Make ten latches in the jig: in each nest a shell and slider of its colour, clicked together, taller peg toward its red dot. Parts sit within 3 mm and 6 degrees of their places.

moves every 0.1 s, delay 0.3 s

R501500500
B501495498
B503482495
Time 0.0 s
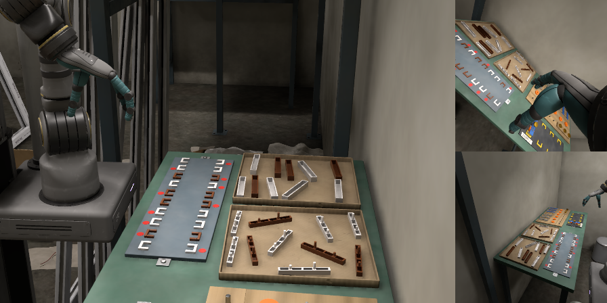C523 R446582487500600500600500494080t513490603i518589604m503590605e407553561

B505465490
B506452486
B507448484
B507452486
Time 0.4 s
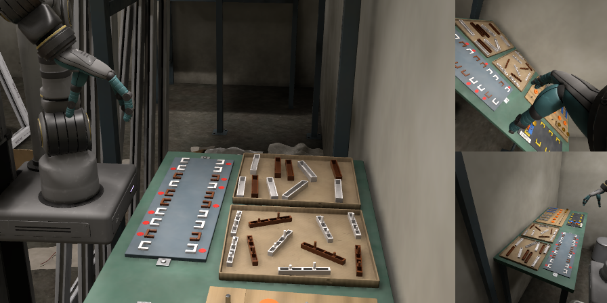C523 R446581484500600499600500493080t513490603i518589604m503590605e408553558

B506463489
B503479494
hold
hold
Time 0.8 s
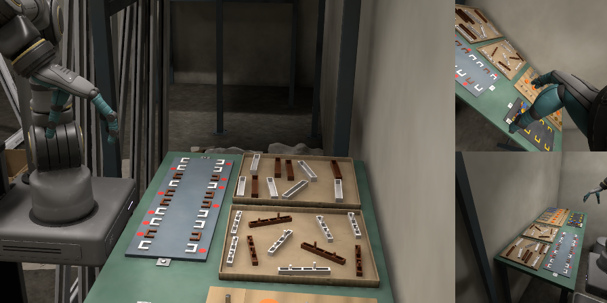C523 R444582458500600500599500489080t513490603i518589604m503590605e409553534

hold
hold
hold
hold
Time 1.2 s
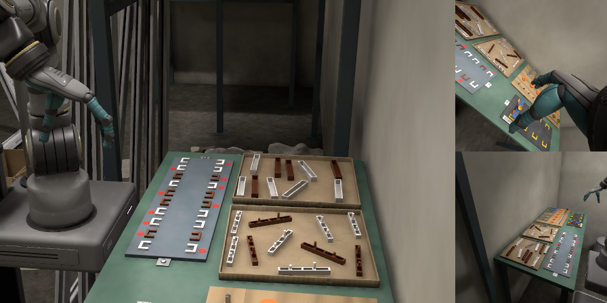C523 R443581457500600500599500488080t513490603i518589604m503590605e409553532

R507504507500500501500t500501500i500499500m500499500
R514508515500499502500t500506501i500494501m500493500
R526515528500498504500t500511501i500489501m500488500
R536521538501498506500t500515501i500486501m500488500
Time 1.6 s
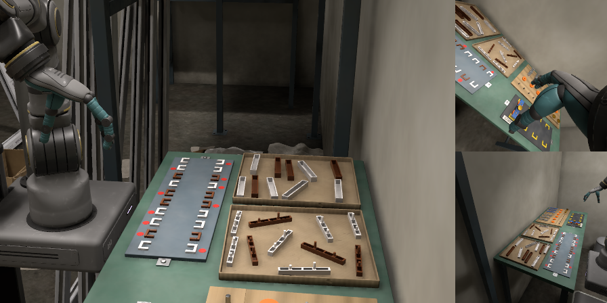C523 R443582457500600500599500488080t513490603i518589604m503590605e409553532

R545527548501498508500t500513500i500488500m500488500
R549530553501497510500t500511500i500489500m500488500
R550531555501497511500t500512500i500490500m500488500
R551531555501497511500t500506500i500495500m500490500
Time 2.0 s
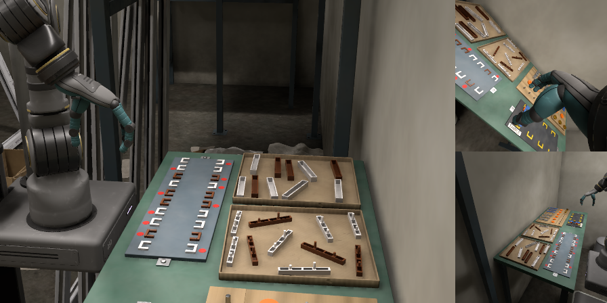C523 R452587467495600500599505490061t513503605i518575606m503577605e407553538

R551531556501497511500t500504500i500495500m500495500
R551531556501497510500t500503500i500496500m500497500
R551531556501497508500t500500499i500499500m500499500
R551531555500497505500t501510498i500493498m500495499
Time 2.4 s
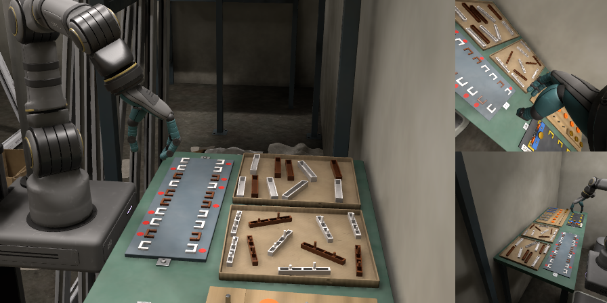C523 R469598486482598501598518494038t513514605i518565606m503563605e405553546

R550531555500497501500t500501500i500499500m500499500
R549531556500497498500t500507499i500495499m500498499
R549531556501497495500t499498501i500502501m500502501
R549531556501497492500m500501500
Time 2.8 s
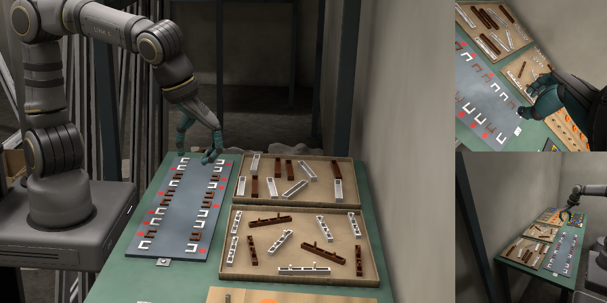C523 R488610508472596500596528498027t513520604i518559605m504560605e408553543

R549531555501497489500t500497501
R548530554501497487500i500501500
R545530552501497486500
R542530548501498485500
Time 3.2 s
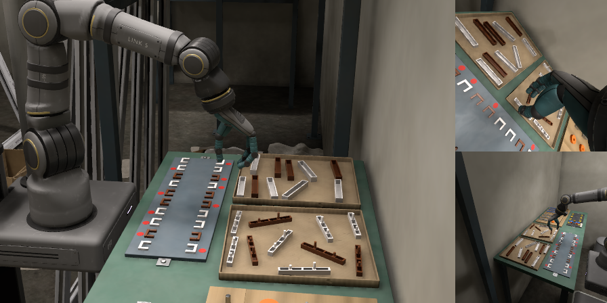C523 R503620525477597499597523501029t513518604i518561606m503561605e413553540

R534532538501498487500
R525533528501499490500
R514525515501499494500
hold
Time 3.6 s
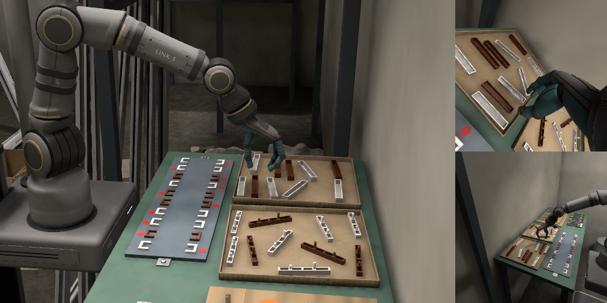C523 R519630543493600499600507504031t513517605i518561605m503561605e422554534

hold
hold
hold
hold
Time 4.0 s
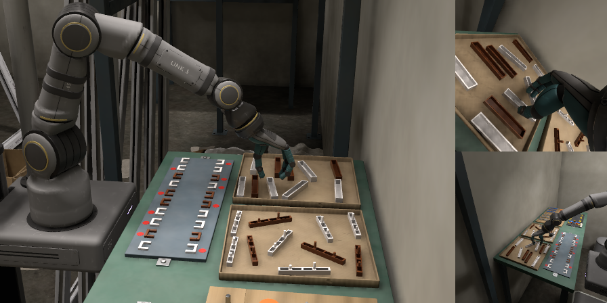C523 R524638549500600500600500505031t513517605i518561605m503561605e429556532

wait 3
R501511498t500506500i500494500m500496500
R501521497e511504494
R501523497t500506500i500494500m500496501
R500514498t500505500i500494500m500496500
R500505500499500500500t500505500i500494500m500495500
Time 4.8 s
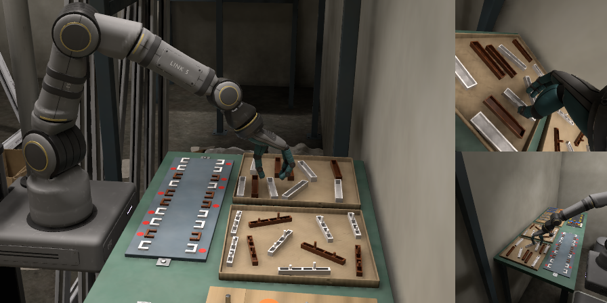C523 R524638548500600500600500505029t513519605i518560606m504560605e429556532

Rt500505500i500494500m500494500
Rt500505500i500495500m500495500
R500498499t500500499i500499500m500495500
R500491499t500504499i500496499m500499500
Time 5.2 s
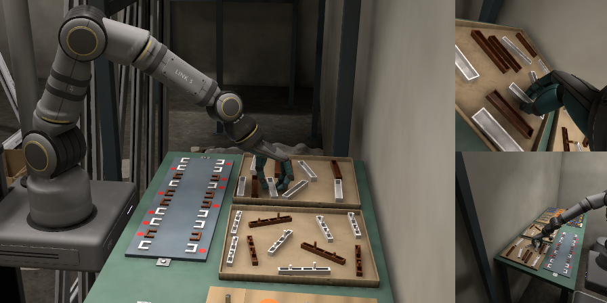C523 R524645548500600500600500505014t513526605i518552606m504554605e432557531

R499482498501501500500t500509497i500493497m500498498
R495476492500506502500t501515496i499491497m500497498
R489475484501512505500t501516495i499491497m500496498
R479481471501522509500i499491497
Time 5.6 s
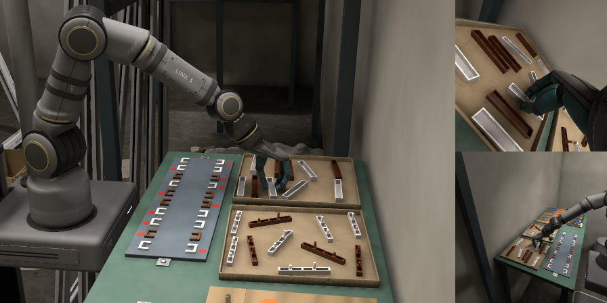C523 R524643548500600499600500505012t513526605i518550606m503551606e431556531

R470487460502531511500
R461494450503539510500
R457497444503544506500
R454499442501546501500
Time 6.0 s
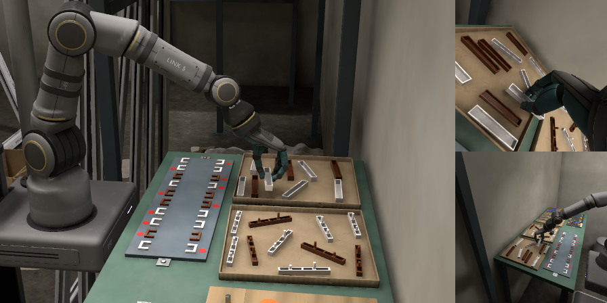C523 R519635542493600501599507488010t512527605i518550606m503551605e424554534

R453500441498547497500
R454500441493547493500
R456500442489547491500
R459500442485546491500t502514496i500490496e490502518
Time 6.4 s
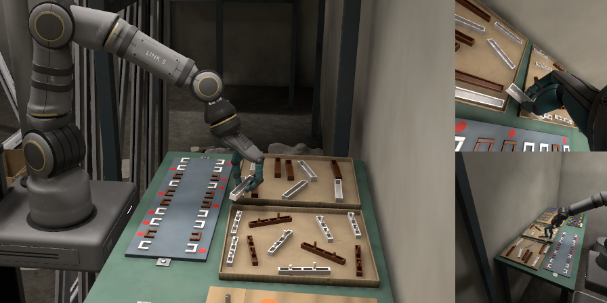C523 R506634526489599509584514447010t512527605i518550606m503551605e416553537

R460501444483546492500
R459503448482543495500
R459507455483538497500
R464513465487529499500
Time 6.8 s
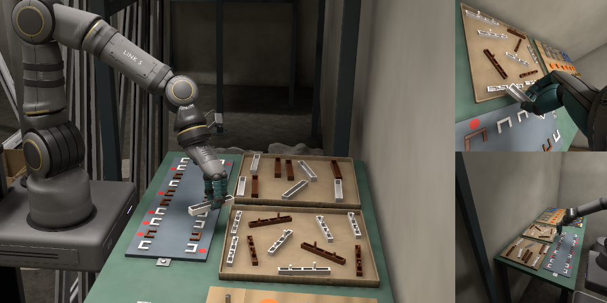C523 R490634503503600499538498407010t512527605i518549606m503551605e408553545

R473518475491521499500
R485515486495512500500
R493508494
hold
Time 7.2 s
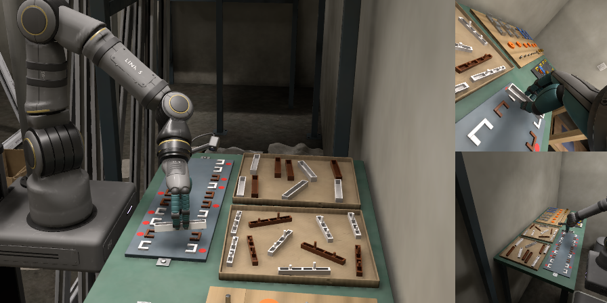C523 R477636489503598481499481402010t512527605i519549605m503551605e411553544

hold
hold
hold
Rt503514495
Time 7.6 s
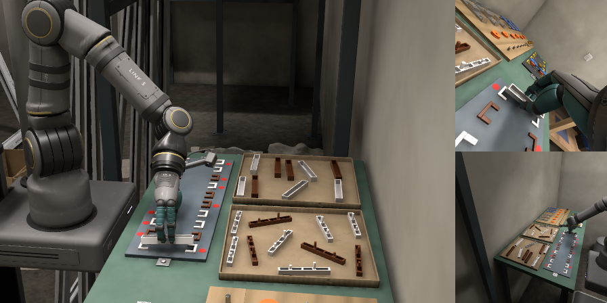C523 R473640486501597476488477404010t512527605i519549605m503551605e414553540

hold
hold
R501501500
hold
hold
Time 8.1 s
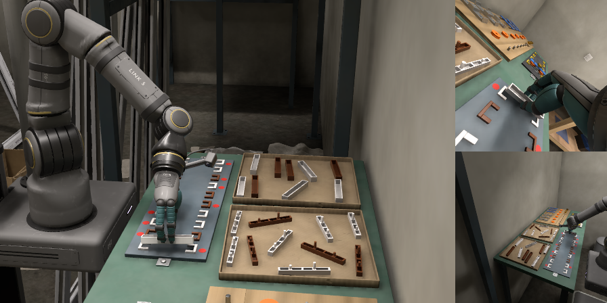C523 R473640486501597476488477403010t513527605i519549606m503551605e414553540

hold
R501503499500503500500
R501505499501505500500
R500506499
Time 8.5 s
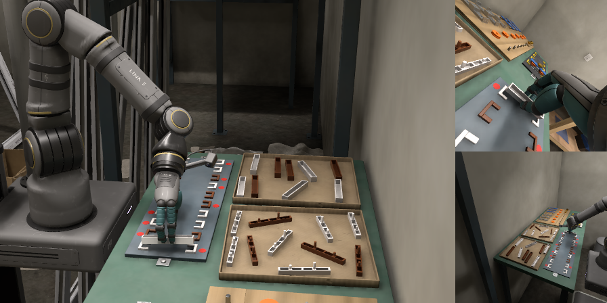C523 R473640486501597476488477403010t513527605i519549606m503551605e414553540

R499503500501503501500
R499503500501501503500
R500502500501501504500
R501502501
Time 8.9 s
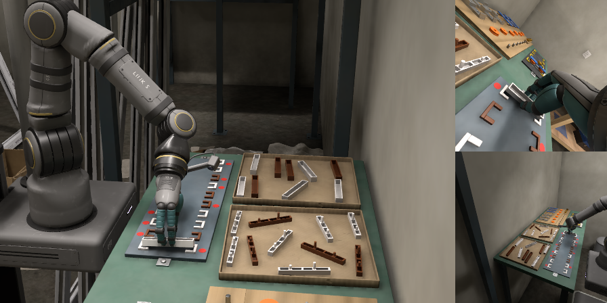C523 R473642486500597477484477404010t513527605i519549606m503551605e416553537

R501501503
R501501501505500500500
R500502498510500499500
R500503495516500498500
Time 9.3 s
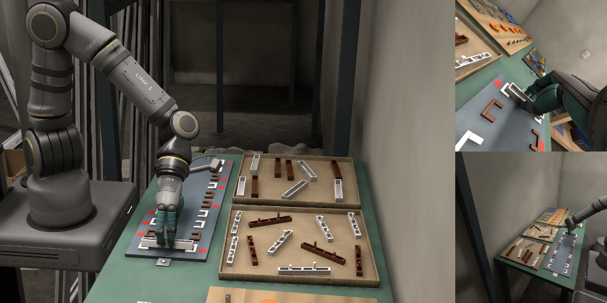C523 R473643486496597478484478404010t513527605i519549606m503551605e417553535

R500502495517500498500
R501501496512500498500
hold
hold
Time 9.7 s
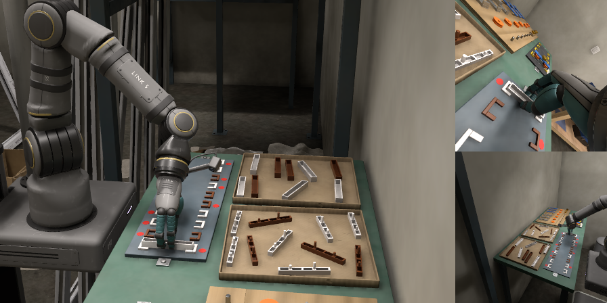C523 R473643486497599490484490402010t513527604i519550606m503551605e416553536

R500500499
hold
Rt502510497i499492497
Rt501504499i499497499m500499499
Rt500499500i500501500m500501500
Rt500499500i500502500m500502500
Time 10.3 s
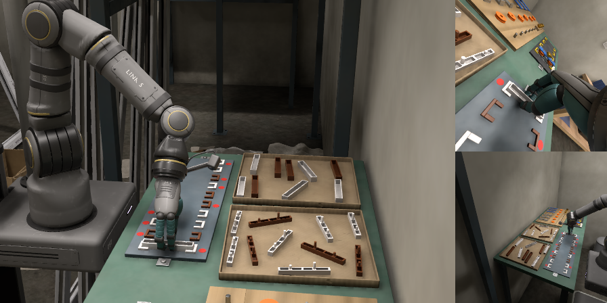C523 R473644486499600498484498401010t513527604i519550606m503551605e416553537

Rt500499500i500502500m500502500
R501499500t500498500i500502500m500503500
R501497500t500495500i500506500m500505500
R501491500t500496500m500504500
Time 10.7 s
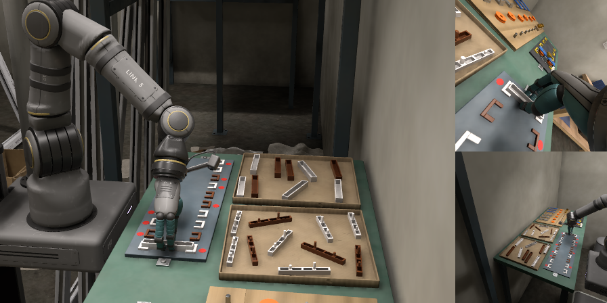C523 R473644486498600498484498401014t513525605i519551606m503552605e416553537

R502484499501500500500t500498500
R510480496502499500500i499501500
R521479493504498500500
R539485487506497499500
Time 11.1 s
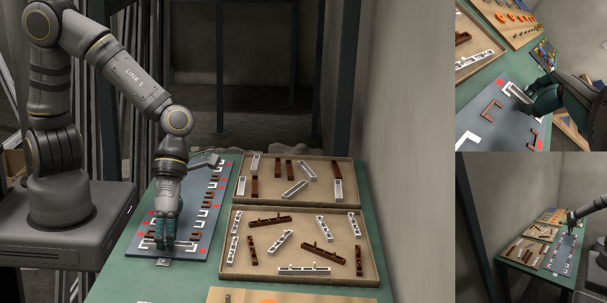C523 R473643486498600498484498401022t513522605i519556606m503557605e415553537

R555490483508496499500
R568496478508495498500
R576499477506494498500
R579500476502493499500e551533448
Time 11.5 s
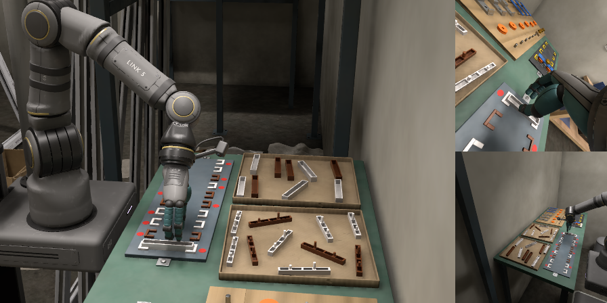C523 R479636484499600502485501401023t513521605i518557606m503557605e416553535

R579501477499493499500e555540458
R576504478495494499500e555545470
R570508480493495499500
R556514485493496499500
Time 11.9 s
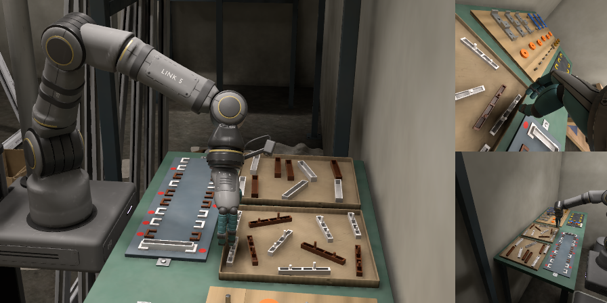C523 R504635477499600510492510401023t513521605i518557606m503557605e432560516

R541517489494496499500
R523513494
hold
hold
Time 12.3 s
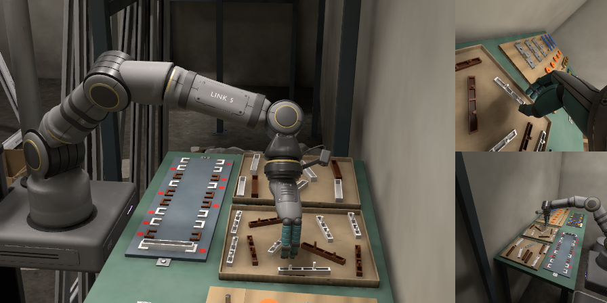C523 R528637469499600504498504400023t513521605i518557606m503557605e450576508

R500500500499500499500
hold
hold
R500504499t500504500i500496500m500497500
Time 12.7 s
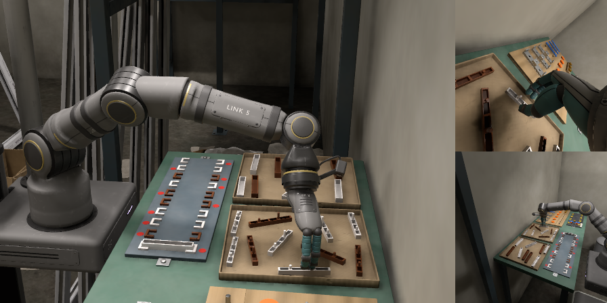C523 R534640468499600501501501400023t513521605i518557606m503557605e455581508

R500508498499501500500t500504499i500497499m500499500
R500509498t500508498i500494498m500498499
R500507500t500501500i500498500m500499500
R500505501t500504500i500497500m500498500
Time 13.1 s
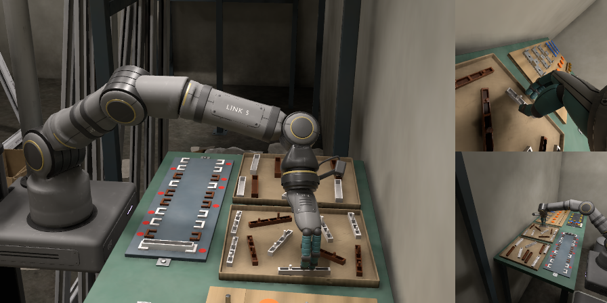C523 R534641468500600500501500400022t513522605i518556606m503557605e455581508

R500504501t501507498i500495499m500497499
R500503502t500498500i500502500m500499500
R500502504
R500502505
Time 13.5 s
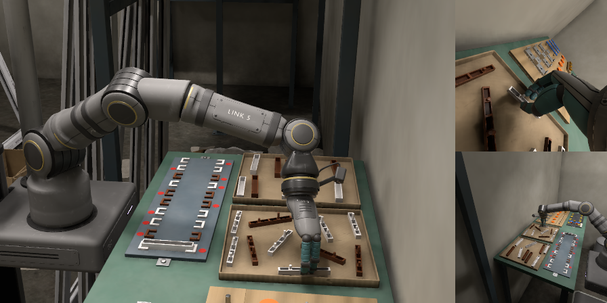C523 R534644468500600499500499400014t513527604i518552605m503555605e456582508

R500502504
hold
R500501501
hold
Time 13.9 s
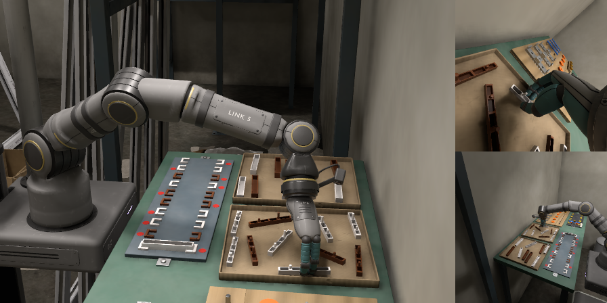C523 R534645469500600499500499400015t513526604i518554605m503554605e456582509

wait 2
R499500500501500499500t500501500i500498500m500498500
Rt500503500i500496500m500496500
Rm500495500
R500498500t500503500i500496500m500495500
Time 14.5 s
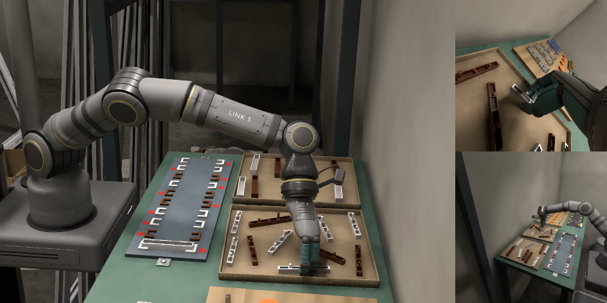C523 R534645469500600499500499400016t513525604i518554605m503554605e456582509

R500490500t500503500i500496500m500495500
R498481500t500501500i500496500m500495500
R490474502i500499500m500499500
R479474505501500500500t500505499i500498499m500499499
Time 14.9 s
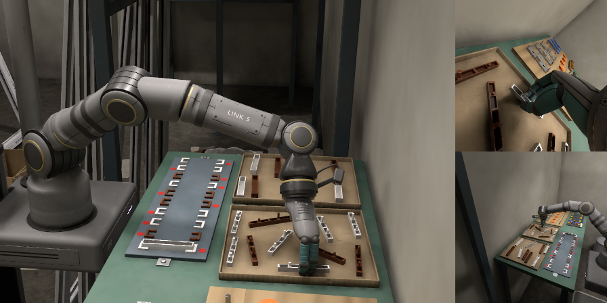C523 R534645469501600500500500400008t513528604i518550605m503549605e455581509

R461480510501501500500t501511497i500495498m500498498
R446487514501502499500t501512496i500494497e454458509
R432494517500504499500m501497498
R424498519498504500500t501511496i499492497m501495498
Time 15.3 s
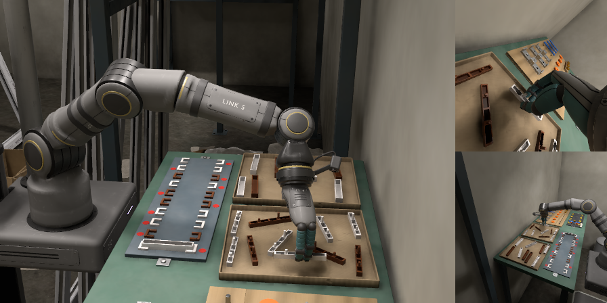C523 R531638470501600500500500400007t513527604i518548605m503547606e452577510

R421500522494504500500
R421501522490504501500
R424503521487504501500
R430506519485504501500
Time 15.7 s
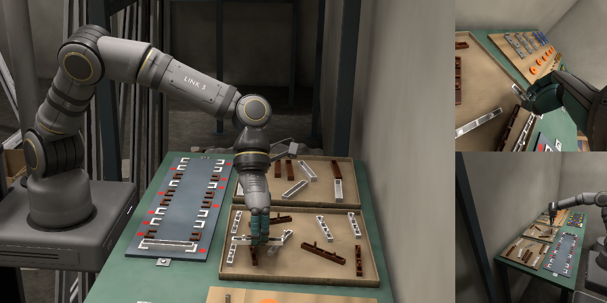C523 R510635475503600500497500400005t513530604i518548605m504548605e435562515

R444509516486503501500
R460511512489502501500
R478509506
R491505502497501501500
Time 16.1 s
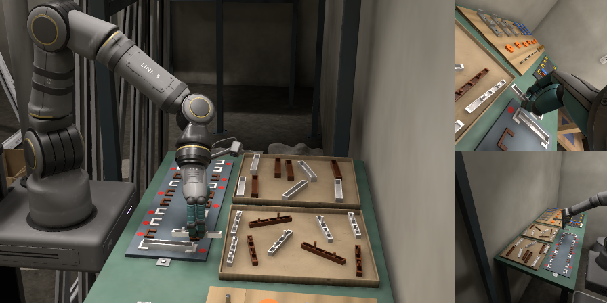C523 R481636483502599484492484402005t513529604i517548605m504547605e415553538

R498502500
hold
hold
R501503500501497501500
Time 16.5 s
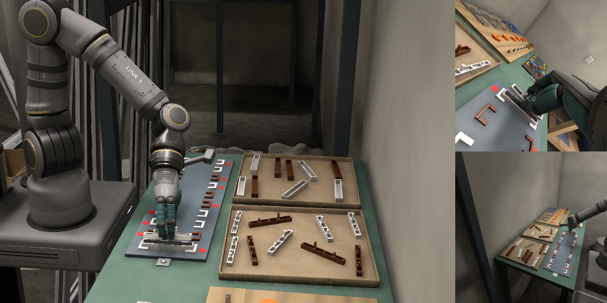C523 R473638485502597476491476403005t513529604i517548605m504547605e412553541

R501506501501495501500
R501506501501495501500
R500504500500497501500
R501503499500499503500
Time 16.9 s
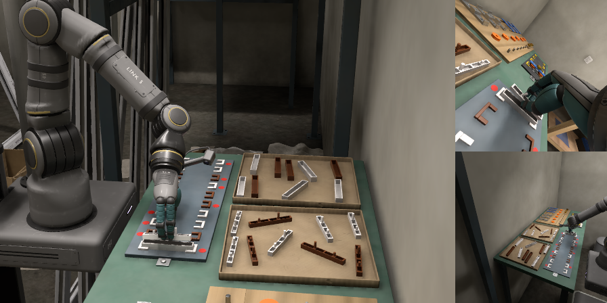C523 R473639485501597476491476403005t513529604i517548605m504547605e413553541

R501503500501500505500
R502502501501501505500
R501501503
R501501501505500501500
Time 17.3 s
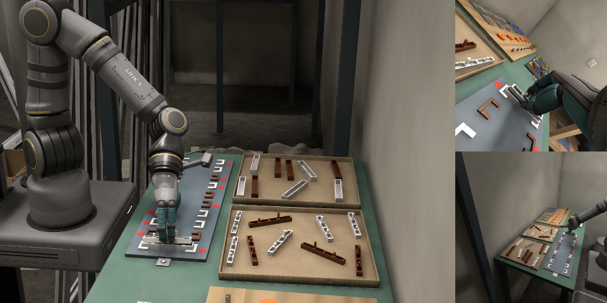C523 R473641486500597476496476403005t513529604i517548605m504547605e413553541

R500501499509500499500
R500500496512500499500
R500500496512500498500
R501500497
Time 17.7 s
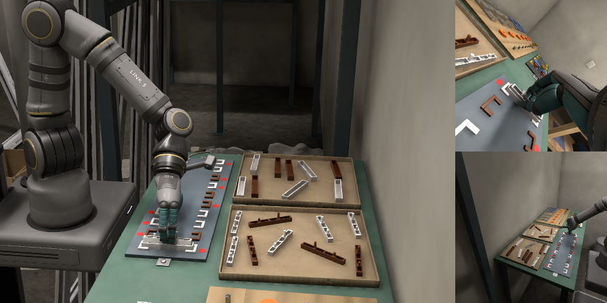C523 R473641487496597478496478403005t513529604i517548605m504547605e414553539

R501500498504500499500
hold
hold
hold
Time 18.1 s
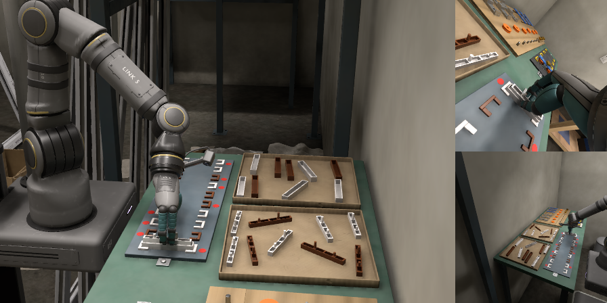C523 R473641486498600491496491400005t513529604i517548605m504547605e413553540

Rt500506498i500497499m500498499
Rt501500500i500499500m500499500
Rt500499500i500501500m500501500
Rt500499500i500502500m500502500
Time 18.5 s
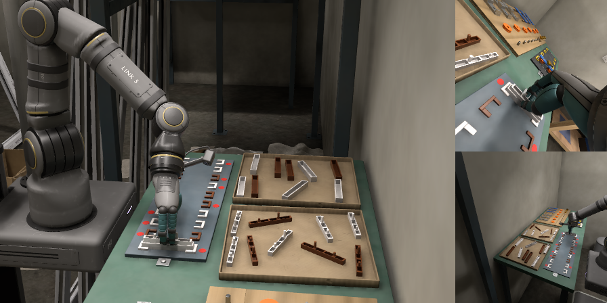C523 R473641486498600492496492400005t513529604i517548605m504547605e413553540

Rt500499500i500503500m500503500
R501499500t500498500i500503500m500503500
R500495501502501500500t500492500i500509500m500511500
R499492503505502499500t499491500i500510500m500512500
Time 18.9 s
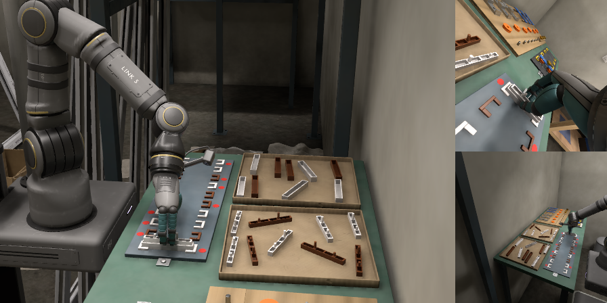C523 R473641486498600492496492400009t513527604i517549605m504548605e413553540

R498490507510504499500m500509500
R498491510515505498500
R498494511516505498500
R499496510514504498500i500501500
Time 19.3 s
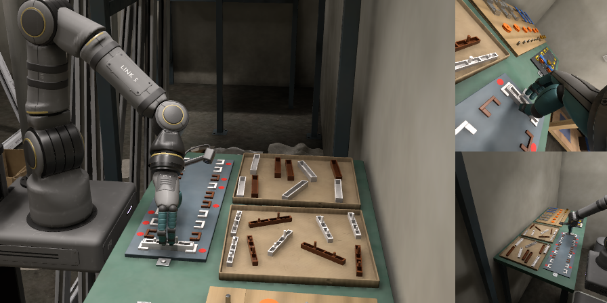C523 R473640486498600494495494400023t513521604i517557605m504557605e412553541

hold
R500499503504501499500
hold
hold
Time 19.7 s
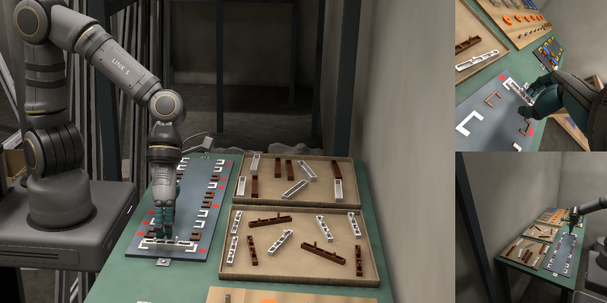C523 R473638490501599511490511401031t513517604i518561605m504561605e410553543

R501500499
R501501499
R501505499500501501500
R500509499499502501500
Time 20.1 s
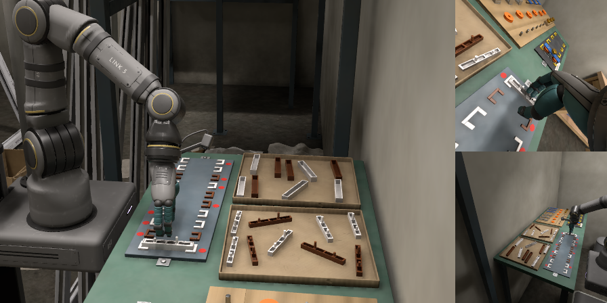C523 R472638491502599514489514402031t513517604i518561605m504561605e409553543

R500513499
R500514499
R501513499
R501511500
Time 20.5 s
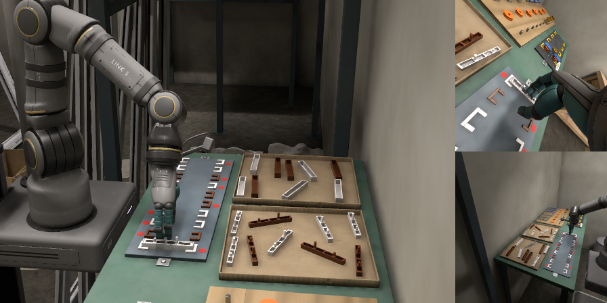C523 R472640491501599514487514402031t513517604i518561605m504561605e410553542

R501504501
R501495501m500503501
R501487501i501504502
R501482500
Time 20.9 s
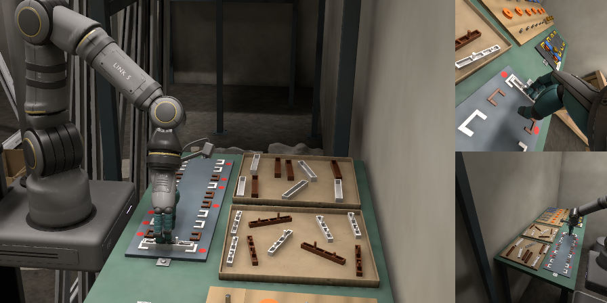C523 R472641491502599512487512402029t513517604i517559604m504559604e411553540

R500484500i500500501
Ri500499499m500499500
Ri500499499
hold
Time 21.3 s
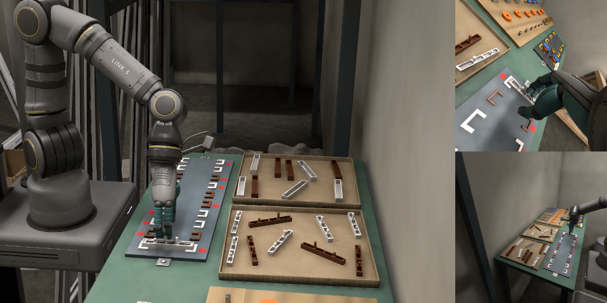C523 R473637491501599513487513402032t513517604i518563606m504562605e410553542

hold
R506498506501494500500
R513496515502486500500
R524496529505475500500
R533498541507465500500
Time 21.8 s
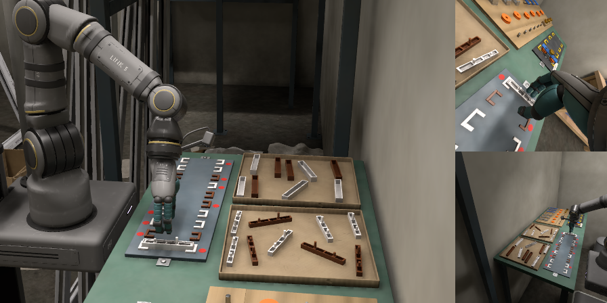C523 R473636491501599514488514402031t512517604i518562605m504561605e409553543

R541499551509457501500
R546500556509452502500
R548500559507450503500
R548500561504449502500
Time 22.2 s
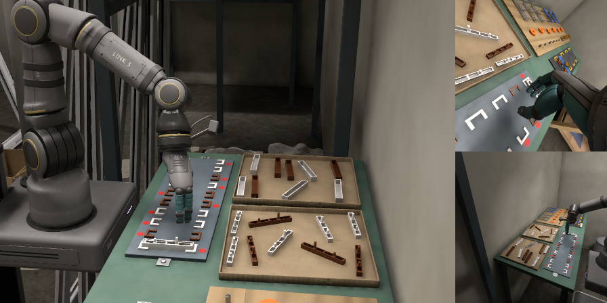C523 R481635502496598519518519403031t512517604i518562605m504561605e408553544

R547500562500449498500
R546500562497449494500
R543502560495451487500
R539505555494455483500
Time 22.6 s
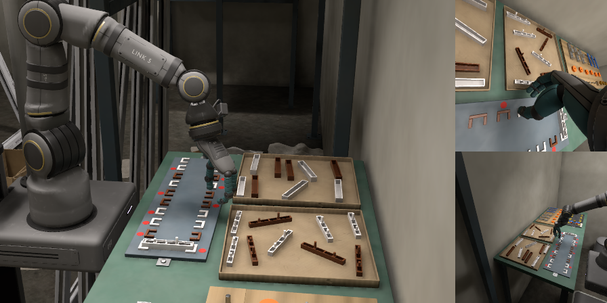C523 R496635522481596518567526431031t512517604i518562605m504561605e412553539

R530511544496464482500
R522515532498474485500
R513513518500485490500
hold
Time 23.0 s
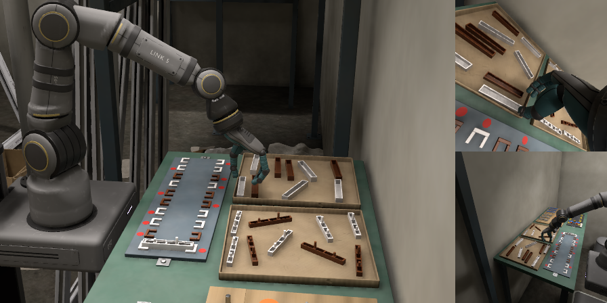C523 R511636542489599502597511478031t512517604i518562605m504561605e419553537

R502502501500498498500
R500500499
hold
R500501500t500502500i500498500m500498500
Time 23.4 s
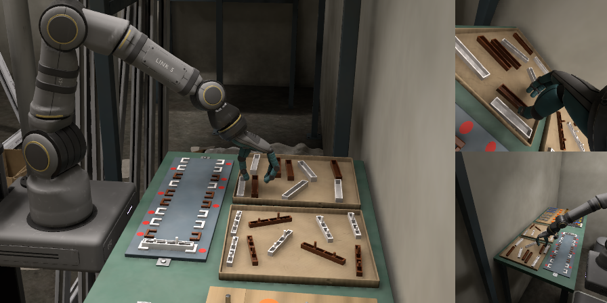C523 R516639548500600500600500496031t512517604i518562605m504561605e422554536

R499505500t500504500i500496500m500496500
R497509500500501500500t500504500i500496500m500496500
R498510499t500501500i499500500m499500500
R500507499t500505499i500497499m500499499
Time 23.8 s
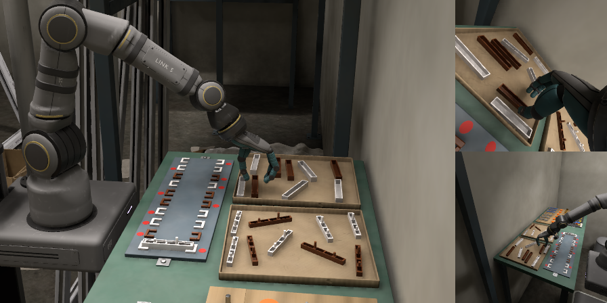C523 R516640548500600500600500496029t513518604i518561605m504560605e422554536

R502505499t500499500i500501500m500500501
R502504500t500503500i500498500m500498500
R501504500t501507498i500495499m500497499
R501503499t500500501i500500501m500499500
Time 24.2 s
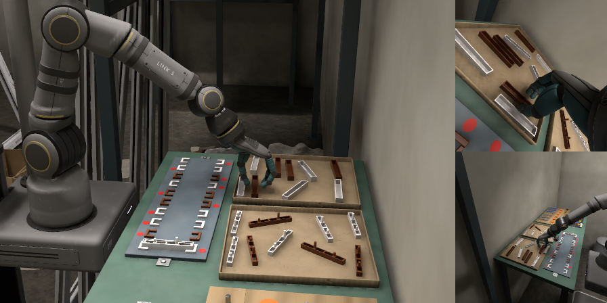C523 R515643548500600500600500495022t513522604i518557605m503558605e423554536

R501503499t500500501i500501500m500499500
R501503499t499496501i500502501m500501501
Rt500498500
hold
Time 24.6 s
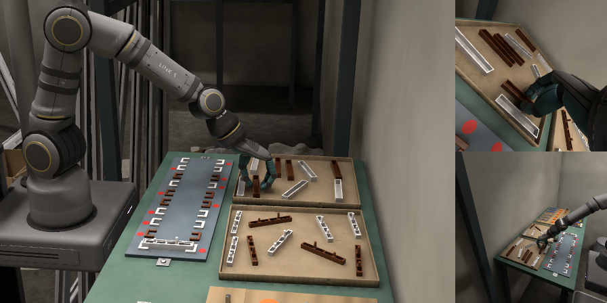C523 R515644548500600500600500495018t513525604i518556605m503556605e424554535

hold
hold
R501500499t500503500i500496500m500497500
R501501499t500505500i500494500m500494500
Ri500494500
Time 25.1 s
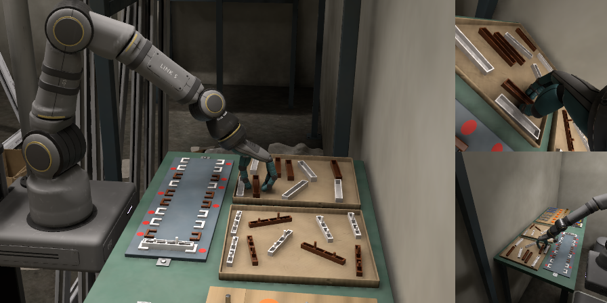C523 R516645548500600500600500495022t513522604i518557606m503556605e425554535

R501498500t500504500i500494500m500494500
R500490499t500499500i500494500m500499500
R499481498500499500500t500502499i500498499m500499499
R495476492500494503500t501508498i500496498m500498498
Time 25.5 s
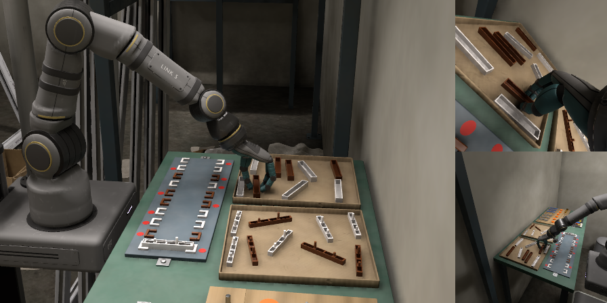C523 R516645548500600500600500495013t513526604i518551606m503552606e425554535

R490476485500488506500t501513496i499495497m500496498
R483483476500480509500t501513496i499493497
R478489469500474510500
R472494463500468508500
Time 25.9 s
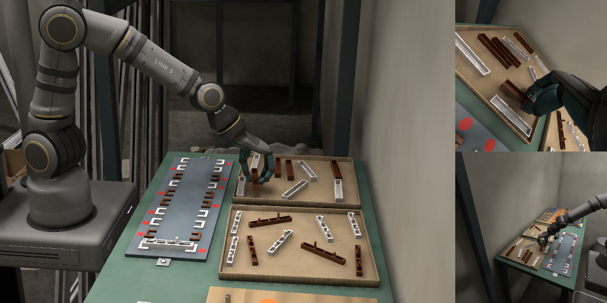C523 R515639547498600500600502498011t513526604i518549605m503550605e422554536

R467497457501463504500
R462499452503459498500
R458500448508456491500
R457500445513454486500
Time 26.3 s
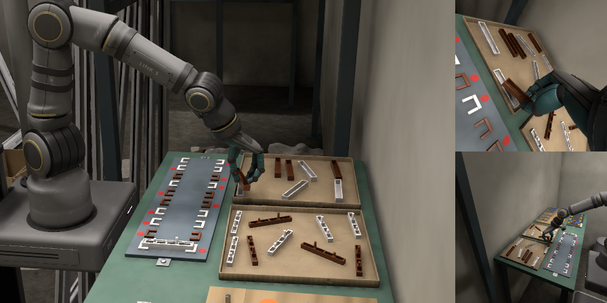C523 R506635536488599497595512529010t513527604i517550605m503550605e418553536

R456500443516454486500e515507458
R458501443517455488500
R459505445515457493500
R464511452512461496500
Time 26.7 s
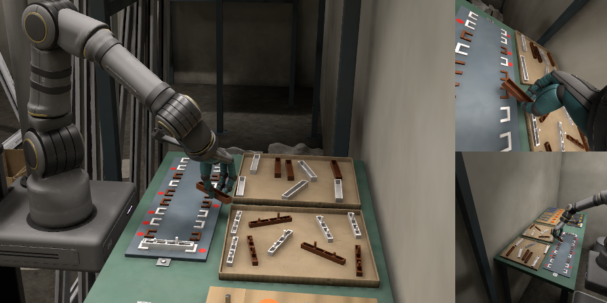C523 R492635518499600503569498573010t513527604i517550605m503550605e417553533

R471518463507469499500
R481519475504479500500
R489514486501489501500
hold
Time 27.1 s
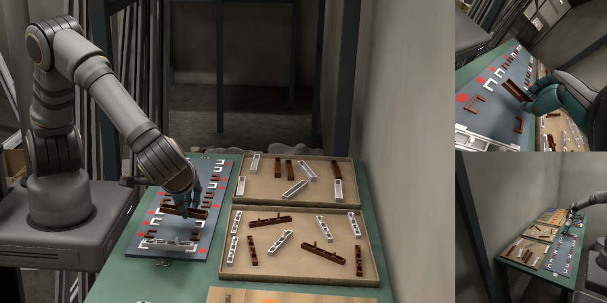C523 R479637501503598521525478594010t513527604i517550605m503550605e423558514

R499502499
hold
hold
hold
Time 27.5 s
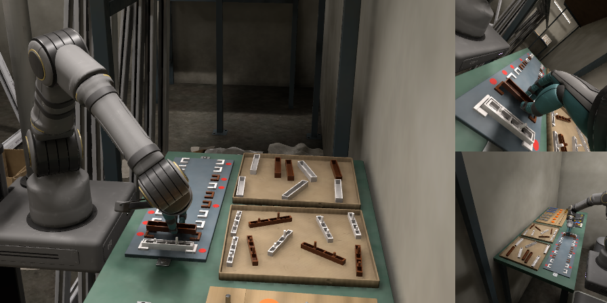C523 R475641496500597524512476596010t513527604i517550605m503550605e426563506

R501502501500499501500
R502505502500498501500
R503505501
hold
R502502500500500499500
R500502500500500497500t500511497
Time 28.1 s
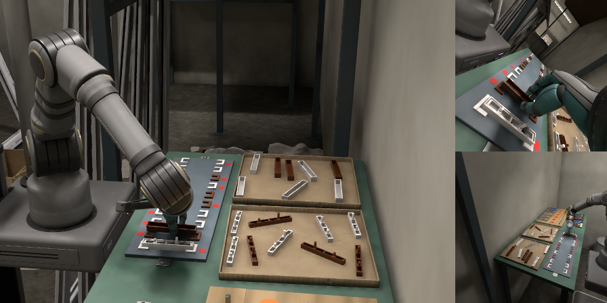C523 R475642497499597524511477597010t513527604i517550605m503550605e427563506

R500502498
R499501497499500498500
R500501498494501500500
R500502501489501501500
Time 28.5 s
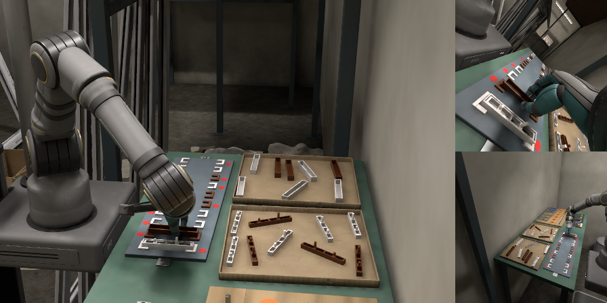C523 R476643497500597524510477597010t513527604i517550605m503550605e427564505

R500502504485500502500
R500502504484500502500
R501501503488499501500
hold
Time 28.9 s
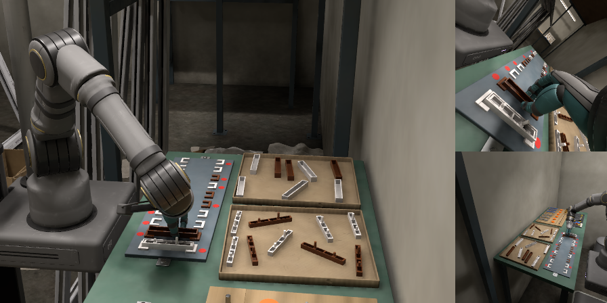C523 R476643496501598518511482598010t513527604i517550605m503550605e426562507

R501500500498500500500
R500500500
hold
Rt500508498i500494499
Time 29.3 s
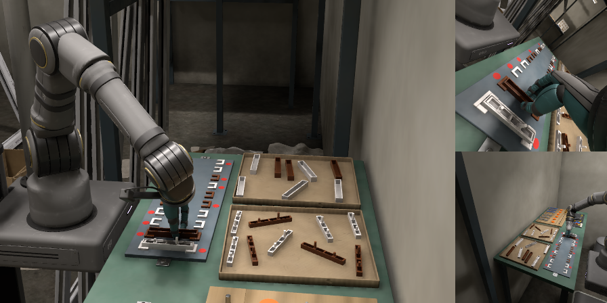C523 R476644497499600503510497599010t513527604i517550605m503550605e425559513

Rt500503499i500498499m500499499
R501501500t500499500i500501500m500501500
Rt500499500m500502500
R501500500t500498500i500502500m500502500
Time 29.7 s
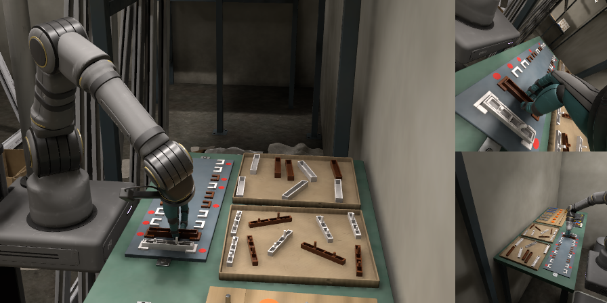C523 R476644497499600503511497599010t512527604i517550605m503550605e425559513

R500499500t500498500i500503500m500503500
R500497500t500496500i500504500m500504500
R500490500t500497500i500504500m500504500
R502483500
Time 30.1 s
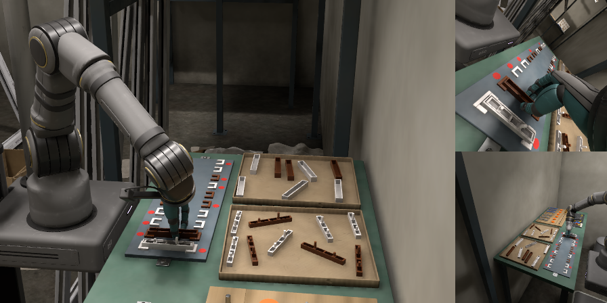C523 R476644497499600503511497599014t513525604i517552605m503552605e425559513

R509478498500505500500
R520478495499511500500
R537483491499521501500
R552489488498529501500
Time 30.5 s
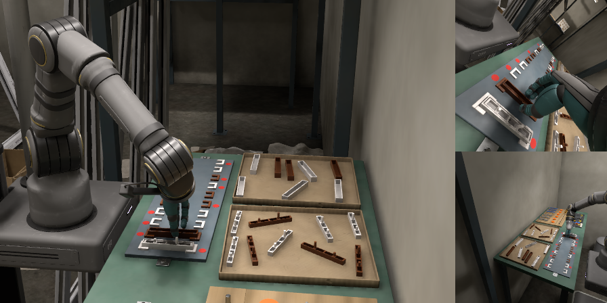C523 R476641497499600503511497599022t512522604i517556605m503557605e424558514

R564495485497536501500
R571498484495539502500
R575500484493541503500
R576500484493542505500
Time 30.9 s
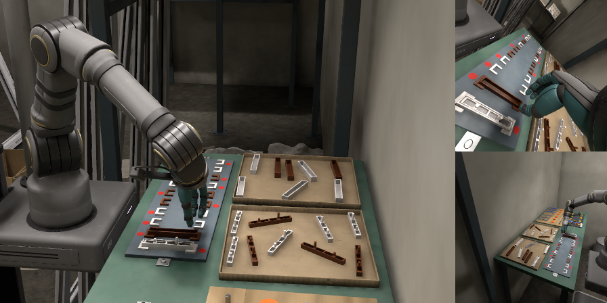C523 R486635494499600502531499595022t512522604i517556605m503557605e426559514

R577500483493543506500
R577500483494543505500
R577500482496543503500
R575501482498543499500
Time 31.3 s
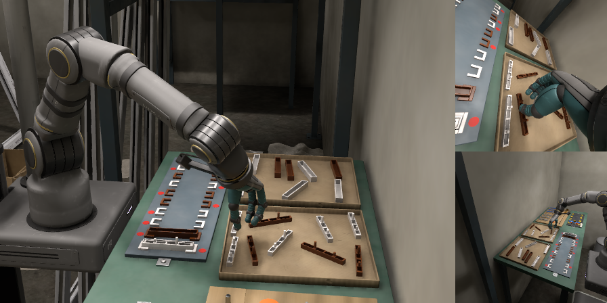C523 R511635489493600496571507571022t512522604i517556605m503557605e435564511

R571503483500541494500
R565507485500537489500
R552513488499530488500
R538517490498522489500
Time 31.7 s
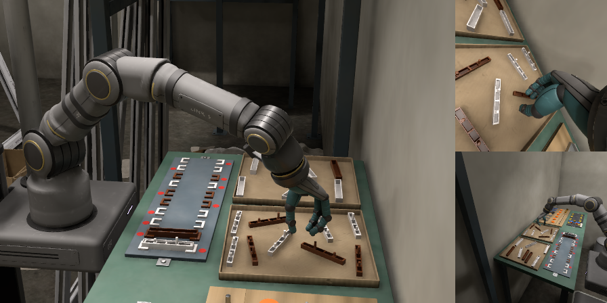C523 R536635483486599497595514527022t512522604i517556605m503557605e450574510

R521513494
R509507497
hold
R500500500500501499500
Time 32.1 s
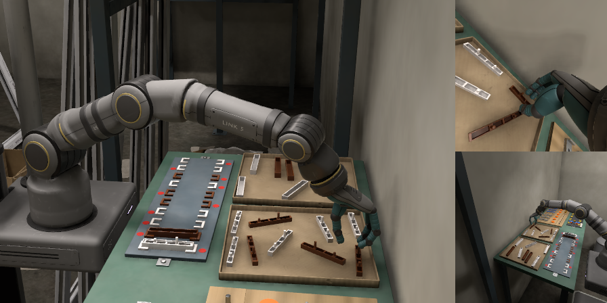C523 R556638478497600501599503489022t512522604i517557605m503557605e461586512

hold
hold
R500500499
hold
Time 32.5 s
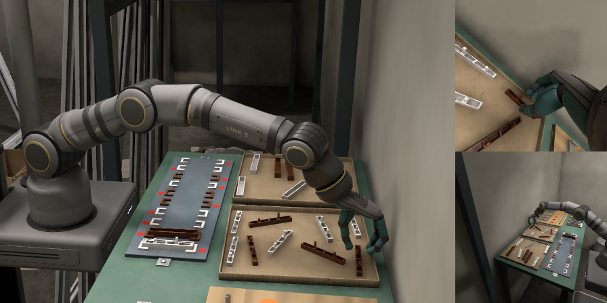C523 R558640478500600500599500484022t512522604i517557605m503557605e461587513

hold
R500505499t500503500i500497500m500497500
R500509499t501503500i500498500m500499500
R499510499500500501500t501508499i500495499m500498500
R499507499t500501500i500499500
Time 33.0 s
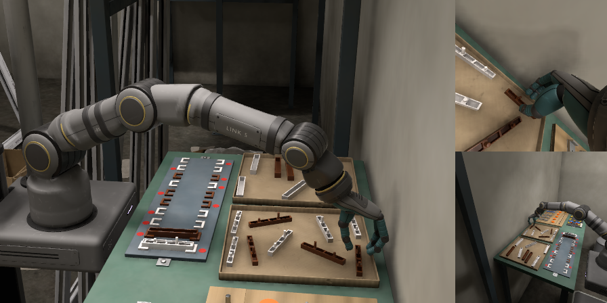C523 R558640478500600500599500484022t512522604i517556605m503557605e462587513

R499505500t500504499i500497499m500498499
R498504500t500498500i500501500m500499500
R496503501
R495502501t500498501
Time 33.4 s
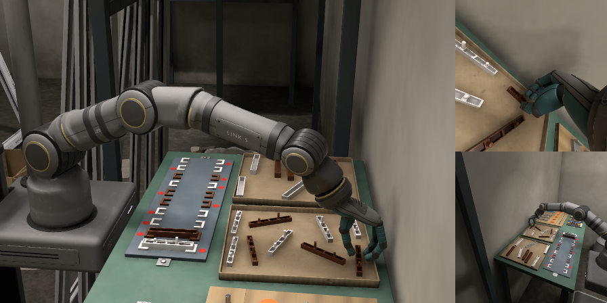C523 R558643477500600500599500484015t513526604i517553605m503555605e462588512

R495502501
R496503500
hold
R499501500
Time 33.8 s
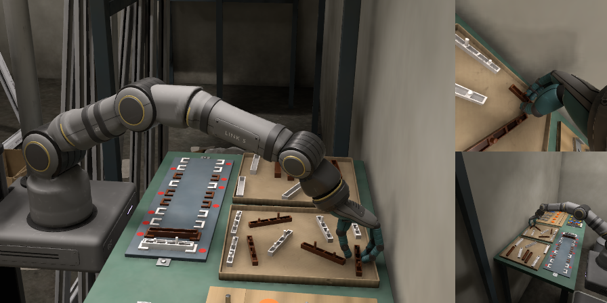C523 R557645478500600500599500484016t513525604i517553605m503554605e461586513

hold
hold
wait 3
R499499500
hold
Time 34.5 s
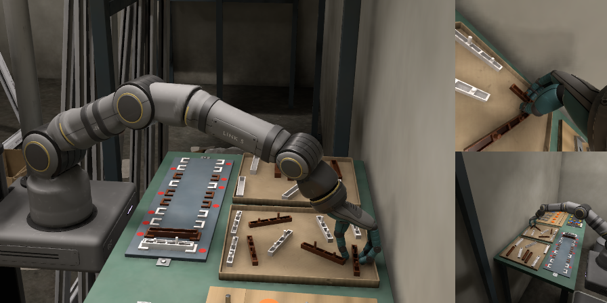C523 R556645478499600500599501484016t513525605i517553605m503554605e461585513

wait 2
R501500500t500503500i500499500m500497500
R501501500500500499500t500506500i500497500m500495500
hold
R500498500t500505500i500496501m500495500
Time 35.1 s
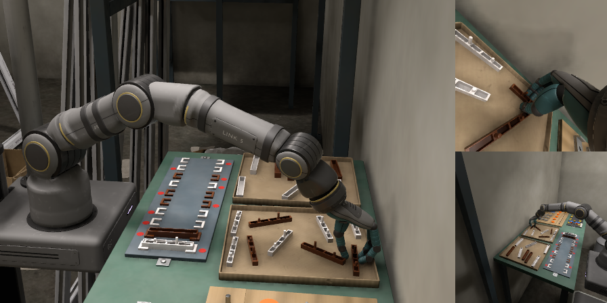C523 R556645478499600500599501484016t513525605i517553605m503554605e460585513

R500490500t500506500m500495500
R499481500500499500500t500501500i500497500m501500500
R491474502500494502500t500506498i500497499m501499499
R480474504500489504500t501511496i500494497m501497498
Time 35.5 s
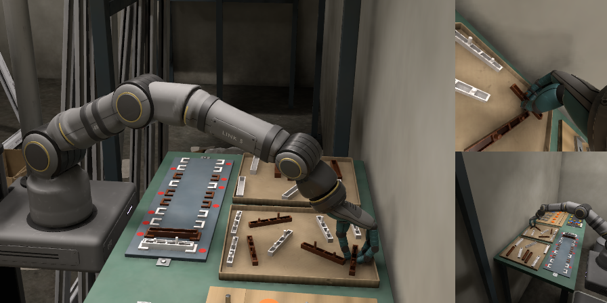C523 R556645478500600500599500484007t513529605i517551606m503549606e460585513

R463480508500479507500t501514495i500493497m500495498
R448487511500471507500
R436494515501463505500t501513495i500492497m500494497
R428497517502460501500
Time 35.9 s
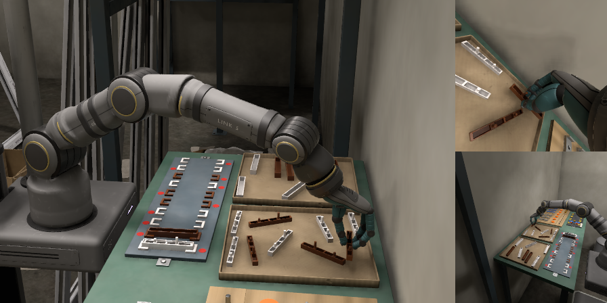C523 R552637479498600500600502492006t513531605i518550605m504549606e458582513

R424499517504458496500i499492497
R423500517506457492500
R423501516509456490500
R423501516511456489500
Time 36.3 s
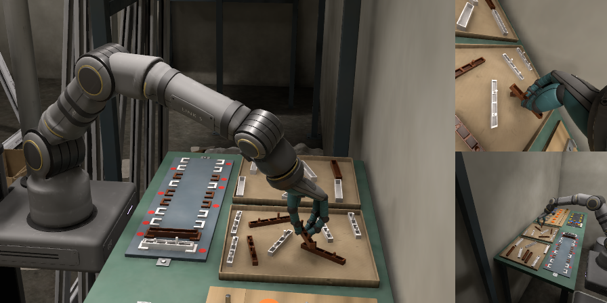C523 R530635484494600498594507533005t513531605i518549605m504549605e445570510

R423500516512457491500
R425500516512457493500
R428502515511459496500
R434505514510462499500
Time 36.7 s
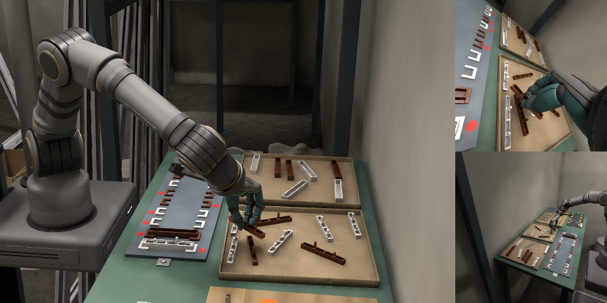C523 R504635490505600507565492575005t513531605i517549605m504548605e430563508

R447509511507470500500
R462512508505477501500
R479510504
hold
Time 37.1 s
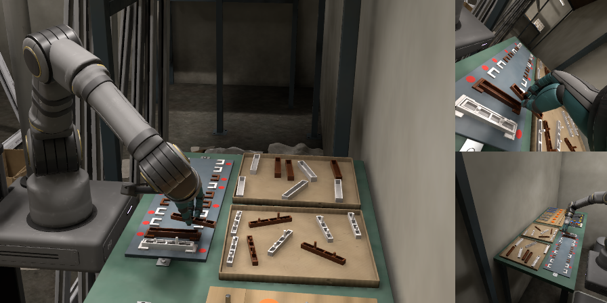C523 R480636495504598521523479595005t513531605i517549605m504548605e424561507

hold
R500500500500499500500
R500500500
hold
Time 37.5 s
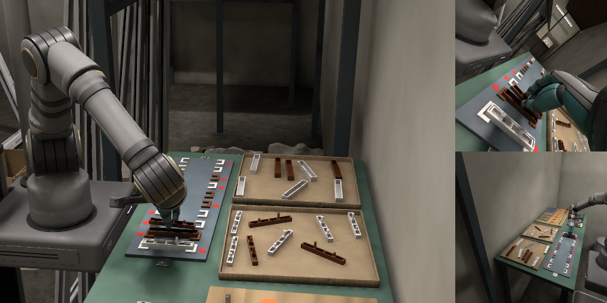C523 R472639497500597524509476597005t513531605i517549605m504548605e423562506

R500500500500499501500
R501500500499496502500
R502500500497492503500
R503503500497492503500
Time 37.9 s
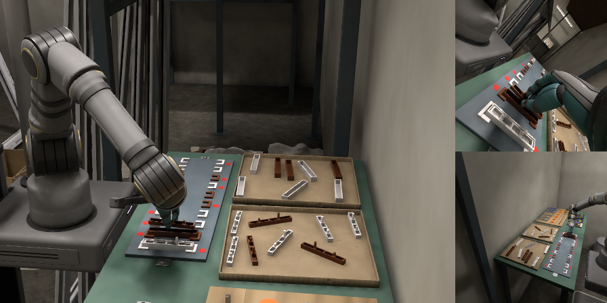C523 R472639497500597524508476597005t513531605i517549605m504548605e423562506

R502505499
R501506499
R501504500500500499500
R501503500500501497500
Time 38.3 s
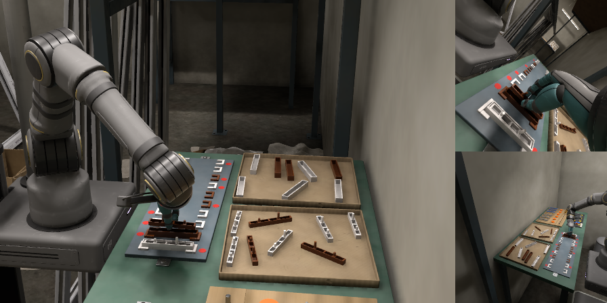C523 R472639497495598521501479598005t513531605i517549605m504548605e425563506

R500502500500501495500
R499502498
R499501497499500497500
R500501498495500499500
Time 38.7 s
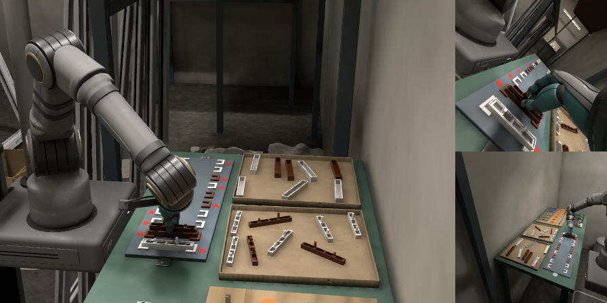C523 R473641497496598521501479598005t513531605i517549605m504548605e425563505

R500500500490500501500
R500500503488500502500
R501499504488500501500
hold
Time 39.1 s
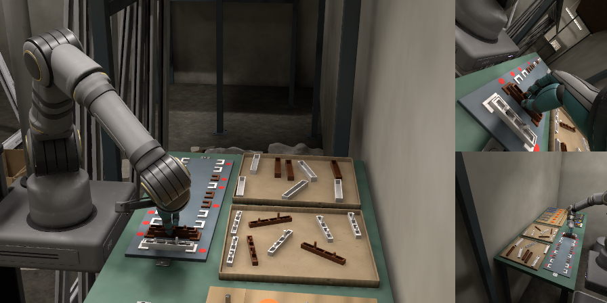C523 R473641496500598518500482598005t513531605i517549605m504548605e424563506

R501500501496500500500
hold
hold
R500500500t500510497i500494498m500496499
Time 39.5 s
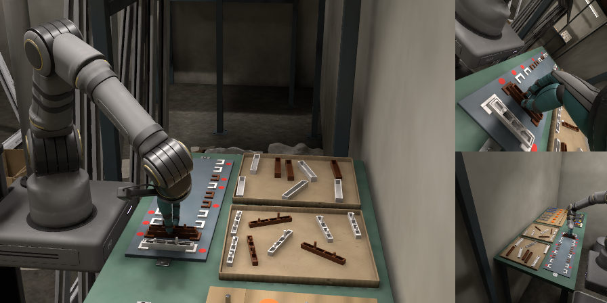C523 R473641497499600506501494600005t513531605i517549605m504548605e423559511

R499500500t500503499i500498499m500499499
Rt500499500i500501500m500501500
R500500500t500499500i500501500
Rt500499500i500502500m500502500
R501498500t500498500i500503500m500503500
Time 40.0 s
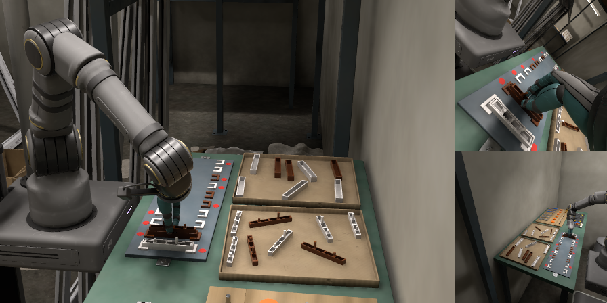C523 R472641497499600506500494600006t513530605i517550605m503548605e423559512

R501495499498501500500t500494500i500506500m500506500
R502492497496502500500t500489499i500511500m500511500
R502491493491505500500i500508500m500509500
R503491489487507500500t500494500i500504500
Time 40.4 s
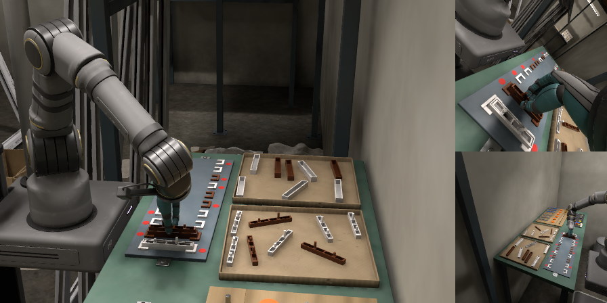C523 R472641497498600506501494600010t513528605i517552605m503551605e423559512

R503494488486508500500
R503496490488506500500
R502499494493504500500
hold
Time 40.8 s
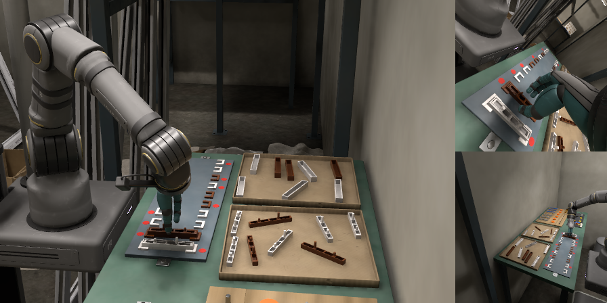C523 R473639494499600497505503600030t513519604i517561605m503561605e422557515

R500500499
hold
hold
R500504500500499500500
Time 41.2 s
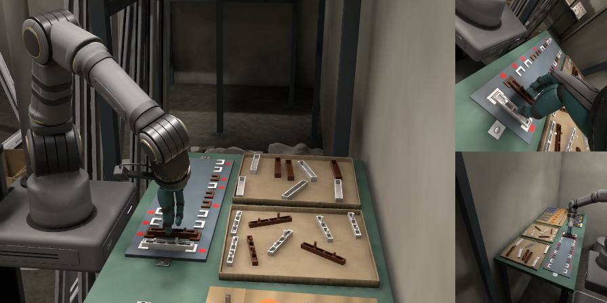C523 R474638492498599486511514598031t513518605i517561605m503561605e421556518

R500508501
R500512501
R500514500
R500513500
R500511499
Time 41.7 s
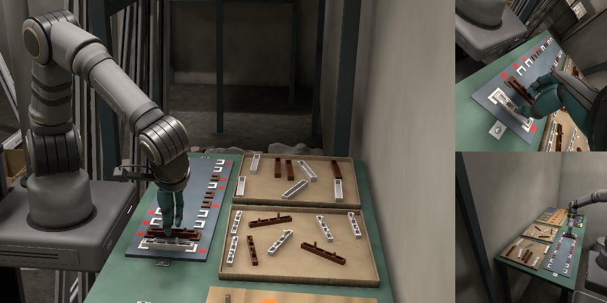C523 R473639492498599486511514598031t513518605i517561605m503561605e421556518

R500503498499500500500
R500495497i500503502
R500487498i501504502
R501481500
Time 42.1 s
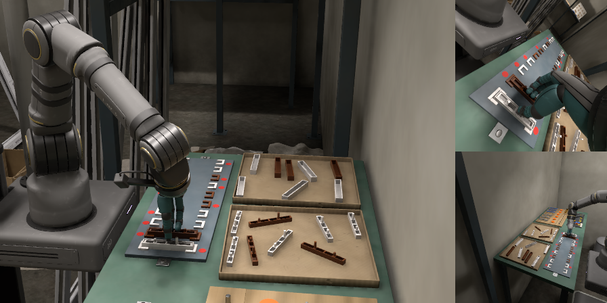C523 R473641492498599487510513599029t513518605i517559604m503560604e421557517

R506482508i500500499
R513488517i500499499
R523494533499499500500
R531497546
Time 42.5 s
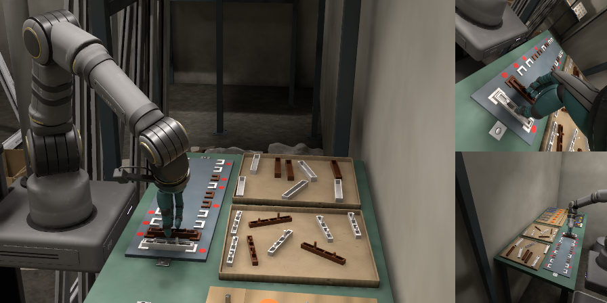C523 R473637492498599486511514598032t513518605i518563606m503561605e420556520

R538499558499499500500
R542500563499499500500
R544500566499499500500
R545500566
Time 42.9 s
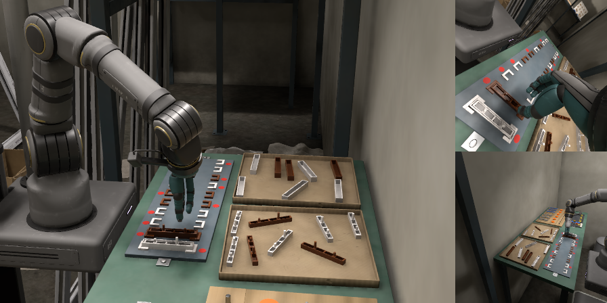C523 R480635501499599485510515598031t513518605i518562605m503561605e421555522

R543502563501499499500
R540506558
R532510546502499499500
R523512534502500499500
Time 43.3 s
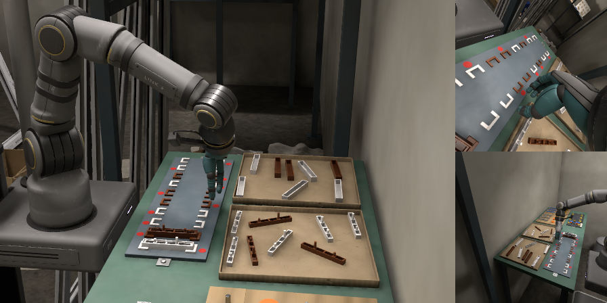C523 R494635523498599483508517598031t513518605i518562605m503561605e426556524

R513509518
hold
R502501501
hold
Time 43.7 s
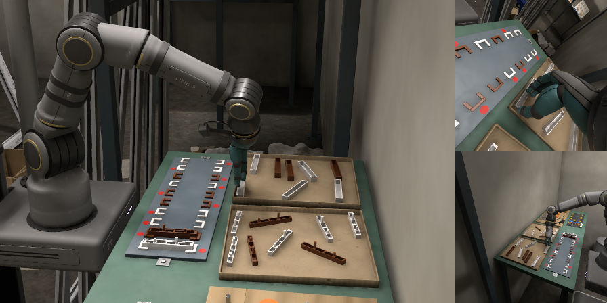C523 R506638541499599485508515599031t513518605i518562605m503561605e435560522

hold
hold
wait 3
R501504498
R501508498501500501500
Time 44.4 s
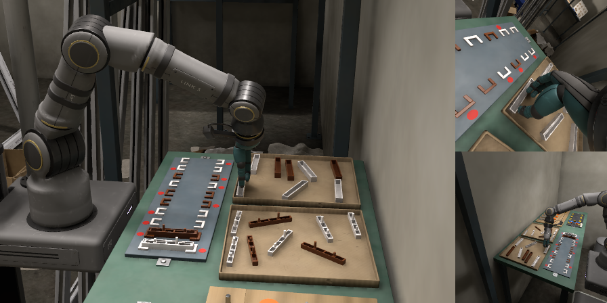C523 R508639543499599486508514599031t513518605i518562605m503561605e436560522

R501510498
R502508499
R504505499
R507502499
R510500499
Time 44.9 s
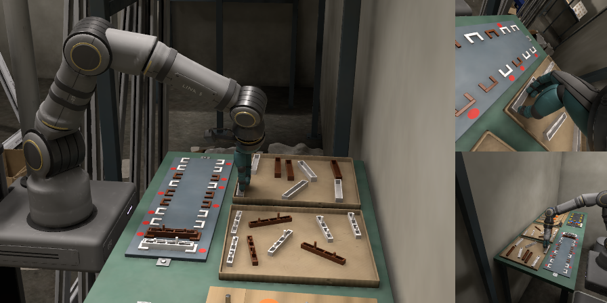C523 R508641542498599486508514599031t513518605i518562605m503561605e437561521

R511500499
R510500499
R507500499
R504496499
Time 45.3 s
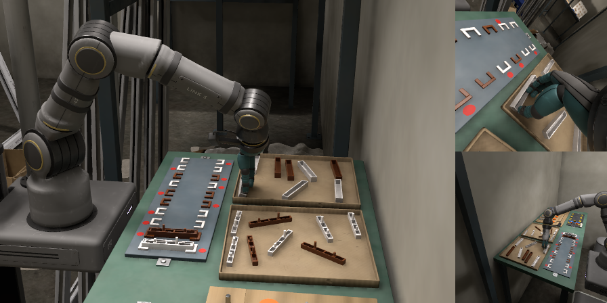C523 R510642542498599486508514599031t513518605i518562605m503561605e439562520

R502493499
R501492500500505499500
R500494501501513499500
R500496503501524499500
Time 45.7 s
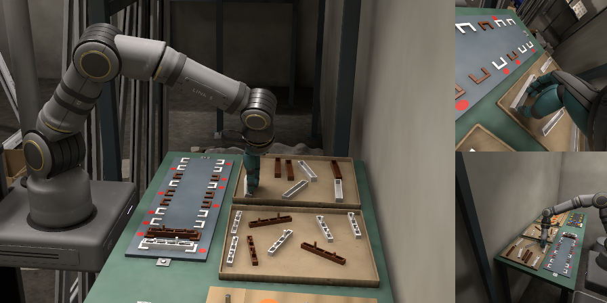C523 R513642542498599486508514599031t513518605i518561605m503561605e442564519

R499498504502533500500
R499499505502541500500
R499500506502545499500
R499500506502547499500
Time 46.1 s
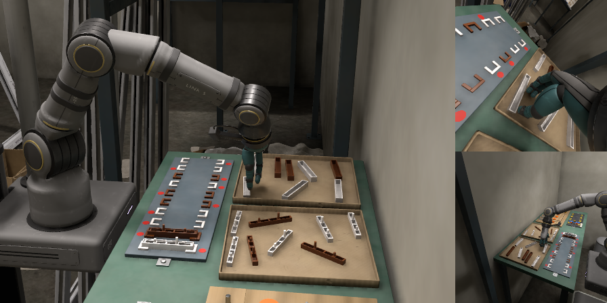C523 R513640543497599488525513596031t513518605i518561605m503561605e439562521

R499499506502548498500
R499499506502548497500
R499499505502548496500
R499500505501544495500
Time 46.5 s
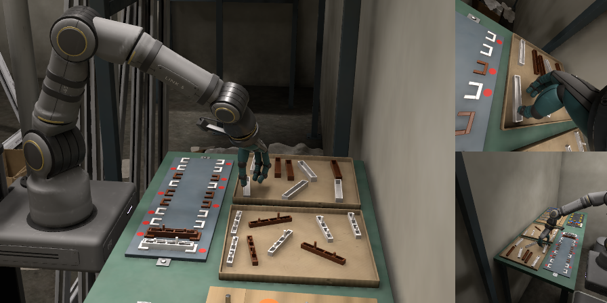C523 R512640545492599493571511570031t513518605i518561605m503561605e430557527

R499500505501539495500
R499499505501532495500
R499499504501525495500
R500499502501517496500
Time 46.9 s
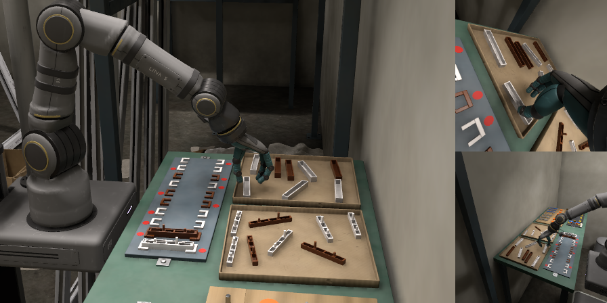C523 R512640547494600498597506522031t513518605i518561605m503561605e422554535

hold
hold
R500500499500501500500
hold
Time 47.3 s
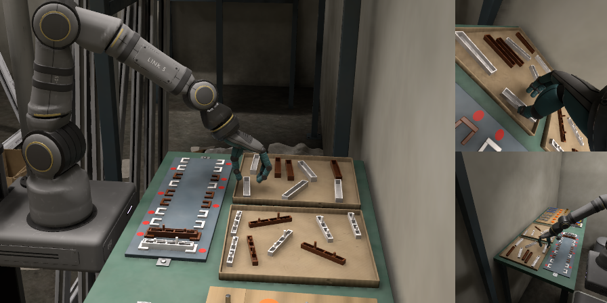C523 R511640549500600500600500494031t513518605i518561605m503561605e418553538

hold
R500501498t500501500
R498508494500498500500t500506500i500496500m500495500
R497516489500496500500
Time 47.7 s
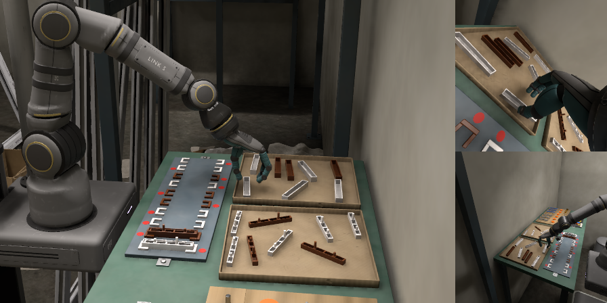C523 R511640549500600500600500493031t513518605i518561605m503561605e418553538

R497517490500496500500t500506500i500496500m500495500
R499511494500497500500t500505500i500496500m500495500
Rt500504500i500496500m500495500
Rt500505500i500496500m500495500
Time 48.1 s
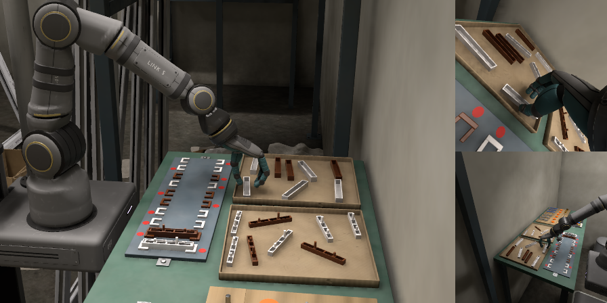C523 R511643547500600500600500495022t513522605i518558605m503557605e419553538

Rt499505500i500496500m500495500
R500498499t499500500i500496500m500500499
R500491499i500496500m500501499
R500482498500499501500t500506498i500499499m500498499
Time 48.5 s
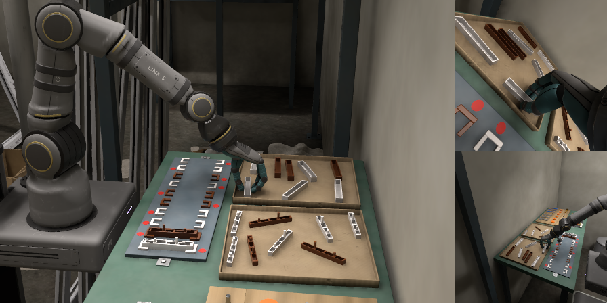C523 R510645546500600500600500497013t513527605i518554605m503552605e420553537

R496476494500495503500t501512497i499497499m500496500
R491476489500488506500t502516495i499495498m500494499
R484482480499478510500i499493498
R477488473499469512500t501513496
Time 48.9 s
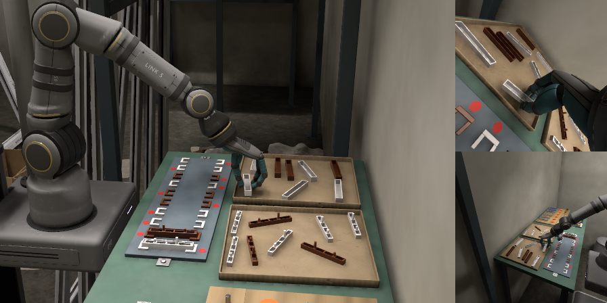C523 R510640545499600500600501498011t513528605i518552605m503552605e417553538

R470494466500461508500i500492497
R466497462502456502500m501494497
R463499459507454494500
R463500458511454488500
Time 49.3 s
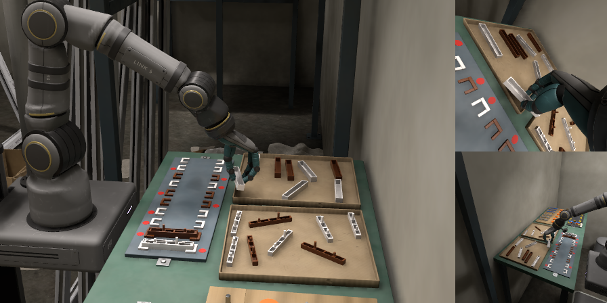C523 R502635537487599497595513529010t513529605i517552605m503552606e414553538

R463500457515454486500
R464500457517455487500
R465504458516457491500
R468510461514460495500
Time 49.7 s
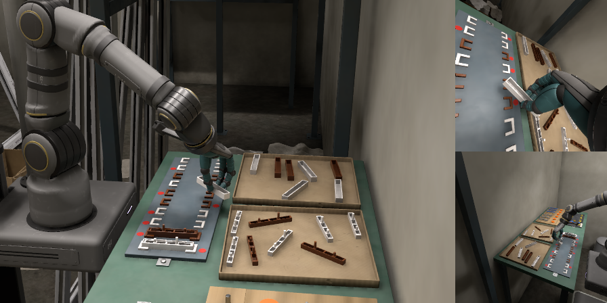C523 R492635525497600501571501570010t513529605i518552605m504551605e413553535

R474516469509468498500
R481519477506476500500
R489515487503486501500
hold
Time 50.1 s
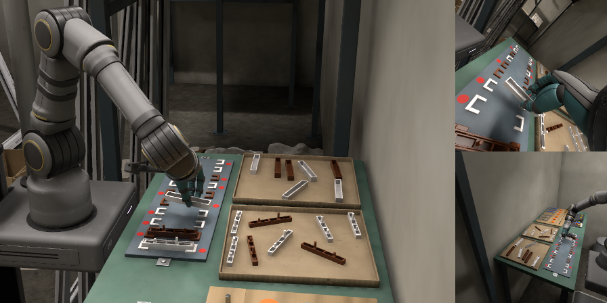C523 R480636512503598520528480594010t513529605i518552605m504551605e424555525

hold
hold
hold
hold
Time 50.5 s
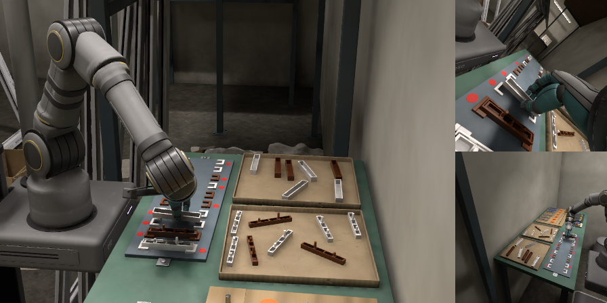C523 R476640507500597524512476596010t513529605i518552605m504551605e431559518

hold
hold
R500500501
hold
hold
R501500500
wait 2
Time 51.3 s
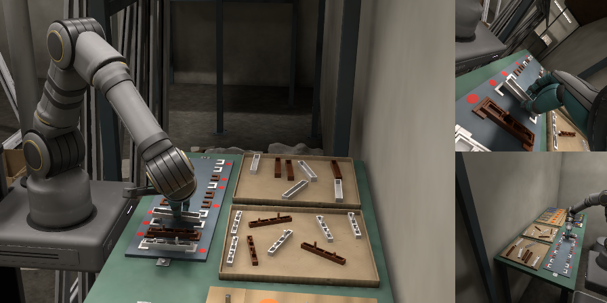C523 R476641508499597524512476596010t513529605i518552605m504551605e431559518

R501503499498498499500e498501497
R501505498497496499500
R502505498
R502503498499498499500
R502502499500499498500
R500502499500500496500i500494498m500494497
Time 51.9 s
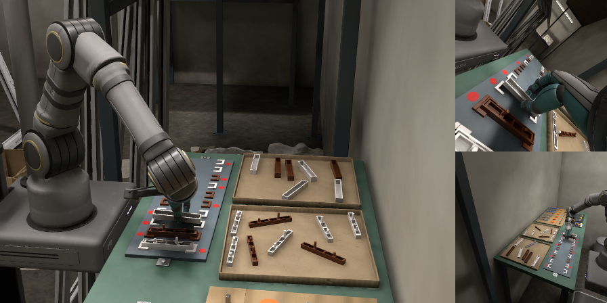C523 R477642508500597522510478597010t513529605i518552605m504551605e431559518

R500502498
R499501497498500498500
R500501498494500500500
R500501501489500501500
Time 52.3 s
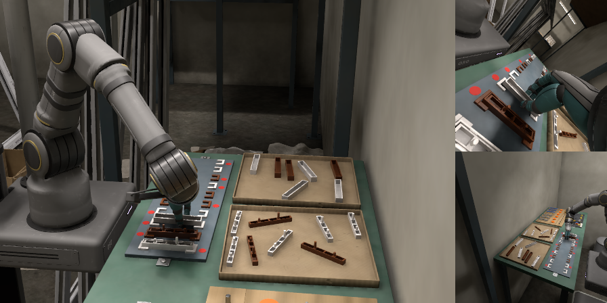C523 R477643507501598521508479597010t513529605i518552605m504551605e431560517

R500502503485500502500
R500502504484500502500t500512496m500493497
R501501503488500501500
hold
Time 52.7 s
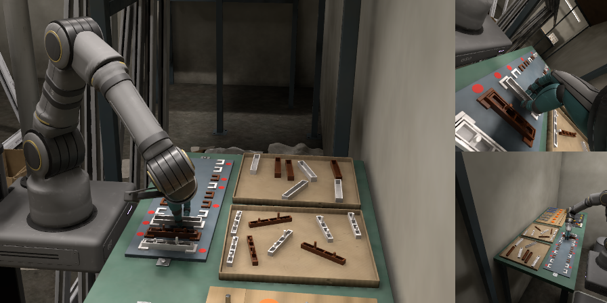C523 R477643507503599516508484598010t514530605i518553605m504552605e430559519

R501500500498500500500
hold
R500500500
Rt500509497i499495499m500494498
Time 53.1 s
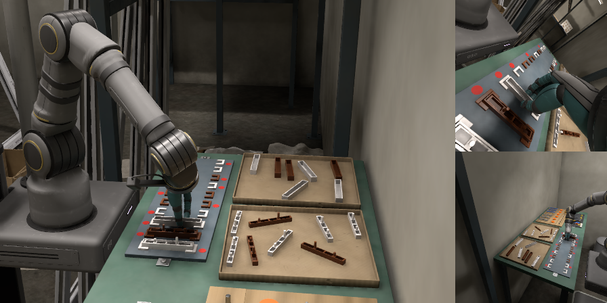C523 R477644507501600501508499600010t513529605i518552605m504552605e426556523

R500500500t500503499i500498499m500498499
R500501500t500499500i500501500m500501500
Rt500499500i500502500m500502500
R500500500t500499500i500502500m500502500
R501499500t500498500i500503500m500503500
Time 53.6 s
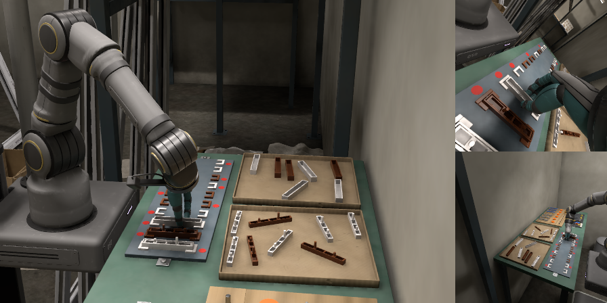C523 R477644507501600500508500600011t513529605i518552605m503552605e426556524

R501497500t500493500i500506500m500505500
R501490500
R502483500500501501500i500502500
R509479499500505501500
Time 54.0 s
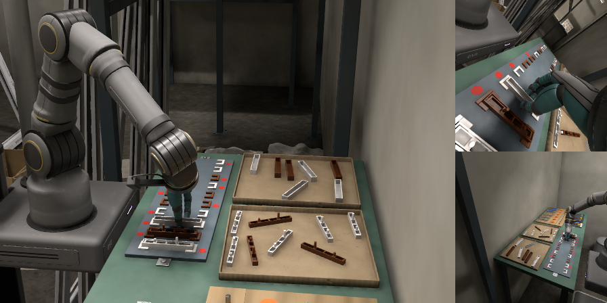C523 R477644507501600500508500600016t513526605i518556605m503555605e426556524

R520479499499511500500
R537484498498521500500
R552490498497529501500
R564496498496536502500
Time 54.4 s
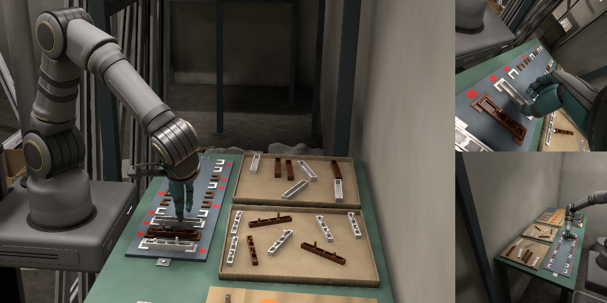C523 R478638507500600500511500599025t513521605i518559605m503559605e425556525

R572499499494540503500
R575500499493542504500
R577500499493542505500
R577500498495543503500
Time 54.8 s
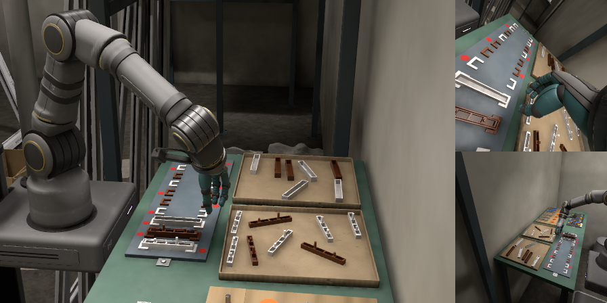C523 R496635507498600496544504590025t513520605i518559605m503559605e428557524

R576501497498542501500
R572503497501541496500
R565507497503537491500
R552513498502530489500
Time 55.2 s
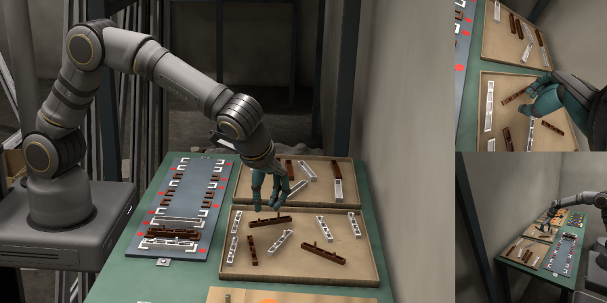C523 R522635506488599492581514557025t513520605i518559605m503559605e438561524

R537517498502522489500
R521514498501513493500
hold
hold
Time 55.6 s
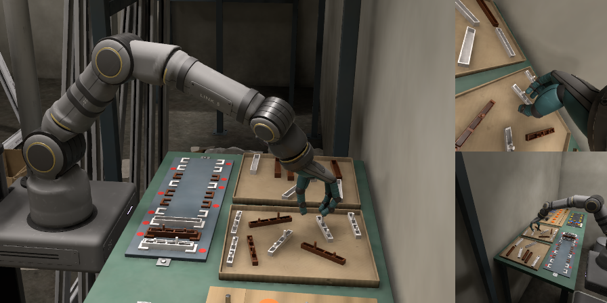C523 R543638505494600499598506520026t513520605i518559605m503559605e449568525

hold
R500500500
R500501500t499505499i500498500m500497500
R500508500500500499500t499507499i500496500m500495500
R500514500t500506500
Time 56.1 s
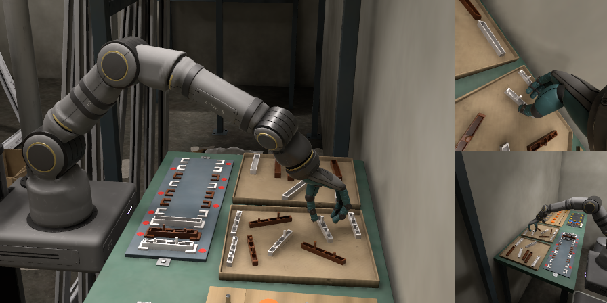C523 R547641505499600500599501512026t513520605i518559605m503559605e452570525

R500515500i500496500m500495500
R500510499t500503500i500496500m500495500
Rt500504500i500496500m500495500
Rt500505500i500496500m500495500
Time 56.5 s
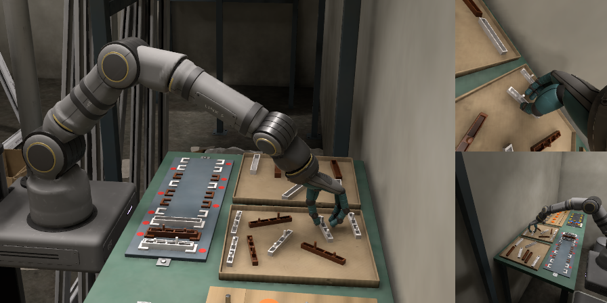C523 R547644505500600500599500512016t513526604i518555605m503554605e452570525

Ri500496500m500495500
R501498500t500500499i500496501m500500499
R500490500t500503499i499500500m500499499
R499481500499499500500t500508498i499498499m500497499
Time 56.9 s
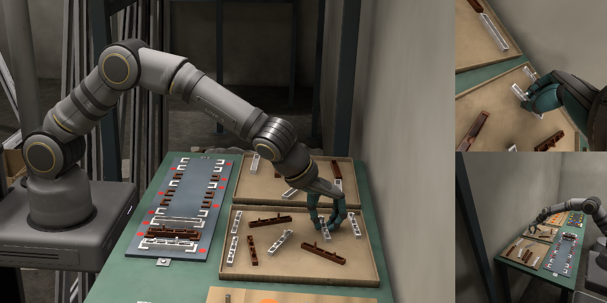C523 R547645505500600500599500512008t513529605i518551605m503549606e452571524

R490474500499495502500t501512497i499495498m500495499
R480475501499489504500t501514495i500492497m500495498
R462480501499480506500
R447488502499471506500i500492497m501494498
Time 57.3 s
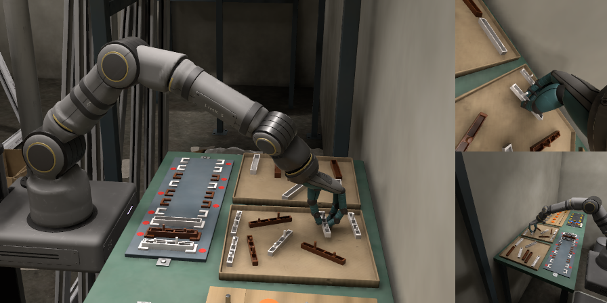C523 R547641505500600500599500512006t513530605i517550606m503548606e452570525

R433494503501464503500
R426498503503460498500
R422499502507459494500
R421500502510458491500
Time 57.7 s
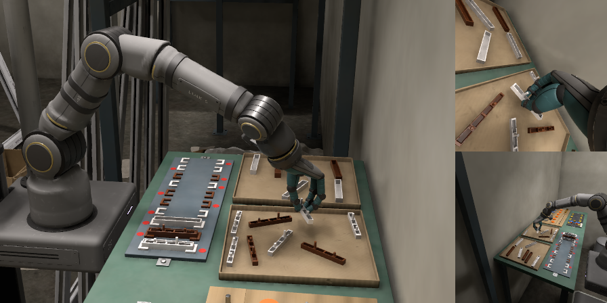C523 R533635506494600497593506536005t513531604i518550605m503548606e445565524

R421500502513458491500
R422501501514458492500
R425503501514460495500
R432505501512463497500
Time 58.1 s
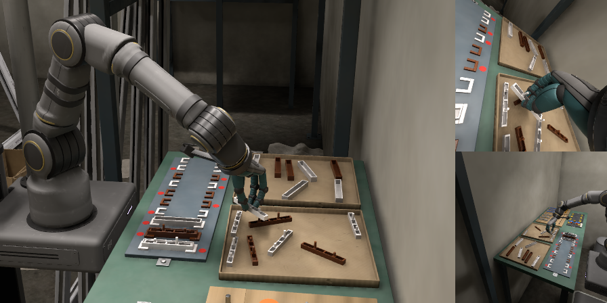C523 R507635507502600503565496576005t513531604i518549605m504548606e432559522

R445509501509470499500
R461511501506478500500
R478510501504487501500
R490506500
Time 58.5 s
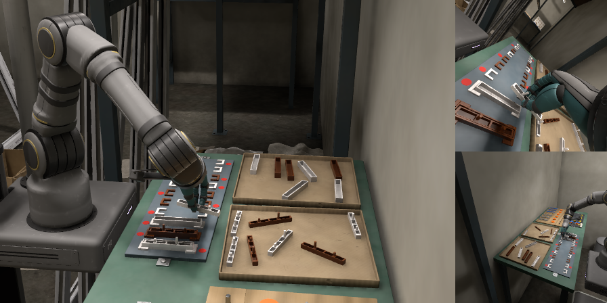C523 R479636508503598521520479596005t513531604i518549605m504548606e426558519

hold
hold
hold
R501500499501497497500t500512496m500493496
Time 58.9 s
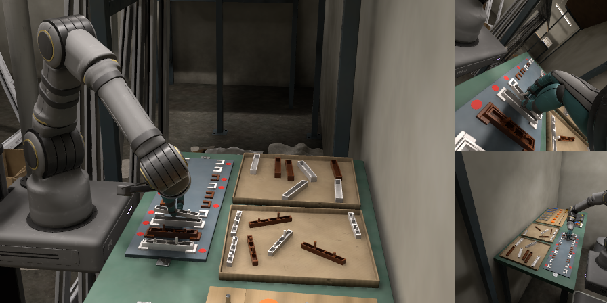C523 R473639508500597525510475596005t513531604i518549605m504548606e427558518

R501500498502494495500
R501503498502494495500e507503497
R501505499
R501506500
R501504500500500499500
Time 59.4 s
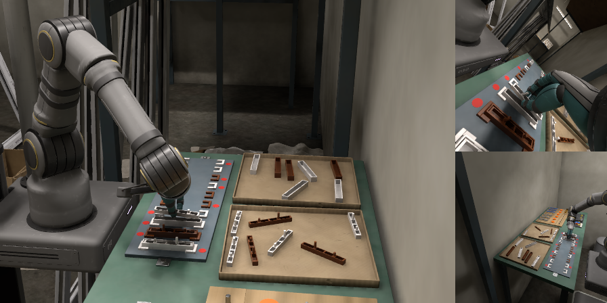C523 R474639508502597525506474596005t513531604i518549605m504548605e428559517

R500503499500500497500
R500502499500500495500m500495498
R500502498
R500501497499501498500
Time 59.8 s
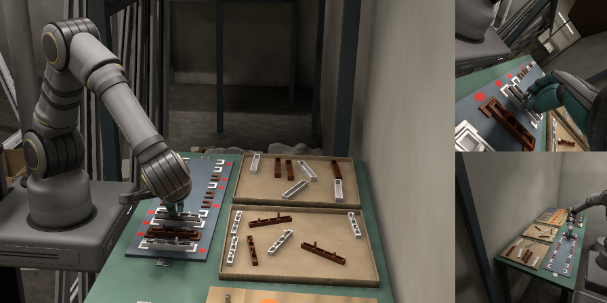C523 R474641508504596527502473596005t513530605i518549605m503547605e429559516

R500501498495501500500
R500501500490500501500
R500500503488500501500
R501500503488500501500
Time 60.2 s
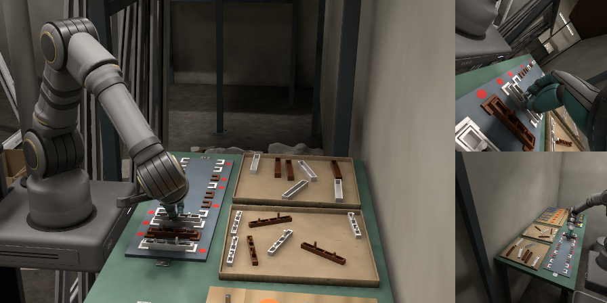C523 R474641507508596526502474596005t513531604i518549605m503548606e428559517

R501500502
hold
R500500500499500500500
hold
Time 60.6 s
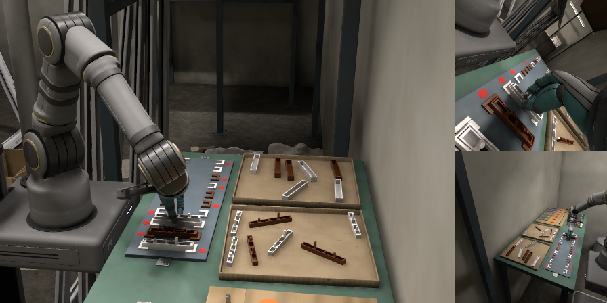C523 R474641507507599514502485599005t513531604i518549605m503548606e426557521

hold
R500500500501499500500
R499500500502499500500
R499500500503499501500
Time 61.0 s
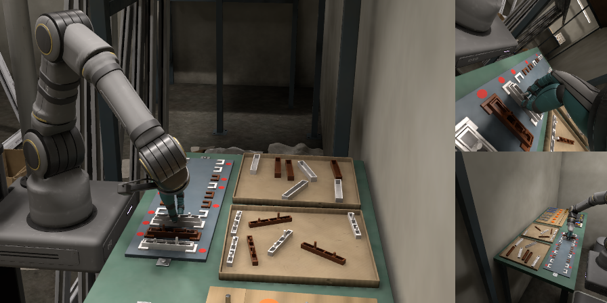C523 R474641507507599511502489599005t513531604i518549605m503548606e425556522

R500500500502499503500
R501500500498499504500
R502500500495500504500
R501500500495500502500
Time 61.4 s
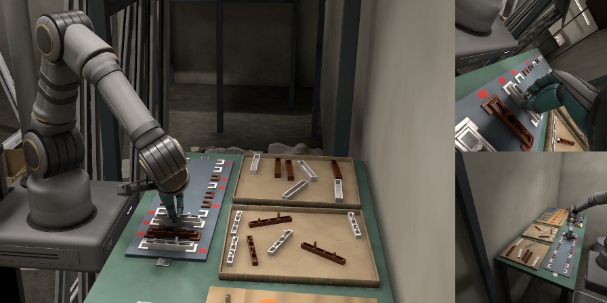C523 R473641508507599513501487599005t513531604i518549605m503548606e426557521

hold
hold
R501501500t500509497i499494498m501495498
R502501500t500503499i500498499m500498499
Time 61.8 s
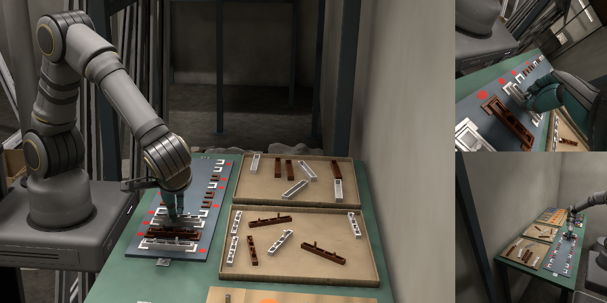C523 R474641508503600510501490600005t513531604i518549605m503548606e426557522

Rt500499500i500501500m500501500
Rt500499500i500502500m500502500
R500500500t500499500i500502500m500503500
R500499499t500498500i500503500m500503501
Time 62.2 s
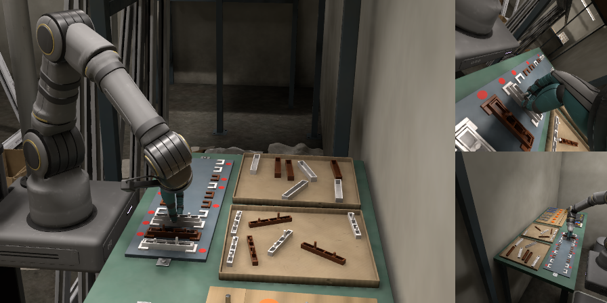C523 R474641508503600509501491600006t513530605i518549605m503548605e426557522

R500495498498501501500t500494500i500505500m500507500
R500492496495502501500t500490500i500511500m500511500
R502491493490505502500t500491500i500508501
R503492490485507503500i500505500
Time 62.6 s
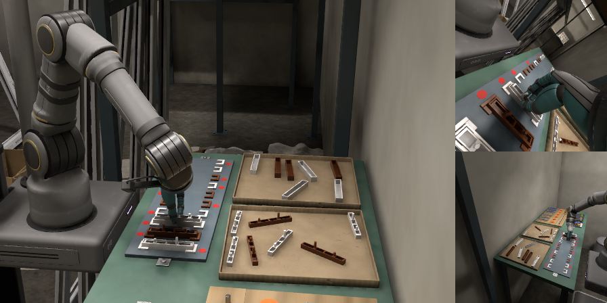C523 R474641508503600509501491600010t513528605i518552605m503550605e426557522

R503494490484508503500
R503496491486507502500
R502498495491504501500
hold
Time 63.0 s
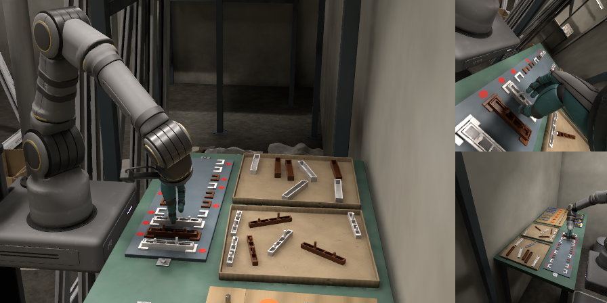C523 R474639505501600499506501600030t513518605i518561606m503561605e423555525

hold
hold
R500504500
R500508500
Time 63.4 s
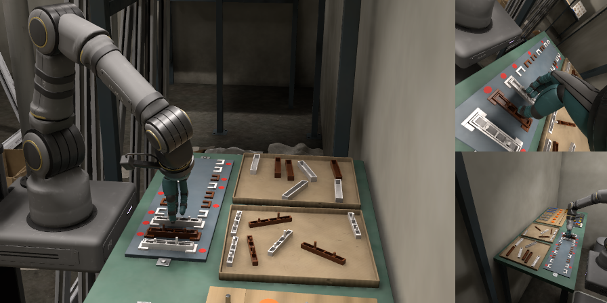C523 R475638503498599486512514598031t513518605i518561605m503561605e421554528

R500513500
R501514500
R501513499
R501511499
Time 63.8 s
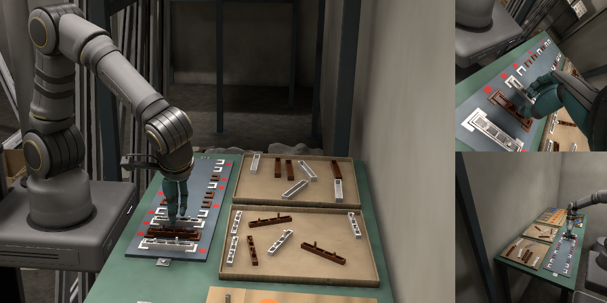C523 R474639503498599486512514598031t513518605i518561605m503561605e421554527

R500504498
R500495497i500503502m500503501
R500487497m500504502
R502481499500501500500i500503502
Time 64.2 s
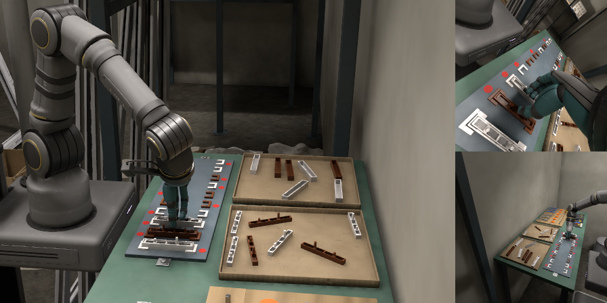C523 R475641503498599487512513598028t513518605i518559604m503559604e422555526

R508482505500506500500i499500500m501500500
R516489510500514500500i500499499m500499499
R529495519500526500500
R540498526499536501500
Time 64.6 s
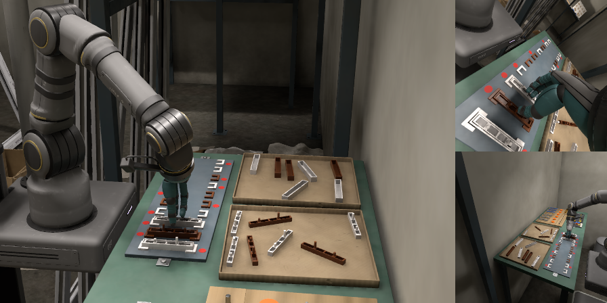C523 R475638503498599486512514598032t513518605i518562606m503562606e421554527

R550499533496545502500
R555500537493550504500
R558500539491553507500
R559500539492553509500
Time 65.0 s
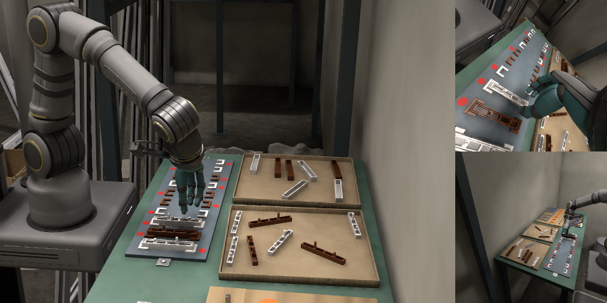C523 R483635508494599487536514592031t513517605i518561605m503561605e420554529

R560500538494554508500
R560500538497554504500
R559500537499554495500
R556500537499553486500
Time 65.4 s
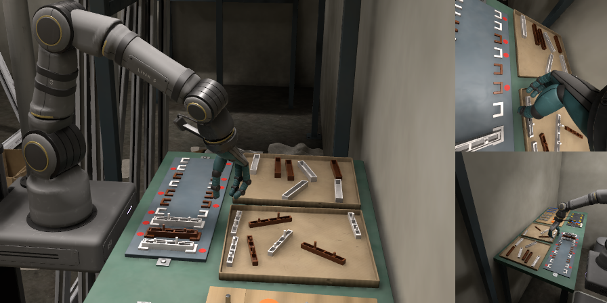C523 R501635521477596486580527554031t513517605i518561605m503561605e423554532

R552502535497551479500
R547505534494547477500
R538511528494537481500
R529514521494527486500
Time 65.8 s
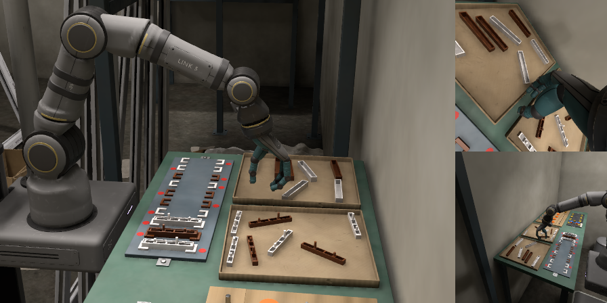C523 R521635534473596501596527495031t513517605i518561605m503561605e434558534

R517512511496515492500
hold
R502501500499502498500
hold
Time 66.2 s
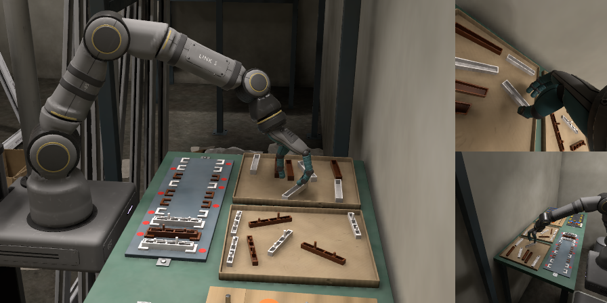C523 R537639545497600501584503447031t513517605i518561605m503561605e443562546

hold
hold
R499508499t500504500i500498500m500498500
R499515499t500506500i500495500m500495500
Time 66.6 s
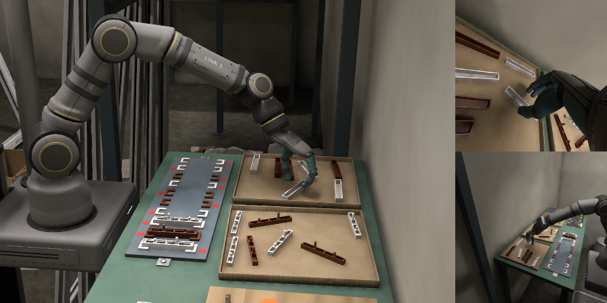C523 R538640546500600500583500444031t513517605i518561605m503561605e443563547

R499516499
R500511499t500505500i500495500m500495500
Rt500505500i500495500m500495500
R500501499t500505500i500495500m500495500
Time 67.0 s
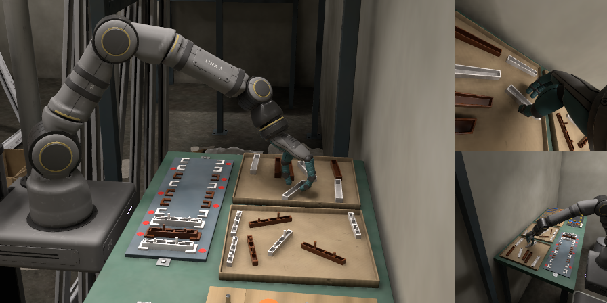C523 R537643546500600500583500444024t513521605i518558605m503558605e443563547

Rt500505500i500495500m500495500
R500497499t500505500i500495500m500495500
R500490499t500503499i500499500m500499500
R499482498501501500500t500508497i500497498m500499499
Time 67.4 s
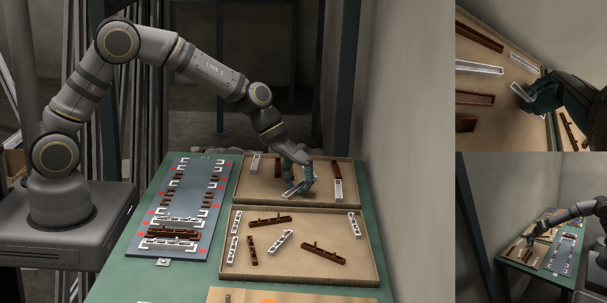C523 R537645546500600500583500444013t513527605i518553605m503553605e444564548

R491476495501506501500t501513495i499494497m500498498
R480476490502511502500t501513495i499492497m500496498
R462481482503520503500t501512496
R446488474503528502500
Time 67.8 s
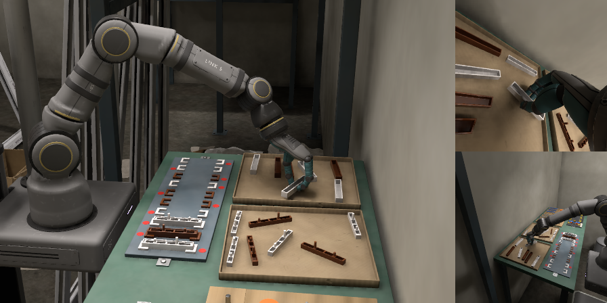C523 R537641545500600500582500443011t513528605i518552605m503552606e443563547

R432494469500535499500
R425497467496539496500
R422499466490541495500
R422501466487541495500
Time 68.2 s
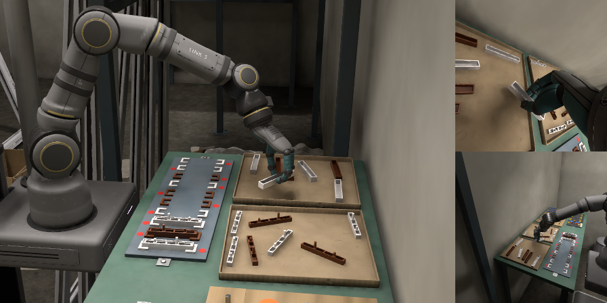C523 R524635539498600504566504425010t513529604i517552605m503552605e435558545

R425503468484539496500
R431507470485536497500
R445513476487529499500
R461518482491522500500
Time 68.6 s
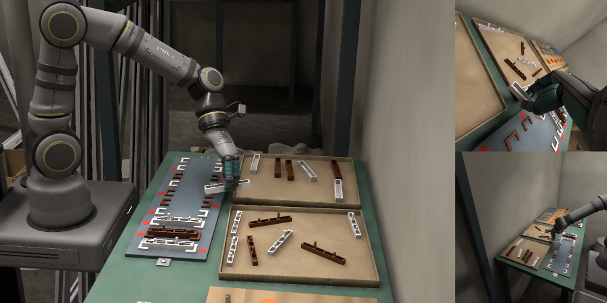C523 R497635528504600493524492403010t513529604i517552605m503552605e420554540

R478515490494513501500
hold
hold
R500500499
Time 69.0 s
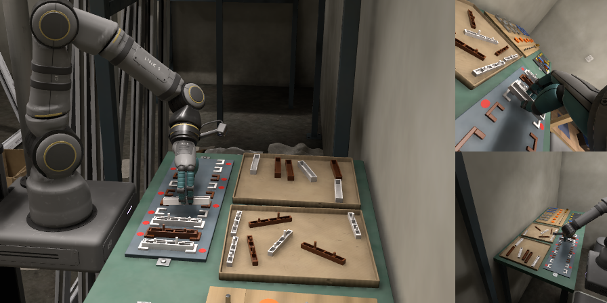C523 R479639520502598478491478403010t513529604i517552605m503552605e416553539

Rt500511497m501495498
hold
R501504499500498502500
R501507500499496503500
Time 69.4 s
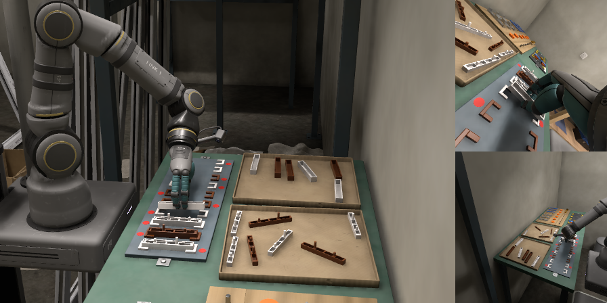C523 R477641519500597476488476404010t513529604i517552605m503552605e418553540

R501507500499496503500
R500504500
R500502500501499502500
R500502500501500504500
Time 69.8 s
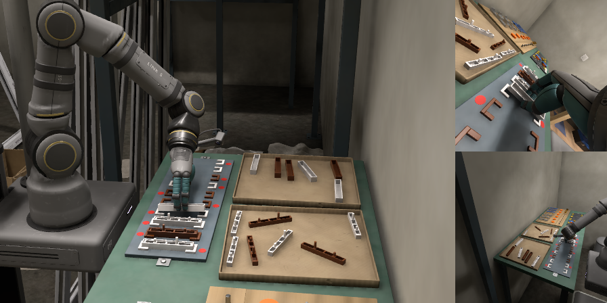C523 R477642519499597475491475403010t513528605i517551605m504552605e419553540

R501502501
R501502502501500502500
R501502501505500500500
R501501499511500499500
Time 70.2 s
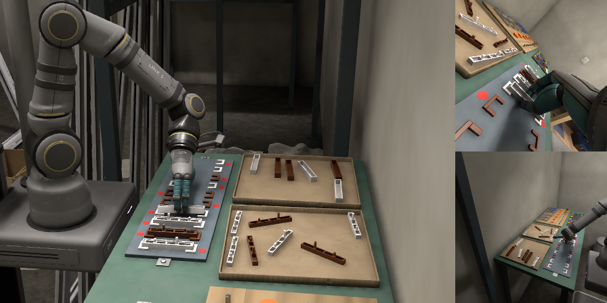C523 R477643519496597476493476403010t513528605i517551605m504552605e420554541

R501502496515500498500
R500502495517500498500
R500501496512500498500
hold
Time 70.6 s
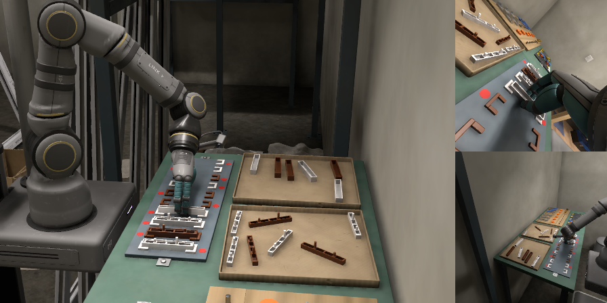C523 R477644519496598483493483402010t513529604i517552605m504552605e419553540

hold
hold
R501501499t500506498i500496499m500498499
Rt501500500i500499500m500499500
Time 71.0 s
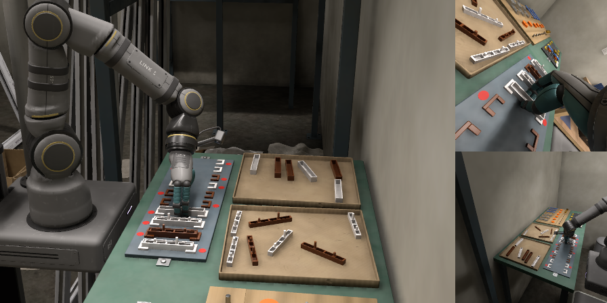C523 R477644519498600496493496400010t513529605i517552605m504552605e415553537

Rt500499500i500501500m500501500
Rt500498500i500502500m500502500
R500500500t500498500i500502500m500503500
R500498500t500497500i500503500m500503500
R500491500t500491500i500506500m500505500
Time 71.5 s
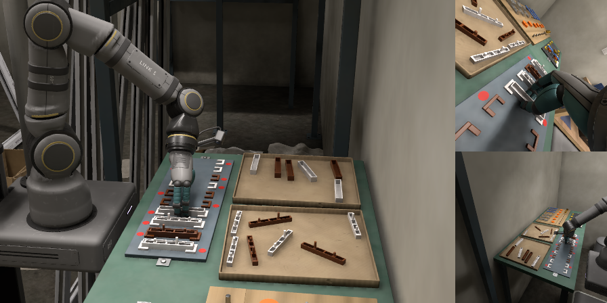C523 R477644519498600496493496400013t513527605i517553605m504553605e415553537

R502483498501499500500t500493500i500504500
R508478495502495500500i500502500
R517478489503489500500t500499500
R531484482506479500500
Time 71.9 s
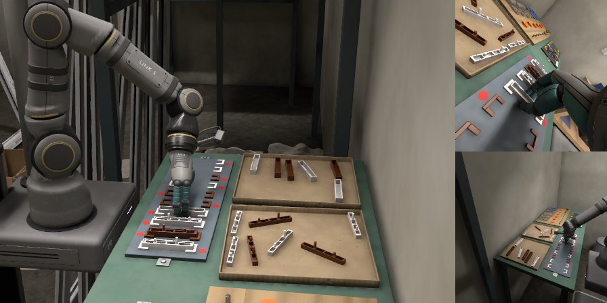C523 R477643519498600496493496400020t513524605i518557605m504556605e414553537

R544490474510471501500
R554496468514464503500
R560498465515460504500
R564499463512458503500
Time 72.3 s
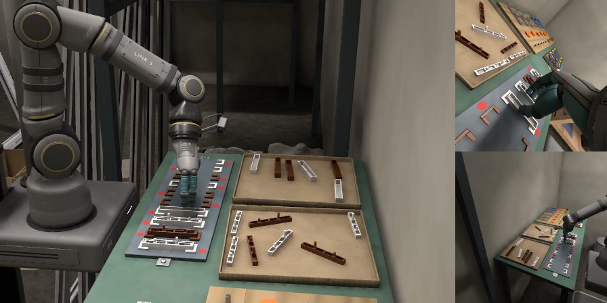C523 R482636516498600499504500400026t513520605i518559605m504559605e411553535

R565500463506458500500
R562503464498460495500
R556507468493463490500
R543513476491470487500
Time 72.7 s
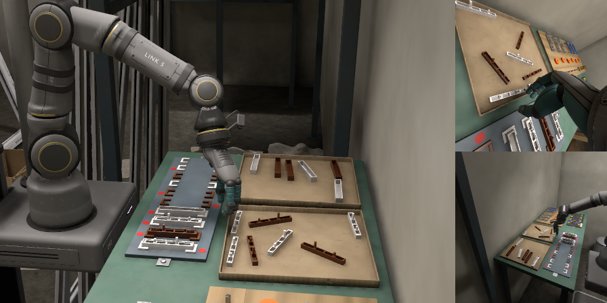C523 R501635506490598514546517413026t513520605i518559605m504559605e421554536

R531517483492478488500
R517514490495487491500
R508508495
hold
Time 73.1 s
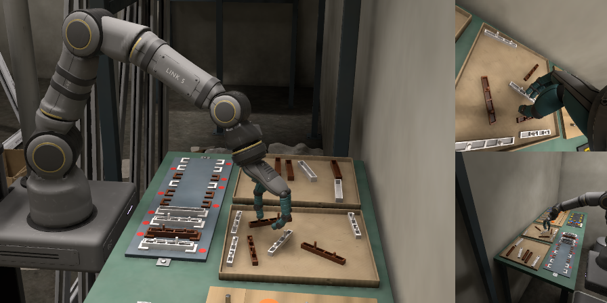C523 R521637495492600505580509441026t513520605i518559605m504559605e435558534

hold
hold
R499508500t500506500i500495500m500495500
R499515500
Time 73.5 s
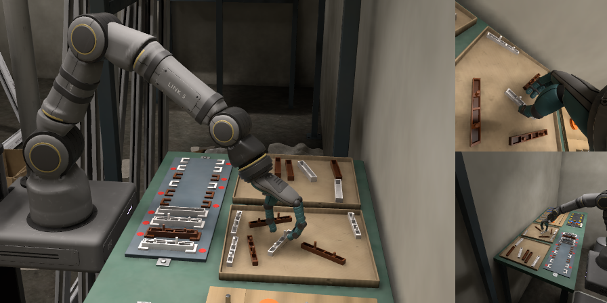C523 R525641492500600500587500451026t513520605i518559605m504559605e438559532

R499516500i500495500m500495500
R500510500t500505500i500495500m500495500
R500504500t500504500i500495500m500495500
R500501500t500505500i500494500m500495500
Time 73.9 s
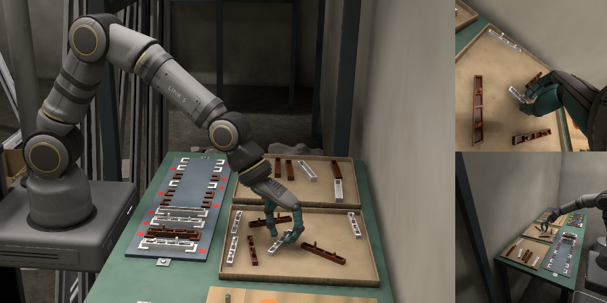C523 R525645492500600500587500451016t513525605i518554605m504554605e439560532

Rt500505500i500494500m500495500
R500499500t500504500i500494500m500494500
R500491499t500504499i500497499m500499499
R499482500t501509497i500495497m500498498
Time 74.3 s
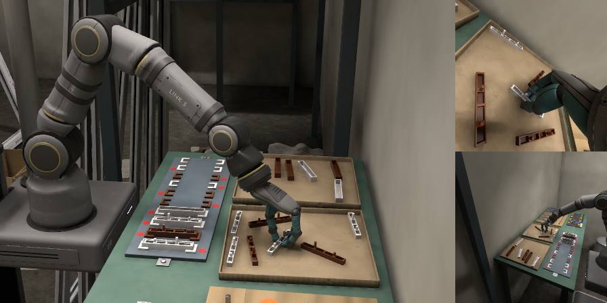C523 R525645492500600500587500451008t513528605i518549606m504549606e439560532

R495475502501494502500t501514495i499493497m500498498
R489474506502487504500t501514495i499492497m500496498
R479480511503475508500
R471487516504465510500t501512496i500491496
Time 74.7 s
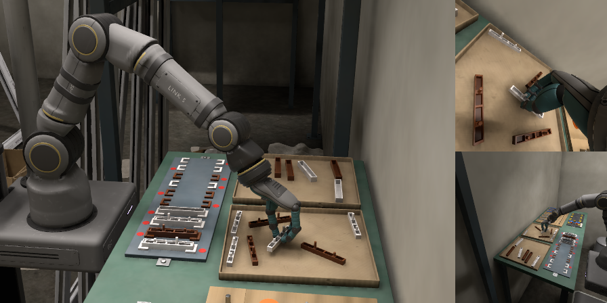C523 R525642492500600500587500451006t513529605i518548606m503548605e438559532

R463494521503456509500
R459497523502451505500
R455499525502448498500
R453499525504447492500
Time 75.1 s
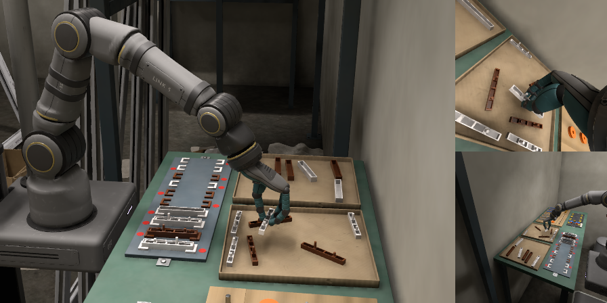C523 R517635496490599502597510479005t513530605i518548605m503548605e431557529

R453500524507448487500
R453500523511448485500
R454500522513448486500
R455500522514448489500
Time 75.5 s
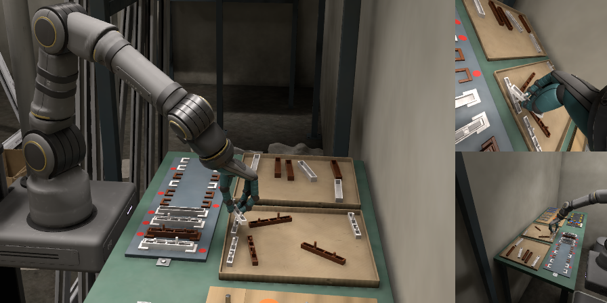C523 R502635505493600498592507539005t513530605i518548605m503548605e422554529

R457503521514451493500
R461507519512455497500
R469510515509463499500
R477511512506473500500
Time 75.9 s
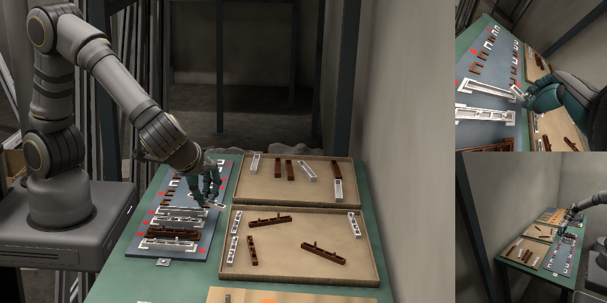C523 R484635514506599515545484588005t513530605i518548605m503548605e421554527

R487509507503484501500
R494505503
hold
hold
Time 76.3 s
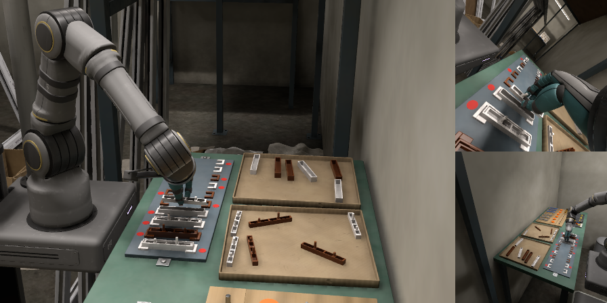C523 R476638519501597524513476596005t513530605i518548605m503548605e425556524

hold
R501504499499502501500
R501507498498504501500
R501507499498504501500
R501504499
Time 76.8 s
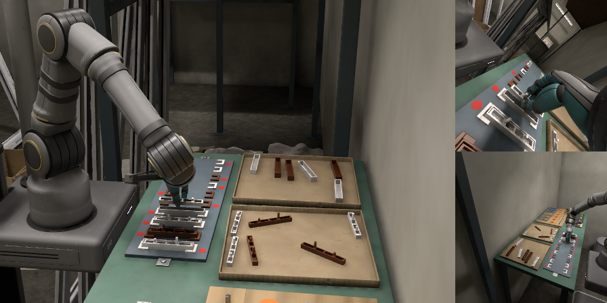C523 R475639519499597524509476597005t513530605i518548605m503548605e426556523

R501503500499501498500
R500503499499501495500
R499502498
R499502497499500497500
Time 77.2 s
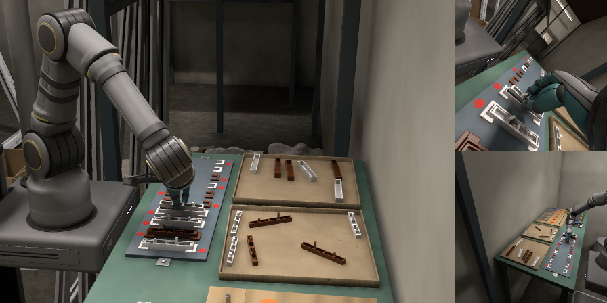C523 R475641519499597522513478597005t513530605i518548605m503548605e426556523

R500502498495500500500
R500501500491500501500
R501500502488500501500
R501500502488500501500
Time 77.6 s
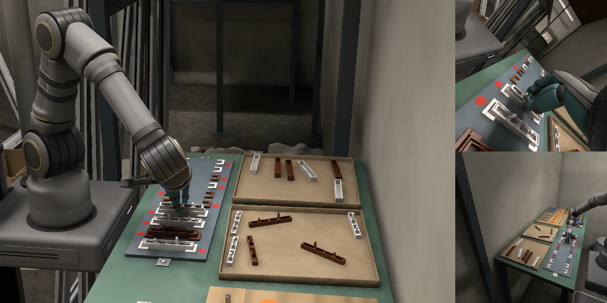C523 R475641518504598521513479597005t513530605i518548605m503549605e425556524

hold
R501501501496500500500
hold
hold
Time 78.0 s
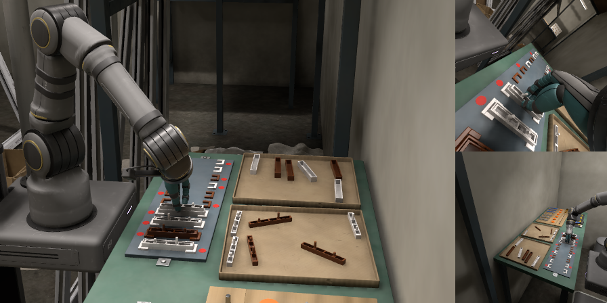C523 R475641518503600508513492599005t513530605i518548605m503549605e422555527

hold
R500500499502500500500
R500500499503499499500
R500501499504499501500
R500501500502499503500
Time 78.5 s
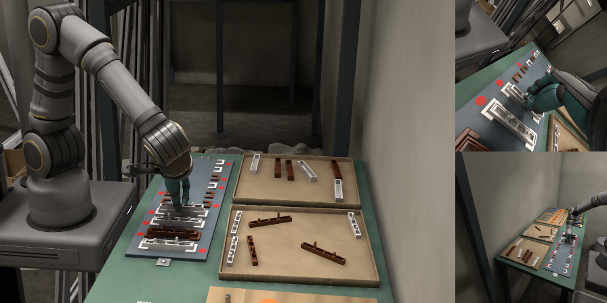C523 R475641519503600506513493599005t513530605i518548605m503548605e421554528

R501501500498500504500
R501501500495500503500
R501501500495500502500
hold
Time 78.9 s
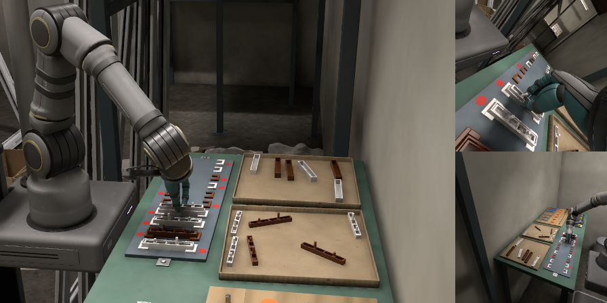C523 R475641519502600510512490599005t513530605i518548605m503548605e422555527

hold
hold
Rt501506498i499496499m500497499
R501502499t500499500i500499500m500499500
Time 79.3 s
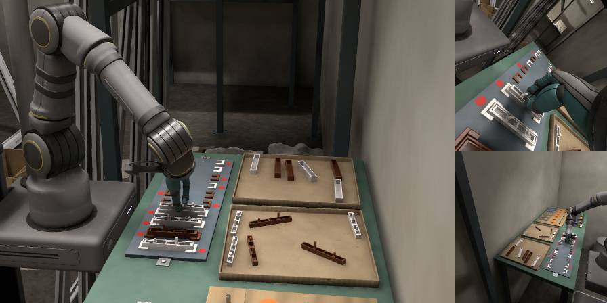C523 R475641519499600505513495599005t513530605i518548605m503548605e421554528

Ri500501500m500501500
Rt500499500i500502500m500502500
R501501499t500499500i500503500m500503501
R501500500t500498500i500503500m500504501
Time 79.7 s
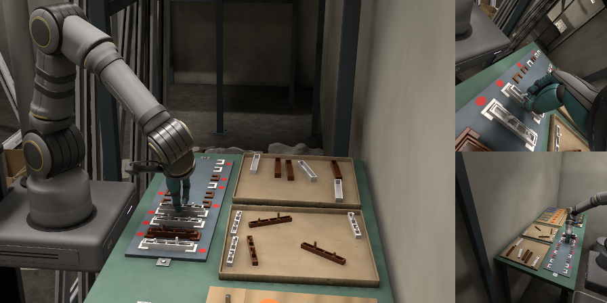C523 R475641519499600505512495599007t512528605i518548606m503548605e421554528

R501497499499500500500t500494500i500506500m500509501
R501494498496500501500t500495500m500510501
R502491494491499501500m500505500
R503491492487499501500m501500500
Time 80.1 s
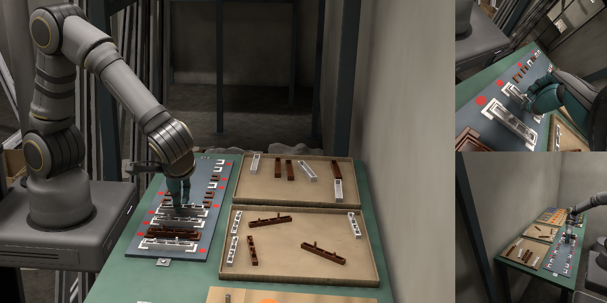C523 R475641519499600505513495599012t512526605i518552605m503551605e421554528

R504493491487499500500m500498500
R503496493489499500500
R502499495493500500500
hold
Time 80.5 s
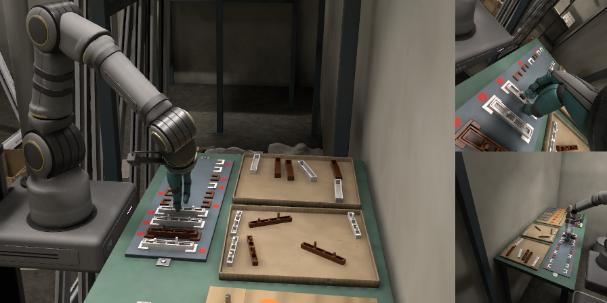C523 R476639516498600494512506599022t512522605i518556605m504557605e419554530

hold
hold
R500503501
R500507501
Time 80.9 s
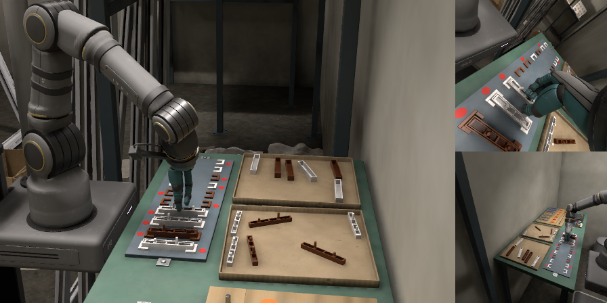C523 R476638515498599486512514598021t512522605i518556605m503556605e418553532

R500511501
R500513501
R500513500
R500511499
R500503498500500501500i500503501
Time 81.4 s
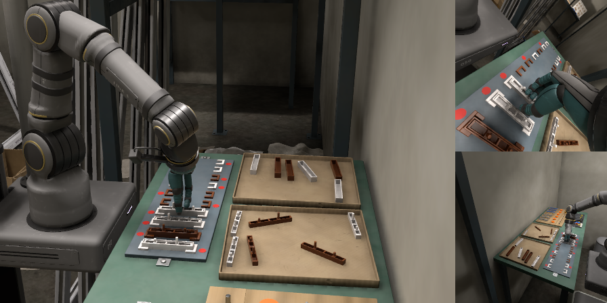C523 R476641515498599486512514598021t512522605i518556605m503556605e418553531

R500495498m500503501
R500487498i500505502
R500481499
R500484499i500501500
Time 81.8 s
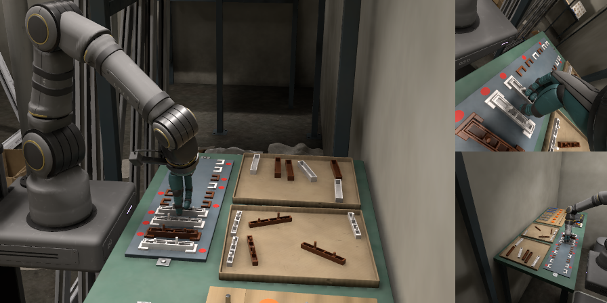C523 R476641515498599487512513598019t512522605i518554604m503555605e419554531

R501491499i500499499
Rm500499500
Ri500499500
hold
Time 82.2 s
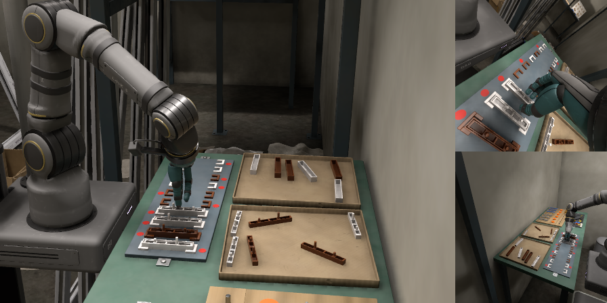C523 R476636515498599486512514598022t512522605i518557606m503557605e417553532

R502500501500501500500t500501500i500499500
R508498507500506500500
R518496515500512500500
R532496527499522500500
R545498538498531500500
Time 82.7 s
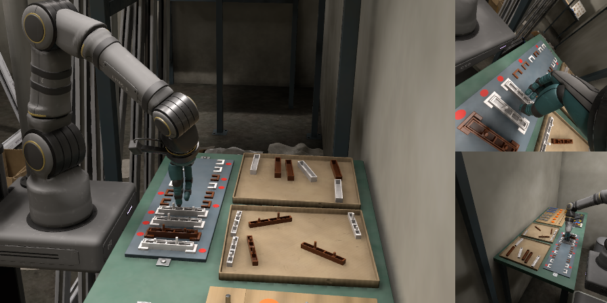C523 R476636515498599486512514598021t512522605i518556605m503556605e417553532

R557499548494539502500
R563500553492543505500
R567500557491545506500
R568500557493545505500
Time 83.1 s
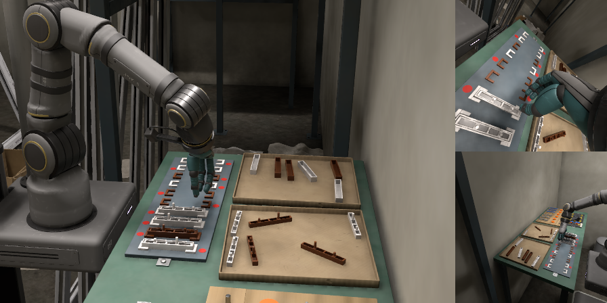C523 R490635527492599485544517588020t512523605i518556605m503556605e418553534

R568499557498546500500
R566499555502546494500
R561501552505544485500
R555505548505540479500
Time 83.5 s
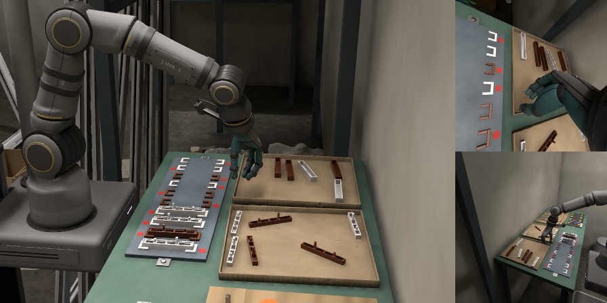C523 R509635544477596483576528558020t512523605i518556605m503556605e426555534

R543510539504532478500
R531514529502523482500
R518512516501513489500
hold
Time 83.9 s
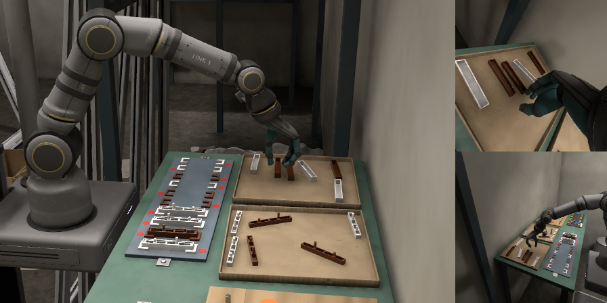C523 R530636562488599498598513513020t512523605i518556605m503556605e438559539

R503502501
hold
hold
hold
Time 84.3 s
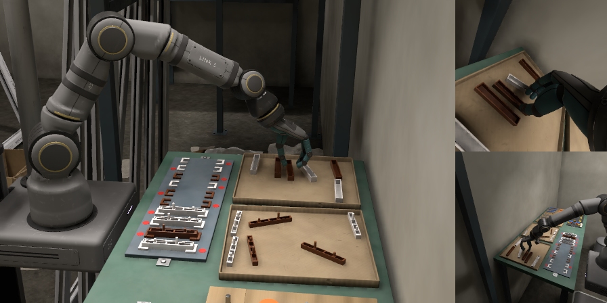C523 R537640568500600500600500497020t512523605i518556605m503556605e441562547

hold
R500499498
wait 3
R498505499
R497509500
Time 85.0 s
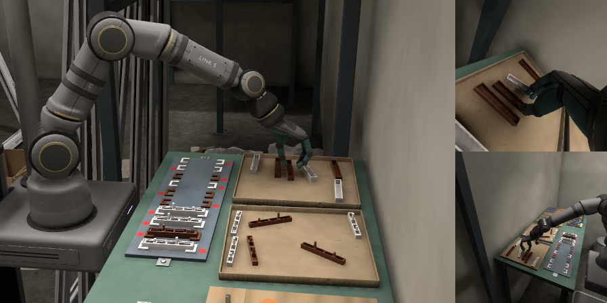C523 R537639568500600500600500497020t512523605i518556605m503556605e441562547

R498510500
R501508500
R502505499
R502504499
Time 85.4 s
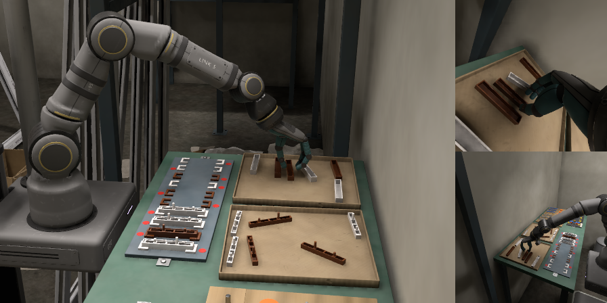C523 R536641568500600500600500497020t512523605i518556605m503556605e441562547

R501504499
R501504499
R501503500
R501503499
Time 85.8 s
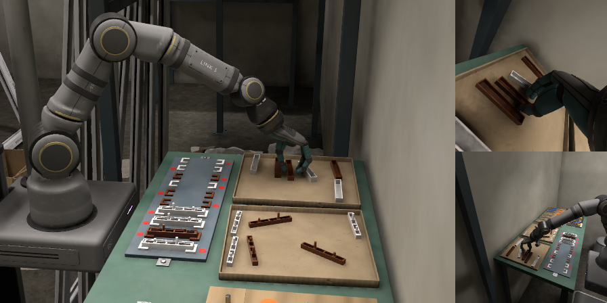C523 R537644568500600500600500497020t512523605i518556605m503556605e442562547

hold
R501501499
hold
hold
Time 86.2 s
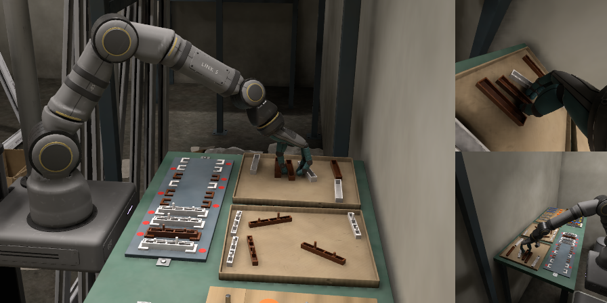C523 R537645568500600500600500497020t512523605i518556605m503556605e443563548

hold
Rt500504500i500498500m500497500
Rt500506500i500495500m500495500
Rt500506500m500495500
R500497500t500506500i500495500m500495500
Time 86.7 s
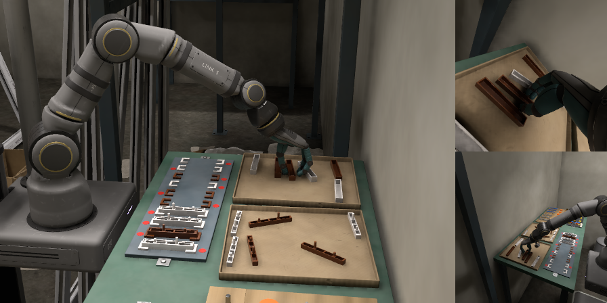C523 R537645568500600500600500497019t512524605i518555605m503555605e443563548

R500490500500499500500t500503499i500499500m500499500
R499482499t501507498i500497499m500498499
R493476494500494502500t501512496i500494498m500497498
R485476488500488506500t501514495i499492497m500495497
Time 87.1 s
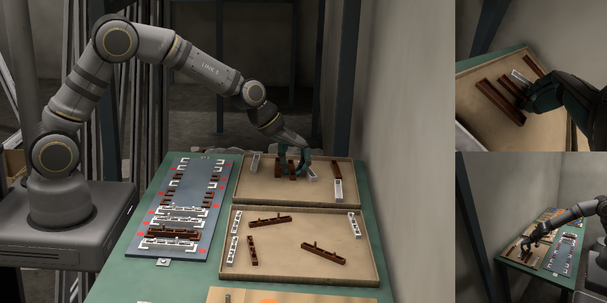C523 R537645568500600500600500497012t512527606i518552606m503552606e443563548

R472481478499478510500
R461488471499469513500i499491497m501494498
R451494465499461511500i500491497
R445497462500457507500
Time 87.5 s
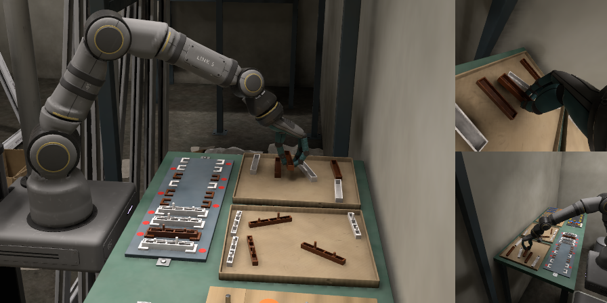C523 R534637566496600499600504506010t513529605i517552605m503552605e440561544

R442499461504456499500
R442500461508457493500
R442501459514457488500
R442501458518456487500
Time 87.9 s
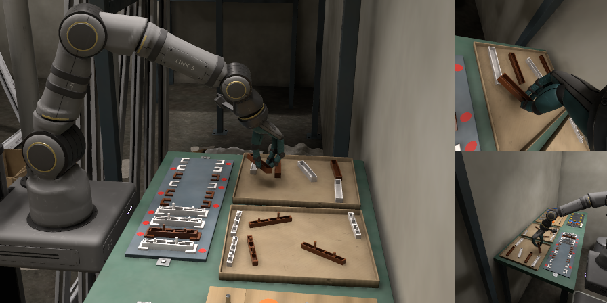C523 R517635554487599494586515548010t513529605i518551605m504551605e431556535

R444502459520457489500
R448505461519459492500
R457512467515467496500
R467519475510475499500
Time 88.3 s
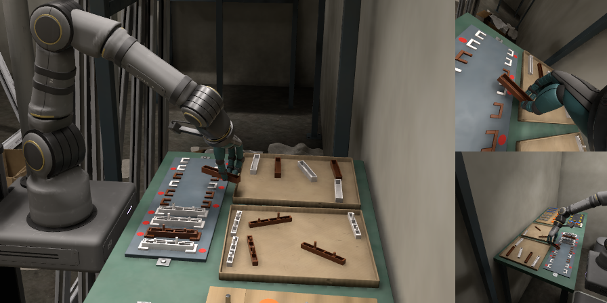C523 R497635540501600506551495586010t513529605i518551605m504551605e420554533

R480517485505485501500
R490510493502492501500
hold
hold
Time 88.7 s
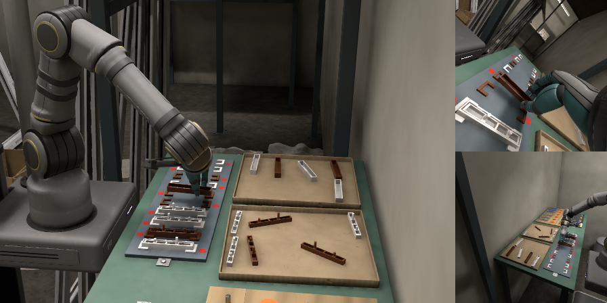C523 R483639531501597523515477596010t513529605i518551605m504551605e424555526

hold
hold
hold
R501500500
R501501500
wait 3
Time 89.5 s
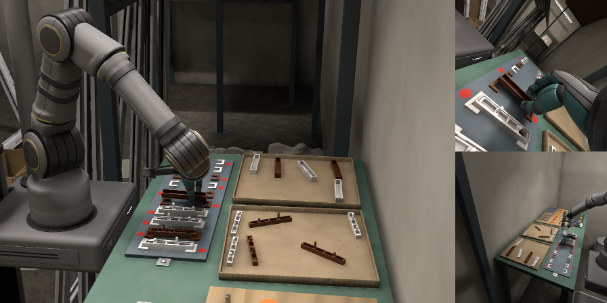C523 R481641530500597524511476596010t513529605i518551605m504551605e426556523

R501502498
R502504496
R503505496501500500500
hold
R502502499500500498500
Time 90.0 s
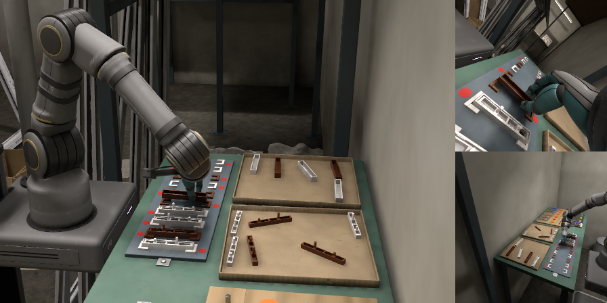C523 R482641530500597524511476596010t513529605i518551605m504551605e426556523

R501501499499500497500
R500501498
R499501497499501498500
R500501498495501500500
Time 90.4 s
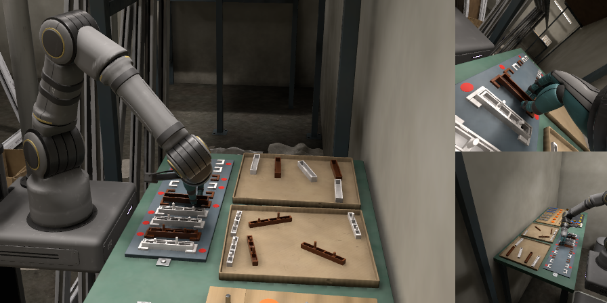C523 R482643529500597525511476596010t513529605i518551605m504551605e428557522

R500501501490500501500
R500502503485500502500
R500502504483500502500
R500501503488500501500
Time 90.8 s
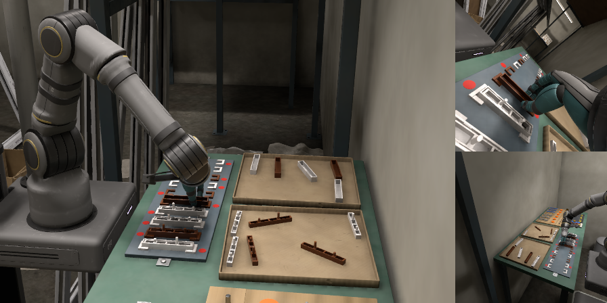C523 R482643528503598521511479597010t513529604i518551605m504552606e426556523

hold
R501500500498500500500
hold
hold
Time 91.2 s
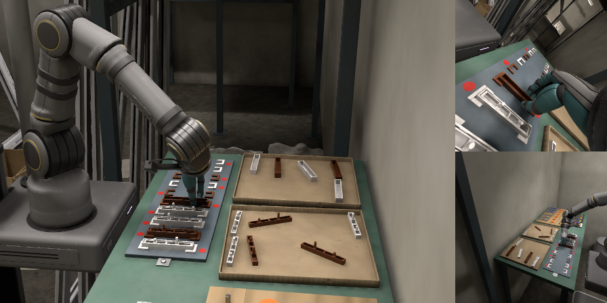C523 R482644529501600505511495599010t513529604i518551605m504552605e423555527

R500500500t500510497i500494498m500496498
R500501500t500503499i500498499m500499499
Rt500499500i500501500m500501500
R500500500t500499500i500501500m500501500
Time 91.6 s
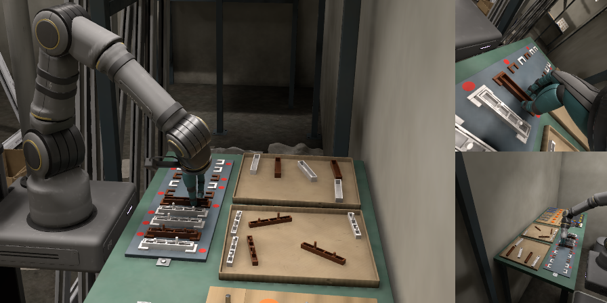C523 R482644529501600503511497599010t513529604i518551605m504552605e423555528

R500499500t500498500i500502500m500502500
R500497500t500498500i500503500m500503500
R501490500t500494500i500505500m500505500
R502483498500501500500t500494500m500505500
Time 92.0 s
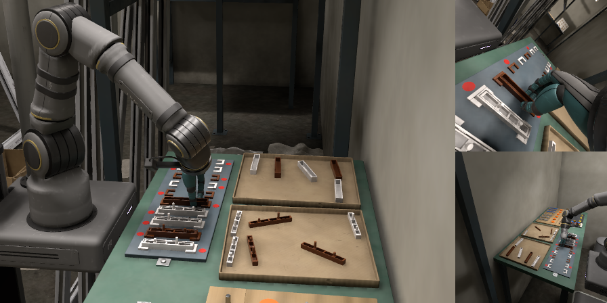C523 R482644529501600503511497599013t513527605i518553605m504553605e423555528

R505479493500506501500
R510479485499513501500
R519484472497525501500
R527490461494535502500
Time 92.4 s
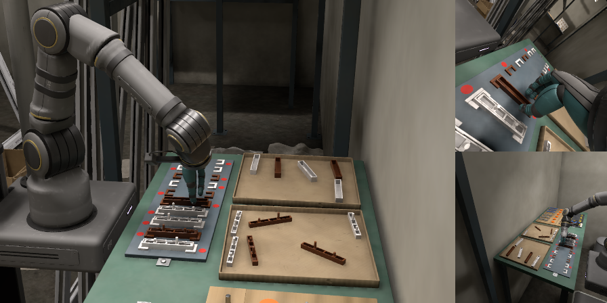C523 R482640529501600503512497599024t513521605i518558605m504558605e422554529

R533495452493544504500
R537498448492548505500
R539499445494551505500
R539501444495551504500
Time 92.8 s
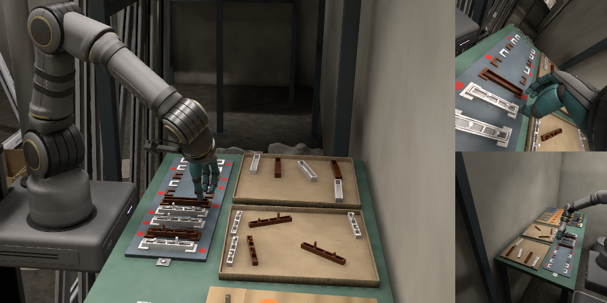C523 R490635517498600498547503588026t512520605i518558605m504559605e421554529

R537503445499549499500
R533507449501545495500
R526513460502537491500
R518517470501527491500
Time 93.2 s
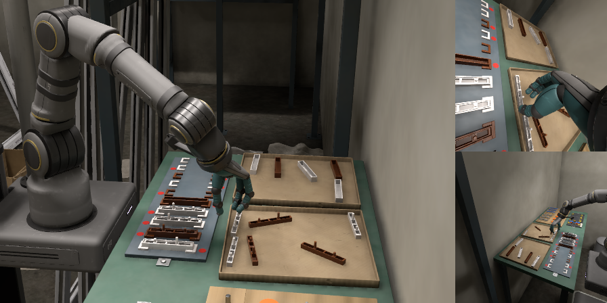C523 R502635500490599495585511552026t512520605i518558605m504559605e424555526

R510514483500515494500
R505507492500507497500
R502502498
hold
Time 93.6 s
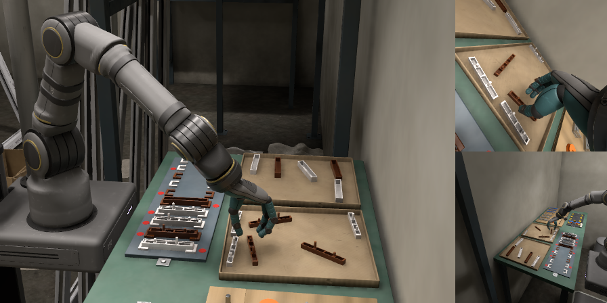C523 R510639487498600500599502513026t512520605i518558605m504559605e428557521

hold
R499508500t500507500i500495500m500495500
R499516500499500499500
R499517500t500506500i500495500m500495500
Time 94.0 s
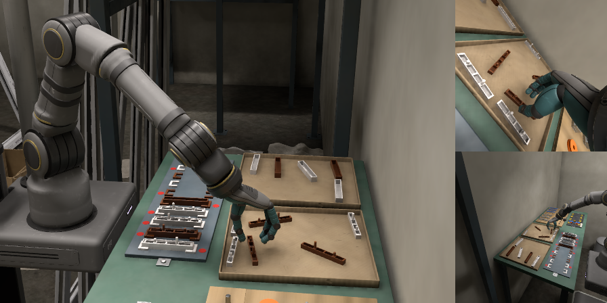C523 R511640486500600500600500509026t512520605i518558605m504559605e429558521

R499511500t500505500i500495500m500495500
Rt500505500i500495500m500495500
Rt500505500i500495500m500494500
Rt500505500i500494500m500494500
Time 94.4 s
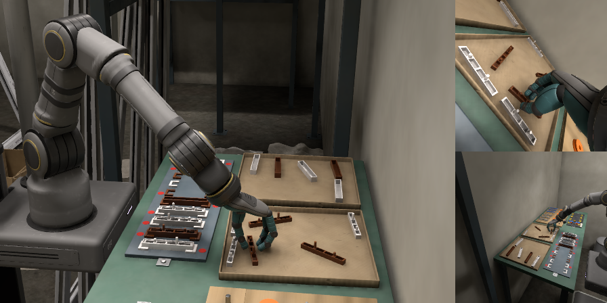C523 R511645486500600500600500509014t513527605i518553605m504554605e429558519

R501499499t500502499i500498499m500499499
R501491499t501507497i499496498m500499498
R500482501500499501500t501512496i499494497m500498498
R495475507500494502500t501514495i499492497m500496498
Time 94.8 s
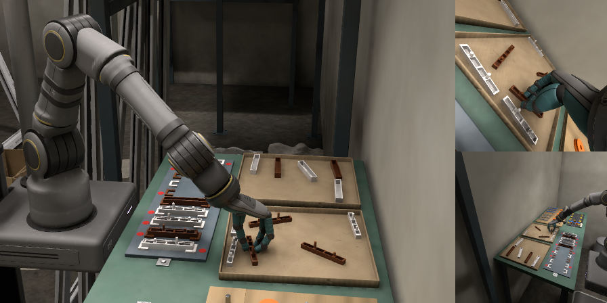C523 R511645486501600499600500509007t513529605i518548606m504549606e430558519

R488474515500486504500
R478480528500474504500
R469487540500464503500
R461494549502455499500
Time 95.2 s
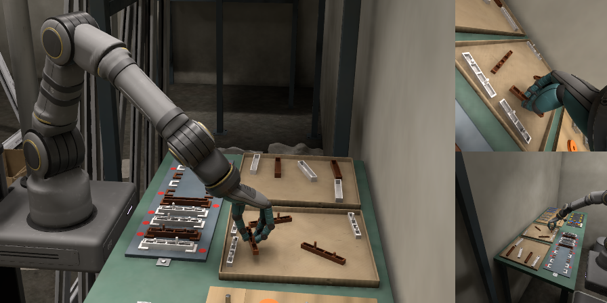C523 R510639487499600499599501513005t512531604i518548605m504549605e428557521

R456498554505450495500
R454500555510448492500
R454501555513448491500
R457503553515450493500
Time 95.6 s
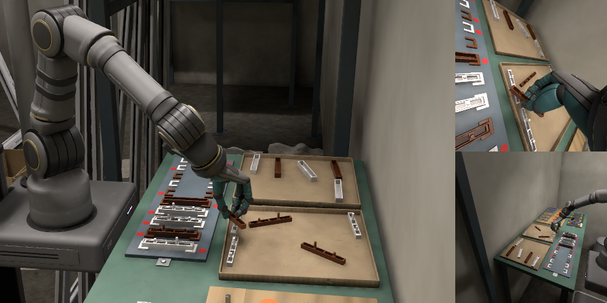C523 R499635501498600499585503553005t512531604i518548605m504549605e423555526

R461505549515453495500
R469509539512462498500
R477512528509472499500
R487510516505484500500
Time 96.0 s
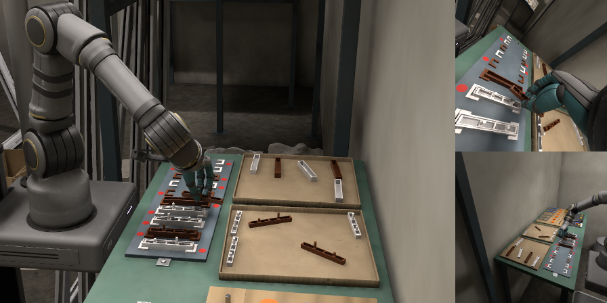C523 R484635520504599513539486591005t512531604i518548605m504549605e419554528

hold
R499501502
hold
hold
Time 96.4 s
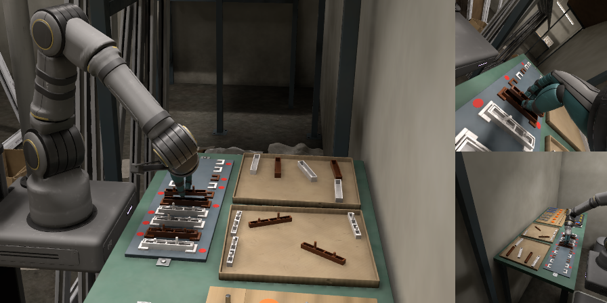C523 R476639530500597524509477597005t512531604i518548605m504549605e422555527

R501500499500503503500
R501501499500505505500
R501503499500505505500
R501506499
R501506500
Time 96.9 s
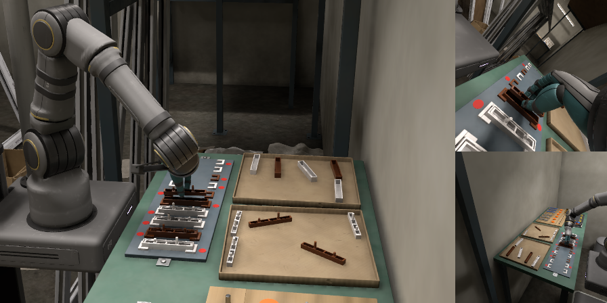C523 R476639530499597524509476597005t512531604i518548605m504549605e422555526

R502504500
R501502500500500497500
R500502499499501495500
R499502497499501495500
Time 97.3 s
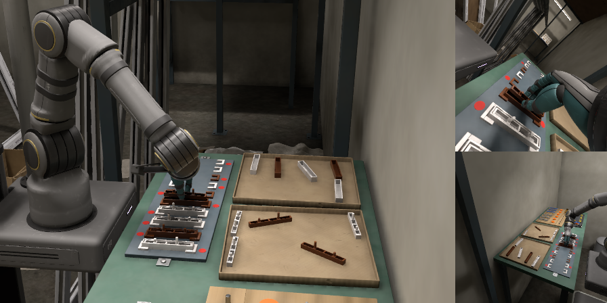C523 R476640530496597524514477596005t512531604i518548605m504549605e423555525

R499502497
R500502498495500500500
R501501500491500501500
R501501502488500501500
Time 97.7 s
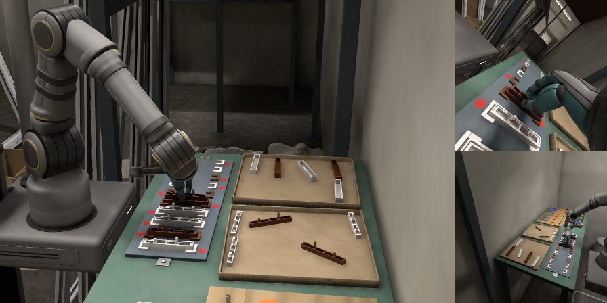C523 R476641530500597523514477596005t512531604i518549605m504550605e423555526

R501500503488500501500
hold
Rt502511496m500495498
hold
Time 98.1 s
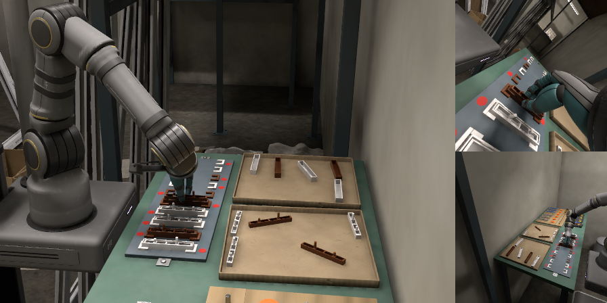C523 R476641529500599515514485598005t512531604i518549605m504550605e421554528

R500500500
hold
Rt501508498i500493498m500497499
R500500500t500503499i500498499m500499499
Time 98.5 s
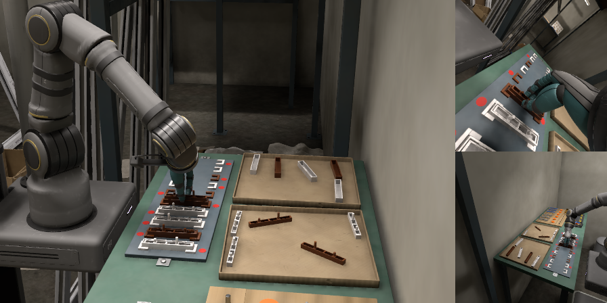C523 R476642529500600508514492599005t512531604i518549605m504550605e419554531

Rt500499500i500501500m500501500
Ri500502500m500502500
Rt500499500i500502500m500502500
Rt500498500i500502500m500503500
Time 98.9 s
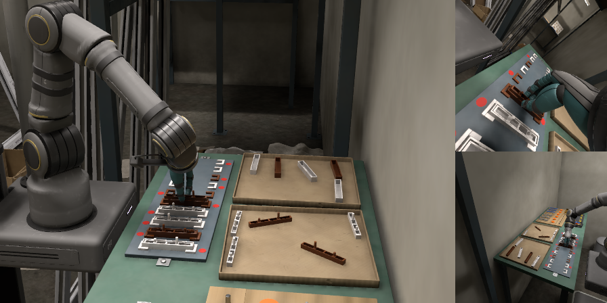C523 R476642530500600508514492599006t512530604i518549605m504550605e419554531

R500498500499500500500t500494500i500506500m500505500
R500495498498500500500t501487500i500510500m500510500
R501492497495499501500t501490500m500507500
R501490493490499501500t500494500
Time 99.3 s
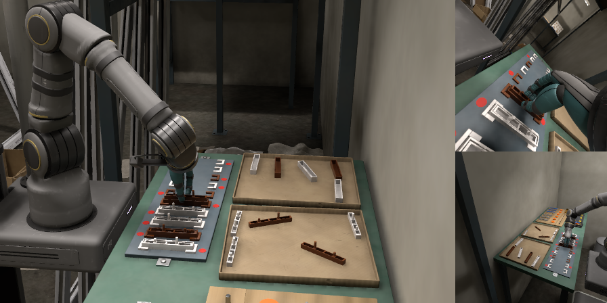C523 R476642530500600508514492599010t512529604i518551606m504552605e419554531

R500490490486498501500
R499493489485498501500m500501500
R500496491487498501500
R501499494491499501500
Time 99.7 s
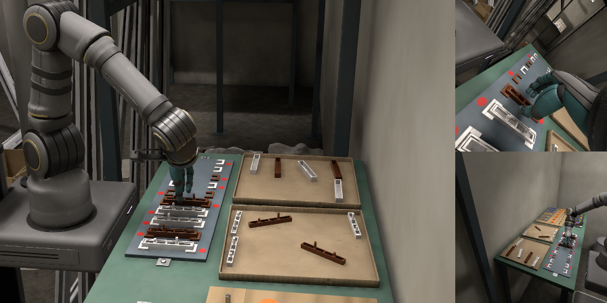C523 R476639528499600501513500599030t513518604i518561606m504561605e416553534

hold
R500500499499500500500
hold
hold
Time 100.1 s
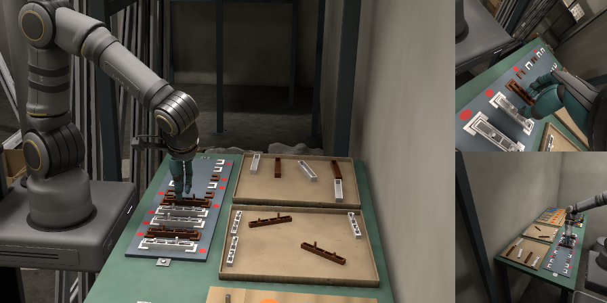C523 R476638525498599487511513599031t513517604i518561606m504561605e414553536

R501504499
R501508498
R501513498
R500514499
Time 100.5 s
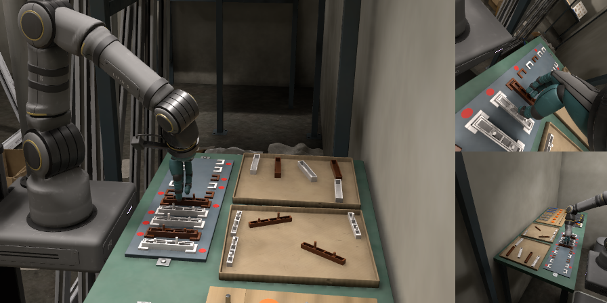C523 R476638525498599486511514598031t513517604i518561606m504561605e414553536

R500513500
R500511499
R500504498
R500495497499500500500i500503501
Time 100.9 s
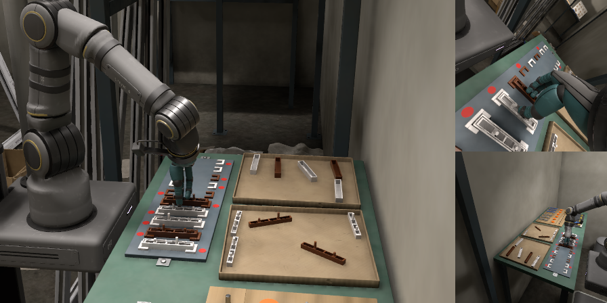C523 R476641525498599486511514598031t513517604i518561605m504561605e416553534

R500487497m500502501
R502481500499501499500i500503501
R508482507500506499500i500501500
R516488515500513500500i500499500
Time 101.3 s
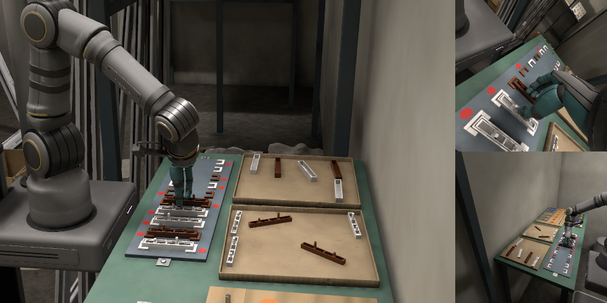C523 R476641525498599487511513599030t513517604i518560605m504561605e416553534

R529494527498523501500
R541498538496532502500
R551499548492540504500
R557500554490544506500
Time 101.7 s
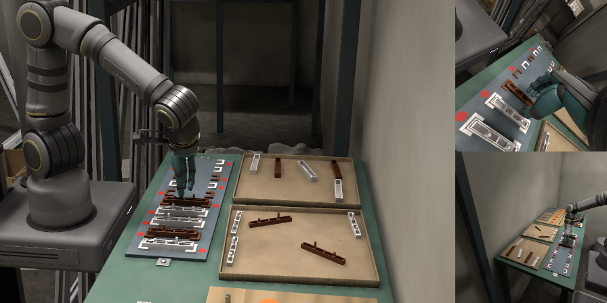C523 R478635526498599487517514598032t513517604i518562605m504562605e413553537

R560499557490546507500
R561500558493547505500
R561499557499548499500
R559500556503547491500
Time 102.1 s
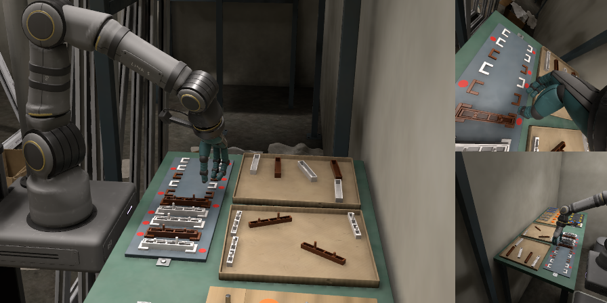C523 R493635541486597481555524580031t513517604i518561605m504562605e416553537

R555502552505545482500
R549505548505541477500
R539510540504533478500
R528514530502524482500
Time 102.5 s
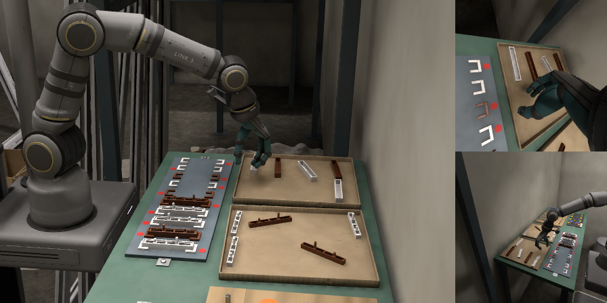C523 R513635561474596489588528538031t513517604i518561605m504562605e431556535

R516512517501514489500
hold
hold
R500500498500500499500
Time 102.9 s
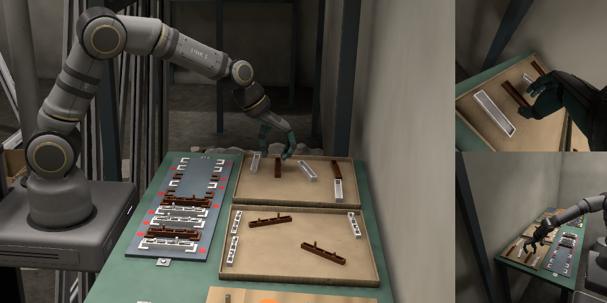C523 R528638576495600500600505498031t513517604i518561605m504562605e438560543

hold
hold
R499509499t500503500i500497500m500497500
R499516499t500505500i500494500m500495500
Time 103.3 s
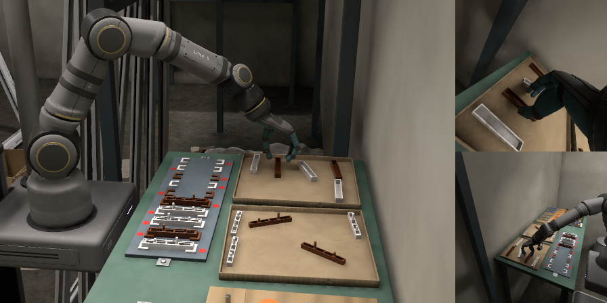C523 R530640578500600500600500492031t513517604i518561605m504562605e439560546

R499518499t500505500m500495500
R500511499t500505500i500494500m500495500
Rt500504500i500494500m500495500
Rt500504500i500494500m500495500
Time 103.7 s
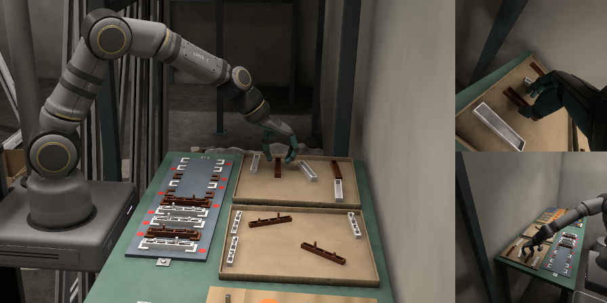C523 R530643578500600500600500493024t513521604i518557606m504558605e440561546

Rt500504500i500494500m500495500
R500498499t500504500i500494500m500495500
R500491499t500499500i500499500m500494500
R499482498500499501500t500504499i500496498m500499499
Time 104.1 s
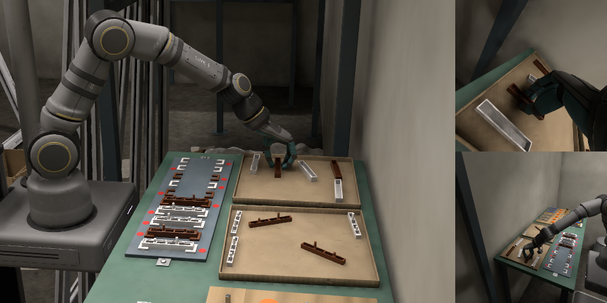C523 R530645578500600500600500493014t513525605i518551606m504553605e440561547

R493476495500494503500t501510497i499494497m500499498
R486475489500487506500t501515495i499491497m500499498
R474482480499477510500t501515495m500497498
R464488472499468513500
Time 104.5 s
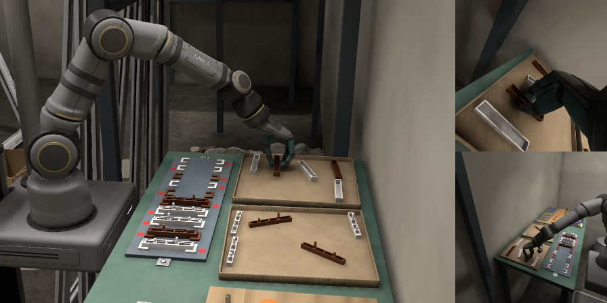C523 R530642577500600500600500493012t513524605i518549606m504549606e440561546

R454494466498460513500t502512496i499490496m500496498
R449497463499456509500
R448499464502456502500
R451500465506459496500
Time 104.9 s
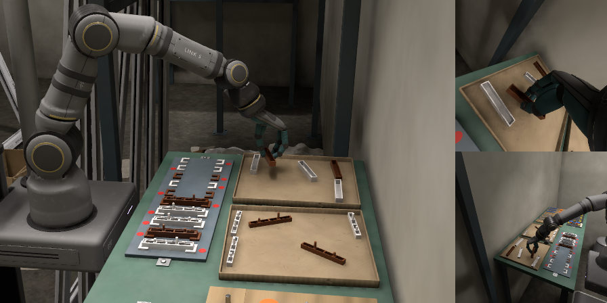C523 R522636572490600498598510515010t512527604i518549606m503550605e433557539

R451500464511460491500
R450500462517459488500
R449501461521457487500
R451504462522458490500
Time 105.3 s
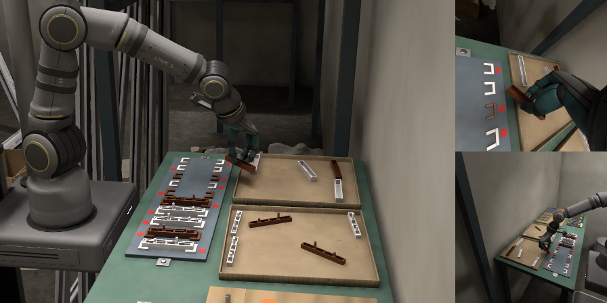C523 R504635560488599492578514561010t512526604i517549606m503550605e420553537

R457509466518462493500
R466515473513470497500
R476517482508480500500
R487512490504489501500
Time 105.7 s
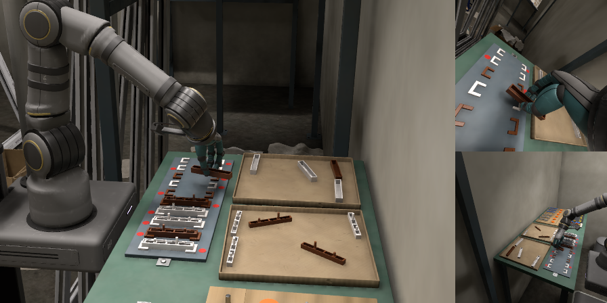C523 R487635547502599511539489591010t512526604i517549606m503550605e415553537

hold
hold
hold
R500503501500502503500
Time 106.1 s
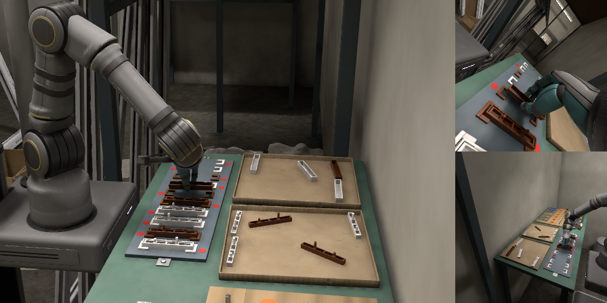C523 R478640541500597524512476596010t512526604i517549606m503550605e421554530

R500506502500503506500
R501506502
R502504501
R502503500500501499500
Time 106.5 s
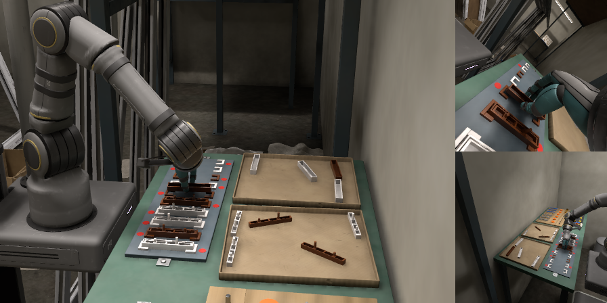C523 R477641540499597524512476596010t512526604i517549606m503550605e421554529

R501502499500501497500
R500502498
R499501496499500498500
R500501498495500500500
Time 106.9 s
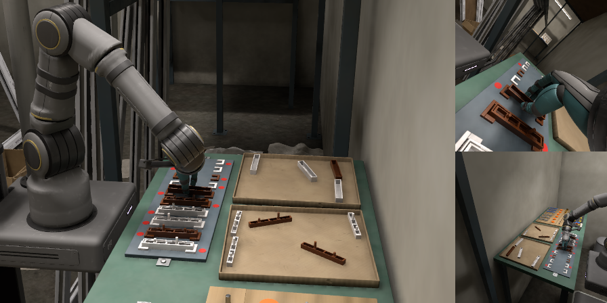C523 R478643541496597524515477596010t512526604i517549606m503550605e423555528

R500501500489500501500
R500502503484500502500
R500502504483500502500
R500502503488500501500
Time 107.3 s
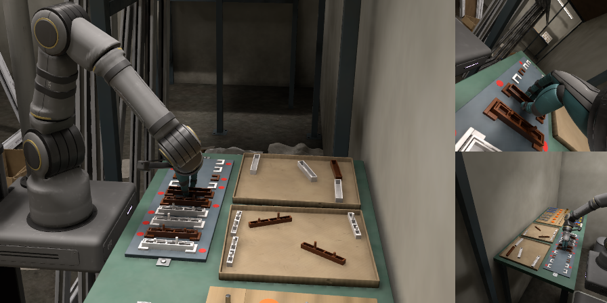C523 R478643540498598519515481597010t512527604i517549606m503550605e421554530

hold
hold
hold
Rt500506499i500495499m500498500
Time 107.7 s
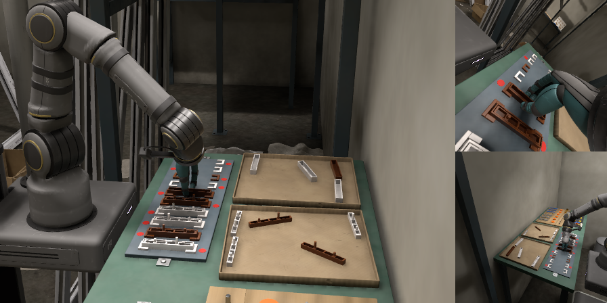C523 R477644541496600504515497599010t512527604i517549606m503550605e418553533

R501501500t500501500i500500501m500500501
Rt500499500i500501500m500501500
R501500500t500499499i500502499m500502499
Rt500498499i500502499m500503499
R500497499t500497500i500503500m500503500
R500490499t500494501i500508500m500506501
R501483498t501496501i500507500
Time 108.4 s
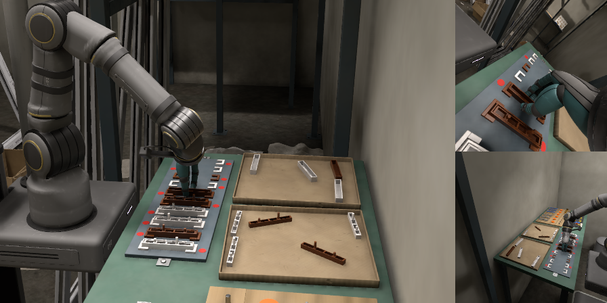C523 R478644541496600504515497599014t512525604i517551606m503552605e418553534

R507479494499502500500
R516479486498504500500
R529484474497507499500
R541490464496510498500
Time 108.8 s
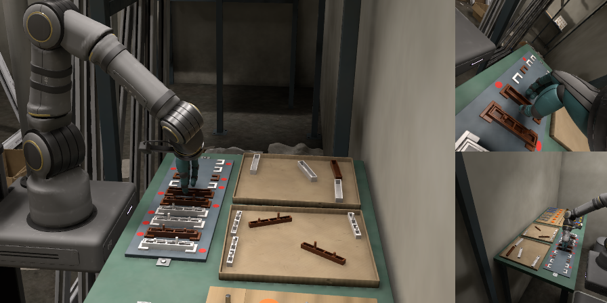C523 R478639541497600503515497599026t513520605i517559606m503558605e416553535

R550495455496512497500
R555498451495513497500
R557500448496514497500i500499500
R559500448496515496500
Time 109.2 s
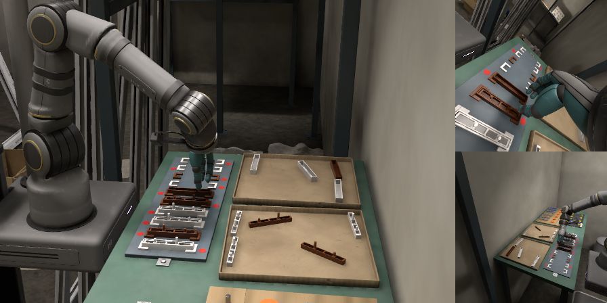C523 R490635530498600500525501597026t513520605i517559606m503558605e422554530

R559501448496515496500
R559500448497515496500
R558501447497514495500
R558501447498514495500
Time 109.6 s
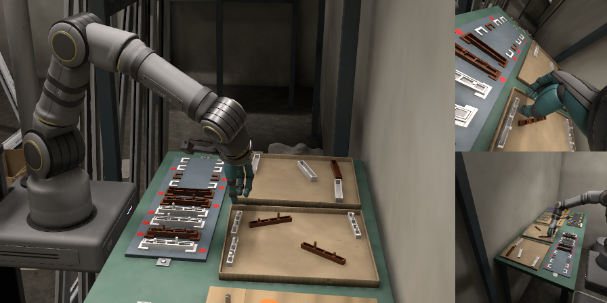C523 R508635514501600496539504592026t513519605i517558606m503558605e432558522

R555504450499514494500
R551508455500513495500
R541513464500510495500
R530517473500507496500
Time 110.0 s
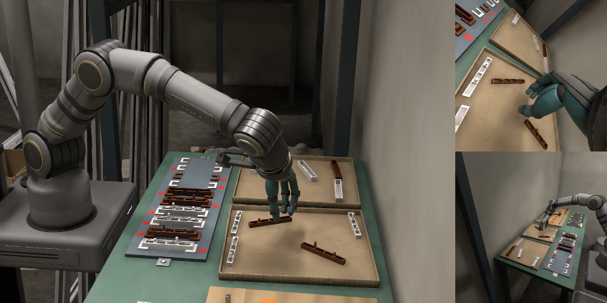C523 R528635496504600492554504584026t513519605i517558606m503558605e444569512

R517513485500504497500
hold
hold
R500500500
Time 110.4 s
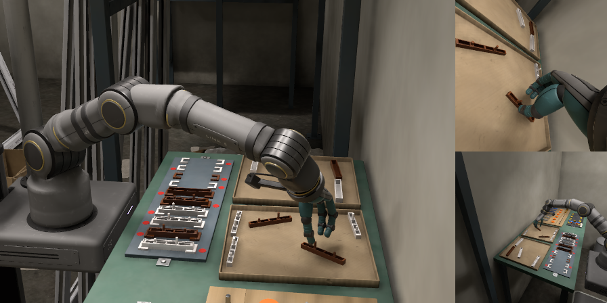C523 R542640483508599492564501577026t513519605i517558606m503558605e456586504

hold
R500501500t500503500i500496500m500497500
R500507499500501499500t500506500i500494500m500495500
R499514499i500494500m500495500
R499515498t500505500i500494500m500494500
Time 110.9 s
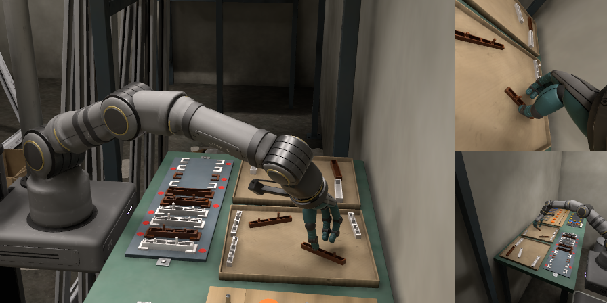C523 R542641483509599492564500576026t513520605i517558606m503558605e456587504

R499510499t500505500i501494500m500494500
Rt500505500i500493500m500494500
Rt500505500i500493500m500494500
Rt500501499i500493499m500498499
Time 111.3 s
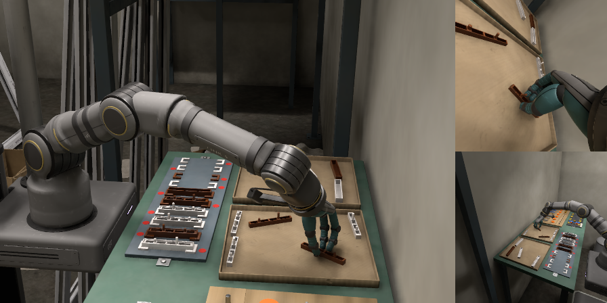C523 R542645483509599492565500576012t513526605i517551606m503552606e456587504

R500500500t500506498i500495498
R500492500t501511496i500493496m501498498
R498482501t501515495i499492496m501497498
R493474506500498500500
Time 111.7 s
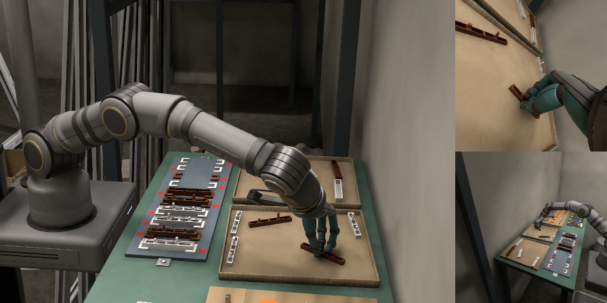C523 R542645483510599492565500576007t513527605i518546607m503547606e456587503

R484474514500496500500m500496498
R471480525501492500500t502513496
R460487536501489500500
R450494545502486500500
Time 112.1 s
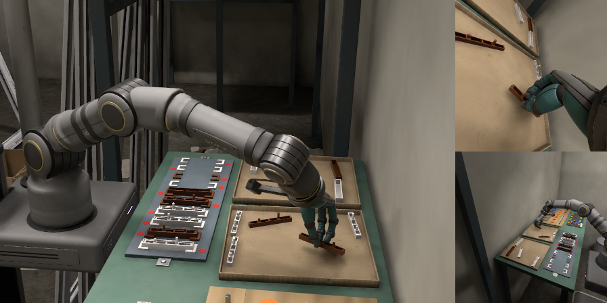C523 R541639484510599492564500577005t513529604i518546606m504548605e455585504

R445498550503485499500
R442499551505484499500
R441500552506484499500
R441500552507483499500
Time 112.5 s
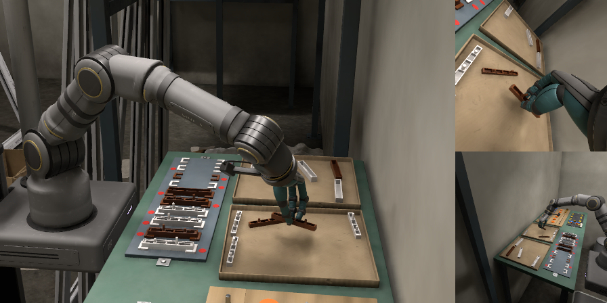C523 R527635496511599495554498584005t513529604i517547606m503548605e445571509

R441501552507483499500
R442500551508483499500
R443501551509484499500
R445502548509484499500
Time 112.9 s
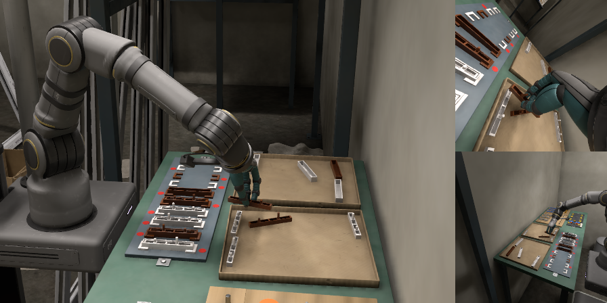C523 R507635514514599503537492593005t513529604i517547606m503548605e431560518

R450505545509485500500
R460509536508488500500
R471512526506491501500
R484509514
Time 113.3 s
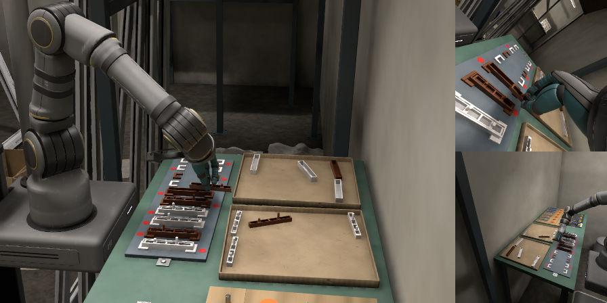C523 R487635532514598515519483597005t513529604i517547606m503548605e421554528

R493505506
R499501501
hold
hold
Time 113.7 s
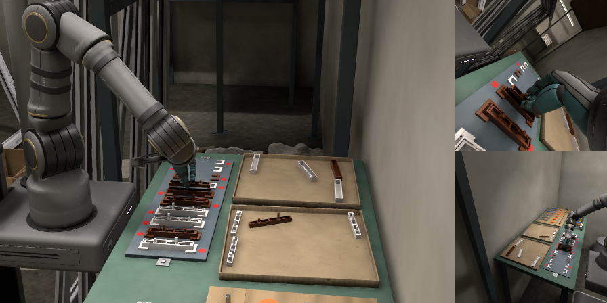C523 R478639541512597522509477597005t513529604i517547606m503548605e417553533

hold
R501502499500503501500
R502504499499505501500
R502504499499505501500
R502503500
R501503500500501498500
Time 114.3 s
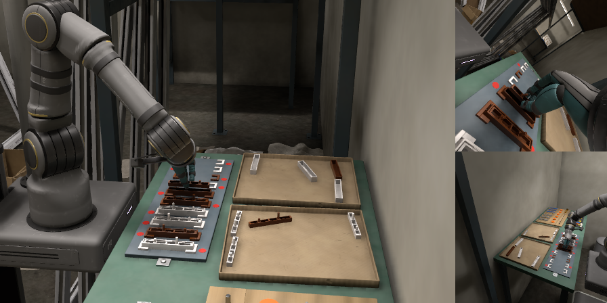C523 R477639541511597522510477597005t513529604i517547606m503548605e417553533

R500503500500501495500
R499502498
R499501497499501497500
R500501498495500500500
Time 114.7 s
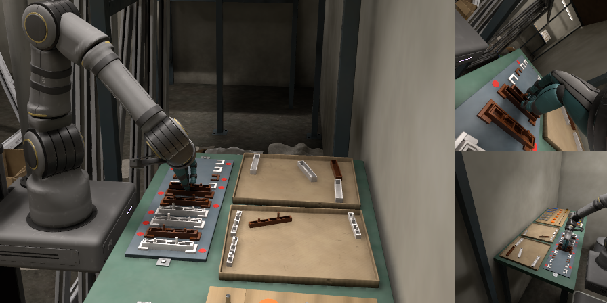C523 R478640541512597521514477596005t513529604i517547606m503548605e417553533

R500501500490500501500
R501500502488500501500
R501499503488500501500
R501499502
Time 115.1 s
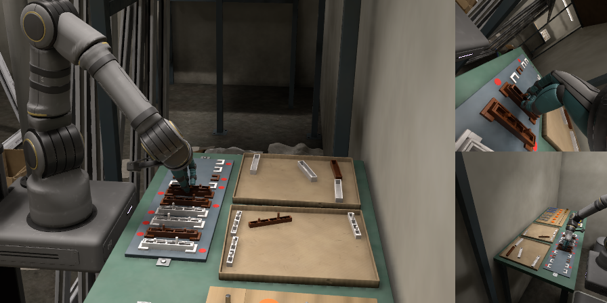C523 R478641540516597519514478597005t513529604i517547606m503548605e415553534

hold
R500500500499500500500
hold
hold
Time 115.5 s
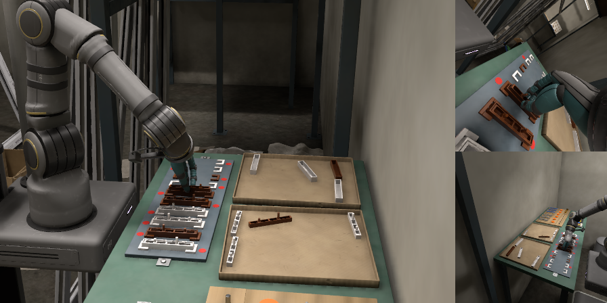C523 R478641541515599506514492599005t513529604i517547606m503548605e412553539

Rt502510497i500493497m500497499
R500500500t501503499i500498499m500499500
Rt500499500i500501500m500501500
Rt500499500m500501500
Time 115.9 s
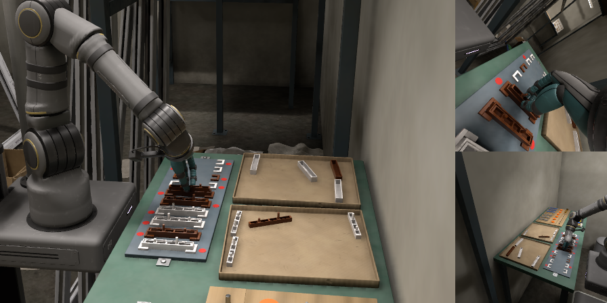C523 R478641541515599505514493599005t513529604i517547606m503548605e412553539

Rt500498500i500502500m500502500
R501498499500500501500t500498500i500502500m500503500
R501495498498500502500t500495500i500507500m500506500
R502492496496500504500t500490500i500512500m500511500
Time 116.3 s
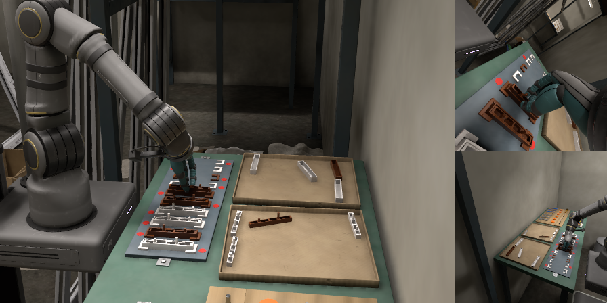C523 R478641541515599505514493599008t513527604i518548606m503549605e411553539

R503491491491499507500t500492500
R504492488488499511500
R504494487487499512500
R504496489488499510500
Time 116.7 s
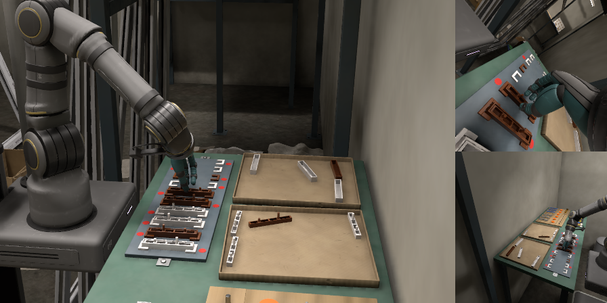C523 R478640541513599503514495599020t513522605i518555606m503555605e411553540

R502498493
R501499496496500503500
R500500499499500501500
hold
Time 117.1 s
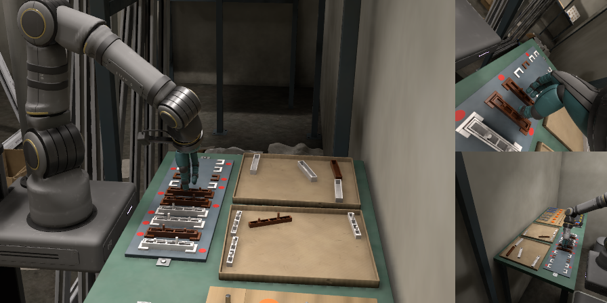C523 R478638536501599489513511599031t513517604i518561606m503561605e413553539

R501500500
R501501499
R501504499
R500509500501500500500
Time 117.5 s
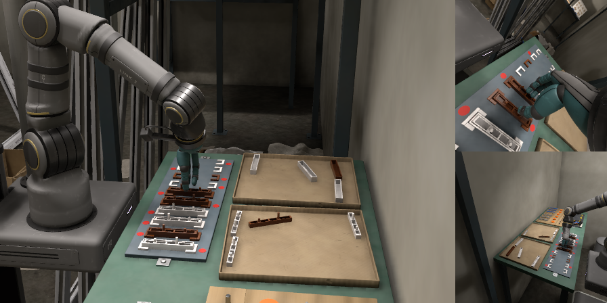C523 R479638535498599486512514598031t513517604i518561606m503561605e413553538

R500512500
R500514500
R500513500
R500512499i500501500
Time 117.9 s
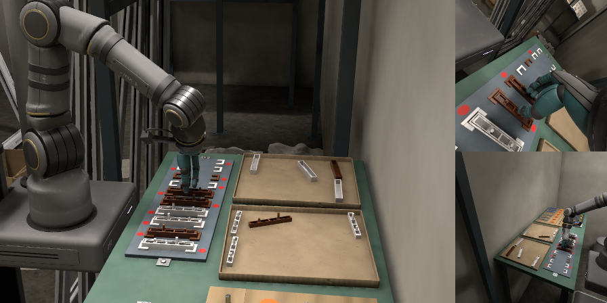C523 R479639535498599486512514598031t513517604i518561606m503561605e414553538

R500504498
R500496497i500503501m500502501
R500487497i500504501m500503501
R501481499499501500500
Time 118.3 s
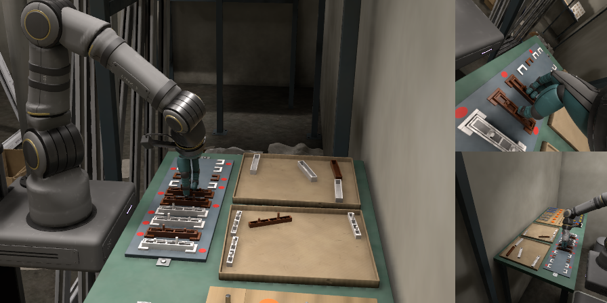C523 R479641536498599488512512599029t513517604i518559604m503559604e415553536

R509482501499505500500i500501500m500501500
R520488502499511500500i500499500m500499500
R538495504498520501500m500499500
R552498506497528501500
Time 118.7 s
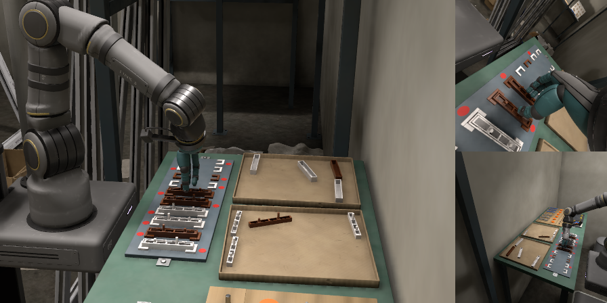C523 R479637535498599487513513598032t513517604i518563605m503562605e414553538

R565499508495535502500
R572500510493539503500
R576500510492540505500
R577500510493541505500
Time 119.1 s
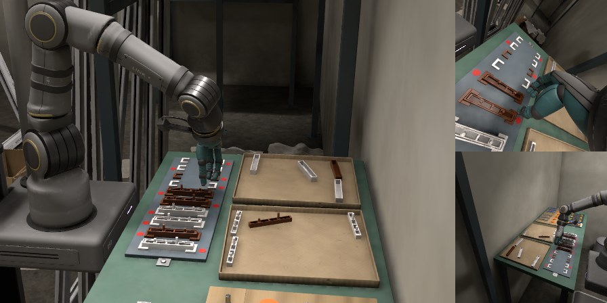C523 R492635537493599485536517592032t513517604i518561605m503561605e417553535

R578500509495541504500
R577500509498542501500
R576501508501542495500
R573501508503541489500
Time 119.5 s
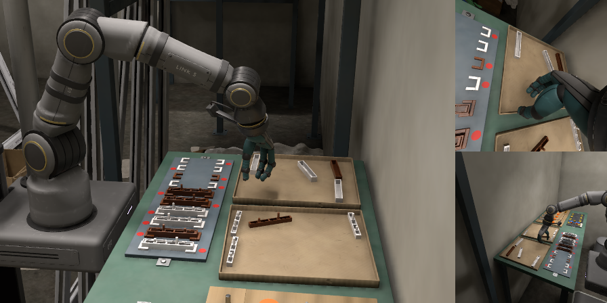C523 R517635540478596483572527564032t513517604i518561605m503561605e433558528

R569503508503539483500
R563505507502536480500
R550511506500529481500
R536514504499521484500
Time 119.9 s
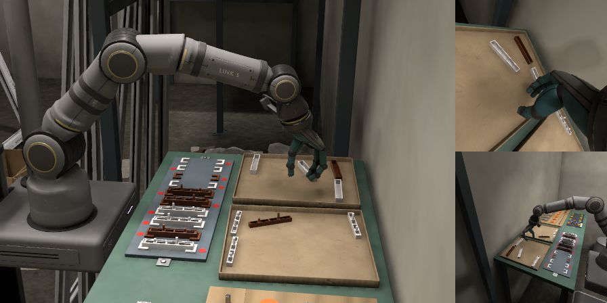C523 R542635544478597496595523522032t513517604i518561605m503561605e450568530

R520512502499512490500
hold
R503501499
hold
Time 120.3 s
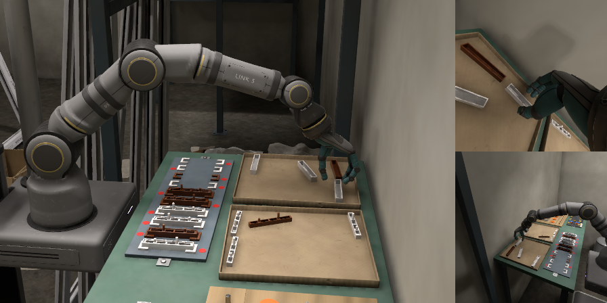C523 R560639546497600500599503490031t513517604i518561605m503561605e458574538

hold
R499507499t500503500i500497500m500497500
R499514498t500505500i500495500m500495500
R499516498500501500500i500495500m500495500
R499511499t500504500i500495500m500495500
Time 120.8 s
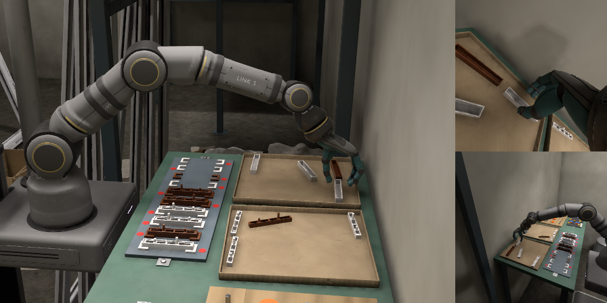C523 R561640546500600500599500487031t513517604i518561605m503561605e459575540

Rt500504500i500495500m500495500
Rt500504500i500495500m500494500
Rt500504500i500495500m500494500
R500498499t500504500i500495500m500494500
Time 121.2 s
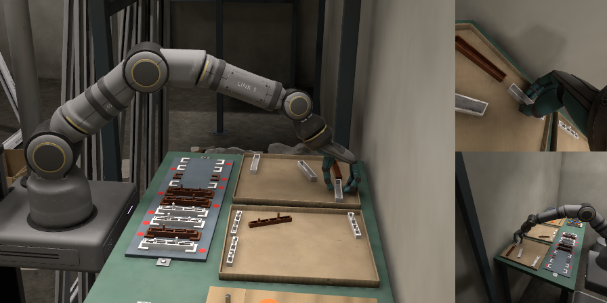C523 R561645546500600500599500486020t513522604i518555605m503555605e459576540

R500490499t499500500i500494500m500499500
R499482499501499500500t500503499i500498499m500498499
R491476500501495502500t500509497i500496498m500497498
R481475500501489505500t501514496i500495497m500496498
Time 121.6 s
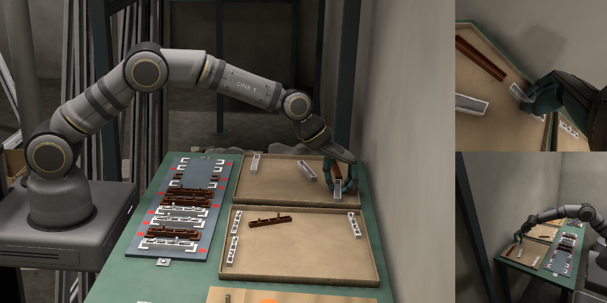C523 R561645546500600500599500486012t513525605i518550606m503549606e459576540

R465480502500480509500t501514496i499493497
R451487503500472511500m501495498
R438494505500465511500
R431498506500461509500
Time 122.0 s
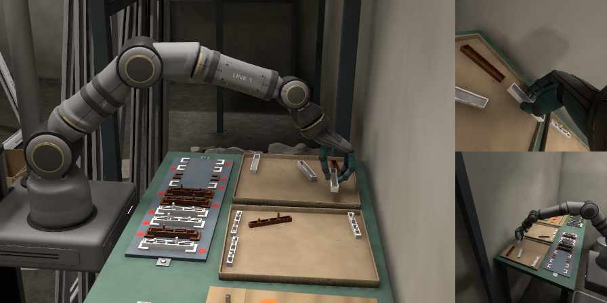C523 R555636546495600500600505497010t513526604i518549605m503549606e455571536

R426499506501459504500m500495498
R425499505503458498500
R424500504507458493500
R423501503511458490500
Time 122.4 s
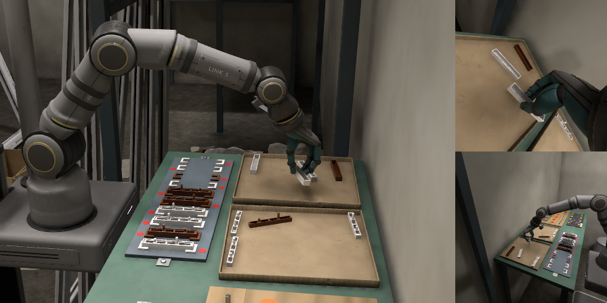C523 R536635548486599496593515534010t513526604i517549605m504549606e446564530

R424501503515459490500
R426501503517459490500
R430503503518461492500
R436507503517464494500
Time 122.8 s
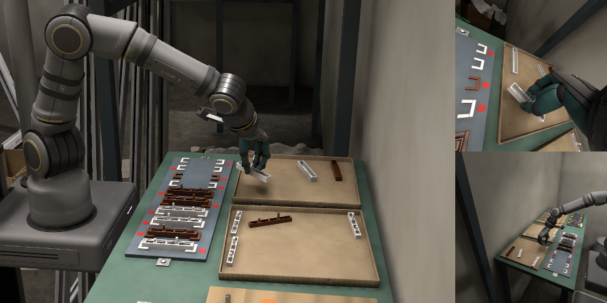C523 R510635549496600499566503575010t513526604i517549605m504549605e427556528

R449513502513471497500
R463517502509479499500
R479514501505488500500
R490508500502494501500
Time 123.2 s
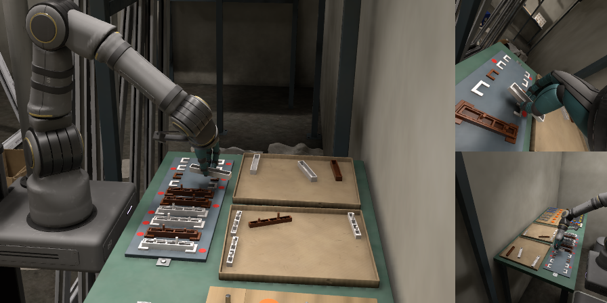C523 R486636551502598518526482595010t513526604i517549605m504549605e418553534

hold
hold
hold
R501502500499498499500
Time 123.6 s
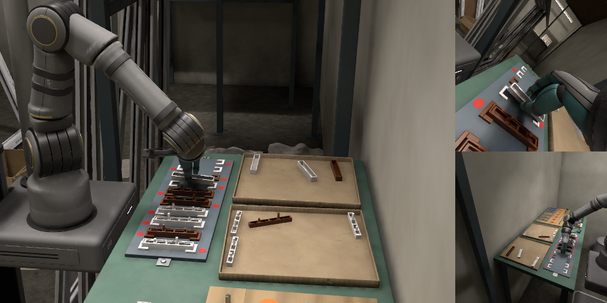C523 R479641552500597524512476596010t513526604i517549605m504549605e419554531

R501504501498496498500
R501505501498496497500
R502503500
R501502499499499497500
R501502499499500497500
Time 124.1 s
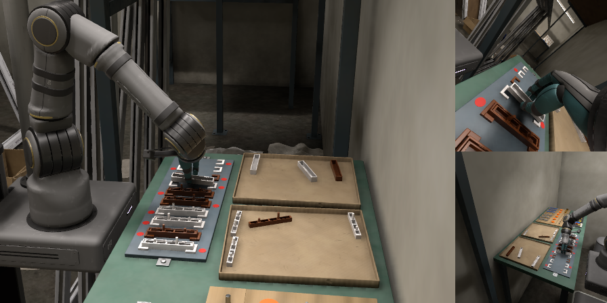C523 R479641552500597523510477597010t513526604i517549605m504549605e420554531

R500502498
R500501496
R500501497495500500500
R500502500490500501500
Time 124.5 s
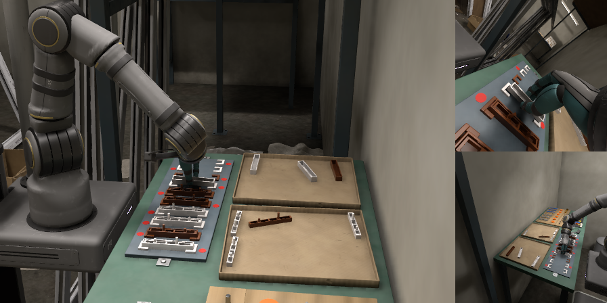C523 R479642552503598521506479597010t513526604i517549605m504549605e420554531

R501503504484500501500
R501503504483500502500
R501501503488500501500
hold
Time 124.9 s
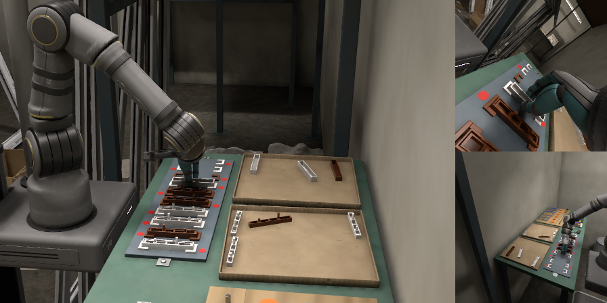C523 R479643551503599514506486599010t513527604i517550605m504550606e418553534

hold
hold
R500501500t500506499i500496499m500497499
Rt501500500i500499500m500499500
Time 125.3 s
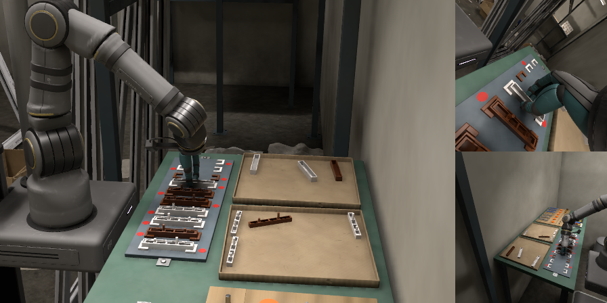C523 R479644552502600501507499600010t513527604i517550605m504549606e416553537

Rt500499500i500501500m500501500
R500500499t500499500i500502500m500502500
R500499499t500499500i500503500m500503500
R500497499t500498500i500503500m500503500
R501490500t500494500i500506500m500508500
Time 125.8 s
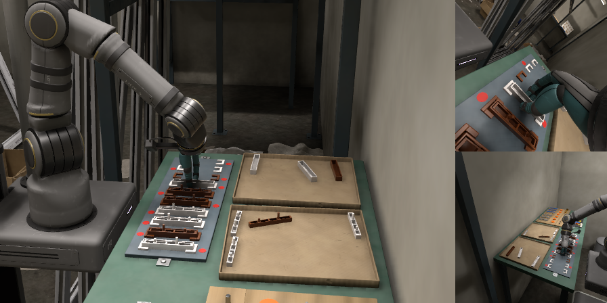C523 R479644552502600501507499600014t513525605i517552605m503551606e416553537

R501483498500501500500t500496500
R504479491499506500500
R508479480499513501500m500501500
R515484464498524501500i501501500m500500499
R520490449497535502500
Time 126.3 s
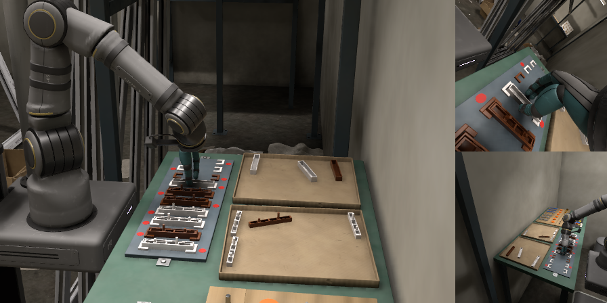C523 R479641552502600501507499600024t513521605i517557605m503558606e415553539

R525495436496543502500
R527498429495547503500
R529499426496549503500
R529500425497550502500
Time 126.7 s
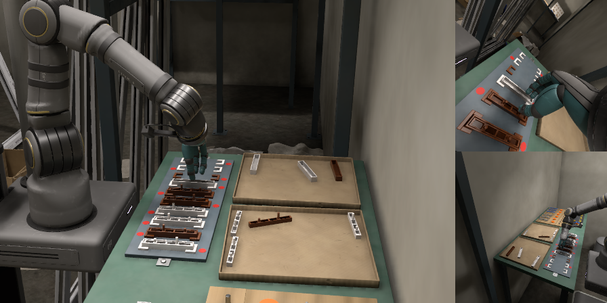C523 R483635542501600499531501595026t513520605i518558605m503559605e413553542

R529500425500551499500
R528500425502551496500
R526502428503548490500
R524505434502544486500
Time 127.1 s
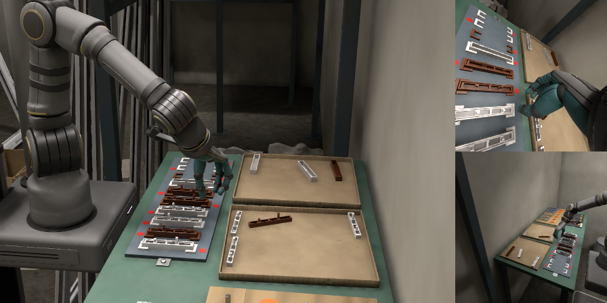C523 R492635517495600495577507563026t513520605i518559605m503559605e415553536

R519511448501535485500e503504478
R513516462500526488500
R507513478499515492500
R503507490
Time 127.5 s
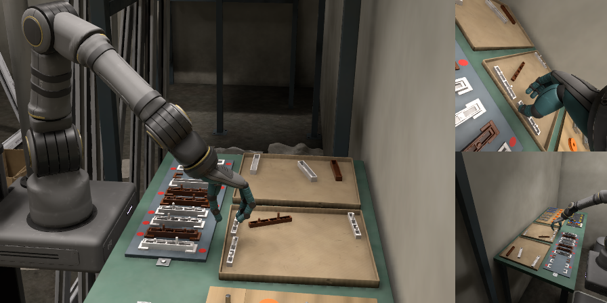C523 R501635492502600500599498511026t513520605i518559605m503559605e418554527

hold
hold
R501500501500500500500
hold
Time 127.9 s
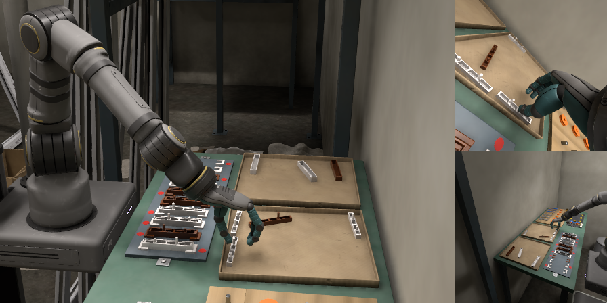C523 R505639482513599498598486487026t513520605i518559605m503559605e418555522

hold
R500505500
R500509500500501500500
R500511499
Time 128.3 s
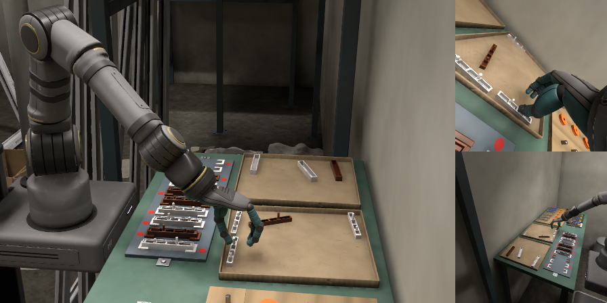C523 R505640482514599498598486487026t513520605i518559605m503559605e418555522

R501509499
R503505499
R506502499
R508502499t499500500
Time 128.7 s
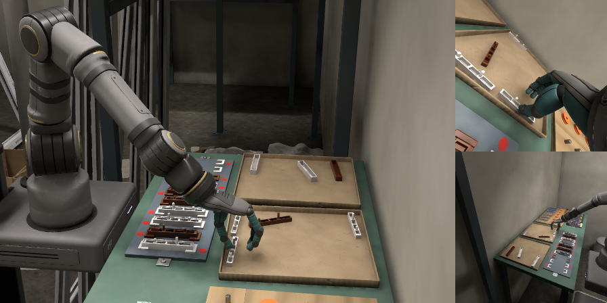C523 R505642482514599498598486486026t513520605i518559605m503559605e419555520

R509501499
R507498499
R504495500500500501500
R498493505502499507500
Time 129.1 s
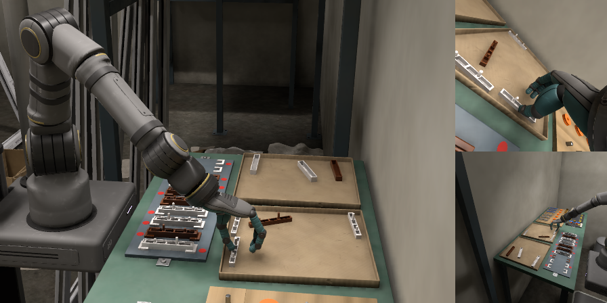C523 R507643482514599498598486486027t513519605i518559605m503559605e420556519

R492492509502500513500
R491495508502500513500
hold
hold
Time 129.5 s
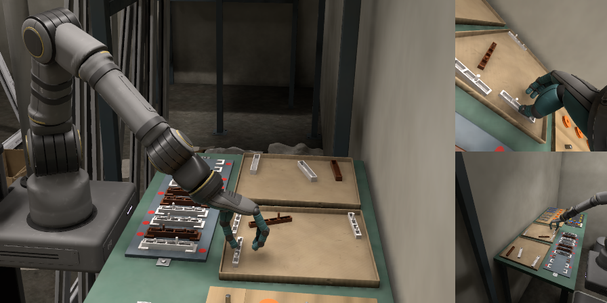C523 R507641483510600499599490486026t512520605i518559605m503559605e420556520

hold
hold
R500508499500499500500t500503500i500497500m500498500
R500515499500498500500t500505500i500495500m500496500
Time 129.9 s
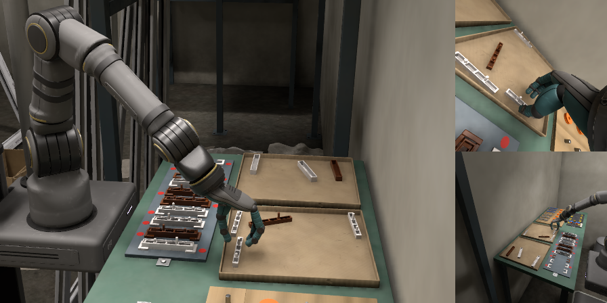C523 R505640484500600500599500486026t512520605i518559605m503559605e421555523

R500517499t500505500i500495500m500496500
R501511499t500505500i500495500m500496500
Rt500505500i500495500m500496500
Rt500505500i500495500m500496500
Rt500505500i500494500m500496500
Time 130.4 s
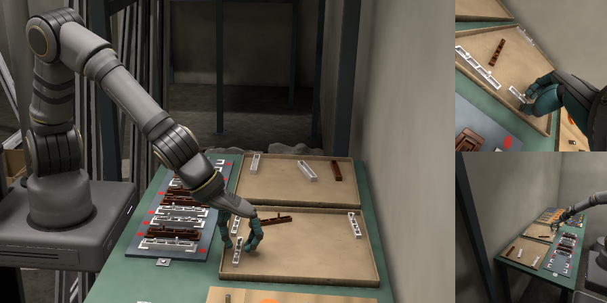C523 R505644484500600500599500487018t512524605i518555605m503556605e422556520

R501498500t500506500i500494500m500496500
R500491500t500501499i500499499m500495500
R500481501500501501500m500495500
R498475508500505503500t501507498i499495498m500500499
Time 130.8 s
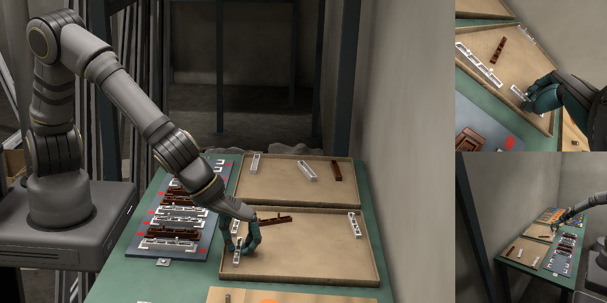C523 R505645484500600500599500488009t512528605i518549606m503551605e423556520

R495474519501512506500t501513497i499492498m500500499
R490481535503522510500t501517495i499489497m500499498
R485488547505531512500m500496498
R481494558505539509500t502514495i499489496
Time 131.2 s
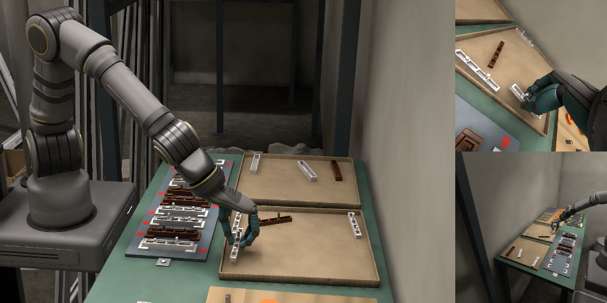C523 R504640485499600500599501486007t513528605i518548605m503548606e421555523

R478497564503545504500
R477498568497547496500e469502553
R476499569490547490500
R475500569483547488500
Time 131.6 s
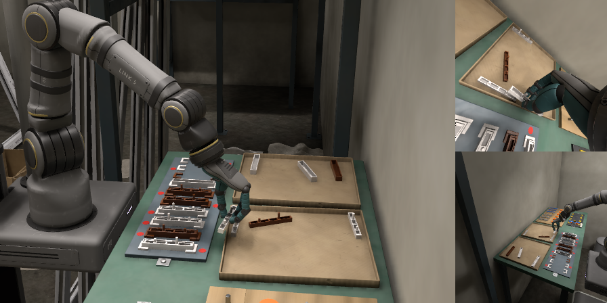C523 R500635500488599507589514457005t512530605i518547606m503550605e416553535

R475501570479548488500e487522563
R476502568480546490500e500527562
R478505565483544493500e511532561
R482510555489536497500
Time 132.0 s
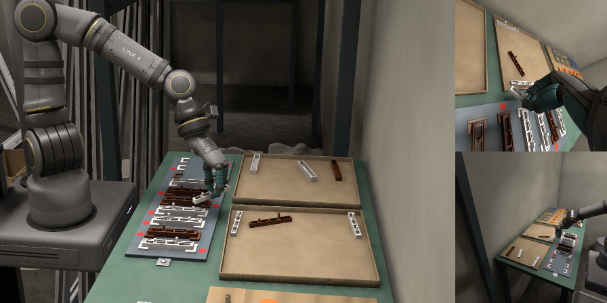C523 R490634527501600498548498412005t512530605i518547606m503550605e404557560

R487514542494527500500
R493512525499516501500
hold
R500502503
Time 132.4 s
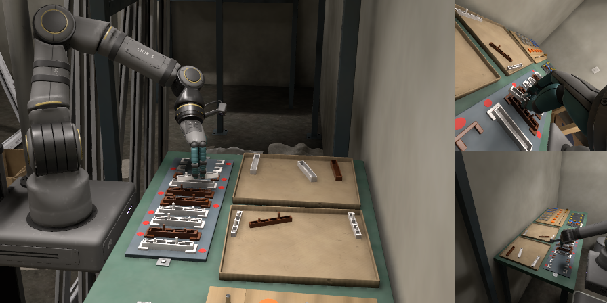C523 R484636545504597477504477403005t512530605i518547606m503550605e406565576

hold
hold
R501499501500506498500
R501499501499512497500
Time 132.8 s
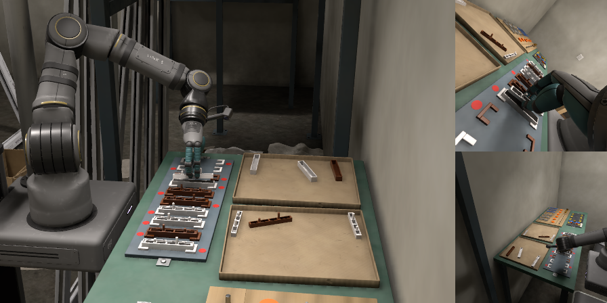C523 R482639551500597475490475404005t512530605i518547606m503550605e409570581

R501502501499512497500
R501505500
R500506499
R499504499
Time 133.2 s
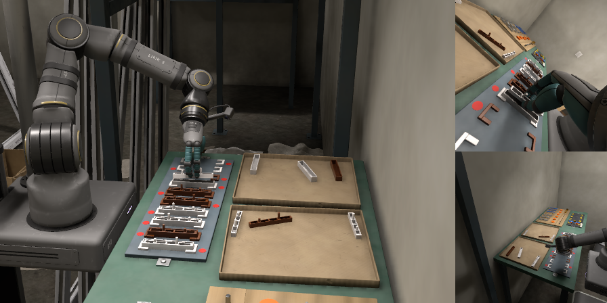C523 R482639552500597475485475404005t512530605i518547606m503550605e410571583

R500503499500500503500
R501502499501500505500
R502502500
R501501502
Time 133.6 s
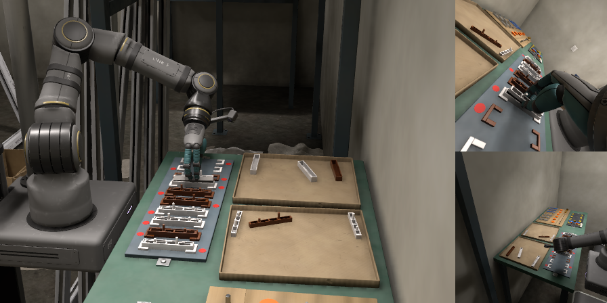C523 R482640552500597474478475406005t512530605i518547606m503550605e412573584

R501500501505500500500
R500500498509500499500
R500500496512500499500
R500500496512500499500
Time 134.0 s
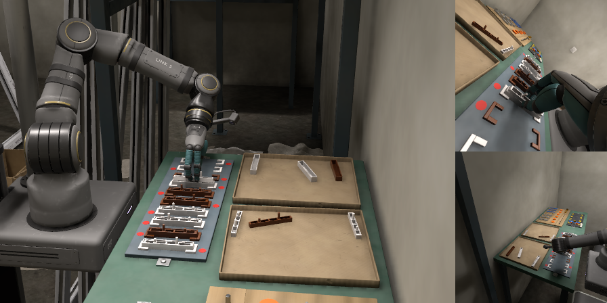C523 R482641552496597475479475405005t512530605i518547606m503550605e414573585

hold
R501500498
R501500499501500500500
hold
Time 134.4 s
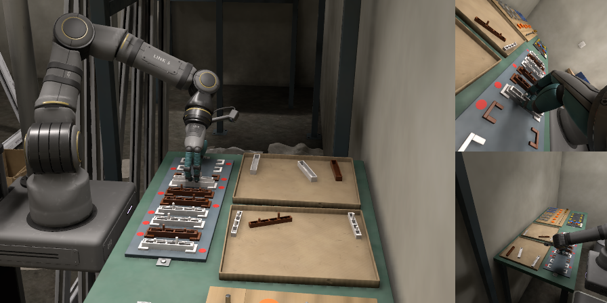C523 R482641552497599486479486403005t512530605i518548606m503550605e413569581

R500500499
Rt503510497i499492497
R501500499t501503499i500497499m500499499
Rt500499500i500501500m500501500
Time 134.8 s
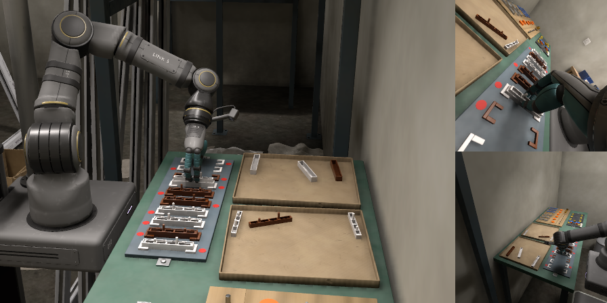C523 R482641552497599490479489403005t512530605i518547606m503550605e413568579

Rt500499500i500501500m500502500
Rt500499500i500502500m500502500
R500499499t500498500i500502500m500503500
R500498499501500500500t500495499i500507499m500505500
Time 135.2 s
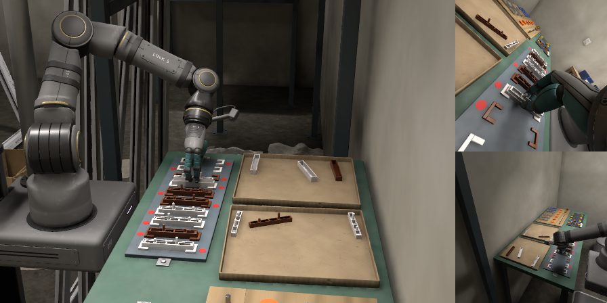C523 R482641552497599490479489403007t512529605i518548606m503550605e413568579

R500495500502499500500t501490499i500511499m500510500e498493492
R499493502505498499500t501490499i500510499
R498491506511496498500t501493500i500506500m500505500
R497491508516494497500
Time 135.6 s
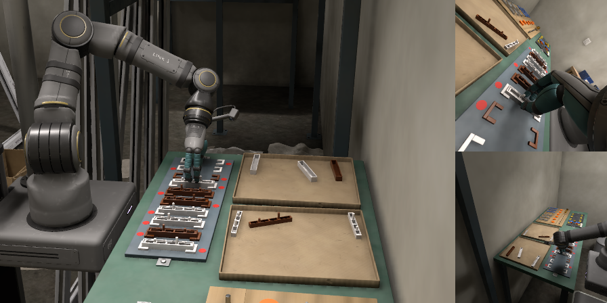C523 R482641552497599490479489403013t512527605i518552606m503554605e413568579

R497494509518494497500
R497497507515494497500
R498499505
R499500502504498499500
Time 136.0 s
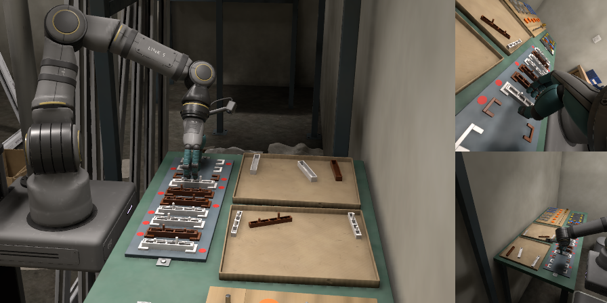C523 R481638554500600500483500401031t513517604i518561605m503562605e411563573

hold
hold
hold
R500503499500500501500
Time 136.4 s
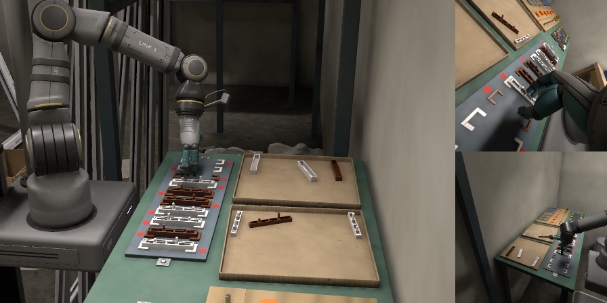C523 R480638557502599514489514402032t513517604i518561605m503562605e408559565

R500508498
R500512498
R500514498
R501513499
R501511500
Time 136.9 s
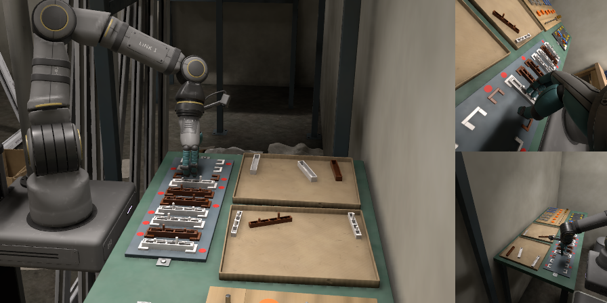C523 R480639557501599514489514402032t513517604i518561605m503562605e408559565

R501503501m501501501
R501494502i500503501
R501486502i500504501
R502481500501499501500i500502501m500501501e497495488
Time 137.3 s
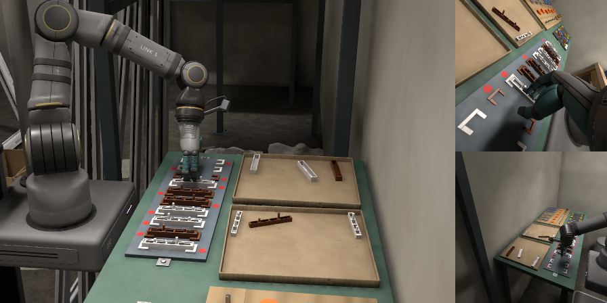C523 R480641556502599513488513401029t513517604i518559604m503560604e409560567

R510482501501494500500
R521489503500488500500i500499500m499500500
R538494507500479500500
R553498509499471500500
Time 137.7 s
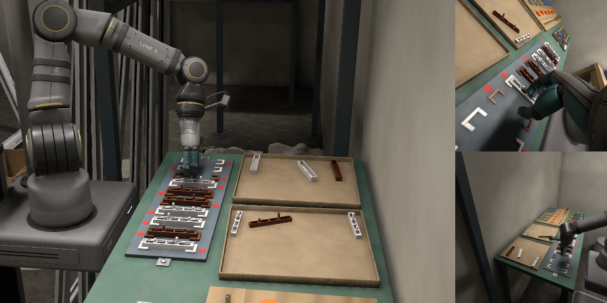C523 R480638557501599514489514402032t513517604i518562605m504562606e408559565

R565499512500464500500
R572500513502460500500
R576500514504457501500
R578501513505457501500
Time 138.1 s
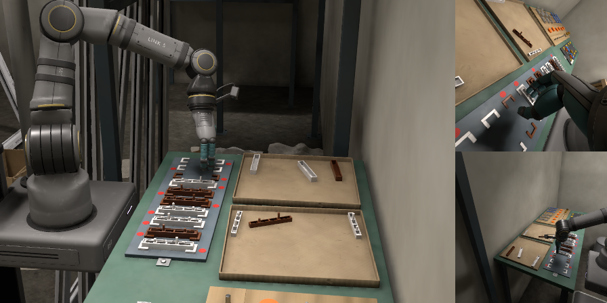C523 R494635559497599513515513402032t513517604i518561605m503562606e417560567

R578501514504456502500
R577500514504457501500e555529501
R577500514502456499500e554537502
R576501514500457495500e552543501
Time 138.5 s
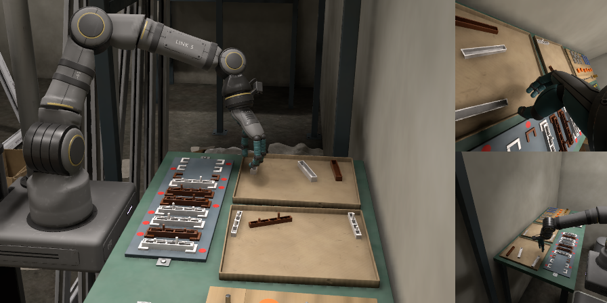C523 R516635564489599513554517418032t513517604i518561605m503561606e429565570

R572503514498458490500e546542497
R565507514497462487500e538539494
R551512511498469486500e527531494
R537515508499478487500e518523496
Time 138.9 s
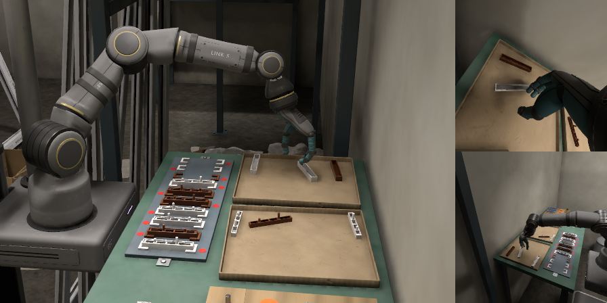C523 R542635569483598508588519455032t513517604i518561605m503561606e448576570

R521512504500487491500e509512498
hold
hold
hold
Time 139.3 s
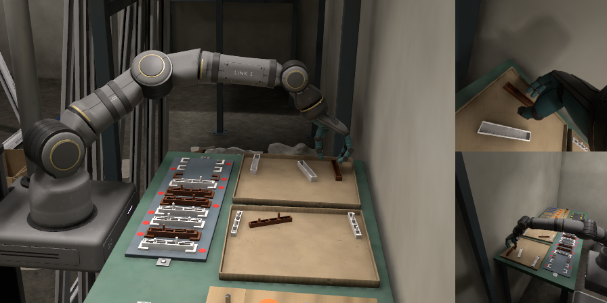C523 R561638573495600500600505492032t513517604i518561605m503562606e459588568

hold
hold
hold
hold
hold
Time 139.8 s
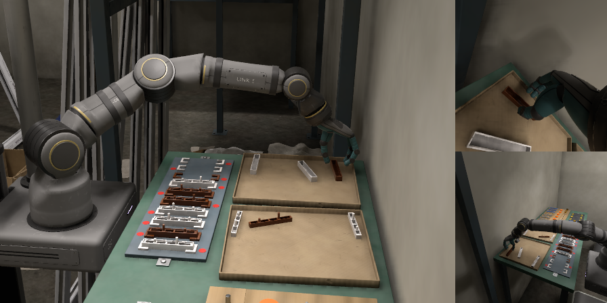C523 R564640573500600500600500497032t513517604i518561605m503562606e460589568

hold
R499508499t500505500i500495500m501494499
R499514500e500507507
R500516500i500495500m500494500e500509508
R500510500t500504500i500495500m500495500e500506505
Ri500495500m500496500
Rt500504500i500495500m500495500
R500499499t500504500i500494500m500495500
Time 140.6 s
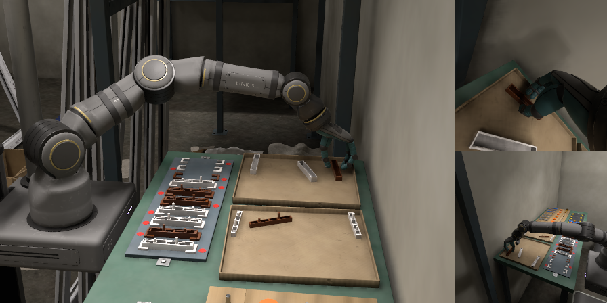C523 R564644574500600500600500497022t513521604i518557605m504556605e460591569

R500497499t500504500i500494500m500495500
R500490499t500499500i500494500m500499500
R498482499500499500500t500504499i500497499m500499499
R491476498500495502500t501510497i499496497m500498498
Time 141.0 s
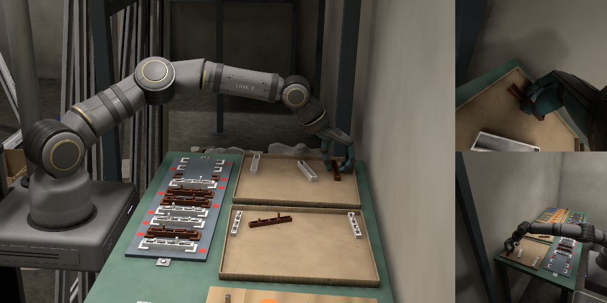C523 R564645574500600500600500497013t513525604i518551606m503550605e460592570

R481475496500490505500t501515496i499494497m500497498
R464480494499481509500t501513496
R450487493499474512500m500496499e476465496
R437493492498467512500i500492497
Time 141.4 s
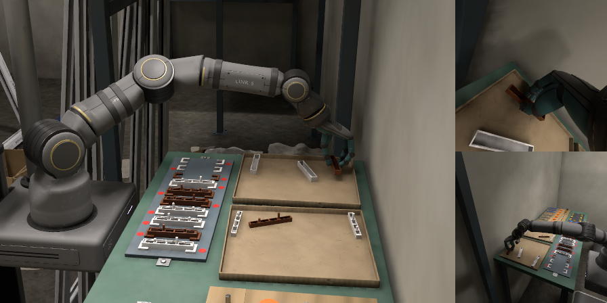C523 R562639573499600500600501500011t513525604i518549605m503549605e458587569

R429497491498464511500t501511497i500491497
R425498490500462505500e456457486
R423499490502462500500e452456475
R423499489507461495500
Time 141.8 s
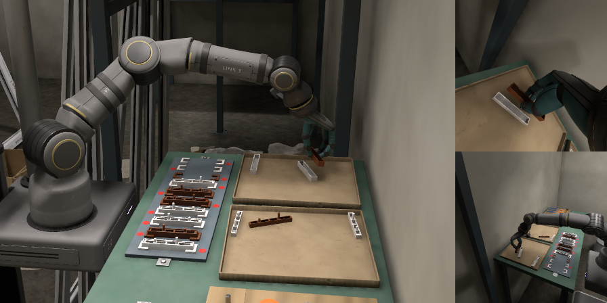C523 R548635571488599497596512525010t513526604i517549606m503550605e451578567

R422500488511461492500
R422500487515461490500
R422501487518462490500
R427503488518464492500
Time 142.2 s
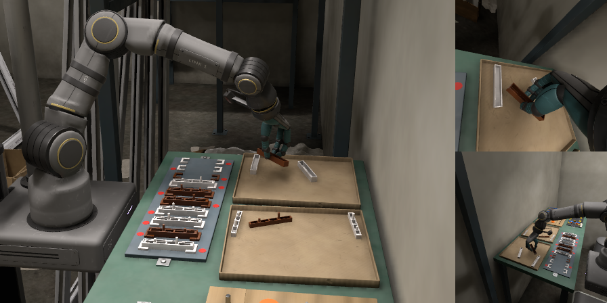C523 R522634568489599493575513565010t513526604i518549605m503549605e435562560

R433507489517467495500
R447513491513473497500
R462517493510480499500
R479514496
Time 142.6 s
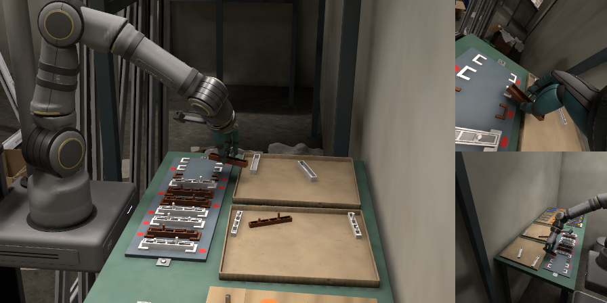C523 R496635565501599510539490592010t513526604i518549605m503549605e420553539

R491508498502495501500
hold
hold
hold
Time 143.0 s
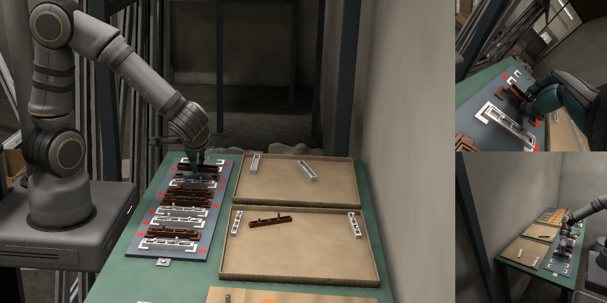C523 R481640563500597523513477596010t513526604i518549605m503549605e419553537

hold
R501503500
R501506500501500499500
R502506500
R503504500
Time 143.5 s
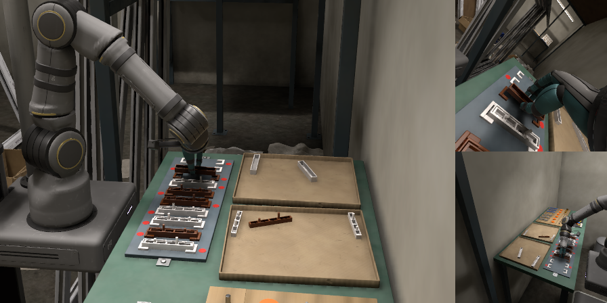C523 R480640563499597523512477597010t513526604i518549605m503549605e420553538

R502502500500500498500
R501502499499500497500
R499502497
R499502496
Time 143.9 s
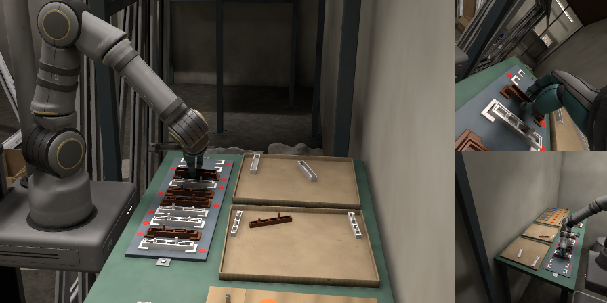C523 R480642563500597524512476596010t513526604i518549605m503549605e422554540

R499502498495500500500
R500502501489500501500
R500502503484500502500
R501502504483500502500
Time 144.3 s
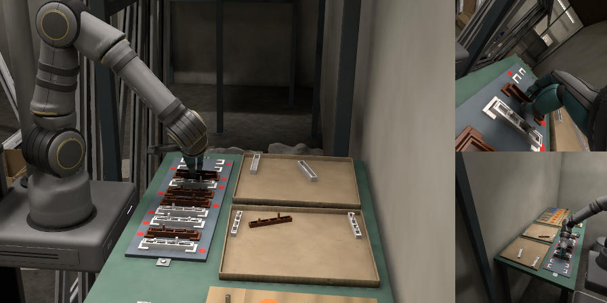C523 R480643562503597523511476597010t513526604i518549605m503549605e421554540

R501501503488501501500
hold
hold
hold
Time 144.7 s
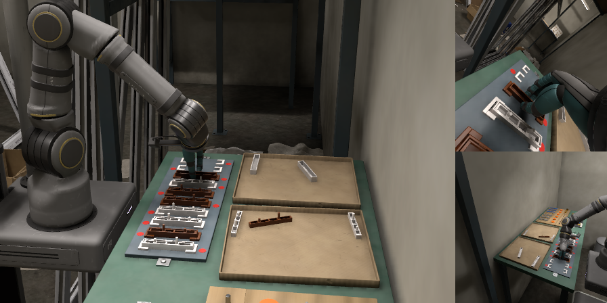C523 R480644563501600508511492599010t513526604i518549606m503549605e417553535

hold
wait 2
Re501500493
Re500501487
R500500499500499500500e501502480
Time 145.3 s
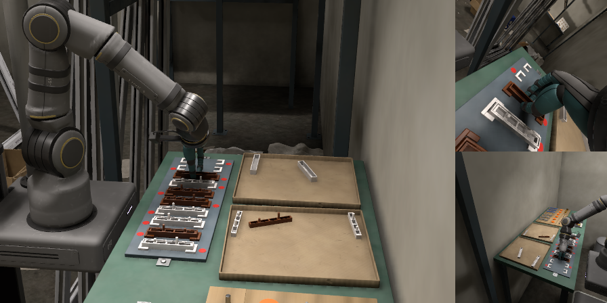C523 R480644563501600503512497599010t513526604i518549606m503549605e416553534

Re500504474
Re501505468
Rt501509497i499493497e501507464
R501500500t500503499i500497499m500498499e502507471
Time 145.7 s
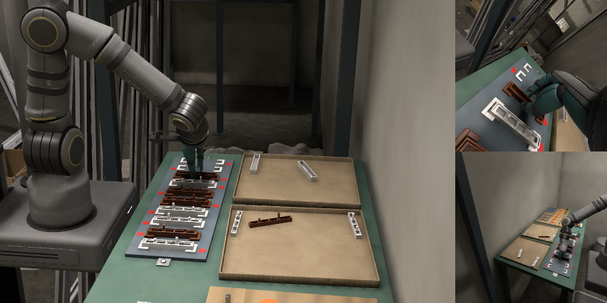C523 R480644563501600503512497599010t513526604i518549606m503549605e416553530

Rt500499500i500501500m500501500e502506480
Rt500499500m500502500
Rt500499500i500502500m500502500
R500499500t500498500i500503500m500503500
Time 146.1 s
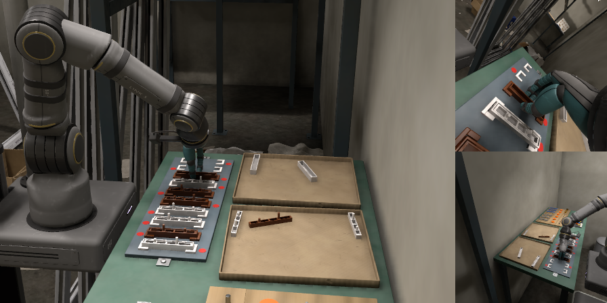C523 R480644563501600503511497599011t513525604i518549605m503549605e416555519

R500497500t500495500i500506500m500506500
R500491499t500495500i500508500m500507500
R501484498t500497500i500506500
R506479492499499500500i500503500
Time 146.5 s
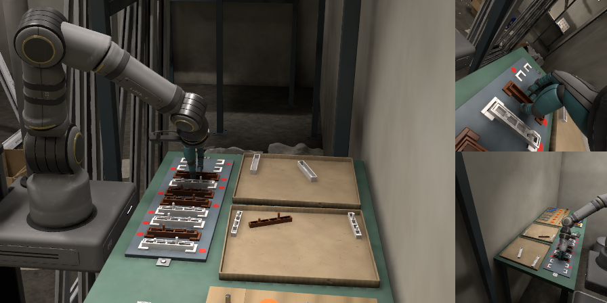C523 R480644563501600503511497599016t513523604i518552606m503553605e417556517

R513478483498496500500
R525482469497493500500e515501502
R535487457497489500500t500501500e528508489
R543493445498487500500e540520470
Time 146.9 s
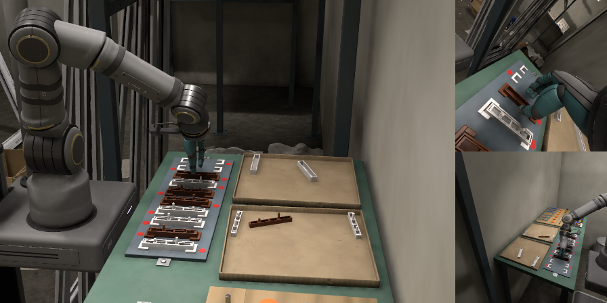C523 R482638561501600502510498599026t512519604i518559606m503559605e414556517

R548498437499485501500
R552501432500485501500
R553503430500484501500
R551505433500485500500
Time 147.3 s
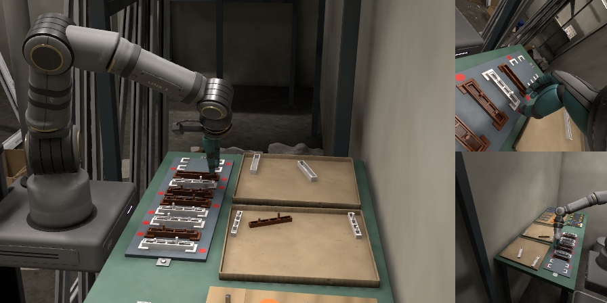C523 R493634547501600500498500600026t513520604i518559606m503559605e422558513

R547507437499486500500
R538513449499489500500
R528517462499491500500
R517515478
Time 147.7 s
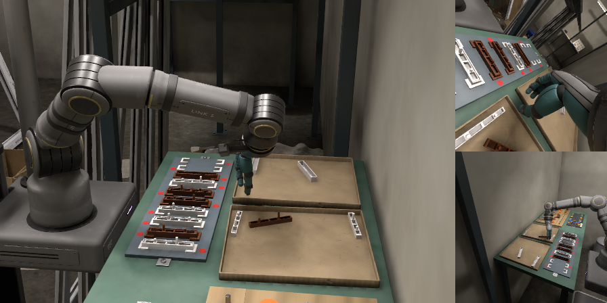C523 R511635523500600501479499598026t513520604i518559606m503559605e440574500

R508508489
hold
hold
hold
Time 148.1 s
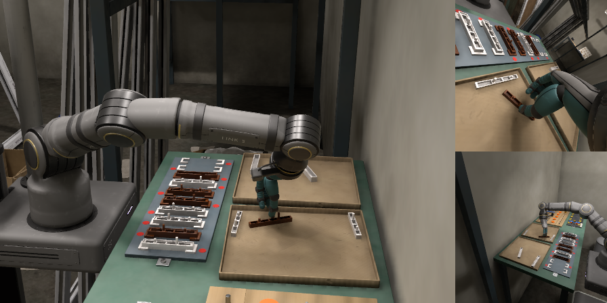C523 R520640511499600500469500595026t513520604i518559606m503559605e454589499

hold
hold
hold
R501499500
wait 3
R499508500t500501500i500497500m500498500
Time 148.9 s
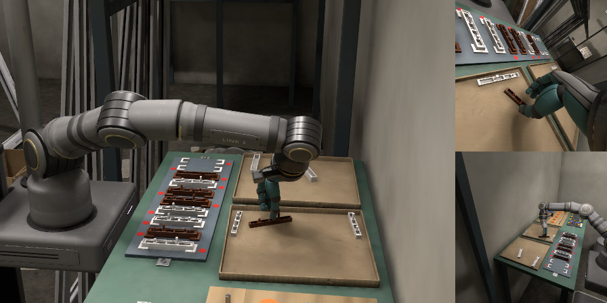C523 R520640510500600500470500595026t513520604i518559606m503559605e455589499

R497515500t500505500i500494500m500495500
R497517500i500494500m500495500
R498511500t500504500i500494500m500494500
Rt500504500i500494500m500494500
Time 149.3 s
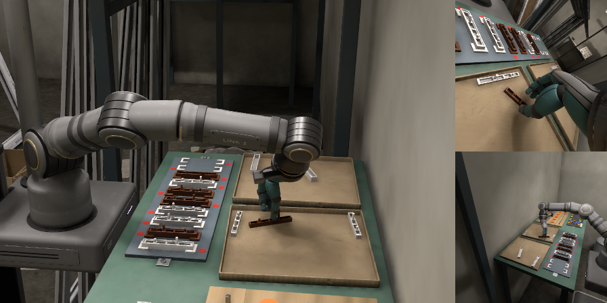C523 R520641511500600500470500595024t513521604i518557606m503558605e455590499

Rt500504500i500494500m500494500
R500499500t500504500i500493499m500494499
R500497500t500504500i500493499m500494499
R500490500t500501500i500498500m500499500
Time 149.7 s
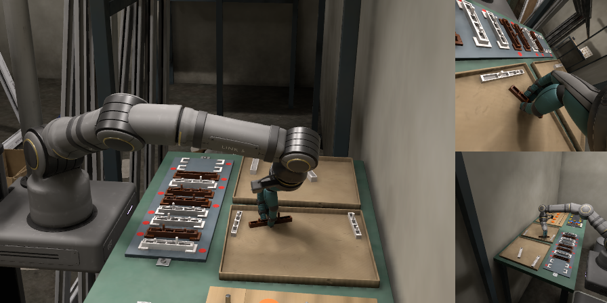C523 R520645511500600500470500595011t513526604i518550606m503550606e454590498

R499481501t501507498i499497498m501499499
R494475508501502500500t501512496i499494497m501498498
R487474517502504500500t501514495i499492496m500496498
R475480533504507501500t501512496
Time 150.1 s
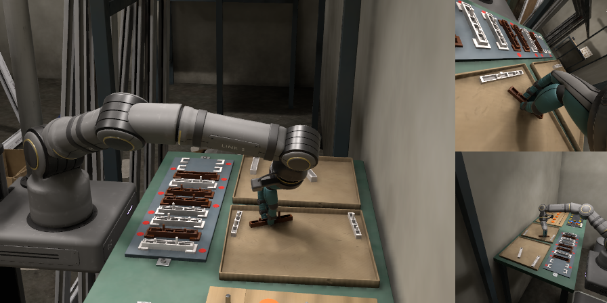C523 R520643511500600500470500595007t513527605i518546606m503547606e454589499

R464487546505510502500t501512496i499491497
R455493557507513503500
R450497564507514503500
R448499567508515502500e450462515
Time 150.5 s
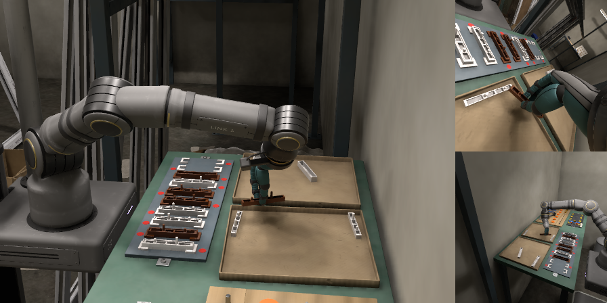C523 R515636518500600503475497597005t513529604i518546605m503547605e449583498

R448501567508515502500e451466520
R449504563509514502500e455473521
R453506558510513502500e461480518
R463510546509510501500
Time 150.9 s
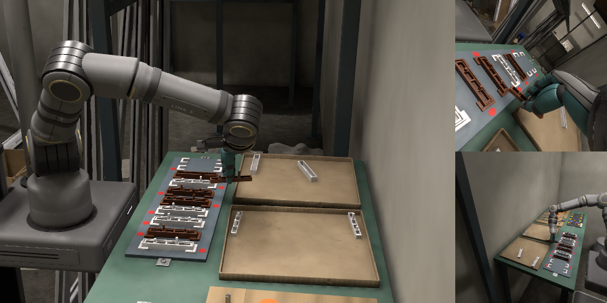C523 R498634540499599511491489599005t513529604i518546606m503547605e432568501

R473512533508508501500
R485509519
hold
hold
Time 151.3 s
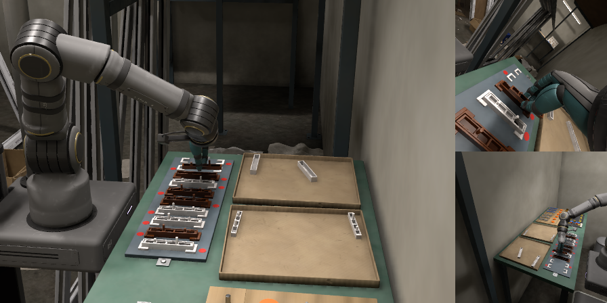C523 R483637559499598521506479598005t513529604i518546606m503547605e418560508

R500500500501500500500
hold
hold
hold
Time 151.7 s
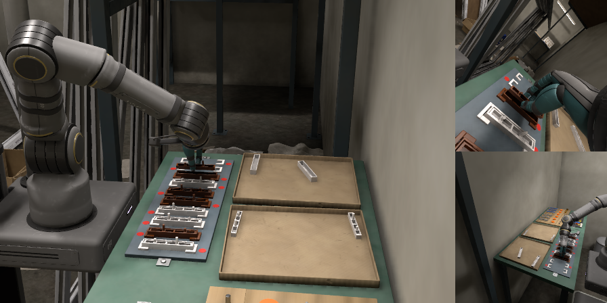C523 R480638563499597524509476597005t513529604i518546606m503547605e416560507

hold
R502503500499501502500
R503506500499502504500
R503506500499503504500
R503504499
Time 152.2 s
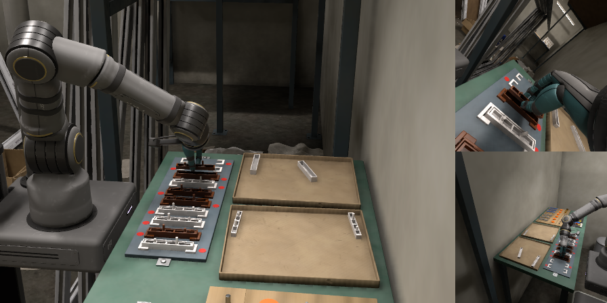C523 R480638563499597524509476597005t513529604i518546606m503547605e416561506

R501503499499501498500
R500503499499500495500
R499502498
R499501497499500497500
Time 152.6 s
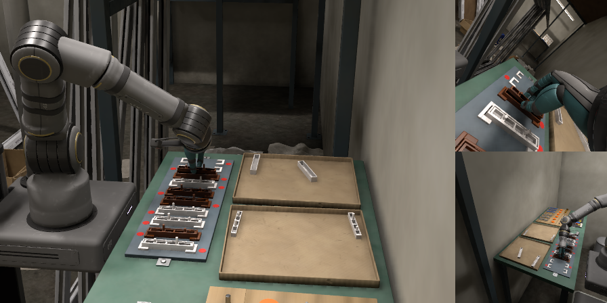C523 R480640563496597523512477597005t513529604i518546606m503547605e418560507

R500500498495500500500
R501500501491500501500
R501500503488500501500
R501500503489500501500
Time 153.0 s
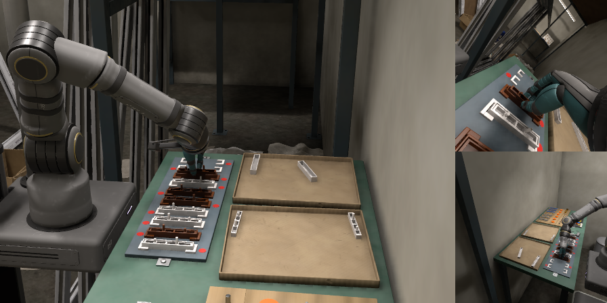C523 R480641562501598522511478597005t512529604i518546606m503547605e417561506

R500500502492500501500
hold
hold
hold
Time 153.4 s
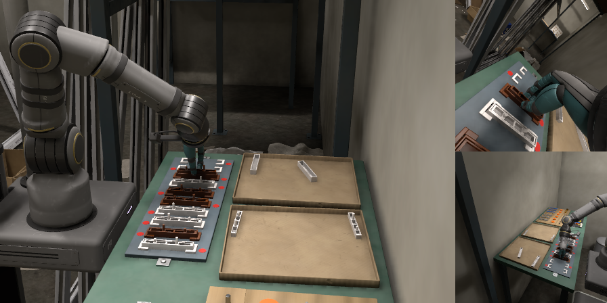C523 R480641563500600509511491599005t512529604i518546606m503547605e416557513

hold
hold
hold
R501500499
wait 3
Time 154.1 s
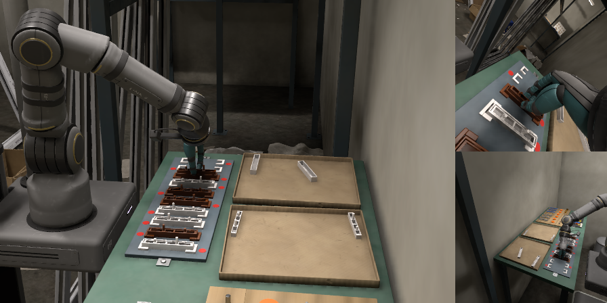C523 R480641563499600507511493599005t512529604i518546606m503547605e416557515

hold
Rt500506498i500495498m500498499
R501500499t501500500i500499500m500499500
Rt500499500i500501500m500501500
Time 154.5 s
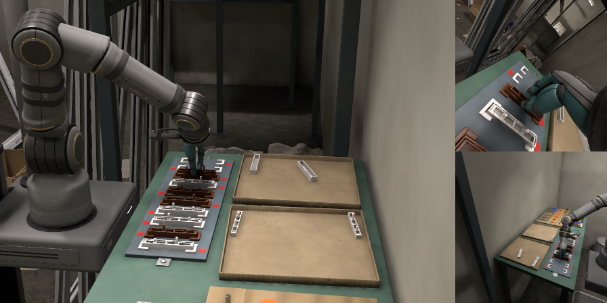C523 R480641563499600507511493599005t512529604i518546606m503547605e416557515

Rt500499500i500502500m500502500
R500500500t500498500i500502500m500503500
R500498500t500498500i500503500m500503500
R500495499498500500500t500492500i500510500m500509500
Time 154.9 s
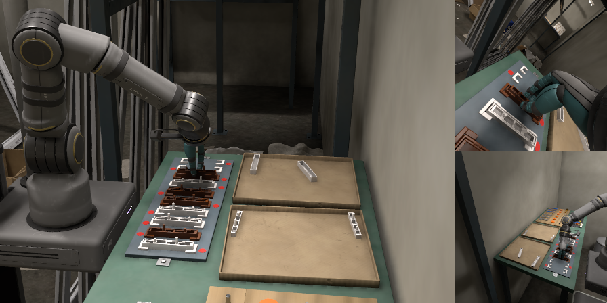C523 R481641563499600507511493599008t513527605i518548606m503548605e416557515

R499492496496501500500t500491500i500512500m500511500e492496510
R498491492490501500500t500494500
R498491488486500501500t500497500m501505500
R498494488485500501500
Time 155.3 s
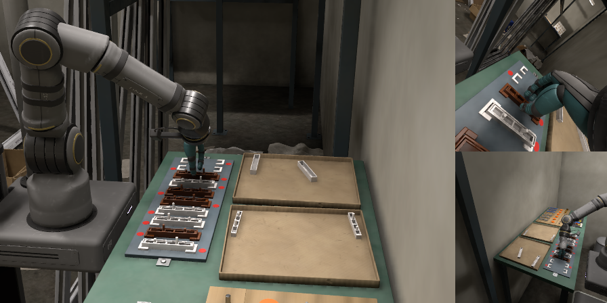C523 R480640562499600506511494599020t513522605i518554606m503555605e416557515

R499496489487500501500
Ri500500499
hold
hold
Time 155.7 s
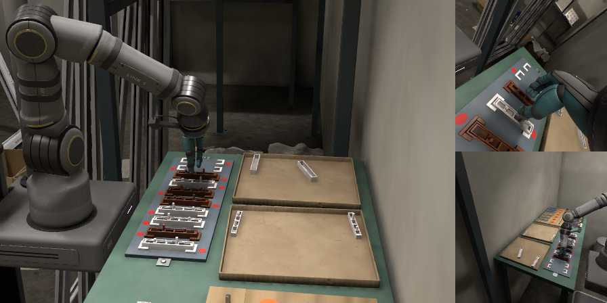C523 R480638558499600491512509599031t512517605i518561606m504561605e412555520

hold
R501504499
R501508500
R501513500
R501514500500499500500
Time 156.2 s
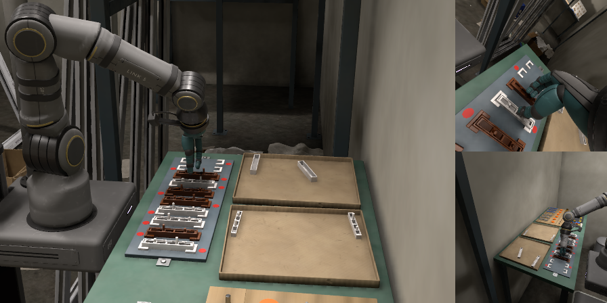C523 R479638557498599486512514598031t512517605i518561605m504562605e411555521

R500513499e506498512
R500510499
R500503498i500502501
R500494498i500503502
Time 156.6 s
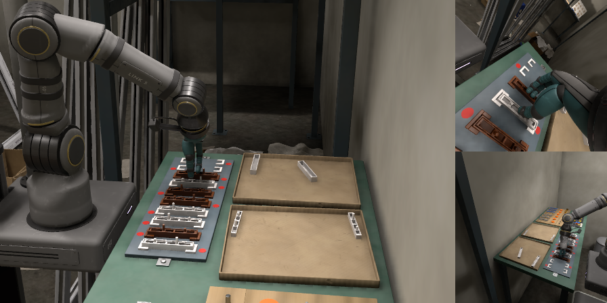C523 R480641557498599487512514598031t512517605i518560605m504561605e413554523

R500486498i500504502m500503502
R501481499499501500500m500502501
R505483502498506500500i499500500m500501500
R511488507498513500500i500499500m500500499
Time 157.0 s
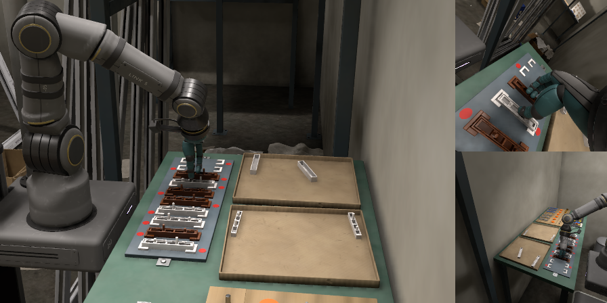C523 R480640557498599487511513598031t512517605i518561605m504561605e412554522

R520494513495524502500
R529498519492534503500m500499500
R536500523489542506500
R540500526488546507500
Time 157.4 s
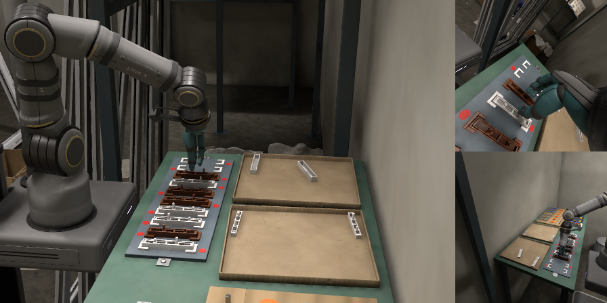C523 R481635558498599485517515597032t512517605i517562606m504562605e411555521

R542500526490548507500
R542500526495549504500
R541500524501549496500
R539500523505549487500
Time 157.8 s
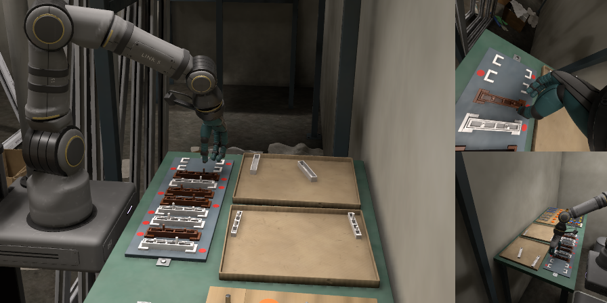C523 R491635565483596478556528578031t512517605i518562606m504561605e417553537

R535503522506547480500
R532507520505543476500
R525511517503534478500
R519512512501525482500e489520541
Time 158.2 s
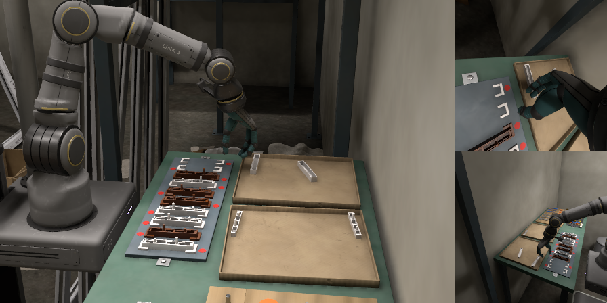C523 R505635574473596489590529533031t512517605i518562606m504561605e422556555

R510509506500514489500
hold
R501501500
R501500499
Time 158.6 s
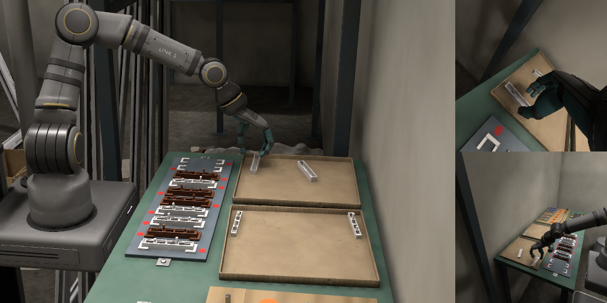C523 R516639582498600500599502489031t512517605i518562606m504561605e418563572

hold
R501501499t500503500i500495500m500497500
R500508498500501501500t500505500i500493500m500495500
R500516498t500505500i500493500m500495500
R500517498t500505500i500493500m500495500
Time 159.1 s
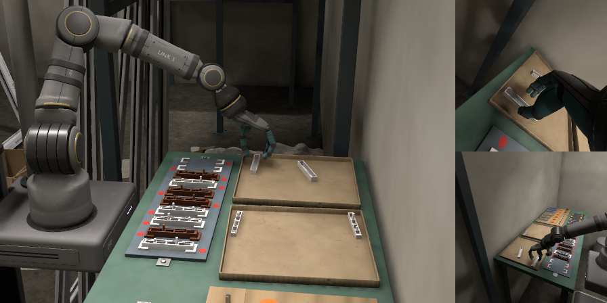C523 R517640582501600500599499486031t512517605i518562606m504561605e418564573

R500511499t500505500i500493500m500495500
Rt500504500i500493499m500494500
Rt500505500i500492499m500494500
Rt500500499i500498500m500494500
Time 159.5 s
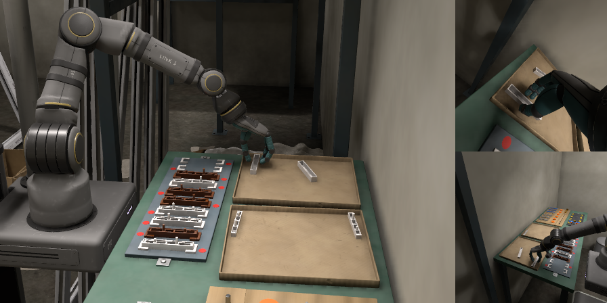C523 R517644582500600500599500485019t513522605i518554606m504556605e419565574

R500498499t500500499i500499499
R500491499t501507498i499495498m500499499
R500482499500499501500t501513497i499493497m500499498
R497476498500494502500t501516496i499491497m500498498
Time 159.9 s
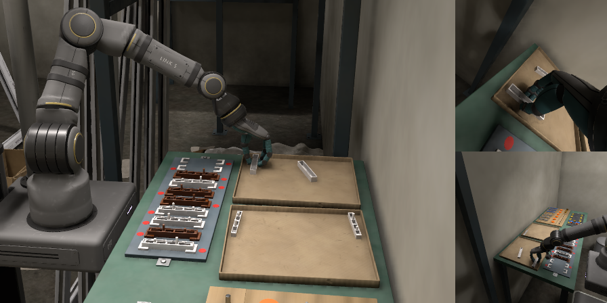C523 R517645582500600500599500485012t512524605i518549606m504549606e419565575

R492475496500487504500m500496498
R483481494501476507500
R476488493501467510500t502513496i500490496
R470494492500459510500
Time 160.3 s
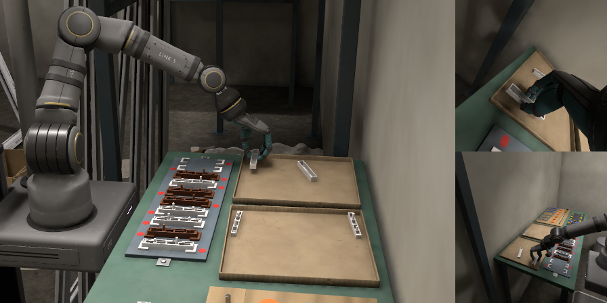C523 R516640582499600500599501487010t512526604i518548606m504549605e418564573

R466497491500454508500
R463498491501451502500
R461498490505451496500
R461498489511451491500e489499433
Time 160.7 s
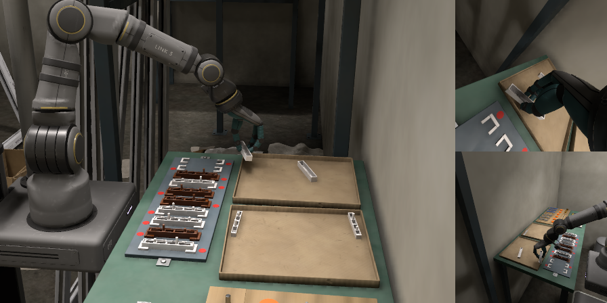C523 R509635580490599498597511521010t512526604i518548606m503550605e419556555

R461500487516452489500e493507427
R464504488519453490500
R467510489520457492500
R474516492516465496500
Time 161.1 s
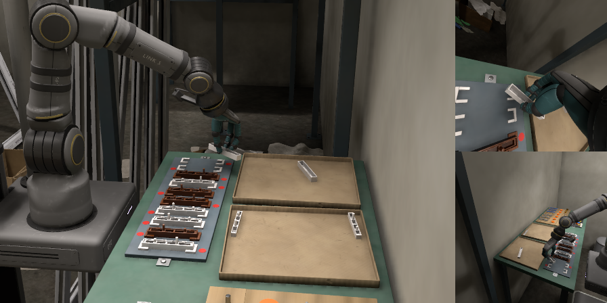C523 R496635577494600497570507572010t512526604i519548605m503550605e416553533

R481518494511475498500
R489513497506486499500
hold
R499501499500498500500
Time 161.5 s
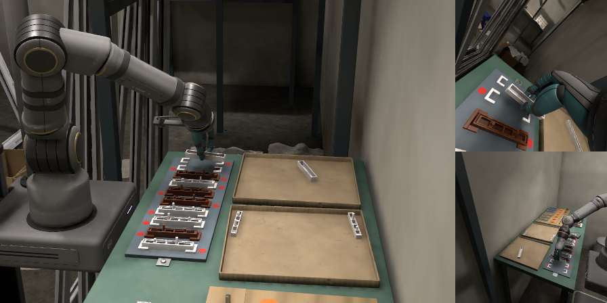C523 R484637574501598519525482595010t512526604i519548605m503549605e418560508

hold
hold
R501500501500504501500
R501501502500507501500
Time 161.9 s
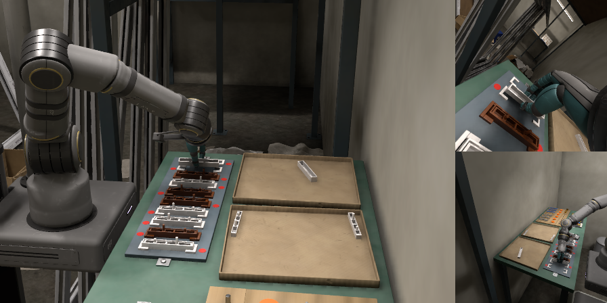C523 R481640573499597524512476596010t512526604i519548605m503549605e422563503

R501504501499507501500
R501505500
R502505500
R502503500
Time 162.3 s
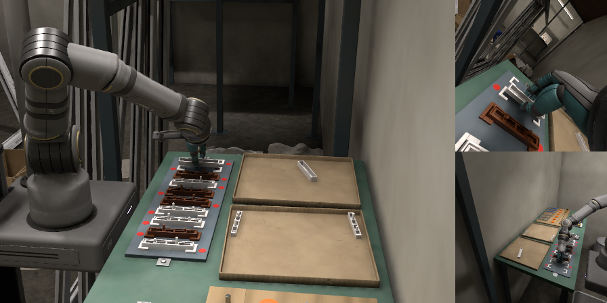C523 R481640574499597523516477596010t512526604i519548605m503549605e421563504

R502502500500500498500
R500502499500500496500
R499502497
R500501496499500498500
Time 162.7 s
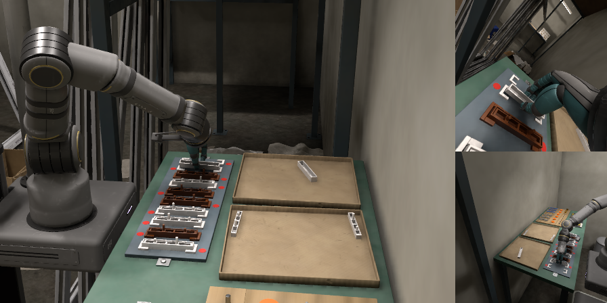C523 R482642574500597522519478596010t512526604i519548605m503549605e422563504

R500501498495500500500
R500502501489500501500
R500503503485500502500
R500503504483500502500
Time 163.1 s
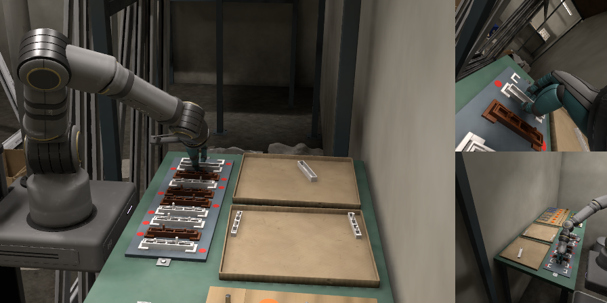C523 R482643573503597522518478596010t512526604i519548605m503550605e421563503

R501502503488500502500
hold
hold
hold
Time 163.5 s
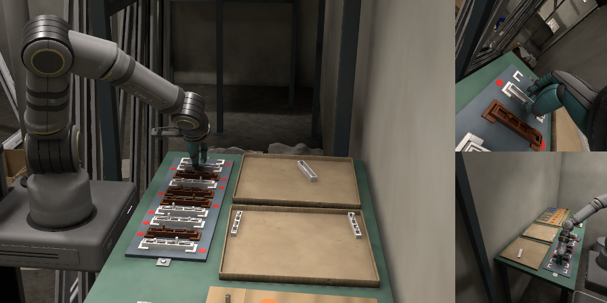C523 R482644574501600508518492598010t512526604i519548606m503550605e420558513

R500500500
Rt502510497i499492497m500496498
Rt501503499i499497499m500499499
Rt500499500i500501500m500501500
Rt500499500i500502500m500502500
Rt500499500i500502500m500502500
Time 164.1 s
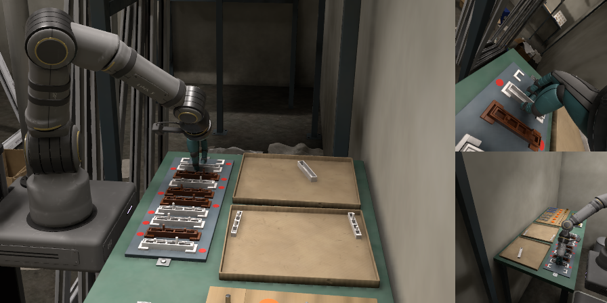C523 R482644574500600502518498598011t512525604i518548606m503550605e420557517

R500499499t500498500i500502500m500503500
R500497499t500495500i500507500m500507500
R500490499i500508500
R502483498499501500500t501498500
R508478494498504500500i499503500m500502500
R516479486496508501500e490495513
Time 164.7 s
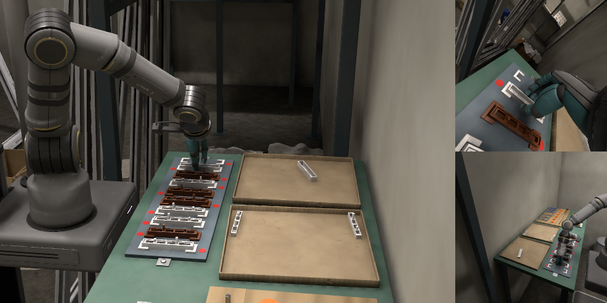C523 R482643574500600502518498598021t512521604i519554606m503556605e420557517

R531484475493515502500e498493526
R541490467491521504500e507492539
R544494464491522504500e515496530
R541496467492520503500e519502508
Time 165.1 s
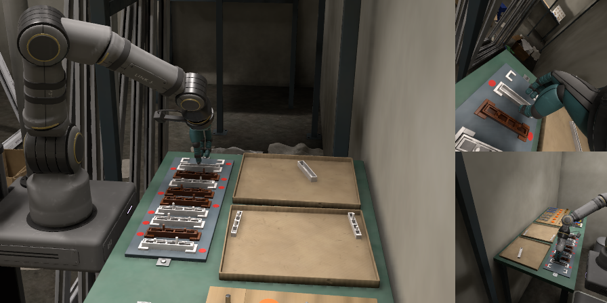C523 R485637571500600499524501597026t513520604i518558606m503559605e417556518

R538498469492518503500e522506490
R542500466492520504500e528510483
R550501459491525505500
R558501452491529506500
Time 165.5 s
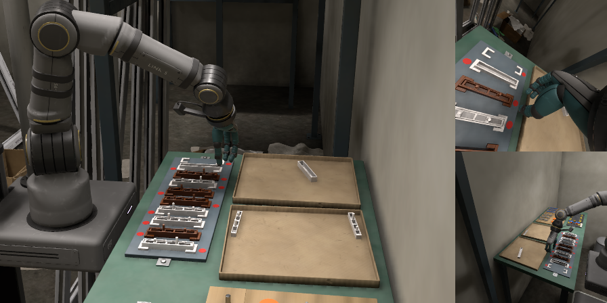C523 R499634559494599490547512588026t513520604i518558606m503559605e420554527

R562501448492531507500
R562501447495531505500
R562501447497532503500
R561501446499532500500
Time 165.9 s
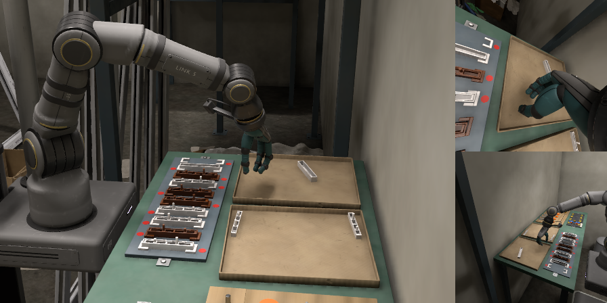C523 R516634545483597483569524569026t513520604i518558606m503559605e432559521

R561500446500532497500
R559502447501530493500
R555504450502528490500
R546509457502524489500
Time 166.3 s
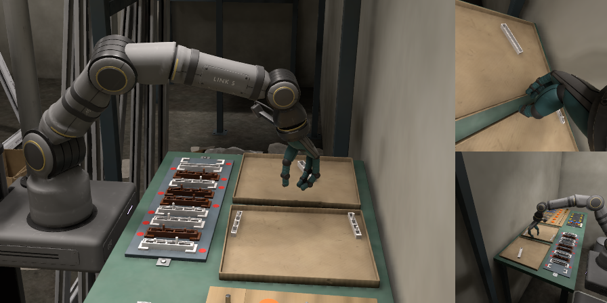C523 R537634527473596489588529538026t513520604i518558606m503559605e448569517

R536513467501519490500
R523514479500512492500
R512509489
hold
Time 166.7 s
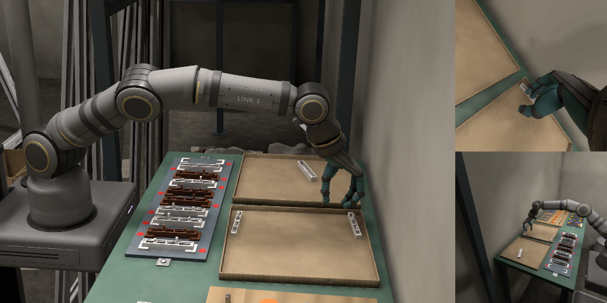C523 R555636511481598499598519508026t513520604i518558606m503559605e460582516

R501500498500501499500
hold
hold
hold
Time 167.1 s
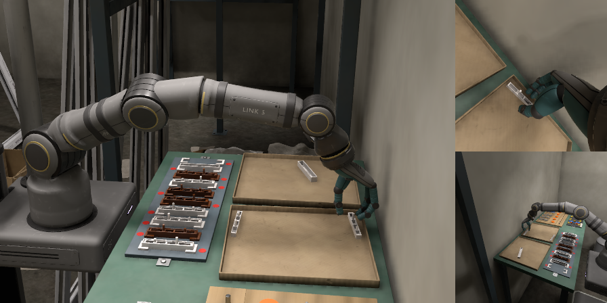C523 R560639507486599500599514500026t513520604i518558606m503559605e463587516

R499505500
R498510500
R498511500501501500500
R499508500
R497504500
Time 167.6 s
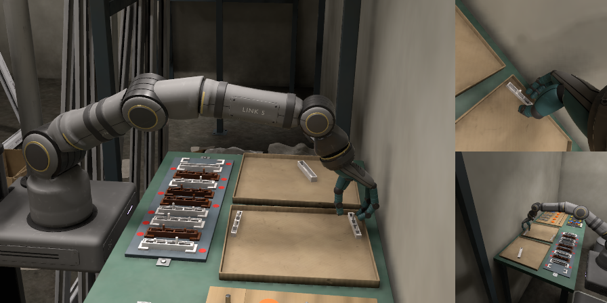C523 R560640507486599500599514499026t513520604i518558606m503559605e463586516

R495502500
R491502500
R490502500
R491501500
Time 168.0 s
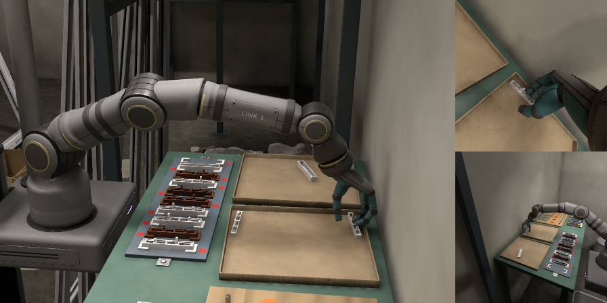C523 R559643507486599501599514498026t513520604i518558606m503558605e462586515

R493501499
R496498499
R499495500500500499500
R505493503499500493500
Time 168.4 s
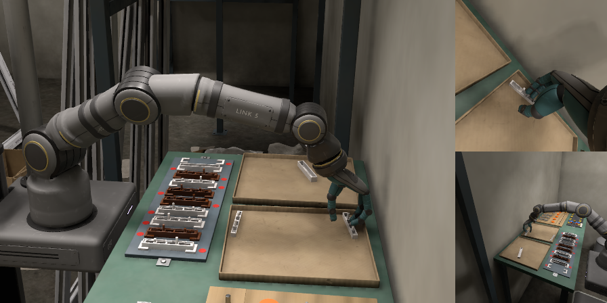C523 R556643507487599501599513498026t513520604i518559606m503559605e459582515

R510492506499500486500
R509494505500500487500
R505497503
hold
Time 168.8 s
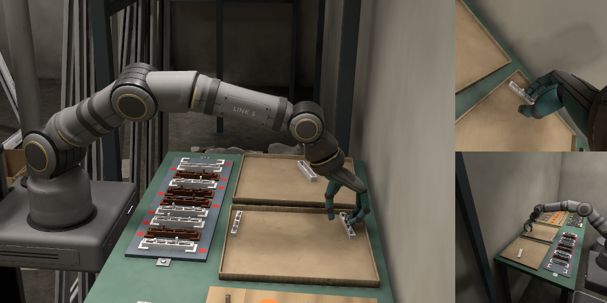C523 R556642507489599500599511498026t513520604i518559606m503559605e458581514

hold
hold
R500508499500496500500t500503500i500496500m500497500
R500516499499493500500t500505500i500494500m500495500
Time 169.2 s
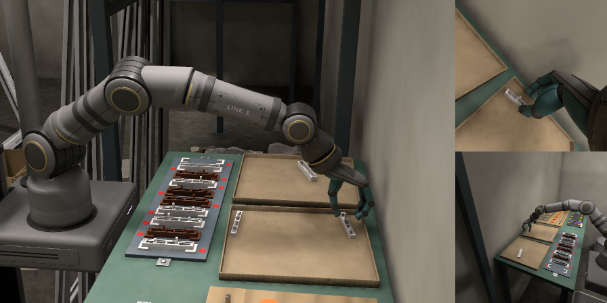C523 R559640509500600500600500498026t513520604i518559606m503559605e456578514

R500517499t500505500i500494500m500495500
R500511499t500504500i500494500m500495500
R500504499500499500500t500504500i500494500m500495500
Rt500504500i500494500m500495500
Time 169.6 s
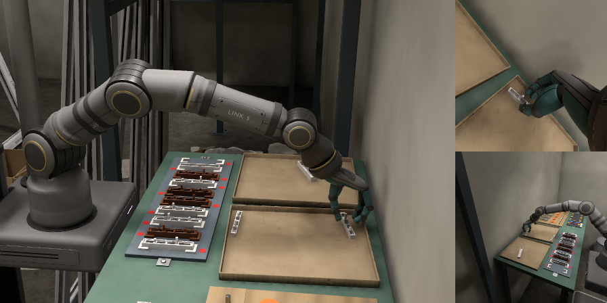C523 R559644509500600500600500503019t513523604i518554606m503555605e456579513

Rt500504500i500493499m500495500
R499498500t500504500i500493499m500495500
R499490500t500499500i500498499m500495500
R498481501500499500500t500504499i500497499m500499500
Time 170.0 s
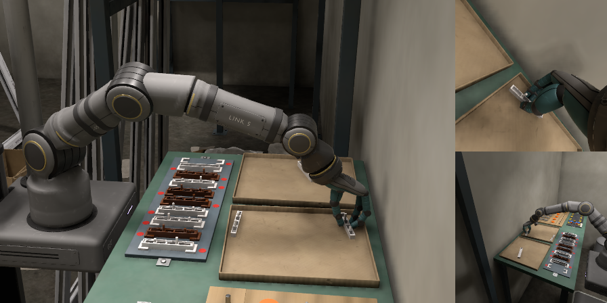C523 R559645508500600499600500505008t513527605i518548606m503549605e457580512

R493475506500496501500t501510497i499495498m500499499
R485474514500492504500t501515495i499492497m500498498
R472480525500485506500i499491496
R460487535499478508500t501514496i500490497m500496498e477480496
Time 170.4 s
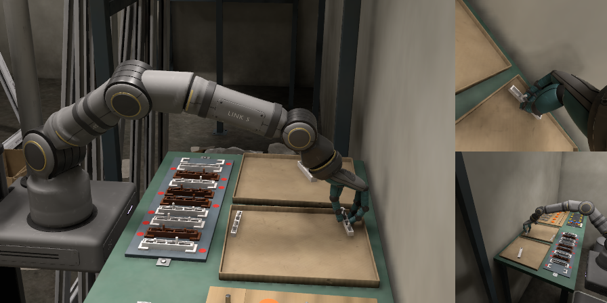C523 R558642509500600500600500506007t513526605i518546606m503547606e456579512

R449494543499472508500t501513496i500490496
R443497548499469507500
R440499550500468504500
R439500551501468500500
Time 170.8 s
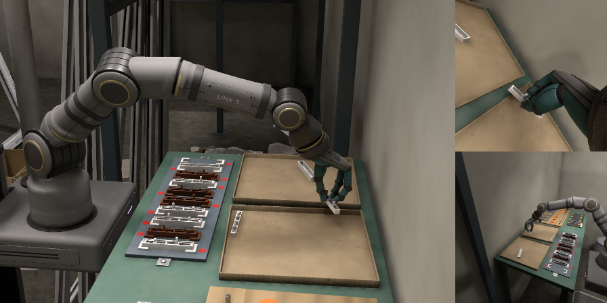C523 R548635518493600498597507524005t513529604i518546606m503547605e451574513

R438501551504468497500
R438501550506468495500
R438501550509468494500e464492486
R439500549511467494500e468500478
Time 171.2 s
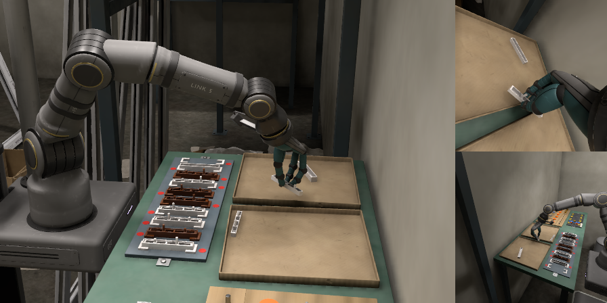C523 R528635535492600494581510558005t513528605i519546606m503547605e439565512

R439500549513467494500e474509469
R439500548514468495500
R442501546514470496500
R447504542514472497500
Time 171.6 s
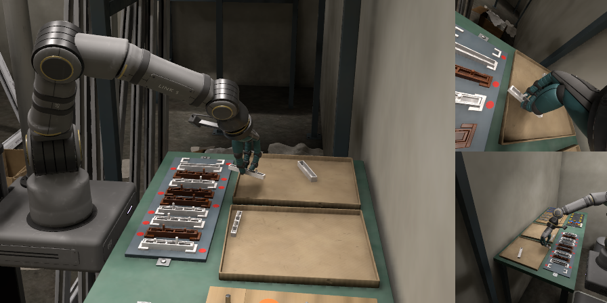C523 R504635554501600504549496587005t513528605i519546606m503547605e424562507

R458508534511477498500
R470511525509483499500
R483509514505490500500
hold
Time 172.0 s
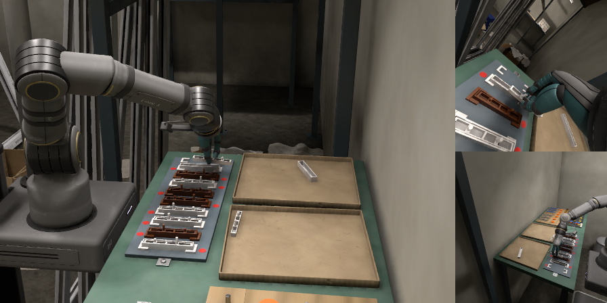C523 R487636568502598518521482596005t513528605i519546606m503547605e421567498

hold
hold
Rt502513496m501495498
R501499500500501500500
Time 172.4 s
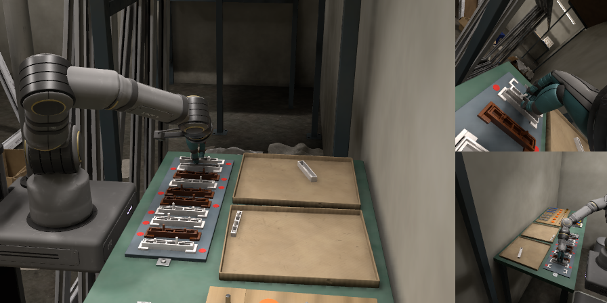C523 R481639573500597524509476597005t513528605i519546606m503547605e423572493

R502499501499505500500
R502499502498509501500
R502502502498509501500
R501505501
R501505500
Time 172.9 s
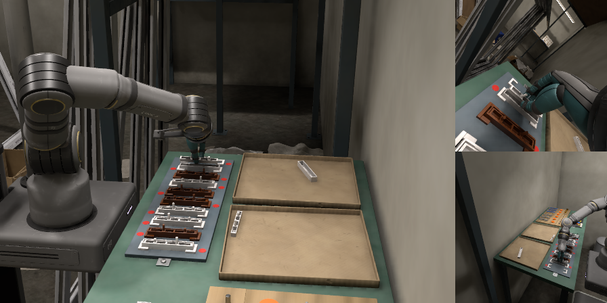C523 R482639574500597523512477597005t513528605i519546606m504547605e423571493

R501504500500500499500
R501502500500500497500
R500502499500500495500
R499502498500500495500
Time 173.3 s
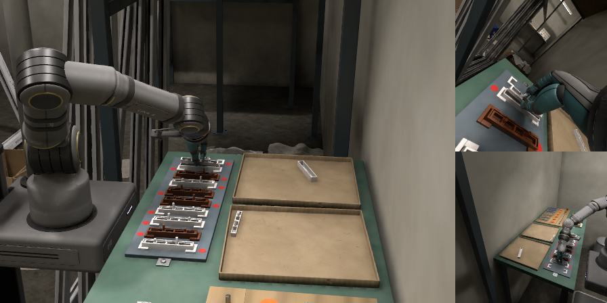C523 R482640574501598522518478596005t513528605i519546606m504547605e422570495

R499501496499500497500
R500501498495500500500
R500501500490500501500
R501500503488500502500
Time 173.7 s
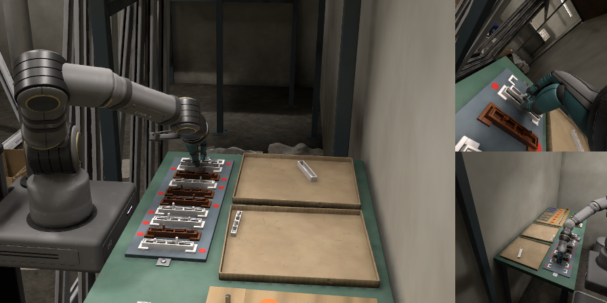C523 R482641574506597522517477596005t513528605i519546606m504547605e421570494

R501500504488500501500
R501500503492500501500
hold
hold
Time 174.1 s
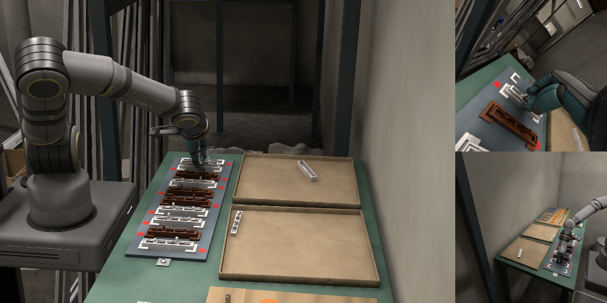C523 R482641574505599511517488598005t513528605i519546606m504547605e420566499

Rt503514495m500495497
hold
Rt502510497i498493498m500496498
R501500499t500504499i499498499m500499500
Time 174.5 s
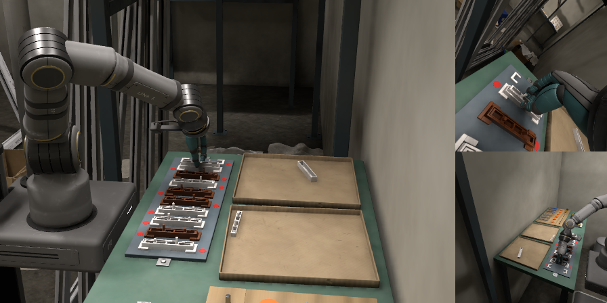C523 R482641574504600506517493598005t513528605i519546606m504547605e421563504

Rt499500500i501500500m500501501
Rt500499500i501501500m500502500
Rt500498500i501502500m500502500
R500499500t500498500i500502500m500503500
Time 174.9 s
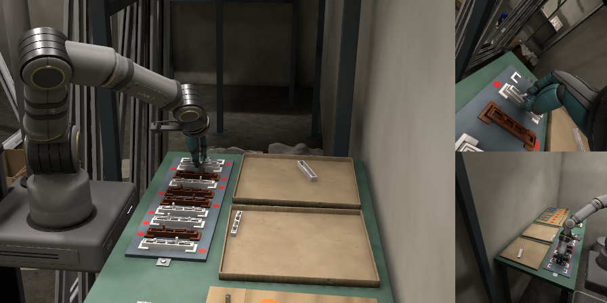C523 R482641574504600506517493598007t513527605i518546606m504547606e421563504

R500498500t500495500i500507500m500506500
R500495498499500501500t500490500i499512500m500511500
R501493496496499501500t500492500i499512500m500510500
R502491491491498503500t500496500
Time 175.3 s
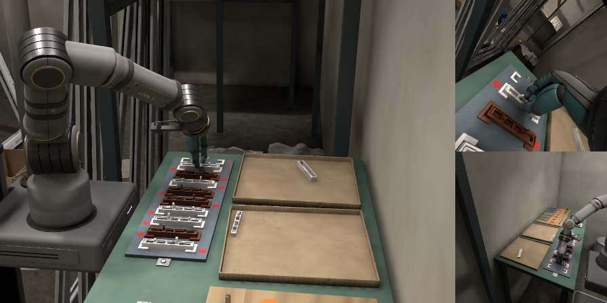C523 R482641574504600506517493598012t513525605i519549606m504550606e421563503

R502491488487497504500i499503499
R502494487486496505500
R502496489488497504500
hold
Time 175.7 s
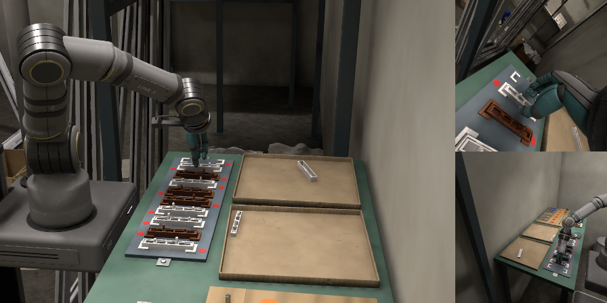C523 R482639572502600500516500599031t513517605i518561606m503561606e420562506

R502499496496499501500
hold
hold
hold
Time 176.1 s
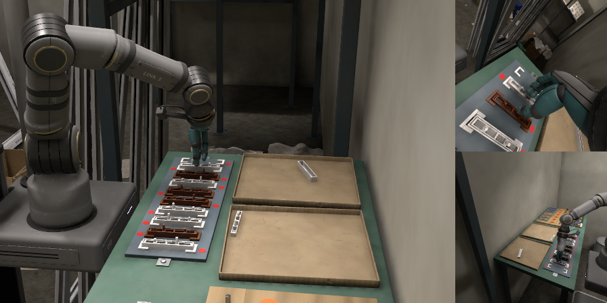C523 R483637568498599487513513598031t513517605i517561605m503561606e420558512

R500504500e500499503
R500509500e503499503
R500513500500499500500e505500503
R500514500e506500501
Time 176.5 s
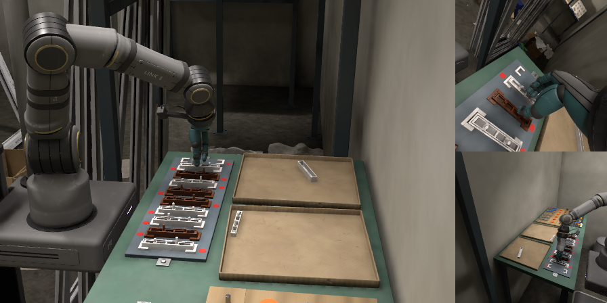C523 R483638568498599486512514598031t513517605i517561605m503561606e420558513

R500513500e506501501
R500511499500500500500m500501500
R499503498
R499495497i500503502m500504501
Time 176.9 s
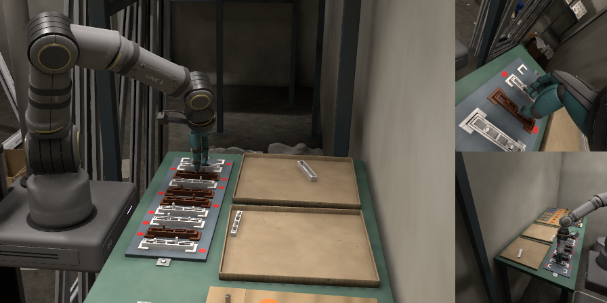C523 R483641569499599487511513598029t513517605i517559604m504559605e422558514

R500487497i501504502
R502481499499501500500m500502501
R511482500498505500500i501500500
R521488501497512501500i500499500m500499500
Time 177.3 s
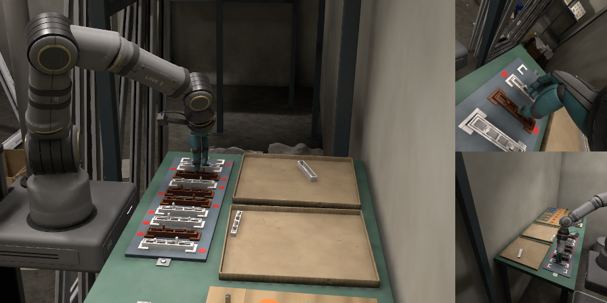C523 R482641568498599487512513598031t513517605i517561605m504561605e421558513

R537494502495520502500
R549497503493526502500e527498528
R560497504491532503500e543508516
R570498505490537505500e556518509
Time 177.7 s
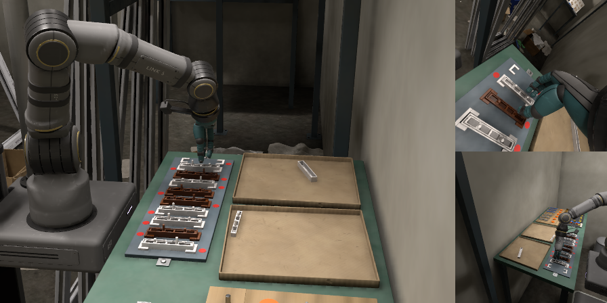C523 R487635569497599485519515597032t513517605i518562606m504562605e420557516

R579501504493542504500e560524515
R584503504497545501500
R582503503503546493500
R577504502508544485500
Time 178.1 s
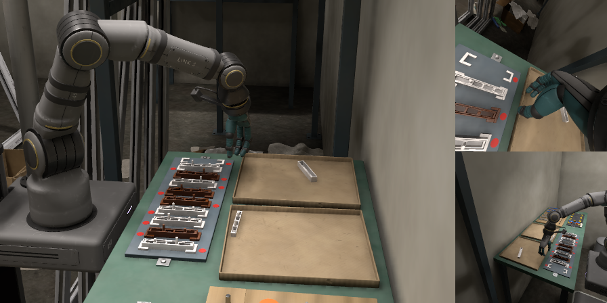C523 R507634570484596479553527581031t513517605i518561606m504561605e433559523

R566508501510538480500
R550513500509529479500
R533515500506519484500
R517510500503510490500
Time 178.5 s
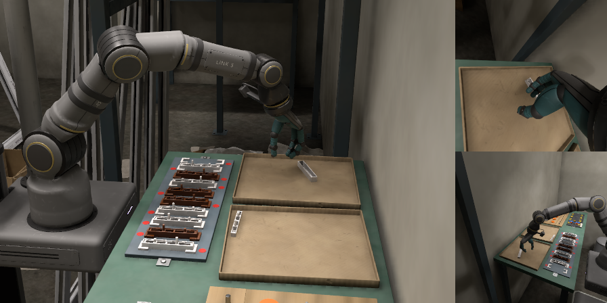C523 R535635571483598492588519543031t513517605i518561606m504561605e450567530

hold
hold
hold
hold
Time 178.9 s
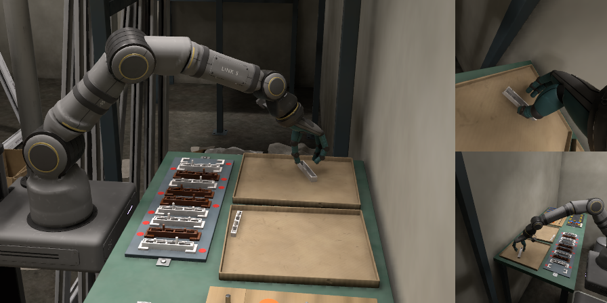C523 R546639572499600500597501523031t513517605i518561606m504561605e452569535

hold
R500510499t500506500i500494500m500495500
R499518499500501500500
R499519499t500506500i500493500m500495500
R499512499t500506500i500493500m500495500
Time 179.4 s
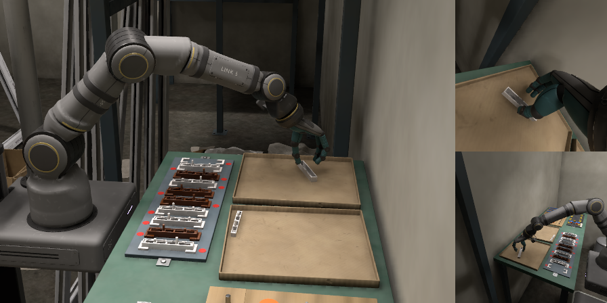C523 R546639572500600500597500523031t513518605i518561606m504561605e452569535

Rt500506500i500493500m500495500
Rt499506500i500493500m500495500
R500499499t499501499i500498499m500495500
R500498499m500495500
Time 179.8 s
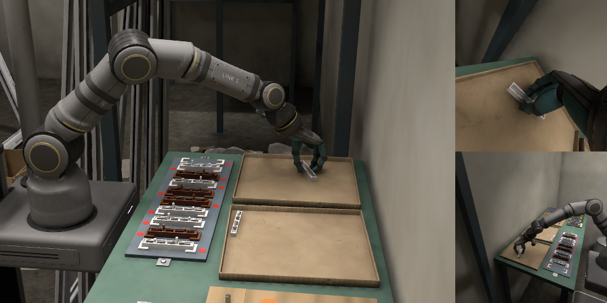C523 R546645572500600500598500522015t513525605i518552606m504554605e453570536

R500491499t500507498i499494498m500499499
R499482499499499500500t501513497i499492498m500499499
R491475501499494503500t502518495i499489497m500498498
R479475504498488507500t502516495m500496498
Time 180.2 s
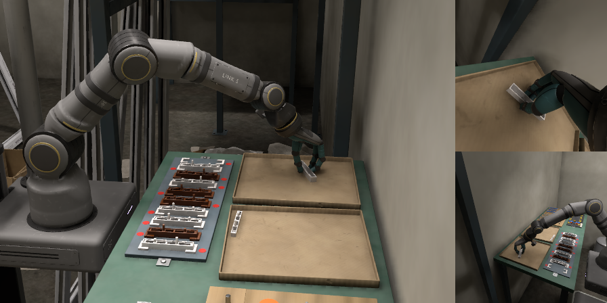C523 R546645572500600500598500522012t513525605i518550605m503550606e453570536

R461481508497478511500
R444488512496469513500
R430494515497460509500
R421497516500456504500
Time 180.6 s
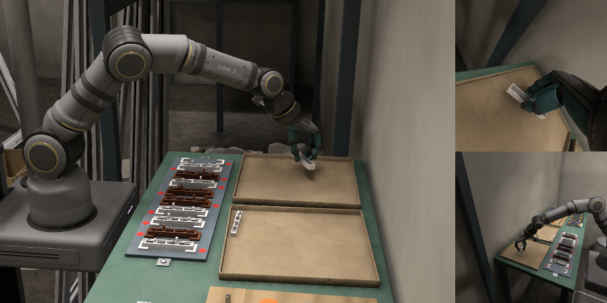C523 R542637573496600498595505530010t512528605i518550606m503551605e451568534

R417499515507454496500
R417501514514455492500e451483472
R421505511520457491500
R426508510523460492500
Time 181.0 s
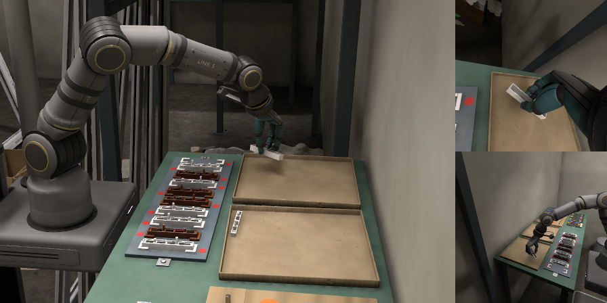C523 R518635578490599492571513569010t512528605i518550606m503551605e442562527

R440511508522467494500
R456515506518475496500
R475514504510486498500
R488509502505493500500
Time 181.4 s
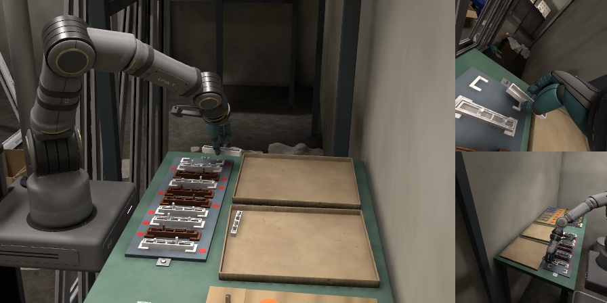C523 R492637583500599511529489595010t512528605i518550606m503551605e429560514

hold
hold
hold
R501502499501502503500
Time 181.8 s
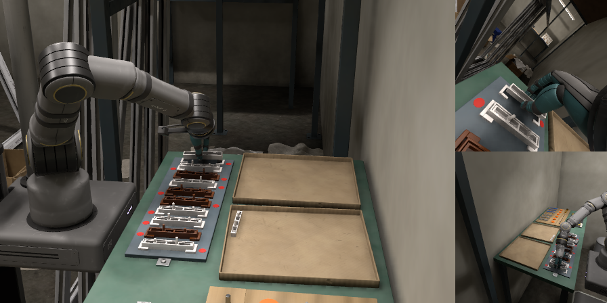C523 R483641584500597523512477596010t512528605i518550606m503551605e430568500

R501504499503504506500
R502504499
R502503499
R501502499500501499500
R500502499500501497500
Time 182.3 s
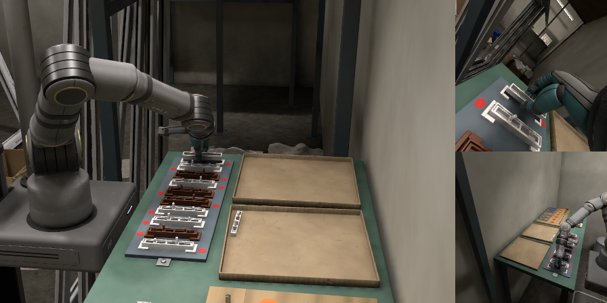C523 R483642584497597525514476596010t512528605i518550606m503551605e431569499

R500501498
R500501497499500498500
R500501498494500500500
R500502501489500501500
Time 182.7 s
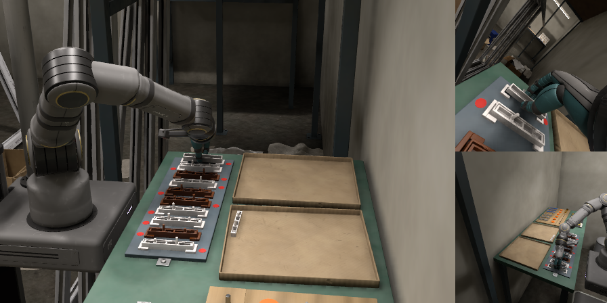C523 R483643584497596526517475595010t512528605i518550606m503551605e432570498

R500502503485500502500
R500502504484500502500
R500501503488500501500
hold
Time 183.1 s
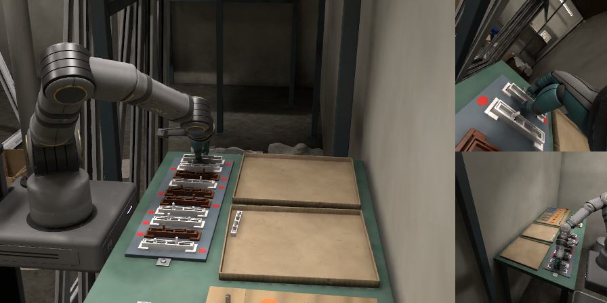C523 R483643584498598521517480596010t512528605i518550606m503552605e431568501

R501500500498500500500
hold
hold
R500500499t502510497i499491497
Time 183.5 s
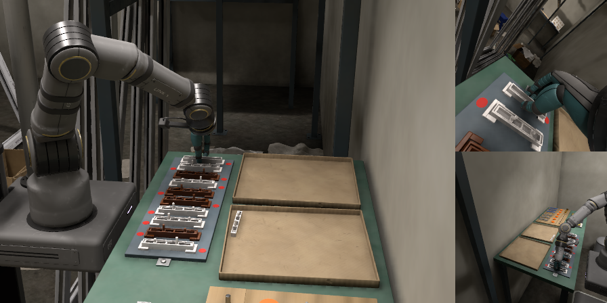C523 R483644585496600506517495598010t512528605i518550606m503552605e430561511

R500501499t501503499i500497499m500499499
R500500499t500499500i500501500m500501500
Rt500499500i500502500m500502500
R500499499t500499500i500502500m500502500
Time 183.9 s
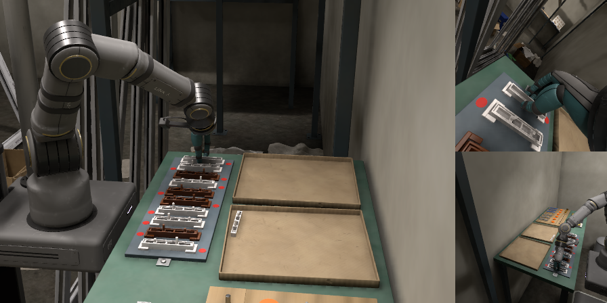C523 R483644585496600506517495598010t512528605i518550606m503552605e430561512

R500497500t500498500i500502500m500503500
R500490500t500495500i500506500m500505500
R501483498500501500500t500494500i500507499m500506500
R504478490498506500500m500503500
R508478479496512501500i500502499
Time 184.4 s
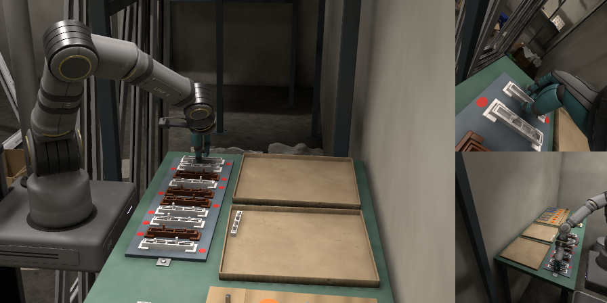C523 R483644584496600506517495598015t512525605i518553606m503554605e430561512

R514483461493523502500
R518490446490532503500
R523496432488540505500
R526499425489545506500
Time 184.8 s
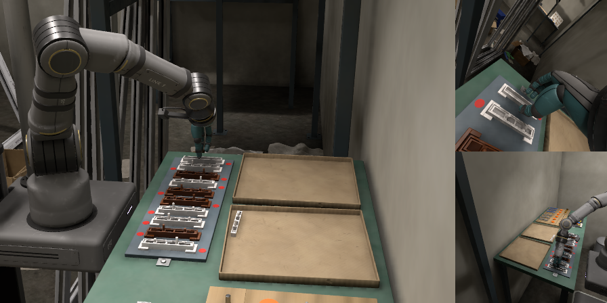C523 R484637582497600504523497597026t512520605i518559605m503559605e424559513

R528500421492547505500e484493522
R528500419495548502500e490495519
R527499418499548497500e492497514
R526500418501548491500e493498509
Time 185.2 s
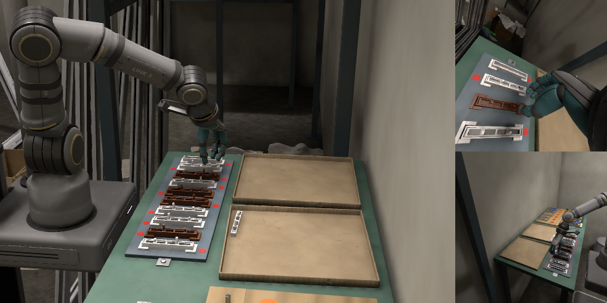C523 R491635561491599494561510579026t512520605i518559605m503559605e413555518

R524502421502546485500e493498506
R521505428501542481500e497498507
R517511442500533481500
R512515458498524484500
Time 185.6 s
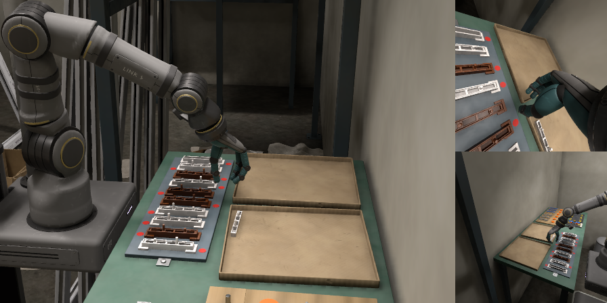C523 R500635533489599498594511533026t512520605i518559605m503559605e409554523

R507513476498514490500
hold
R502502497
hold
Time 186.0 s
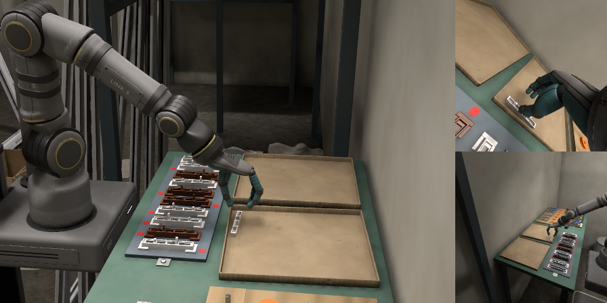C523 R506638512510600500599490491026t512520605i518559605m503559605e410554525

hold
hold
R500505499500501500500
R500509499
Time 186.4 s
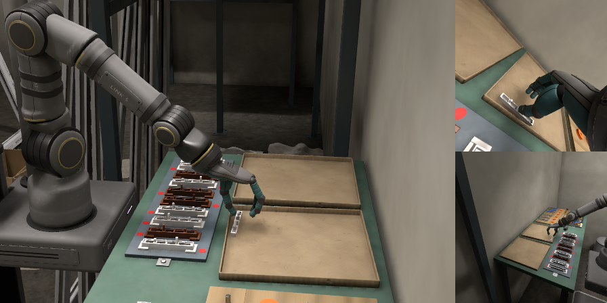C523 R507639509514599498598486485026t512520605i518559605m503559605e411553526

R500511499
R501509500
R503505500
R506502499
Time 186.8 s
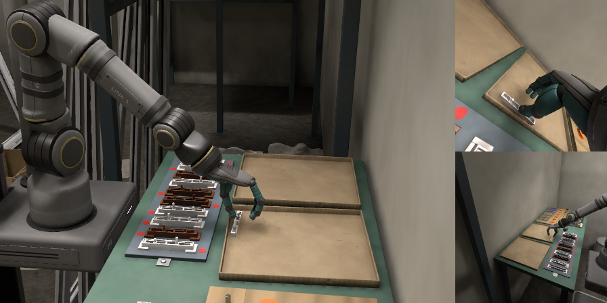C523 R507641509514599498598486484026t512520605i518559605m503559605e412554526

R508501498t501501500
R509500498
R506498499
R502495500500500501500
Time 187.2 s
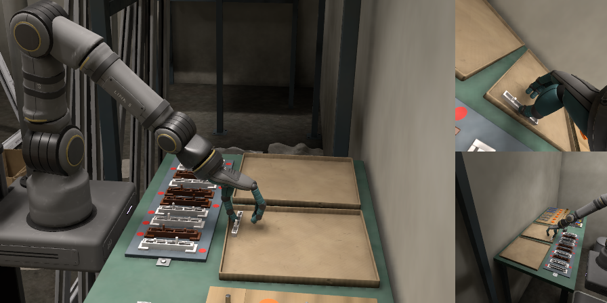C523 R508643509514599498598486484027t512519605i518559605m503559605e414554525

R496493501501500508500
R491492502502500514500
R492494502502500513500
R495497501
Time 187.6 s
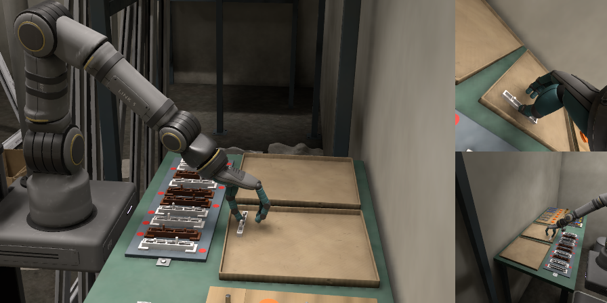C523 R510642509513599498598487484026t513520605i518559605m503559605e415554525

hold
hold
hold
R501507500t500506500i500496500m500495500
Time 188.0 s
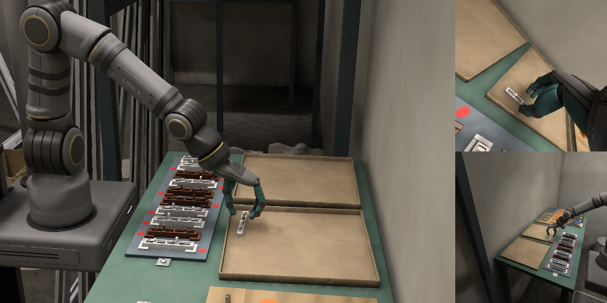C523 R507640510500600500599500484025t513520605i518559605m503559605e416553530

R502515500501500500500
R502517501i500496500m500495500
R501512501t500505500i500496500m500495500
Rt500505500i500496500m500495500
R500501500t500505500i500495500m500495500
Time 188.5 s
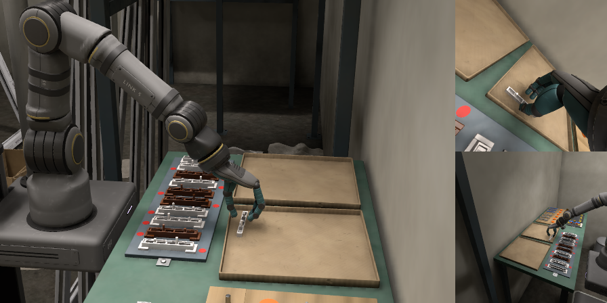C523 R507643510500600500599500484017t513525605i518555605m503555605e418554526

Rt500505500i500495500m500494500
R501498499t500501500i500495500m500499500
R501490499t500504499i500499500m500499499
R500481500500499501500t500509497i499497498m500497498
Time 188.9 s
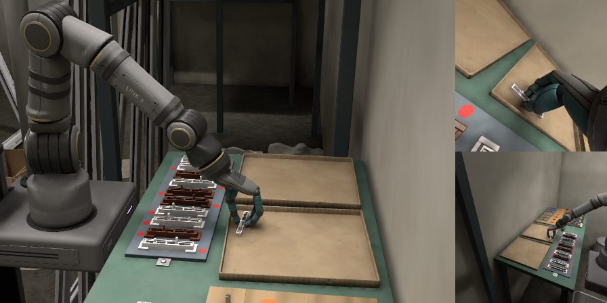C523 R507645510500600501599500484008t513529605i518551605m503549606e418554525

R498478505500496502500t501514495i499494497m501495498e499496540
R496480512500492504500t501514495i499493497
R495484521501487505500i500492497
R491486537501477507500m500494497
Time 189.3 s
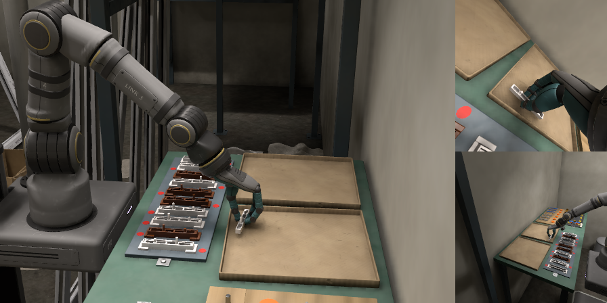C523 R507642510500600500599500484007t513530605i518550606m503549606e417554527

R485489553501467509500
R479494568500458509500e491502525
R476497576500453506500e488502523
R474499578502451500500e484502519
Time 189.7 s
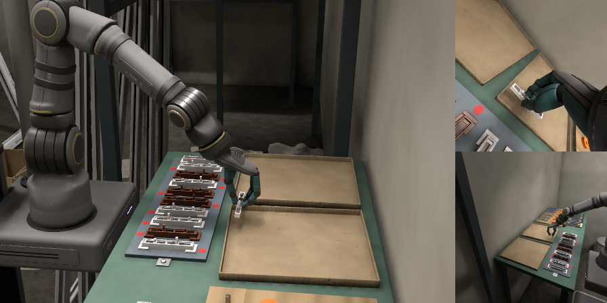C523 R505636516494600500600506498005t513531605i518549605m504549606e418553542

R473500579506450495500e483501511
R472500578511450491500e486500500
R472501577516450489500e494498488
R473502572520452490500
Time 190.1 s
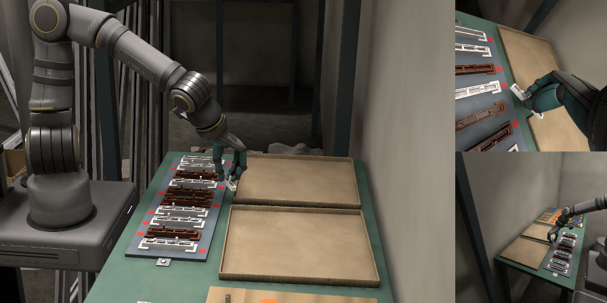C523 R498634541488599494586513548005t513531605i518549605m503549605e414554551

R476505566521456492500
R481509553518465495500
R487512539513474498500
R492510522508485499500
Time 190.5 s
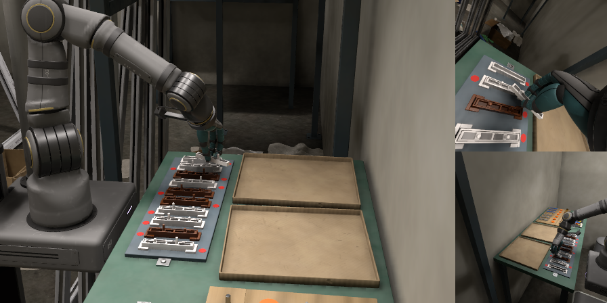C523 R487635571501600510538491592005t513531605i518549605m503549605e412553545

hold
hold
hold
hold
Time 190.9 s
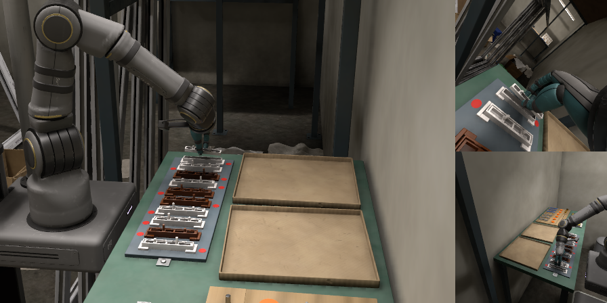C523 R483638584500597524510476597005t513531605i518549605m503548605e421554534

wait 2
R501505498498497501500
R501508497496495501500
R502509497496495501500
R502505498
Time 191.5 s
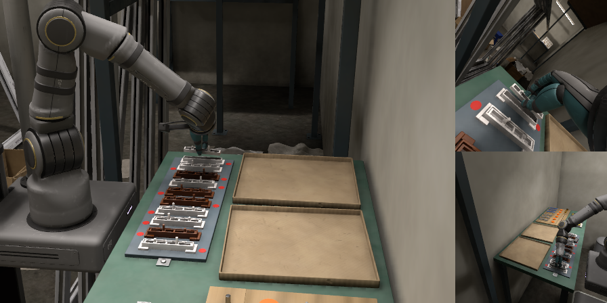C523 R483638585500597525509475596005t513531605i518549605m503548605e421554533

R501503500499499498500
R500502500500500495500
R499502498
R499501496499501497500
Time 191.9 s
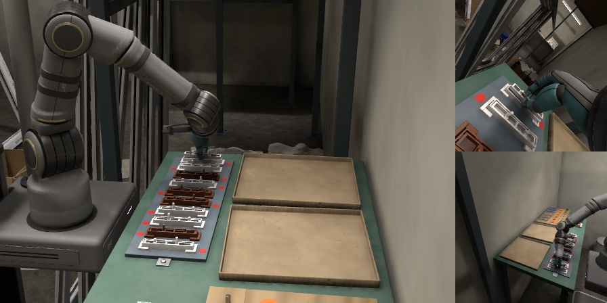C523 R483641584498598521505479598005t513531605i518549605m503548605e425555530

R500501497495500500500
R501500500490500501500
R501500502488500502500
R500500502488500501500
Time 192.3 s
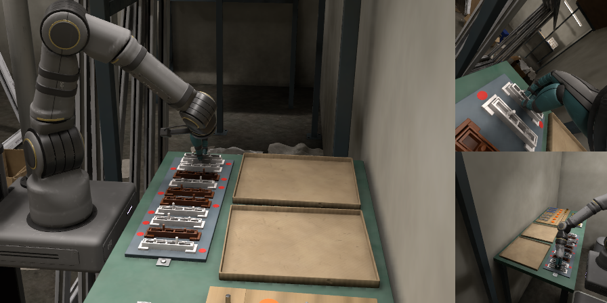C523 R483641583502598520504479598005t513531605i518549605m503549605e424554531

R500501501492500501500
hold
R500501500
hold
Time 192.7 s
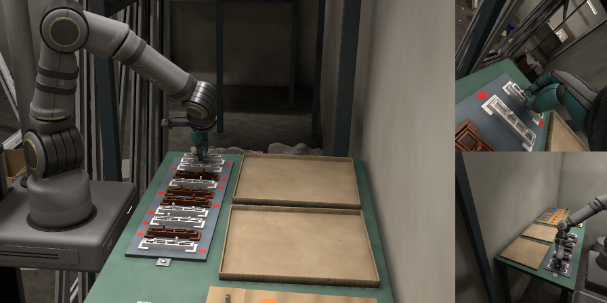C523 R483641584501600507504493600005t513531605i518549605m503549605e422554534

hold
R500501499502499499500
R500501499504499499500
R500501498504499500500
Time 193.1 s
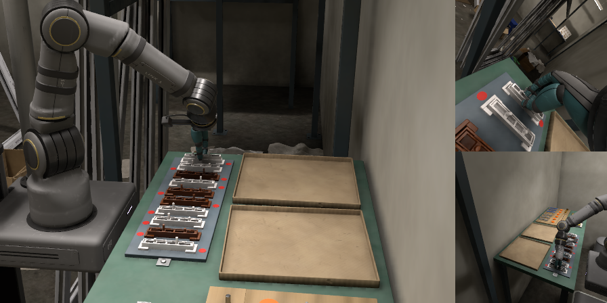C523 R483641584500600505504495600005t513531605i518549605m503548605e422554534

R500501499503499502500
R500501499499499504500
R500501500496500504500
R500501500495500503500
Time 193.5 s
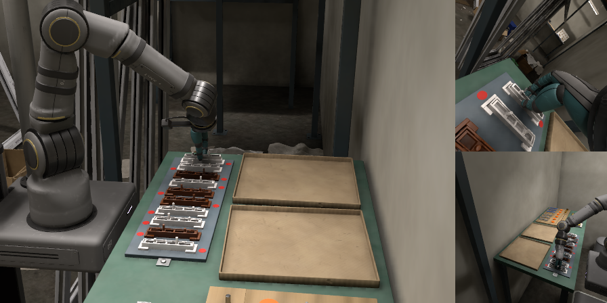C523 R483641584501600508503492600005t513531605i518549605m503548605e422554534

Rm500496499
hold
hold
Rt500510497i499494498m500497499
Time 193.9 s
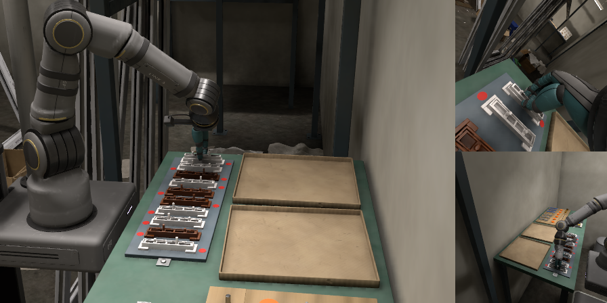C523 R483641584497600505503495600005t513531605i518549605m503548605e424554533

R499502499t500503499i500498500m500499500
Rt500499500i500501500m500501500
Rt500499500i500501500
R500501499t500499500i500502500m500502501
R500500499t500498500i500503500m500503501
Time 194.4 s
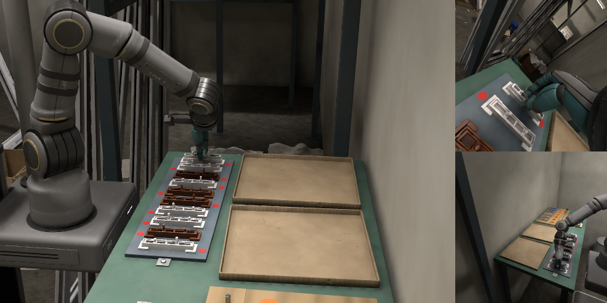C523 R483641584497600504503496600006t513530605i518550605m503548605e424554533

R500497499499500500500t500493500i500506500m500507501
R500494498497501500500t500493500i500506500m500510501
R499491495492504499500i500503500
R499491492488506499500m500503500
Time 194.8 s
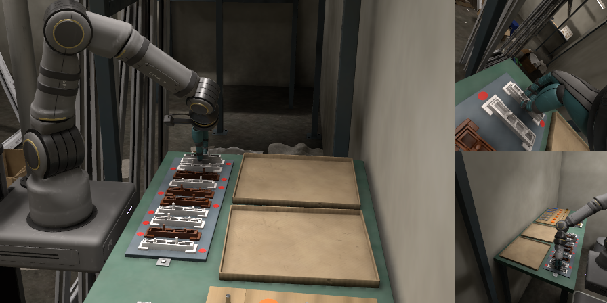C523 R483641584497600504503496600011t513528605i518553605m503550605e424554533

R499493492487506499500m500499500
R499496493489505499500
R500498495493503500500
hold
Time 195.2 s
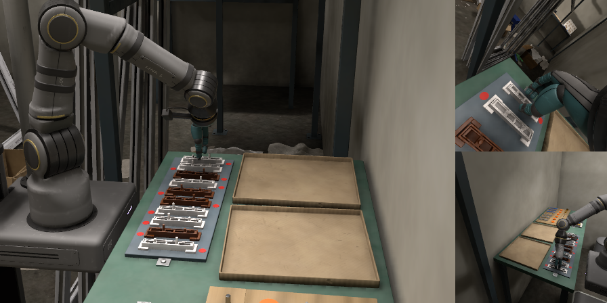C523 R482639582498600494508506600023t513522605i518557605m503558605e418553539

hold
hold
R500504500
R500507501500499499500
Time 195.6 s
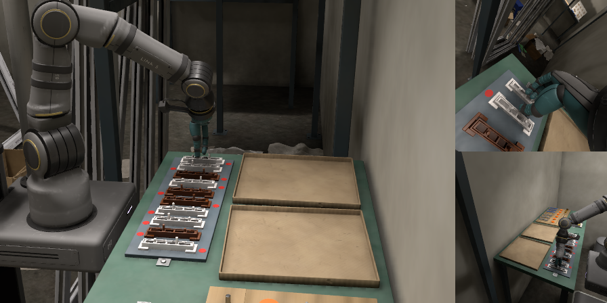C523 R482638580498599486511514598023t513521605i518557605m503557605e416553541

R500512501
R500513500
R500513499
R500511498
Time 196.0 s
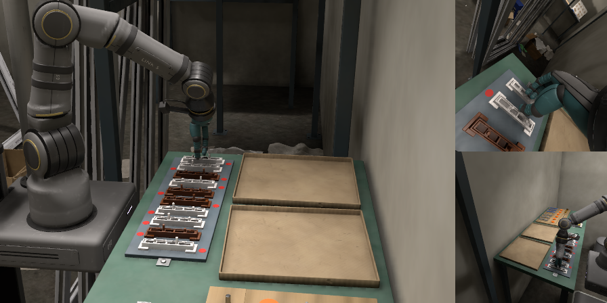C523 R482639580498599486511514598023t513521605i518557605m503557605e417553540

R500503498i499503501m500502500
R500495497m501504502
R500486497i499505502
R500481498m500502501
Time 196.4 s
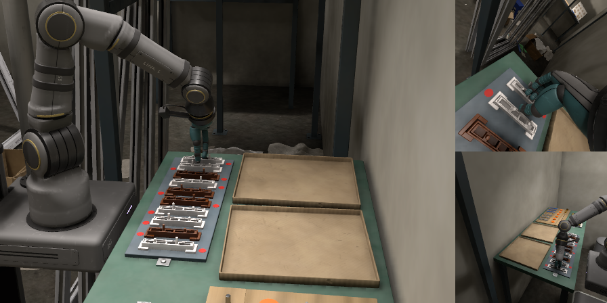C523 R482641581499599487511513599020t513521605i518554604m503554604e419553538

R500484499i501500500
Ri501499500m500499500
hold
R500499499
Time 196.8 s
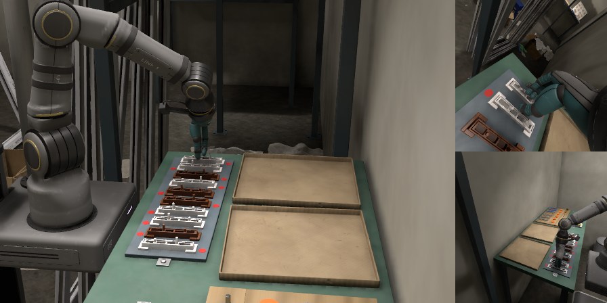C523 R482638581499599486511514598024t513521605i517558606m504558606e416553541

hold
Rm500500499
R500499499t500499499i500501499m500502499
R501492499501500500500t500493500i500507500m500507500
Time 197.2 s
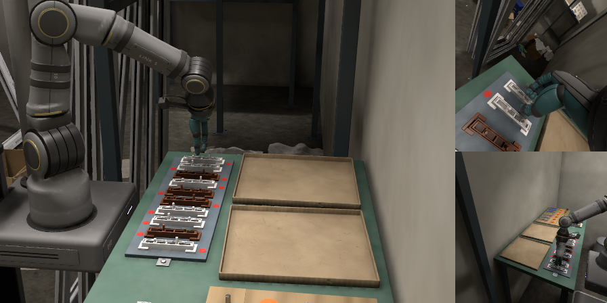C523 R482636580499599486511514598023t513521605i518558606m504557606e415553542

R501483499502500500500t500488500i500512500m500513500
R501468499504500500500t500484500i500516500m500516500e483501517
R500455499506500500500t500482500i500517500m500517500
R500444498507500500500t500481499i500518500m500518500
R500441498508500500500t500484498m500515499
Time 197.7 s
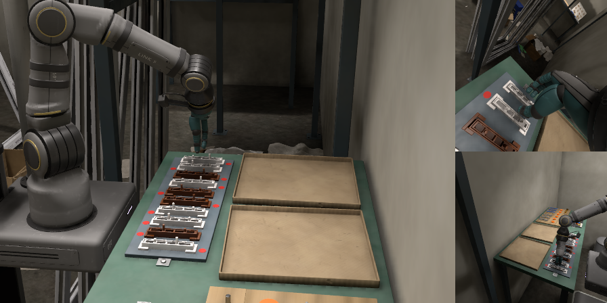C523 R482634580499599487511513599035t513516605i518564606m504564606e413553543

R501446498507500500500i500508498m500510499
R501456498506500500500m500504500
R501470498
R501482498
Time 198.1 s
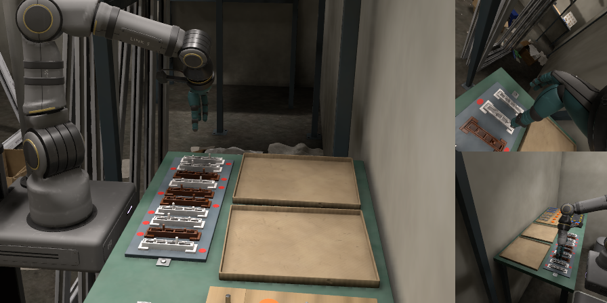C523 R482617580500600494511506599079t513494604i518586605m504585606e406554550

R501492499501500500500
hold
hold
hold
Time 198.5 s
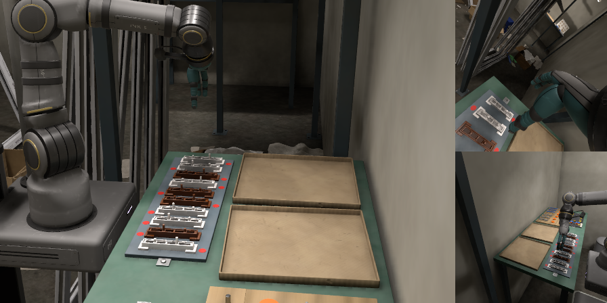C523 R482604580500600499511501599080t513489603i518589604m504589605e405554550

hold
R500499499
hold
hold
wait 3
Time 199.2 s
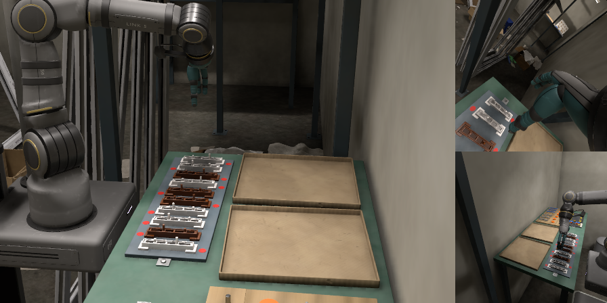C523 R482603580500600500511500599080t513489603i518589604m504589605e405554550

hold
hold
hold
hold
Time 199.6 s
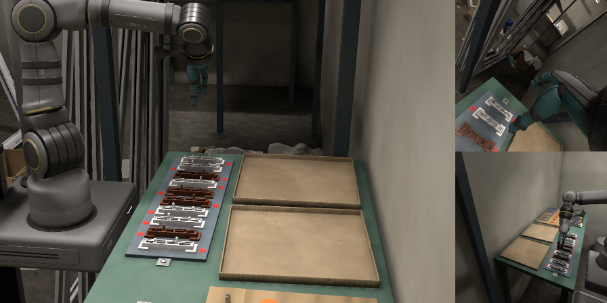C523 R482603580500600500511500599080t513489603i518589604m504589605e405554550

hold
hold
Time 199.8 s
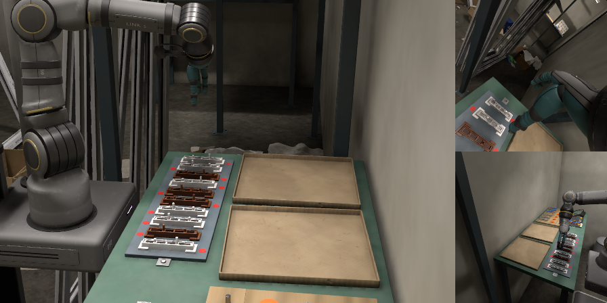C523 R482603580500600500511500599080t513489603i518589604m504589605e405554550

hold
hold
hold
hold
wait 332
done
